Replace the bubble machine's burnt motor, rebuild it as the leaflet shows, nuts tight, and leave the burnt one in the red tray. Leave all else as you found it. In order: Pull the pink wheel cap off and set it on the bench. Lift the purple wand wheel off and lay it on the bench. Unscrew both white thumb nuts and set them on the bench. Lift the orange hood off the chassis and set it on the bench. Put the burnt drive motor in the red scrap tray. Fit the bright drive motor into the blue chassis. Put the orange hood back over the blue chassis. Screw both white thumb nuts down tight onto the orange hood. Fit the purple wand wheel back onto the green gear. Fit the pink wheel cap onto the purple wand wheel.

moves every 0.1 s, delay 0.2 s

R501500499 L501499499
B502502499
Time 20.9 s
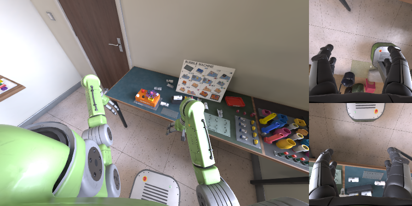C551 R537643314500600500403500525126t518426647i518574647m482574647r482426647e548608242 L412649362500600500597500475126t518574647i518426647m482426647r482574647e440602292

B506507498
B512515496
R498500501 B517522495
B523529493
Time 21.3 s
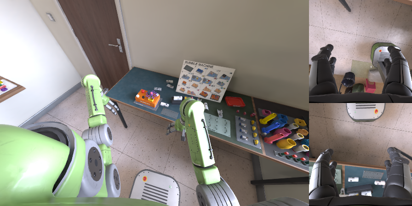C551 R536643314500600500403500525126t518426647i518574647m482574647r482426647e547609244 L412648363500600500597500475126t518574647i518426647m482426647r482574647e439602294

B528535491
L498501501 B533541489
B536545488
B539548488
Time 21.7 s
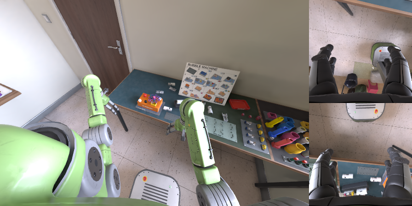C551 R536643314500600500403500525126t518426647i518574647m482574647r482426647e548609243 L412649363500600500597500475126t518574647i518426647m482426647r482574647e440602293

B541551487
B542553486
B543553486
B543552487
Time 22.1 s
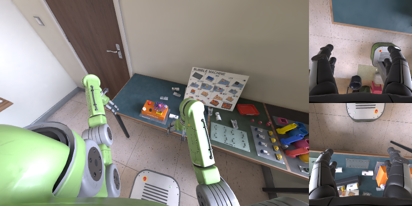C551 R537643314500600500403500525126t518426647i518574647m482574647r482426647e548608243 L412649363500600500597500475126t518574647i518426647m482426647r482574647e440602292

B541551487
B539549487
B536545488
B533541490
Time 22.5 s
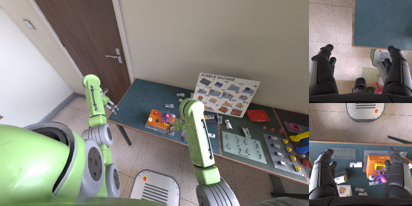C551 R537643313500600500403500525126t518426647i518574647m482574647r482426647e548608242 L413649362500600500597500475126t518574647i518426647m482426647r482574647e440602291

B529536491
B524529492
B518523494
B513517496
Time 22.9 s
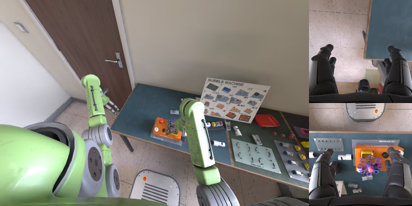C551 R537643313500600500403500525126t518426647i518574647m482574647r482426647e549608241 L413650362500600500597500475126t518574647i518426647m482426647r482574647e441602291

B507509498
hold
hold
hold
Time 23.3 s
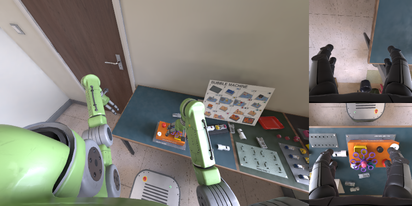C551 R537643313500600500403500525126t518426647i518574647m482574647r482426647e549608241 L413649362500600500597500475126t518574647i518426647m482426647r482574647e441602291

hold
hold
R499499503501492502500t500502500i500498500m500498500r500502500 L503500499500509500500
R499497504502482504500t500508500i500492500m500492500r500508500 L508499497500520500500
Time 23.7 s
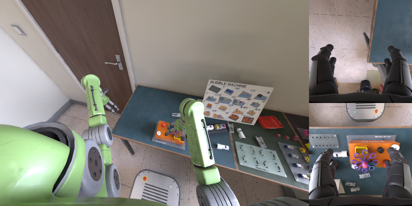C551 R536643314500600500403500525126t518426647i518574647m482574647r482426647e548608243 L412649363500600500597500475126t518574647i518426647m482426647r482574647e440602292

R499496506503471506500t500512500i500488500m500488500r500512500 L514498494500532500500
R499495509505462507500t500511500i500489500m500489500r500511500e501502508 L519497493500543500500e504502497
R498495511507458508500t500508499i500489499m500489499r500511499 L521497493500548500500
R497496512509457508500t500506500i500489500m500489500r500511500 L521498493500549500500
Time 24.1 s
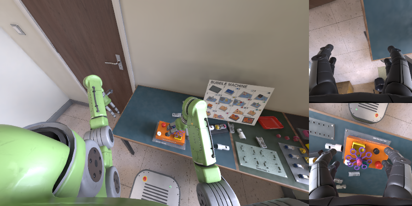C551 R536642317491600502402492484108t518438647i518562647m482562647r482438647e548608244 L418649361500600500575500434126t518574647i518426647m482426647r482574647e442603290

R497497512511456507500t500505500i500489500m500489500r500511500e502505508 L520498493500550500500e505503496
R497498512512457507500t500506500i500488500m500488500r500512500 L519498493500550500500
R498499511512460506500t500507500i500489500m500489500r500511500 L520498493500550500500
R498500509512465505500t500508500i500489500m500489500r500511500 L521498493500550499500
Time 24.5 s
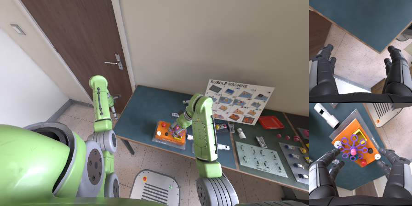C551 R534640323477597507434489426087t518445647i518549647m482549647r482451647e549609248 L426647358499600500510500400126t518574647i518426647m482426647r482574647e446605286

R498501506510474504500t500509500i500495500m500495500r500505500 L520499492499550499500
R499502504507483503500t500509500i500495500m500495500r500505500 L520499492499550500500
R500500502504491501500t500509500 L520498493500550500500
R500500500502497500500t500502500i500491499m500491499r500509499 L520498494500550500500e506501494
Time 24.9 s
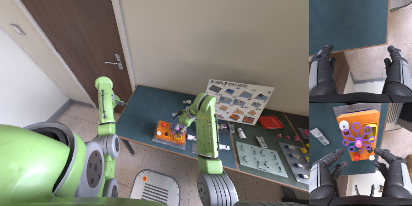C551 R532640326468594509470498405068t518456647i518540647m482540647r482460647e550610249 L435647355500600500438500421126t518574647i518426647m482426647r482574647e449608283

Rt500516497i500472493m500472493r500528493 L520498493500549500500e506499493
Rt500502500i500498500m500498500r500502500 L520498492500549500500e505501494
Rt500501500i500508501m500508501r500492501 L520499493500550500500e505502495
Rt500495501 L520499493499550500500e505501496
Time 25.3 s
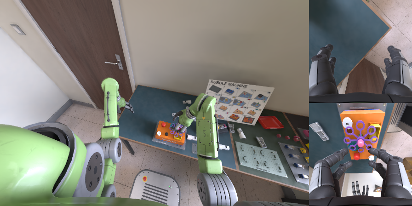C551 R532641327467594509473500404038t518468645i518522644m482522644r482478644e550610249 L444646352500600501401500486126t518574647i518426647m482426647r482574647e451610280

R500499499 L520498493499550500500e505500496
L520498493500549500500e504499495
L520498493500549499500e504500495
L520498493500550499500e504500496
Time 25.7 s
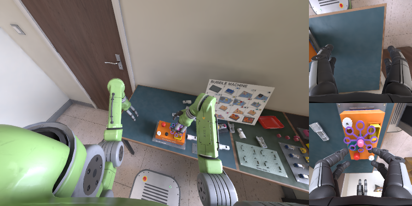C551 R532641327467594509473500404057t518463646i518536646m482536646r482464646e550610249 L453646350499600500418500558126t518574647i518426647m482426647r482574647e454610277

L519498493500550500500e504501496
L520498493500549500500e504501497
L518499494500545500500e504500497
L515499494500539500500e503499497
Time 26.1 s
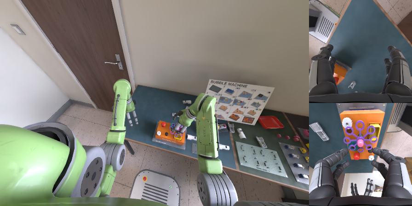C551 R532640327467594509473500404057t518463646i518537646m482537646r482463646e550610249 L461645347500600500480500598126t518574647i518426647m482426647r482574647e455610276

L511498495500528500500e502499498
L507498497500518499500e501499499
L503499498500508499500
L501500499500502500500
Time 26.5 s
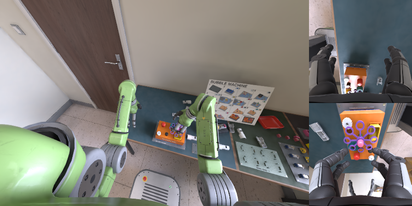C551 R532641327467594509473500404057t518463646i518537646m482537646r482463646e550610249 L466645346500600500525500597126t518574647i518426647m482426647r482574647e456610274

hold
hold
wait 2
R500499498 L500499498
hold
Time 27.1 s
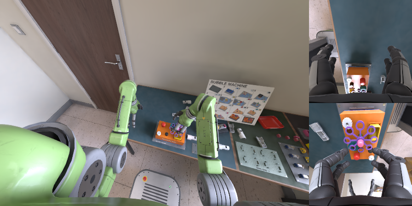C551 R532641327467594509473500404057t518463646i518537646m482537646r482463646e550610249 L467645346500600500527500596126t518574647i518426647m482426647r482574647e456610274

R500499498 L500499498
hold
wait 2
R500500499499500495500t500505500i500495500m500495500r500505500e498500504
R499501500497500489500t500511500i500489500m500489500r500511500e495498508
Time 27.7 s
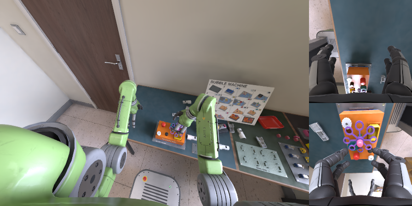C551 R532641326467594509473500404057t518463646i518537646m482537646r482463646e550610249 L467645345500600500527500596126t518574647i518426647m482426647r482574647e456610274

R497502500496499484500t500512500i500488500m500488500r500512500
R497502500495500482500t500504499i500494499m500494499r500506499
R497503500495500481500t500518494i500474491m500474491r500526491e489489513
R497503500495500481500t500503500i500497500m500497500r500503500
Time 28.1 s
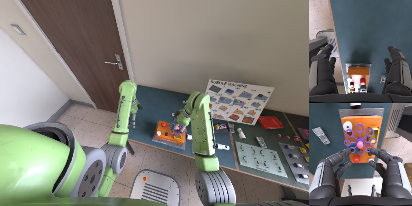C551 R532642326485599504473500404037t518474646i518527646m482527646r482473646e547607253 L467645345500600500527500596126t518574647i518426647m482426647r482574647e456610274

R497507500496500483500t500512497i500484495m500484495r500516495
R498511500497500487500t500494503i500509504m500509504r500491504
R500514499498500493500
R501514499
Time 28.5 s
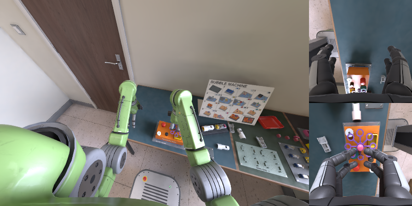C551 R532645327511599497473500404013t518484644i518513643m482513643r482487643e543604257 L467645345500600500527500596126t518574647i518426647m482426647r482574647e456610274

R500509499
hold
hold
hold
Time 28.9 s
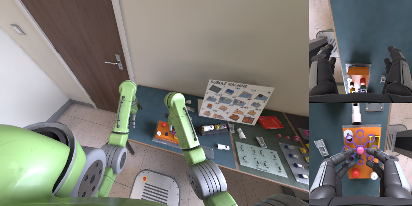C551 R532649327515599496473500404029t518478646i518522646m482522646r482478646e542606257 L467645345500600500527500596126t518574647i518426647m482426647r482574647e456610274

R500501499t500505500i500495500m500495500r500505500
R500503499t500511500i500489500m500489500r500511500
Rt500507500i500494500m500494500r500506500
Rt500507497i500489496m500489496r500511496
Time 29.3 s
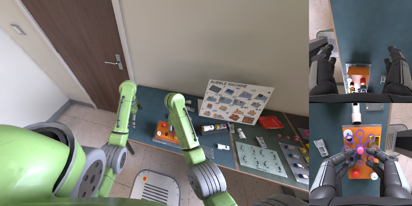C551 R532650327515599496473500404020t518482647i518518647m482518647r482482647e542607257 L467645345500600500527500596126t518574647i518426647m482426647r482574647e456610274

Rt500516492i500476488m500477489r500523489
Rt500525486i500464479m500467480r500533480
Rt500526486i500464478m500472482r500528482
Rt500524488i500467482m500477486r500523486
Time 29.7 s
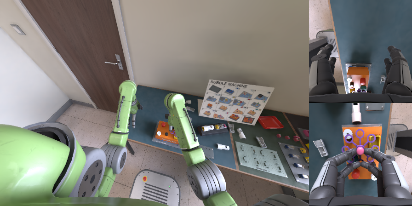C551 R531650327515599496473500404012t518486645i518514645m482505642r482495642e542607257 L467645345500600500527500596126t518574647i518426647m482426647r482574647e456610274

Rt500517493i500476489m500485493r500515493
Rt500511496i500484494m500493498r500507498
Ri500483493
R500499499500500498500m500492496r500508496
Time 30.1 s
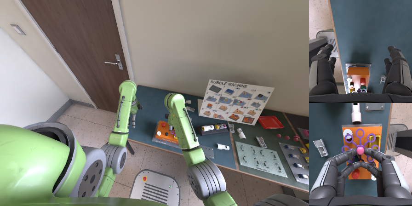C551 R531650327515599496473500404012t518486646i518514646m482506643r482494643e542607257 L467645345500600500527500596126t518574647i518426647m482426647r482574647e456610274

R500498499499500495500
R499497499498500492500
R499497500497500491500
R499499500497500491500
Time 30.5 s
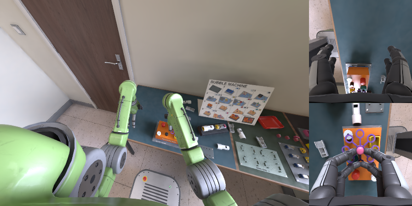C551 R531650327522597494473500404012t518486646i518514646m482506643r482494643e541605259 L467645345500600500527500596126t518574647i518426647m482426647r482574647e456610274

R498500499498500492500
R498500499498500492500
R499500499498500491500
R499500499498500491500t500515493i500479490m500488494r500512494
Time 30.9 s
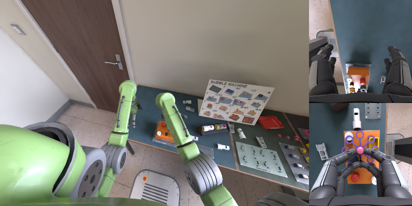C551 R531650327534594490473500404013t518486646i518514646m482506643r482494643e538601262 L467645345500600500527500596126t518574647i518426647m482426647r482574647e456610274

R500499499498500492500t500518492i500475488m500485492r500516492
R500499499498500493500t500517492i500476489r500515493
R500499499498500493500t500512495i500483493m500492497r500508497
R500499499499500495500 L501499499
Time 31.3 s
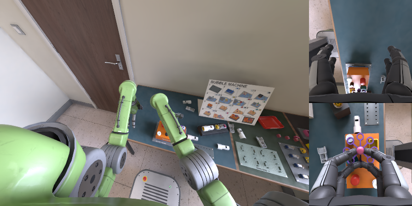C551 R531650327545588487473500404012t518486646i518514646m482505643r482495643e535598265 L467645345500600500527500596126t518574647i518426647m482426647r482574647e456610274

Rr500508496
hold
hold
hold
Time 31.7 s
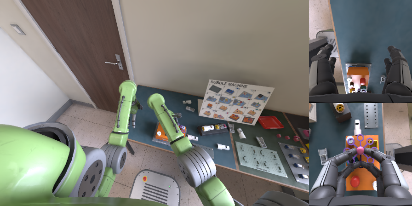C551 R531649327549586486473500404012t518486646i518514646m482506643r482494643e533597266 L467645345500600500527500596126t518574647i518426647m482426647r482574647e456610274

hold
R501500499
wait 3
R503491500t500511496i500484494m500493497r500507497 L510499496500499499500
R506483503500500501500t500509497i500486495m500495498r500505498 L522499493500497499500
R515485510501500504500i500488495m500496498r500503498 L536499490500494498500
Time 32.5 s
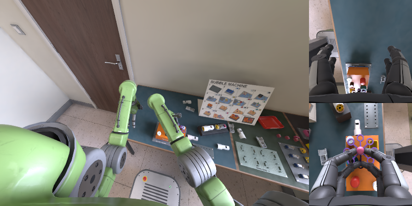C551 R532648327549586486473500404012t518486646i518514646m482506643r482494643e534596266 L469645345501600500526500596126t518574647i518426647m482426647r482574647e457610273

R524493516502500507500t500508497i500489496m500497499r500502499 L547499487500493497500
R532501522503500509500t500507497i500490496m500498499r500502499 L553500485500492497500
R537507526503500510500m500499499r500501499 L555500485500492497500
R538514527503500510500m500498499r500502499 L555499485500492497500
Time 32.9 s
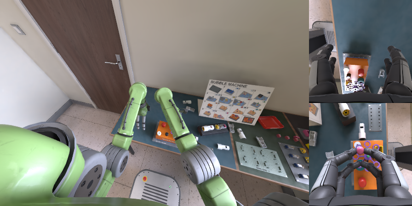C551 R541645334541591488473500404013t518486647i518514646m482506644r482493643e538597268 L487645340504600500516499599126t518574647i518426647m482426647r482574647e460609272

R536518526504499510500t500509496i500488495m500496498r500504498 L554499485500491496500
R535519526504499510500t500510496i500486495m500494498r500506498 L554499485500491496500
R535520525504500510500t500511495i500485494m500493497r500508497 L554498485500492496500
R536522525504500510500t500512495i500483493m500491496r500509496 L554499485500492496500
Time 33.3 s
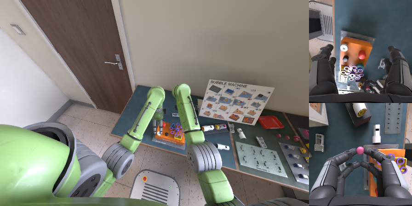C551 R556653346526596492473499404013t518486646i518514646m482506643r482493643e546604275 L511645333507600501503499600126t518574647i518426647m482426647r482574647e465607272

R535523525504500510500t500513494i500481492m500490495r500510495 L552499486499492496500
R532524524504500509500 L545499488499493496500
R528527520504500508500 L536499490500495497500
R518529513503500505500 L523499493500497498500
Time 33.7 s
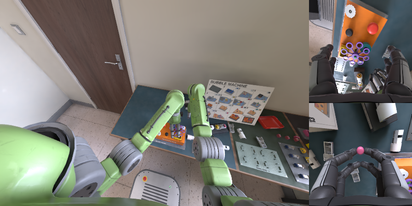C551 R571663357512599496473499404012t518486646i518514646m482506643r482494643e555608283 L533645327512599501492500600126t518574647i518426647m482426647r482574647e473606275

R508528506502500502500 L512499496500498498500
R501522501 L504499498
R499514499
R498506499501500500500t500511496i500484494m500493497r500507497
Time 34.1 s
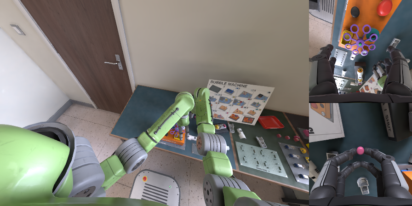C551 R576675361506600497473499404012t518486646i518514646m482506643r482494643e558611286 L540645325513599502488500599126t518574647i518426647m482426647r482574647e476605276

Rt500506498i500490497m500499500r500501500
Rt500505498i500492497m500501500r500499500
hold
hold
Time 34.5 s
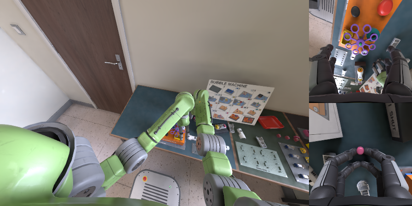C551 R576677361506600498473500404013t518485646i518514646m482507644r482493644e558612286 L540645326514599502488500599126t518574647i518426647m482426647r482574647e476606276

hold
hold
hold
L499500499
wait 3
Rt500503499i500496499 L499501499t500494500i500506500m500506500r500494500
Rt500501500i500499500 L499503499t500489500i500511500m500511500r500489500
Rt500499500i500501500m500501500r500499500 L500503500t500489500i500512500m500512500r500488500
R500499499t500498500i500502500m500502500r500498500 L500503500t500491500i500511500m500511500r500489500
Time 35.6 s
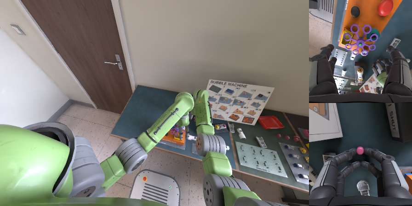C551 R576677361506600498473500404014t518485646i518515646m482507643r482493643e558612286 L540646326514599502488500599120t518568647i518432647m482432647r482568647e476606276

R500496499t500497500i500502500m500503500r500497500 L499504499t500493500i500511500m500511500r500489500
R500490499t500497500i500503500m500504500r500496500 L499504499t500495500i500511500m500511500r500489500
R499477499t500494500i500507500m500511502r500489502 L500503499500500500500t500495500i500511500m500511500r500489500
R499465499500501500500m500512502r500488502 L500503499t500494500i500511500m500511500r500489500
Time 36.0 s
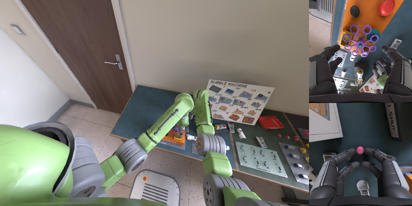C551 R576675361506600498473500404020t518482647i518517646m482510643r482490643e558611286 L540648326514599502488500599095t518557647i518446647m482446647r482554647e476607276

R499458499501507500500t500496500m500510502r500490502 L499503499t500492500i500511500m500511500r500489500
R498458497501517501500m500506502r500494502 L499503499t500491500i500511500m500511500r500489500
R496468495501530501500i500501500 L499504499t500491500i500512500m500512500r500488500
R495479494502541502500m500502501r500498501 L499504499t500491500i500512500m500512500r500488500
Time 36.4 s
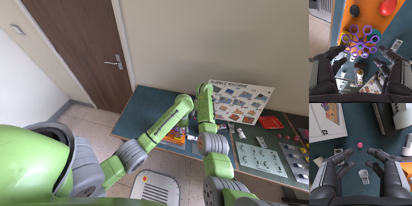C551 R575659361506600499461501408031t518476647i518523646m482522646r482478646e559606286 L540649326514599502488500599073t518549647i518459647m482459647r482541647e476608276

R494485493502547502500 Lt500492500i500512500m500512500r500488500
R494486493502548502500 L500501499t500490500i500506500m500506500r500494500
R494488493501543502500 Lt500488500i500505500m500505500r500495500
R496490494501536502500 L499499499t500488500
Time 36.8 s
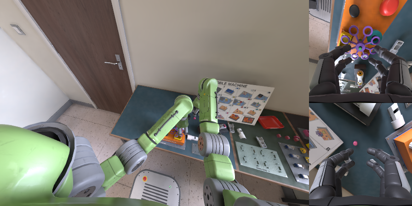C551 R573651358503600500412502452031t518476647i518524646m482523647r482477647e558607284 L540650326514599502488500599049t518537647i518472647m482472647r482528647e475608275

R497493496500527502500 Lt500497499i500508498m500508498r500492498
R497496497500517501500 Lt500498500i500501500m500501500r500499500
R499497498500508500500 Lt500497500
hold
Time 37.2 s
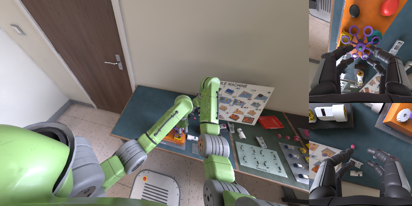C551 R572648357500600500400500492031t518476647i518524646m482523647r482477647e558608284 L540650326514599502488500599035t518529647i518477646m482477646r482523646e475608276

Li500499500m500499500r500501500
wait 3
R498499499
hold
hold
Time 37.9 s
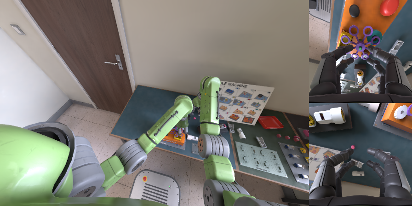C551 R572648356500600500400500494031t518476647i518524646m482523647r482477647e558608284 L540650326514599502488500599034t518525647i518475647m482475647r482525647e475608275

hold
L500502499t500494500i500506500m500506500r500494500
L500504499t500488500i500511500m500511500r500489500
Lt500496499i500505499m500505499r500495499
Lt500490496i500515495m500515495r500485495
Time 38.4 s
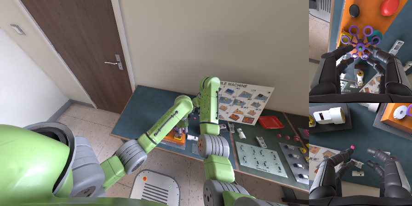C551 R571648356500600500400500494031t518476647i518524646m482523647r482477647e558608284 L540651326514599502488500599028t518522647i518478647m482478647r482522647e475609275

Lt500484493i500525489m500522490r500478490
Lt500480491i500529486m500526487r500474487
Lm500517491r500483491
Lt500480491i500530486m500516492r500484492
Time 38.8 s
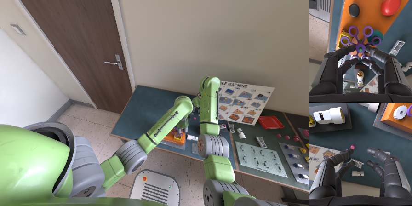C551 R571648356500600500400500494031t518476647i518524646m482523647r482477647e558608284 L540652326514599502488500599019t518517646i518482646m482494642r482506642e475609275

hold
L499498499
L499496499
L499494499
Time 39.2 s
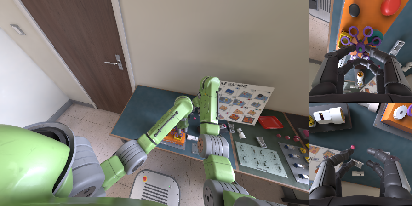C551 R571648356500600500400500494031t518476647i518524646m482523647r482477647e558608284 L540651326514599502488500599018t518516646i518482646m482495642r482505642e475609275

L499490499
L500486499
L500485499
L500485500
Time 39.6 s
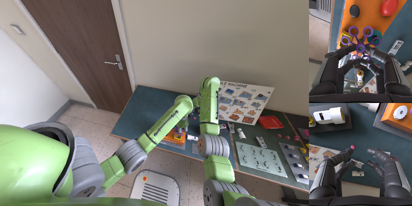C551 R571648356500600500400500494031t518476647i518524646m482523647r482477647e558608284 L540648326514599502488500599018t518516646i518482646m482495642r482505642e476607276

L499491499
Le504506504
Le504508504
hold
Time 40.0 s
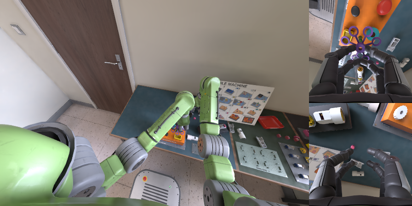C551 R571648356500600500400500494031t518476647i518524646m482523647r482477647e558608284 L540644326514599502488500599018t518516646i518482646m482495642r482505642e476605276

hold
L495498509500502500500
R498499498 L489497521500504501500
R493499491 L483499533499506501500
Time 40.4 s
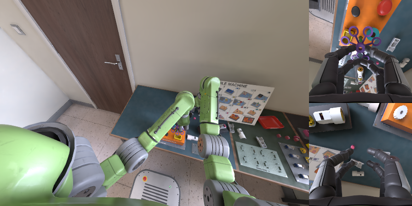C551 R571648356500600500400500494031t518476647i518524646m482523647r482477647e558608284 L540644326514599501489500599018t518516646i518482646m482495642r482505642e477606277

R486500482e493502484 L479502542499508501500
R476502469 L477508548500509501500e504503531
R468502459 L476514549500510501500e504507534
R465503454 L475517549500510501500
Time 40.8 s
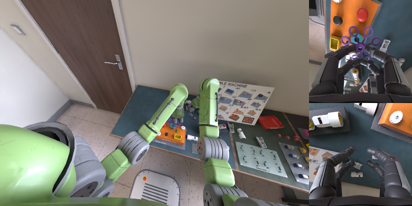C551 R567649351500600501400500494031t518476647i518524646m482523647r482477647e555611275 L533645342512599498499502600018t518516646i518482646m482495642r482505642e478606288

R465503454 L475517550500509501500
R471508461 L477523547500509501500
R478511471 L479528545500509501500
R487512483 L480534542501508501500
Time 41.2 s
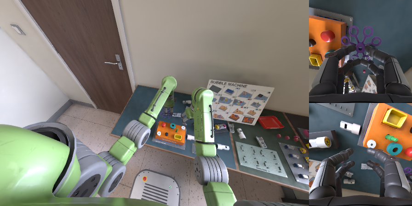C551 R553649332501600502400501494031t518476647i518524646m482523647r482477647e550615258 L523652364510599494513504599018t518516646i518482646m482495642r482505642e479606304

R495511493 L482536538501507501500
R499506498 L486534528501505500500
L490529519501503500500
R499499498 L495522508502502500500
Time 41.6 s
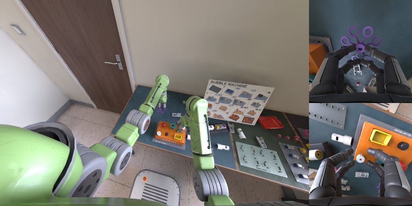C551 R548654326500600501400500494031t518476647i518524646m482523647r482477647e549618253 L514667381508599491525507597018t518516646i518482646m482495642r482505642e479605316

L498513502
L500506499
hold
L500500499
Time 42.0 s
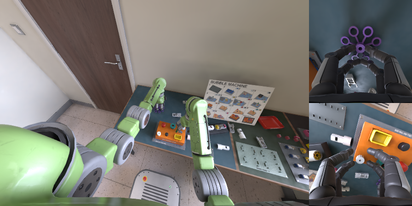C551 R548654326500600500400500494031t518476647i518524646m482523647r482477647e549618253 L512676385508599492527506596018t518516646i518482646m482495642r482505642e479605319

L500500499t500481492i500531484
hold
hold
hold
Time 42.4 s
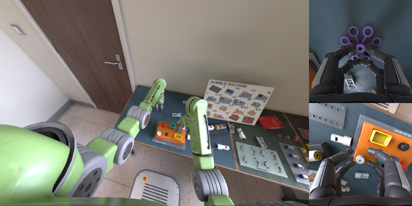C551 R548654326500600500400500494031t518476647i518524646m482523647r482477647e549618253 L512676385508599493527505596018t518516646i518482646m482495642r482505642e479605318

L501499498
hold
hold
hold
Lt500490496i500516493m500508496r500492496
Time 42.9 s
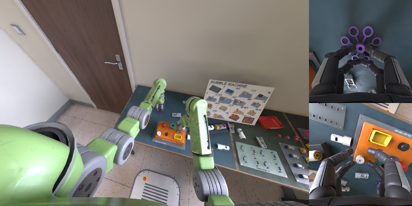C551 R548654326500600500400500494031t518476647i518524646m482523647r482477647e549618253 L513676385508599493527505596018t518516646i518482646m482495642r482505642e479605318

Lt500500499i500501500m500501500r500499500
L500498499t500501500i500499500m500499500r500501500
Lt500501500i500498500m500499500r500501500
L499496499t500502500i500498500m500498500r500502500
L499493498t500502500i500498500m500498500r500502500
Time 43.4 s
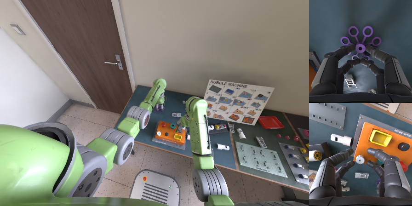C551 R548654326500600500400500494031t518476647i518524646m482523647r482477647e549618253 L513676385508599493527505596022t518518646i518480647m482493643r482507643e479605318

L499482494500503500500t500506500i500495500m500489502r500511502
L499472488501507500500t500504501i500497500m500487503r500513503
L498470475502515500500m500488503r500512503
L496473462502523500500m500492502r500508502
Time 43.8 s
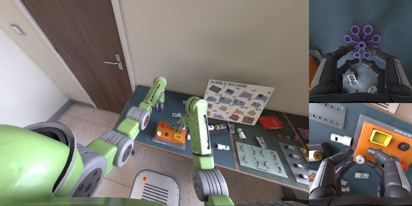C551 R548654326500600500400500494031t518476647i518524646m482523647r482477647e549618253 L513669383508599493532504595031t518523646i518476647m482485644r482515644e478606315

L495476455502527500500
R500499499 L495478454502528501500
L495479453502530501500
L495480453502531501500
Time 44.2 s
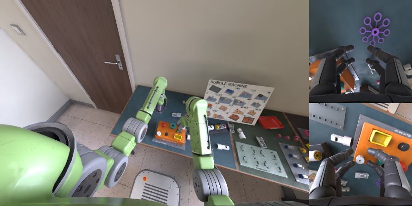C551 R548654326500600500400500494031t518476647i518524646m482523647r482477647e549618253 L511658366505600496564500577032t518524647i518476647m482477646r482523646e475612300

L495483452502531501500
L495485451501531501500
L495489450501531502500
L495494451501530502500
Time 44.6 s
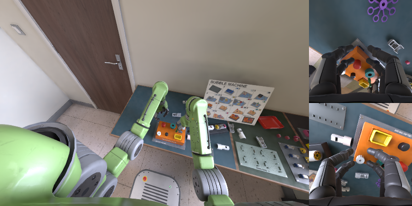C551 R548654326500600500400500494031t518476647i518524646m482523647r482477647e549618254 L508650345503600499592498540032t518524647i518476647m482477646r482523646e470614284

L496502458500526502500e485499468
L497509467500521502500
L498514480500513501500
L499515490499506501500
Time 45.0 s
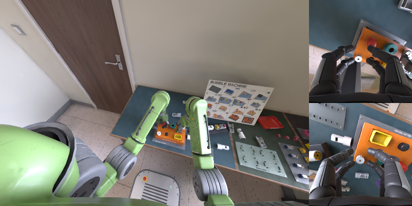C551 R548655326500600500400500494031t518476647i518524646m482523647r482477647e549619254 L507651328500600501600500502032t518524647i518476647m482477646r482523646e463616270

L500509496499502500500
hold
hold
hold
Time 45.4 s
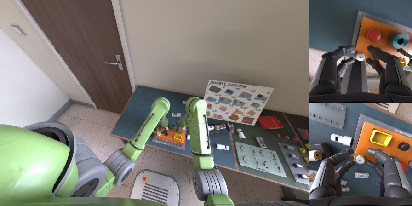C551 R548655326500600500400500494031t518476647i518524646m482523647r482477647e549619254 L506655325500600500600500497032t518524647i518476647m482477646r482523646e462619268

R500504499 L500505499
R501509499 L501510500
R501510500 L501510500
R500508500 L500507499
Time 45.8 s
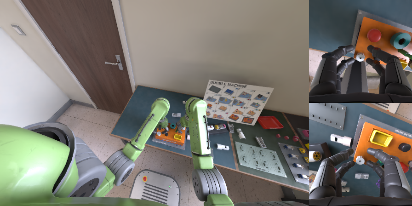C551 R548657326500600500400500494031t518476647i518524646m482523647r482477647e549620254 L507657326500600500600500497032t518524647i518476647m482477646r482523646e462620268

L500503499
L500501499
hold
R500500499
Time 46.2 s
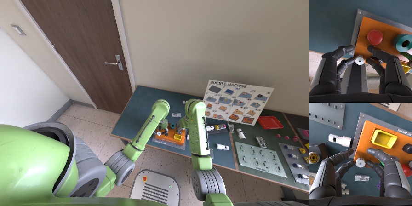C551 R548659326500600500400500494031t518476647i518524646m482523647r482477647e549622253 L507659325500600500600500497032t518524647i518476647m482477646r482523646e462622268

hold
Rt500503500i500497500m500497500r500503500 Lt500496500i500503500m500502501r500498501
Rt500508500i500492500m500491500r500509500 Lt500491500i500509500m500507501r500493501
R500499499500499500500t500512500i500488500m500488500r500512500 L499499499500499500500t500488500i500512500m500511500r500489500
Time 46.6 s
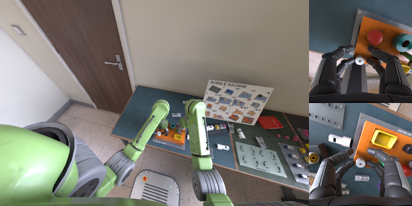C551 R548659326500600500400500494030t518477647i518523646m482523647r482477647e549622253 L507659325500600500600500497030t518523647i518477647m482477646r482523646e462622268

Rt500504499i500494498m500493498r500507498 Lt500495498i500507498m500507498r500493498
Rt500514493i500478489m500475488r500525488 L499500499500499500500t500485492i500523488m500525488r500476488
Rt500526483i500463474m500457471r500543471 L500500499t500474483i500537474m500542473r500459473
R500500499500499500500t500533476i500457464m500448457r500552457 Lt500468477i500542464m500551459r500450459
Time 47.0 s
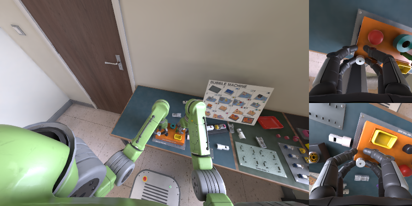C551 R549659326500600500400500493007t518488645i518510644m482518647r482482647e549622253 L506659325500600500600500498004t518511644i518490644m482482647r482517646e462622268

Rt500525482i500468474m500450460r500549461 L500498499500499500500t500475482i500533473m500549462r500452463
R500498498500499500500t500518487i500476483m500457470r500543470 Lt500481487i500525482m500543471r500458472
R501498497500497500500t500512492i500483490m500464479r500536479 L499498499500497500500t500487492i500518489m500536480r500465480
R501499498500494500500t500506496i500491495m500472485r500528485 L499499499500494500500t500494495i500510494m500528486r500473486
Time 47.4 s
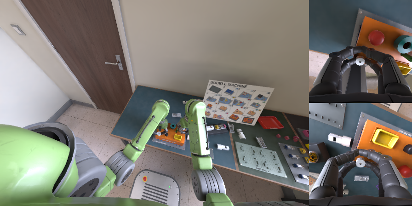C551 R549659326500600500400500492000t518493641i518502639m482516645r482484645e549622253 L506659325500600500600500499000t518506641i518497639m482483645r482516645e462622267

R501499498500494500500t500500499i500501500m500480491r500520491 L499499499500494500500t500500499i500501499m500519492r500481492
R502499498500491500500t500493502i500510504m500489496r500510496 L499499499500491500500t500507502i500491504m500510497r500491497
R504499500500472500500t500488504i500517507m500497500r500502500 L496498498500472500500t500511504i500484506m500502499r500498500
R506499501500456500500m500497499 L493499497500456500500i500486505m500503499
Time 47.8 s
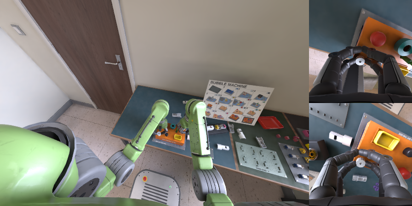C551 R549659326500600500402500482000t518490642i518505640m482517646r482483646e549621253 L506660325500600500600500510000t518509642i518495640m482482646r482517646e462621267

R505499500500468500500t500510495i500487493m500474488r500525488 L495499497500468500500t500490495i500513493m500526488r500476489
R502499499501488500500t500530483i500461473m500455470r500544470 L499499498500488500500t500470483i500539474m500545471r500456471
Rt500536476i500454461m500447456r500552456e500484496 Lt500464475i500546461m500552457r500448457
R501499498500500500500t500523484i500470475m500450460r500549461 L500499499t500476483i500531474m500550461r500451461
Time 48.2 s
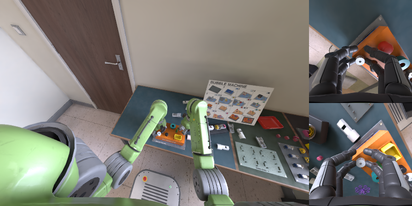C551 R551659327500600500418500442000t518493640i518503639m482516646r482484646e550619253 L504659325500600500586500551000t518507640i518496639m482483646r482516646e460619265

R502499498t500516489i500477484m500457469r500543470 Lt500483488i500524483m500544470r500457470
Rt500510494i500485491m500463478r500537478 Lt500489493i500516490m500537478r500464478
Rt500504497i500493496m500471485r500529485 Lt500495497i500508496m500530485r500472485
Rt500498500i500501501m500479491r500520491 Lt500501500i500500501m500521491r500480491
Rt500492503i500510505m500488496r500511496 Lt500507503i500491505m500512496r500489496
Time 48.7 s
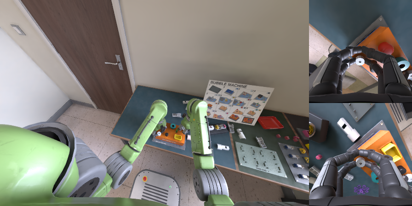C551 R551659327500600500419500442000t518492640i518503638m482516646r482484645e550619253 L504659325500600500586500551000t518507640i518497638m482483646r482516645e460619265

R502499499500495500500t500486505i500518508m500498499r500502500 Lt500513505i500483507m500502500r500499500
R503499499500489500500t500494503i500508504m500489496r500510497 Lt500505502i500492503m500510496r500491496
R503500499500487500500t500516492i500479487m500466481r500533482 Lt500484491i500521487m500533482r500468482
R503500500500488500500t500534479i500457466m500450462r500549463 Lt500466478i500543466m500549462r500451463
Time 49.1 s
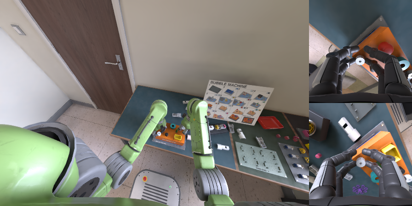C551 R551659327500600500424499435019t518481644i518516645m482518646r482483646e550618254 L504659325500600500586500551017t518518644i518485644m482482646r482517646e460619265

R502499499500492500500t500532478i500460465m500448456r500551457 Lt500468478i500540465m500552457r500449458
R502499498t500523485i500471478m500450461r500549461 Lt500479487i500527480m500547466r500454466
Rt501516490i500478486m500456470r500543470 Lt500485491i500520487m500541474r500460474
Rt501510494i500485492m500463477r500537477 Lt500492495i500513493m500534481r500467481
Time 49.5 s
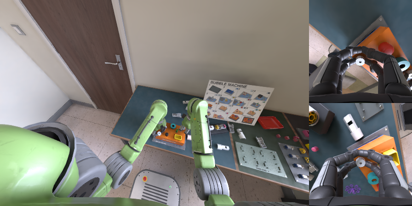C551 R551659328499600499432499426000t518493639i518502637m482516645r482485645e550618254 L504659324500600499586500551000t518506639i518497637m482484645r482516645e460618265

Rt500504497i500493496m500470484r500529484 Lt500498498i500505498m500526488r500475488
R502499498501500499500t500498500i500501501m500478490r500521490 Lt500504502i500496503m500517494r500483494
R503500499501495499500t500492503i500510505m500488495r500512495 L500500498500495500500t500510504i500487506m500507498r500493498
R504501500500487500500t500486505i500519508m500497499r500502499 L499501498500487500500t500512505i500483507m500502500r500498500
R504501502500472500500t500491505i500514506m500494499r500504499 L498501497500482500500t500499499i500501499m500517493r500483493
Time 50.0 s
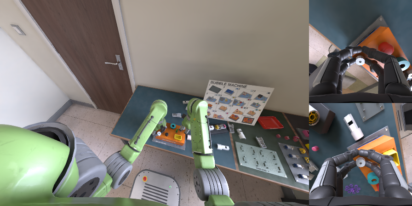C551 R551659328500600500435500424000t519489640i518505639m482517646r482484645e550618254 L504659325500600499585500553003t518512642i518493641m482483646r482517646e460618265

R505500504500456500500t500513495i500484491m500470485r500528486 L498500497500480500500t500477488i500529481m500539477r500462477
R504500506500446500500t500533481i500458470m500453467r500546467 L498500495500469500500t500463475i500546461m500552457r500448457
R503500508500442499500t500535476i500455463m500448457r500551457 L497499493500453500500t500474482i500534471m500551459r500449459
R502499508501441499500t500523484i500470476m500449459r500550460 L498499491500444500500t500482488i500525483m500545468r500455468
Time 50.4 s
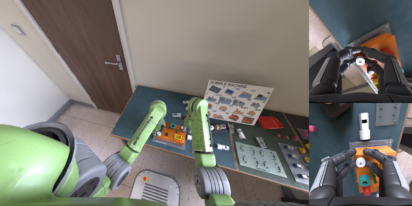C551 R552660330499600499489499401000t519493640i518503637m482516645r482485645e550614256 L503660324500600499561500579000t518506639i518497637m482484645r482516645e459617264

R500499508501441500500t500517489i500477484m500454468r500543469 L499500490500442501500t500488493i500517490m500539476r500462477e495496493
R499499508501441500500t500512493i500484491m500461476r500537477e500494504 L501500490500442501500t500494496i500510495m500531483r500469483e497501495
R497499507501441500500t500506497i500492496m500468483r500530484 L503500491500441500500t500500499i500502500m500523490r500477490e497503496
R495499505501441500500t500499500i500500501m500476490r500522491e499496502 L505500491500441500500t500506503i500493504m500514495r500486495e498501497
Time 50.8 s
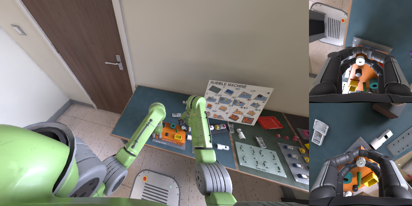C551 R551660334500600499570500429000t519493639i518502637m482516645r482485644e550611259 L502660320500600500479500598000t518507639i518497638m482484645r482516645e457615261

R494499504501441500500t500493502i500509504m500486495r500513495e498499503 L507499492500441500500t500512505i500484507m500504499r500496499e500501499
R493499502501440500500t500487504i500518507m500496499r500504499e499502502 L508500494499440500500t500510504e501499500
R492499500501441500500t500489504i500516506e499503500 L508500496499441499500t500489494i500514492m500528486r500471485e502498502
R493500500500458500500t500511496i500486493m500471486r500528486 L509500498500441500500t500469481i500539471m500545468r500453467e503499503
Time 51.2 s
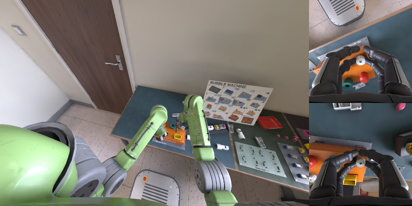C551 R548660335500600500600500509009t519485642i518510641m482517646r482483646e549610260 L505660317500600500411500545017t518518644i518485644m482483646r482519646e456615260

R496500500500482500500t500531482i500460471m500454467r500546467 L509500500500442500500t500466477i500544463m500551458r500448458e504501504
Rt500535477i500456463m500448457r500551458 L506499500500458499500t500477484i500531474m500549459r500449459e503502503
Rt500523484i500471476m500450459r500550460e500497500 L502499500500482499500t500483489i500524483m500544468r500454468e501503501
Rt500517489i500478485m500456468r500544469 Lt500489493i500517490m500538476r500461476
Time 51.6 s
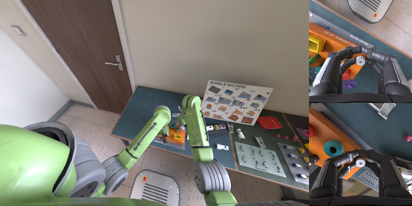C551 R546660335501600499589500546000t519493639i518502636m482515645r482485644e548610259 L508660317500600500405500468000t518506639i518497637m482485645r482517645e457615261

Rt500511494i500485492m500462477r500538477 Lt500495497i500509496m500530484r500468484
Rt500505497i500493497m500469484r500531484 Lt500501500i500501500m500522490r500476490
Rt500498500i500500501m500477490r500523490 Lt500507503i500492504m500513495r500485495
Rt500492503i500509505m500486495r500514495 Lt500513505i500483507m500503499r500495499
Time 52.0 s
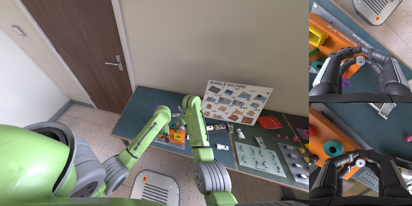C551 R546661335500600499589500545000t519492639i518503637m482515645r482484645e548609259 L508660317500600500406500465000t518508639i518496638m482484645r482517645e458616262

Rt500487505i500518508m500496499r500504499 L499500501i500485507
Rt500490505i500515507 Lt500489495i500514492m500528486r500471486
Rt500512495i500485492m500472486r500528486 Lt500469481i500540470m500546467r500453467
Rt500532482i500459470m500454467r500546467 Lt500465476i500545462m500551458r500448457
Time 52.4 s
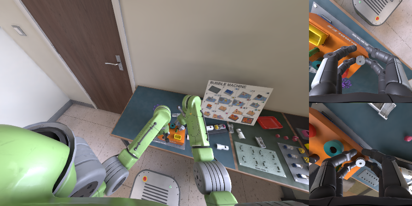C551 R546660335500600500589500545020t519480644i518516645m482517646r482483646e548609259 L508660317500600500406500465015t518517643i518486643m482483645r482517646e458616262

Rt500535477i500456462m500449457r500551458 Lt500477484i500530476m500550460r500449459
Rt500524483i500469474 Lt500482489i500524484m500545467r500454467
R499498502t500517488i500476482m500455467r500544468 L499500499500501500500t500488492i500518489m500540474r500459474
R499497502501502500500t500500499i500497499m500476488r500524488 L499499499500502500500t500503502i500499502m500521491r500478491
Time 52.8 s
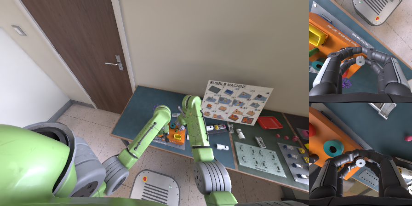C551 R546661335500600499589500545000t519493639i518502637m482515645r482485644e548609259 L508660317500600500406500465000t518506638i518497637m482484645r482516645e458616262

R501496503501518500500t500483506i500520509m500501500r500499500 L497498499500516500500t500519507i500478509m500499500r500501500
R505496503501540500500t500479507i500527510m500508502r500492502 L494498498500536500500t500522507i500473510m500493501r500507501
R507496502500553500500t500483506i500523508m500509502r500492502 L492498499500550500500t500517505i500478507m500492501r500507501
R508497500500558500500t499494503i500511503m500508502r500493502 L491499501500556500500t500506501i500491502m500493501r500506501e498503498
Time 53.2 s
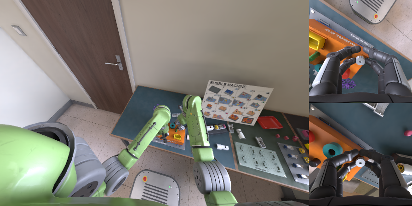C551 R548660335500600500598500518020t519479644i518516644m482518646r482481646e549610259 L507660317500600500400500492024t518522644i518482645m482481646r482519646e457617261

R508499497500560500500t499500501i500502501m500503501r500497501 L492500502500558500500t500499501m500497501r500502501e498499499
R508499495500559500500t500502500i500499500r500500499 L493500504500559500500i500501500m500500501
R507499493500559499500t500502500m500499500 L494499505500560500500t500497501i500502500m500501500r500499500e501500502
R505500491500559499500t500502500i500498500r500501500e500505499 L495499507501559500500t500498500e502497503
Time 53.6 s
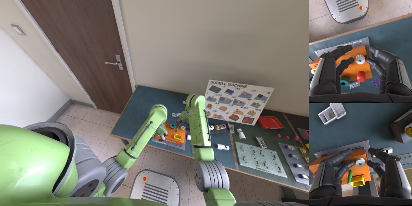C551 R551658334500600500576500435037t518473647i518526647m482524647r482476647e550614259 L503658318501600500429501571038t518527646i518473647m482476647r482524647e457617260

R503500490500558500500m500499499r500501500e500500497 L497499508501559500500t500498500i500502500e503499504
R501500490500559500500t500501500e500498496 L499500508501559500500i500502500e504500506
R499500490500559500500t500501500e500498496 L501500508501559500500t500499500e505500507
R497500491500558500500i500499500e500498496 L503500507501559500500t500499500e505500507
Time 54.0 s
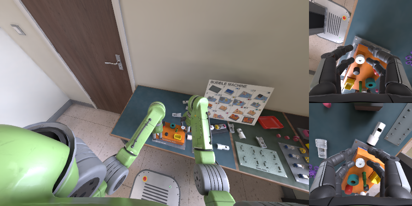C551 R553658331500600500497500400033t518475647i518525647m482523647r482477647e550616256 L502658322501600500511500599034t518525647i518475647m482477647r482523647e458617262

R495500492500559500500e500498497 L505499506501559500500i500501500e506500508
R494499493500560500500t500501500 L506499505500559500500
R493500494500559500500 L507500503500559500500t500499500i500501500
R492500496500558500500e498505498 L508500502501558500500
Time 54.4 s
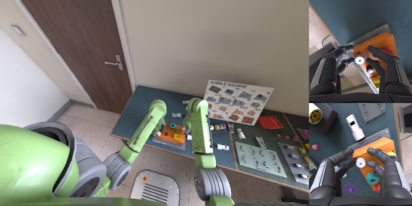C551 R551659327500600500420500440031t518476647i518524647m482523646r482477646e550617253 L504659325500600499584500554031t518524647i518476647m482477647r482523647e460618266

R493500497500541500500e499500499 L506500501501541500500e503507504
R497500498500517500500e499499499 L502499499500518500500e502503502
L500499499
hold
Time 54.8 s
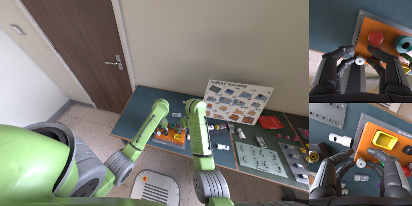C551 R549658326500600500400500494031t518477647i518524647m482523646r482477646e549617252 L506658326500600500600500497030t518523647i518477647m482477647r482523647e462620268

R499500499500500500500
Rt500503500i500496499m500497500r500503500 Lt500497500i500504500m500504500r500496500
R500500499t500509500i500490499m500492500r500509500 L500500499500499500500t500491500i500509500m500509500r500491500
R500500499500499500500t500505498i500492497m500493498r500507498 Lt500495499i500508498m500508498r500492498
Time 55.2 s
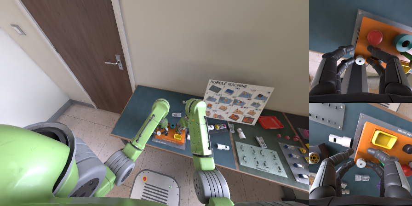C551 R548658326500600500400500494029t518478647i518523647m482522646r482477646e549617252 L506658326500600500600500497029t518522647i518477647m482477647r482523647e462620268

R500500499t500518492i500473488m500474488r500526488 L500500499500499500500t500481492i500528487m500528487r500472487
R500500499500498500500t500529483i500459473m500456472r500542472 L500500499500498500500t500470482i500543471m500545470r500456470
R501499499500497500500t500533477i500456463m500448458r500550459 L499499499500497500500t500465476i500545462m500552457r500448457
R502498499500492500500t500524483i500469475m500452464r500547464 L498499499501492499500t500475482i500532474m500549462r500451462
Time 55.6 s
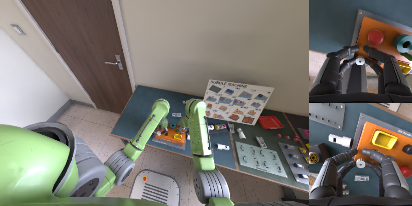C551 R549659326500600500400500493000t518493641i518503639m482517645r482484645e549617252 L506659326499600499600501499000t518507642i518497640m482483646r482516645e462620268

R504498500500475500500t500518488i500476483m500458472r500541473 L496499498501477500500t500480487i500525482m500543471r500457471
R506499502500457500500t500511493i500484490m500465480r500534481 L494498497500461500500t500487492i500517489m500536479r500464479
R507498503501446500500t500505496i500492495m500473486r500526487 L493498496500449500500t500493495i500509494m500528485r500471485
R506498505501442500500t500499500i500501501m500481493r500518493 L493499494500443500500t500500498i500500499m500520491r500480491
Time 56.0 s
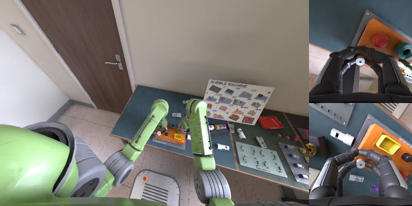C551 R550659327500600499410499457000t518492641i518502639m482517645r482484645e550615252 L505659325500600500595500532000t518508642i518498639m482484645r482516645e461619266

R505499506500441500500t500493502i500510504m500491497r500509497 L494499493500441500500t500506501i500491503m500511496r500489496
R503499507500441500500t500488504i500517507m500499500r500501500 L495499492500441500500t500511504i500484507m500503500r500498500
R501499508501441500500 L497499491500441500500i500486506e495494493
R500499508501441500500t500512495i500485492m500475488r500526488e500494507 L499499490500441500500t500489495i500515492m500528487r500474487e496500494
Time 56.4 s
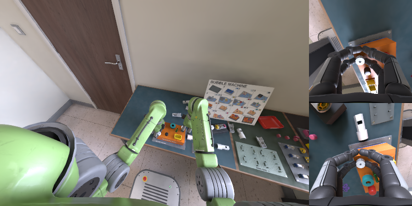C551 R553658330500600499475499403009t518485643i518510643m482518646r482482646e550610255 L502659323500600500536500593007t518514643i518491642m482482646r482517646e458613262

R498500507500441500500t500531483i500460472m500456470r500545470e500500508 L501500490500441500500t500469482i500540471m500547468r500455469e497502496
R495499507500441500500t500536476i500454461m500449458r500551458e499498507 L503500491500441500500t500465475i500545461m500553455r500449456e498502497
R494499506501441500500t500522485i500471476m500453464r500548463e499498506 L505499492500441499500t500477484i500530475m500550461r500452462e499501499
R493499504501441500500t500516489i500478485m500458472r500542472e498498504 L507499493500441499500t500483489i500522484m500544470r500457471e500499500
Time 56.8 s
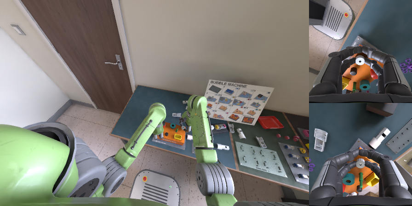C551 R552659333500600499560499420000t518493640i518502638m482516645r482484645e550608258 L502659319500600500450500587000t518507640i518498638m482484646r482516645e456614260

R491498502500441500500t500510494i500486492m500465480r500535480e498499503 L508499494500441500500t500489494i500515491m500537478r500464479e502498502
R491499501500441500500t500504498i500494497m500473487r500527487e498498502 L508499497500441500500t500496497i500507496m500529485r500472485e504500504
R491499499500441501500t500497500i500502501m500482492r500518492e498499500 L509499499500441499500t500502500i500499501m500521491r500480491e504501505
R492499497500447501500t500491503i500511505m500491497r500509497e498499499 L508499500500447499500t500508503i500490505m500511496r500490497e504499505
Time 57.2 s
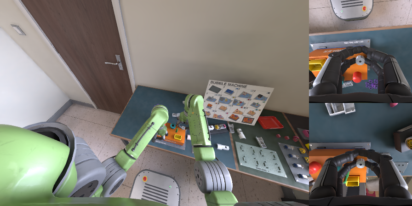C551 R548659335501600500600499497000t518492640i518502638m482516645r482484645e549608259 L506659317500600500401500515000t518508640i518498638m482483646r482516645e457614260

R495499498500468500500t500486505i500519508m500499500r500501500 L505499501500468500500t500513505i500482508m500503500r500498500e503499503
R499499499500489500500t500498501i500504502m500487495r500514495 L501499500500489500500t500502501i500497502m500515494r500485494
Rt500520490i500475484m500465480r500536480 Lt500480490i500525484m500537478r500463478
Rt500536477i500455463m500450461r500551460 Lt500464476i500545462m500552458r500448458
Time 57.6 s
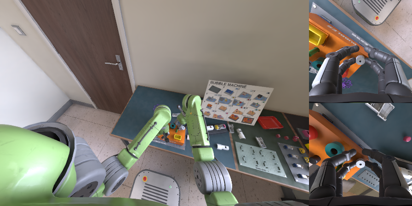C551 R546659335500600500589500546019t518481644i518515644m482517646r482482646e548608259 L508659317500600500406500465017t518518644i518486644m482483646r482517646e458614261

R500499499i500463468m500450459r500551458 L500499499500500500500t500471480i500537468m500552456r500449457
Rt500521486i500472477m500454465r500547464 L500499499t500478485i500529476m500548463r500452463
R500499499500501500500t500506497i500490495m500471485r500530484 L500499499500501500500t500494496i500511494m500531483r500470483
R502498499500514500500t500487506i500516508m500497499r500504499 L498498499500513500500t500513505i500485507m500504498r500496498
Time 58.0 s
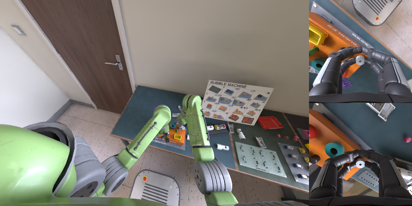C551 R546660335500600500589500546000t518493639i518502637m482515645r482483645e549608258 L508660317500600500406500465000t518507639i518498637m482484645r482516645e458614261

R505497500500536500500t500480507i500526510m500507502r500494501 L495497499500533500500t500521507i500474510m500493501r500507502
R508497500500551500500m500508502r500493502 L492498499500548500500t500518506m500492501r500507501
R509498499500557500500t500491502i500514504m500508501r500494501 L491498500501555500500t500509502i500485504m500493501r500507501
R508500497500559499500t500499501i500504501m500504501r500497501 L492500502500559500500i500496501m500497501r500504501e498505499
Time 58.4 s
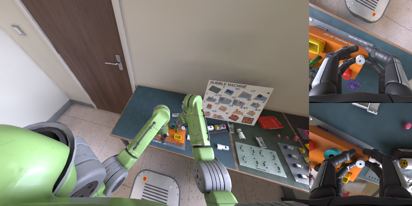C551 R548659335500600500600500501031t518475646i518522646m482521646r482479646e549610259 L506659317500600500400500508031t518525646i518478646m482479646r482521646e457616261

R507500495500559500500m500501500e500506500 L493500504500559500500t500499500r500501500e500501501
R506499494500559500500t500502500i500499500m500499500r500501500 L493500505500559500500t500498501i500501500m500501500r500499500e500499501
R506499492500559500500e501504499 L495499506500560500500i500502500e501498503
R504500491500559500500i500498500e501501497 L497500507501559500500e503499504
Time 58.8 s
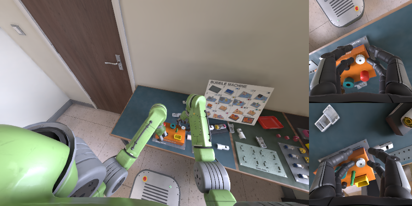C551 R552658334500600500563500423036t518474647i518526647m482524647r482476647e550613259 L503658319501600500443501582036t518526646i518474647m482476647r482524647e457616260

R502499490500559500500t501501500e500498497 L499499508501559500500t500499500e504501506
R499500490500559500500e500498496 L500500508501559500500t500499500i500501500e505501507
R497500490500559500500e500498496 L502499508500559500500e505500507
R495500491500559500500i500499500e499498496 L504499507501559500500t500499500e505499507
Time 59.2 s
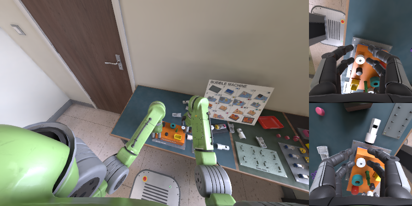C551 R553658330500600500480500402033t519476646i518524647m482524647r482477647e550613255 L502658323500600500528500596033t518525647i518476647m482477647r482523647e458616263

R494500492500559500500t500501501e499498497 L506499505501559500500t500499500i500501500e506502507
R493500494500558500500 L508500503501559500500
R492500495500559500500t500501500 L508500502500560500500
R493500497500546500500 L506500501500546500500
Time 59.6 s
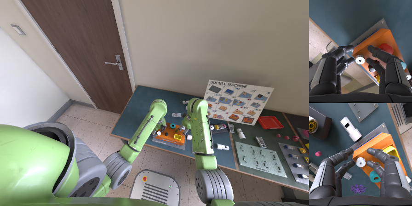C551 R550658327500600500411500454031t519476647i518523647m482524647r482477647e550614252 L505658325500600500593500538031t518523647i518476647m482477647r482523647e461618266

R496500498500523500500 L503500500500522500500
R499499499
Re500504504
hold
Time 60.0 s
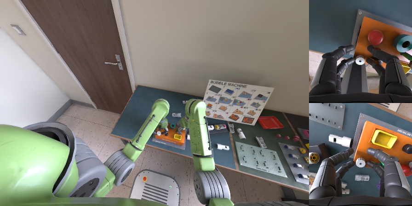C551 R548658326500600500400500495030t519477647i518523647m482523647r482477647e549617252 L506659326500600500600500497031t518523647i518477647m482477647r482523647e462620268

hold
hold
R500500499500499500500t500506500i500494500m500494500r500506500 Lt500494500i500506500m500506500r500494500
R500501499t500511500i500489500m500489500 L500500499500499500500t500489500i500511500m500511500r500489500
R500500499500499500500t500505500i500494500m500494500r500506500 Lt500489496i500517494m500516494r500484494
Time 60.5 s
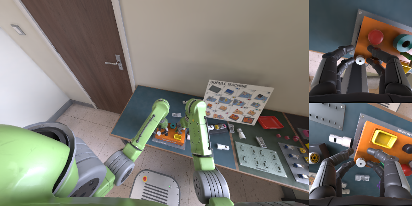C551 R549658326500600500400500494030t519477647i518523647m482523647r482477647e549617252 L506659326500600500600500497030t518523647i518477647m482477647r482523647e462620268

R500499499500499500500t500505500i500494500m500500499r500506500 L499500499500499500500t500499500i500502500m500501500r500499500
R501500499500497500500t500503499i500495498m500493497r500506498 L499500499500497500500t500499500i500501500m500504499r500496499
R501500500500493500500t500512495i500482492m500479492r500519492 L499499499501493500500t500485494i500520491m500527488r500473488
R503499500500476500500t500520490i500471484m500466484r500531483 L497499499501478500500t500469482i500541472m500546470r500454470
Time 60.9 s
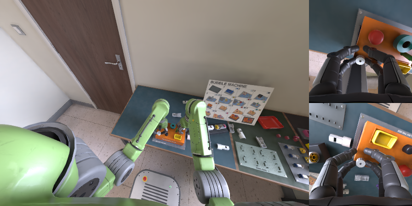C551 R549659326500600500400500492013t519486647i518515647m482519647r482483648e549617252 L506659326500600499600500499010t518514645i518488645m482482647r482519647e462620268

R506499501500458500500t500521488i500470481m500461478r500536478 L494499498500462500500t500467477i500544463m500552459r500448459
R507499503500448500500t500514492i500480488m500466482r500532482 L492499496500450500500t500476484i500533474m500547467r500454467
R507499505500444500500t500507496i500490495m500475489r500523489 L492499495500444500500t500483489i500525483m500540476r500460476
R505498506501441500500t499499500i500500499m500485495r500513495 L493499493500441500500t500489493i500517489m500532483r500468483
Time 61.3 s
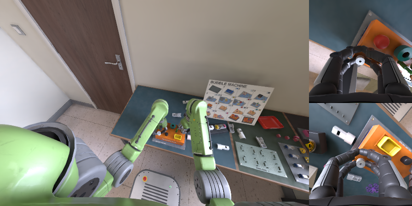C551 R551659327500600500414499450000t519493643i518503642m482517646r482484646e550614253 L504659325500600500592500540000t518506643i518497642m482484646r482516646e460617265

R504498507501441500500t500493502i500509504m500494499r500504499 L495499492500441500500t500496496i500508495m500524489r500476489e494494492
R502499508501441500500i500509503m500494498e500493503 L497499491500442500500t500502500i500498500m500514495r500486495e495499493
R500499508501441500500t500499500i500501501m500488496r500511496e500498508 L499499490500441500500t500508502i500489503m500505498r500495498e496501494
R498499508500441500500t500513494i500483491m500473488r500525488e500498508 L501499490500441500500i500490504m500506498e497501495
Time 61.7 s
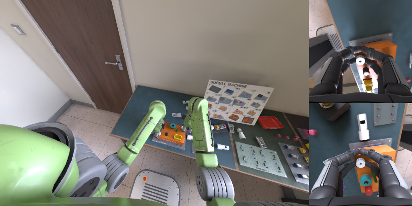C551 R553659330500600499484499401003t519489645i518508644m482518647r482483647e550610255 L502659322500600500527500596000t518508642i518497642m482483647r482517646e457615262

R496499507500441500500t500524487i500468479m500460476r500539476e499498508 L503500491500441500500t500499500i500501500m500514495r500485495e498500496
R494499506501441500500t500524484i500467475m500455468r500545469e499499505 L504500492500441500500t500481491i500526485m500535481r500465481e499499498
R493499505501441500500t500517490i500477484m500461476r500539477e498498504 L506499493499441500500t500467478i500543465m500551461r500450461e500500500
R492499503500441500500t500510494i500485491m500469484r500530484e498497503 L507499494499441500500t500470477i500539464m500554454r500447455e502500502
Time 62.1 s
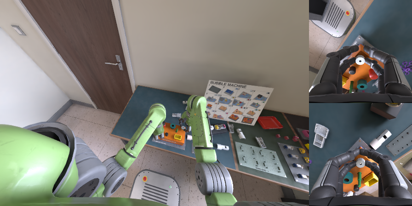C551 R552659334500600499567499426000t519494643i518503641m482516646r482483646e550610258 L503660319500600500443500582004t518512644i518491644m482483647r482517646e456615260

R491498501500441500500t500503498i500494497m500479491r500522491e499499502 L508499496500441500500t500477483i500531474m500549463r500452463e502499502
R491499499500441501500t500496501i500504502m500488496r500512496e499501501 L509499498500440500500t500483488i500524483m500543472r500458472e503498503
R492499497500445501500t500492502i500511504m500495498r500505498e499502500 L508499500500445500500t500489493i500517489m500536480r500465480e504500504
R495499497500466500500t500493502r500505498 L505499500500466499500t500495497i500508495m500528487r500473487e503502503
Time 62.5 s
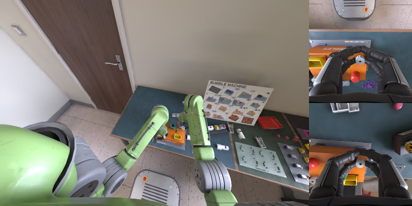C551 R548660335501600500600499506000t519492643i518504641m482516647r482483646e549610259 L506660317500600500400500506000t518506641i518497640m482484646r482516646e457615260

R498499498500487500500t500501500i500499499m500486495r500514495e500496499 L502499500501487499500t500502500i500499501m500518493r500482493e501503501
Rt500519490i500474484m500465481r500535481 Lt500508503i500490505m500509498r500492498
Rt500533478i500457465m500450461r500550462 Lt500510503i500487505m500505498r500494498
Rt500530478i500461465m500446454r500553455 Lt500498499i500502499m500518492r500481492
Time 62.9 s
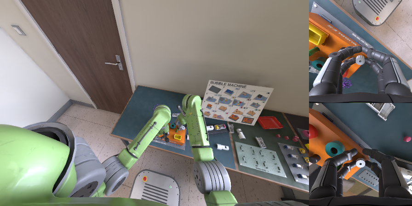C551 R546660335500600500589500546005t519488644i518510643m482517647r482483646e549609259 L508660317500600500406500465000t518509642i518496641m482483647r482517647e458616261

R500499500500501500500t500525482i500467472m500450460r500550461 L499500499500501500500t500495498i500506497m500517493r500483493
R500499500500502500500t499508494i500486491m500468482r500532482 L499499499500502500500t500500501i500499500m500508497r500492497
R502498500500514500500t499487503i500514505m500496498r500505498 L498499499500513500500t500512504i500485504m500497499r500502499
R505497500500535500500t500479505i500525508m500507501r500494501 L495498498500532500500t500514504i500482505m500494500r500506500
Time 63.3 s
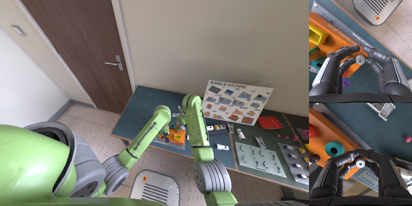C551 R546660335500600500589500545000t519494641i518503639m482516646r482484646e548609259 L508660317500600500406500466001t518510642i518494642m482483647r482517646e458616261

R507497500500551500500m500508501r500493501 L492497499500548500500m500494500r500506500
R508498499500557499500t500490503i500515504m500507500r500493500 L491499500500555500500t500503501e498503499
R509499497500558499500t500498501i500504501m500504500r500496500 L492500502500558500500i500498500m500498500r500502500e499499499
R508500495500559500500t500501500m500501500r500499500 L492500504500559501500
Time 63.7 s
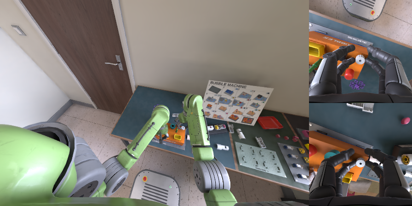C551 R549659335500600500600500490034t519474646i518524647m482522647r482478647e549612260 L505659317501600500402501518031t518524646i518477647m482478646r482523646e457618260

R506500493500559500500t500502500i500499500m500499500r500501500 L494499505501559501500r500499500e501500502
R505500492500559500500t500502500e501505499 L495499506501559500500i500501500e501498502
R504500491500559500500i500499500e501500497 L496500507500559500500t500499500e502499504
R502499490500559500500t500501500i500499500e500498496 L499499508500559500500e504499506
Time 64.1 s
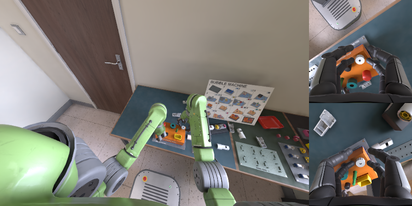C551 R552658333500600500555500416035t519474646i518526647m482524647r482476647e550615258 L502658319500600500452500588032t518524647i518476646m482477646r482523646e457616261

R500499490500559499500t500501500i500498500e500498496 L501499508500560500500e505499507
R497500491500559499500e499498497 L503500508501559500500e505500507
R495500491500559500500e499498497 L504500507501559500500e505502507
R494499492500559500500t500501500 L506500505500559500500
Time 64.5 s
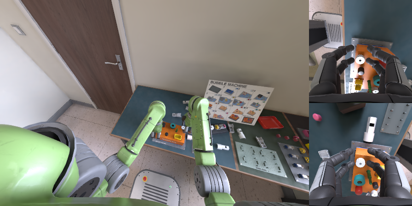C551 R553658330500600500469500405032t519476646i518524647m482523647r482477647e550616255 L502658323500600499539501592030t518523647i518477647m482477646r482523646e459616264

R493500493500559500500 L507499504500559500500
R492501496500559500500e498505498 L508499502501559499500
R493501498500546500500e499501498 L507500501501546499500e503507503
R496500498500522500500 L503500499500522500500
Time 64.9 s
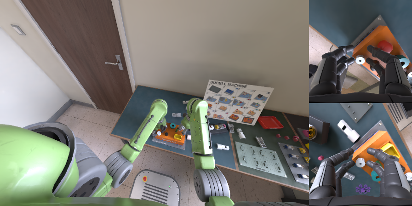C551 R550658327500600500406500465031t519477646i518523647m482523647r482477647e549618253 L505658326500600499596501527030t518523647i518477647m482477646r482523646e462620267

hold
hold
hold
R500499499500500500500 L500500500500500500500
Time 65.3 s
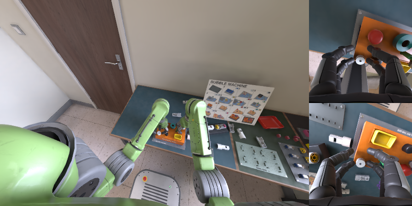C551 R548658326500600500400500494030t519477646i518523647m482523647r482477647e549618253 L506658326500600500600500497030t518523647i518477647m482477646r482523646e462619268

Rt500502500i500496500m500497500r500503500 Lt500497500i500503500m500502500r500498500
R500500499t500508500i500494500m500491500r500509500 Lt500492500i500508500m500508500r500492500
R500501499500499500500t500510500i500494500m500493500r500510500 L499500499500499500500t500496499i500506499m500506499r500494499
Rt500504501i500494500m500495500r500506500 Lt500482492i500525489m500526489r500474489
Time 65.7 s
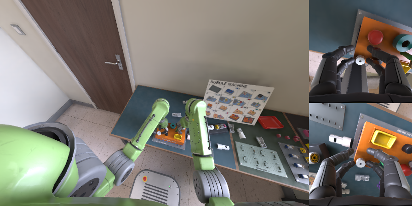C551 R548658326500600500400500494025t519480646i518521647m482520647r482479647e549618252 L506658326500600500600500497024t518520647i518479647m482479647r482521647e462619268

R500500499500498500500t500504500i500494499m500500499r500500499 L499500499500498500500t500470483i500541473m500543473r500457472
R500500499500497500500t500507497i500487495m500485495r500514494 L499500499501497500500t500464475i500547460m500552457r500447456
R501500500500493500500t500517492i500476488m500472487r500528487 L499499499501493500500t500475483i500533473m500549462r500450461
R504499500500476500500t500522487i500469480m500462478r500538478 L497498498500479500500t500481487i500526482m500543471r500456470e499499499
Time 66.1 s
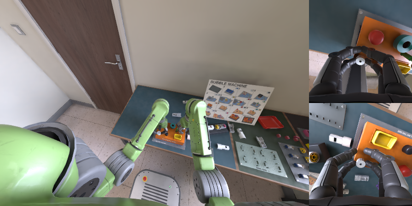C551 R549658326500600500400500491008t519488646i518512646m482518647r482482647e549617252 L506658326500600500600500500000t518506641i518497639m482484645r482517645e462619267

R506499501500459500500t500516491i500477486m500463480r500536480 L494498498500462500500t500487492i500518489m500536479r500463478
R506499503500448500500t500509495i500487493m500471486r500528486 L493499497500450500500t500494495i500510494m500528485r500470485
R506499504501443500500t500501498i500496498m500481492r500519492 L492499494500444500500t500500499i500502499m500520492r500479491
R505499506501441500500t500494501i500506502m500491497r500509497 L493499493500441500500t500506501i500492503m500511496r500489496
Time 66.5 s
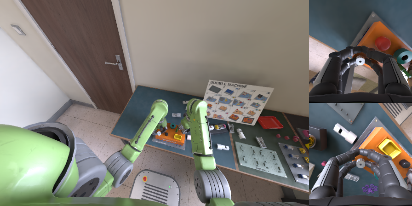C551 R551659327500600499419499441000t519494643i518504641m482517646r482484646e550615253 L504659325500600500587500549000t518507641i518497639m482483645r482517645e460618266

R503499507500441500500t500492502i500510503m500495498r500506498 L495499492500441500500t500512504i500484506m500502500r500498500
R502499508500440500500i500509503r500506498 L497499491500441500500e495496492
R500499508501441500500t500509496i500489495m500476490r500524490e500494507 L499499490500442500500t500491496i500512494m500525489r500475489e496501494
R497499508501442500500t500526485i500466478m500458473r500543473e499500507 L501500490500441500500t500471483i500538474m500544471r500456471e497501495
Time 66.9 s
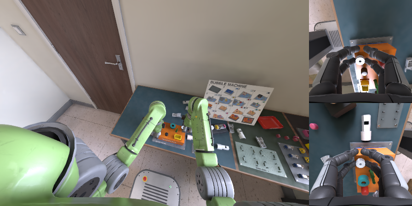C551 R553659331500600499496499400009t519486645i518512644m482518647r482482647e550610255 L502659322500600500516500599017t518518645i518485644m482481646r482518646e457614262

R496499507500441500500t500535475i500455461m500446455r500554454e499498507 L502500491500440500500t500464476i500545462m500552457r500448457e498501497
R494499505500441500500t500526481i500465470m500448459r500552458e499498506 L504499492500441500500t500477484i500530475m500549461r500451461e499500498
R493498505501441500500t500520486i500472479m500454468r500546468e498498504 L506499493500441500500t500483489i500523484m500544470r500457470e500499499
R492498503501441500500t500514491i500480486m500461476r500540476e498500503 L508499494500441499500t500489493i500515491m500537478r500464478e501499501
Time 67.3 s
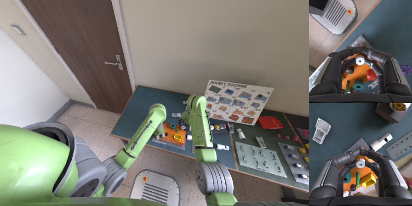C551 R551659334500600499575499433000t519494641i518503640m482516646r482484646e550609258 L503659318500600500434499575000t518507640i518498637m482483645r482515645e456615260

R491498501500440500500t500508495i500488492m500468483r500532483e499502501 L509499496500441499500t500495497i500507496m500529485r500471485e503499503
R491499499500441500500t500502499i500496498m500477490r500524490 L509499498500441499500t500502500i500499501m500521491r500480491e504499504
R492499498500445501500t500495501i500506502m500486495r500514495e499496499 L509499500500444500500t500508503i500490505m500511496r500489496e505498505
R495499497500465501500t500489503i500514505m500495498r500506498 L505499500500465500500t500514505i500482508m500502500r500498500
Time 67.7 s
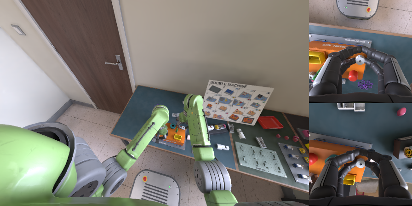C551 R548659335501600500599499516000t519493641i518504640m482516646r482484646e549609259 L507659317500600500400500496000t518509640i518497638m482483645r482516646e457615260

R498499498500488500500m500495498r500506498 L501499500500488499500t500504502i500494503m500512496r500488496
Rt500509496i500487494m500473487r500528487 Lt500482491i500523486m500534481r500465480
Rt500529483i500462473m500454468r500546468 L500500499t500465478i500544464m500550461r500450460
Rt500536475i500454460m500446454r500554453 Lt500469479i500539466m500551457r500449457
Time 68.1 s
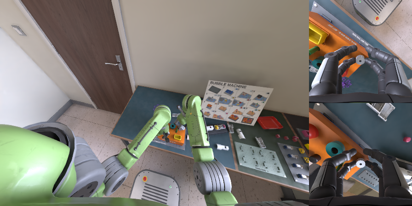C551 R546660335500600500589500546011t519486643i518512644m482517646r482483647e548609259 L508660317500600500406500465005t518512642i518492641m482483646r482516646e458615261

Rt500525482i500467470m500449460r500550459 L500499499500501500500t500478485i500529475m500548463r500452463
R501499499500501500500t499508495i500486491m500467482r500532481 L500499499500502500500t500494497i500511494m500530484r500470484
R503498500500514500500t499487505i500514506m500495498r500504498 L498498499500513500500t500513505i500485507m500504498r500496498
R506497501500536500500t500479506i500525509m500507501r500493501 L495497498500532500500t500521507i500474510m500493502r500507502
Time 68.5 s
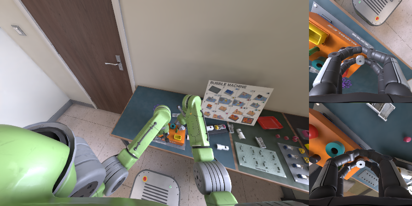C551 R546660335500600500589500545000t519493640i518503639m482516646r482484646e549609258 L508660317500600500406500466000t518507639i518498637m482484645r482516645e458615261

R508497500500551500500t500481505m500508500r500493500 L493497499500547500500m500493502r500508502
R508498499500557500500t500490502i500515504m500508500r500494500 L492498500501555500500t500510502i500486504m500493501r500507501
R508500497500558500500t500498501i500504501m500503500r500497500 L491500502501558500500t500501500m500497500r500503500e498506499
R508500495500558499500t500501501r500499500 L492500504500559500500i500501500e499499500
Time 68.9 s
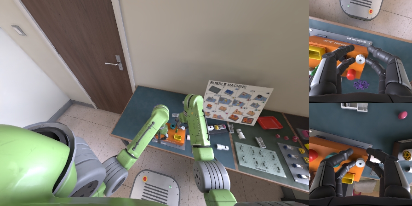C551 R549659335500600500598500479036t519473646i518526647m482523646r482477647e549612260 L505659317500600500404500529037t518527646i518474647m482477647r482523647e457618260

R506499493500559500500m500499500r500501500e501506500 L493500505500559501500t500498501m500501500r500499500e501499502
R505499492500559500500t500502500i500499499e501500498 L495499506500559501500e502500504
R504500491500559500500i500498499e501498497 L497499507500559500500t500498501i500501500e503500505
R502500490500559500500 L499500508500560500500i500501500e503500505
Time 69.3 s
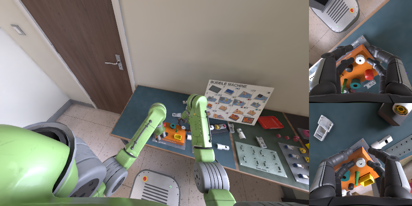C551 R552658333500600500545500411035t519474647i518526647m482524646r482477647e550614258 L502658320500600500462500593035t518525647i518475647m482477647r482524647e457616261

R499499490500559500500t500501500i500499500e500505497 L501500508501559500500t500499500i500501500e504500506
R497500490499559500500i500499500e500500498 L502499508501559500500i500501500e505500507
R496499492500559500500t500501500e500497498 L504499507501559500500i500501500e505499507
R494500492500559500500t500501500i500499500e499498497 L506500505500559500500t500499500i500501500e506503508
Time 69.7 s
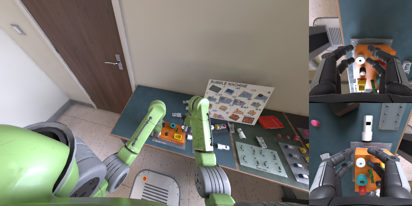C551 R552657329500600500459500409032t519476646i518524647m482524646r482477647e550615255 L502657323500600500549500587032t518524647i518476647m482477647r482523647e459616264

R493500493500559500500 L507500503500559500500i500501500
R492501495500559500500 L508500502500559500500
R493500498500546500500 L507500501500546499500
R496500499500522500500 L503500500500522499500
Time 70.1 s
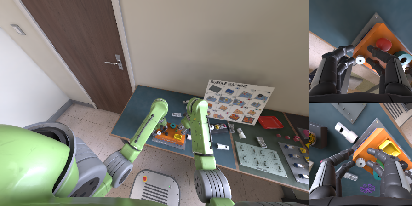C551 R549657327500600500403500475031t519477646i518523646m482523646r482477647e549617253 L505658326499600499599501516030t518523647i518477647m482477647r482523647e462618267

hold
hold
L500499499
Rt500505500i500495500m500495500r500506500 Lt500494500i500506500m500506500r500494500
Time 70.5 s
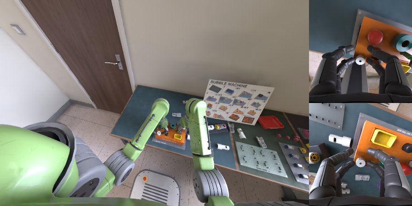C551 R548657326500600500400500495031t519477646i518523646m482523646r482477647e549618253 L506658326500600499600500497030t518523647i518477647m482477647r482523647e462619268

R501500499500499500500t500511500i500489500m500489500r500511500 L500500499500499500500t500489500i500511500m500511500r500489500
Rt500505499i500492498m500493498r500508498 Lt500489496i500516494m500516494r500484494
R500500499500499500500t500517492i500474488m500474488r500526488 L499500499501499500500t500476488i500535481m500535481r500465481
R500501499500498500500t500528483i500460473m500456471r500543471 L499500499501498500500t500468478i500544465m500549463r500451463
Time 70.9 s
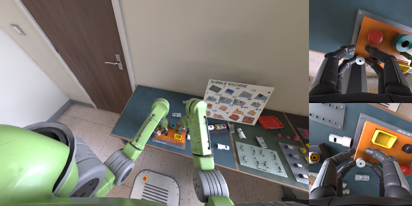C551 R549657326500600500400500494015t519485646i518516646m482519647r482482647e549618253 L506658326500600499600500498011t518514646i518486646m482482647r482518647e462619268

R500500499500496500500t500533477i500457464m500448459r500551458 L500499499500496500500t500474482i500535472m500549463r500451462
R502499500500485500500t500525483i500468474m500451463r500548462 L498499499500486500500t500480487i500526482m500543471r500457471
R505499501500467500500t500519487i500475482m500457471r500543470 L495499499500470500500t500487492i500518489m500536479r500464479
R506498502500452500500t500512492i500483489m500464479r500536479e501486500 L493499497500456500500t500493496i500510495m500528486r500472486e498496498
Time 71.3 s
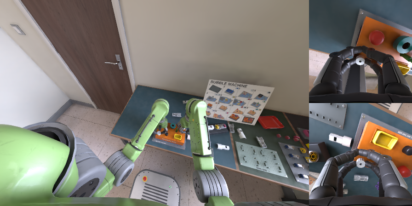C551 R549658326500600500401500483000t519493642i518502639m482517645r482484645e549618253 L506658326500600500600500508000t518507642i518498639m482484645r482516645e462619267

R507498503500445500500t500506496i500491495m500471486r500528486 L492499495500447500500t500500499i500501500m500520492r500480492
R506499505501442500500t500500499i500500499m500480492r500520492 L493499494500442500500t500506501i500492503m500510496r500490496
R505499506501441500500t500493502i500509504m500489497r500510497 L494499492500441500500t500511503i500485505m500503499r500497499
R503499507501441500500t500488503i500517506m500498499r500502499 L496499491500440500500t500509503r500497499
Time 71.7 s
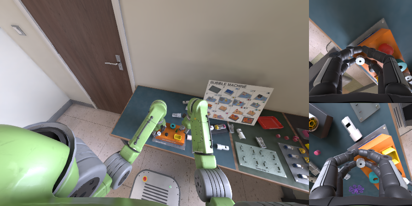C551 R552659328500600499443499418000t519491642i518503639m482517646r482484646e550614253 L503659324500600500567500574000t518510642i518496641m482483646r482517646e459617264

R501499508501441500500t500490503i500515506 L498499491500441500500t500490495i500512493m500525488r500475488e495496493
R499500508500441500500t500510495i500488493m500475488r500525488e500494508 L500500491500441500500t500471483i500538474m500545470r500456470e497502495
R497500508500441500500t500529484i500462474m500456472r500544471e499500508 L502500491500441500500t500465475i500545461m500553456r500448456e498501496
R495499507501441500500t500536476i500454461m500448458r500552457e499499506 L504499491499441500500t500476484i500531475m500550461r500451461e499500497
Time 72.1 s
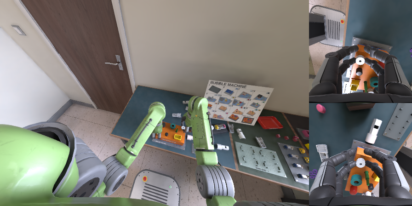C551 R553659332500600499528499404014t519484644i518514644m482517645r482483646e550609257 L502659321500600500483500599000t518507640i518497639m482483645r482516645e457615261

R494498505501441500500t500523485i500470476m500451462r500549461e498499505 L505498492499441500500t500482489i500524484m500544470r500457471e499499499
R492498503501441500500t500516490i500477485m500457471r500543470e498499504 L507498494500441500500t500488493i500516490m500537478r500463478e500498500
R491498502500441500500t500510494i500485491m500464479r500537478e498499503 L508499495500441500500t500495497i500509496m500530485r500471485e502499501
R491499500500441500500t500504497i500492496m500471485r500529485e499500503 L509499497500441500500t500501500i500500501m500521491r500479491e503500503
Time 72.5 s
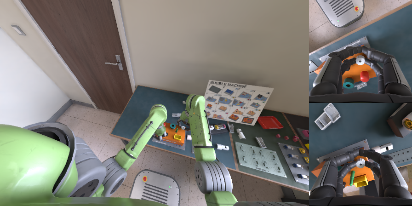C551 R550659335500600500593500462000t519493640i518502638m482516645r482484645e549609259 L504659317500600500413500549000t518507640i518498638m482484645r482516645e456615260

R491499498500441501500t500498501i500501501m500480492r500521491e499502501 L509499499500441500500t500507502i500491504m500512496r500488496e504499504
R494499498500455501500t500492503i500510505m500489496r500512496 L507499500500454499500t500513505i500482507m500502500r500497500e504500504
R497499498500478500500t500486505i500518508m500498500r500502500 L503499500500478499500t500511504i500484506m500503499r500497499
Rt500496502i500506503m500488496r500513496 Lt500490496i500512494m500525488r500474488
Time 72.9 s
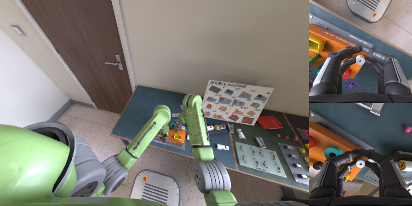C551 R546659335500600500591500541000t519489641i518505640m482517646r482483646e549609259 L508659317500600500405500470009t518515643i518490642m482483646r482518646e458615261

Rt500518491i500477486m500466481r500535480 Lt500470483i500539473m500544470r500455470
Rt500535478i500456464m500450461r500550460 Lt500463475i500547460m500552456r500448456
Rt500530479i500461466m500449457r500552456 Lt500477484i500530475m500550461r500450460
Rt500521486i500472478m500452463r500549462 Lt500484490i500522485m500544470r500456470
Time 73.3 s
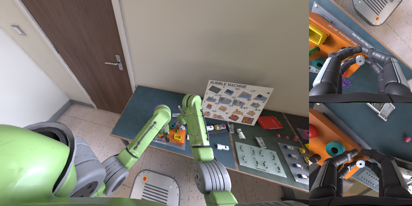C551 R546659335500600500589500546000t519493639i518502638m482516645r482484645e548609259 L508659317500600500406500465000t518507639i518498637m482484645r482516645e458615261

Rt500517489i500476483m500455468r500545467 Lt500487492i500518488m500540474r500459474
R500499500500502500500t500503498i500494497m500472486r500528485 L500499499500501500500t500500499i500502499m500524488r500476488
R502498500500514500500t500486505i500517508m500497499r500503499 L498498499500513500500t500516505i500481508m500502499r500498499
R505497500500535500500t500479507i500526510m500507502r500493502 L495498499501533500500t500522506i500473509m500493501r500507501
R508497500501551500500m500508501r500493501 L492498499501548500500t500517506i500477508m500493501r500507501
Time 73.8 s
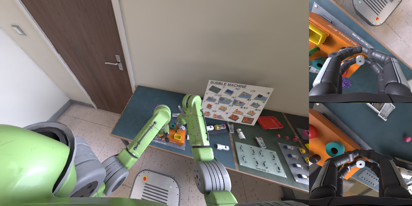C551 R546659335500600500591500542000t519491640i518502638m482516645r482484646e549609259 L508659317500600500405500468000t518509640i518497638m482484645r482517646e458615261

R509498499500557500500t500492502i500514503m500507501r500493500 L491498500500555500500t500507503i500489503m500493501r500506501e498504499
R509500497500559500500i500504500m500503500r500497500e502506501 L492499502500558501500t500500501i500498501m500497501r500503501e499501499
R507500495500559500500t500502500i500499500e501501499 L492500504500559501500t500498500i500501500r500501500e500501500
R506499493500559500500m500499500r500501500e501498498 L493500505500560500500t500498500i500502500m500501500r500499500e500501501
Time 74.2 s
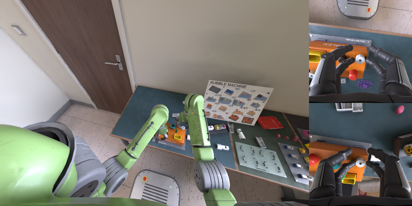C551 R550658335500600500595500468038t519473646i518527647m482524647r482476647e550612260 L505658317501600500408501539038t518528646i518473647m482476647r482524647e457616260

R505499492500559499500t500502501i500498500 L495500506500559500500t500498500e501500503
R504500491500559499500e500505498 L497500507501559500500t500498500i500502500e503499504
R502500490500559500500t499502500i500499500e500501498 L499500508501560500500e504500505
R499499490500559500500i500499500e500498496 L501498508500559500500t500499500e505499507
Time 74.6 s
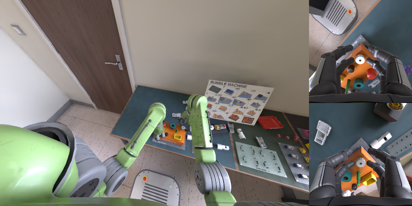C551 R552657332500600500535500406035t519475646i518525647m482523647r482476647e550613257 L502658320500600499473501596035t518525646i518475647m482477647r482523647e457616261

R497500490500559500500t500501500i500499500e499498496 L503499507500559500500i500501500e505500508
R496500491500559500500i500499500e500498496 L504500507501559500500t500499500e505501507
R494500492500559500500t500501500i500499500 L506500505501559500500i500501500
R493500494500559500500i500499500 L507499504501559500500
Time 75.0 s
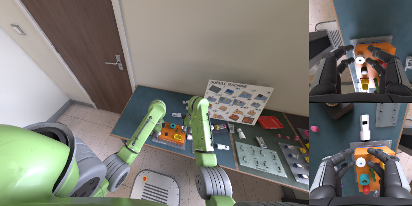C551 R552658329500600500449500414032t518476646i518524647m482523647r482476647e550613253 L503658324500600499558501581032t518524646i518476647m482477647r482523647e459616265

R492500496500559500500 L508500502500560500500
R493500497500546500500e499504500 L507500501500546500500
R496500498500522500500 L503500500500521499500
L500499499
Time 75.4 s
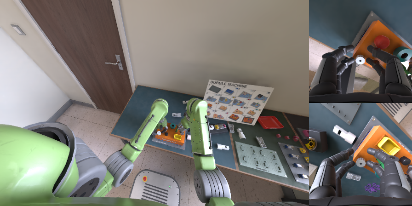C551 R549658327500600500401500483031t518477646i518523647m482523647r482476647e549617252 L506658326499600500600501507031t518523646i518477647m482477647r482523647e462620268

L499499498500500500500
L500499499
L500500499500500500500
Rt500505500i500494500m500495500r500506500 Lt500495500i500506500m500506500r500494500
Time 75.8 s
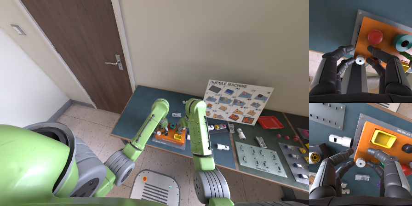C551 R549658326500600500400500494031t518477646i518523647m482523647r482476647e549617252 L506658326500600500600500497031t518523646i518477647m482477647r482523647e462620268

R500500499500499500500t500511500i500489500m500489500r500511500 L500500499500499500500t500489500i500511500m500511500r500489500
R500500499t500510497i500484495m500485495r500515495 Lt500495499i500509498m500508498r500491498
R500500499500499500500t500523489i500466481m500465482r500534482 L499500499500499500500t500483492i500526487m500527487r500473487
R500500499500498500500t500531478i500455464m500451462r500548463 L499500499500498500500t500473483i500540472m500544470r500457470
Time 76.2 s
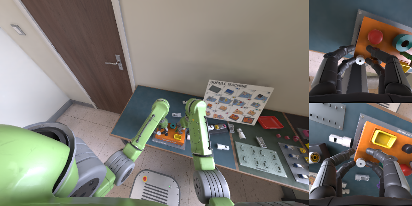C551 R549658326500600500400500494016t518484646i518517647m482519647r482482647e549617252 L506658326500600500600500498017t518516646i518483647m482481647r482518647e462620268

R501499500500497500500t500528480i500463469m500449459r500550460 L499500500500497500500t500468478i500543464m500551459r500449458
R502499500500486500500t500521486i500473480m500455468r500544469 L498499499501487500500t500476483i500532474m500549462r500451461
R505499501501467500500t500515491i500480487m500461477r500537477 L495498498501469500500t500482488i500524482m500543471r500457471
R507498502501452500500t500508495i500488493m500469484r500530485 L493499497500455500500t500488492i500517489m500536479r500464479
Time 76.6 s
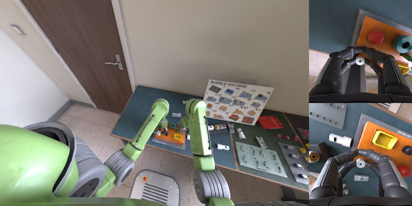C551 R549658326500600499401500488000t518493642i518502639m482517645r482484645e549616252 L506659326500600499600500503000t518508642i518499639m482484645r482516645e462620267

R507498503500445500500t500502498i500497498m500477490r500521490 L492499496500447500500t500494496i500509495m500529486r500472486
R506499505500442500500t500495501i500506503m500487495r500512496 L493498494500443500500t500501500i500499500m500520492r500480492
R505499507501441500500t500489503i500515506m500497499r500502499 L494498492500441500500t500507502i500490504m500510496r500490496
R503499507501441500500t500489503i500515505m500497499r500501499 L496499491500441500500t500512504i500484506m500503499r500497499e494495492
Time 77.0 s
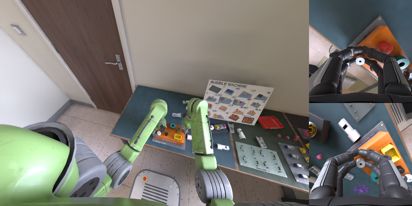C551 R552658328500600499434499425000t518491642i518503640m482517646r482484646e550612253 L503658324500600500575500567000t518509641i518498639m482483646r482516646e459616264

R501499508500441500500t500508496i500489494m500475489r500523489e500495508 L498499491500441500500t500503501i500496502m500513495r500487495e496500494
R498499508500440500500t500529484i500464474m500456471r500543471e500500509 L500499490500441500500t500482491i500523486m500536480r500464480e496500495
R496499508501440500500t500536476i500455462m500448457r500552458e499499507 L501499491499440500500t500465478i500543465m500551460r500449460e497499496
R495499506501441500500t500523484i500470475m500451461r500549462e499497505 L503499491499441500500t500470479i500538467m500552457r500448456e498500497
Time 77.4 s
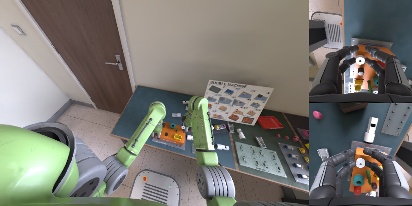C551 R553659332500600499517499401002t518488642i518506641m482516646r482483645e550610257 L502659321500600500495500600011t518516644i518489643m482482646r482517646e457614261

R493498505501441500500t500517489i500477484m500457470r500543471e498498505 L505499492500441500500t500479486i500527479m500547465r500453465e499500498
R492498503500441500500t500511493i500485491m500464478r500536479e498499504 L507499493500440500500t500486491i500519487m500541473r500459473e500500500
R492499502500441500500t500505497i500492496m500471485r500529486e498499503 L508499495500440499500t500492495i500512493m500534481r500467481e502500502
R491499500500441501500t500498500i500501501m500480491r500520492e498498501 L509499497500441499500t500498499i500504499m500526488r500475488e503500503
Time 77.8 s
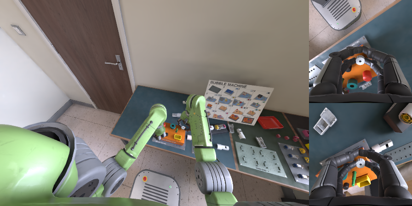C551 R550659335500600500588500452000t518492640i518502638m482516645r482484645e549609259 L503659317500600500419500559000t518508640i518499638m482484645r482516646e456615260

R491499498500441501500t500492503i500510505m500489496r500511497e498497499 L509499499500441500500t500504501i500495503m500517493r500484493e505499505
R493499498500454500500t500487505i500518508m500499500r500502500e498499498 L507499500500454500500t500510504i500486506m500507498r500493498e503500503
R497499498500478500500t500497502i500506503m500488496r500512496e499501500 L503499500500478500500t500512504i500483506m500502499r500497499e502497502
Rt501518491i500477486m500466481r500535481 L500499499500494500500t500494497i500508495m500524488r500475488
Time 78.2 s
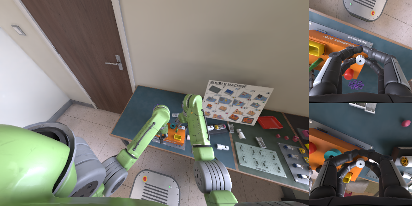C551 R547659335500600500593500536004t518487642i518507641m482517646r482483646e549609259 L507659317500600500403500476000t518511641i518496640m482483646r482517646e458615261

Rt501535478i500456464m500450461r500550461 Lt500473485i500534476m500544471r500456471
R500499499500500500500t500530479i500461466m500449457r500551457 Lt500464476i500544462m500552456r500448456
R500499499t500520487i500474480m500454466r500546466 L500499499t500476483i500531474m500552458r500449458
Rt500514492i500482488m500461474r500540474 Lt500481488i500524482m500547466r500454466
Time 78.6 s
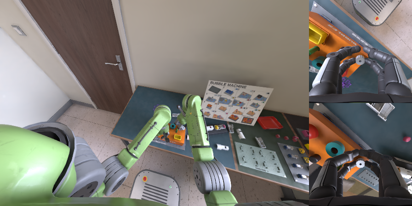C551 R546659335500600500589500545000t519492640i518501637m482515645r482484645e548609259 L508660317500600500406500465000t518508640i518499637m482484645r482516645e458615261

Rt500510494i500486492m500464479r500536479 Lt500485491i500520487m500543471r500457471
R500499499501501500500t500503498i500495497m500473486r500528486 L500499499500501500500t500493496i500510495m500534481r500466481
R501499499500505500500t500490503i500512505m500491496r500510496 L499499499500506500500t500509503i500490505m500513495r500488495
R503498500500524500500t500481506i500525509m500505501r500495501 L496498499500523500500t500520506i500474510m500496501r500505501
R507498501500545500500t500481506i500525509m500507501r500493501 L494497499500541500500t500520506i500473509m500493501r500507501
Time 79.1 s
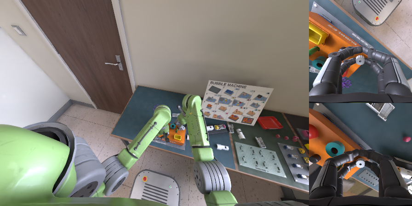C551 R546659335500600500590500544000t519491640i518503638m482516645r482483645e549609259 L508660317500600500406500467000t518509640i518498637m482484645r482516645e458615261

R509498500500555500500t500489503i500516505m500507501r500493501 L492498500501552500500t500512504i500482505m500493501r500507501
R509499498500558500500t500498501i500505501 L491499501500557500500t500502501i500494501
R508499496500559500500t500502500m500501500r500499500 L492500502500559500500t500498500m500498500r500502500e499503500
R507499494500559500500i500499500 L493499504500559500500i500501500m500501500r500499500e499497500
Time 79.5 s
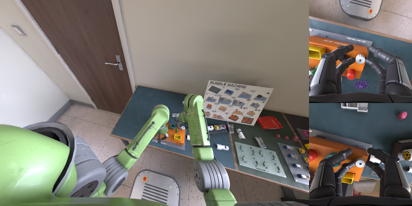C551 R549659335500600500598500479038t519472646i518526647m482523646r482477646e549613260 L505659317500600500404500529039t518528646i518473647m482477646r482523647e457618261

R506499493500559499500t500502500i500498500r500501500e501506499 L494499506500559500500t500498500i500502500m500501500r500499500e501498502
R504499491500559499500e500500498 L495499507501560500500t500498500e502500504
R502500490500559500500t500502500e500499497 L498500508501560500500i500502500e503500505
R501500490500559500500i500499500 L500500508500559500500e504500506
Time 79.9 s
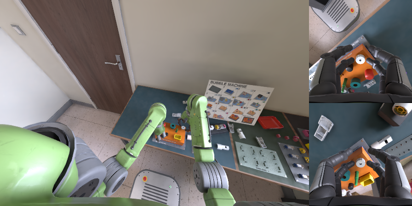C551 R552658333500600500545500411035t519475646i518525647m482523646r482476647e550615258 L502658320501600500463501593036t518526646i518474647m482477647r482523647e457617261

R499500490500559500500e500507494 L502499508500559500500t500499500e505499507
R497500491500559500500i500499500e499502494 L503500507501559500500i500501500e505499507
R494499492500558500500t500500501e499498494 L505499506501559500500e505500507
R493500493500559500500t500501501i500499500e498500495 L506500504501559500500t500499501i500501500e503500504
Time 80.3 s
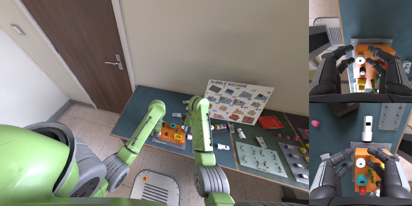C551 R552657329500600500458500409032t519476646i518524647m482523646r482477647e550616255 L502657323500600499549501587033t518524646i518476647m482477647r482523647e459615264

R492500495500559500500 L508499503501558500500i500501500
R492500496500555500500e498501499 L508500502500555500500
R495500498500534501500 L505500501500534500500
R498500499500512501500 L501500499500512500500
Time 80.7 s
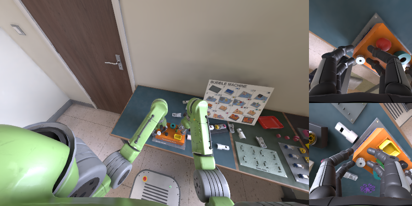C551 R549657327500600500403500475030t519477647i518523647m482523646r482477647e549618253 L506658326499600500599501517031t518523647i518477647m482477647r482523647e462617267

hold
L500499499
Le501508501
Rt500506500i500494500m500495500r500505500 Lt500494500i500505500m500505500r500494500e501508501
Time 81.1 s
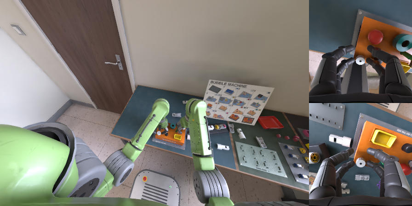C551 R548658326500600500400500495030t519477647i518523647m482523646r482477647e549618252 L506658326499600499600501497030t518523647i518477647m482477647r482523647e462618267

R500500499500499500500i500489500m500489500r500511500 L499500499500499500500i500511500m500511500r500489500
R500501499t500506500i500494500 Lt500494500i500507500m500505500r500495500
R500500499500499500500t500506500i500494500m500501500r500502500 L500500499500499500500t500494500i500505500m500500499r500499500
R500500499500498500500t500505498i500494497m500493497r500507497 L500501499500498500500t500495498i500505498m500508497r500492497
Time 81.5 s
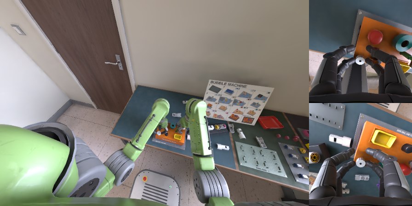C551 R548658326500600500400500494018t519482647i518517647m482519647r482482647e549618252 L506658326500600500600500498019t518518647i518483647m482481647r482519647e462619268

R501501499500497500500t500514493i500480490m500478490r500522489 L499500499500496500500t500486493i500521490m500525489r500475489
R502500500500485500500t500521488i500469481m500465481r500535480 L497500499500486500500t500477486i500534479m500539479r500462478
R505499501500466499500t500521487i500470480m500460476r500539476 L495500498501470500500t500476485i500534476m500544472r500456471
R506499502500452499500t500517490i500476485m500462478r500537478 L493499497501456500500t500482489i500525483m500540475r500459475
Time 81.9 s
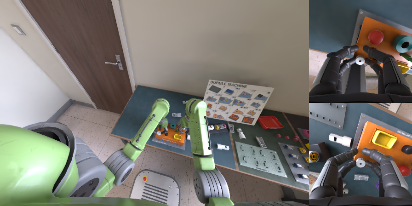C551 R549658326499600500401499488000t519493643i518505642m482518646r482484646e549617252 L506658326500600499600500504000t518508643i518495642m482483646r482517647e462619267

R507499503500445500500t500510495i500486492m500470486r500529486 L492499495500446500500t500489494i500516490m500532483r500467483
R506499505500443500500t500503498i500495497m500479492r500520492 L493499494500443500500t500496497i500507496m500524489r500476489
R505499507501441500500t500496501i500504502m500489497r500510497 L494499492500441500500t500503501i500498501m500514495r500485495e494493492
R503499508501441500500t500491502i500511504m500496499r500504499e501494502 L496499491500441500500t500509503i500489504m500505499r500495499e495497493
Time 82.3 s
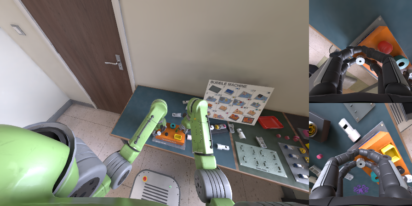C551 R552658328500600499434499425000t519493643i518503641m482517646r482484646e550613254 L503658324500600500574500567000t518507642i518497641m482484646r482517646e459614264

R501499508500441500500e500500503 L498500491500441500500i500489504e496500494
R499499508500440500500t500501499i500498499m500486495r500513495e500502505 L500500491500441500500t500499499i500500499m500514494r500485494e497501495
R497500508500441500500t500520490i500473484m500465481r500535481e500502505 L502500491500441500500t500480489i500526484m500536480r500464480e497501496
R495499507500441500500t500534479i500457465m500450462r500550462 L504500491500441500500t500467478i500543466m500551461r500449461e498501497
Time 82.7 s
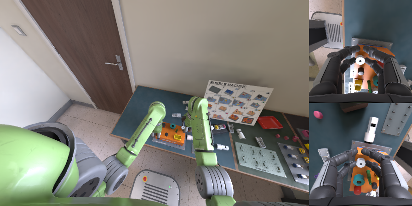C551 R553659332500600500517500402011t519485645i518512645m482518647r482483647e550611257 L502659321500600500495500600011t518515645i518488645m482482647r482518647e457615261

R494499505500441500500t500530478i500462465m500447455r500552455e499494503 L506499492499441500500t500471478i500538466m500554454r500447454e500500499
R493499504501441500500t500523484i500469475m500452464r500548464e499500502 L507499494499440500500t500477484i500530476m500549463r500451463e501498501
R491499502501441500500t500517488i500476483m500459473r500542472e499503501 L508499495500441500500t500483489i500523484m500543472r500457472e502498501
R491498500500440500500t500511493i500483490m500466481r500535481e499502501 L509499497500441500500t500489493i500516490m500536480r500464479e503500503
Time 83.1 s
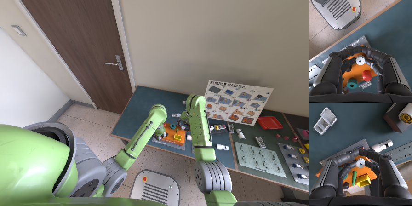C551 R551660335500600499587500452000t519494641i518502639m482516645r482484645e550611259 L504659318500600500419500559000t518507641i518498639m482484646r482516646e456615260

R491498498500441500500t500505496i500492495m500473487r500527487e499502501 L509499499500441500500t500495497i500507496m500528487r500472487e504501505
R493499498500455500500t500498500i500501500m500482493r500518493 L507499500500454500500t500502500i500498501m500519492r500481492e504500504
R497499498500478500500t500492502i500510504m500492497r500508497 L503499500500477499500t500508503i500489505m500509497r500491497
Rt500490504i500514506m500496499r500504499 Lt500510504i500486506m500505499r500495499
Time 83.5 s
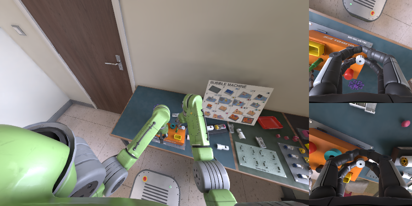C551 R547659335501600500594499535000t519492641i518503640m482517646r482484646e548610259 L507659317499600500403499476000t518508641i518497640m482483646r482516646e458615261

Rt500499500i500502501m500486494r500515494 Lt500500501i500498501m500515494r500484494
Rt500520490i500474484m500464479r500537479 Lt500480489i500526483m500538478r500462478
Rt500535477i500456463m500449459r500552459 Lt500465477i500544463m500553458r500448458
Rt500529479i500462466m500447456r500553455 Lt500471478i500538466m500554454r500447454
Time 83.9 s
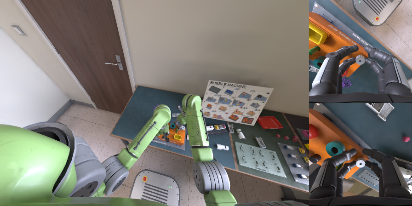C551 R546659335501600500589499545008t519486643i518510643m482517646r482483646e548611259 L508659317500600500406500465008t518514644i518489643m482483646r482517647e458615261

Rt499522485i500470476m500452464r500548463 Lt500478485i500529477m500550462r500451462
Rt499517489i500477484m500457472r500543471 Lt500483489i500523484m500544470r500456470
Rt500512492i500482488m500462477r500539476 Lt500488491i500518488m500540475r500460475
R500499499500501500500t500498500i500499500m500479491r500522490 L500499499500502500500t500502499i500500501m500522489r500478489
R502498500500516500500t500483505i500520507m500500499r500500499 L498499499500515500500t500517505i500480508m500501499r500500499
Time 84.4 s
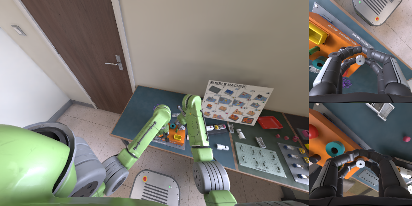C551 R546659335500600500589500545000t518493640i518502639m482516645r482484646e548611259 L508659317500600500406500465000t518507640i518498638m482484646r482516646e458615261

R506497501500538500500t500479506i500527509m500507501r500493501 L495498498501534500500t500521506i500473509m500494501r500507501
R508498500500552500500t500484505i500523507m500507501r500493501 L492498499501549500500t500516505i500477506m500493500r500507500
R508498499500557500500t500494502i500511503m500507501r500494501 L491498501500556500500t500506502i500489502m500493500r500506500e498504499
R508500497500559500500t500501500i500502500m500502500r500497500e502499498 L492499502500559501500t500499500i500498500m500497500r500503500e499500500
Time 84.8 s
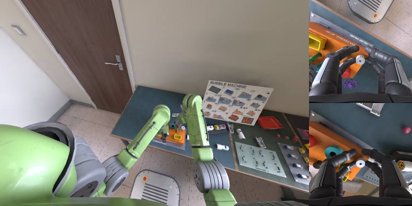C551 R548659335500600500600500509030t519475645i518521646m482520646r482480646e549612260 L506659317501600500400501500030t518525645i518479646m482480646r482520647e457617260

R508500495500559500500t500502500i500499500r500500499e502500496 L492500504500559501500t500498500i500501500r500501500e500501500
R507499493500559500500t500502500i500498500r500501500 L494499506500559500500t500498500i500502500m500501500r500499500e501499502
R505500492500559500500r500501500e501507499 L495500506500559500500t500498500e502500503
R503499491500559500500t500501500i500498499e500500498 L497499507501559500500i500502500e503500504
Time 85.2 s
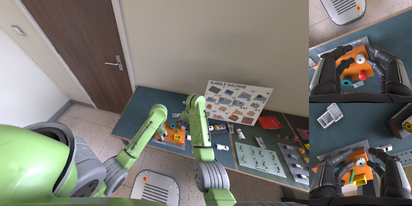C551 R552658334500600500570500429036t519474646i518526647m482524647r482476646e550614259 L503658318500600500436500577037t518526646i518474647m482476646r482524647e457617261

R501499490500559500500t500501500e500499496 L499500508501559500500e504500505
R499500490500559500500t500501500e500499496 L501499508500560500500t500499500e505500507
R497500490500559500500t500501500 L502499507500559500500i500501500e505500507
R496499491500559500500i500499500 L505500507501559500500
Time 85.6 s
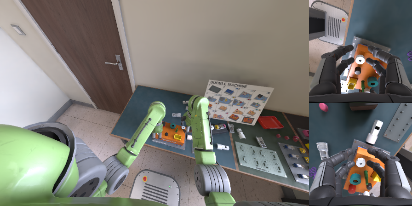C551 R553658330500600500489500401033t519475646i518524646m482524646r482477647e550615255 L502658322500600500519500598033t518525646i518476647m482477646r482523646e458616263

R494500492499558500500t500501500e499506497 L506500505501559500500t500499501i500501500e504505505
R492500495499559500500 L508499504500560500500
R492501496500559500500e498499496 L508500502500559500500
R494500497500544500500 L506500501500543499500
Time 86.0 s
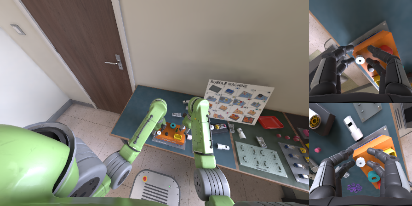C551 R551657327500600500416500446031t519476646i518523646m482524646r482477647e549618253 L504657325500600500589500546031t518524647i518477647m482477646r482523646e461617267

R497500498500520500500 L503500499500520500500
hold
hold
L499499499
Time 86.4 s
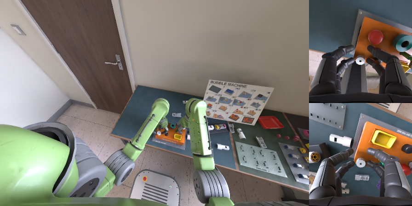C551 R549658326500600500400500495030t519477646i518523646m482523646r482477647e549618252 L507658326499600499600501496030t518523647i518477647m482477646r482523646e462619268

hold
Rt500502500i500497500m500497500r500504500 Lt500496500i500503500m500503500r500497500
Rt500508500i500492500m500491500r500509500 L500500499500499499500t500494500i500509500m500508500r500491500
R500500499500499500500t500501500i500499500m500498500r500502499 Lt500494500i500510500m500510500r500490500
Rt500512496i500482493m500482493r500518493 L499500500500499500500t500494500i500505500m500505500r500495500
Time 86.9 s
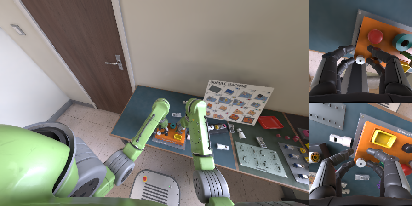C551 R549658326500600500400500494028t519478646i518522646m482522646r482479647e549618253 L506658326500600499600500497027t518521647i518478647m482478646r482522646e462619268

Rt500524488i500465480m500463479r500536479 Lt500499499m500502499r500498499
R500500499500499500500t500536477i500452463m500449461r500550461 Lt500489495i500514494m500517493r500482493
Ri500464470m500448458r500550458 L500500499501499500500t500480490i500529484m500532484r500467483
R500498499500498500500t500520486i500474481m500454468r500545468 L500500499501497500500t500471483i500539472m500544471r500455470
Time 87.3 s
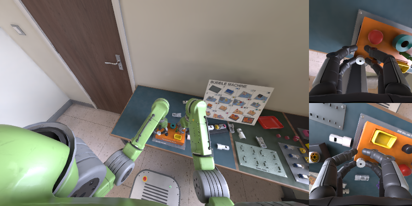C551 R549658326500600500400500493000t519492642i518503639m482518645r482484645e549618253 L506658326500600499600500498014t518515646i518485647m482481647r482519647e462619268

R501498500500492500500t500514491i500481488m500461476r500538477 L499500499500492500500t500476484i500533474m500547467r500453466
R504498501500474500500t500508495i500489494m500468483r500531484 L496499498500477500500t500483489i500525483m500540475r500460475
R506498501501457500500t500502499i500497499m500477490r500523490 L493499498500461500500t500489493i500516490m500532483r500468483
R506499502501447500500t500495501i500506503m500486495r500514495 L492499496500449500500t500496497i500508496m500524489r500476489e495495494
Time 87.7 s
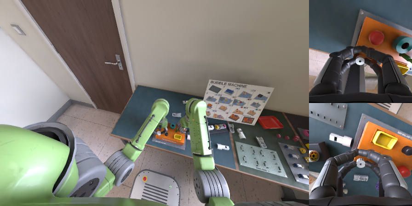C551 R549658327500600500402500482000t519492641i518502638m482517645r482484645e549616253 L506658326500600500600500509000t518506642i518497641m482483646r482516646e461619267

R506499504500443500500t500489503i500516506m500496499r500504499 L492499494500443500500t500503500i500498500m500514494r500485494
R505499506500441500500t500488503i500517506m500499499r500501499 L494499493500441500500t500509503i500488504m500504499r500495499
R504499507501441500500t500509496i500490494m500474488r500525488 L495499492500441500500
R502499508501441500500t500529484i500463474m500455470r500544470e500495507 L497499491500441500500t500498499i500503499m500517494r500483494e495494492
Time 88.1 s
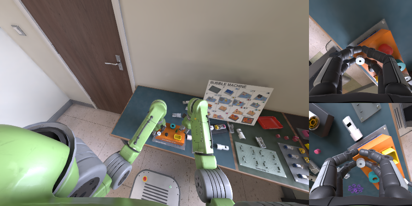C551 R552659328500600499445499417011t519484644i518511643m482519646r482483646e550612254 L503659324500600500565500576000t518509643i518495641m482482646r482517646e459616264

R499499508500441500500t500535477i500456463m500449458r500551458e500497508 L499500490500442500500t500478488i500529482m500539478r500462478e496500494
R497499508500441500500t500524483i500469474m500450459r500550459e499498508 L501500490500441500500t500465476i500545462m500553458r500448457e497502496
R496499507501441500500t500518488i500477483m500456468r500545468e499497506 L503500491499441500500i500537466m500553455r500448454e498501497
R494498505501441500500t500512493i500484490m500462476r500538476e499498505 L505499492499441500500t500478484i500529476m500548464r500453464e500500499
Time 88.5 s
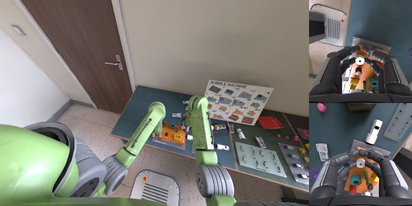C551 R553659332500600499531499405000t519493640i518502637m482516645r482484645e550610257 L502659320500600500481500598000t518507641i518497640m482483646r482515646e456615260

R493498504500441500500t500505496i500491495m500469483r500531483e498499505 L507499493500441500500t500484489i500522484m500542473r500459473e501500500
R492499502500441500500t500499499i500499500m500477489r500523489e498499504 L508499494500441500500t500490494i500515491m500535481r500466481e501499501
R491499501500441501500t500493503i500508505m500486495r500514495e499500501 L509499496500441500500t500497498i500506497m500527488r500474488e503497502
R491499499500441501500t500487505i500518508m500496499r500504499e499501501 L509499499500441500500t500503500i500497501m500518493r500483493e504499504
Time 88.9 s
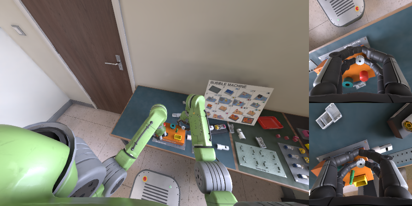C551 R550659335501600500593499464000t519491640i518502637m482516645r482484645e549609259 L504659317500600500412500547000t518507641i518498639m482483646r482515646e456615260

R493499497500447500500t500487505i500519507m500499500r500501500e499502500 L508499500500447499500t500509503i500488505m500508497r500493497e504500505
R496497497500469500500t500509496i500489494m500475488r500526488 L505497500500468499500t500510504i500485506m500504499r500496499e503501503
R498496499500490500500t500530483i500462473m500456470r500545470 L501496500t500499500i500501500m500517493r500483493e502501502
Rt500536476i500455462m500449459r500551458 L500497499500499500500t500478489i500529482m500539478r500461477e501501501
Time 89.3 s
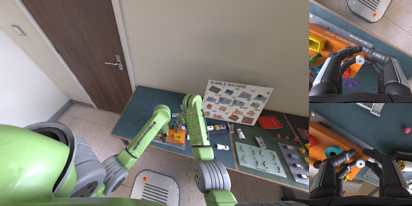C551 R546658335500600500591500542023t519478645i518518645m482518646r482482646e548609259 L508658317500600500405500469006t518514643i518491642m482482646r482517647e458615261

R500498499t500523484i500470475 Lt500464475i500546461m500553457r500447456
Rt499516490i500478485m500456469r500545468 L500499499t500472480i500536468m500553456r500447455
Rt499511494i500485492m500462477r500538476 Lt500479485i500528478m500547465r500452464
Rt500504497i500493496m500469483r500531483 Lt500485490i500520486m500541473r500458473
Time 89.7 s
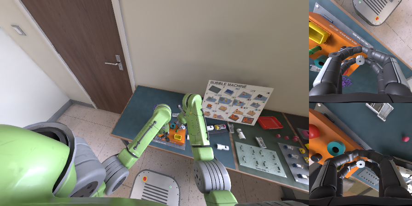C551 R546657335500600500589500546000t519492639i518501636m482516645r482484645e548609259 L508657317500600500406500465000t518507640i518498638m482484646r482516646e458615262

Rt500498501i500501501m500477490r500523490 Lt500491494i500513492m500534481r500465480
Rt500492503i500509505m500486495r500514495 Lt500498498i500505498m500526488r500473487
Rt500487505i500518508m500496499r500504499 Lt500504501i500496502m500517493r500482493
Ri500516507m500497499r500504499 Lt500510504i500487506m500507498r500492498
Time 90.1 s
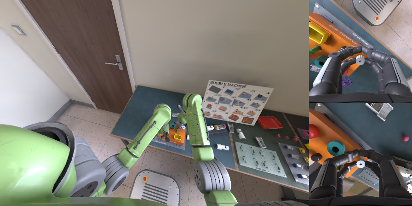C551 R546657335500600500589500545000t518490640i518503638m482517645r482484645e548609259 L508657317500600500406500466000t518508640i518498638m482484646r482516646e458615262

Rt500511495i500486492m500473486r500528486 Lt500511505i500484507m500504499r500496499
Rt500531482i500460471m500455468r500546467 Lt500497499i500503499m500519492r500481491
Rt500535478i500456463m500449459r500551458 Lt500476487i500531480m500541475r500460475
Rt500521487i500473479m500452464r500548462 Lt500463474i500547459m500554455r500447454
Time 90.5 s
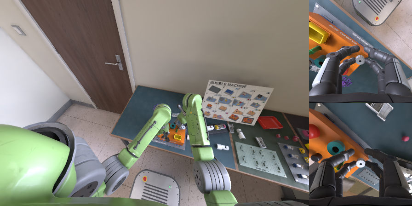C551 R546657335500600500589500545003t518488641i518507640m482517645r482484645e548609259 L508657317500600500406500466017t518518644i518485645m482482647r482517647e458615262

Rt500515492i500481488m500458473r500542471 Lt500473481i500535469r500448456
Rt500508495i500488494m500465480r500536479 Lt500479486i500527478m500548464r500452464
R501493500500502500500t500502499i500495499m500472487r500528486 L498493500500503500500t500485491i500520486m500542473r500458473
R503485502500505500500t500496501i500504502m500481492r500520491e501488504 L496485501500508500500t500491495i500513492m500535480r500465480e501498501
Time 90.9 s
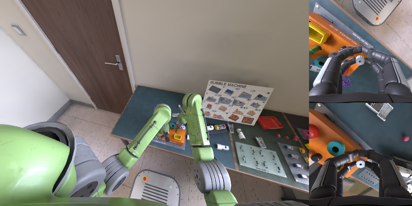C551 R546657335500600500589500545000t518492639i518502637m482516644r482484645e548609259 L508657317500600500406500466000t518507639i518498638m482484646r482516645e458615262

R510487508500513500500t500490504i500512506m500490497r500510497 L492486503500519500500t500498498i500505498m500527487r500473487
R516496514500523500500t500485505i500520508m500499500r500501500 L487493507500531500500t500504502i500497503m500518493r500482493
R522507518500531500500t500501500i500501500m500482492r500518492 L483499510500540500500t500510504i500487506m500508497r500492497
R525514521501535500500t500523488i500472481m500461476r500539475 L481502511500545500500t500512505i500484507m500504499r500496499e498504500
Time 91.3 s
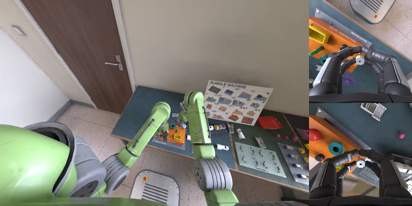C551 R549654338500600500595500532008t518485642i518509641m482517645r482483646e550607264 L505654318500600500401500486000t518509640i518497639m482483646r482516646e458615262

R525522521501535500500t500537477i500455462m500449459r500551458e505509512 L480505510500547501500t500496499i500504498m500522491r500478491e497501498
R523529519501533500500t500526483i500466472r500550459e505502506 L480508509501547501500t500475486i500532477m500542473r500458473e497502498
R520531517500530499500t500518489i500475483m500454467r500546466e504498506 L481510509501547500500t500463474i500546459m500554455r500447455e497504498
R517532514500525499500t500512493i500482490m500460475r500540474e503498508 L481514509500546500500t500475481i500533471m500552457r500449457e497505499
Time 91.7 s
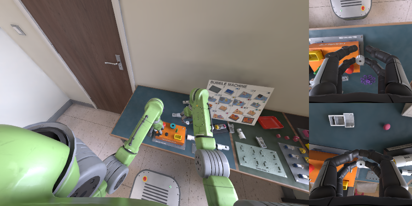C551 R560661346500600500598500481000t518493638i518502636m482516644r482484644e553608271 L497654323500600500414500551007t518513642i518491642m482483646r482516646e457616261

R512528510501517500500t500506497i500489495m500467482r500533482e503498506 L481518510500544500500t500482488i500525482m500546467r500454467e498511500
R506522505501509500500t500500499i500497499m500475488r500525488 L482522510501543500500t500488492i500518489m500540475r500460475
R502514502500504500500t500494502i500506503m500483493r500517493 L482523509501543500500t500494496i500510495m500533482r500467482
R500507500t500488504i500515507m500493498r500507498 L482523508501541501500t500500499i500502500m500524489r500476489
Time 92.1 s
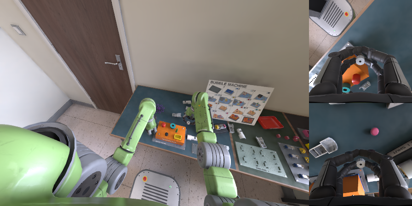C551 R566673352500600500587500451000t518492639i518502637m482516645r482484645e556607276 L489660328501600499465501594000t518507639i518498637m482484646r482516646e456620261

R500503499501500500500t500486505i500520508m500499500r500501500 L486523506501533501500t500506502i500493504m500515494r500485494
Rt500502500i500498499m500482493r500519492 L491523504501524500500t500512505i500484508m500505499r500495499
Rt500524488i500469480m500461477r500539476 L495519502501514500500t500511505i500484507m500504499r500496499
Rt500537476i500453461m500449458r500551458 L498513501t500494499i500507497m500522491r500478491
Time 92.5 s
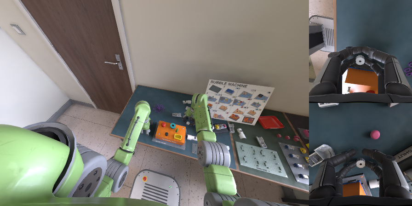C551 R567676353500600500586500449022t518479644i518517644m482518645r482483646e556607276 L482671331500600499519501598001t518512640i518495640m482483646r482516646e456628262

Rt500527482i500466472m500450459r500550459 L499507499500501500500t500473486i500535476m500542473r500458473
Rt500519488i500476483m500454466r500546466 L500502499t500462474i500547458m500554455r500447454
Rt500513493i500483490m500460475r500540474 Lt500475482i500533472m500552458r500449457
Rt500507496i500490495m500467482r500533481 Lt500481488i500524482m500546467r500454467
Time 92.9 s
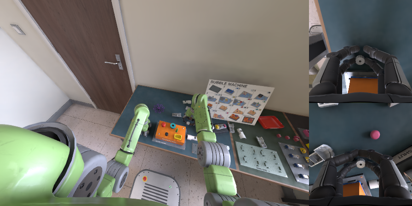C551 R567676352500600500586500449000t518492638i518501636m482516644r482484645e556608276 L481676332500600499527500596000t518508640i518498638m482483646r482516646e455630261

Rt500501500i500498500m500475489r500526488 Lt500487492i500517489m500540475r500460475
Rt500495503i500506504m500484494r500517494 Lt500493496i500510495m500533483r500468483
Rt500489504i500515507m500493498r500507498 Lt500500499i500502500m500525489r500476489
Rt500486505i500519508m500499500r500501500 Lt500506502i500493504m500515494r500485494
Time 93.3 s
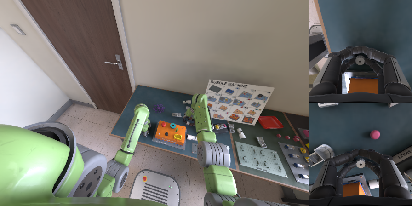C551 R567676353500600500586500449000t518490640i518503638m482517645r482484645e556608276 L481676332500600500527500596000t518508639i518498637m482483646r482516646e455630261

Rt500502499i500498499m500482493r500518492 Lt500512505i500484508m500505499r500495499
Rt500524488i500469480m500461477r500539476 L501500499i500484507m500504499r500496499
Rt500537476i500454461m500449458r500551458 Lt500494498i500507497m500522491r500478491
Rt500526482i500466471m500450459r500550459 L500500499t500473485i500535476m500542473r500458473
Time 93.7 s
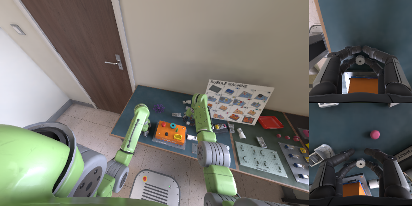C551 R567676353500600500586500449012t518484643i518512643m482517645r482484645e556608276 L481676332500600500527500596012t518517643i518488644m482482646r482517646e455630261

Rt500518489i500476483m500454467r500546467 Lt500463474i500547458m500553455r500447454
Rt500512493i500483490m500460475r500540475 Lt500474482i500534470m500553456r500448456
Rt500506496i500490495m500468482r500533482 Lt500478485i500529477m500550461r500450461
Rt500504498i500494497m500471485r500530485 Lt500484490i500524483m500546468r500454468
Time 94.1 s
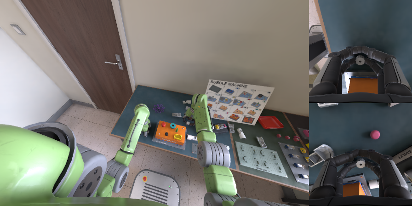C551 R567676352500600500586500449000t518492639i518502637m482516645r482484645e556608276 L482676332500600500527500596000t518507639i518498637m482484645r482515645e455630261

Rt500496501i500505502m500482492r500518492 L500499499t500510507i500496506m500520494r500480494
Rt500485505i500520508m500498499r500501499 Lt500551513i500447516m500470507r500531507
Rt500480507i500527510m500507502r500492502 L500499499t500571505i500428508m500444501r500555501
R500498499t500485505i500521507m500508501r500492501 L500498499t500556498i500433498m500437495r500564495
R499496499i500510503m500508502r500492502 L499496497t500528493i500445488m500463493r500538493
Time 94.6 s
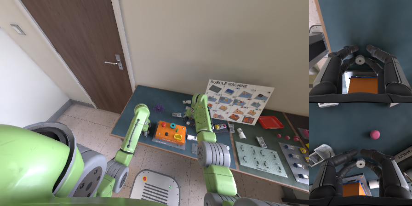C551 R567676353500600500586500449023t518478644i518518644m482519645r482482645e556608276 L482675332500600500527500596067t518552653i518469653m482461652r482538652e456630262

R499488500500502500500t500500501i500502500m500503500r500497500 L500481499t500507497i500478492m500488496r500513496
R500475500500505500500t500502500i500499500 L499465499t500501500i500496499
R502465500500513500500t500502500m500499500r500501500 L502455498t500498501i500505503m500502501
R503463500500528500500t500502500 L508454498t500497501i500506503
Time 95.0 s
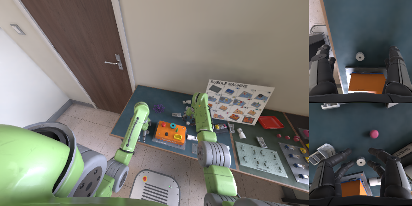C551 R567670352500600500584500446038t518473646i518527647m482525646r482475647e556606276 L482667332500600500527500596126t518579646i518418644m482425646r482575646e456626262

R504465501500540500500i500499500 L519462497t500497500
R505469502500545500500i500499500 L536475495i500503500
R505473503499544500500t500501500i500499500e502497504 L550485494e513480513
R504477502499538500500i500499500 L557490493
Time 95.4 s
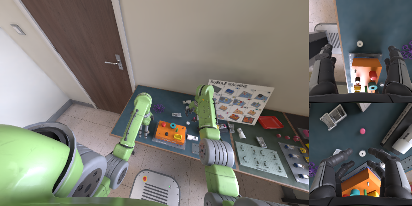C551 R569655354500600501544501410035t518475646i518526647m482524647r482476647e557601277 L490651331500600500527500596126t518575647i518425647m482426647r482575646e458615266

R503482502499529500500i500499500 L560493493
R502489500500517500500t500501500i500499500 L559495492t500499500
R500494499500508500500i500499500 L551500493i500501500
Re500495502 L538512495
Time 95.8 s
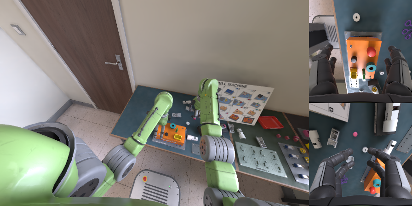C551 R570648354500600500502500400033t518475646i518525647m482524647r482476647e557601279 L515649328499600500527501596126t518575646i518425646m482426647r482575646e467609272

L523524497
R499499499500500500500 L510533498
L502534499
L499527500
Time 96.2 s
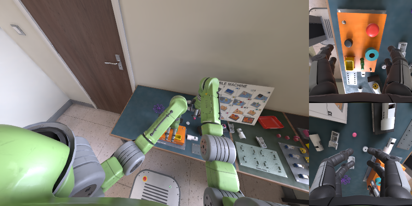C551 R570648354500600500499500400032t518476646i518524647m482524647r482476647e557599279 L527657326499600499527501596126t518574646i518426647m482426647r482575646e473613275

L499515500
L499507499
hold
hold
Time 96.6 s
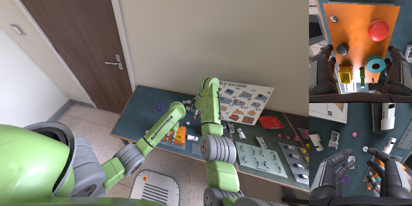C551 R570647354500600500499500400032t518476646i518524647m482524647r482476647e557599279 L527665326500600500527500596126t518574646i518426647m482426647r482575646e472618274

hold
Lt500495500i500505500m500504500r500494500
L500498499t500489500i500510500m500510500r500489500
Lt500488500i500512500m500511500r500487500
Lt500490500i500505500m500510500r500495500
Lt500499500i500501500m500499500
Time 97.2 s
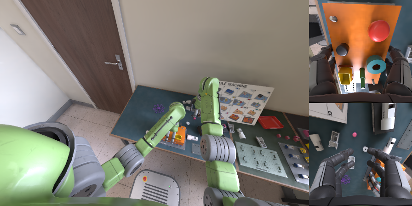C551 R570647354500600500499500400032t518476646i518524647m482524647r482476647e557599279 L527665326500600500527500596116t518566647i518434647m482434647r482566647e472618274

Lt500493503i500519503m500517503r500481503
Lt500480504i500538502m500536503r500463502
Lt500469503i500551498m500550499r500450498
Li500549498
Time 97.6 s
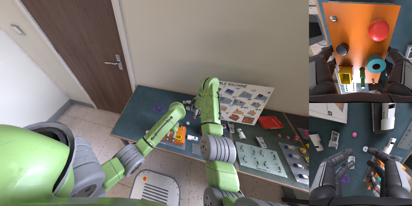C551 R570647354500600500499500400032t518476646i518524647m482524647r482476647e557599279 L527665326500600500527500596112t518564647i518436647m482436647r482563647e472618274

L499499500
L499496500r500451497
L499491499
L499484499
L500478499
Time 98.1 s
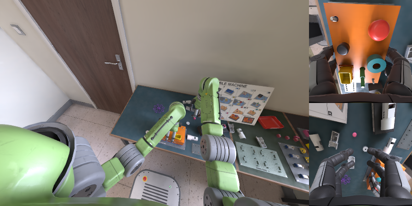C551 R570648354500600500499500400032t518476646i518524647m482524647r482476647e557599279 L527664326500600500527500596110t518563648i518438647m482437647r482563647e472617274

L500471499
L500463499
L499460499
L499462499
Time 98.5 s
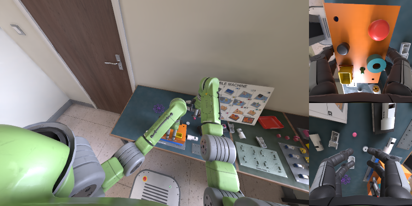C551 R570647354500600500499500400032t518476646i518524647m482524647r482476647e557599279 L527654326500600500527500596110t518563648i518438647m482437647r482563647e473610275

L499470500
L500478500e504488504
L500488499
hold
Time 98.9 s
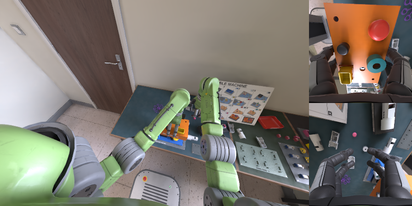C551 R570647354500600500499500400032t518476646i518524647m482524647r482476647e557599279 L527639326500600500527500596110t518563648i518438647m482437647r482563647e474602276

hold
hold
hold
R492498492t500504500i500495500m500495500r500505500 L490497505
R482497484500500501500 L480495512
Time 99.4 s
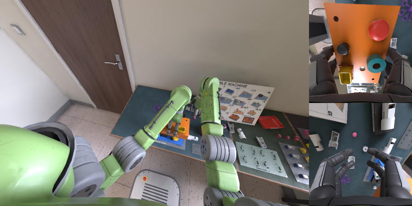C551 R570647354500600500499500400032t518476646i518524647m482524647r482476647e557599279 L527637326500600500527500596110t518563648i518438647m482437647r482563647e474601276

R471496476500499503500t500500501i500499500m500499500r500502500 L468496519
R462495469500499504500t500508498i500488496m500488496r500513496 L457499525501500500500
R457494464500499504500t500501500i500499500m500499500r500501500 L452505527
R456494463499499504500t500506498i500491497m500492497r500508497e488510470 L451510529501500501500e493505504
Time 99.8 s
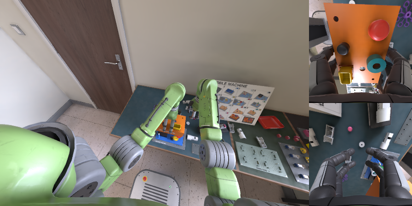C551 R560646347497600500499500400026t518479647i518521647m482521647r482480647e553601270 L517636333500600500527500596110t518563648i518438647m482437647r482563647e469601277

R456494463499499504500t500498501i500504502m500504502r500495502 L452514529
R457495464499499504500t500498501r500496501 L453517529
R458496465499499504500m500505502 L456522527
R462498467499499504500 L458528525e490518510
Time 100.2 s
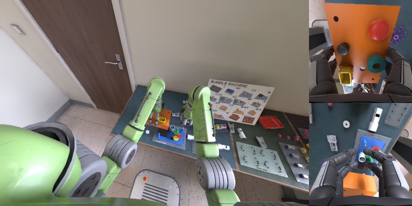C551 R541643331492600501501501400017t518483646i518516646m482516645r482484646e548605256 L496641346500600500527500596110t518563648i518438647m482437647r482563647e464605281

R471505475499499504500e498503489 L462534523e491517508
R481512483e499500494 L467537520e492520508
R490512491e500499494 L476535515e494520506
R497508496 L485530509
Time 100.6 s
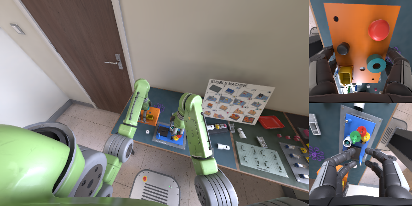C551 R527644319487599500502500400022t518481647i518519647m482519647r482481646e547606247 L478654357500600500527500596110t518563648i518438647m482437647r482563647e460612286

R500503498 L493521504
L498513501
hold
L501501499
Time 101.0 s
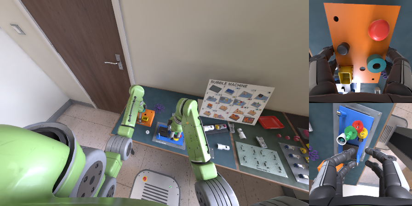C551 R525647318486599500502500400022t518481647i518519647m482519647r482481646e547607245 L472667361500600500527500596110t518563648i518438647m482437647r482563647e459618286

L501499499
hold
hold
hold
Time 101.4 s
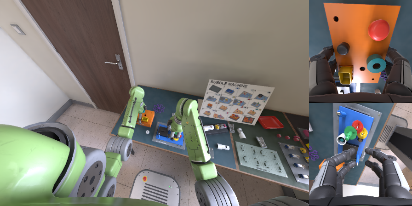C551 R525647318486599500502500400022t518481647i518519647m482519647r482481646e547607245 L472668361500600500527500596110t518563648i518438647m482437647r482563647e459619286

R501500499
Lt500471501m500548498r500450497
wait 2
Lt500486502i500525502m500525502r500474502
Lt500500501i500500501m500500501r500500501
L500498499t500501500i500499500m500499500r500501500
Lt500501500i500499500m500499500r500501500
L500498499t500501500i500499500m500499500r500501500
L500496499t500502500i500498500m500498500r500502500
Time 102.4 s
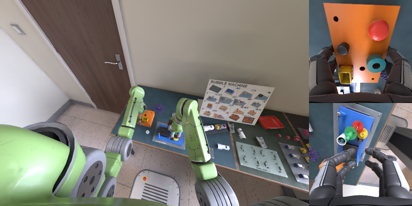C551 R526647318486599500502500400022t518481647i518519647m482519647r482481646e547607245 L472668361500600500527500596115t518566647i518435647m482435647r482565647e459619286

L500487499t500508500i500492500m500492500r500509500
L501477498r500508500
L503469497500500499500t500505499
L506467494499500498500
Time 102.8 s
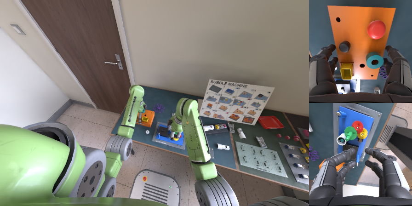C551 R526647318486599500502500400022t518481647i518519647m482519647r482481646e547607245 L473662361500600501527499596126t518573647i518428647m482427647r482573647e459616286

L513474487496500494500
L520484481494500491500
L525490477494500489500
L527492475494500488500
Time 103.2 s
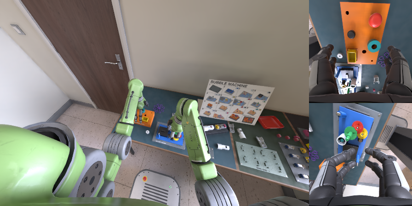C551 R526647318486599500502500400022t518481647i518519647m482519647r482481646e547607245 L478651356508600496527501596126t518574647i518426647m482426647r482574647e459609285

L528493474493500487500e499496491
L528493475493500487500e499501493
L525494478493501488500e499502493
L521496481494500490500e499502494
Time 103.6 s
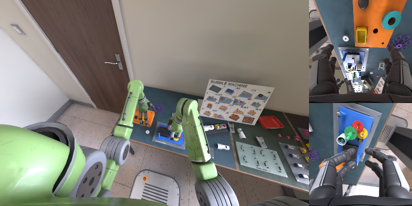C551 R526647318486599500502500400022t518481647i518519647m482519647r482481646e547607246 L491648345526596488528505596126t518574647i518426647m482426647r482574647e459607280

L515497486496500493500e499503496
L510498490497500495500e500503498
L505498495e500501500
Le500500501
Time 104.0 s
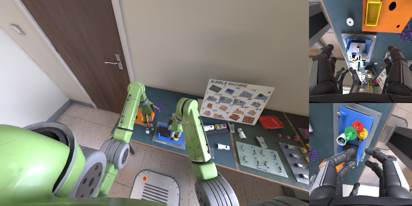C551 R526647318486599500502500400022t518481647i518519647m482519647r482481646e547607246 L498646339536591481529508595126t518574647i518426647m482426647r482574647e459608278

hold
hold
Lt500494503i500503501m500503501r500497501
Lt500466510i500516506m500514505r500484506
Lt500434508i500539510m500536510r500462510
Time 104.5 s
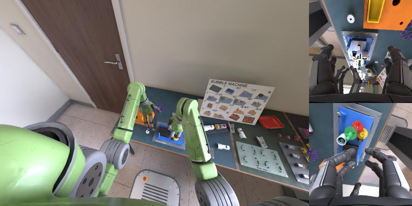C551 R526647318486599500502500400022t518481647i518519647m482519647r482481646e547607246 L498646339536591481529509595126t518573647i518427647m482427647r482574647e459608278

Lt500411491i500550508m500557507r500448508
Lt500418474i500547503m500546504r500452503
Li500529500m500527500r500471500
Li500516499
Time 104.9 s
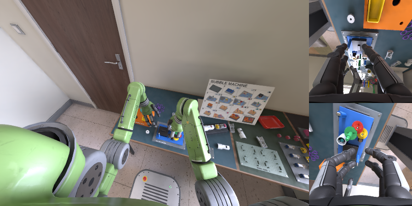C551 R526647318486599500502500400022t518481647i518519647m482519647r482481646e547607246 L498646339536591481529509595000t518482646i518472657m482475657r482526657e459608278

Lt499490493i500512499m500504499r500495499
Lt496496496i500527491m500513491r500487491
Lt488510500i500527474m500509475r500492475
Lt485518501i500523458m500505460r500496460
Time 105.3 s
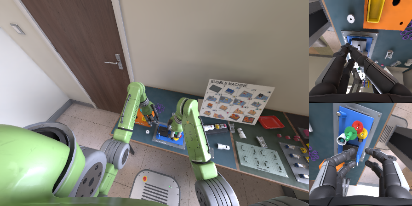C551 R526647318486599500502500400022t518481647i518519647m482519647r482481646e547607246 L498646339536591481529509595000t517478644i518470657m482488654r482510654e459608278

Lt486523503i500516460m500497460r500505461
Lt495511501i500507471m500496477r500505477
Lt497507500i500496488m500500488
Li500496495m500497496r500503497
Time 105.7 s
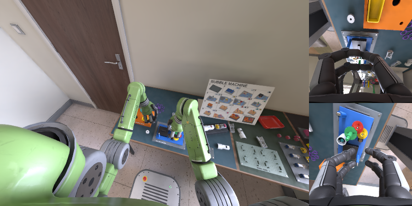C551 R526647318486599500502500400022t518481647i518519647m482519647r482481646e547607246 L498646339536591481529509595000t502499646i518491615m482491612r482508612e459608278

Lt499503500i500497497m500498497r500502497
R500503499 L505503498t500499500i500499498
R499509499 L513508495t500499500
R499513500 L522515493t500499500
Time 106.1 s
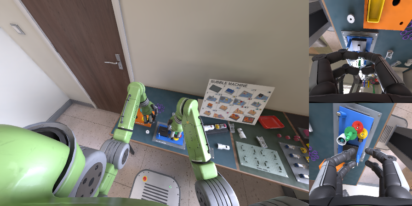C551 R526647318486599500502500400022t518481647i518519647m482519647r482481646e547607246 L499646338537591481529509595000t500501646i518488609m482489608r482511609e459608278

R499514500 L530520491t500500501i500501499
R500515499 L529526491
R500515499 L523532493i500501500
R500514499 L514532495
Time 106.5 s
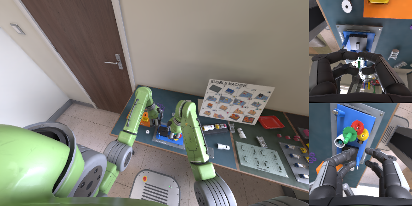C551 R525654318486599499502500400022t518481647i518519647m482519647r482481646e547611245 L510655335536591480529509595000t500500646i518488608m482489608r482511608e461615277

R499512499 L506526497501500499500
R499509499 L501519498
L500513499
L500510499
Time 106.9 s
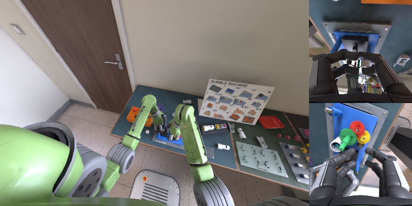C551 R525659318486599499502500400022t518481647i518519647m482519647r482481646e547614244 L514667334537591481529508595000t500500646i518489608m482489608r482511608e462621276

L499513497
L499514496t500503502
hold
hold
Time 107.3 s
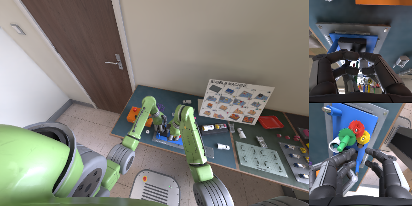C551 R525659318486599500502500400022t518481647i518519647m482519647r482481646e547614245 L515668336538591482529507595000t500495644i518489608m482489608r482511608e462622277

Lt500507504
Lt501508505
R500503499 Lt501509505
R500510499 Lt501510506
R499514499 Lt501511506
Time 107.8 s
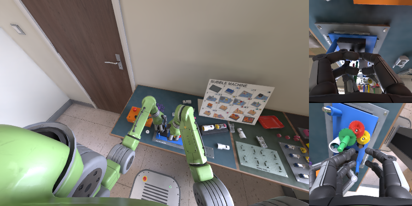C551 R525660318486599500502500400022t518481647i518519647m482519647r482481646e547615245 L515668336538591482529507596000t500495644i518489608m482489608r482511608e462622277

R499514500 L498513494t501512506
R500512500 Lt501513507
R501511500 Lt501514507
R500508500 Lt501515507
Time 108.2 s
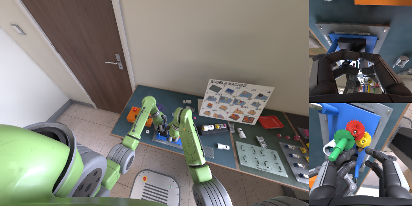C551 R525666318486599500502500400022t518481647i518519647m482519647r482481646e547617244 L515668336538591482529507595000t500495644i518489608m482489608r482511608e462622277

Lt501516508
Lt502517508
Lt502518508
Rr500499500
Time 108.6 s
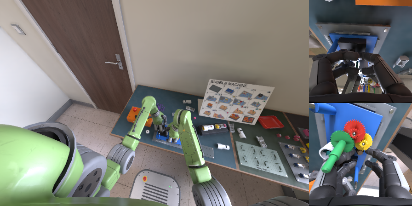C551 R525668318486599500502500400022t518481647i518519647m482519647r482481646e548618244 L515668336538591482529507595000t500495645i518489608m482489608r482511608e462622277

Lt502519508
Lt502520508
R501501502r500499501 Lt502521508
Lt503522509
Lt503522509
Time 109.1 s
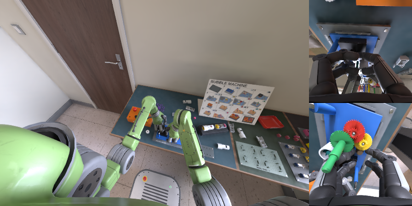C551 R525668318486599500502500400022t518481647i518519647m482519647r482481646e548618244 L515668336538591482529507595000t500496645i518489608m482489608r482511608e462622277

Lt503523509
Lt503524509
Rt500503500i500497500m500497500r500502500
R502502501t500505500i500494500m500495500r500505500 Lt503525509
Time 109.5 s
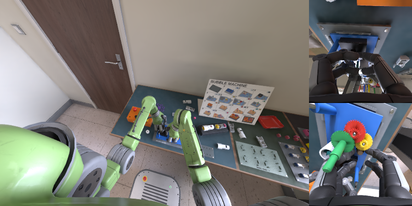C551 R525668319486599500502500400022t518481647i518519647m482519647r482481647e548619245 L515668336538591482529507595000t500497645i518489608m482489608r482511608e462622277

Rt500505500m500495500
R502502501t500503500i500499500m500495500r500505500 Lt503526509
Rt500500499m500495500r500505500 Lt504526509
Rt500506497i500490496m500493497r500506497 Lt504527509
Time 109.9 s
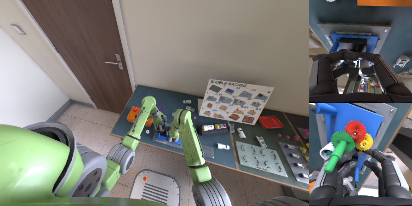C551 R525668319486599500502500400017t518484647i518517648m482515647r482484647e548619245 L515668336538591482529507595000t500497645i518489608m482489608r482511608e462622277

Rt500517493i500475489m500480490r500519491
Rt500525488i500464480m500470482r500531482
Rt500527486i500462477m500472482r500529482
Rt500527486i500462477m500474483r500527483 Lt504527510
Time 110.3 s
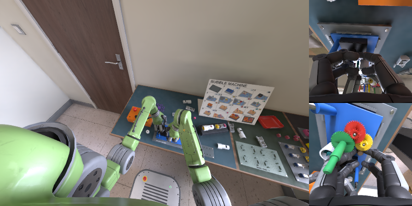C551 R525668319486599500502500400014t518485646i518515647m482505643r482493643e548619245 L515668336538591482529507595000t500498645i518489608m482489608r482511608e462622277

hold
hold
R501501501
R500500501 Lt505528510
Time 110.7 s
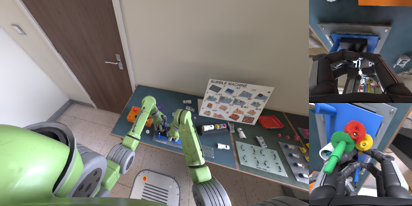C551 R525668319487599500502500400013t518485646i518514646m482504643r482495643e548619245 L515668336538591482529507595000t500498646i518489608m482489608r482511608e462622277

R499499501
R499495502
R499491502500500501500
R499489502 Lt505529510
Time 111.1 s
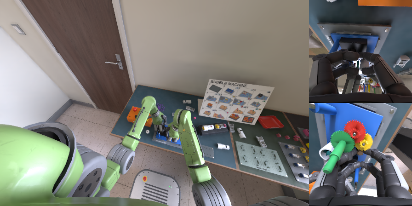C551 R525668319487599500502500400013t518486646i518514647m482504643r482495643e547618245 L515668336538591482529507595000t500498646i518489608m482489608r482511608e462622277

R500489501 Lt506530510
R500494501
Rt501521490i500469484m500481489r500519489 Lt506530509
Rt501514494i499478490m500490495r500511495
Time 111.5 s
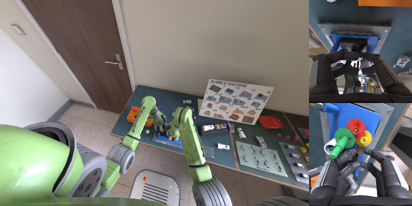C551 R525664319486599500502501400013t518486646i518515647m482504643r482495643e548617245 L515668336538591482529507595000t500498646i518489608m482489608r482511608e462622277

Rt500513495i499481492m500492497r500508497
Rt500513495
hold
hold
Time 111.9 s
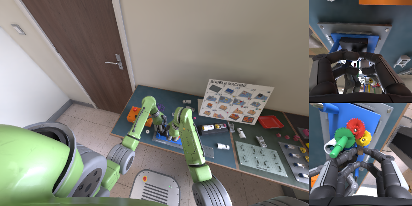C551 R524664319486599500502500400014t518485647i518515647m482505644r482494644e547617246 L515668336538591482529507595000t500499645i518489608m482489608r482511608e462622277

R501501502 Lt506528510
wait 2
R500501502
Lt506527511
R500498502t500512495i500483493m500493496r500507496 L498509498
R500492501i500484494m500494497r500506497 L498498499
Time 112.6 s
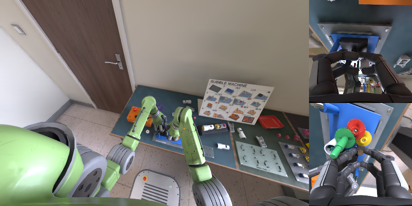C551 R524664319486599500502500400014t518485647i518515647m482505644r482494644e547617246 L515668336538591482529507595000t500499645i518489608m482489608r482511608e462622277

R500488501t500511496i500485494m500495498r500505498 L492488504500500503500
R499486501t500510496m500496498r500504498 L482479512502500506500t505521506
R500481501i500486494 L473474518504500508500t501501500
R500473500m500496498r500504498 L466475521505500509500t497482495
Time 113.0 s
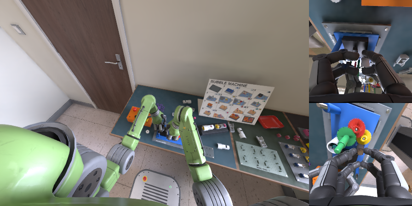C551 R524660319486599500502500400014t518485647i518515647m482506644r482493644e547615245 L512664336535592482529508595017t505522655i518489608m482489608r482511608e462618277

R503466502500501500500i500486495m500497499e499488510 L462479522505500510500t496479493
R508461506t500509497e499488517 L461481523505500511500t496483493
R513466512499501500500t500511496i500484494m500494498r500506498 L462481524506500511500t497491495
R517480516499502500500t500513495i500481492m500492496r500508496 L461482525506500511500
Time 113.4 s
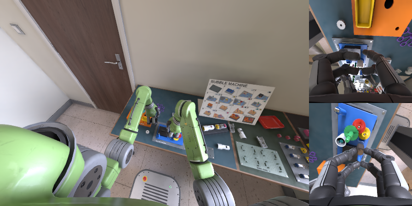C551 R525648320486599500501500400015t518485647i518515647m482506644r482493644e547610249 L497654346523597488528505596001t503506650i518489608m482489608r482511608e461612282

R524492521500503500500t500509497i500487495m500497499r500503499 L463483523505500511500
R533497530501504499500 L466483520505500510500
R540499537500504499500t500510496i500485494m500496498r500504498 L473486516504500508500
R543500539500504500500t500512495i500483493m500493497r500507497 L481490512503500506500
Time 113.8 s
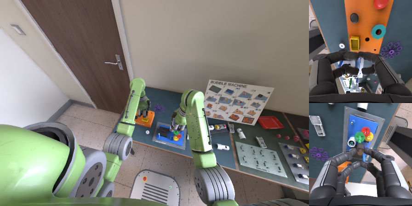C551 R534641328485599500498500400015t518485647i518515647m482506644r482493644e548605258 L480647356507600496528502596000t501500647i518489608m482489608r482511608e460608288

R544501540501505500500t500514494i500481491m500491495r500509495 L489494507
R545501540501505499500t500515493i500478490m500489494r500511494e517491537
R543500538501505499500t500517493i500476489m500487493r500513493e518489535 L499499499501500501500
R537500534502504500500t500518492i500474488m500485492r500515492e518492533 Le500497500
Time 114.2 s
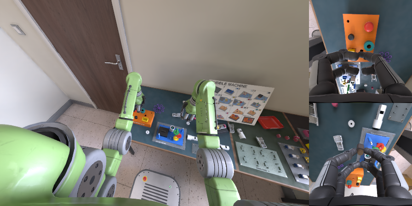C551 R553641346485599500491499400014t518485647i518515647m482505643r482494643e555601274 L472644361501600500527500596000t501500647i518489608m482489608r482511608e459607290

R530500527502503500500e515494526
R521499518502503499500
R511500509501502499500
R503500503t500515493i500477490m500489494r500512494
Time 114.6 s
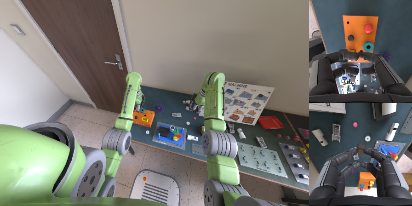C551 R568641359485599501486499401014t518485647i518515647m482505643r482494643e561597286 L472643361500600500527500596000t501500647i518489608m482489608r482511608e459606289

Rt500510496i500485494m500496498r500505498
Rt500508497i500487495m500498499r500502499
hold
hold
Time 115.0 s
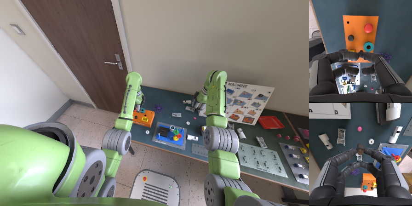C551 R570641361486599502485499401014t518485647i518515647m482506643r482494643e562597287 L472643361500600500527500596000t501500647i518489608m482489608r482511608e459606289

hold
R499499497
R499498496
hold
hold
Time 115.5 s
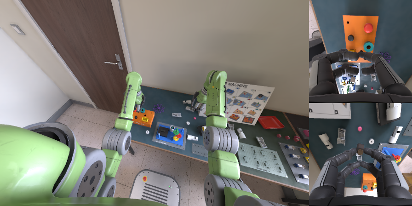C551 R570641361486599502485500401015t518485647i518515647m482506644r482493643e562597286 L472643361500600500527500596000t501500647i518489608m482489608r482511608e459606289

hold
B500499500
B500496500
B501491500
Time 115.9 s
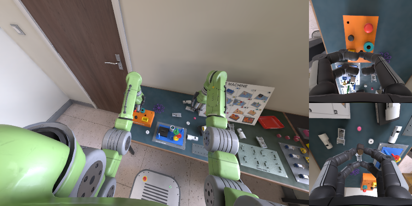C551 R570640361486599502485500401015t518485647i518515647m482506644r482493643e562597286 L472643361500600500527500596000t501500647i518489608m482489608r482511608e459606289

B502484500
B502477500
B503471500
B504465499
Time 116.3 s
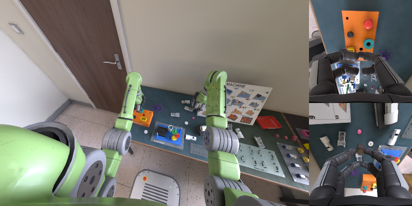C551 R570640361486599502485500401015t518485647i518515647m482506644r482493643e563597286 L473643361500600500527500596000t501500647i518489608m482489608r482511608e461606289

B504460499
B504455500
B505451500
B506446500
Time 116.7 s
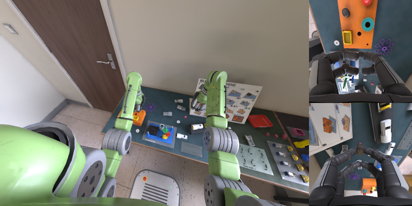C551 R570641361486599502485500401015t518485647i518515647m482506644r482493643e562597286 L472643361500600500527500596000t501500647i518489608m482489608r482511608e460606289

B506442499
B506439499
B506436499
B507434500
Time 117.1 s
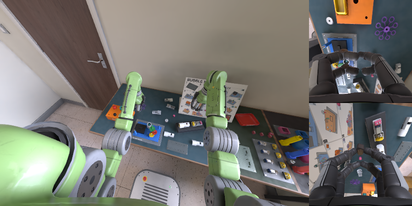C551 R570641361486599502485500401015t518485647i518515647m482506644r482493643e562597286 L472643361500600500527500596000t501500647i518489608m482489608r482511608e460606289

B507432500
B507432499
B507432499
Rt500510496i501488496 B507431500
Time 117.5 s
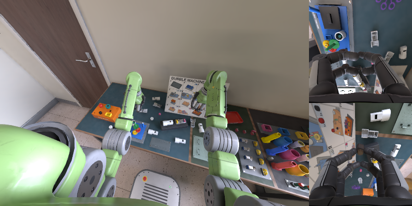C551 R570641361486599502485500401015t518485647i518515647m482506644r482493643e562597286 L472643361500600500527500596000t501500647i518489608m482489608r482511608e459606289

B507432500
B507434499
B507436499
Ri501487495 B506438500
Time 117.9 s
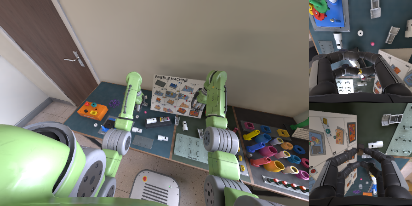C551 R569641361486599502485500401015t518485647i518516647m482506644r482493643e561597286 L472643361500600500527500596000t501500647i518489608m482489608r482511608e459606289

B506442500
B505446499
B505450499
B505454500
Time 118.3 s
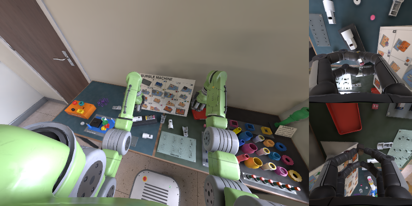C551 R569641361486599502485500401015t518485647i518516647m482506644r482493643e561597286 L472643361500600500527500596000t501500647i518489608m482489608r482511608e459606289

B504459500
B503464500
B503471500
B503477500
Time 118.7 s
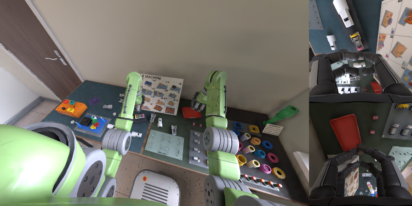C551 R569641361486599502485500401015t518485647i518516647m482506644r482493643e561597286 L472643361500600500527500596000t501500647i518489608m482489608r482511608e458606289

B502483500
B501489500
B500495500
hold
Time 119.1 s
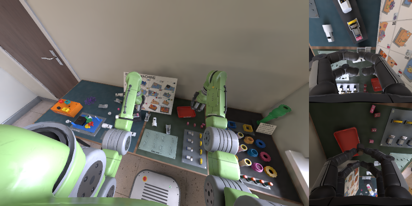C551 R569641361486599502485500401015t518485647i518516647m482506644r482493643e561597286 L472643361500600500527500596000t501500647i518489608m482489608r482511608e458606289

hold
hold
hold
Rt500509497i501487495
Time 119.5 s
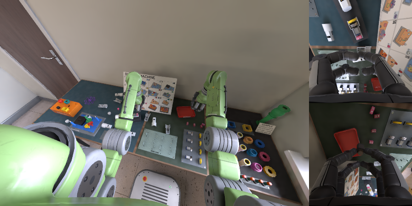C551 R570640361486599502485500401015t518485647i518516647m482506644r482493643e562597286 L472643361500600500527500596000t501500647i518489608m482489608r482511608e460606289

Ri501487495
Ri501487495
Ri501487495
Ri501487495
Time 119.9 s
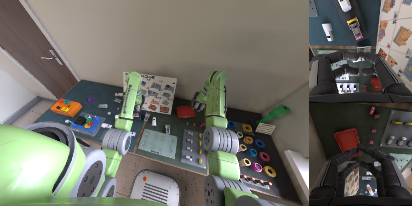C551 R570641361486599502485500401015t518485647i518516647m482506644r482493643e562597286 L472643361500600500527500596000t501500647i518489608m482489608r482511608e459606289

R499500500i501487495
R496503507i501487495
R493508516i501487495
R489517526500499500500i501487495
R487526531t500511496i501484494m500495498r500506498
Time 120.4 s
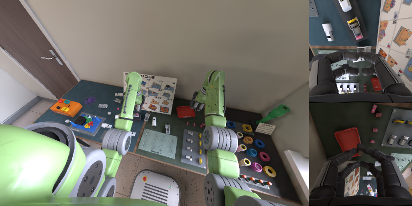C551 R568642364486599502485499401015t518485647i518516647m482506644r482493643e561597290 L472643361500600500527500596000t501500647i518489608m482489608r482511608e459606289

R489537524t500513495i501482493m500492497r500508497
R494545512502500499500t500514494i501479491m500490495r500510495
R498544503t500516493i501477490m500488494r500512494
R500537499t500517492i501474488m500486493r500514493
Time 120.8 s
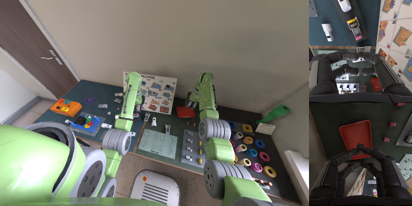C551 R564658374486599501486499401014t518485647i518516647m482505644r482494643e560600297 L472643361500600500527500596000t501500647i518489608m482489608r482511608e459606288

R500526498t500518491i501473487m500485492r500515492
R500516498i501473487
R500507499t500515493i502476489m500488494r500512494
R500502499t500510496i502484494m500495498r500505498
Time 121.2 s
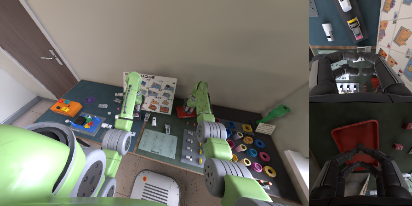C551 R564671375487599502486500401013t518486646i518515647m482505643r482494643e560604297 L472643361500600500527500596000t501500647i518489608m482489608r482511608e459606289

Rt500508497i502487495m500498499r500502499
Ri502485495m500497499r500504499
Ri501487495m500496498r500504498
Rt500503498i501495498m500498499r500502499
R500499499t500499500i500501500m500500499r500500499
Ri500501500m500501500r500499500
Rt500499500i500502500m500502500r500498500
R500498498t500498500i500502500m500502500r500497500
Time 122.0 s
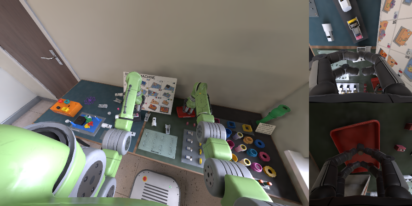C551 R564671375487599502486500401018t518484647i518517647m482507644r482492644e560604297 L472643361500600500527500596000t501500647i518489608m482489608r482511608e459606289

R500495498t500495500i500505500m500507501r500493501
R500485499t500493500i500506500m500513502r500489502
R500474498t500495500i500505499m500513502r500489502
R501465493r500491502
R502463485499501499500i500501499m500505501
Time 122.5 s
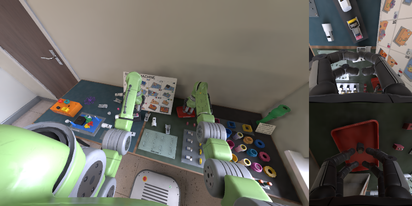C551 R564667375487599502486500401029t518478647i518522647m482516645r482484645e560603296 L472643361500600500527500596000t501500647i518489608m482489608r482511608e459606289

R505472472498501497500
R508486460497502495500m500502501
R510496451497502494500
R511501447496502494500r500499500
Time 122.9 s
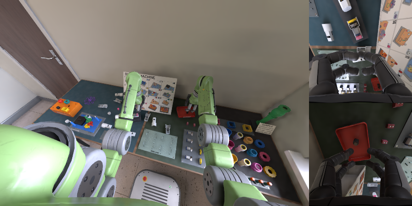C551 R565654366490599502485500401031t518476647i518524646m482522646r482477646e559604287 L472643361500600500527500596000t501500647i518489608m482489608r482511608e459606289

R512504445496503494500
R512504445496503494500
R511504445496502494500
R511504445496503493500
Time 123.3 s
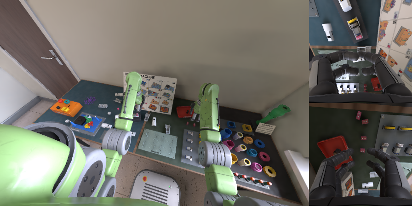C551 R570654344499600498480498402032t518476647i518524646m482523647r482477646e556610268 L472643361500600500527500596000t501500647i518489608m482489608r482511608e459606289

R511504445496503493500
R511504446496502493500
R510504450496502494500
R509504457497502495500
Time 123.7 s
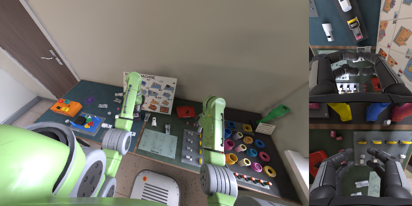C551 R575656320508600495476497403032t518476647i518524646m482523647r482476646e553612248 L472643361500600500527500596000t501500647i518489608m482489608r482511608e459606289

R507503468498502496500
R505502479498501497500
R502501489
hold
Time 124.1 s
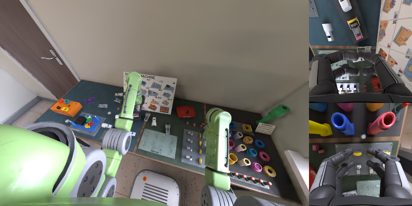C551 R579657304515599492473496404032t518476647i518524646m482523647r482476646e550613236 L472643362500600500527500596000t501500647i518489608m482489608r482511608e459606290

R500500499
hold
R501500499500501500500t500503500i500499500m500498500r500502500
R505504498501503499500t500503499i500498499m500496499r500503499
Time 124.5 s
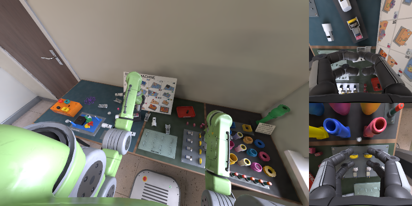C551 R579657303515598491473495404032t518476647i518524646m482523647r482476646e550613236 L472643361500600500527500596000t501500647i518489608m482489608r482511608e459606290

R509510497503505499500t500508497i500490497m500488496r500511497
R511514497503505499500t500501500i500498500m500499500r500501500
R510515498503504499500t500504499i500494499m500494498r500506498
R507513498t500497502i500503502m500505502r500496502
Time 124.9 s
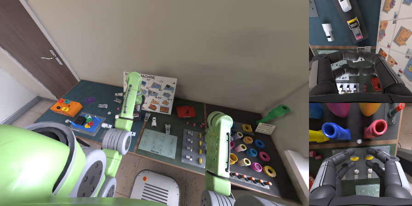C551 R582660302516598492468498405021t518482645i518519645m482516645r482482645e550616235 L472643361500600500527500596000t501500647i518489608m482489608r482511608e460606290

R503511498501501500500
R501508499t500497501
R501507499
R501505499
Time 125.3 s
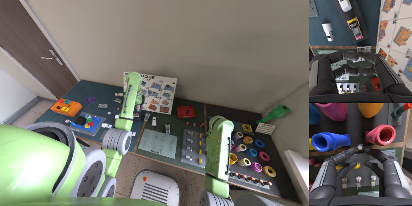C551 R584666302516599494465500406024t518480647i518520646m482520646r482480646e550620234 L472643361500600500527500596000t501500647i518489608m482489608r482511608e459606290

hold
R500499499
hold
R500500499
R500504499
R501508498
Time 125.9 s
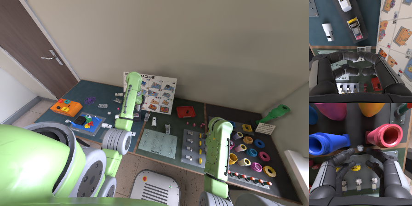C551 R585667302516598494465500406026t518479647i518521646m482521647r482479647e550620234 L472643361500600500527500596000t501500647i518489608m482489608r482511608e459606290

R501510498
R501509499
R501508499
R500506499
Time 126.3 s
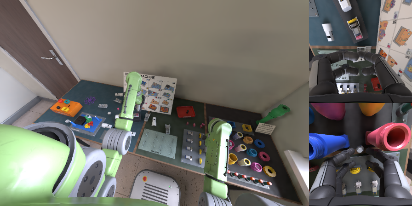C551 R585671301516598494465500406026t518479647i518521646m482521647r482479647e550622234 L472643361500600500527500596000t501500647i518489608m482489608r482511608e459606290

R500503499
hold
hold
R499500499t500502500i500498500m500498500r500502500
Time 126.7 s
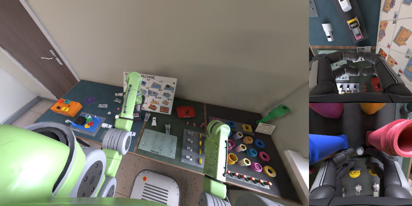C551 R586673301516598494465500406026t518479647i518521646m482521647r482479647e550623233 L472643361500600500527500596000t501500647i518489608m482489608r482511608e459606290

R499501499t500508500i500493500m500492500r500505500
Rt500510500i500490500m500493500r500505500
Rt500505500i500495500r500505500
Rt500499500i500500499m500495500r500505500
R500500499t500499499r500505500
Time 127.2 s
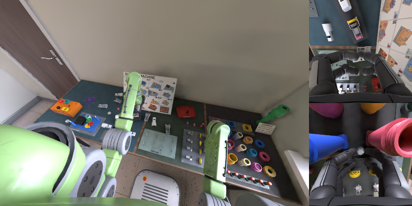C551 R585674301516598494465500406016t518485647i518517647m482515647r482483647e550623233 L472643361500600500527500596000t501500647i518489608m482489608r482511608e459606290

Rt500511496i500486495m500489496r500511496
Rt500520492i500474489m500479489r500520490
Rt500525488i500466483m500473483r500527483
R500497500i500466482m500478486r500522486
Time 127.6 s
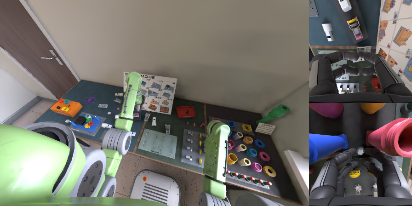C551 R585674301516598494465500406015t518485647i518516646m482507645r482492645e550623233 L472643361500600500527500596000t501500647i518489608m482489608r482511608e459606290

R499491500r500522487
R498485499
R498483499
R498485500
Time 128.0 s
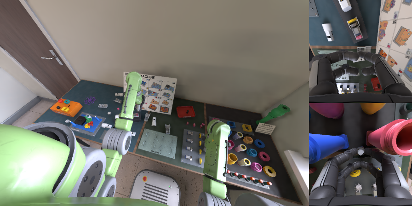C551 R585671302516599494465500406013t518487646i518516646m482504643r482494643e550622233 L472643361500600500527500596000t501500647i518489608m482489608r482511608e459606290

R499491500
hold
R500499499
hold
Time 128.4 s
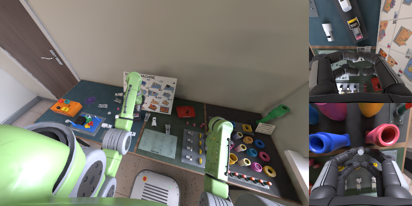C551 R585666302516599494465500406013t518487646i518516646m482504643r482494643e550620234 L472643361500600500527500596000t501500647i518489608m482489608r482511608e459606290

R499498499i500468484m500480488r500520488
R498491499t500522489i500469485m500481489r500519489
R496484501t500521490i500470486m500482490r500518490
R489480508t500520491i500471487m500483491r500517491
R482480516499501500500i500472487m500484491r500516491
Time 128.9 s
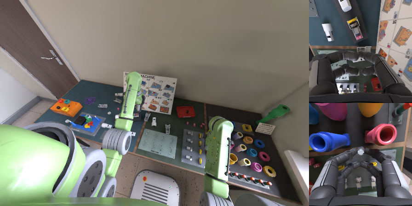C551 R584664302516598494465500406013t518487646i518516646m482504643r482494643e550618234 L472643361500600500527500596000t501500647i518489608m482489608r482511608e459606290

R474489527499503500500t500519491r500516492
R468498536500503500500
R464502540501503500500i500473487m500485492r500515492
R463503542501504500500e496497538
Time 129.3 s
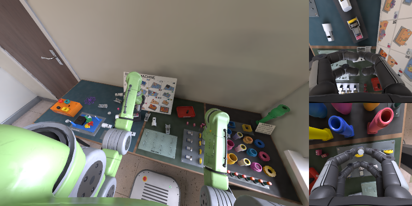C551 R575658311517598493463499407013t518487647i518516647m482504643r482494643e551615244 L472643362500600500527500596000t501500647i518489608m482489608r482511608e459606290

R462504542501504501500e494494541
R462503542501503501500e491497542 Le500499501
R463503541501503500500
R466504539501504500500
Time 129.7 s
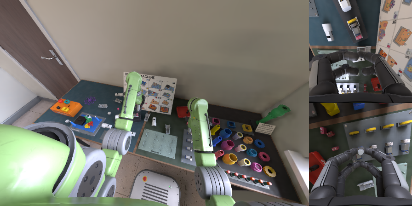C551 R559659329516598491458499409013t518487647i518516647m482504643r482494643e549613261 L472643361500600500527500596000t501500647i518489608m482489608r482511608e459606289

R473511531501503501500
R481519521
R491525510502501501500
R498525502
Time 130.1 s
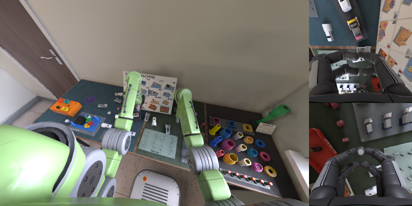C551 R546662345516598490454499411013t518487647i518516647m482504643r482494643e544613275 L472642361500600500527500596000t501500647i518489608m482489608r482511608e460605289

R501520499
R501512499
R500506499
R500502499
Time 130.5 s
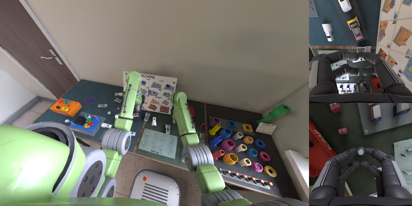C551 R544672347516598491453500411013t518487647i518516647m482504643r482494643e544617276 L472642361500600500527500596000t501500647i518489608m482489608r482511608e459605289

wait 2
Rt500509496i500486495m500492496r500508496
R501500499500499500500t500501500i500499500m500499500r500501500
Rt500499500i500501500m500501500r500499500
Rt500499500i500501500m500501500r500499500
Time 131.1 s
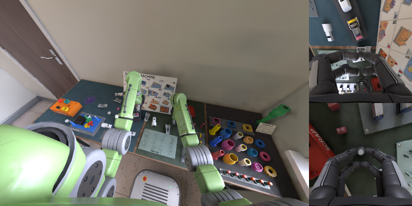C551 R544673347515598492454500411014t519486647i518516647m482505643r482493644e544618275 L472642361500600500527500596000t501500647i518489608m482489608r482511608e460605289

Rt500498500i500501500m500502500r500498500
R500499499500499501500t500497500i500502500m500502500r500498500
R500498498500495503500t500491499i500508499m500512501r500489501
R500498497500490505500t500493499i500507499m500514502r500488502
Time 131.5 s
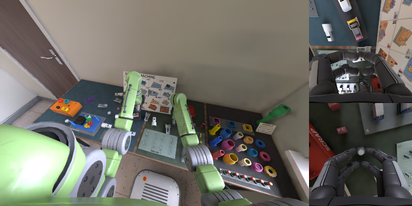C551 R544673347515598492454500411019t519484647i518519647m482507644r482491644e544618275 L472642361500600500527500596000t501500647i518489608m482489608r482511608e460605289

R500498495501483509500i500503500m500513502r500489502
R500497494502477512500t500499500r500493501
R501497494503475512500i500499500m500504501r500496501
R501497495503476511500
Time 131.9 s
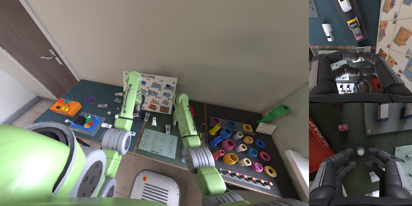C551 R544672345506600495473496404032t519476646i518525647m482520646r482480646e547619271 L472642361500600500527500596000t501500647i518489608m482489608r482511608e460605289

R501498495502481508500
R501498497502488505500
R500499498501494503500
hold
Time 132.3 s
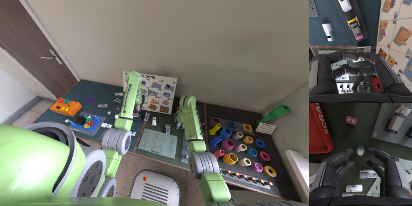C551 R543672344493600498505499400031t519476646i518524647m482523646r482477647e549619268 L472642361500600500527500596000t501500647i518489608m482489608r482511608e459605289

hold
hold
Lt500504502i500499504m500499504r500501504
Lt505522507i500490521m500491522r500509521
Lt510545507i500467537m500467537r500533537
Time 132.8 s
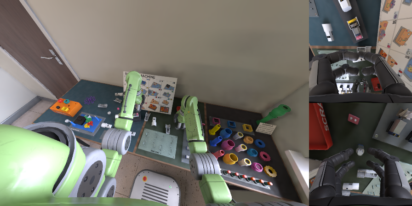C551 R543671344492600499508499400031t519476646i518524647m482523646r482477647e549619268 L472642361500600500527500596000t500501647i518489609m482489609r482511609e459605289

Lt515561500i500450533m500450533r500550533
Lt511551493i500448516m500448516r500552516
Lt506531492
Lt504513495i500484498m500484498
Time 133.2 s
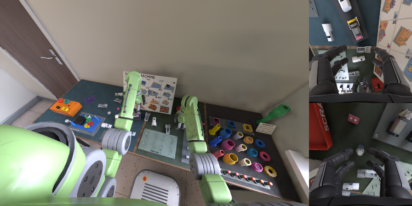C551 R543671344492600499508499400031t519476646i518524647m482523646r482477647e549619268 L472642361500600500527500596104t514561651i518442648m482442648r482558648e459605289

Li500495499r500505499
hold
R501500499501501500500t500505500i500494500m500495500r500506500 Lt501500500
R501500500501503500500t500511500i500489500m500489500r500511500
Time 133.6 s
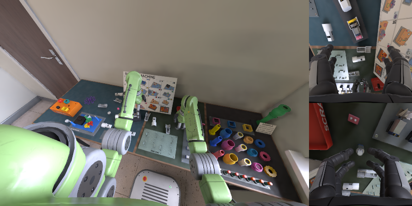C551 R543671344492600499508499400031t519476646i518524647m482523646r482477647e549619268 L472642361500600500527500596126t518574646i518426646m482426647r482574647e459605289

Rt500511500i500488500m500488500r500512500
R500500499500501500500t500502500i500496499m500496499r500504499
R500500499t500508496i500486493m500488494r500513494
Rt500517492i500474487m500479489r500522488
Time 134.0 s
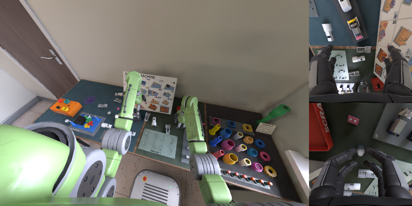C551 R544672344492600500505500400017t519484647i518517647m482513646r482487647e549620268 L472642361500600500527500596126t519574646i518426646m482426646r482574647e459605289

Rt500522489i500470484m500474486r500526485
Rm500480489r500520488
Rt500523489i500470484m500479488r500521488
hold
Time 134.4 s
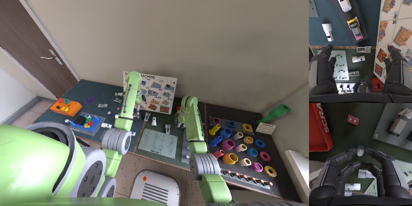C551 R544672344492600499505500400013t519485646i518514645m482505642r482495642e549620268 L472642361500600500527500596126t519574646i518426646m482426646r482574647e459605289

R500495499
R500488499
R500484499
R500482499
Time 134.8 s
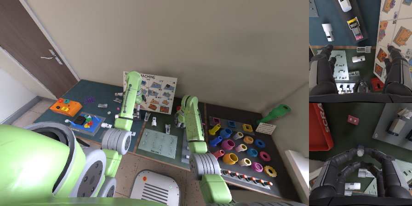C551 R544669344492600500505500400013t519485646i518515646m482505642r482495642e549619268 L472642361500600500527500596126t519574646i518426646m482426646r482574647e459605289

R500486499
R500493499
hold
hold
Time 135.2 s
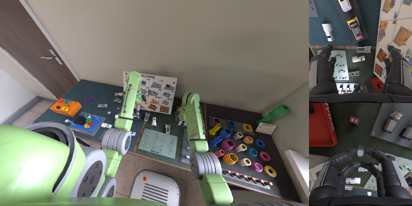C551 R544664344492600500505500400013t519485646i518515646m482505642r482495642e549617268 L472642361500600500527500596126t519574646i518426646m482426646r482574647e459605289

R500489499t500521490i500471486m500481490r500519489
R500476498t500519491i500473487m500483491r500517491
R498464495t500518492i500475488m500485492r500515492
R495459490500501499500t500517492i500476489m500486493r500514493
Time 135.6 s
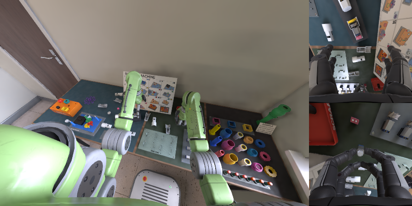C551 R544659344492600500505500400013t519485646i518515646m482505642r482495642e549614269 L472642361500600500527500596126t519574646i518426646m482426646r482574647e459605289

R487464478500502497500t500516493i500477490m500487494
R479473466499503496500i500478490r500513494e492482474 Le500501501
R477481462499503496500i500478491m500488494
R479485464499503496500t500515494r500512494
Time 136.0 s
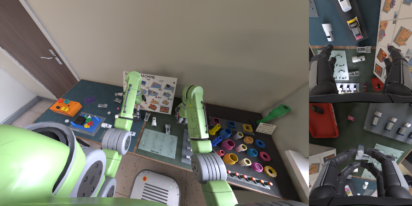C551 R538645335495600500503500400014t519485646i518515646m482506643r482495643e547608262 L472643361500600500527500596126t519574646i518426646m482426646r482574647e459606289

R484491472499502497500
R490494482499502498500
R495498491
hold
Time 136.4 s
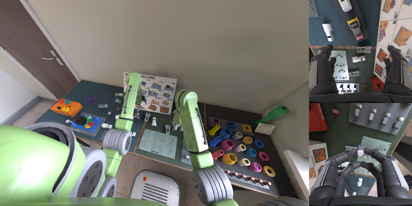C551 R532641324500600500499500400014t519485646i518515646m482506643r482495643e545605253 L472644362500600500527500596126t519574646i518426646m482426646r482574647e460607290

R500500499
hold
Ri500479491m500489495
B500503500
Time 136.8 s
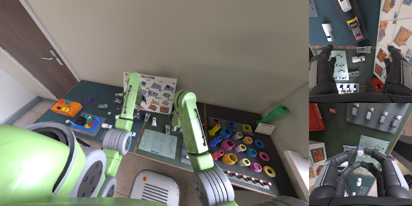C551 R531641323500600500499500400014t519485646i518515646m482506643r482495643e545605252 L472644361500600500527500596126t519574646i518426646m482426646r482574647e460607289

B499509500
B498515500
B497521499
B497527499
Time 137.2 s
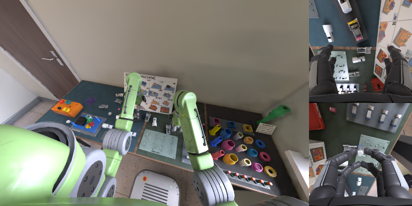C551 R530641323500600500499500400014t519485646i518515646m482506643r482495643e544605252 L472644361500600500527500596126t519574646i518426646m482426646r482574647e458607289

B496533500
B495538500
B495542499
B494547499
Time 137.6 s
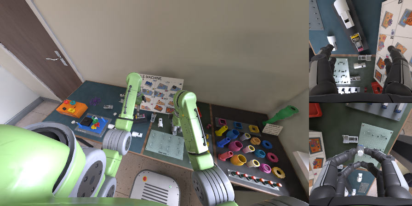C551 R531641323500600500499500400014t519485646i518515646m482506643r482495643e545605252 L472644361500600500527500596126t519574646i518426646m482426646r482574647e459607289

B494551499
B493555499
B493558499
B492562499
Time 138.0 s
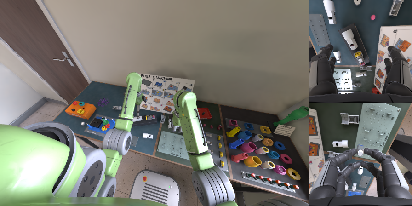C551 R531641323500600500499500400014t519485646i518515646m482506643r482495643e545605252 L472644361500600500527500596126t519574646i518426646m482426646r482574647e459607289

B492563499
B492565499
B492566499
B492566499
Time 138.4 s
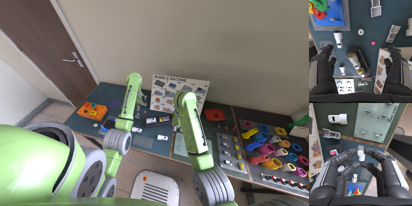C551 R531641323500600500499500400014t519485646i518515646m482506643r482495643e545605252 L472644361500600500527500596126t519574646i518426646m482426646r482574647e460607289

B492565499
B492566499
B492565499
B493562499
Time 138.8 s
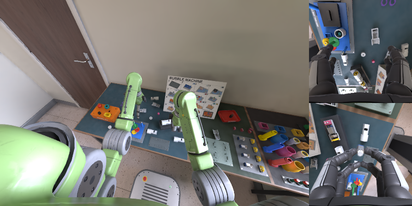C551 R531641323500600499499499400014t519485646i518515646m482506643r482495643e545605252 L472644361500600500527500596126t519574646i518426646m482426646r482574647e459607289

B493560499
B493558499
B493554499
B494550499
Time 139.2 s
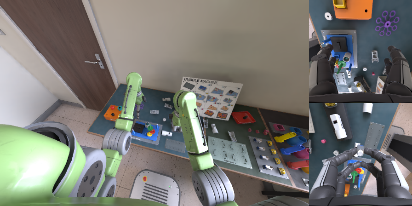C551 R531641323500600499499499400014t519485646i518515646m482506643r482495643e546605252 L472644361500600500527500596126t519574646i518426646m482426646r482574647e460607289

B495545499
B495541499
B495537499
B496531499
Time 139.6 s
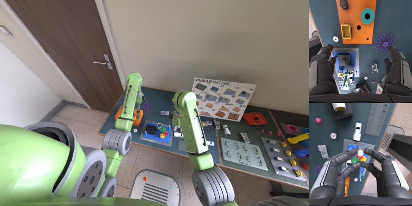C551 R531641323500600499499499400014t519485646i518515646m482506643r482495643e546605252 L473644361500600500527500596126t519574646i518426646m482426646r482574647e460607289

B497525500
B498519500
B498514500
B499508500
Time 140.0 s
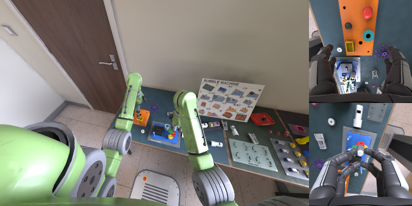C551 R532641323500600499499499400014t519485646i518515646m482506643r482495643e546605252 L473644361500600500527500596126t519574646i518426646m482426646r482574647e461607289

hold
hold
hold
hold
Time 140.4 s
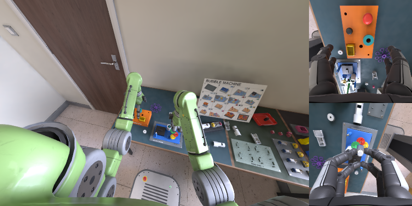C551 R531641323500600499499499400014t519485646i518515646m482506643r482495643e546605252 L473644361500600500527500596126t519574646i518426646m482426646r482574647e460607289

hold
hold
R491499497500499500500
R483501496
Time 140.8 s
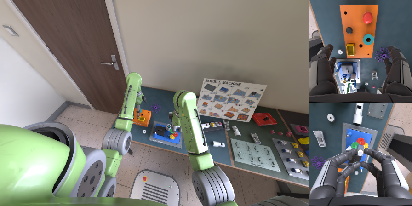C551 R531641323500600499499499400014t519485646i518515646m482506643r482495643e545605252 L472644361500600500527500596126t519574646i518426646m482426646r482574647e460607289

R480506495500498500500
R480513495
R482520496500498500500
R485525496
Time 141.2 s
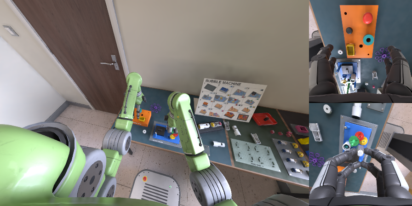C551 R523644322500600499501499400014t519485646i518515646m482506643r482495643e543607252 L472644361500600500527500596126t519574646i518426646m482426646r482574647e460607289

R489521497501499501500
R493514498e500509498
R497506498e500501499
hold
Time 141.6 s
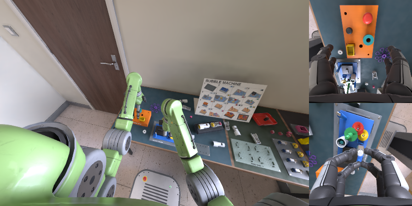C551 R518653321500600500503500400014t519485646i518515646m482506643r482495643e542614252 L472644361500600500527500596126t519574646i518426646m482426646r482574647e460607289

hold
hold
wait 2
R501499500
hold
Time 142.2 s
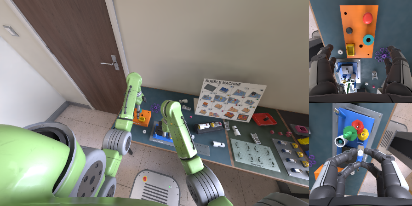C551 R517654321500600500503500400014t519485646i518515646m482506643r482495643e542614251 L472645361500600500527500596126t519574646i518426646m482426646r482574647e460607289

hold
hold
R499505499498499496500t500525487i500466482m500476485r500524485 L493507499500499500500
R498511499497499492500t500536475i500452464m500462469r500538469e494492506 L487515500500498500500e495507498
R497516499496499490500t500538473i500450460m500460465r500540465 L484523501500498500500e495508497
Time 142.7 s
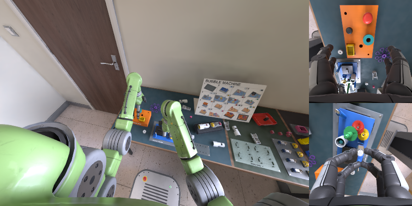C551 R518654321501600499503499400014t519485646i518515646m482506643r482495643e542614252 L472645361500600500527500596126t519574646i518426646m482426646r482574647e459608289

R497519499496499489500t500538473i500449460m500460466r500540465 L486528501e495513497
R500519498498499492500i500448458m500459465r500541464 L491535500500499500500e497517496
R502516498t500538473i500447456m500458463r500542462 L497536499
R504514498500500500500t500539472i500447455m500458462e501504498 L501530498
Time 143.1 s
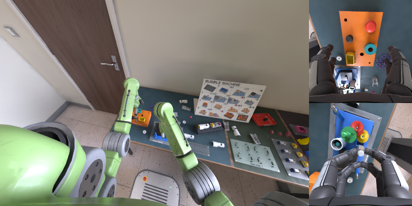C551 R517662321516599493504493400012t519487645i518515646m482505642r482496642e539613255 L466656362500600500525500597126t519574646i518426646m482426646r482574647e457613288

R504513498e502504498 L502522499e500507498
R503510497 L501513499
R502506499 L500506499
R500504499501500503500 L500502499
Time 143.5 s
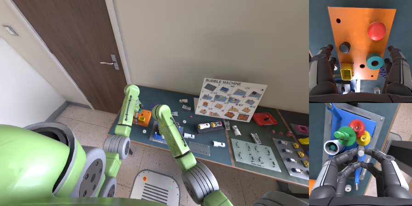C551 R518667320517598493504492400012t519487645i518515646m482504642r482496642e539615255 L466667362500600499525501597126t519574646i518426647m482426646r482574647e457616286

R500502499502500507500
R502501498502500509500
R503502498502500509500
R502502498501500506500
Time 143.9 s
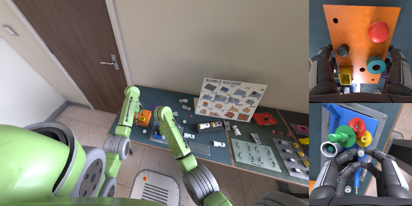C551 R518668320510599495505495400012t519487645i518515646m482504642r482496642e541617252 L466669362500600500524500597126t519574646i518426647m482426646r482574647e457616286

hold
hold
hold
R501505498501500504500
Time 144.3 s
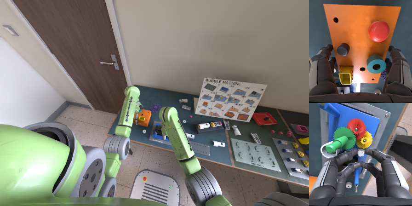C551 R519668321504600497505496400012t519487645i518515646m482504642r482496642e542618251 L465669362500600500524500597126t519574646i518426647m482426646r482574647e457616286

R503507497502500507500
R504508497502500508500
R504510497501500508500t500538473
R502507498r500542461
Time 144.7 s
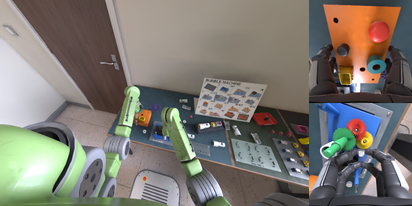C551 R519669321498600499505499400012t519487645i518515646m482504642r482496642e544621249 L466668362500600500524500597126t519574646i518426647m482426646r482574647e457616287

hold
hold
R500503498t500533478i500451464m500462469r500538468 Lt500498500i500502500m500502500r500498500
R500500498t500515493i500476490m500482490r500519490 L501500500t500492500i500508500m500508500r500493500
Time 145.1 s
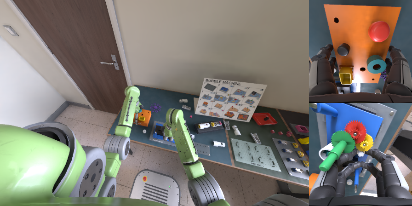C551 R520670321493600500505500400012t519487645i518515646m482504642r482496642e545621248 L466669363500600500524500597126t519574646i518426647m482426646r482574647e457616287

R500499498t500499500i500499500m500499500r500501500 Lt500488500i500512500m500512500r500488500
Ri500501500m500501500r500499500 Lt500489500i500511500m500512500r500489500
R500500498t500499500i500501500 Lt500498501i500503501m500503501r500497501
R500499498m500500499r500499499 Lt500489503i500520504m500520504r500481504
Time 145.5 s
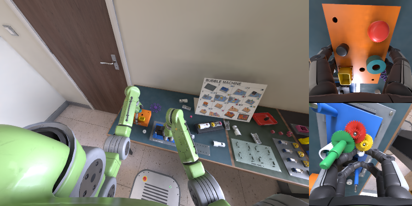C551 R519669320492600499505500400016t519485645i518517647m482506643r482494644e545621247 L466669362500600500525500597113t519565647i518435647m482435647r482565647e457616286

R498496498t500500499 Lt500476504i500539503m500539503r500462503
R496492498i500500499 Lt500469502i500548499m500548499r500453499e500506500
R496484498 Li500546499r500453499
R498479497500502500500r500501500 L500499499m500546499
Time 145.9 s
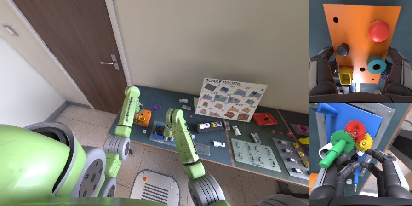C551 R519668320492600499505500400018t519483645i518518647m482507643r482492643e545621247 L466669362500600500524500597110t519564648i518438648m482438648r482563648e457617286

R501486492500507499500t500499501i500501501m500507502r500494502 L500494499
R504496488500511497500t500499502i500501501m500509503r500492503 L500489499
R503505490500508497500t500498502m500509503r500491503 L500487498
R502510494m500506502r500494502 L501487498
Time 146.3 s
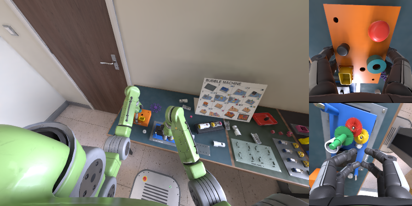C551 R519662317493600500498500400018t519484645i518518646m482510644r482490644e545619245 L466667362500600500524500597110t519563648i518438648m482438648r482563648e457616286

R501510497 L501491499
R502511497
R502512496t500498501r500499500
Rt500497502
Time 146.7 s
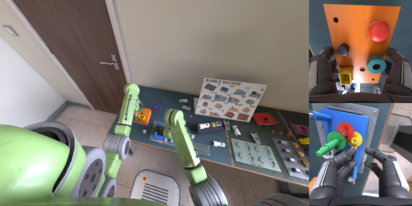C551 R519664317496600502493502400019t519484645i518519647m482517646r482483646e546620244 L466663362500600500524500597110t519563648i518438648m482438648r482563648e457615287

Rt500496503
Rt499495503
R502507496
R502502497t500494504
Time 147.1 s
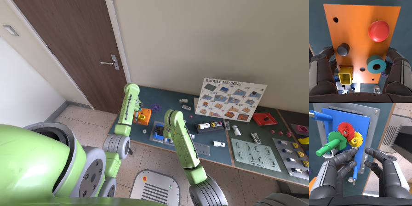C551 R520664317496600503493503400018t518484645i518519647m482517646r482482646e546620244 L466663362500600500524500597110t519563648i518438648m482438648r482563648e457615287

R501496498
R500490499t500495503
R499484500t500497501
R498483500t500502499
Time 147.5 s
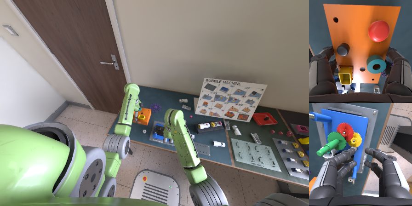C551 R519662316496600501493500400024t518479648i518519647m482518646r482482646e545619244 L466663362500600500525500597110t519563648i518438648m482438648r482563648e457614287

R499490499t500503498m500501500
hold
R501499499 L500499499
hold
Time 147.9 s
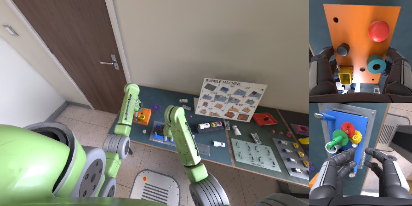C551 R519658316495600500493500400021t518481647i518519647m482518646r482482646e545617245 L466663362500600500525500597110t519563648i518438648m482438648r482563648e457615287

R501498500t500497500i500503500m500503500r500497500
R503490502500498500500t500493500i500507500m500507500r500492500
R506480505500495500500
R512471510500490500500
R519467516501486499500r500498500e500477517 L501498498
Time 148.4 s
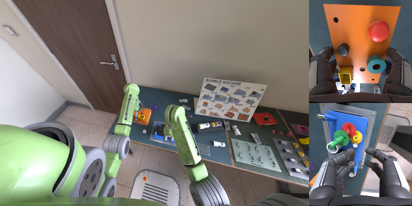C551 R520655317495600500495500400030t518477647i518522647m482522646r482478646e545613247 L466663362500600500524500597110t519563648i518438648m482438648r482563648e457615287

R526477524501480499500e501485522 L507491496e502499498
R532490530501475499500e503490526 L514483492e502500499
R535503532501473499500 L523473486
R535511532502473498500 L530464481
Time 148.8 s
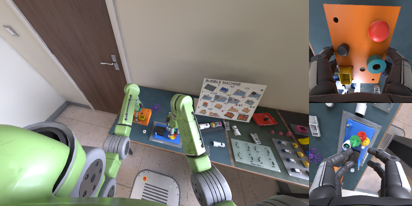C551 R529645326496600500521500402035t518474647i518525647m482525646r482475646e546607256 L468662361500600500524500597110t519563648i518438648m482438648r482563648e458615286

R534520531502474498500 L538464476
R533526530502475499500 L543467472
R532529529502475499500 L547473471e511484489
R531529529502475498500e505505512 L549478470e512492493
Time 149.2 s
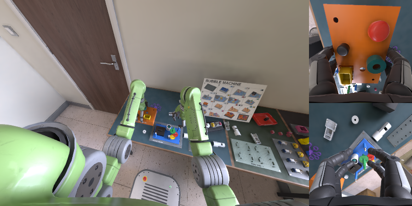C551 R544651340498600499557500418035t518474647i518525647m482525646r482475646e549607267 L482648352500600501524499597110t519563648i518438648m482438648r482563648e461607280

R528530528501477498500e509501524 L550481470500501500500e513491494
R525530524501480499500e509504523 L550484470e514490494
R517528516502486500500 L549490470e514493496
R507524507502493500500e503505503 L544495472e514498498
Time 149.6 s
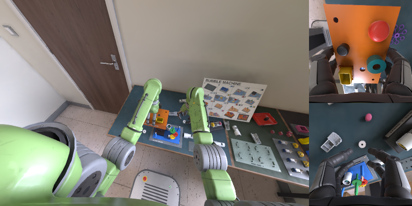C551 R557664353500600498582499443035t518474647i518525647m482525646r482475646e553607278 L502639340499600502525499597110t519563648i518438648m482438648r482563648e467603277

R502515502e501506502 L534506477e508499500
R500507500 L523520484
L511530492
L503532497
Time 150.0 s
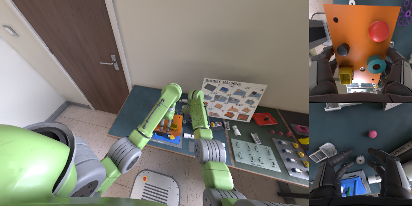C551 R561672356500600499587500451035t518474647i518525647m482525646r482475646e553609279 L519640329499600501525499597110t519563648i518438648m482438648r482563648e471604275

L499527499
L499519499
L499514499e498505499
L499511499
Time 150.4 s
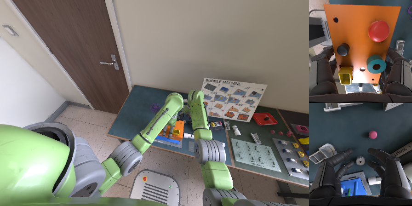C551 R561672356500600500587500451035t518474647i518525647m482525646r482475646e554609279 L521652328499600501525500597110t519563648i518438648m482438648r482563648e470612274

L499506499
hold
L500499499
L500499499
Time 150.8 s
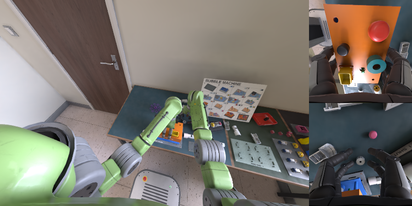C551 R561673356500600500587500451035t518474647i518525647m482525646r482475646e554609279 L521657328500600501525499597110t519563648i518438648m482438648r482563648e470613273

hold
hold
R499499498
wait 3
L499504499
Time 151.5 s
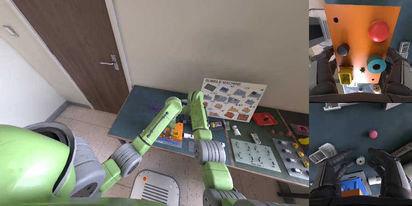C551 R560673356500600500587500451035t518474647i518525647m482525646r482475646e553610279 L521657328500600501525499597110t519563648i518438648m482438648r482563648e470613273

L498510499
L499513499
L499512499
L499511499
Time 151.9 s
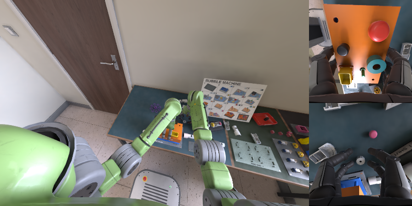C551 R560673356500600500587500451035t518474647i518525647m482525646r482475646e553610279 L521661328500600501525499597110t519563648i518438648m482438648r482563648e469615273

L500510499
hold
L499501499
hold
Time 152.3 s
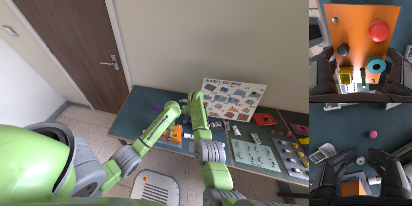C551 R560673356500600500587500451035t518474647i518525647m482525646r482475646e553610279 L521665328500600501525499597110t519563648i518438648m482438648r482563648e469617273

hold
Lt500478502i500535501m500535501r500464501
L500498499t500493501i500512502m500512502r500488502
Lt500501500i500499500m500499500r500501500
Lt500501500i500499500m500499500r500501500
L499497499t500501500i500499500m500499500r500502500
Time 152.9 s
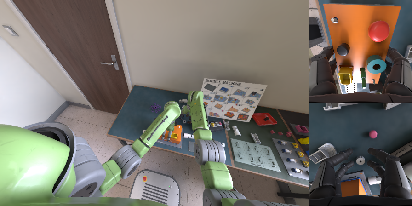C551 R560673356500600500587500451035t518474647i518525647m482525646r482475646e553610279 L521665328500600501525499597112t519565647i518436648m482436648r482564648e469617273

L499493499t500502501i500498501m500498501r500502501
L500482499t500506500i500494500m500494500r500506500
L499472499t500508500i500493500m500493500r500506500
L493467500t500506499i500494499r500505499
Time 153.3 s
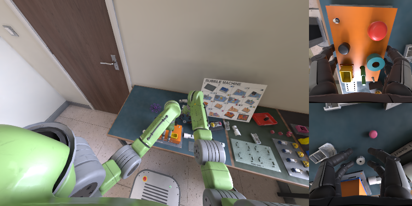C551 R560673356500600500587500451035t518474647i518525647m482525646r482475646e553610279 L521661328500600501525499597120t519568648i518432648m482432648r482568648e469616273

L484468501t500502499m500497499
L469479502499500500500
L455492504r500501499
L445500505
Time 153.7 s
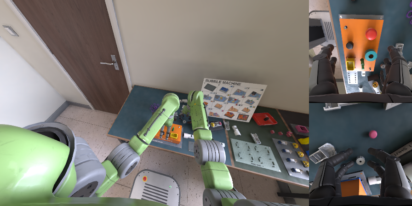C551 R560673356500600500587500451035t518474647i518525647m482525646r482475646e553610279 L513649329500600501525499597126t519574647i518427647m482427647r482573647e466609272

L441504505
L442507505
L445510505500499501500
L457519503
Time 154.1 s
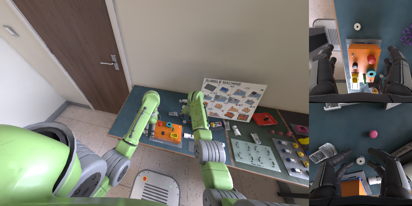C551 R561673356500600500587500451035t518474647i518525647m482525646r482475646e554610279 L490650332501600500525500597126t519574647i518427647m482426647r482574646e458611265

L471529501
L485537501
L495540500
L499533499
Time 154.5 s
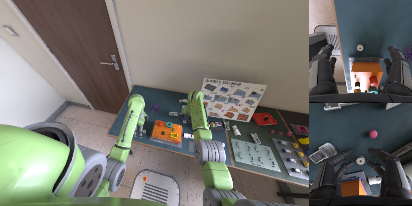C551 R561673356500600500587500451035t518474647i518525647m482525646r482475646e554610279 L476662333501600500524500597126t519574647i518427647m482426647r482574646e455619262

L500521499
L500510499
hold
hold
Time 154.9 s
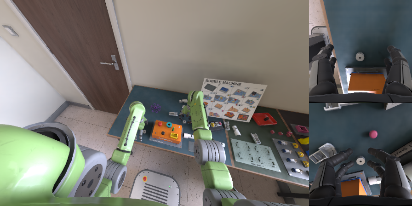C551 R561673356500600500587500451035t518474647i518525647m482525646r482475646e554610279 L475673333500600500524500597126t519574647i518427647m482426647r482574646e455625260

R499505499 Lt500497500i500502499m500503500r500496500
R499510498 Lt500491500i500508499m500509500r500491500
R499508498 Lt500488500i500511500m500512500r500487500
R499503499 Lt500490500i500511500m500511500r500488500
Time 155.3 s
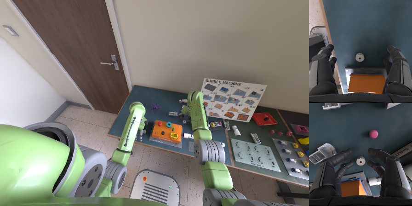C551 R560675356500600500587500451035t518474647i518525647m482525646r482475646e554610279 L476673333500600500524500597124t519570647i518430647m482430647r482569647e455625260

R500501499 Lt500493500i500512500m500511500r500488500
Lt500494500i500511500m500511500r500488500
Lt500495500i500511500m500511500r500488500
L500499499t500494500i500512500m500511500r500488500
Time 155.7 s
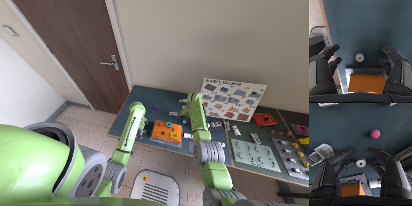C551 R560676356500600500587500451035t518474647i518525647m482525646r482475646e554611279 L476673333500600500524500597097t519558647i518445647m482445647r482554647e455625260

Lt500493500i500512500m500511500r500488500
Lt500492500i500512500m500511500r500488500
Lt500491500i500512500m500512500r500488500
L500499499t500491500i500512500m500512500r500488500
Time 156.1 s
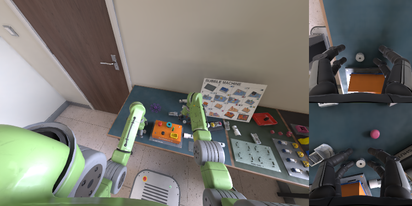C551 R560676356500600500587500451035t518474647i518525647m482525646r482475646e553611279 L475672333500600500524500597075t519549647i518459647m482458647r482539647e455625260

L500498499t500491500i500512500m500512500r500488500
L500495499t500490500i500511500m500512500r500495500
L500483499t500488500i500505500m500506500r500495500
L500470499t500488500i500505500m500505500r500496500
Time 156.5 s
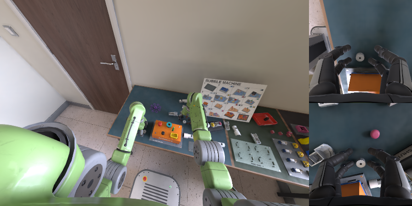C551 R560676356500600500587500451035t518474647i518525647m482525646r482475646e553611279 L476672333500600500524500597050t519538647i518472647m482472647r482527647e455624260

L500462499t500494500i500502500r500498500
L500462499t500493498i500513497m500513497r500487497
L501473499t500497500i500501500m500501500r500499500
Lt500493499i500507498m500507498r500493498
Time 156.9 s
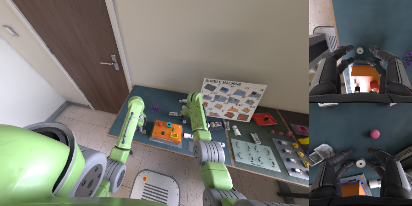C551 R560676356500600500587500451035t518474647i518525647m482525646r482475646e553611279 L475657333500600501524499597032t519527647i518478646m482479647r482522646e455617262

L500514499t500498501i500495501m500495501r500505501
L500532499
L500541499
L500541499
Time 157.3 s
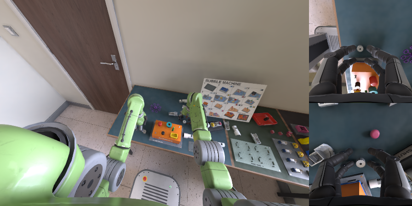C551 R560676356500600500587500451035t518474647i518525647m482525646r482475646e553611279 L476661333500600500524500597027t519522647i518479646m482480646r482521646e455619262

L500532499
L500520499
L500509499
hold
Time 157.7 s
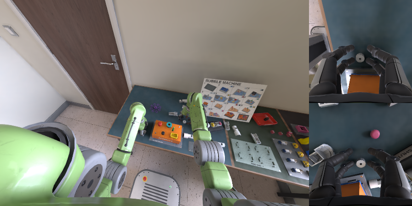C551 R560676356500600500587500451035t518474647i518525647m482525646r482475646e554611279 L476675333500600500524500597029t519523647i518477646m482478647r482523646e455626260

hold
R500499499t500503500i500497500m500498500r500502500 L500500499t500496499i500502500m500503500r500498500
R500498499t500509500i500491500m500492500r500508500 Lt500494499i500508500m500508500r500492500
Rt500512500i500488500m500489500r500512500 Lt500494500i500510500m500505500r500490500
Rt500505500i500492500m500492500r500508500 Lt500496500i500505500m500505500r500496500
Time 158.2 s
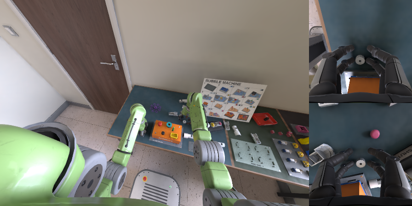C551 R560676356500600500587500451032t518476647i518524647m482524646r482475646e554611279 L476676333500600500524500597027t519521647i518478646m482479647r482522646e455626260

Rt500511496i500484494m500484495r500516495 Lt500496501i500504500m500500499r500501500
Rt500522488i500468481m500466481r500534481 Lt500497499i500505498m500507498r500493498
Rt500532479i500457467m500453465r500547465 Lt500486494i500522490m500524490r500475490
Rt500523485i500469477m500456469r500544469 L500498499t500476486i500535478m500539478r500460477
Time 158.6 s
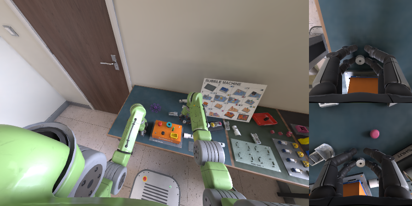C551 R560676356500600500587500451003t518489645i518509644m482517647r482483647e554611279 L476676333500600500524500597013t519515647i518486647m482481647r482519647e455626260

Rt500516490i500478485m500463477r500538477 L500495499t500475485i500534476m500543472r500457472
Rt500510494i500486492m500470485r500530484 L500491499t500482489i500524484m500539477r500461476
R500493499t500503497i500495497m500479491r500521490 L500485499t500490494i500515491m500531484r500469484
R500485499t500496500i500504501m500488495r500512495 L500482499t500497497i500506497m500522491r500478490
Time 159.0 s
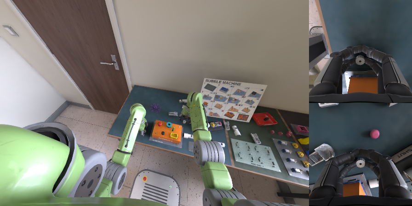C551 R560676356500600500587500451000t518493642i518503640m482516645r482484646e554611279 L476675333500600500524500597000t519507643i518498641m482483646r482516646e455625260

R500482499t500490503i500514505m500498499r500502499 L500486499t500504501i500496502m500512496r500488496
R500484499i500513505r500503499 L500494499t500508502i500489504m500505498r500495498
R500490499t500501500i500499500m500487495r500513495 Lm500505498
Rt500522489i500471483m500465481r500536481 L500499500t500498499i500501499m500514495r500486495
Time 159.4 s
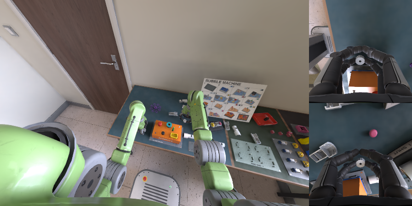C551 R560670356500600500587500451008t518486644i518510643m482517646r482482646e553609279 L476669333500600500524500597000t519511644i518496642m482483647r482517647e455623260

Rt500535476i500455463m500450461r500550461 Lt500480490i500526484m500535481r500465481
Rt500529478i500462466m500449457r500552457 Lt500467479i500542466m500550462r500450462
Rt500522485i500471477m500454466r500547466 Lt500470478i500538465m500554455r500447454
Rt501516490i500478485m500460475r500541474 Lt500477484i500531475m500548464r500452464
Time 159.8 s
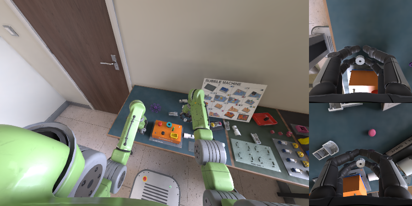C551 R560669356500600500587500451000t518493641i518502639m482516645r482484645e553608279 L476669333500600500524500597000t519508642i518498640m482483646r482516646e455623261

Rt501510494i500486491m500467482r500534481 Lt500483488i500523483m500542473r500458472
Rt500504498i500494497m500475489r500526488 Lt500489493i500516490m500535481r500465480
Rt500497500i500503501m500484494r500517493 Lt500496497i500507496m500527488r500473487
Rt500491503i500512505m500494498r500507498 Lt500502500i500498501m500518493r500482493
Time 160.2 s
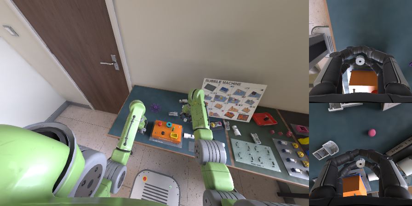C551 R560669356500600500587500451000t518492641i518503639m482516645r482484645e554608279 L476669333500600500524500597000t519508641i518498640m482483646r482516646e455623261

Rt500489504i500515506m500498499r500502499 Lt500508503i500489505m500508498r500492498
Rt500499501i500502501m500487495r500513495 Lt500510504i500486506m500505499r500495499
Rt500520490i500474484m500464480r500535480 Lt500505502i500492503m500508497r500492497
Rt500535477i500455464m500449461r500550461 Lt500484492i500521488m500532483r500468483
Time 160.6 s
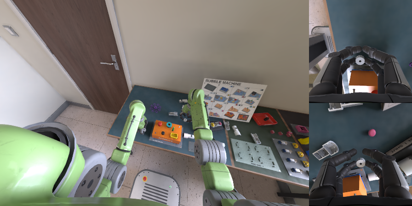C551 R560669356500600500587500451015t518483644i518514644m482518646r482483646e554608279 L476669333500600500524500597010t519516644i518490644m482482647r482517647e455623261

Rt500530478i500462467m500448457r500551457 Lt500467479i500542467m500549463r500451463
Rt500522485i500471478m500452464r500548464 Lt500466476i500543461m500554454r500446453
Rt500517490i500478486m500459473r500542473 Lt500476484i500532474m500551461r500450460
Rt500510493i500485491m500465480r500535480 Lt500482489i500525483m500545470r500455469
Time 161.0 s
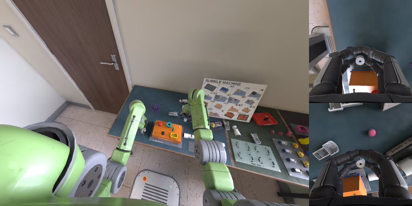C551 R560669356500600500587500451000t518493640i518502638m482516645r482484645e554608279 L476669333500600500524500597000t519507640i518499638m482484645r482515646e455623261

Rt500504497i500493497m500473487r500527487 Lt500488493i500517489m500538478r500462477
Rt500498501i500502502m500482493r500518493 Lt500494497i500510495m500530485r500469484
Rt500492503i500511505m500492497r500509497 Lt499500500i500501500m500522491r500478490
Rt500488504i500517507m500498499r500502499 Lt500507502i500492504m500512496r500488495
Rt500499500i500502501m500485494r500515494 Lt500511504i500485507m500505499r500495499
R498498498500498500500t500521489i500474483m500463478r500537478 L501498498500498500500t500508503i500489505m500508498r500492498
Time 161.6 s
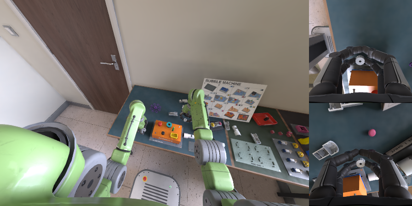C551 R560669356500600500587500451005t518487642i518508642m482517646r482483646e554608279 L476669333500600500524500597000t518510641i518497640m482483646r482516646e455623261

R494492494500493500500t500536476i500455462m500449459r500551459 L504494496500491500500t500486494i500518490m500532484r500468484
R490485489500487500500t500529480i500463468m500448458r500551458 L508489495500482500500t500468480i500541467m500549464r500451464
R484478483500479500500t500522486i500471478m500452464r500548464 L512483492500471500500t500465476i500544460m500554454r500446453
R479473479500473500500t500516490i500478485m500458472r500542472 L515479490500463500500t500476484i500531474m500551460r500449459
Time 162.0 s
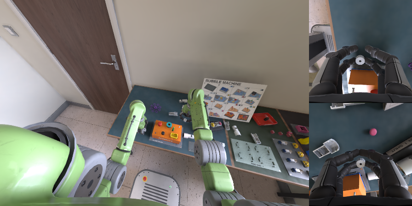C551 R559667354500600500591500458000t518493639i518502637m482516645r482484645e552607276 L477667332500600500515500599000t518509641i518497640m482483647r482516647e455621260

R476472477500469500500t500510494i500485491m500465480r500535480 L517477489500459500500t500482489i500523483m500545469r500455469
R476476477499469500500t500504498i500492497m500472487r500528487 L518478489500457500500t500488493i500516490m500538477r500462477e501488501
R477484478499470500500t500498501i500501502m500481493r500519493e493495483 L519481489500455500500t500495497i500509496m500531485r500469484e502496502
R479493480499474500500t500492503i500510505m500490497r500509497e494503485 L519485490500455499500t500501500i500500501m500522490r500478490e502498503
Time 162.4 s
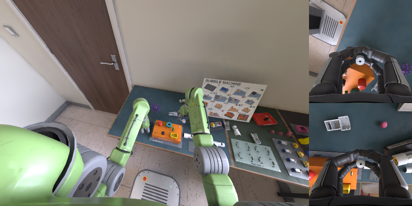C551 R549656346500600501600500498000t518493640i518503638m482516645r482484645e549603268 L484658328499600500460500592000t519508640i518498638m482484646r482516646e455614259

R485500485499480500500t500487505i500516507m500498500r500502500e496507489 L519489489500454499500t500508503i500491505m500512496r500488496e502497502
R490501490500487500500t500492503i500511504m500495498r500505498e498507494 L520491489499453500500t500512504i500485506m500505498r500495498e503496503
R495502494499493500500t500514493i500482489m500471485r500529485 L520494488499453500500t500507503i500490504m500508497r500492497e503497503
Rt500533480i500458468m500453466r500547466 L519496489500455499500t500485493i500519489m500532484r500468483e503498502
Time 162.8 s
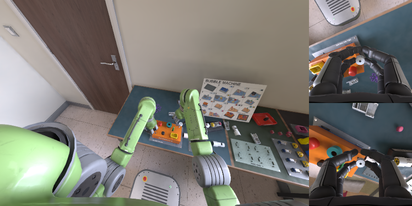C551 R542653338500600501595499532015t518482644i518514644m482518646r482482646e547605262 L492653324500600501411499545003t519513642i518494642m482483647r482517647e456613260

R500500499t500535476i500456462m500448457r500552457 L517499490500459499500t500467480i500541468m500549464r500451464e502500501
Rt500523485i500471477m500452463r500548463 L513501491500466500500t500465476i500543461m500554454r500447454e502500501
Rt500516490i500478486m500458472r500542472 L508505494500478500500t500476484i500531475m500551460r500450460
Rt500510494i500485492m500465480r500535480 L504507497500489499500t500482489i500523484m500545470r500455469
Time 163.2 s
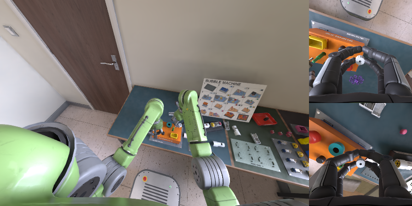C551 R541654337500600500593500536000t518493639i518502637m482516645r482484645e547605262 L500651320500600500401500483000t519508640i518499638m482483646r482515646e457612261

Rt500504497i500493497m500472486r500528486 L502504498500496499500t500488493i500516490m500538477r500462477
Rt500498500i500501501m500481492r500519492 Lt500495497i500509496m500531485r500470485
Rt500492503i500510505m500491497r500510497 L500500499500500500500t500501501i500500501m500522491r500478491
Rt500488505i500517508m500498500r500502500 Lt500507503i500491505m500512496r500488496
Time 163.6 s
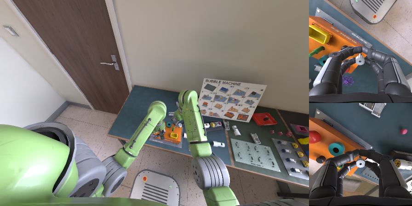C551 R541654337500600500593500536000t518492640i518503638m482516645r482484645e547605262 L502654318500600500405500468000t519508640i518498638m482483646r482516646e457613260

Rt500494504i500509505m500492498r500508498 Lt500511505i500485507m500505499r500495499
Rt500516493i500480489m500469484r500531484 Lt500507502i500490504m500508497r500492497
Rt500534479i500457466m500452464r500548464 Lt500485493i500519489m500532483r500468483
Rt500533476i500458462m500448456r500552456 Lt500467480i500542468m500549464r500451464
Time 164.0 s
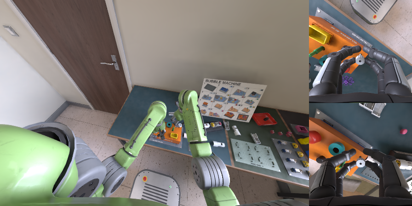C551 R541654338500600500593500536016t518482644i518515645m482518646r482483646e547605262 L502654318500600500405500468013t519517644i518488644m482482647r482517647e457613260

Rt500522485i500471477m500452464r500548464 Lt500466476i500543461m500554454r500446453
Rt500516490i500478486m500458473r500542473 Lt500477485i500531475m500550462r500450461
Rt500510494i500486492m500465480r500535480 Lt500483489i500523483m500544470r500456469
Rt500504498i500494497m500473487r500527487 Lt499489493i500516490m500537478r500463477
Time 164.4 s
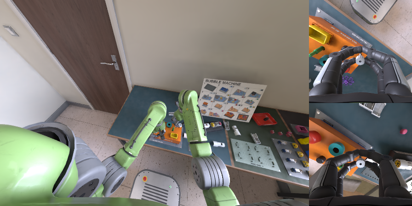C551 R541654338500600500593500536000t518493639i518503638m482516645r482484645e547605262 L502654318500600500405500468000t519508640i518498638m482484646r482516646e457613260

R499502498t500497501i500502501m500482493r500518492 L500503500t499495497i500508496m500530485r500470485
R499506498t500491503i500511505m500491497r500509497 L500506501t500501500i500500501m500521491r500479491
R499507499t500488504i500516507m500498499r500502499 L500507500t500508503i500490505m500511496r500489496
R499507499t500498501i500504502m500487495r500513495 L500507499t500511505i500485507m500505499r500495499
R500507499t500519491i500475485m500465481r500535481 L500507499t500501502i500497502m500515495r500484494
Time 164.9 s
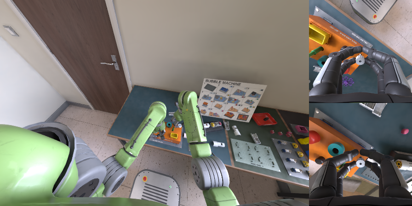C551 R541656337500600500593500536011t518484643i518512643m482517646r482483646e547607262 L502656319500600500405500468000t518511641i518496640m482483646r482516647e457615261

R500506498t500535478i500455464m500450461r500550461 L500505499t500480490i500525484m500537479r500462478
R500503499t500530480i500461467m500448458r500551458 L500503499t500465476i500544462m500552458r500447457
Rt500521487i500472479m500453466r500546466 Lt500470478i500538465m500553454r500446453
Rt501515491i500480487m500459474r500539475 Lt500478485i500529477m500548463r500451462
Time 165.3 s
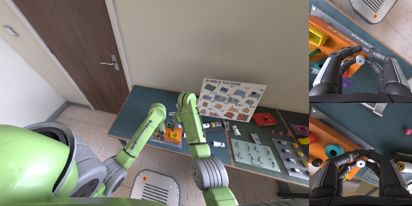C551 R541658337501600500593500536000t518493639i518502638m482517645r482485645e547608262 L502658319500600500405500468000t518508640i518498638m482484646r482516646e456616260

Rt501509495i500487493m500466482r500532482 Lt500484490i500522485m500542472r500457471
Rt500502499i500495498m500474488r500524489 Lt500490494i500515492m500535480r500464479
Rt500496501i500504502m500483493r500515494 Lt500496498i500507497m500527487r500471486
Rt500490504i500513506m500492498r500505499 Lt500503501i500498502m500519493r500480492
Rt500488505i500516507m500496500r500501500 Lt500509504i500489506m500509498r500490497
Rt500499501i500502501m500486495r500512496 Lt500511504i500485507m500505499r500495499
R500501499501503500500t500521490i500473484m500464480r500534481 L500500499500503500500t500502501i500496502m500513495r500486495
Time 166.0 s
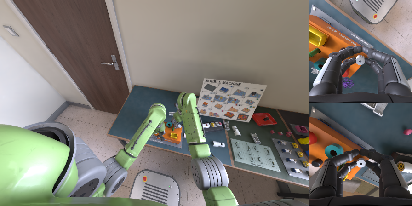C551 R541658337501600500593500536008t518486643i518510643m482518646r482484646e547608262 L502658319500600500405500468000t518511641i518497640m482483646r482517646e457616260

R501500500501511501500t500536476i500455462m500448460r500549461 L499500498500511500500t500481490i500525484m500535480r500464480
R502499501500518501500t500530479i500461466m500447457r500550458 L497499498500518500500t500465478i500544463m500551460r500448459
R503499500500521500500t500521485i500472478m500451464r500546465 L496499498499523500500t500469478i500540464m500553455r500446453
R504499499500529500500t500515490i500479486m500458473r500540474 L495499499500532500500t500477485i500530476m500549462r500450461e499499499
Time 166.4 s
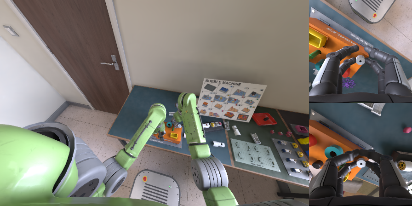C551 R541658338500600500597500525000t518493640i518502637m482517645r482485645e547609262 L502658319500600500402500479000t518509640i518498639m482484646r482517646e456617260

R507499498500544500500t500509495i500486493m500465481r500533482e501502501 L493499500500545500500t500483490i500523485m500543472r500456471e498499498
R508499497500554500500t500503498i500494498m500473487r500525488 L492499501500555500500t500489494i500515491m500536479r500463478e499500499
R508499495500558499500t500497501i500503502m500482493r500516493e501505500 L493499503500559500500t500495497i500507496m500528486r500470485e500501500
R507499493500559499500t500491504i500512506m500492498r500507498e501501499 L494499505501559500500t500502501i500499501m500519492r500479492e501500501
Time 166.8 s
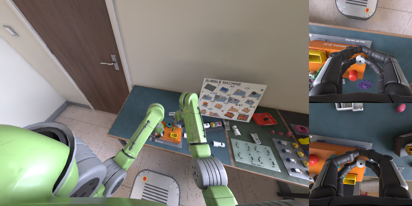C551 R543658338500600500596500471000t518493640i518503638m482517645r482485645e548610262 L499658319500600500406500535000t518508640i518498639m482484646r482516646e455617259

R505499492500559500500t500488505i500517507m500497500r500502500e501498497 L495499506501559500500t500508503i500490505m500510497r500489496e501499503
R504500491500559500500t500497502i500505503m500489497r500510497e501498497 L497499507500559500500t500511504i500485507m500504499r500494498e503499504
R502500490500559500500t500518491i500476486m500466482r500533482e501498497 L499500508500559500500t500503502i500496503m500512496r500486495e504500506
R500500490500559500500t500535477i500456464m500451462r500549462e500499495 L501500508501560500500t500482491i500524485m500535480r500463479e504500506
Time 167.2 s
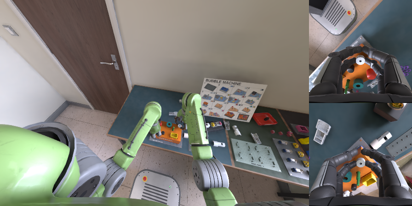C551 R546657335500600500538500408017t518482644i518515645m482518646r482482646e549610259 L497658321500600500468500595004t518513642i518493642m482483647r482517647e456616260

R498500490500559499500t500532477i500459464m500449456r500552456 L503500507501559500500t500465478i500544463m500551460r500448459e504500507
R496500490500559499500t500521486i500472478m500453464r500548464 L504500507501559500500t500468477i500540463m500553454r500446453
R494499492500559500500t500515490i500479486m500460473r500542473 L506499505500559500500t500477485i500530476m500549463r500450462
R493499493500559500500t500509494i500486492m500467481r500535480 L507499504500559500500t500483489i500523484m500543471r500457470
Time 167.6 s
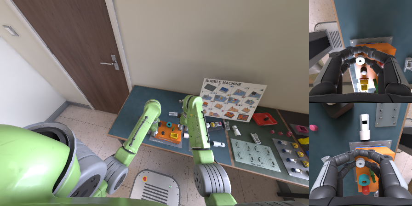C551 R546657331501600500452500413000t518493639i518502637m482515645r482483645e548613256 L497658325500600500554500584000t518508640i518499638m482484646r482516646e458617263

R492499495500559500500t500503498i500494498m500475488r500527487 L508499503500559500500t500489494i500515491m500537479r500463479
R493499496500547501500t500497501i500503502m500484493r500518493e499501500 L507499501501548500500t500496497i500507496m500529486r500471485
R496499497500525501500t500491504i500512506m500493498r500509498 L504499499501525499500t500502501i500499501m500520492r500480492
Rt500488505i500517507m500499500r500503499 Lt500508503i500490505m500510496r500490496
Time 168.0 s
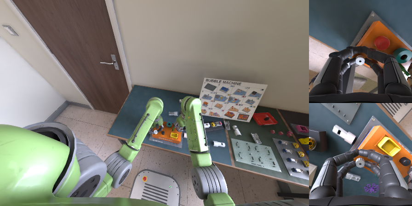C551 R543657329500600500402500481000t518491640i518503639m482515645r482483646e548616255 L500658327500600500599500512000t518508640i518498639m482483646r482516646e460620267

Rt500497502i500506503m500491497r500511496 Lt500511505i500485507m500505499r500495499
Rt500519491i500476486m500468482r500534481 Lt500503501i500496502m500513495r500487495
R500499499500500500500t500535478i500456465m500452463r500550462 Lt500482491i500524486m500536481r500465480
Rt500532477i500459464m500450457r500553456 Lt500465478i500544464m500552460r500449460
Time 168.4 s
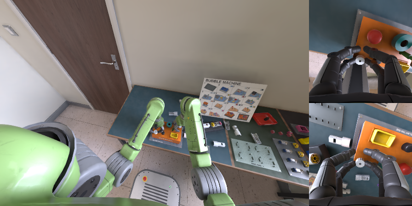C551 R542657329500600500400500494014t518484644i518514644m482516646r482482646e548616255 L501658327501600500600499500014t518517644i518488644m482482647r482517647e460621267

Rt500525482i500467472m500450459r500552458 L499499499500500500500t500468478i500540464m500554454r500447454
Rt500524482i500469473 Lt500473481i500534470m500553455
R500499499500500500500t500523482 Lt500475481i500533471
Rt500522482i500470473m500450459 Li500532471r500448455
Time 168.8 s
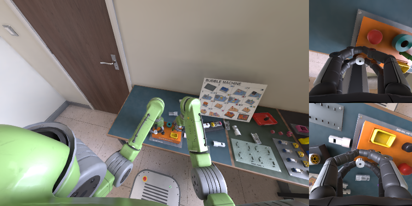C551 R542657329500600500400500494000t518494639i518503638m482515645r482484645e548616255 L501658327500600500600500500000t518507640i518499638m482484646r482515646e460621267

Rt500521483 Lt501476481i500531471
Rt500520483i500471474 L500499499t501477481
Rt500520483i500472475 Lt500478481i500530471m500553456
R500499499500499500500t500517486i500476479m500452463r500549463 Lt500481484i500526476m500550460r500450460
R500499498500498500500t500504497i500492495m500468482r500533482 L500499499500499500500t500494495i500509493m500535480r500466480
R501499498500490500500t500485506i500517508m500495498r500507498 L499498499500490500500t500514505i500483508m500507497r500494497
R503498499500476500500t500477508i500529511m500507501r500494501 L496498498500474500500t500522508i500471511m500494501r500507501
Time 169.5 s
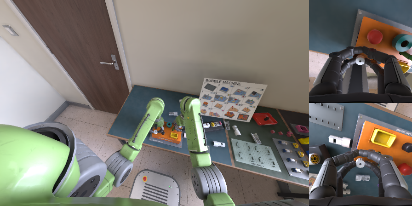C551 R542657329500600500400500493000t518492637i518502636m482515645r482483645e548616255 L501658327500600500600500500000t519508638i518499636m482484646r482515646e460621267

R505498500500461500500t500480507i500527510m500508501r500493501 L494498497500458500500i500472510m500493500r500508500
R507498502500449500500t500491504i500515505m500508502r500494501 L493498496500448500500t500510503i500484504m500494500r500508500
R506499504500443500500t500500501i500503501m500504501 L492499494500443500500t500501501i500496501r500504500
R505500506500441500500i500499500r500499500 L493500493500441500500t500498500i500501500m500499500r500501500
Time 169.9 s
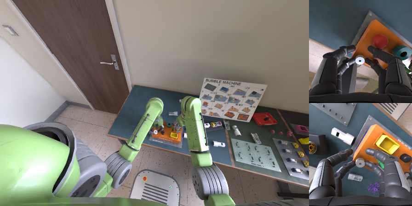C551 R544657330500600499412500452040t519471645i518527647m482521646r482478646e548613255 L499657327500600500589499545039t519529646i518473647m482478646r482521646e459617264

R504500507501441500500t500503500i500497500m500499500r500501500e500495503 L496500492500441500500t500497500i500502499m500501500r500499500e495492492
R503499508501441500500 L498499491500441500500t500497500i500503499e496498493
R500499508500441500500t500502501i500498500e500496508 L499499490499441500500e497502494
R498499508500441500500t500502501i500498500e500501506 L501500490499441500500t500498500i500502500e497500495
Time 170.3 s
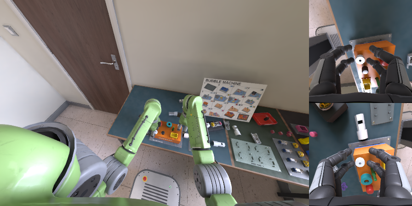C551 R546657333500600500482500402038t519473646i518527647m482524647r482476647e549609258 L497657324500600501521499598038t519527646i518473647m482476646r482524646e456614261

R496500507500441500500t500502500i500498499e499503504 L503500491500441500500e498499496
R495498507501441500500e499501504 L505499492500441500500e499498498
R493499505500441500500e499502503 L507500493500441500500i500501500e500499500
R492499503500441500500 L508500495500441500500t500499500i500501500e502500502
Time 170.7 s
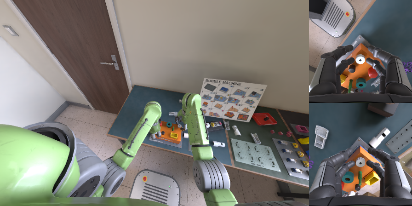C551 R545657336500600500565500424033t519476647i518525647m482523647r482477647e548609261 L497657320500600501438499578034t519525646i518475646m482477646r482523646e455614258

R492499502500441500500e499495501 L508500496500441500500e503500503
R491500499500441500500t500501500i500499500e499500501 L509500498500441499500t500499501i500501500e504500504
R493501498500453500500 L507500499500452499500t500499501i500501500e503501504
R496500498500476501500 L503499500500475500500
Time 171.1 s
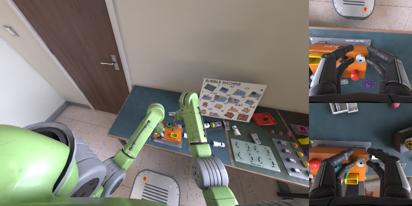C551 R542658338501600500600499504032t519476646i518524646m482523647r482477647e547609262 L501658318499600500400499500032t519524646i518476646m482477646r482523646e456615259

R499499499500493501500
L500500499
L500499499500500499500
Rr500499500
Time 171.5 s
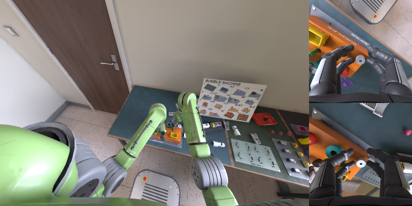C551 R540658338500600500593500536030t519477646i518523646m482523647r482478647e547608262 L502658319499600500405499468030t519523647i518477646m482477646r482523646e456615260

hold
Rt500501500i500499500m500498500r500501500 L500500499t500498500i500501500m500501500r500499500
R500500499t500507500i500493500m500494500r500505500 L500500499500501500500t500492500i500507500m500507500r500493500
R500501499500501500500t500510500i500490500 L500500499t500495500i500508500m500508500r500492500
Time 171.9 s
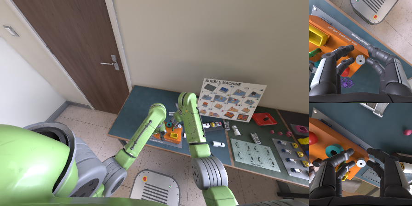C551 R541658338500600500593500536030t519477646i518523646m482523647r482478647e547608262 L502658319500600500405500467030t519523647i518477646m482477646r482523646e456615260

Rt500504500i500495500m500494500r500505500 L499500499500501500500t500491497i500513496m500513496r500487496
R500499499501501500500t500504500i500495500m500499499r500505500 L500500499500501500500t500478489i500531484m500531484r500468484
R500500499500503500500i500497499m500495498r500503499 L500500499500502500500t500466479i500544468m500547466r500452466
R500500499500505500500t500513495i500482492m500480491r500519492 L499499499500505500500t500469477i500540465m500551457r500448457
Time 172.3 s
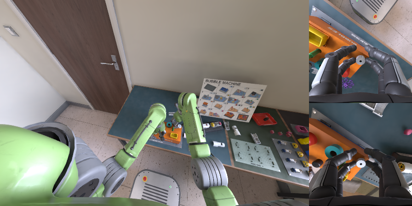C551 R541658338500600500594500535015t519484646i518516646m482519647r482482647e547609262 L502658319500600500405500469010t519514645i518488644m482483646r482518646e456615260

R502499500500514500500t500523487i500467480m500463480r500535480 L497499499500516500500t500476483i500531475m500547464r500452464
R504499500500527500500t500527483i500463474m500455472r500542472e501499500 L495499499500530500500t500482488i500524484m500541473r500458473
R506499499500541500500t500520488i500473482m500459475r500539475e502499500 L493499499501544500500t500488492i500516490m500534481r500465480
R508499498500552499500t500512493i500482490m500467483r500531483e502505500 L492499500501554500500t500495496i500508495m500526487r500473487e498502498
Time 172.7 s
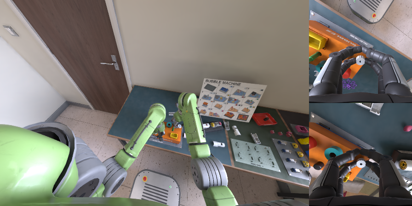C551 R541658338500600500598500519000t519494643i518504641m482517646r482484646e547609262 L501659318500600499401500486000t519506642i518497639m482484645r482516645e456616260

R508498496500558499500t500506496i500491495m500476489r500523489e501504501 L492499503500558500500t500501499i500499500m500517493r500482493e499497499
R507499494500559500500t500499500i500501500m500485495r500514495e501499499 L493499504500559500500t500508502i500490504m500508497r500492497e500499501
R506499492500559500500t500492502i500510504m500495499r500504499 L495499506501559500500t500511503i500484506m500502499r500498499e501500502
R505499491500559500500i500510504r500504499e501504498 L496499507501559500500t500505502i500492503m500507497r500492497e502500504
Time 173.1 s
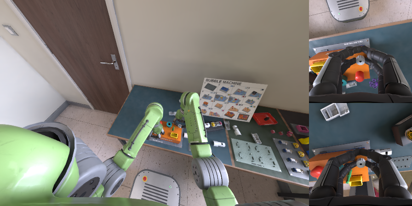C551 R545657337500600500583500444000t519493643i518504641m482517646r482484646e548609261 L498657319500600500422500562000t519509642i518496640m482483646r482517646e455616259

R503500490500559500500t500497501i500504502m500491497r500508497e501500497 L498499507500559500500t500484493i500520489m500530484r500469484e503501506
R501500490500560500500t500515493i500480489m500472486r500528486e500498496 L499500508500560500500t500467480i500542468m500547465r500452465e504501507
R499499490500560500500t500529482i500461472m500455469r500545469e500498496 L501499508501560500500t500468478i500542465m500551459r500448458e504500507
R497499490500559500500t500532476i500458462m500448456r500552456e500498497 L503499507501559500500t500478485i500529478m500547465r500453465e504499507
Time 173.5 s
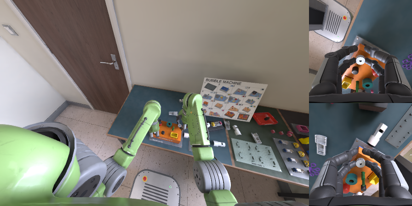C551 R547657334500600500508500400008t519487645i518511645m482517647r482482647e549609258 L496657323500600499499501600000t519507641i518496639m482484645r482517645e457616261

R495499491500559500500t500525483i500467473m500452464r500549464e500498497 L506499506501559500500t500484489i500522485m500541473r500459473e505499507
R493499492500559500500t500519487i500475481m500458472r500543472e499498497 L507499505501559500500t499490494i500514492m500534481r500466481e505503508
R492499493500559500500t500512492i500482488m500465480r500536480 L508499504500559499500t499496497i500506497m500527487r500474487
R491499495500557500500t500506496i500490494m500473487r500528487 L508499502500557499500t500503501i500497502m500518493r500482493
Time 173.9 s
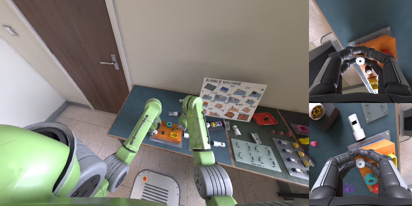C551 R545658330500600500427500432000t519494642i518503640m482515645r482483646e548610254 L498658326500600500578500563000t519507640i518497638m482484645r482516645e459617264

R493499497500539500500t500500499i500499500m500482493r500519493 L506499501500539500500t500509503i500488505m500508497r500492497
R497499498500516500500t500493502i500509504m500492497r500509497 L502499500500516500500t500512505i500483507m500502500r500499500
Rt500491503i500513505m500497499r500505498 L500499499t500497499i500503499m500520492r500481492
Rt500496502i500507503m500491497r500511497 Lt500477487i500530480m500541475r500461475
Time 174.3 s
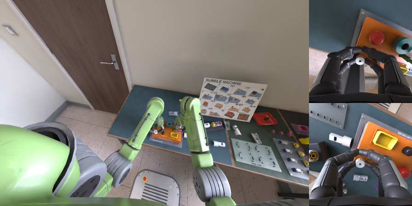C551 R542657329501600500400501493000t519491642i518504641m482516646r482482647e548612254 L501657327500600499600500500006t518513642i518491642m482482646r482517646e460619267

Rt500516492i500479487m500468483r500534482 Lt500464475i500546461m500552457r500449457
Rt500521490i500473484m500466481r500536480 Lt500475481i500533469m500550461r500451461
R500499498500498501500t500507497i500489494m500479490r500524489 L500499499501499500500t500489493i500517488m500535479r500465479
R501499499500492501500t500488504i500513505m500498498r500505498 L499498499501491500500t500510504i500490505m500509497r500492497
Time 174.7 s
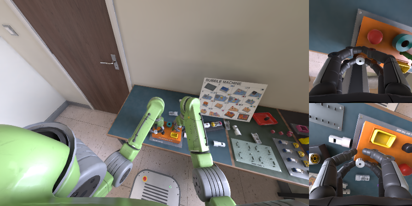C551 R542657329500600500400500494000t519493641i518504640m482515646r482482646e548612254 L501657327500600499600500500000t518506639i518497637m482484645r482516645e460619266

R503498499500477500500t500481505i500523507m500507500r500495500 L496498498500475500500t500521507i500475510m500494502r500507502
R505498500500462500500m500508500r500494500 L494498497500459500500t500520506i500475509m500493501r500508501
R506498502500450500500t500491502i500513503m500508501r500495500 L493498496500448500500t500512503i500483505m500493501r500508501
R507499505500444500500t500498501i500504501m500504501r500497500e501498505 L492499494500443500500t500503501i500495501r500504500
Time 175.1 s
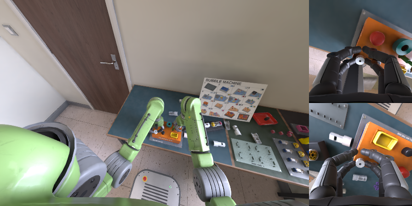C551 R543657329500600500405500470022t519479645i518518645m482519646r482479647e548611254 L500657327500600500597500525020t518520644i518484644m482481646r482519646e459617265

R506499506500442500500t500501500r500499500e501501507 L493500493500442500500t500499500m500499500r500501500e494495492
R504499507501441500500i500499500m500499500r500501500e501500507 L495500492500442500500t500498500i500501500m500501500r500499500e496500493
R502499508501441500500e500497507 L497500491500441500500t500498500e496501493
R500499508500441500500t500501500e500497508 L499499490500441500500i500502500e497501494
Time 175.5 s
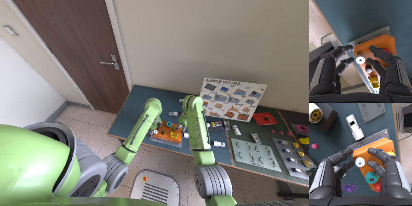C551 R546657332500600499458499409034t519475646i518525647m482524647r482476647e549610257 L497657325500600500545500590037t518526646i518474647m482476647r482524646e457614262

R499499508500441500500i500499500e500500505 L501500490500442500500e497500495
R497500507501441500500e500502504 L503500491499441500500t500499500e498499497
R495500506501441500500t500501501i500499500e499502502 L505499492499441500500i500501500e499498499
R493499505500441500500i500499500e498501503 L507499493500441500500e500499500
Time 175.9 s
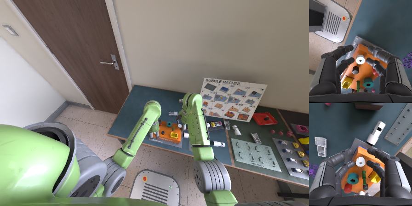C551 R546657335500600500545500411032t519476646i518524647m482523647r482477647e548609260 L497657321500600501458499591033t518525646i518476647m482477647r482523646e455614259

R492499504500441500500t500501500 L508500495500441500500t500499501i500501500e501500501
R492499502500441500500e499495502 L508500497500441500500e502500503
R491500499501441500500e499500501 L508500498500441500500e503500504
R492501498500451500500e499503498 L507501499500450500500e503499503
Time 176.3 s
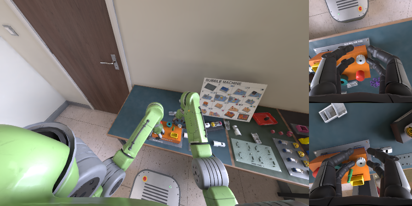C551 R543657338500600500598500479030t519477647i518523647m482523647r482477647e547608262 L500657319500600500403500525031t518524646i518476646m482477647r482523646e456615259

R496500498500473500500 L504499500500473499500
R499499499 L501499499500492499500
hold
hold
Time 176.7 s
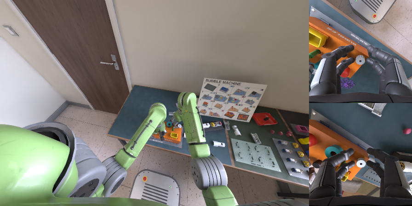C551 R541658338500600500593500536030t519477646i518523647m482523647r482478646e547609262 L502658319500600500405500468031t518523647i518477646m482477647r482523646e456614260

Rt500504500i500495500m500496500r500504500 L500500499t500495500i500504500m500504500r500496500
R500500499500501500500t500510500i500490500m500490500r500510500 L500500499500501500500t500489500i500510500m500510500r500491500
Rt500507500i500495500m500490500r500505500 Lt500495498i500507498m500507498r500494498
R500500499501502500500t500505500i500494500m500500499r500505500 L500500500500502500500t500481491i500527488m500527488r500474488
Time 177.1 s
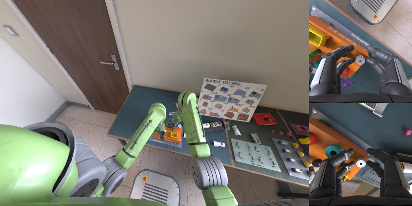C551 R541658338500600500593500535026t519479646i518521647m482521647r482480646e547609262 L502658319500600500405500468026t518521647i518478646m482479647r482521646e456614260

R500500499501503500500t500503499i500494498m500493498r500507498 L499500499500503500500t500471482i500541473m500543472r500457472
R501500499500506500500t500512494i500480491m500478490r500522490 L499499499500506500500t500465476i500545462m500552457r500448458
R503500500500517500500t500522488i500468481m500463481r500535480e501499501 L497499499500519500500t500474482i500534472m500549461r500450462
R504500500500530500500t500524485i500467477m500457473r500541473 L495499499501533500500t500480487i500527481m500544470r500456471
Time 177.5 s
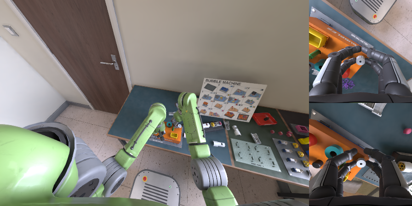C551 R541658338500600500595500532009t519487646i518512646m482519647r482483647e547609262 L502658318500600499404500472000t518506642i518497640m482484645r482517645e456615260

R506499499500543500500t500517491i500476485m500462478r500537478 L493498500501546500500t500486491i500519488m500537478r500463479
R508499498500553500500t500509495i500486492m500470485r500529485 L492499501500555500500t500493495i500511494m500529485r500471486e499503499
R508499496500558500500t500503498i500495497m500479491r500520491e501505501 L492499503500558500500t500499498i500503498m500521491r500479491e499500500
R507499494500559500500t500496501i500505502m500489497r500510497 L493499505501559500500t500506501i500493502m500511496r500488496e500500501
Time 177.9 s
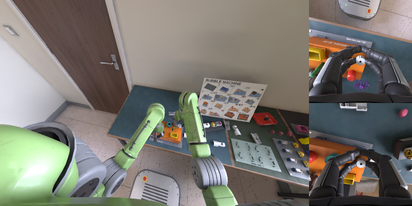C551 R543657338500600500598500481000t519493643i518503641m482517646r482485646e548611262 L500658319500600500404500527000t518507642i518497640m482484645r482517645e456617259

R506499492500559500500t500492503i500511504m500495499r500504499e501505499 L495499506501559500500t500511504i500485506m500503500r500497500e501500503
R505499490500559500500e501500498 L496499507500559500500m500503499e503500505
R503500490500560500500t500507496i500490495m500477490r500523490e501498496 L498500508500560500500t500490496i500512494m500525488r500475489e504500506
R501500490500559500500t500524486i500468479m500460476r500541475e500498496 L500500508501560500500t500471483i500538473m500544470r500455470e504500506
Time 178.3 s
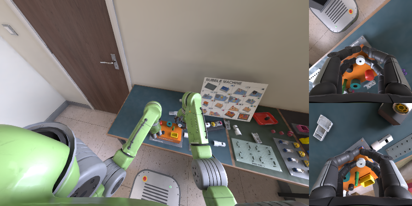C551 R546656336500600500547500411006t519487645i518510644m482518647r482483647e549611260 L497656321500600500459500591011t518515644i518488644m482483646r482518646e456616260

R499500490500558500500t500533476i500456463m500449458r500553457e500498496 L502499508501559500500t500464474i500546460m500552456r500448456e504499507
R497500490500559500500t500524483i500467473m500452463r500550462e500499495 L504499507501559500500t500476482i500532473m500550460r500450460e505499507
R495499491500560500500t500518488i500475482m500458472r500544471 L506499506501559500500t500482488i500524483m500544469r500456470e505499507
R493499492500560500500t500512493i500483489m500465480r500537479 L507499505501560500500t500488493i500517490m500538477r500463478
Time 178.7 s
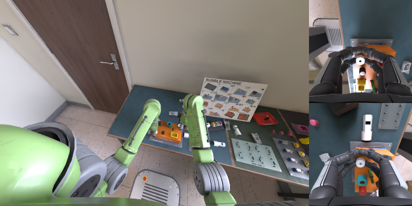C551 R546657332500600500460500408000t519494641i518503640m482516646r482484646e549612256 L497657325500600500546500589000t518506640i518497638m482484645r482516645e458616263

R492499493500559500500t500505497i500491495m500473487r500529486 L508498503500559500500t500495496i500509495m500531484r500471485
R492499495499555500500t500499500i500499500m500482493r500520492e498504500 L508499501500555500500t500501500i500501500m500522491r500479491e504503506
R494500497499534501500t500492502i500509504m500492497r500511496e499498500 L505499500500534499500t500507502i500491504m500513495r500489496
Rt500490503i500514505m500497499r500506498 L502499499500512499500t500512504i500483507m500503499r500498499
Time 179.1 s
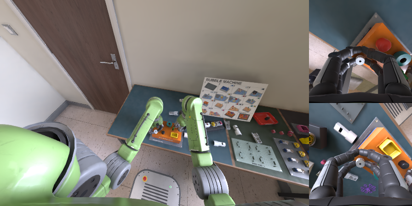C551 R543656329500600500404500473000t519492641i518503640m482516646r482483647e548616255 L500656327500600500598500520000t518508640i518497639m482483646r482516645e460617266

R499500498500502500500t500493503i500511504 Lt500511504m500504499r500498499
Rt500512495i500484492m500474488r500529487 Lt500491496i500512494m500526488r500476489
Rt500530483i500461473m500455470r500547468 Lt500470483i500538473m500545470r500456471
Rt500536475i500455460m500448455r500555453 Lt500463475i500546460m500553455r500449457
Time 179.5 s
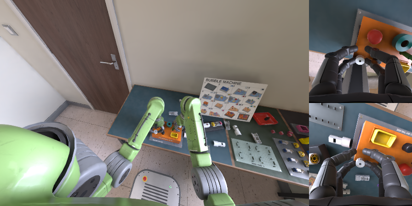C551 R542657329500600500400500494015t519483645i518514645m482517646r482482647e548616255 L501657327500600499600500499020t518519644i518483645m482482646r482517646e460617266

R500499499500500500500t500527480i500465468m500449456r500554454 Lt500475482i500532472m500552456
Ri500466470 Lt500477483i500530475m500552457r500450458
Rt499525480i500467471m500449457 Lt500478483
Rt499524481i500468471 Lt500479483i500529475
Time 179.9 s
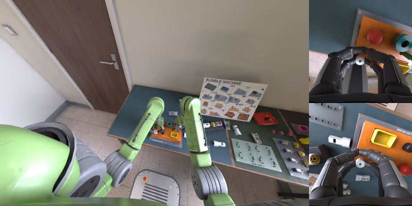C551 R542657329500600500400500494000t519494640i518503639m482515645r482483646e548616255 L501657327500600500600500500000t518506639i518497637m482483645r482515645e460618266

R500499499500500500500t500523481
Rt500522481i500469471 Lt501480484i500528476
Ri500470472 Lt501481484i500527476
Rt500521482i500471473
Rt500520483i500473474m500450458r500553456 Lt500482485i500525478m500551459r500451460
R500499498500498500500t500510492i500484488m500460474r500542472 L500499499501499500500t500491494i500514491m500540474r500461475
R500499498500493501500t500491504i500510505m500486494r500516493 L499498499500494500500t500510504i500490506m500515494r500487494
R502498498500480501500t500478508i500528511m500506501r500496500 L496498498500479500500t500522509i500473512m500496501r500506501
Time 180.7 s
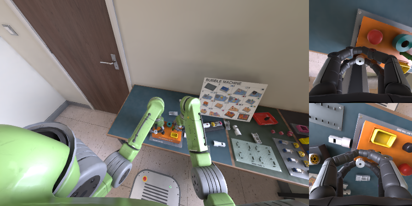C551 R542657329501600500400501494000t518493637i518502636m482515645r482483646e548616255 L501657327500600500600500500000t519507637i518498635m482483645r482515645e460618266

R505497499500466500500t500478508i500528511m500509501r500494500 L494498498500463500500t500522508i500472511m500493501r500508501
R506498501500453500500t500487504i500519506m500509501r500494500 L493498496500451500500t500513505i500481506m500493501r500508501
R506499504500444500500t500498501i500506501e501495501 L493499494500444500500t500502501i500494501r500505501e495493493
R506500506500441500500t500502501i500499500m500502500r500499500e501499504 L493500493500441500500t500498500i500501500m500499500r500501500e495498493
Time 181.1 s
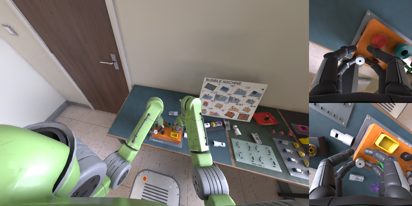C551 R544656329500600500409500458038t518472645i518526647m482521646r482479646e548613255 L499657327500600500592500539038t519528645i518475647m482479646r482521646e458614264

R505499507500441500500t500503501e501500505 L495500492500441500500t500497500e496500493
R503499508500441500500i500498500m500499500 L497500491500441500500t500497501i500502500r500499500e496500494
R501500508500441500500t500502500i500498500r500501500 L499499491500441500500i500502500m500501500
R499499508501441500500t500502500i500498500m500499500 L500500490499441500500t500498500i500502500e497501496
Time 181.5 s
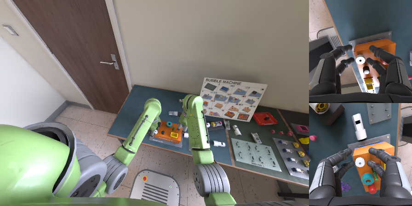C551 R546656332500600499475499403038t518473646i518527647m482524647r482476647e549611258 L497657324500600501528499596038t519527646i518473647m482476647r482523646e456614261

R497499507501441500500e500497502 L502500490499441500500e499505498
R495499506501441500500i500498500e499501503 L505499492500441500500t500499500i500502500e499501498
R493499506500441500500t500501500e499502503 L506499493500441500500t500499500e500499499
R492499504500441500500 L507500494500441500500e501500501
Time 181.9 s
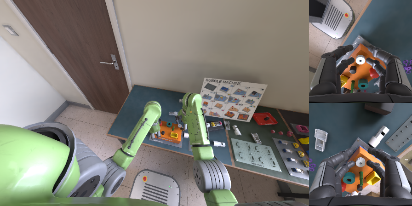C551 R546656336500600500560500420034t518475646i518525647m482523647r482477647e548609261 L497657320500600500443500582034t519525646i518475647m482477647r482523646e455614259

R492500502500441500500e499495501 L508500496500441500500e502499503
R491500500500441500500t500501500i500499500e499500500 L509500498500441500500t500499500e504499504
R492500498500447500500e498503501 L508500499499446499500e504499504
R496499499500469501500 L505499500500468499500
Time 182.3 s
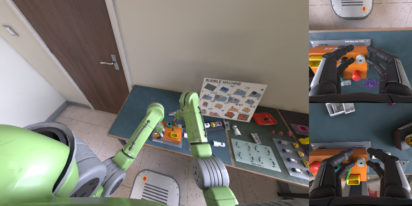C551 R542657338500600500600500497032t518476646i518524647m482523647r482477647e547608262 L501658319499600500400499507032t519524646i518476647m482477647r482523646e456615260

R499500499500489501500 L501500500500489500500
hold
hold
hold
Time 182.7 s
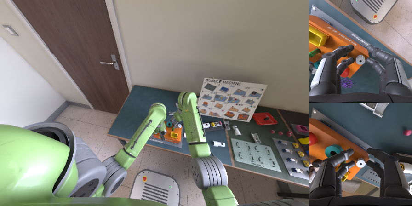C551 R541657338500600500593500536030t518477646i518523647m482523647r482478646e547608262 L502658319499600500405499467031t519523646i518476647m482477647r482523646e456614260

Rt500505500i500494500m500494500r500505500 Lt500495500i500507499m500505500r500495500
R500500499500501500500t500511500m500489500r500510500 L500500499500501500500t500489500i500511499m500510500r500489500
R500500499500502500500i500494500m500495500r500505500 Lt500490497i500516495m500515495r500485495
Rt500505500i500494500m500500499 L500500499500502500500t500499500i500501500m500501500r500499500
R500500499501503500500t500502499i500495498m500493497r500506498 L499500499500503500500t500498501i500501501r500501500
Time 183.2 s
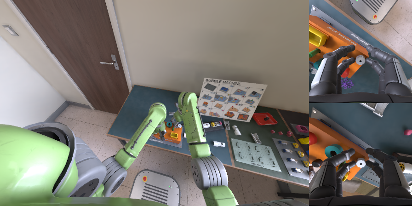C551 R541657338500600500594500535018t518484647i518518647m482519647r482482647e547608262 L502658319500600500405499468016t519516646i518484646m482482647r482518647e457614260

R500500499501506500500t500509495i500483493m500479492r500519492 L499499499500506500500t500488496i500516494m500522491r500478491
R502499499500517500500t500518490i500473485m500467484r500531484 L497500498500519500500t500471484i500538475m500542474r500457474
R504499500500530500500t500523486i500467478m500458475r500540475 L495500498501533500500t500466475i500545461m500552459r500447458
R506499499500543500500t500516491i500477485m500461478r500536479 L493499499501546500500t500477483i500533474m500546467r500453467
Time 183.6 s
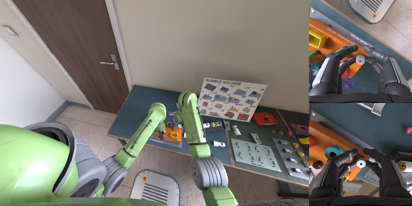C551 R541658338500600500596500527000t518492644i518507643m482518646r482484646e547609262 L502658319500600499403499477000t519507644i518494643m482484646r482518646e456615260

R508499497500554500500t500509495i500487492m500470485r500528486 L492499501500555500500t500483489i500525483m500539476r500460475e499504499
R508499496500558500500t500502499i500496498m500479492r500519492e502507499 L492499503500558500500t500490493i500517490m500532483r500467483e500501500
R507499494500559500500t500495502i500506503m500489497r500509497 L493499504500559500500t500496497i500508496m500523490r500476489e500498501
R506499492499559500500t500492503i500510504m500493499r500505499e501504499 L494499506500559500500t500503500i500498501m500514495r500485495e501499503
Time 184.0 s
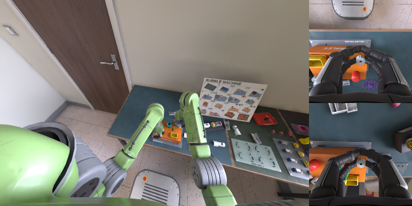C551 R544657337500600501591500459000t518494643i518504641m482517646r482484646e548612262 L499657319500600500412500547000t519506642i518497641m482484646r482517646e455617259

R504500491499559500500i500509503m500493498e501500499 L496499507500559500500t500509503i500488504m500504499r500495499e503501505
R502500490500559500500t500507497i500491495m500478491r500521491e500498497 L498499508501559500500e503500506
R501500489500559500500t500521488i500472483m500463479r500537479e500498495 L500500508501559500500t500499499i500500499m500514494r500485494e504500506
R499500489500559500500t501530480i500460470m500451464r500549464e500499494 L502500508501560500500t500479489i500527484m500535480r500464480e504500507
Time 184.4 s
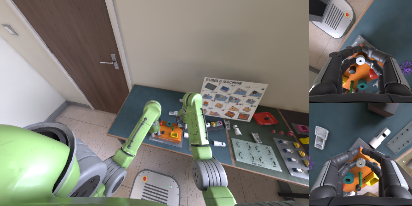C551 R546656335500600500526500403010t518487645i518513645m482518647r482483647e549613259 L496656322500600500481500598006t519513644i518491643m482483647r482518647e456616261

R497500490500559500500t501521486i500471479m500455469r500546468e500500495 L504500507500560500500t499466477i500544464m500551460r500449460e505500508
R495499491500559500500t500514491i500480487m500463477r500539477e500500496 L506499506500559500500t499471478i500538466m500553455r500447455e505500508
R493499493500559500500t500508495i500489494m500471485r500531484e499499497 L507499504501559500500t500477484i500531475m500549464r500452464e505504508
R492499494500559500500t500501499i500498499m500479491r500522491 L508499503501559500500t500483488i500523483m500543472r500458472
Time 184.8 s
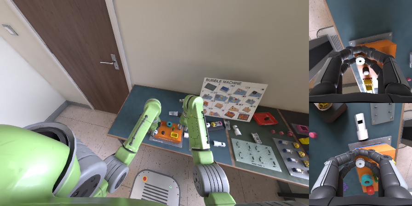C551 R546657331500600500441500420000t519494642i518503640m482515646r482483646e548613256 L497657326500600499565500576000t518506641i518497639m482484646r482516646e458616264

R492499495500556500500t500495502i500507503m500489496r500513496 L508499501500555500500t500489493i500516490m500536480r500465480
R495500497499534500500t500491503i500513505m500495498r500507498 L505499500500534499500t500495497i500508496m500528487r500473487
R498500498499512500500 Lt500502501i500499501m500519493r500482493
Rt500509496i500488494m500475489r500527488 L500499499t500508503i500490505m500509497r500492497
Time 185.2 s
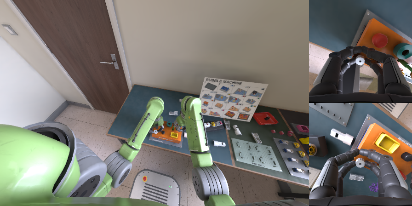C551 R543656329500600500401501489000t518490643i518507642m482516647r482482647e548615255 L501657327500600500600500504000t518507641i518497639m482483646r482516646e460619267

Rt500527484i500464475m500457471r500546470 Lt500510504i500486506m500505499r500496499
Rt500535475i500454460m500447454r500556453 L500499499500500500500t500499499i500501499m500518493r500483493
R500499499500500500500t500527479i500464468r500555453 Lt500478488i500528481m500540476r500461477
Ri500466470m500448455 Lt500464475i500545460m500554455r500448456
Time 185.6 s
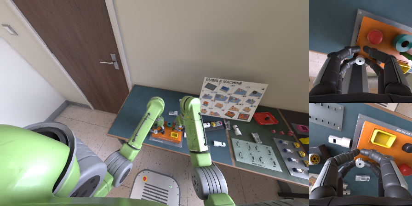C551 R542656329500600500400500494000t518494641i518504639m482515646r482482647e548615255 L501656327500600500600500500012t518516644i518487645m482482647r482517647e460619267

Rt500525480i500467471r500554454 Lt500472479i500536467m500554454r500447454
Rt500524480 L500499499t500475480i500533470m500553455r500448455
R500499499500500500500t500523480i500468471 Li500532472r500448456
Ri500469471 Lt500477481i500532472
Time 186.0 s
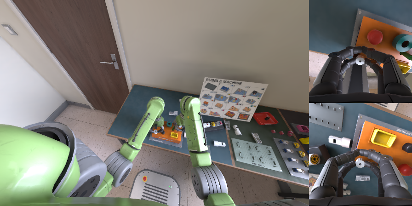C551 R542656329501600499400501495000t518494639i518503638m482515646r482483646e548615255 L501657327500600500600500500000t518506639i518497638m482484646r482515646e460619266

Rt500522481i500470472 Li500531472
Rt500521481i500471473 Lt500478482
Rt500520483i500473475m500449457r500553456 Lt500479483i500529474m500552457r500449458
R500499498501498500500t500510492i500484489m500460473r500543472 L500499499500499500500t500490492i500516488m500541473r500460474
R501499498501493501500t500491504i500509505m500486493r500516492 L499499499500494500500t500509503i500491504m500515493r500486493
R503498499500480501500t500477508i500527511m500506500r500496499 L496498498500479500500t500522507i500473510m500495500r500506500
R505497500500466500500t500478508i500528511m500509501r500494500 L494498497500462500500t500522507i500472510m500493500r500508500
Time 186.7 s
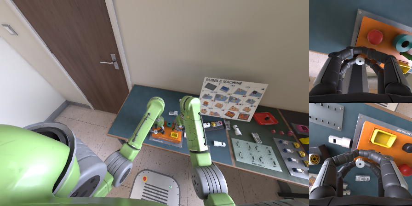C551 R542656329501600500400501492000t518492637i518502636m482515646r482483647e548615255 L501657327500600500600500501000t518508638i518498637m482483646r482516646e460618266

R506498502500453500500t500486505i500519507m500509501r500494501 L493498496500450500500t500514505i500480507m500493501r500508501
R506499503500444500500t500498502i500506502m500505501 L493499495500444500500t500503502i500494502r500505501
R506499505500441500500i500499500m500502500r500499500e501495501 L493500493500442500500t500498500m500499500r500501500e495493492
R505499507500441500500t500503500m500499500e501500503 L495499492500441501500t501497500i500502499r500499500e495498492
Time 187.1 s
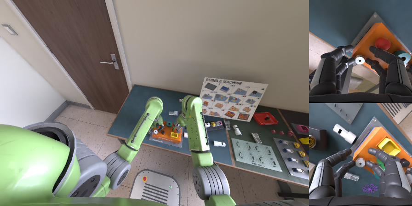C551 R545656330500600499421500439042t518471646i518528648m482523647r482477647e548611256 L498656326500600500581500558042t518530646i518472647m482477647r482523646e458614264

R503500508500441500500t500503500i500497499 L497499491500441501500t501497500i500503499m500501500e496501494
R501500509500441500500e500495504 L499500491500441500500t500497500e496501494
R498499508501441500500t500502500i500498500e500500504 L501500490500441500500i500502500e497500494
R496499507501441500500i500498500e499503503 L502500490500441500500i500502500e498501496
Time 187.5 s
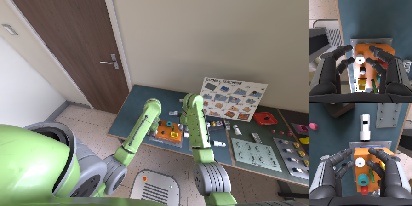C551 R546657333500600499498499400036t518474646i518526647m482523647r482477647e549610259 L496656323500600501506499600037t519526646i518474647m482477647r482523646e456615260

R495499506500441500500t500501500e499502503 L504499491500441500500t500499500e499500498
R494499506500441500500t500501500e499501504 L506500493499441500500e500499500
R493499504500441500500e499501503 L508500495499441500500i500501500e501498502
R492499502500441500500i500499500 L509499496500441500500t500499500e502499502
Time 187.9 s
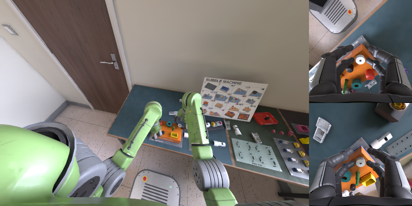C551 R545656337500600500576500436033t518476646i518525647m482523647r482477646e548610262 L498656320499600501426499567033t518525646i518476647m482477647r482523646e455614259

R491500500500441500500t500501500e499495500 L509499498500441500500i500501500e503500503
R491500498500447500500i500499500e499500500 L508500499500446499500e503500504
R495500498500469500500 L504501499500468499500e502501502
R499500499500489501500 L501500500500489500500
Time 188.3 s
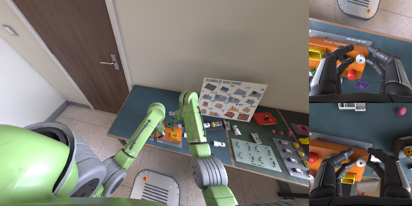C551 R541657338500600500598500518031t518477646i518524647m482523647r482477646e547609262 L502657318499600500401499486031t518524646i518476647m482477647r482523646e456615260

R500500499
Re501492497
hold
hold
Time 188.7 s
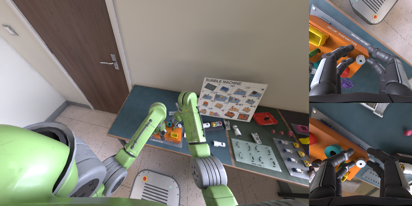C551 R541657338500600500593500536030t518477646i518523647m482523647r482478646e547608262 L502657319500600500405499468031t518523646i518477647m482477647r482523646e457614260

Ri500499500m500499500e499497498 Lt500501501m500501500
R500500499t500505500i500493500m500493500r500505500 Lt500495501i500506500m500506500r500494500
R500500499500501499500t500511500i500489500m500490500r500510500 L500500499500501500500t500489500i500511500m500511500r500489500
R500500499501502499500t500510497i500484494m500484494r500515495 Lt500494498i500508498m500509498r500492498
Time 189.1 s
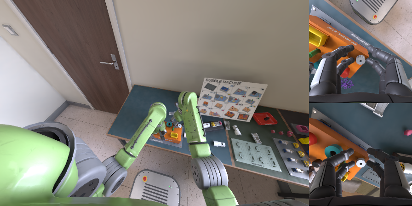C551 R541657338500600500593501536030t518477646i518523647m482522647r482478646e547608262 L502657319500600500405499468031t518524647i518477647m482477647r482523646e457614260

Rt500522489i500466481m500466481r500534482 L500500499500502500500t500483492i500526488m500526488r500474488
R500500499500502500500t500531479i500456465m500451462r500548463 L499500499500503500500t500473483i500540472m500543470r500456471
R500499500500506500500t500528480i500464469m500449458r500550459 L499499499501506500500t500468478i500543464m500551458r500448458
R502498500500517500500t500521485i500473479m500454467r500544468 L497499498501519500500t500476483i500532473m500549461r500450461
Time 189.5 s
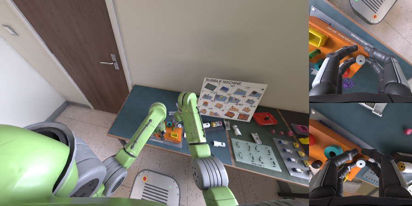C551 R541657338500600500594500534000t518492642i518502640m482517646r482484646e547608262 L502657319499600499405499470000t518509642i518496641m482484646r482518646e457615260

R504498499500530500500t500515490i500481487m500461476r500538477 L495499498500533500500t500482488i500524482m500543470r500456470
R507498498500544500500t500508495i500489493m500468483r500530484 L493498500500546500500t500488492i500517489m500536478r500463478
R508499498500554500500t500502498i500497498m500477489r500522490 L492498501500554500500t500494496i500509495m500528485r500471485e499503499
R508499496500558500500t500496501i500506503m500486495r500513495 L492499503500558500500t500501500i500499500m500520492r500480492e499499499
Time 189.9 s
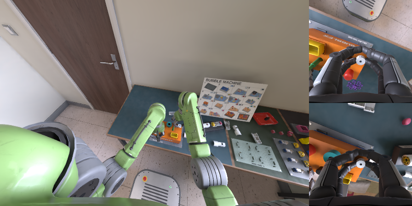C551 R542657338500600500600500501000t518492641i518501639m482517646r482484645e547610262 L500657318500600500400500506000t518508641i518498639m482485645r482517646e456617260

R507499494500558500500t500489503i500515506m500496499r500503499e502506497 L493499504500559500500t500507502i500490504m500510496r500489496e500498500
R506499492500559500500t500489503i500516506m500497499r500501499e501499498 L494499505501560500500t500512504i500483506m500502499r500498499e501500502
R504499491500559500500t500508496i500491494m500475488r500524489e501498496 L496499507501560500500t500503501i500495502m500513495r500487495e502500504
R502499490500559500500t500528485i500464475m500456471r500544472e501499497 L498499508500559500500t500482491i500523486m500535480r500464480e503500506
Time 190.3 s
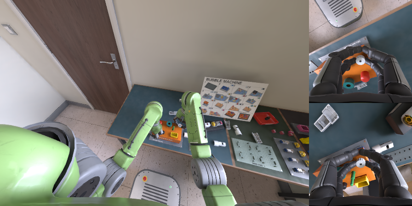C551 R545656336500600500565500424010t518484644i518510643m482518646r482482646e548612261 L497656320500600500441500581003t518513642i518493641m482483646r482518646e456616259

R501499490500559500500t500535477i500455462m500449457r500552458e500499497 L500499508500559500500t500466478i500544465m500550460r500449461e504500507
R499499490500559500500t500523485i500470476m500452462r500549462 L502499508501559500500t500470479i500538467m500552456r500448457e504500507
R497499490500559500500t500517489i500478484m500457470r500544470e500506497 L503499507501559500500t500480487i500527480m500547465r500454466e504499507
R495499491500559500500t500511493i500485491m500464478r500537478e500500498 L505498506501559500500t500486492i500519488m500541474r500460475e505501508
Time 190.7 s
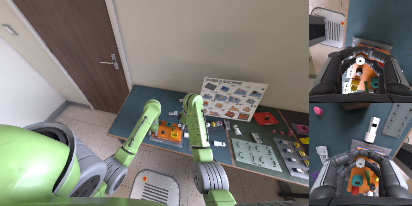C551 R546656332500600500481500402000t518492640i518501637m482515645r482483645e549614257 L497657324500600500526500597000t518508640i518499638m482484645r482516645e457616262

R494499493500558500500t500504497i500493496m500472485r500530485 L506499505500559500500t500492496i500512494m500534481r500467482
R492499494500559500500t500498500i500502501m500480491r500521491e498505499 L508499503500559499500t500498498i500504498m500526487r500476488e504503506
R492499495499555500500t500492503i500511505m500490496r500512496 L508499502500554499500t500505501i500495502m500517493r500484493
R495499497499534501500t500486505i500519508m500499500r500502500e499499500 L505499500501534500500t500511504i500486506m500508498r500494498
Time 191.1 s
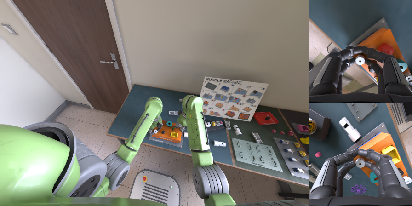C551 R544655330500600500412500453000t518491640i518502638m482516645r482483645e548615255 L499656327500600500592500540000t518508641i518498638m482483646r482516645e459616265

R498500498500512501500t500496502i500506503m500489496r500513495e500497499 L502499500501512500500t500512504i500482507m500504499r500499499
Rt500518491i500477486m500466481r500535480 Lt501493497i500508496m500525488r500476489
Rt500535478i500456464m500451461r500551460 Lt501473484i500535475m500545470r500457471
Rt500531480i500461467m500450458r500552458 L500499499t500465477i500545462m500553456r500449458
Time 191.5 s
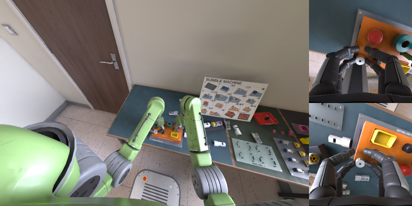C551 R542656329500600500400500494015t518482644i518513643m482516646r482482646e548615255 L501656327500600500600500499019t518519644i518485644m482482646r482517646e460618266

R500499499500500500500t500524484i500470476 Lt500476483i500531473m500552457
Rt500522484i500471477m500451459 Lt500478485i500529476
Ri500472476 Lt500479484i500528476m500551458r500450459
Rt500521484
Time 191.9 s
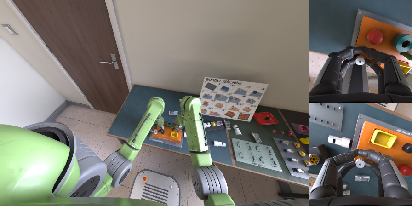C551 R542656329500600499400500494000t519493639i518502637m482515645r482483645e548615255 L501656327500600500600500500000t519507639i518498637m482484645r482515645e460618266

R500499499500500500500t500520484i500473476 Lt500480484i500527476
Rt500519484 Lt500481485
Rt500518484i500475477 Lt500482485i500526477
Rt500518485i500476478 Li500524478
Rt500518486
Ri500477480 Lt500482486
Ri500477481 Li500524480
hold
Rr500551459 Lt499483488
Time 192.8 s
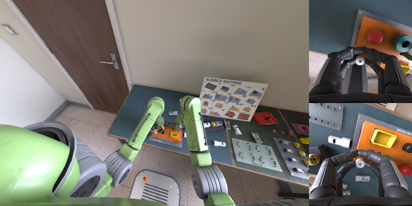C551 R542656329500600499400500494000t519492637i518501635m482515645r482483645e548615256 L501656327500600500600500500000t519508636i518499635m482484645r482515645e460618266

R500499499500499500500t500512493i500484489m500457470r500545469 Lt499488493i500517489m500545469r500457470
R500498498500496500500t500496503i500505504m500479490r500523490 L499499499500497500500t500504503i500496504m500523489r500478490
R502498498501485500500t500481508i500525511m500503500r500499500 L497498499500484500500t500519508i500475512m500499500r500502500
R504497499501470500500t500478508i500529512m500508501r500494501 L495497498500467500500t500522508i500471511m500493501r500507501
R506497501500456500500t500485505i500522508m500509501r500494501 L493497496500453500500t500515506i500477508m500493501r500508501
R507499503500446500500t500496503i500509503r500495501 L492499495500445500500t500504502i500491502m500494500r500507501
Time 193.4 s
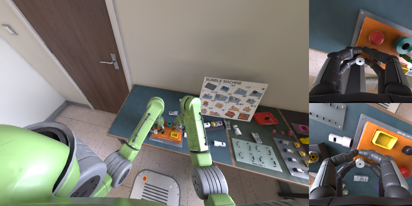C551 R543656329500600500403500478017t519481642i518513642m482517645r482481646e548614255 L500656327500600500599500517016t518519642i518487643m482482646r482517646e459616265

R506500505500442500500t500502501i500501500m500504501r500498500 L493500494500442500500t500498501i500499500m500498500r500503501e495497493
R505499507500441500500i500498500m500500501e501493505 L494500492500441500500i500502500r500500501e496502493
R503499508500441500500t500503500r500501500e500496507 L496500491500441500500t500498501i500502500m500501500r500499500e496501493
R501500508501441500500i500498500e500498507 L498500490499441500500t500498501i500503500e496500494
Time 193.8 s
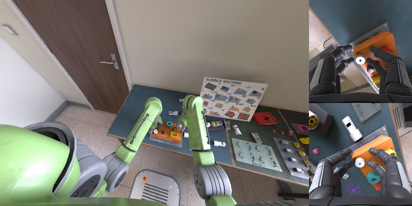C551 R546656331500600499449500414039t519472646i518528647m482524646r482476647e549610257 L497656326500600501554499584039t518528646i518472647m482476646r482524647e457614262

R499499508501441500500i500498500e500501503 L500499490500441500500t500498500e497499495
R497499507500441500500t500501500e500503503 L502500490500441500500t500498500e498500496
R495499507500441500500t500501500i500498500e499502505 L505500491500441500500i500501500e499500498
R494499506500441500500 L506500493500441500500i500501500e500500499
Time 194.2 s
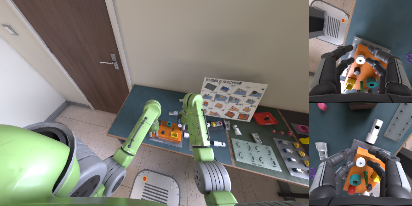C551 R546656335500600500535500406035t519475646i518525647m482523647r482477647e548610260 L497656321500600501469499595034t518525646i518475647m482476646r482523647e455614259

R493499504500441500500e499494502 L507499495500441500500t500499500e501500501
R492499503501441500500t500501501e499500501 L508499495500441499500i500501500e502500502
R491500500500441500500i500499500e499503501 L508500497499441499500t500499500i500501500e503500503
R491500499500443500500t500501500e498502501 L508500499499443500500e504499505
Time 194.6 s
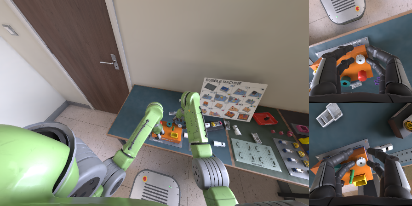C551 R543657338500600500595500469032t519476646i518524647m482523647r482477647e547609262 L499657319499600501406499535032t518524646i518476647m482476646r482523647e456615259

R495500499500462500500 L506500500500461500500e503500503
R498500499500485500500
L500500499500497500500
hold
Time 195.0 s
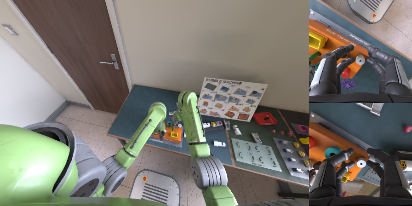C551 R541656338501600500594499535030t519477647i518523647m482523647r482477647e547608262 L502657319500600500405500468031t518523646i518476647m482476646r482523647e457615260

Re501494497
Rr500498500
hold
Rt500501500i500498500m500497500r500501500 Lt500499500i500502500m500501500r500498500
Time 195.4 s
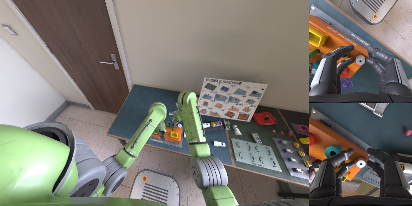C551 R540657338500600500593500536030t519477646i518523647m482523647r482478647e547607262 L502657319499600500405499468031t518523646i518477647m482476646r482523647e457614260

Rt500507500i500492500m500494500r500504500 Lt500493500i500508500m500507500r500493500
R500500498500501500500t500511500i500494499 L500500499500501500500t500492500m500508500r500492500
Rt500505500i500494499m500494499r500504500 Lt500491497i500514495m500513496r500487495
R500500499501501500500t500505500i500495500m500499499r500504500 L500500499500501500500t500479490i500532483m500531484r500468483
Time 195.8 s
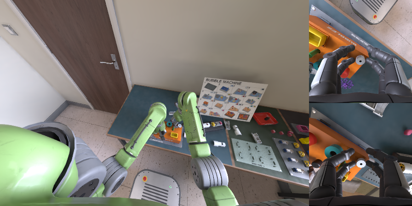C551 R540657338500600500594500535019t519483647i518518647m482520647r482481646e547608262 L502657319499600500405499468020t518518646i518482647m482481646r482519647e457615260

R500500500501502500500r500505500 L499500499500503500500t500468479i500545466m500547466r500452465
R501499500500505500500t500506498i500493497m500488496r500509497 L499499499501505499500t500470478i500540465m500551458r500448457
R502499500500515500500t500516492i500478488m500472488r500524488 L498498499501516499500t500476483i500531475m500547465r500452464
R504499500500527500500t500524486i500467479m500460478r500536478 L496498499500530500500t500482488i500523483m500541473r500458473
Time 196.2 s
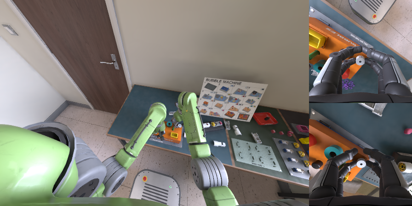C551 R541657338500600500595500531008t519488646i518513646m482520647r482484647e547608262 L502657319500600500404500472000t518507642i518499639m482484645r482516645e456615260

R506499499500541500500t500517490i500476485m500463479r500534480 L493499499500544500500t500488493i500516490m500534481r500465481
R508499498500552500500t500511494i500484492m500469485r500528486 L492499500500554500500t500495496i500508495m500526487r500473487e498504498
R508499496500557500500t499504497i500494497m500478491r500519492e502507499 L492498502501558500500t500501499i500499500m500517493r500482492e499499499
R508499494500559500500t500497500i500503501m500488496r500509496 L493499504501559500500t500508502i500489504m500507498r500491497e500498501
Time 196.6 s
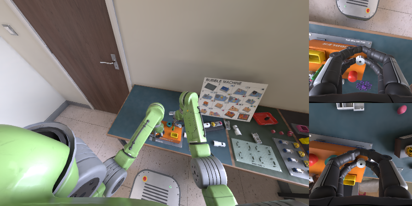C551 R543657338500600500597500474000t519494643i518504642m482517646r482485646e548611262 L499657319500600500406500533000t518508642i518498640m482484645r482517646e456617259

R506499492500559500500t500493502i500510504m500495499r500503499e501505499 L495499506501559500500t500511503i500484506m500502499r500498499e501499503
R504499491500560500500t500494502i500509503e501500498 L496499507500560500500t500505503i500492504m500507498r500492498e503500504
R502499490500559500500t500504498i500495497m500483493r500516493e500497497 L497499508500559501500t500484493i500520489m500530485r500468484e504500506
R501500490500559500500t500519490i500473484m500465481r500534482e500498496 L499499508501559500500t501467480i500542468m500547466r500452465e503500506
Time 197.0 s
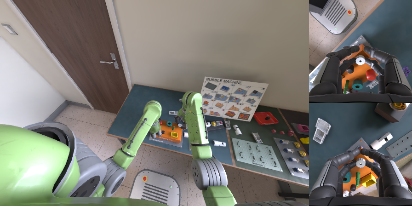C551 R546656335500600500540500408007t519488645i518512645m482518647r482482646e548612261 L497656322500600500466500594016t518518644i518486644m482482646r482518646e456616260

R499500490500559500500t500530480i500459469m500452464r500548465e500499497 L501499507501559500500t501467477i500542464m500551458r500449457e504500506
R497499490500559500500i500466473m500452463r500548464e500500496 L503499507501560500500t500478485i500529477m500548465r500453464e504500507
R495499491500559500500t500519487i500474481m500458472r500542472e500500496 L505499506500559500500t500484490i500522485m500541473r500459473e505500508
R494499492500559500500t500513492i500482489m500466481r500535481e499499497 L506499505500559500500t500490494i500514492m500535481r500466481e505501508
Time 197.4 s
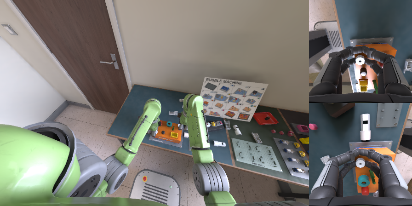C551 R546656331500600500454500411000t519494642i518503640m482515645r482483646e549613257 L497657325500600500552500585000t519507640i518498638m482483645r482515645e458616263

R492499493500559500500t500506496i500491495m500474487r500527487 L507499503500560499500t500497497i500506497m500527487r500474487
R492499495500558500500t500500499i500500499m500483493r500518493 L508499502500558499500t500503501i500497502m500518493r500482493
R494499497500539500500t500493502i500509504m500492498r500508498 L506499501501539500500t500509503i500488505m500508497r500492497
R497500498499516500500t500491503i500513505m500497499r500504499 L502499500501515500500t500512505i500483507m500502500r500498500
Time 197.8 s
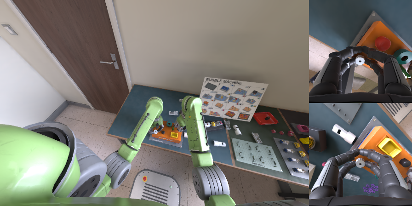C551 R543656329500600500402500479000t519493642i518505641m482516646r482483646e548615255 L500656327500600499599500513000t519510641i518498639m482483646r482516646e460618266

Rt500496502i500506503m500491497r500510497 Lt500497499i500502499m500520492r500481492
R500500498t500516492i500479487m500468483r500534483 Lt500476487i500530480m500540475r500460475
Rt500532479i500458467m500452464r500550463 Lt500464475i500545461m500552457r500448456
R500499499500500500500t500532476i500459463m500448455r500554454 L500499499500500500500t500475481i500533470m500551458r500449457
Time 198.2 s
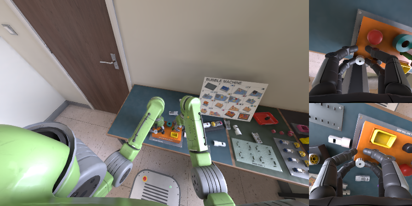C551 R542656329500600500400500494002t519490643i518509642m482516646r482482647e548616256 L501656327500600500600500500000t519509641i518496639m482483646r482516646e460619267

Rt500527479i500465469r500553455 Lt500477483i500530474r500450458
Rt499525480i500466471m500449456r500553456 Lt500478483i500529475m500550459
Ri500467471 Lt500479483
Rt500523481i500468472m500449458r500552457 Lt500480484i500528476m500550460r500451459
R500499498500498500500t500513489i500478484m500459472r500543471 L500499499500499500500t500489491i500517487m500541473r500460473
R500499498501495501500t500493501i500503502m500484492r500518492 L499499499500495500500t499507503i500493504m500517493r500484493
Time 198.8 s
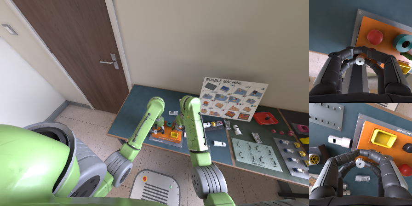C551 R542656329500600499400500494000t518495640i518504638m482515646r482483646e548615256 L501656327500600500600500500000t519507638i518498637m482483645r482515645e460619266

R502498499501482501500t500478506i500524508m500505500r500497500 L497498498500480500500t499521507i500473510m500496501r500505501
R505497499500467500500t500477506i500528509m500509501r500494500 L494497498500464500500t500522507i500471510m500494501r500508501
R506497501500453500500t500484504i500521506m500509501r500494500 L493498496500452500500t500514504i500479506m500494501r500509501
R507499504500445500500t500496502i500508502r500495501 L492499494500445500500t500503502i500493502m500495501r500506501
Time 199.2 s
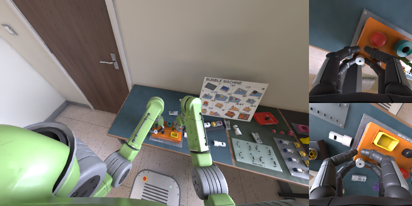C551 R543656329500600500405500468028t518476645i518520645m482519646r482480646e548614255 L499656327500600500596500529030t518525645i518479645m482480646r482519646e459617265

R506500505500442500500t500502501i500500501m500503501r500499501e501495502 L493500493500441500500t500498501i500500501m500498501r500502501e494492491
R505499507501441500500i500498500m500499500e501500503 L495500493500441500500t500497500i500502500m500501500r500499500e495497492
R503500508501441500500t500503500r500501500 L497500491500441500500t500497500m500501500e496501494
R501500508500441499500i500498500e500495503 L499499490500441500500i500502500e497501494
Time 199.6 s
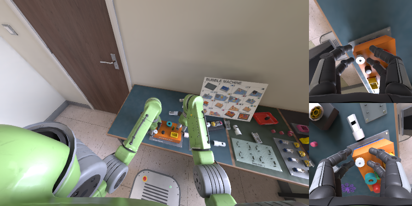C551 R546656332500600500463500407038t518473646i518527647m482524647r482476647e549611257 L497656325500600500541500591039t518527646i518473647m482476647r482524647e457614262

R499499508500441499500t500502500i500498500e499499503 L500500490500441500500t500498501i500502500e497500495
R497499507500441500500i500498500e499502504 L502500491499441500500i500502500e498501497
R495499507500441500500e500502504 L504499492499441500500t500499500i500502500e499500499
R494499506500441500500t500501500e499502504 L506500492500441500500t500499500e500499499
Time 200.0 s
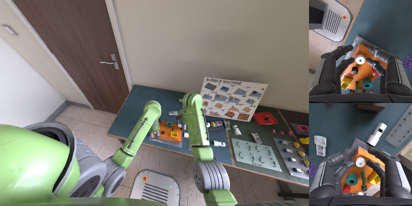C551 R546656335500600500549500413034t518475646i518525647m482523647r482477647e548610260 L497656321500600500454500589034t518525647i518475647m482477647r482523647e455614259

R493499504500441500500i500499500 L507500494500441500500e501500501
R491499502500441500500e499495501 L509499496500441500500t500499500e502500503
R491500500500441501500i500499500e498500500 L509499498500441500500t500499500i500501500e504500504
R492501499500445501500e499503501 L508501499500445500500e503499504
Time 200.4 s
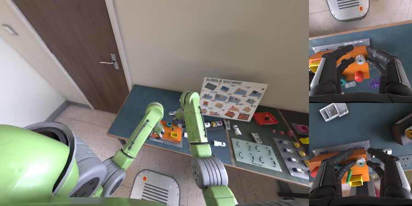C551 R543656338501600500599499483032t518476646i518524647m482523647r482477647e547609262 L500657319499600500402499520032t518524647i518476647m482477647r482523647e456615259

R495500499500465500500 L505500500500465499500e502499503
R498499499
L500499499500498500500
hold
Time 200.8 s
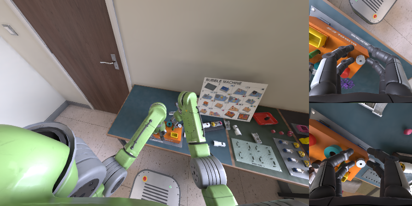C551 R541657338500600500593500536031t518476646i518524647m482523647r482477647e547609262 L502657319500600500405500468030t518523647i518477647m482477647r482523647e456614260

hold
Rt500502501i500497500m500497500r500503500 L499500499500501500500t500497500i500503500m500503500r500497500
R500500499501501500500t500507501i500491500m500492500r500505500 Lt500491500i500509500m500509500r500492500
Rt500511500i500494500m500490500r500505500 L500500499500501500500t500496499i500507498m500507498r500494498
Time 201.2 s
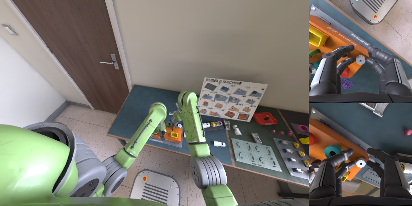C551 R540657338500600500594500535030t518477646i518523647m482522647r482478647e547609262 L502657319499600500405499468029t518523647i518477647m482477647r482523647e456614260

R500500499500501500500t500506500i500494500m500495500r500506500 L500500499500502500500t500482493i500527489m500527489r500474489
R500500499500503500500t500505500i500495500m500501500r500506500 L500500499500503500500t500470482i500542472m500543471r500456472
R501500499500506500500t500507497i500488495m500486495r500513495 L499499499500506499500t500464474i500547460m500552456r500447456
R502500499500517500500t500516492i500476488m500472487r500526487 L497499499500519499500t500474481i500534472m500549461r500449461
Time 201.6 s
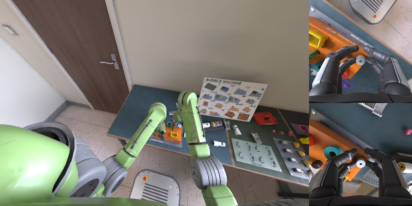C551 R541657338500600500594500533014t518486647i518515647m482519648r482482647e547610262 L502657319499600500404499471000t518507642i518497640m482484646r482517646e457615260

R505500500500530500500t500520488i500471482m500464480r500533481 L495499499501533500500t500480487i500526481m500544470r500456470
R507499499500544500500t500513493i500481489m500467483r500529484e502500500 L493499500501546500500t500486491i500519488m500537478r500463478
R508499497500554500500t500506497i500491495m500476489r500521490e502501499 L492498500500555500500t500492495i500511494m500530485r500470485e499504499
R508499495500558500500t500498500i500501500m500486495r500511495e502506498 L492498502500559500500t500499498i500502499m500521491r500479491e499498499
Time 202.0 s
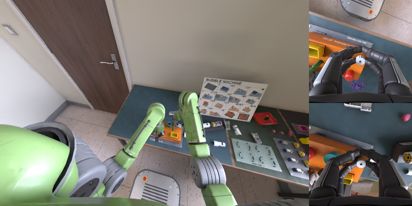C551 R543657338500600500600500491000t518494643i518504642m482517646r482485646e547610262 L500657319500600500401500516000t518507642i518498639m482484645r482516645e456617259

R507499494500559500500t500493502i500509503m500494498r500503498 L493499504501559500500t500505501i500493503m500512496r500488496e500496500
R506499492500559500500i500508503e501506500 L494499506501559500500t500511503i500484506m500503499r500497499e501499502
R504499491500559500500t500500499i500500501m500487496r500511496e501500498 L496499507501559501500i500486505e503501505
R502499490500560500500t500516492i500479489m500470485r500530486e501498497 L498500508501560501500t500491496i500512493m500525488r500474488e504500506
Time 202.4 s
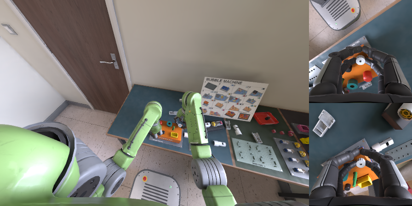C551 R546655336500600500556500417006t518488645i518510644m482518647r482482646e548612261 L497656321500600500450500587005t518513643i518492642m482483646r482518646e455615259

R500499490500559500500t500528482i500462472m500454468r500546469e500498496 L499500508500559500500t500471483i500538473m500545470r500455470e504500506
R498499490500559500500t500529479i500461465m500448457r500552458e500498496 L501499508500559500500t500464476i500545461m500553456r500448457e504500507
R496499490500559500500t500523485i500468475m500453466r500547467 L503499507501559500500t500476483i500531474m500550460r500451461e504499507
R495499491500559500500t500516490i500476483m500460475r500541475 L505499506501559500500t500482489i500523484m500545469r500456470
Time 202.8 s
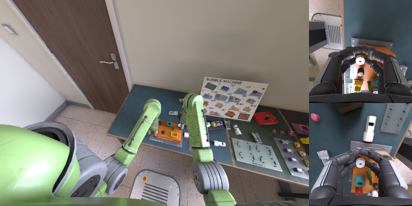C551 R546656332500600500470500405000t518494641i518504641m482515646r482483646e548613258 L497656324500600500537500593000t518507640i518498638m482484645r482516645e457616262

R493499492500559500500t500510494i500483490m500468482r500534482e499504497 L507499505500559500500t500488493i500516490m500538477r500463478e503503505
R492499494500558500500t500503498i500492496m500476489r500525489e498498497 L508499503500559500500t500494497i500508496m500531484r500471485
R492500496500554500500t500497500i500501500m500485494r500516494 L508499502500555499500t500501500i500500501m500522490r500479491
R495500497499534500500t500491503i500511504m500495498r500506498e499500501 L505499500500534499500t500507502i500491504m500513495r500488496
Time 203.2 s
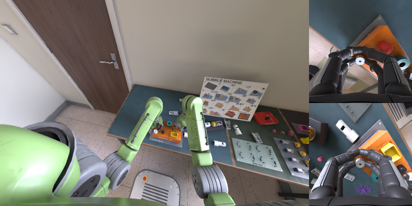C551 R544656329500600500407500463000t518493642i518504641m482515646r482483646e548615255 L499656327500600500595500530000t518508640i518498638m482483646r482516645e459617265

R498499498499513501500t500491503i500512504m500496498r500506498e500495501 L502499500500512500500t500513504i500483507m500503499r500498499e502506503
Rt500501500i500499500m500486494r500516494 Lt500511504m500504499r500498499
Rt500521489i500472483m500464479r500538479 L500499499t500490496i500512494m500526488r500475488
Rt500535477i500455463m500449460r500553459 Lt500470483i500538473m500545470r500456471
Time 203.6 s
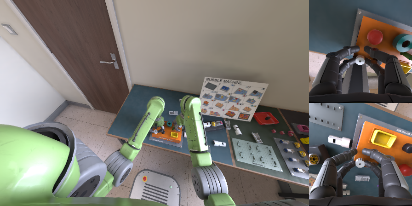C551 R542655329500600499400500494011t518485644i518513644m482516646r482481647e548614255 L501656327500600500600500499019t518519644i518484645m482482646r482517646e461619267

Rt500529478i500462465m500448455r500554454 Lt500463475i500546460m500553456r500448457
R500499499500500500500t500522484i500470475m500453464r500549464 Lt500475482i500532472r500449458
Rt500516489i500477484m500459473r500543473 Lt500477483i500530475m500552457
Rt500510494i500484490m500466481r500536480 Lt500478483
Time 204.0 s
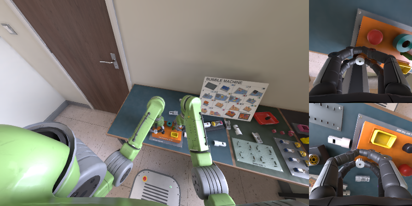C551 R542655329500600499400500495000t518494640i518503640m482515645r482483646e548614255 L501656327500600500600500499000t518507639i518498637m482483645r482515645e461619267

Rt500503497i500493496m500474487r500528487 Lt500479483i500529475
R500499499500500500500t500497501i500502501m500483493r500519493 Li500528475
Rt500491503i500511505m500493498r500509498 Lt500480483
Rt500490504i500514506m500496499r500505499 Lt500481484i500527476
Rt500493503i500511504r500506498 Li500526476
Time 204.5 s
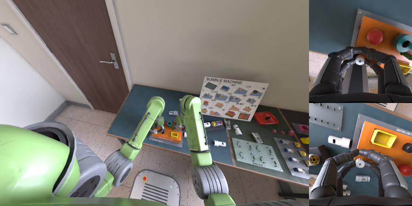C551 R542655329500600499400500495001t518489642i518506641m482516646r482482647e548614256 L501656327500600500600500499000t518507638i518498636m482483645r482515645e461619267

Rt500499502i500504502r500506498 Lt500481485i500525478m500552458r500450459
R500500499500498500500t500500501i500502501m500497499r500504498 L500499499500499500500t500488492i500517488m500544470r500458471
R500500498501495500500t500496501i500505501m500502499r500500499 L499499499500496500500t500506503i500494504m500521491r500481491
R502499499501483500500t500492501i500508501m500506500r500496500 L497498499500482500500t500521508i500474511m500498500r500504500
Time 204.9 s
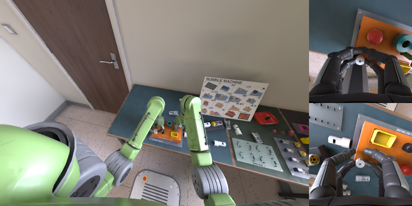C551 R542655329500600499400500493017t518483645i518516646m482517647r482481647e548614256 L501656327500600500600500500000t518508637i518498635m482483645r482515645e461619267

R505498500500469500500m500506500r500496500 L494497498500465500500t500522508i500471511m500493501r500508501
R506498502500455500500 L493498496500452500500t500515506i500479508m500493501r500508502
R507499503500445500500t500499500 L493499495500445500500t500503502i500492502m500494500r500506501
R506499505500442500500t500501500 L493500493500442500500t500498501i500500501m500498501r500502501
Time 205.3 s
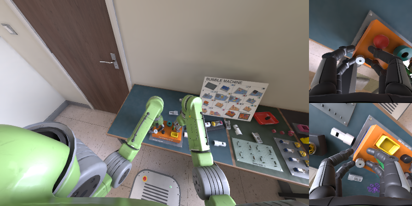C551 R544655330500600500412500452032t518476646i518523647m482521646r482477647e548612255 L499655327500600500589500545040t518529645i518473647m482478646r482522646e459616265

R505499507501441500500 L494500492500441500500t500497500i500502500m500501500e494496491
R503499507501441500500e500498507 L496500491500441500500t500497500i500503500r500499500e496500493
R501499508500441500500i500499500e500501508 L499499490500441500500e496501494
R499500508500441500500e499499508 L501500490500441500500e497501495
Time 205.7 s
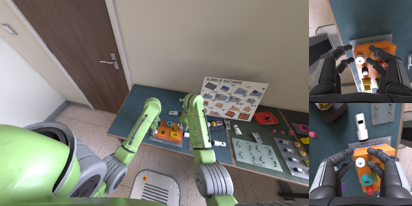C551 R547655333500600500482500402031t518476646i518524647m482523646r482477647e549608258 L496655324500600500521500598037t518526646i518473647m482477647r482524647e457613261

R497499508501441500500e499496506 L502499491500441500500t500499501i500502500e498500496
R495499506501441500500e498498506 L504500491499441500500e499500498
R494499505501441500500e498499505 L506500492499441500500t500499500e500500500
R493499504500441500500e498498504 L507500494500441500500t500499500e501501501
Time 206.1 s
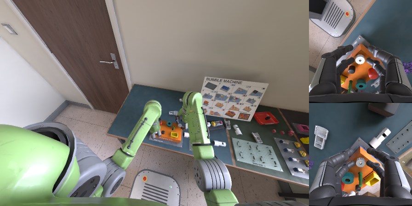C551 R545655336500600500566500425030t518477646i518523647m482523646r482477647e548607261 L498655320500600500437500578033t518525647i518475647m482477647r482524647e455614259

R492499503500441500500e498499503 L508499496500441500500e502500502
R491500501501441500500e498498501 L508500498500441500500t500499500i500501500e503501504
R491500499500444500500e499499499 L508500500500444500500e504499505
R494500498500464500500 L505500500500463500500e503499503
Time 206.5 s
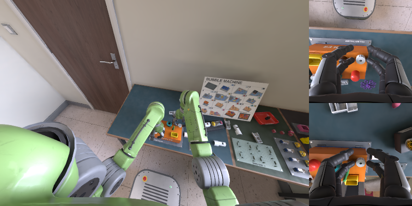C551 R542655338500600500600500504030t518477646i518523647m482523646r482477647e547606262 L501655319499600500400499500032t518524647i518476647m482477647r482524647e456614260

R498500498500486501500
Re500495499 L500499499500498499500e500502500
hold
L500500498
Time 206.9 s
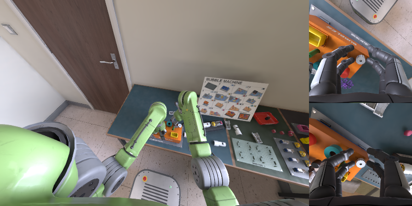C551 R540656338500600500593500536030t518477646i518523647m482523646r482478647e547606262 L502656319500600500405500468031t518523647i518477647m482477647r482524647e457615260

hold
Rt500503500i500495500m500496500r500504500 Lt500495500i500506500m500505500r500495500
R500500499501501499500t500509500i500490500m500491500r500510500 L500500499500501500500t500490500i500511500m500510500r500489500
Rt500511500i500489500m500489500r500511500 Li500508499m500508499r500491499
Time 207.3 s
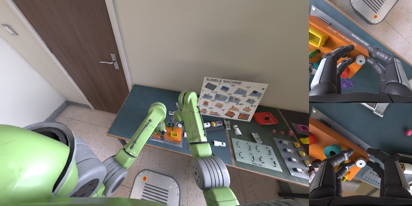C551 R540656338499600500593501536029t518477646i518522647m482522646r482478646e547606262 L502656319500600500405500468029t518522647i518478647m482478647r482523647e457615260

R500500499500501500500t500509500i500495500m500501500r500502500 L499500499500501500500t500487494i500521491m500520491r500479491
R500500499t500504500i500495500m500501499r500499499 Lt500476485i500537476m500538476r500460475
R500500499500501500500t500501499i500496498m500492497r500508497 Lt500467475i500546460m500551457r500448456
Rt500509495i500482491m500477491r500523491 Lt500474481i500536469m500550459r500450459
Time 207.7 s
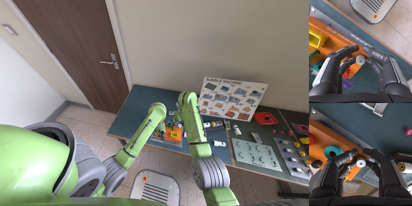C551 R541656338500600500594500535009t518488646i518513647m482520647r482482647e547606262 L502657319500600500405500469000t518507642i518497641m482484646r482517646e457615260

Rt500521488i500467480m500461480r500538479 L500498499500501500500t500480487i500528479m500544469r500455469
R500500499500502500500t500530479i500459466m500449463r500550462 L500498499500502500500t500487491i500520486m500537477r500462477
R501500500500504500500t500525483i500466473m500452467r500548466 L500500499501504500500t500493495i500512492m500530484r500470484
R502501500500512500500t500519488i500475482m500459476r500541475 L499500499501507500500t500499498i500503497m500522490r500478490
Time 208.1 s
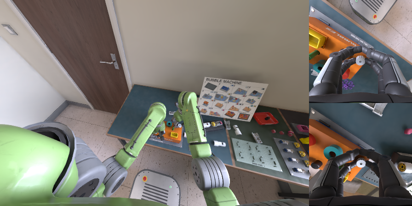C551 R541656338500600500594500533000t518493643i518502642m482517646r482484646e547606262 L502657319500600499404500470000t518507642i518498640m482484645r482516646e457615260

R504501500500527500500t500512492i500483489m500467483r500534482 L499500499500510500500t500505501i500494502m500512495r500487495
R506500499500542500500t500505497i500492495m500475490r500525489 L497500499500519500500t500512504i500485506m500502499r500497499
R508501498500552500500t500499500i500501500m500484495r500515495 L494500499500537500500i500485506m500502500r500497499
R508501496500557500500t500493502i500510503m500493498r500507498 L492500500500552500500t500495498i500507497m500520492r500479492e498503498
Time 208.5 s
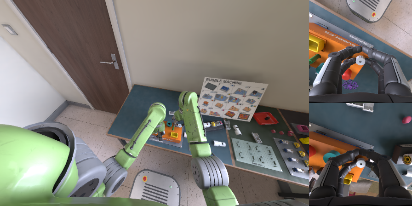C551 R542657338500600500600500495000t518492643i518502642m482517646r482484646e547608262 L501657319500600500401500488005t518513643i518492642m482483646r482518646e456616260

R508501494500559500500i500509503m500493498r500507498 L492500502500558500500t500474486i500534478m500540475r500459475e498499499
R507501492500559499500t500499500i500502501m500488496r500513496e501508498 L492500504500560501500t500463475i500546460m500552457r500448457e499499500
R505501491500559499500t500519490i500475485m500465481r500536480e500501497 L493500505500560501500t500475482i500532471m500550459r500450459e501500502
R504501490500559500500t500533478i500457465m500449461r500552460 L495500507500559500500t500481488i500524482m500545469r500455469e501499503
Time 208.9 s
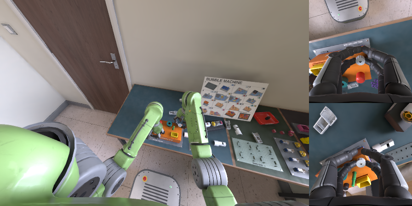C551 R546655336500600500560500420008t518486645i518510644m482518647r482483647e548611262 L498656320500600500424500566000t518508640i518499638m482484645r482516645e456616260

R502501490500559500500t500531477i500460462m500446454r500555452e501506496 L497499507501559500500t500487492i500517489m500538477r500462477e502500504
R500500491500550500500t500526482i500466471m500450461r500552459e500501498 L498499506501550500500t500494496i500509495m500531484r500470484e502501504
R500500494500527499500t500520486i500473479m500456470r500547468 L499499503500527500500t500500499i500501500m500522490r500477490
R500500497t500514491i500480486m500462478r500540476 L500499500500508500500t500506502i500492504m500513495r500487495
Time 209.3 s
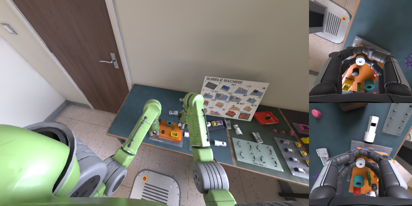C551 R546655333500600500481500402000t518493641i518502640m482516646r482484646e549612258 L496655323500600500499500600000t518508640i518498638m482484645r482516645e456615261

Rt500507495i500488493m500470485r500532484 Lt500512505i500483507m500503499r500497499
Rt500501499i500497498m500479491r500524490 Lt500508504i500488505m500507498r500493498
Rt500496501i500504502m500486495r500516494 Lt500491495i500512493m500527487r500474487
R500500499t500494502i500508503m500489496r500513495 Lt500489495i500515493m500523490r500477490
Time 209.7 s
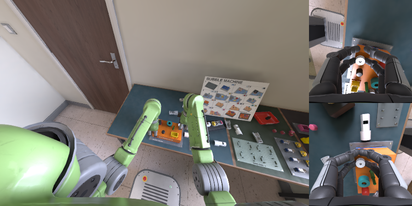C551 R546655332500600500474500404000t518491641i518502640m482516646r482483647e549613258 L496655323500600500506500600017t518519644i518486644m482482646r482518646e457615261

R500499499499497500500t500488503i500515505m500497499r500505498 L500498499500498500500t500499500i500501500m500509496r500490496
R500498501500483500500t500485503i500520505m500505500r500497499 L500497497500483500500t500514506i500481508m500497501r500503501
R501497504500464500500t500488503i500517504m500507501r500495500e500497505 L501497493501464500500t500515506i500478508m500494501r500506501
R500497506500450500500t500495502i500510502m500507500r500495500e500495507 L502497491501450500500i500485504m500494501r500507501e497494494
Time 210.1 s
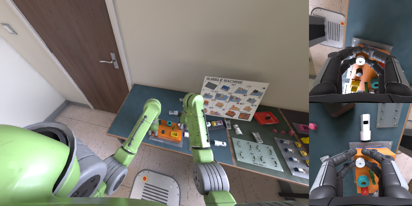C551 R546655333500600500484500401021t518479645i518516645m482518646r482481647e549612258 L496655323500600500495500600009t518515643i518490642m482482646r482518646e456614261

R497498508500443500500m500504500r500497500e500497504 L503498491500444500500t500503501e499499497
R495499508500441500500t500501500i500501500m500501500r500499500 L506500493500442500500m500498500r500502500e500501500
R494500507500441500500t500501500i500499500e499494504 L507500494500441500500e501500501
R493499505501442500500t500502500e499499502 L508499496500441499500t500499500i500501500r500499500e502499502
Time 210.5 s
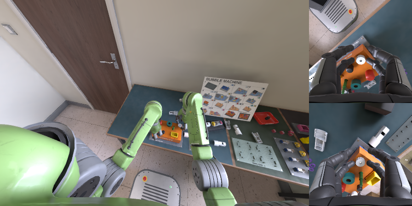C551 R546656336501600499561499421035t518474647i518526647m482524647r482476647e548610262 L498656320499600500424499565033t518525646i518476646m482477647r482524647e455614259

R492500502500441500500e499503501 L508500497500441499500e503500503
R492499500500441500500i500499500e499502502 L508500499500441500500e504499505
R491500499500442501500e499502501 L508500501499441500500t500499500e505500506
R494500499500459501500i500499500 L506500501500459499500e504501505
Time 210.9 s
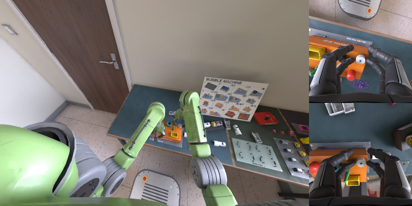C551 R542656338501600500600499498033t518476646i518525647m482523647r482476647e547610263 L502656319499600500402499482031t518524646i518476646m482477646r482523647e456614260

R497500499500482500500t500501500i500499500 L503500500500482500500e502501502
hold
Li500497501
Ri500498500m500498500r500501500 Li500498501m500501500r500499500
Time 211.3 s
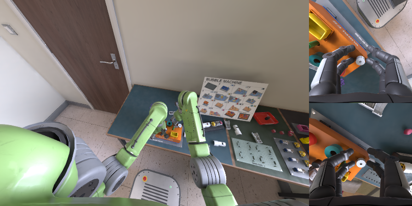C551 R540656338500600500594500535031t518477646i518524647m482523647r482478647e547610263 L503656319500600500415499447027t518523646i518480646m482477646r482523647e457614261

Rt500506500i500493500m500493500r500507500 Lt500494500i500504501m500506500r500493500
R500501499500502500500t500512500i500488500m500488500r500511500 L498501500500501500500t500489500i500509501m500512500r500488500
Ri500492500m500493500r500505500e500498498 Li500507500m500509500r500491500
R500500499t500505500i500494499m500500499r500500499 L500500500500501500500t500490495i500517492m500518492r500482492
Rt500503498i500492497m500489496r500510496 Lt500479487i500533479m500537478r500463477
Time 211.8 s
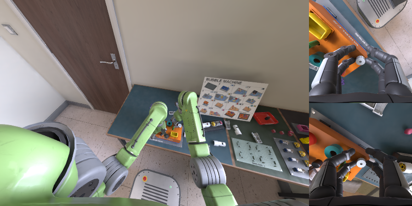C551 R541656338500600500594500533015t518485647i518516647m482519648r482483647e547610263 L503656319500600499415499448015t518515646i518485647m482481647r482518647e457614261

Rt500512494i500479490m500474489r500525489 Lt500471478i500542465m500549461r500450460
R500499499501501500500t500521487i500468480m500461479r500537479 L499499499501501500500t500474482i500535471m500549461r500450460
R500499499t500526483i500464473m500452467r500546468 Lt500481487i500526480m500543470r500456469
R500500499500503500500t500521487i500471479m500456472r500542473 L499499499500503500500t500487491i500519487m500536478r500463477
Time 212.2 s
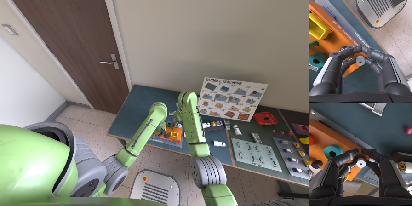C551 R541657338500600500594500533000t518493644i518504643m482518647r482484646e547610262 L503657319500600499414499448000t518507642i518498640m482484645r482516646e457615261

R500501499500506500500t500514492i500480487m500464481r500535481 L499500499500506500500t500494495i500511493m500528485r500471484
R501501499500510500500t500507496i500489494m500473488r500526488 L498501499500510500500t500500499i500502499m500520491r500479491
R502501499500514500500t500500499i500498499m500482493r500517494 L498501499500514500500t500506502i500492503m500510496r500488496
R502501500500512500500t500493502i500508503m500492498r500507499 L498500499500512500500t500512504i500484506m500501499r500497499
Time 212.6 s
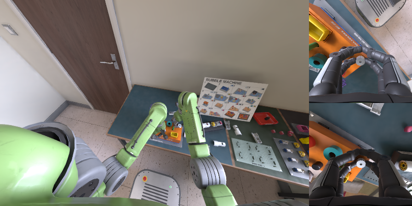C551 R541657338500600500596500527000t518493643i518503642m482517647r482485646e547611263 L503657319500600500411500454000t518509641i518498639m482484646r482517646e457616261

Rt500493502i500509503m500492498 Lt500509503i500488505m500504499r500494498
R500501499t500497501i500505502m500490497r500509497 Lt500487494i500516491m500528486r500470485
Rt500516491i500479487m500467483r500532483 Lt500468481i500540470m500546468r500453466
Rt500531480i500460468m500450464r500549464 Lt500466476i500543462m500551457r500448456
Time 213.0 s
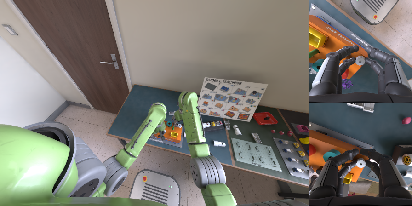C551 R542657338500600500599500514007t518487645i518510645m482518647r482484647e547611263 L502657319500600500406500466017t518519645i518486644m482482646r482518646e457616261

Rt500533475i500458460m500444452r500554452 Lt500476483i500531473m500550460r500449459
Rt500526482i500466471m500448460r500550460 Lt500482488i500524482m500544469r500455468
R501500499500503500500t500520487i500473480m500454469r500545469 L500499499500503500500t500488493i500517490m500537478r500461477
R501501499500508500500t500514491i500480487m500460477r500538477 L499500499500508500500t500494497i500509495m500530485r500469484
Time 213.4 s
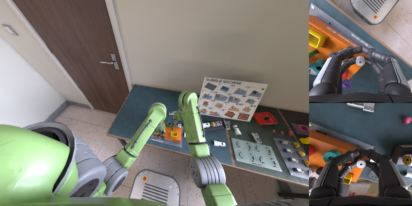C551 R541657338500600500599500514000t518494641i518503640m482517646r482485646e547611263 L502657319500600500406499466000t518507640i518498637m482484645r482516645e457616261

R502501499500513500500t500507495i500488493m500468484r500531484 L498500499500513500500t500501500i500501500m500522491r500477490
R503501499500517500500t500501498i500497498m500477490r500522490 L497500499500517500500t500507502i500492504m500512496r500486495
R502501499500515500500t500494502i500506503m500486496r500512496 L498500499500515500500t500513504i500483507m500503499r500496499
Rt500491503i500512505m500493498r500506498 Lt500507502i500490504m500509497r500490496
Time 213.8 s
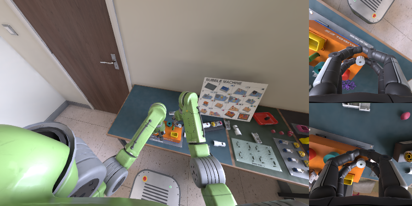C551 R542657338500600500600500500000t518492642i518503640m482517647r482485646e547612263 L502657319499600500402499480000t518510641i518497639m482483645r482517646e457617261

R500501499500502500500t500492503 Lt500486493i500518489m500532483r500467482
Rt500510495i500488493m500472487r500526488 Lt500467480i500542467m500548464r500450463
Rt500528484i500463474m500453470r500545470 Lt500468479i500540465m500551458r500448457
Rt500536475i500455459m500444453r500554453 Lt500478486i500528478m500548463r500450462
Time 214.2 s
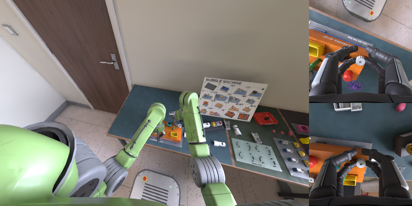C551 R543657338500600500599500489013t518484644i518513645m482518647r482484646e547612264 L501657319499600500401499490000t518509640i518497638m482484645r482517645e457618261

Rt500526481i500465469m500446456r500553456 Lt500484490i500521485m500542471r500456470
R500500499501502500500t500521486i500472478m500451465r500547465 L500500499500502500500t500490494i500514492m500536479r500462478
R501500498501507500500t500514491i500479486m500458474r500541474 L499500499500507500500t500496498i500506497m500528486r500470485
R502500498500512500500t500508495i500486492m500465482r500534482e500503499 L498500499500513499500t500503501i500498502m500520492r500478491e498498498
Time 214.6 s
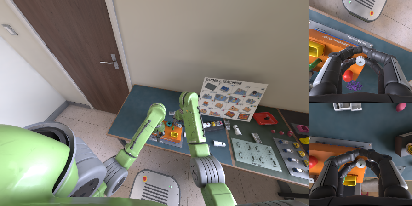C551 R543657338500600500599500489000t518494640i518503639m482517646r482485646e547613263 L501658318499600500401499490000t518508639i518499637m482484645r482516645e457618260

R502501498500516500500t500502498i500495497m500473488r500526488 L498500500500516499500t500509503i500489505m500510496r500488496
R502501498500516500500t500496502i500504503m500483494r500517494 L498500499500515500500t500514505i500481508m500501500r500497500
R501501498500509500500t500490504i500514506m500493498r500507498 L499500499501509500500t500501501i500498501m500516494r500482493
R500501499r500507498 Lt500479490i500527483m500538478r500461477
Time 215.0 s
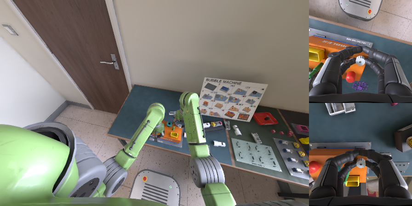C551 R544657338500600500596500470000t518491641i518503640m482517647r482485646e548614263 L500658319500600500400500509006t518514642i518493641m482483645r482517646e456618260

Rt500505498i500494497m500477491r500522491 Lt500463476i500546461m500552458r500447456
Rt500525486i500467478m500457473r500542473 Lt500472481i500536469r500448457
Rt500537474i500453458m500444452r500555452 Lt500479487i500526481m500547465r500452464
Rt500527480i500465468m500445454r500554454 Lt500485491i500519488m500541473r500458472
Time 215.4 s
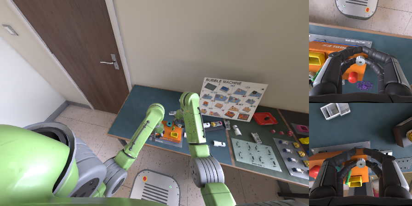C551 R544657338500600500594500466004t518488642i518508642m482518647r482484647e548614263 L500658319500600500401500514000t518508639i518499636m482484645r482516645e456618260

Rt500521486i500472478m500450464r500549464 L500500500500501500500t500492495i500512494m500534481r500464480
R501500498500505500500t500515490i500479485m500456472r500542472 L499500500500505500500t500498498i500504498m500526487r500472486
R502500498500511500500t500509494i500486492m500463480r500535480 L499500500500510500500t500504502i500496503m500517493r500481493
R502500498500515500500t500503498i500494498m500472487r500528487 L498500500500515500500t500510504i500486506m500507497r500491497
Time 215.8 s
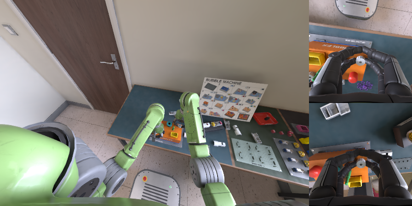C551 R544658338501600500594500465000t518493640i518502639m482517646r482485646e548614263 L500658319500600500401500515000t518509640i518499637m482484645r482517646e456618260

R502500497500517500500t500496501i500503502m500481492r500519492 L497500500500517500500t500513505i500481508m500501500r500497499
R502500498500512500500t500490504i500513506m500490497r500509497 L498500500500512500500t500497499i500502499m500519492r500479491
R501501498t500490504i500514506m500493498r500506498 Lt500476487i500530480m500540476r500459475
Rt500506498i500494497m500475489r500524489 Lt500463476i500546461m500552458r500448457
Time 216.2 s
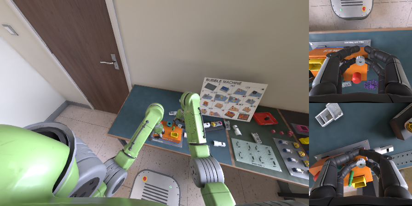C551 R545657337500600500584500446000t518490641i518504640m482518647r482484647e548615263 L499658319500600500407500536019t518520644i518485644m482482646r482518646e456619260

Rt500526485i500467476m500456471r500544471 Lt500475482i500533471
Rt500537474i500454458m500445453r500555452 Lt500481488i500526481m500547465r500452464
Rt500526481i500466470m500446456r500554455 Lt500487492i500519488m500541474r500458473
Rt500520487i500473480m500451465r500548464 Lt500493496i500512494m500534481r500465480
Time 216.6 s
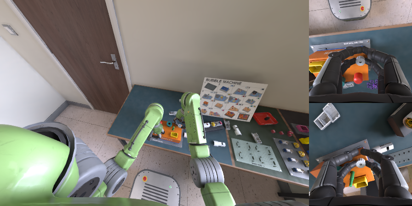C551 R545658337500600500583500444000t518493640i518503638m482517646r482484646e548615263 L499658319500600500407500537000t518507639i518498637m482484645r482516645e456619260

R500500498500503500500t500514491i500480487m500458473r500542473 L500500500500503500500t500499499i500504498m500526487r500473486
R501500498500508500500t500508495i500487493m500465481r500535480 L499500500500509500500t500505502i500496503m500517493r500481493
R501500498500513500500t500501499i500496499m500473488r500527488 L499500500500513500500t500511504i500487506m500508497r500491497
R502500497500517500500t500495502i500505503m500482493r500518493 L498500501500516500500t500513505i500481508m500501500r500497500
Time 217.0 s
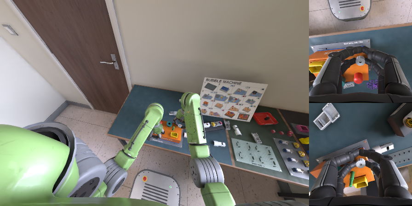C551 R545658337500600500581500441000t518493640i518503638m482517646r482484646e548616263 L499658319500600500409500541000t518510639i518498638m482484645r482517645e456620260

R502500497500515500500t500490505i500514507m500492498r500508498 L498500500500515500500t500496499i500504498m500521491r500477490
R500501498500508500500t500490504i500514506m500493498r500507498 Lt500474486i500532478m500541474r500458473
Rt500508497i500490495m500474488r500527488 Lt500463476i500546461m500552457r500448456
Rt500528484i500464474m500454470r500546469 Lt500475483i500532472m500551458r500448457
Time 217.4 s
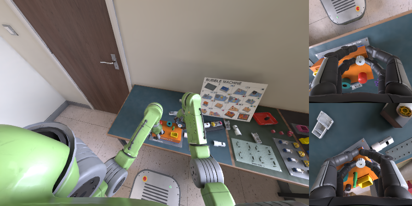C551 R546657337500600500567500426009t518485643i518511643m482518647r482483647e548617263 L498658319500600500419500558009t518515642i518490642m482483645r482517646e456620260

Rt500537474i500454458m500445452r500555452 Lt500481488i500525482m500546466r500453465
Rt500525482i500467472m500447457r500553457 Lt500487492i500518488m500540474r500459473
Rt500519487i500474481m500452466r500547466 L500499500500501500500t500493496i500510494m500533482r500465481
R500500498500501500500t500513492i500481489m500459475r500541475 L500500500500502500500t500500499i500503499m500525488r500473487
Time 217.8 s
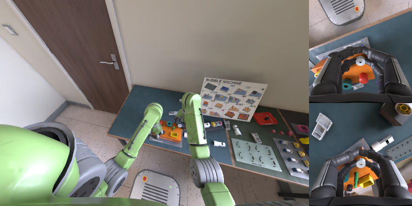C551 R545658336500600500567500426000t518493640i518502638m482517646r482485646e548617263 L498658319500600500419500559000t518508639i518498637m482484645r482516645e456620260

R501500498500507500500t500507496i500489494m500466482r500534482 L500500500500506500500t500506502i500494504m500516494r500482493
R501500497500512500500t500500499i500497499m500475488r500525488 L499500500500512500500t500512505i500485507m500507498r500492498e500498500
R501500497500516500500t500494502i500506503m500484494r500516494 L499500501500516500500t500513505i500481508m500501500r500497500
R501500497500516500500t500489504i500515507m500493498r500507498e500499497 L499500501500516500500t500492497i500509495m500526488r500473487e500497500
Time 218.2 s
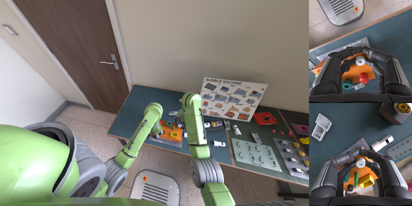C551 R546658336500600500562500421000t518492640i518503639m482517646r482484646e548617263 L498658320500600500423500564000t518512640i518496639m482483645r482517646e456620260

R501500497500510499500t500491504 L499500500500510500500t500471483i500536473m500544469r500455468
R500501498t500512495i500485492m500469485r500531484 Lt500464476i500545461m500551457r500447456
Rt500531482i500460470m500451466r500549465 Lt500477483i500530474m500550458r500448457
Rt500536475i500454459m500445453r500555452 Lt500483489i500523484m500545468r500454467
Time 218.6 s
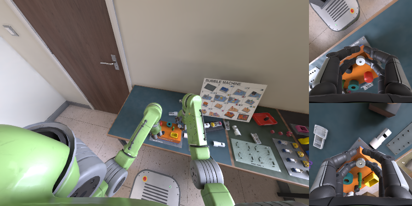C551 R546659336500600500547500412017t518482644i518515645m482518647r482483647e548618262 L497659320500600500436500577000t518508639i518498636m482484645r482517645e456621260

Rt500524483i500468473m500448459r500552458 Lt500489494i500516491m500539476r500460475
Rt500518489i500475482m500454468r500547468 Lt500495497i500508496m500531483r500467482
R500500499500501500500t500512493i500482489m500461476r500540476 L500500499500501500500t500501501i500501501m500523490r500475489
R500500498500506500500t500505497i500490495m500468484r500533484 L500500500500506500500t500507503i500492505m500514495r500484494
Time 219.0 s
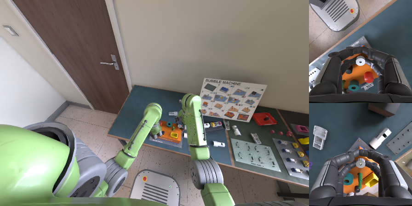C551 R546659336500600500547500412000t518493639i518503638m482516646r482484646e548618262 L497659320500600500436500577000t518509639i518498637m482484645r482517645e456621260

R501500497501511500500t500499500i500499500m500477490r500524490 L499500501500511500500t500513505i500483508m500504499r500494499e500499500
R501500497500515500500t500493503i500508504m500486495r500515495 L499500501500515500500t500508503i500489505m500509497r500489497
R501501497500517500500t500489504i500515507m500494498r500507498e500499498 L499500501500517500500t500487493i500517489m500532483r500467482e500497500
R500501497500512500500t500496502i500506503m500486495r500515495 L500501501500512500500t500467480i500541467m500549463r500451462
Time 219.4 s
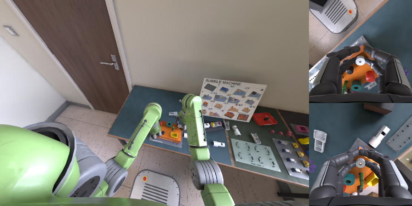C551 R546659335500600500534500406000t518490641i518504640m482517647r482483647e549619262 L497659321500600500447500585018t518520643i518486644m482483646r482517646e456621260

R500501498t500517491i500478486m500463479r500537479 Lt500468479i500540465m500551458r500448456
Rt500534478i500457464m500448459r500553458 Lt500479486i500527478m500549461r500450460
Rt500532478i500460463m500445453r500555452 L500499499t500485490i500521486m500543470r500456469
Rt500523485i500470476m500449461r500551460 Lt500491495i500514492m500537478r500462477
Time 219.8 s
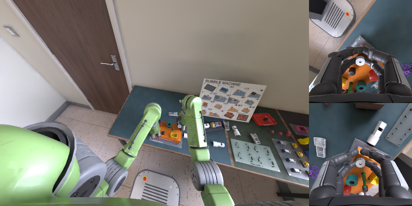C551 R546660335500600500524500403000t518493639i518503638m482516646r482484646e549619261 L497661321500600500456500590000t518508638i518499636m482484645r482516645e456621260

Rt500516489i500477484m500456470r500545469 Lt500497499i500506498m500530485r500470485
Rt500510494i500484491m500463479r500538478 Lt500503502i500498502m500521491r500478491
Rt500504497i500492496m500471485r500530485 Lt500509504i500489506m500512496r500487496
R503500499500504499500t500498500i500501501m500480491r500522491 L500500500500505500500t500514505i500481508m500502499r500497499
R503500498500510499500t500492503i500510505m500489496r500512496 L500500501500511500500t500507503i500489505m500507498r500492497e500499500
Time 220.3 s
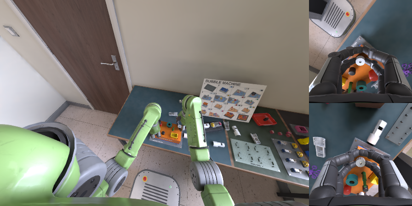C551 R546660334500600500524500403000t518493640i518503639m482515646r482484646e549620261 L497660321500600500456500590000t518511640i518497638m482483645r482517646e456621260

R503500497500515499500t500489505i500515507m500494499r500507499 L500500501500515500500t500485493i500519489m500531484r500469484
R503500497500517500500t500496503i500506504m500489496r500512496e500500497 L500500501500517501500t500466480i500542468m500548465r500452465e500496500
R502501497500512500500t500518492i500477487m500466482r500535481 L500500501501512500500t500466478i500543464m500552458r500448457
Rt500534478i500456465m500450461r500551460 L500500499501505500500t500477485i500529476m500550460r500450459
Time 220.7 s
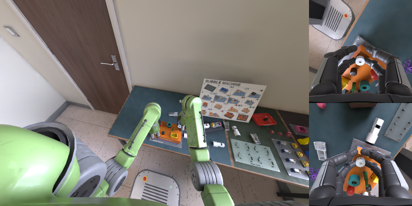C551 R546660334500600500507500400014t518483644i518513644m482517647r482483647e549620260 L497661322500600500472500596000t518510640i518496639m482483645r482516645e457621260

Rt500533476i500458461m500447453r500555452 Lt500484490i500522485m500545469r500456469
Rt500524484i500468474m500451461r500551460 Lt500490494i500515491m500538477r500462477
Rt500518489i500475482m500457470r500545469 Lt500496497i500508496m500531484r500469483
Rt500512493i500482489m500464478r500539477 Lt500502500i500500501m500523490r500477490
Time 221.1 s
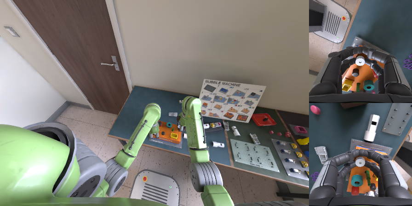C551 R546662333499600500501500400000t518493640i518503639m482514646r482485646e549621260 L497662322500600501479500598000t518508639i518498637m482483645r482516645e456621260

Rt500506497i500490495m500472485r500531485 Lt500508503i500491505m500513495r500487495
R504500499500504499500t500499500i500499500m500480491r500523491 L501500499500503500500t500513505i500482508m500503499r500496499
R504500498500509499500t500493503i500508504m500490496r500513496 L501500500500509500500t500504503i500493504m500512496r500487496e501498501
R504500497500514499500t500489504i500514506m500496499r500507499 L500500501500514500500t500483492i500521487m500534481r500465480
R504500496500517499500t500491503r500507498 L501500502500517500500t500465479i500543465m500550462r500450461e501497502
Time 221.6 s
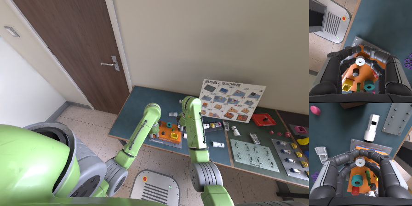C551 R546662333500600500497500400000t518491641i518504640m482515646r482484646e549621260 L497662322500600501483499599015t518519643i518487643m482482646r482517646e456621260

R503501496500514499500t500511495i500485492m500473487r500529486 L501500501500514501500t500469479i500539466m500552458r500448457
R503501497500508499500t500531482i500461471m500454468r500548467 Lt500478485i500528477m500549462r500451461
Rt500537475i500454459m500447454r500555452 L501499499500502500500t500484490i500521485m500544471r500457470
Rt500525482i500467471m500450458r500553456 Lt500490494i500514492m500537479r500463478
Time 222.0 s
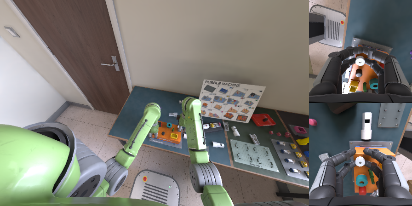C551 R546662332500600500477500403000t518490641i518505641m482514646r482484647e549623259 L497663323500600500503500600000t518508639i518499637m482483645r482516645e457621260

Rt500519488i500474481m500456468r500548466 Lt500496498i500506497m500529485r500470485
Rt500513492i500481488m500463476r500541475 Lt500503501i500498502m500521491r500479491
Rt500507496i500488494m500470483r500534482 Lt500509503i500489505m500512496r500488496
Rt500501499i500497499m500478490r500526489 Lt500514505i500481508m500502500r500498500
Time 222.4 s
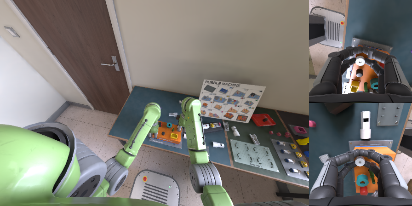C551 R546662332500600500476500403000t518493640i518503639m482513646r482484646e549623259 L497662323500600500503500600000t518510640i518498638m482483645r482516645e457621261

Rt500497501i500502502m500483493r500521492 Lt500502501i500496502m500515494r500485494
R505499498500500500500t500493502i500508503m500489495r500515494 Lt500480491i500525485m500537479r500463479
R505498499500495500500t500485504i500518506m500500498r500503498 Lt500464477i500545462m500552459r500449458
R505498502500478499500t500483504i500523506m500508500r500495499 Lt500471480i500538468m500552458r500449457
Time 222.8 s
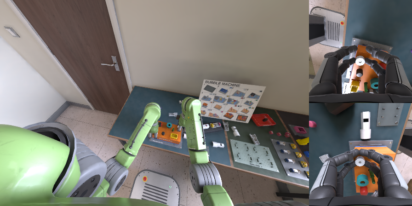C551 R546662332500600500476500403000t518489641i518505641m482514646r482483647e549623259 L497662323500600500504500600003t518512641i518493640m482483645r482516645e457621261

R504497505500460499500t500488503m500509500r500494499 Lt500481488i500526481m500547466r500454466
R501497507500447500500t500495502i500509502m500508501r500494500 Lt500487493i500518489m500540475r500460475
R498498508501442500500t500500501i500502500m500504500r500497500 Lt500493496i500511494m500533482r500467481
R496498507501442500500i500499500m500501500 Lt500499499i500503499m500525488r500475488
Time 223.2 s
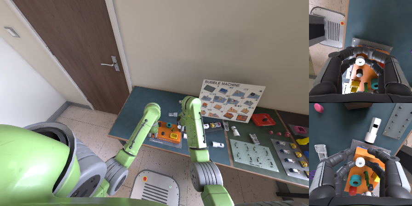C551 R546662335500600499529499404038t518473646i518527647m482523646r482478646e548619261 L496663323500600500503500600000t518508639i518498637m482483645r482516645e456621261

R494498505500442500500t500502500i500498500m500499500 Lt500505502i500494504m500516494r500484494
R493499504500441500500t500502500 Lt500511504i500485507m500506498r500493498
R492500502501441501500i500498500 Lt500513505i500482508m500502500r500497500
R491500500501441501500 Lt500494497i500508495m500524489r500476489
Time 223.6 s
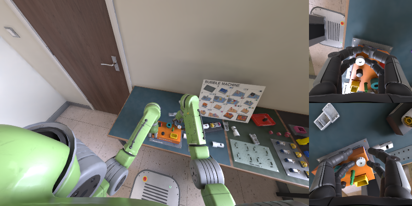C551 R544661337501600500592499462035t518475646i518525647m482523646r482476646e548614262 L496662323500600500503500600005t518514642i518493641m482482646r482517646e457621261

R492500499500445500500t500501500 Lt500472485i500535475m500544472r500457471
R495500499500465500500i500499500 Lt500464476i500546460m500552457r500448456
Rr500501500 Lt500476483i500531473m500551458r500449457
Rt500501501i500499500 Lt500482488i500524482m500547466r500454466
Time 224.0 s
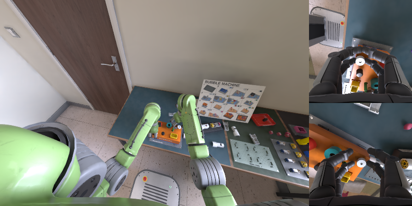C551 R541661338500600500594500534032t518476646i518524647m482523646r482477646e547611262 L496663323500600500503500600000t518508639i518499637m482483645r482516645e456621261

Rr500499501 Lt500488493i500517490m500541475r500460475
R501500497501500500500 Lt500494497i500510495m500533482r500467482
Rt500504500i500495500m500495500r500504500 Lt500500499i500502500m500525489r500475489
R500500498500501500500t500510500i500489500m500490500r500509500 Lt500506502i500493504m500516494r500484494
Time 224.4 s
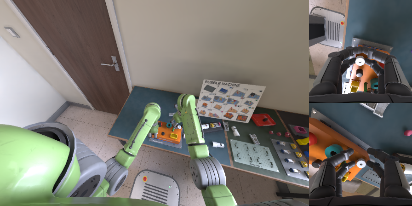C551 R541661338500600500593500536031t518477647i518523647m482523646r482478647e547611262 L496663323500600500503500600000t518509639i518498637m482483645r482516645e456621261

R500501498500502500500i500491500m500491500r500508500 Lt500512504i500484507m500507498r500493498
Rt500509496i500487495m500487495r500513495 L500500499t500513505i500482507m500502499r500497499
Rt500519489i500471483m500468482r500532482 Lt500495499i500506497m500522491r500478490
R500500499500501500500t500530479i500459467m500452464r500546464 Lt500473486i500534477m500542473r500458473
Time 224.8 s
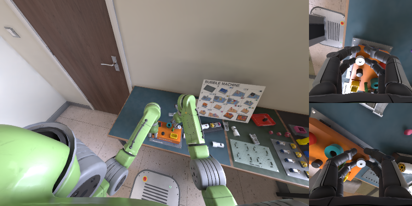C551 R541662338500600500594500535010t518487646i518513646m482519647r482484647e547611262 L496662323500600500504500600018t518520643i518486644m482482646r482517646e456621261

Rt500528479i500463468m500449458r500550458 Lt500463476i500546461m500552457r500448457
R500499499500501500500t500522485i500471477m500453466r500545466 Lt500475483i500532473m500551458
R500499499500502500500t500515490i500479486m500460475r500539475 Lt500481488i500524482m500547466r500453465
R500500499500505500500t500509494i500486492m500467482r500532482 Lt500487492i500517489m500541474r500459473
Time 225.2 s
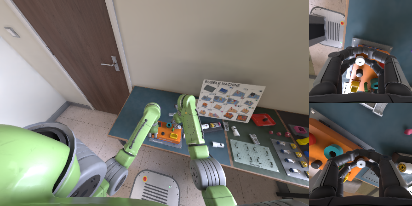C551 R541662338500600500594500534000t518494641i518503639m482517645r482485645e547612261 L496663323500600500503500600000t518508639i518499636m482483645r482516645e456621260

R501500499500508500500t500503497i500495497m500475488r500524488 Lt500493496i500510495m500534482r500466481
R502500499500513500500t500496501i500504502m500484494r500515494 Lt500499500i500502500m500526488r500474488
R502501499500514500500t500490503i500514505m500494498r500505498 Lt500506502i500494504m500517493r500483493
Rt500488504i500516506m500498500r500501500 Lt500511504i500485507m500508498r500492498
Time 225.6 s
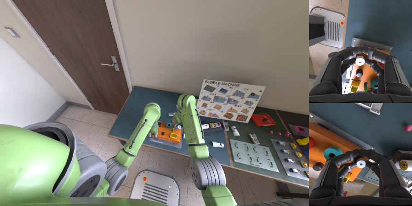C551 R541662338500600500597500522000t518491641i518504640m482518646r482485646e547612262 L496663323500600500503500600000t518509639i518498637m482483645r482516645e456621261

Rt500505497i500494496m500477490r500521490 Lt500514505i500481508m500502500r500498500
Rt500526485i500467477m500457473r500540473 Lt500495498i500505497m500522490r500478490
R500500499t500536476i500455462m500447457r500550457 Lt500474486i500533477m500542473r500458473
Rt500525483i500468473r500549459 Lt500463476i500546460m500552457r500448456
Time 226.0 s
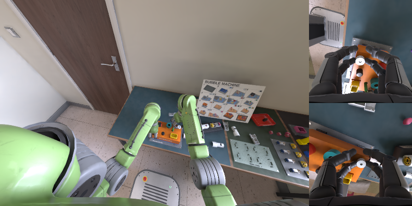C551 R541662338500600500599500516000t518492640i518503639m482518645r482485645e547613262 L496662323500600500504500600019t518520644i518485644m482482646r482517646e456621261

R500499499501503500500t500519487i500474481m500452466r500545466 Lt500476484i500531473m500551459r500449458
R501499499501508500500t500513491i500481488m500459474r500539475 Lt500483489i500523484m500545468r500455467
R502499499500513500500t500507495i500488494m500466482r500532482 Lt500489494i500516491m500539476r500461476
R502500499500516500500t500501499i500497499m500474488r500524489 Lt500495497i500508496m500531483r500468483
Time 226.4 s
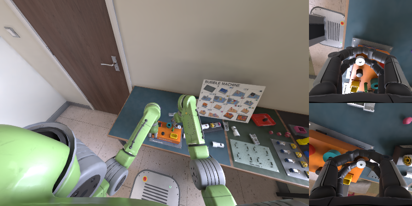C551 R542662338500600501599500511000t518493640i518503638m482518645r482485644e547613262 L496663323500600500503500600000t518508638i518498636m482484645r482516645e456621261

R502500499500516500500t500495502i500505503m500483494r500516494 Lt500502501i500500501m500523490r500476490
R502500498500510500500t500489504i500515506m500492498r500506498 Lt500508503i500492505m500514495r500485495
Rt500487505i500518507m500497500r500501500 Lt500513505i500483508m500504499r500495499
R500500499t500501500i500499500m500482493r500516493 Lt500510504i500486506
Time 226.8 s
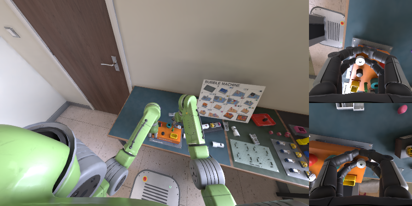C551 R543662338500600500600500492004t518487642i518507641m482519646r482484645e547614262 L496662323500600500503500600000t518512640i518496639m482483646r482517646e456621261

Rt500523488i500470482m500461477r500538477 Lt500488495i500515492m500529486r500471485
Rt500537475i500453461m500447457r500551458 Lt500468482i500540470m500546467r500453466
Rt500528481i500465470m500448458 Lt500465477i500544462m500552457r500448456
R501499499500505500500t500519487i500475481m500453465r500546466 Lt500477485i500529476m500549461r500450460
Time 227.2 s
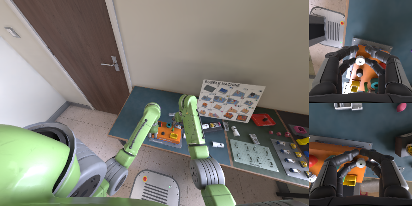C551 R543662338500600500600500491000t518493639i518502637m482517645r482485645e547614262 L496662323500600500503500600000t518509639i518498638m482484645r482517645e456621261

R502499500500511500500t500513492i500482489m500460475r500539475 Lt500484490i500522485m500544470r500455469
R502499500500515500500t500507496i500489494m500467482r500532482 Lt500490494i500515491m500537478r500462477
R503499500501517500500t500501499i500497499m500475488r500524488 Lt500496498i500507497m500529485r500469484
R502499500501512500500t500495502i500506503m500484494r500515494 Lt500502501i500499501m500521491r500477490
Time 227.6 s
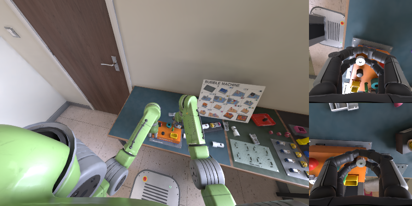C551 R543663337500600500597500477000t518492639i518502637m482516645r482486644e548614262 L496663323500600500503500600000t518508639i518498637m482484645r482517645e456621261

Rt500489505i500515507m500494499r500506499 Lt500508503i500490505m500512496r500487496
Rt500487505i500519507m500499500r500501500 Lt500514505i500481508m500502500r500497500
Rt500504498i500495498m500479491r500520491 Lt500506503i500491505m500509497r500489497
Rt500526486i500467478m500459474r500540474 Lt500484493i500520488m500532483r500466482
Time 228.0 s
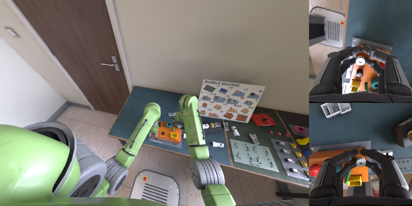C551 R543662338500600500595500467017t518482644i518515644m482518646r482484645e548615262 L496662323500600500503500600011t518517642i518490642m482483646r482518646e456621261

Rt500536476i500454462m500449458r500550458 Lt500465479i500543466m500549463r500450462
R502499501500505499500t500524483i500468473m500450459r500549459 Lt500467478i500541464m500551457r500448456
R503499501500511499500t500518488i500475482m500455467r500544467 Lt500478485i500529477m500549461r500449460
R504499500501516500500t500512492i500482489m500461475r500538475 Lt500484490i500522485m500543470r500455469
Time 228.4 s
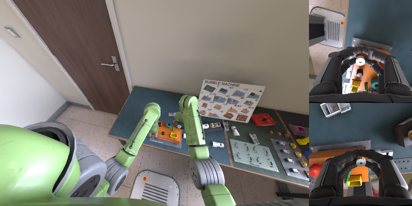C551 R543663337500600500594500465000t518493639i518502636m482515644r482487644e548615262 L496662323500600500503500600000t518508639i518499636m482484645r482517645e456621261

R504498500501517500500t500506497i500490495m500468483r500531483 Lt500490494i500515491m500537478r500461477
R503499501500512500500t500500499i500498500m500476489r500523489 Lt500496497i500507496m500529485r500469484
R503499502t500494502i500506503m500485494r500515494 Lt500502500i500499501m500521491r500477490
R503499502501502499500t500488505i500515507m500495499r500505499 Lt500508503i500490505m500511496r500486495
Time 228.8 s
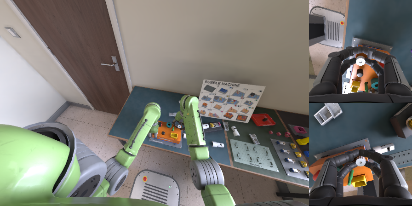C551 R544663337499600499585500447000t518492639i518503638m482516645r482486644e548616262 L497662324500600500503500600000t518509639i518498637m482484645r482517646e457621261

Rt500487506i500519508m500500501r500499501 Lt500514505i500481508m500501500r500496499
Rt500505498i500495497m500480491r500520491 Lt500506503i500491505m500509497r500489496
Rt500526486i500467478m500459474r500540474 Lt500484493i500520488m500532483r500466482
Rt500536475i500454461m500449458r500550458 Lt500465480i500543467m500548464r500450463
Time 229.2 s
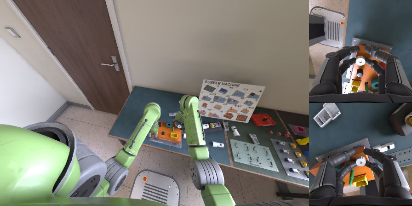C551 R544662337500600500584500445019t518481644i518516644m482517646r482485645e548616262 L496662323500600500503500600019t518520644i518485644m482483646r482518646e457621261

Rt500524484i500469475m500452461r500548461 Lt500468479i500541465m500550459r500447457
Rt500517490i500478485m500464474r500537473 Lt500478485i500528478m500547464r500449461
Rt500512494i500484492m500474484r500525484 Lt500484490i500521486m500540473r500454470
Rt500505497i500491496m500482490r500517490 Lt500490494i500514492m500533481r500460478
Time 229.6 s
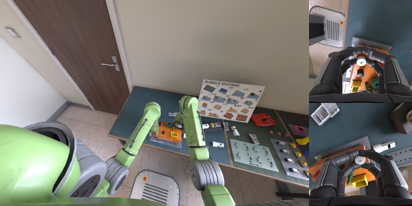C551 R544663336500600499584500445000t518493639i518502637m482506640r482496640e548617262 L497662324501600501503499600000t518508639i518499637m482486644r482518645e457621262

Rt500484507i500517510m500512506r500491506 Lt500496498i500507497m500526487r500468485
Rt500490507m500513506 Lt500503501i500498502m500518493r500476491
Lt500509503i500489505m500508497r500486495
Rt500501502i500505503m500508503 Lt500514505i500481508m500499501r500495499
Rt500499500m500506502 Lt500504502i500494503m500509497r500484495
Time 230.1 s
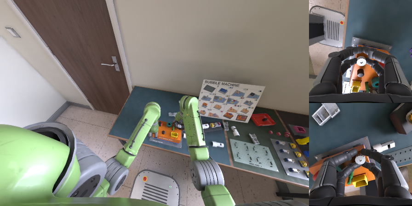C551 R544663336500600500584500445018t518482645i518516646m482512644r482494644e548616262 L497662324501600501503499600000t518511641i518497639m482486644r482519646e457621262

Rt500501500i500498500r500495502 Lt500481491i500523486m500531483r500462480
Rt500502500i500496499 Lt500464478i500544464m500547464r500447461
Rt500502500i500495499m500505502 Lt500469479i500539466m500548460r500445456
R505500506501500499500t500502500i500496500 Lt500480487i500526480m500544467r500449464
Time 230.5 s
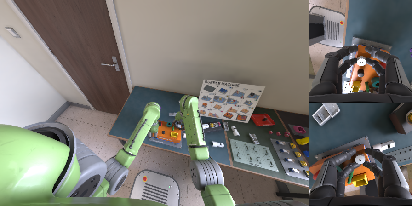C551 R544662336499600499584500445019t518483646i518517647m482513645r482493644e548616262 L497662324501600501503499600000t518509640i518498638m482486644r482520646e457621262

Rt500503500i500497500r500496502 Lt500486492i500519488m500538475r500455472
Ri500501500 Lt500492496i500512494m500530483r500462480
Rt500503500 Lt500499499i500504499m500522489r500470487
Rt500511494i500479490m500484494r500514493 Lt500505502i500495503m500513495r500479493
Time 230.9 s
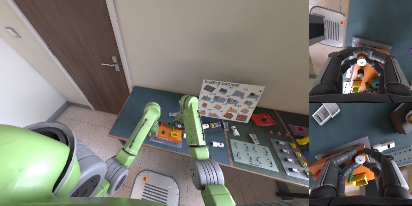C551 R544662336499600499584500446012t518486646i518514647m482513645r482493644e548616262 L497662324501600501503499600000t518508639i518498637m482487644r482519645e457621262

Rt500526485i500459474m500465479r500533478 Lt500511504i500486506m500504499r500489497
Rt500531479i500450462m500457468r500541466 Lt500513505i500482508m500499501r500494500
Rt500518488i500454465m500465474r500538470 Lt500495498i500505497m500518492r500474490
Rt500507495i500462473m500475482r500529478 Lt500474486i500533478m500538476r500454473
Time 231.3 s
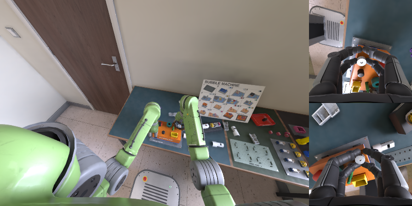C551 R544663336500600499584499445000t518503638i518511646m482503641r482497643e548616262 L497661324501600501503499600010t518516643i518490642m482486645r482521646e457621262

Rt500501499i500469482m500483489r500522486 Lt500463476i500546461m500548460r500444456
Rt500495502i500478489m500492495r500513492 Lt500475482i500532472
Rt500490505i500487495m500502500r500503498 Lt500481487i500525481m500544467r500449464
Rt500485506i500498499m500512503r500493502 Lt500487492i500518488m500538475r500455472
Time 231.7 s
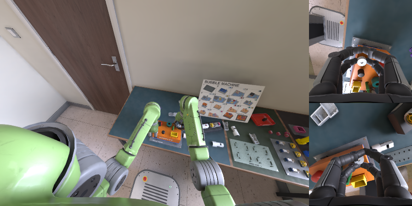C551 R544663336500600499584499445000t518502638i518511646m482504641r482497643e548617262 L497661324501600501503499600000t518508639i518499637m482486644r482520646e457621262

Ri500498499m500512503r500492502 Lt500493496i500511494m500531482r500462480
Rt500501499i500486493m500499498r500503497 Lt500499499i500503499m500523489r500470487
Rt500518491i500468481m500479487r500519486 Lt500505502i500494504m500514495r500479493
Rt500531480i500453462m500463470r500534469 Lt500511504i500485507m500504499r500489497
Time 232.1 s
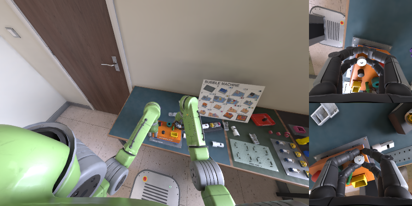C551 R544663336500600499584499445008t518488644i518512646m482511643r482496642e548616262 L497661324501600501503499600000t518509639i518498637m482486644r482520646e457621262

Rt500528479i500449453m500462465r500538462 Lt500513505i500481508m500499501r500494500
Rt500516488i500452459m500469473r500534468 Lt500496498i500505497m500518492r500474490
Rt500510493i500457467m500476480r500528476 Lt500474486i500533477m500538475r500455473
Rt500504497i500464476m500483487r500521484 Lt500463476i500546460m500549459r500445456
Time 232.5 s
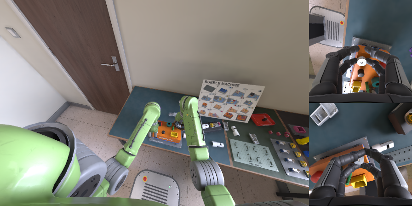C551 R544663336501600499584499445000t518505636i518511645m482504639r482497640e548617262 L496661324501600501503499600020t518520644i518484645m482485645r482520646e457621262

Rt500499500i500471484m500491493r500513491 Lt500475484i500532473m500548460
Rt500493503i500480491m500499499r500505497 Lt500481488i500525481m500544466r500449463
Rt500488505i500490496m500507503r500497502 Lt500487492i500518488m500539474r500454472
Rt500485506i500499500m500515506r500489505 Lt500493496i500511494m500532482r500461480
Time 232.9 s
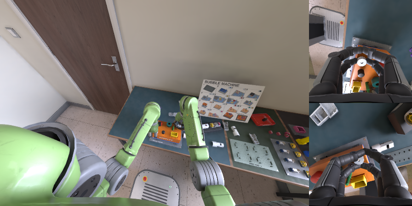C551 R544663336501600499584499445000t518502637i518511645m482505638r482497640e548617262 L496661324501600501503499600000t518507639i518498636m482486644r482520645e457621262

Rt500490504i500496499m500512505r500491504 Lt500499499i500503499m500524488r500469487
Rt500512494i500473485m500485491r500514491 Lt500505502i500495504m500515494r500478493
Rt500530481i500456464m500463472r500532472 Lt500511504i500486507m500505498r500488497
Rt500532477i500450453m500458464r500539462 Lt500514505i500481508m500499500r500494499
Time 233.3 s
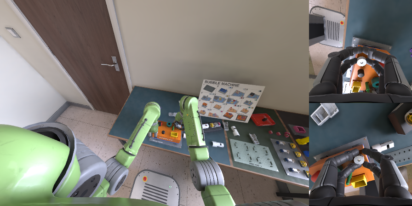C551 R544663336500600499584499446007t518488643i518512646m482514642r482495641e548617262 L497661324501600501503499600000t518510639i518498637m482486645r482520645e457621262

Rt500517488i500452458m500469475r500535468 Lt500495498i500507496m500521490r500472489
Rt500509494i500457467m500475482r500529477 Lt500473485i500534475m500540473r500454471
Rt500504498i500464476m500483489r500522485 Lt500464476i500545461m500548460r500445457
Rt500499500i500471483m500490494r500514491 Lt500476483i500531473
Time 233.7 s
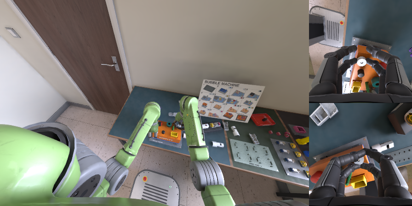C551 R544663336501600499584499445000t518504636i518511645m482504638r482497639e548617262 L496661324501600501503499600007t518515642i518491641m482486644r482520645e457621262

Rt500494503i500480490m500498499r500506497 Lt500482489i500523484m500543468r500450466
Rt500488506i500490496m500507504r500498502 Lt500488493i500516490m500537476r500456474
Rt500484508i500499501m500515507r500489506 Lt500494497i500509496m500530483r500463481
Ri500499500m500514506 Lt500501500i500501500m500522489r500471488
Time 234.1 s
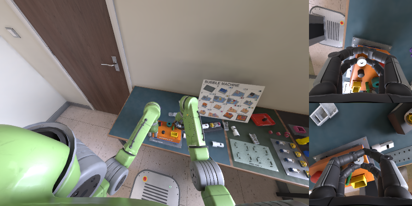C551 R544663336501600499584499445000t518500638i518510646m482506638r482497640e548617262 L496661324501600501503499600000t518508638i518499636m482486644r482519645e457621262

Rt500509495i500477487m500488493r500510493 Lt500507503i500493505m500513495r500480494
Rt500528482i500458467m500466475r500530475 Lt500512505i500484508m500504499r500490498
Rt500534474i500450452m500457462r500539461 Lt500513505i500481508m500499501r500495500
Rt500521485i500451454m500467471r500537464 Lt500493497i500508495m500521490r500473489
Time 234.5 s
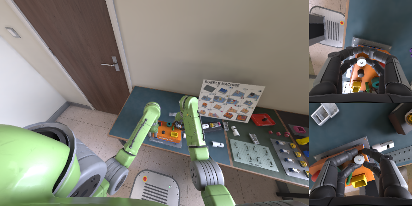C551 R544663336500600499584499445001t518495641i518511646m482509640r482496641e548617262 L497661324501600501503499600002t518513641i518495639m482486645r482520645e457621262

Rt500512492i500455463m500472478r500532473 Lt500472484i500536474m500540473r500454471
Rt500506497i500460472m500479485r500525481 Lt500463476i500546461m500549460r500445457
Rt500501499i500467479m500487491r500518488 Lt500476484i500530474m500548460
Rt500496502i500476487m500494497r500510494 Lt500482489i500523484m500543468r500450466
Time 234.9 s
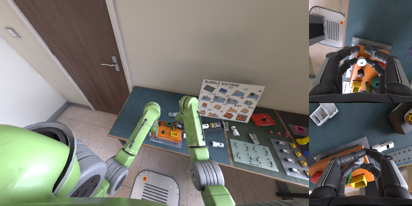C551 R544663336501600499584499445000t518504636i518511645m482505638r482497639e548617262 L496661324501600501503499600000t518508638i518499636m482486644r482520645e457621262

Rt500491505i500485494m500502502r500502500 Lt500488493i500516490m500537476r500456474
Rt500486507i500495498m500510505r500493504 Lt500494497i500509496m500530483r500463482
Rt500485507i500499500m500514506r500489505 L500501501500500500500t500501500i500501500m500522489r500471488
Rt500491504r500489505 Lt500507503i500493505m500513495r500480494
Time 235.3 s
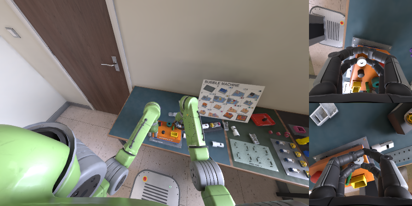C551 R544663336501600499584499445000t518499639i518511646m482506639r482497640e548617262 L496661324501600501503499600000t518508639i518498637m482486644r482519645e457621262

Rt500497502i500497499m500506503r500492504 Lt500512504i500484507m500504499r500490498
Rt500500501m500504503r500493504 Lt500513505i500481508m500499501r500494500
Ri500496499m500502503r500494504 L500503500t500508503i500488504r500494499
Rt500501500m500501502r500495503 L500500501500500500500t500501502i500496502
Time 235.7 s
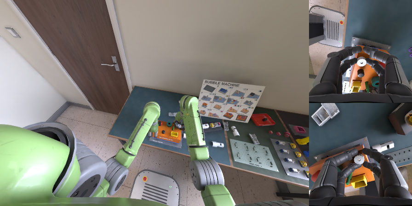C551 R544663336500600499584500446009t518487645i518512646m482514642r482495642e548616262 L496661324501600501503499600013t518518642i518489642m482485645r482520646e457621262

Rm500501502r500496502 Lt500498501i500501501
Ri500496498m500501502r500496502 Lt500497501i500503500
Rm500500502r500497502 Lt500497500
Ri500496498 Li500503500
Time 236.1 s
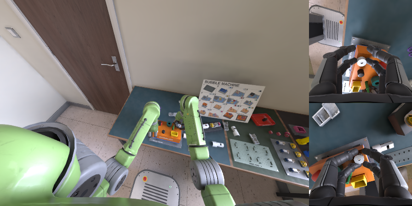C551 R544662337500600499584500446008t518488645i518511647m482513643r482496643e548616262 L496660325501600502503498600024t518521645i518481646m482484646r482521646e457621262

Rt500499501i500501500m500502502r500495502 L500505499499501501500t500499500i500501500m500499500r500495499
R503500504t500493501i500509501m500507502r500487503 L500507497t500503501i500496501m500496501r500499500
R503500505t500488502i500515502m500511503r500480504 L500507497498501501500t500506501i500491501m500492501r500504500
Rt500489501i500515501m500513502r500478503 Lt500506501i500491501r500504501
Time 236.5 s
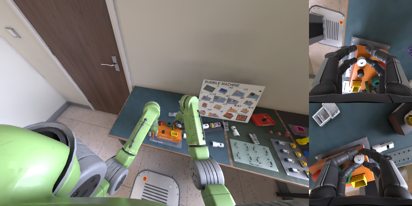C551 R544662337500600499584500446006t518487645i518509645m482513644r482496643e548616263 L496661325501600502503498600019t518519645i518484646m482483646r482520646e457621262

Rm500514503r500476504 Lr500504501
Rm500514503r500474504
Rr500478503 Li500499500m500499500r500503501
Rm500501500r500496500 Lr500501501
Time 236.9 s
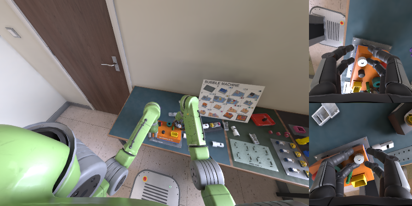C551 R544662337500600500584500446033t518475646i518524646m482524646r482479646e548616263 L496662324500600500504500600034t518525647i518475647m482476647r482524646e456621262

R500498498m500497500 L500499498
R500497497r500503500 L500497498
Rr500504500 L500497499r500502501
Rr500504500
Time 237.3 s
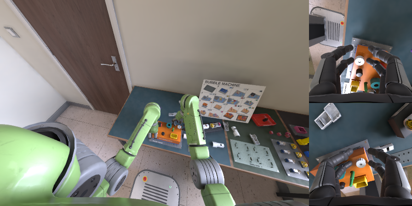C551 R545662337500600500584500445034t518475646i518525646m482527647r482470646e548616262 L496662323500600500504500600035t518525647i518475647m482475647r482525647e456621261

R500499500 Lr500500499
Lr500499499
Rt500501500i500499500m500499500 Lt500499500i500501500m500501500r500498500
R500500499t500506500i500494500m500493500r500506500 Lt500493500i500507500m500507500r500492500
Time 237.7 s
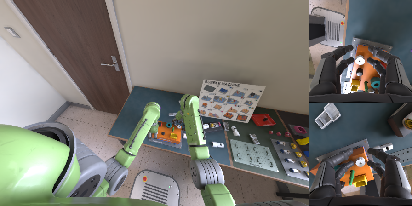C551 R545661337500600500584500445034t518475646i518525646m482525647r482474646e548616262 L496662323500600500504500600035t518525647i518475647m482475647r482526647e456621261

R501501500500501500500t500512500i500489500m500488500r500511500 L500501499501501500500t500488500i500512500m500512500r500488500
Rt500512500i500489500m500488500r500512500 Lt500488500i500512500m500512500r500487500
R500500500500501500500t500503499i500497499m500497499r500503499 L500500500500501500500t500494498i500509497m500510497r500490497
Rt500510495i500483492m500481491r500519492 L500500500t500484491i500525486m500529485r500472485
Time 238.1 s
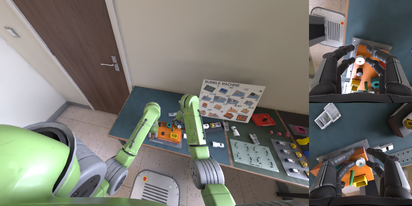C551 R545662337500600500583500445019t518483647i518518647m482518647r482481647e548616262 L496662323500600500505500600018t518517647i518482647m482481647r482518647e456621261

Rt500522486i500466479m500462476r500537477 Lt500474482i500538472m500545468r500456468
Rt500533477i500455464m500449459r500550460 Lt500472480i500538468m500551459r500451460
Ri500463469m500449458r500551459 L500499499500501500500t500478485i500530477m500548464r500453465
R500498499500501500500t500521485i500472478m500454467r500545468 Lt500485490i500522485m500541473r500460474
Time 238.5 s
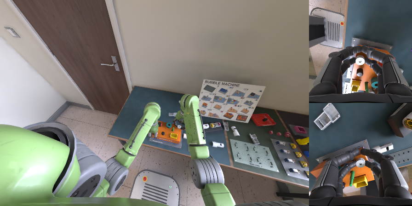C551 R545662337500600500583500444000t518494642i518503640m482516646r482484645e548616262 L496662323500600500505500600000t518506642i518497640m482483646r482516646e456621261

Rt500515490i500479486m500461476r500538477 Lt500491494i500514492m500534481r500467482
Rt500509494i500487492m500468483r500531484 Lt500497497i500506497m500526487r500475488
R500499499501501500500t500503497i500496497m500476489r500523490 L500499499501501500500t500504500i500496501m500517493r500484493
R500499499501503500500t500496501i500505502m500485495r500514495 L500499500500503500500t500510503i500487505m500507498r500494498
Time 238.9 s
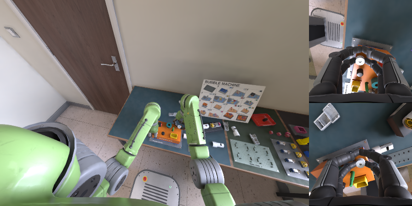C551 R545662337500600500582499443000t518493642i518503640m482516646r482484645e548616262 L496662323500600500506500600000t518508642i518497640m482483646r482516646e456621261

R501499499500505500500t500490503i500514505m500495498r500504499 L500500500500506500500t500511504i500484506m500504499r500497499
R501500498500509500500t500490504i500515506m500496499r500502499 L500500501500510500500t500498499i500502499m500519492r500482492e501499501
R502500498500514500500t500503498i500496498m500481492r500518492 L501500501500514500500t500477488i500530481m500540475r500461476
R501500498500511500500t500524487i500469480m500460476r500539477 L500500501500511500500t500464475i500546460m500554454r500447455
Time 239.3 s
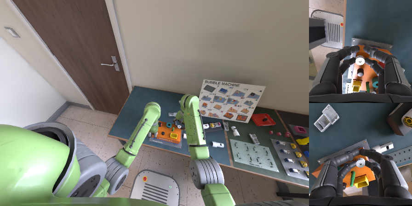C551 R545662337501600500579500439009t518486644i518511643m482517646r482482646e548616262 L496662324500600500512500599016t518518645i518485644m482482647r482518646e457621261

R500500499500505500500t500536475i500453460m500447455r500552457 L500499500t500474482i500534471m500552457r500448458
R500499499t500526482i500466471m500448457r500551459 Lt500481488i500525482m500547467r500454467
R500499499t500519487i500474481m500453466r500545468 Lt500487492i500518489m500540475r500461475
Rt500513491i500481488m500460474r500539476 Lt500493496i500510495m500533482r500468483
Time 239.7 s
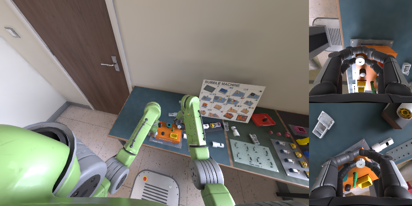C551 R546662337501600500571500429000t518494640i518502638m482516646r482484645e548617262 L496662324500600500524500597000t518507640i518498637m482483645r482516645e457621262

Rt500507495i500489494m500467482r500532483 Lt500500499i500502499m500525488r500476489
Rt500501499i500497499m500475488r500524489 Lt500506502i500493503m500516494r500485494
R500499499500503501500t500495502i500506503m500484494r500514495 L500499500500503500500t500512505i500484507m500506499r500495499
R501500499500507501500t500489505i500516507m500494499r500504499 L501500500500508500500t500512505i500483507m500503499r500497499
R501500498500511500500t500489504i500517506m500496499r500502499 L501500501500512500500t500494497i500507496m500524489r500477490
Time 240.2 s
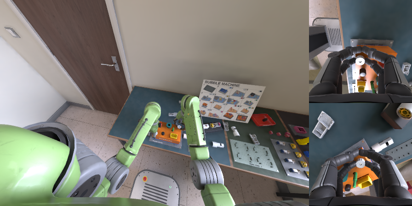C551 R546662337501600500571500429000t518491640i518503639m482517646r482483646e548617262 L496662324500600500524500597001t518511641i518494640m482482646r482517646e457621262

R501500497500514499500t500506497i500493496m500476489r500522490 L501500501500514500500t500473484i500535476m500544471r500457472e500499501
R501500498500513500500t500527484i500465476m500457471r500543473 L500500501501512500500t500463475i500546461m500553456r500447456
R500500499500507500500t500536475i500454461m500447455r500553457 L500499500501507500500t500476483i500532473
Rt500523484i500469475m500449459r500551460 Lt500481488i500525482m500548465r500454465
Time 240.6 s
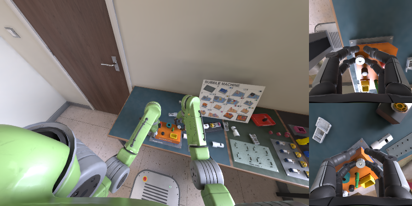C551 R546663336500600500558500418006t518488642i518510641m482517646r482482646e548618261 L497663325500600500541500591000t518507639i518498637m482483646r482516645e457622262

R500499499500501500500t500517489i500477484m500455468r500545469 L498499501500500500500t500487492i500518489m500541473r500460474
Rt500511494i500484491m500461476r500538477 Lt500493496i500511495m500534481r500467481
Rt500505497i500492496m500469483r500531484 Lt500499499i500503499m500527487r500475487
Rt500498501i500500501m500477490r500522491 Lt500506502i500495503m500518493r500483493
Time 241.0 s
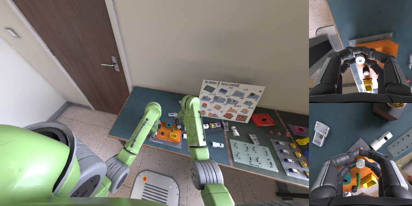C551 R546663336500600500555500416000t518493639i518503637m482516645r482483645e548618261 L497663325500600500544500590000t518507639i518497637m482484645r482515645e457622263

Rt500492503i500509505m500486495r500513495 Lt500511505i500486507m500508498r500493498
R500500499500502500500t500487505i500518508m500497499r500503499 L498499500500502500500t500513505i500482508m500503499r500498500
R500500499500507500500t500493503i500510505m500491497r500508497 L499500501500506500500t500497499i500503499m500521491r500481492
R500500498500511500500t500515493i500481489m500468483r500532484 L499500501500510500500t500476487i500531479m500542474r500460475
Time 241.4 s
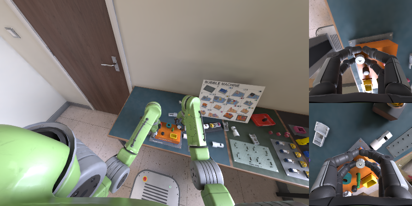C551 R546663336500600500554500416004t518488641i518507641m482517646r482482646e548618261 L497663325500600500545500589010t518516643i518489642m482482646r482516646e457622263

R501500497500514500500t500533480i500457468m500451464r500549465 L500500502500514500500t500463475i500546460m500553455r500449456e501500501
R501500498500513500500t500533478i500458464m500447456r500553457 L499499502501513500500t500474482i500533471m500552456r500449457
R500499499500508499500t500521486i500472478m500452462r500549463 L498499502501507501500t500481487i500525481m500548463r500454464
R499499499t500515491i500479486m500458471r500543472 Lt500487492i500518488m500542472r500460473
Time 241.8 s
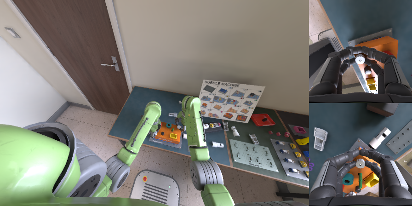C551 R546663336500600500540500408000t518493639i518503638m482515645r482482645e548620261 L498663325501600500559500581000t518507639i518498636m482484645r482514645e457622263

Rt500509495i500486492m500465479r500536480 Lt500493496i500511494m500535480r500467481
Rt500503498i500495497m500472486r500529486 Lt500499499i500503499m500528486r500475487
Rt500496501i500503502m500481492r500520492 Lt500505502i500495503m500519492r500483493
Rt500490504i500512506m500491497r500510497 Lt500511504i500486507m500510497r500493498
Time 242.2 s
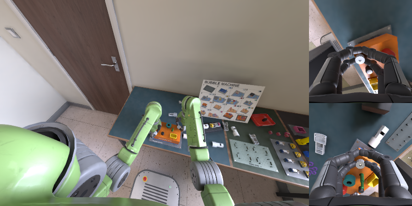C551 R547663336501600500536500407000t518493640i518503638m482516646r482482646e548620261 L498663326500600500562500579000t518508639i518498637m482483645r482515645e458622264

R498500500t500487505i500517507m500497499r500504499 Lt500514505i500481508m500503499r500499500
Rt500502500i500497499m500479491r500521492 Lt500498499i500502499m500521491r500482492
Rt500524487i500469480m500458474r500541475 Lt500476488i500531480m500542475r500461475
Rt500537475i500454461m500446455r500553457 Lt500463476i500546461m500554456r500449457
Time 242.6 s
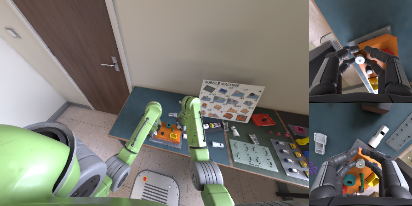C551 R546663336501600500536500407017t518482644i518515644m482518646r482482646e548619261 L498663326500600500562500579021t518520644i518484644m482481646r482516646e458622264

Rt500526481i500467471m500447456 Lt500474483i500534472m500553457r500450458
Rt500520486i500473479m500451463r500548464 Lt500481488i500525482m500549464r500455466
Rt500514491i500480487m500458472r500542473 Lt500487492i500518489m500543472r500461474
Rt500508495i500488493m500464479r500535480 Lt500493496i500511494m500536480r500468481
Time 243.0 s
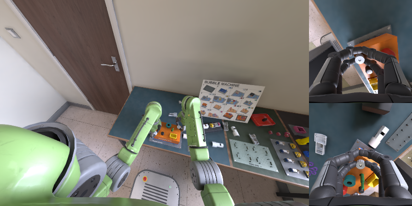C551 R546663336501600500535500406000t518493639i518502637m482516645r482483645e548619261 L497663326500600500562500579000t518507639i518498637m482483645r482514645e457622264

Rt500502498i500496498m500472486r500527487 Lt500499499i500503499m500528487r500475488
Rt500496501i500504502m500481492r500519492 L499500500500500500500t500505502i500495503m500519492r500484493
Rt500490504i500513506m500490497r500509497 Lt500511505i500486507m500510497r500493498
Rt500487505i500518508m500496499r500503499 L498500500t500514505i500481508m500503499r500499500
Rt500491504i500514506 Lt500509504i500486506m500504499r500499500
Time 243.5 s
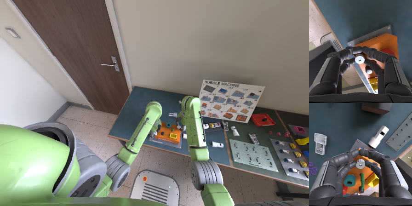C551 R547663336501600500535500406003t518488641i518507640m482518646r482483646e548620261 L498663326500600500562500579004t518513641i518493640m482482646r482515645e458622264

Rt500498502i500506502r500503499 L499500499t500502502i500494502
Rt500502501i500499500 Lt500498501i500501500
Rt500503500 Lt500497500
Rt500502500i500497500 L499500500i500503500
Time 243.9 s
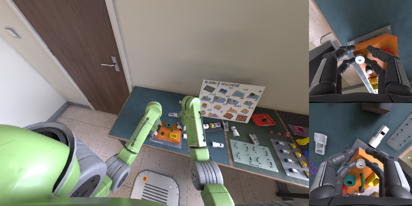C551 R546663336501600500536500407023t518481645i518519645m482519647r482482646e548619261 L498663325500600500562500579025t518521645i518480646m482481646r482516646e458622263

Rt500502500 Lt500498500
Ri500498500 Li500502500
L499500499
Rt500501500 Lt500499500
Ri500499500 Li500501500
Ri500500501m500495498r500503499 L499500500m500504499r500498499
Rt500497501i500503501m500500499r500499500 L498499501t500503501i500497501m500499500r500502500
R498499499t500493502i500508501m500504500r500495501 L497499501t500506501i500493501m500495500r500506500
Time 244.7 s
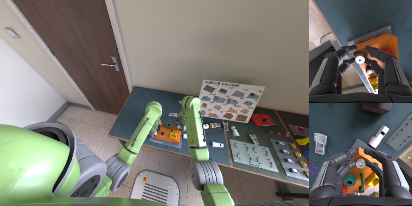C551 R547663336501600500536500407015t518484645i518515645m482519646r482481646e548619261 L498663325500600500562500579017t518517645i518484646m482482646r482517646e458622263

Rt500492502i500508501m500506501r500494501 Lt500507501i500492501m500494500r500507501
L499500500r500506501
Ri500503500m500503500
Rt500499500r500499500 L500498499
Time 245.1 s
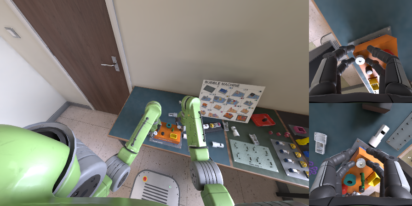C551 R546663335501600500536500407031t518476647i518523647m482523647r482476647e548619261 L497663326500600500562500579031t518524646i518477647m482476646r482522646e458622263

R501497499 L500497499r500502500
L500497499
R500498499 L500498499
hold
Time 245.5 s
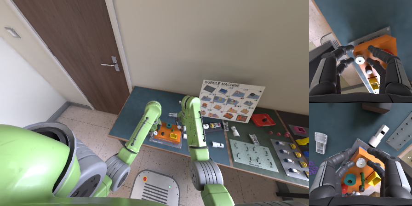C551 R546662335501600500536500407033t518476647i518524646m482525646r482475647e548619261 L497662326500600500562500579033t518525646i518476647m482475646r482524647e458622263

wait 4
R501499499
hold
hold
hold
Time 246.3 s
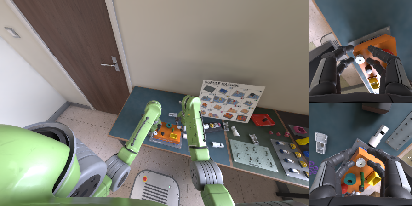C551 R547662335501600500535500407033t518475647i518524646m482525646r482475647e548619261 L497662326500600500562500579033t518525646i518476647m482475646r482525647e458621263

R500488500t500501500m500499500r500501500e500501501 L500489500i500499500e500489500
R501477501 L500478503
R505475506500504500500 L501478511500498499500
R511481513500509500500 L503485521500495498500
R519493524500515500500 L505492536500492498500
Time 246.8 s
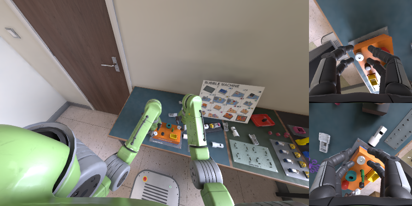C551 R547657336501600500535500406032t518476647i518524646m482524646r482476647e549617263 L497657327500600500561500579033t518525646i518475647m482475646r482525647e459617266

R526507533500519500500 L506498549499490497500
R530513539500522500500 L507503555499489496500
R531515540500524500500 L507507557499489496500
R528517536501523500500 L507512555500489497500
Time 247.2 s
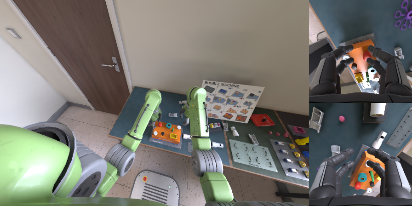C551 R556656348500600499511499401032t518476647i518524646m482524646r482476647e553616277 L500655345504600498551499586034t518525646i518475647m482475646r482525647e466614282

R525520531502520500500 L507517553500488497500
R517528521502514500500 L506523551500489496500
R509535511501507499500e504500507 L505526548500490496500e504500523
R503532503501503499500 L505528542501491497500
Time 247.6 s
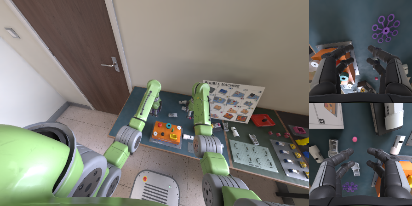C551 R568664363500600499480499402032t518476647i518524646m482524646r482476647e557615288 L503661368509600496536501593034t518525646i518475647m482475646r482525647e470612302

R500523499 L504527535500493498500
R499513498 L502523521501495499500
L501518508
R500500498 L500510501
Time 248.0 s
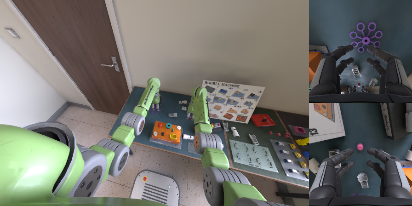C551 R569677364500600499475499403032t518476647i518524646m482524646r482476647e558616288 L505673385513599495524501597034t518525646i518475647m482475646r482525647e473608315

hold
hold
hold
R500504499 L500504499500499499500
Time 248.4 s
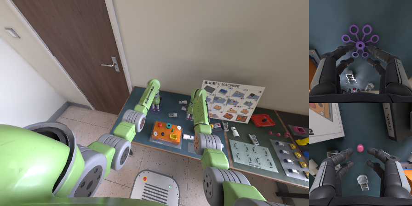C551 R569677365500600500475500403032t518476647i518524646m482524646r482476647e558616288 L505677387513599497523500597034t518525646i518475647m482475646r482525647e473609315

R500508499 L500507499500498499500
R500508499 L500506499
R500506499 L500503499
R500503499
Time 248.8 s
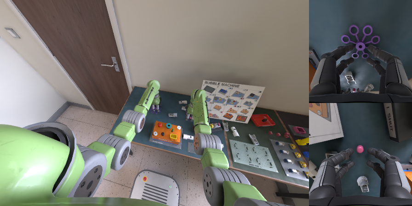C551 R569680364500600499475500403032t518476647i518524646m482524646r482476647e558617288 L505679387514599497521500598034t518525646i518475647m482475646r482525647e473610315

L500500498
hold
hold
hold
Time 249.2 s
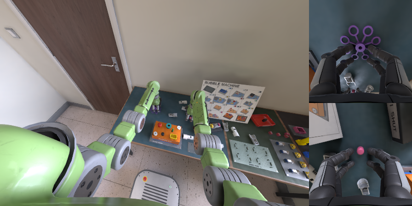C551 R570681365500600500475500403032t518476647i518524646m482524646r482476647e558617288 L506680387514599497521500598034t518525646i518475647m482475646r482525647e473610315

hold
L499498499
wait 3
R500500498t500506500i500495500m500495500r500506500 L499501498t500495500i500506500m500505500r500495500
R500500498501500500500t500512500i500489500m500489500r500512500 L499502498t500489500i500511500m500511500r500489500
Rt500512500i500488500m500488500r500512500 Lt500492500i500508500m500508500r500492500
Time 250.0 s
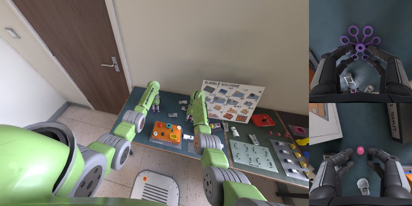C551 R570681365500600500476500403032t518477647i518524646m482524646r482476647e558617288 L505680387514599497521500598033t518525646i518475647m482475646r482525647e473610315

Rt500506500i500495500m500495500r500506500 Lt500495499i500509498m500508498r500491498
Rt500502499m500498499 L500500499t500489495i500519492m500516493r500484493
R500500499t500509496i500488495m500491496r500510495 Lt500481491i500529486m500524488r500476487
Rt500516492i500478490m500481491r500520490 Lt500481491i500528486r500479489
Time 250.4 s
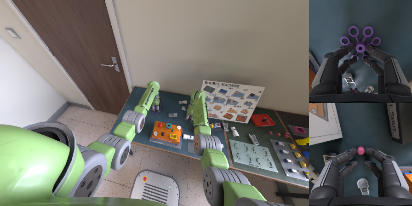C551 R570681365500600500475501403015t518486648i518517647m482513647r482487647e558617288 L505680387514599497521500598021t518518647i518481647m482485645r482514646e473610315

Rt500521489i500470484m500475486r500526485 L500499499500500500500t500482492i500527488m500513494r500487494
Rm500480489r500520489 Lt500481491i500529486m500514493r500485493
R500497499t500515493i500477490m500488494r500512494 L500498499t500482493i500527488m500512495r500488495
R500492499t500509497i500485495m500495499r500504499 L500492499t500488496i500518493m500505499r500496499
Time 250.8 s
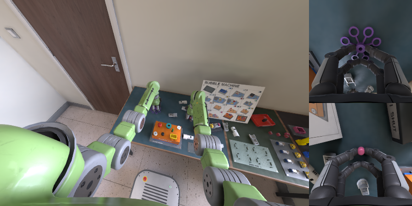C551 R570681364500600500475500403011t518488646i518516646m482506643r482495643e558617287 L505680387514599497521500598018t518517646i518482646m482494642r482505642e473610315

R500486499 L500486499t500491497i500515495m500501500r500499500
R500482499r500505498 L500483499
R499483499 L499483498m500502499
R499489499 L499489498
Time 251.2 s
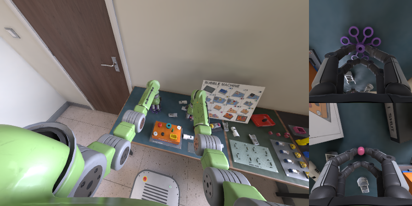C551 R570677364500600500475500403013t518487647i518516647m482507644r482494644e558616287 L505677387514599497521500598019t518517646i518482647m482493643r482506643e473609315

hold
Ri500486495m500495498r500505498 L500499499
hold
hold
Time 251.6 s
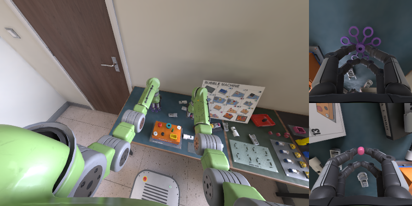C551 R569674365500600500476500403013t518487647i518516647m482507644r482494644e558616288 L505673387514599497521500598019t518517646i518482647m482493643r482506643e473608315

Rt500509496i500487495m500496498r500504498
L501495494
L505488487
L511479476
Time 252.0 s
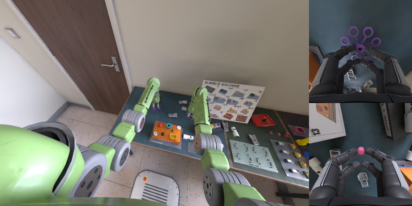C551 R569674364500600500476500403013t518487647i518516647m482507644r482494644e558616287 L506672386514599497521500598019t518517646i518482647m482493643r482506643e473608314

L516469466t500490496i500517493m500504498r500496498
Rt500510496i500486494m500495497r500505497 L520466457499501501500t500488495i500520492m500507497r500493497
L522469452t500486494i500523490m500510495r500490495
L524474448t500484493i500526489m500512494r500488494
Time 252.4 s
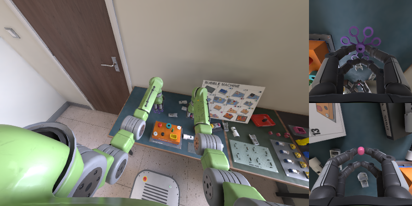C551 R569674364500600500476500403013t518487647i518516647m482507644r482494644e558616288 L512661373513599498522499598019t518517646i518482647m482493643r482506643e474610303

Ri500485495 L525479447499501500500t500482492i500528487m500514493r500486493
R500499499 L526483446498502500500t500480491i500531485m500517491r500484491
L526484445
Ri500485494 L525488447m500516491
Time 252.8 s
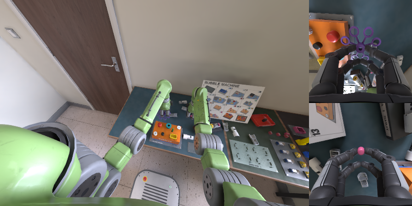C551 R570674365500600500476500403013t518487647i518516647m482507643r482494643e558616288 L523651350513599498523499597018t518516646i518482647m482494642r482505642e474609289

L522495452499501501500
L518500462
L512502473
L507502484t500483492i500527487m500512493r500487493
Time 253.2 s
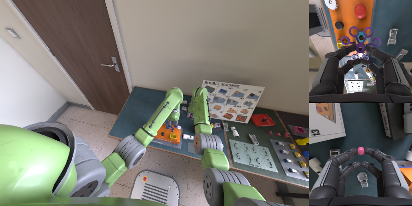C551 R570674365500600500475500403012t518487647i518516647m482507643r482494643e558616288 L532648331512599497524500597018t518516646i518482647m482495642r482505642e474609278

Lt500489496i500519492m500504498r500495498
L500500498t500492497i500515494m500501499r500499499
hold
Lt500491497r500498499
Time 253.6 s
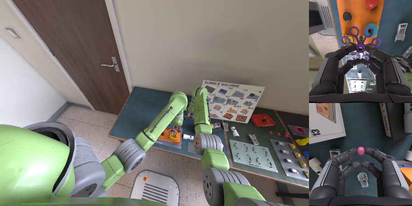C551 R570674365500600500475500403012t518487647i518516647m482507643r482494643e558616288 L534649326512599496524501597018t518517646i518482647m482493643r482506643e474609276

L499502500499500500500m500503499
L498507501498500499500
L498510501
L499511500
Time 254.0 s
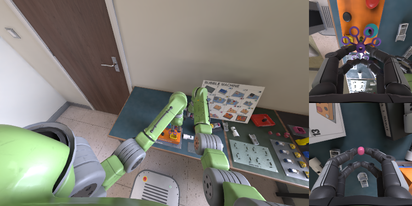C551 R570674365500600500475500403012t518487647i518516647m482507643r482494643e558616288 L534650327513599495524502597019t518517647i518483647m482493643r482506643e474609277

L499511499
L499511498
L500507499
L500503499
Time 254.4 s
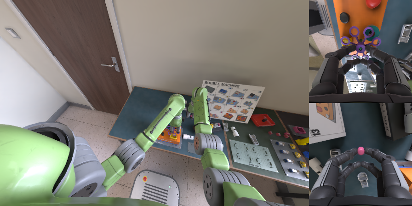C551 R570674365500600500475500403012t518487647i518516647m482507643r482494643e558616288 L534656327513599494524502597019t518517647i518483647m482493643r482506643e473612276

hold
hold
L499499499t500492497i500511496m500502499r500498499
L499498499t500497499i500504499m500501500r500499500
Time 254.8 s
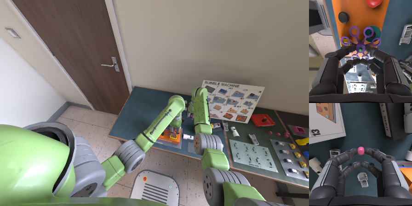C551 R570674365500600500475500403012t518487647i518516647m482507643r482494643e558616288 L534656327513599494524502597019t518517647i518483647m482493643r482506643e473612277

Lt500501500i500499500m500499500r500501500
R499498498 Lt500502500i500499500
R494495494 L500497499t500502500i500498500m500498500r500502500
R487490489 L499493499t500502500i500498500m500497500r500503500
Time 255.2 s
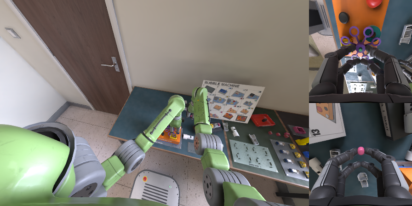C551 R570674365500600500475500403012t518487647i518516647m482507643r482494643e558616288 L534656327513599494524502597022t518519647i518481647m482492643r482507643e473612276

R477483481 L496484500t500505500i500495500m500491501r500509501
R468476474t500511495i500483493m500493497r500507497 L490477501500500501500t500504500i500496500m500489503r500512503
R463472469t500513495i500480492m500490496r500510496 L478480502501500502500m500489503r500511503
R461471468t500515493i500478490m500488494r500512494e492501489 L466488504501500502500m500492502r500508502e487499496
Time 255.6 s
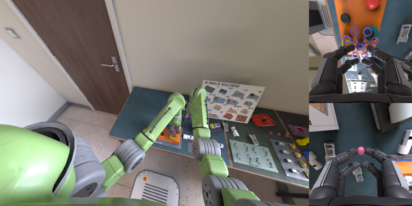C551 R560667357500600501475501403012t518487647i518516647m482507643r482494643e553619281 L532650327512599494524502597030t518523647i518477647m482485644r482515644e473609276

R459471468t500517492i500475488m500485493r500515493e492503493 L455496507501501503500m500495501r500505501e483505494
R458473468t500519491i500473486m500483491r500517491 L447501509501501504500
R458477467t500521490i500470484m500480489r500519489 L445503510501500504500
R459480466 L444503509502500504500
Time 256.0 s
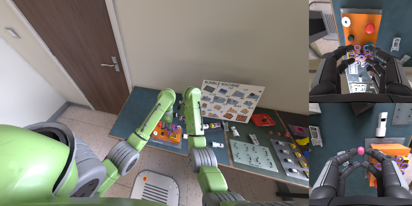C551 R544654344501600501475502403012t518488647i518515646m482506643r482495643e547620271 L514647331509600496525502597032t518524647i518476647m482477646r482523646e466609273

R465485470t500520490i500471485m500481489 L444504508502500504500
R472491476m500482490 L445503508502500504500
R482500485 L451503508501500504500
R491507492499500501500t500519491i500472486r500518490 L458503507501500504500
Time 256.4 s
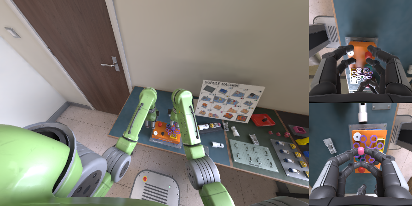C551 R529647332501600501475501403011t518488647i518515646m482506643r482495643e543613261 L489648335505600499525500597032t518524647i518476647m482477646r482523646e459611269

R497507497t500517492i500475488m500486492r500514492 L470502506501500503500
Rt500511495i500483493m500493497r500507497 L481501503
Rt500509497i500486495m500496499r500504499 L491500500501500502500
Rt500509496r500504498
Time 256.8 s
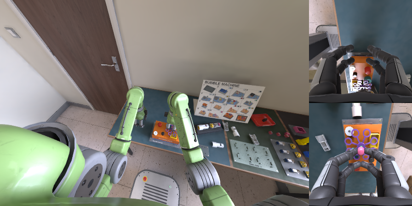C551 R526649330500600500475500403012t518488647i518515646m482506643r482495643e543615260 L475649338501600499525500597032t518524647i518476647m482477646r482523646e457612267

R500499498t500510496m500495498r500505498
hold
hold
hold
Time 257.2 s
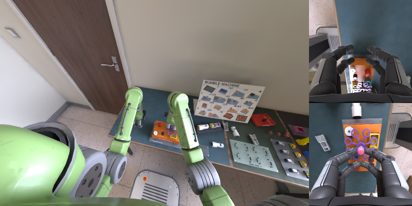C551 R526649330500600500475500403012t518487647i518516647m482507644r482495644e543615260 L475649338500600500524500597032t518524647i518476647m482477646r482523646e457612267

L500500500
Rt500509496i500487495m500496498r500504498
L501500499
hold
hold
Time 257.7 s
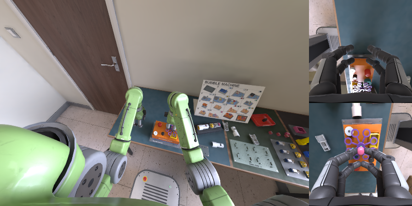C551 R526649330500600500475500403013t518487647i518516647m482507644r482494644e543615260 L475649338500600500524500597032t518524647i518476647m482477646r482523646e457612268

hold
R501504499t500510496i500485494m500494497r500505497
R501508498
R501508498e501504499 L500499499
R500507499e501502499
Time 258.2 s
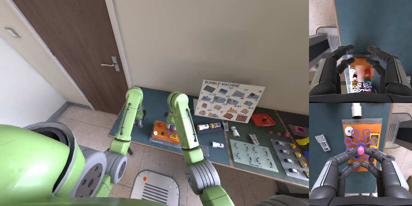C551 R526651330500600500475500403012t518487647i518516647m482507644r482494644e543616259 L475649338500600500524500597032t518524647i518476647m482477646r482523646e457612268

R500505499e500501499
hold
Rt500511495i500484493m500493497r500507497
Rt500513495i500481492m500490496r500510496
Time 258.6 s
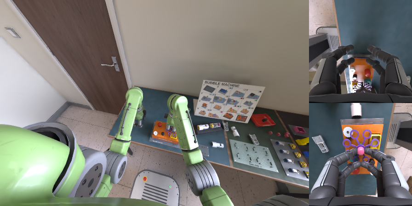C551 R526653329500600500475500403012t518487647i518515647m482507643r482494643e543617259 L475649338500600500524500597032t518524647i518476647m482477646r482523646e457613268

Rt500511495i500484493m500492496r500509496
Rt500504499i500495499m500497499r500503499
R500499499t500499500i500501500m500501500r500499500
Rt500498500i500501500m500502500r500498500
R500499499t500498500i500502500m500502500r500498500
R501495499t500498500i500502500m500502500r500497500
R500491499t500494500i500505500m500506501r500493501
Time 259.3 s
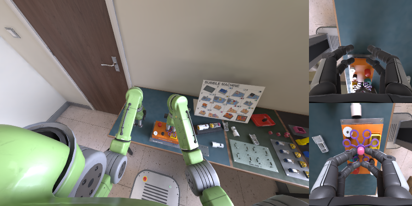C551 R526653329500600500475500403017t518485647i518517647m482508644r482493644e543617259 L475649338500600500524500597032t518524647i518476647m482477646r482523646e457613268

R499487496t500493500i500506500m500510502r500489502
R498486493i500503500m500510502r500489502
R497492487m500508502
R496500484r500495501
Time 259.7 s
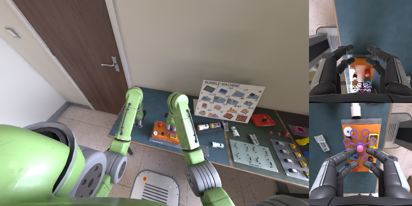C551 R526649328500600500475500403029t518478647i518523647m482517645r482483645e543613258 L475650338500600500524500597032t518524647i518476647m482477646r482523646e457613267

R498506488
R500510494t500501500m500502500
R500512497499500500500m500501500
R500515496
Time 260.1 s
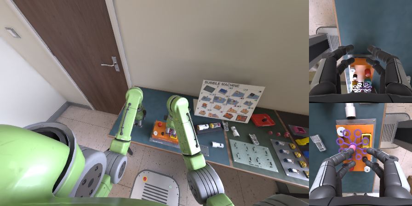C551 R525650324500600501475501403028t518478647i518522647m482521647r482479646e544615254 L475649338500600500524500597032t518524647i518476647m482477646r482523646e457613268

R500519494t500498501
R500521493t500497502
R500521493t500496502
Rt500496503
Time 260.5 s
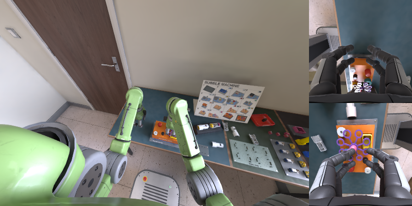C551 R525651325502600504476504403026t518480644i518522647m482522647r482479646e544617254 L475650338500600500524500597032t518524647i518476647m482477646r482523646e457613268

R501519494t500496504
R501516495
R501508498t500496505
R501501500
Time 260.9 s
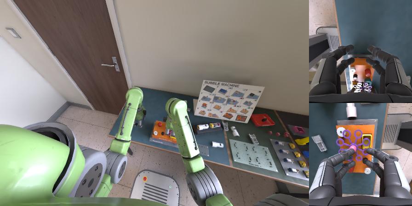C551 R525651324502600504476505403027t518479645i518522647m482522647r482479646e544617254 L475650339500600500524500597032t518524647i518476647m482477646r482523646e457613269

R501495501t500496504
R500491500
R500491499t500499500
Rt500502498
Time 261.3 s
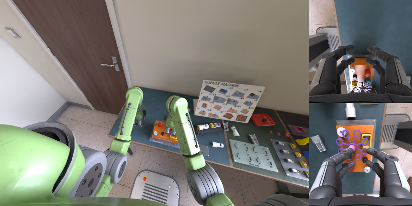C551 R525648324501600500476500403032t518475649i518522647m482522647r482479646e543613254 L475649338500600500524500597032t518524647i518476647m482477646r482523646e457612268

Rt500503497
hold
hold
hold
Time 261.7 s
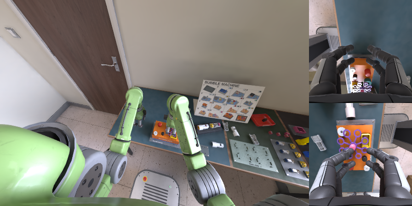C551 R525647324500600500475500403029t518478647i518522647m482522647r482479646e543612255 L475649338500600500524500597032t518524647i518476647m482477646r482523646e457612268

hold
R501500505
R503500510
R503501511
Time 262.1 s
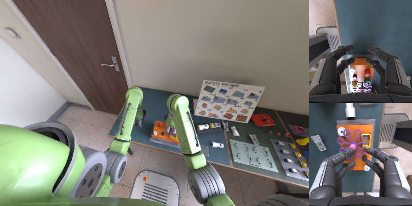C551 R525648325500600500475500403029t518478646i518522647m482522647r482479646e543612255 L475649338500600500524500597032t518524647i518476647m482477646r482523646e457613268

R503504510e500500508
R502508506e500502503
R501511501e501505498
R500512498e501506496
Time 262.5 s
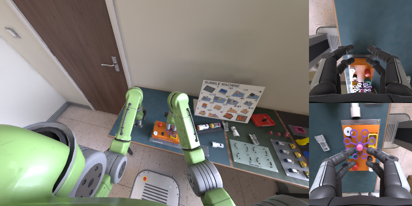C551 R526650329500600499476499403029t518478646i518522647m482522647r482479646e543612259 L475650338500600500524500597032t518524647i518476647m482477646r482523646e457613267

R500510498
R500506499
hold
hold
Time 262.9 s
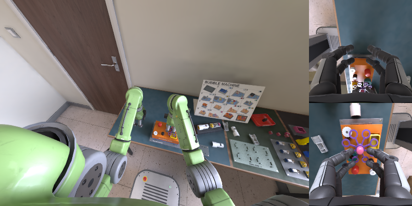C551 R526654329500600500476500403029t518478646i518522647m482522647r482479646e543614258 L475649338500600500524500597032t518524647i518476647m482477646r482523646e457612268

hold
Rt500502500i500497500m500497500r500502500
R500498499t500508500i500491500m500492500r500508500
Rt500507500i500494500m500494500r500506500
Rt500506498i500491497m500491497r500508498
Rt500501500i500497500m500498500r500501500
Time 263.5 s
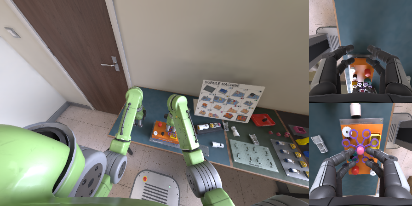C551 R526653329500600500475500403019t518482646i518518647m482517647r482482646e543614258 L475649338500600500524500597032t518524647i518476647m482477646r482523646e457612268

Rt500499501i500499500m500496501r500504501
Ri500501500
Rt500501500i500498499m500499500r500502500
R500498499t500509496i500486495m500490495r500510495e501496500
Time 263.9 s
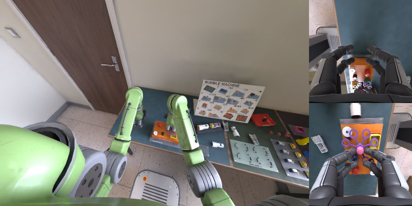C551 R526653329500600500475500403016t518483647i518516647m482513647r482487647e543614258 L475649338500600500524500597032t518524647i518476647m482477646r482523646e457612268

R500497499t500518492i500475489m500478488r500521489e501493499
R501497499t500522490i500470485m500474485r500525486
Rm500479488
hold
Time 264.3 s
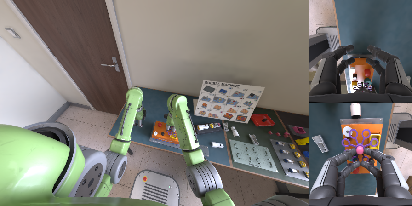C551 R526654329500600500476500403012t518485646i518513646m482505643r482494643e543613258 L475650338500600500525500597032t518524647i518476647m482477646r482523646e457613267

Ri500471485
R500500499t500515493i500477490m500484492r500515492
R500501499t500505498i500492497m500494498r500505498
R500502499t500499500i500501500m500501500r500499500
Rt500499500r500499500
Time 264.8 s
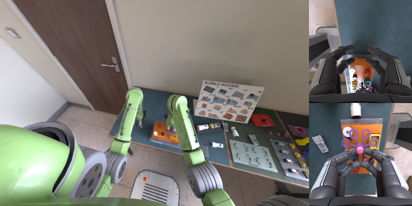C551 R526654329500600500475500403012t518486646i518514646m482505644r482494643e543614258 L475650338500600500524500597032t518524647i518476647m482477646r482523646e457613267

Rt500499500i500501500m500502500r500499500
Rt500498500i500502500m500502500r500498500
R500497499t500494500i500505500m500508501r500492501
R501489498t500491500i500510500m500514502r500486502
R505482497t500494500i500508500m500514502r500486502
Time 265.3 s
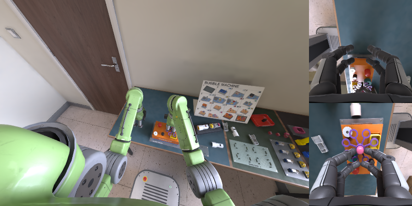C551 R526654329500600500475500403018t518482647i518517647m482508644r482491644e543614258 L475650338500600500524500597032t518524647i518476647m482477646r482523646e457613267

R515480493t500497500i500505500m500511501
R527483489m500506501r500495501
R540491484r500497501
R548498480e512503479
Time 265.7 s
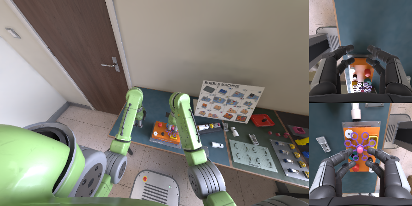C551 R531647327500600500476500403033t518475647i518525647m482523646r482477646e546609255 L475651338500600500524500597032t518524647i518476647m482477646r482523646e457613267

R547501481m500501500r500499500e510507482
R542501484e508504486
R530501488
R518501492
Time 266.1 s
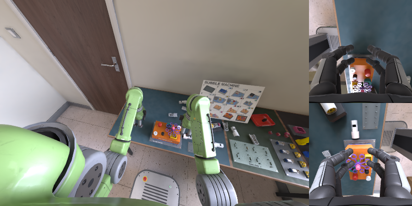C551 R550645320499600500475500403034t518475647i518525647m482525647r482475647e550609247 L475649338500600500524500597032t518524647i518476647m482477646r482523646e456613268

R509500496
hold
R500500499
hold
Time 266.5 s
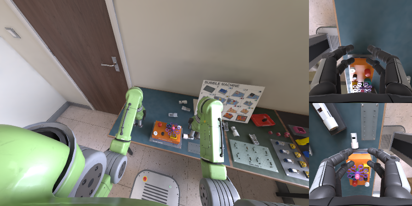C551 R557646317500600500475500403034t518475647i518525647m482525647r482475647e551609245 L475650338500600500524500597032t518524647i518476647m482477646r482523646e457613268

hold
hold
hold
hold
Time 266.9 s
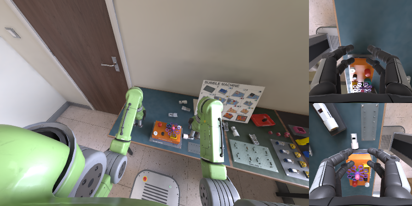C551 R557646317500600500475500403034t518475647i518525647m482525647r482475647e551609245 L475650338500600500524500597032t518524647i518476647m482477646r482523646e457613268

hold
hold
hold
hold
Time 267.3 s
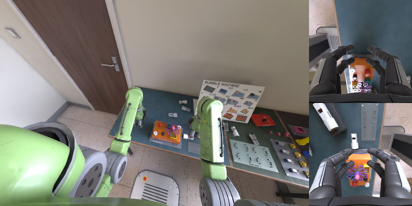C551 R557646317500600500475500403034t518475647i518525647m482525647r482475647e551609245 L475650338500600500524500597032t518524647i518476647m482477646r482523646e457613268

done
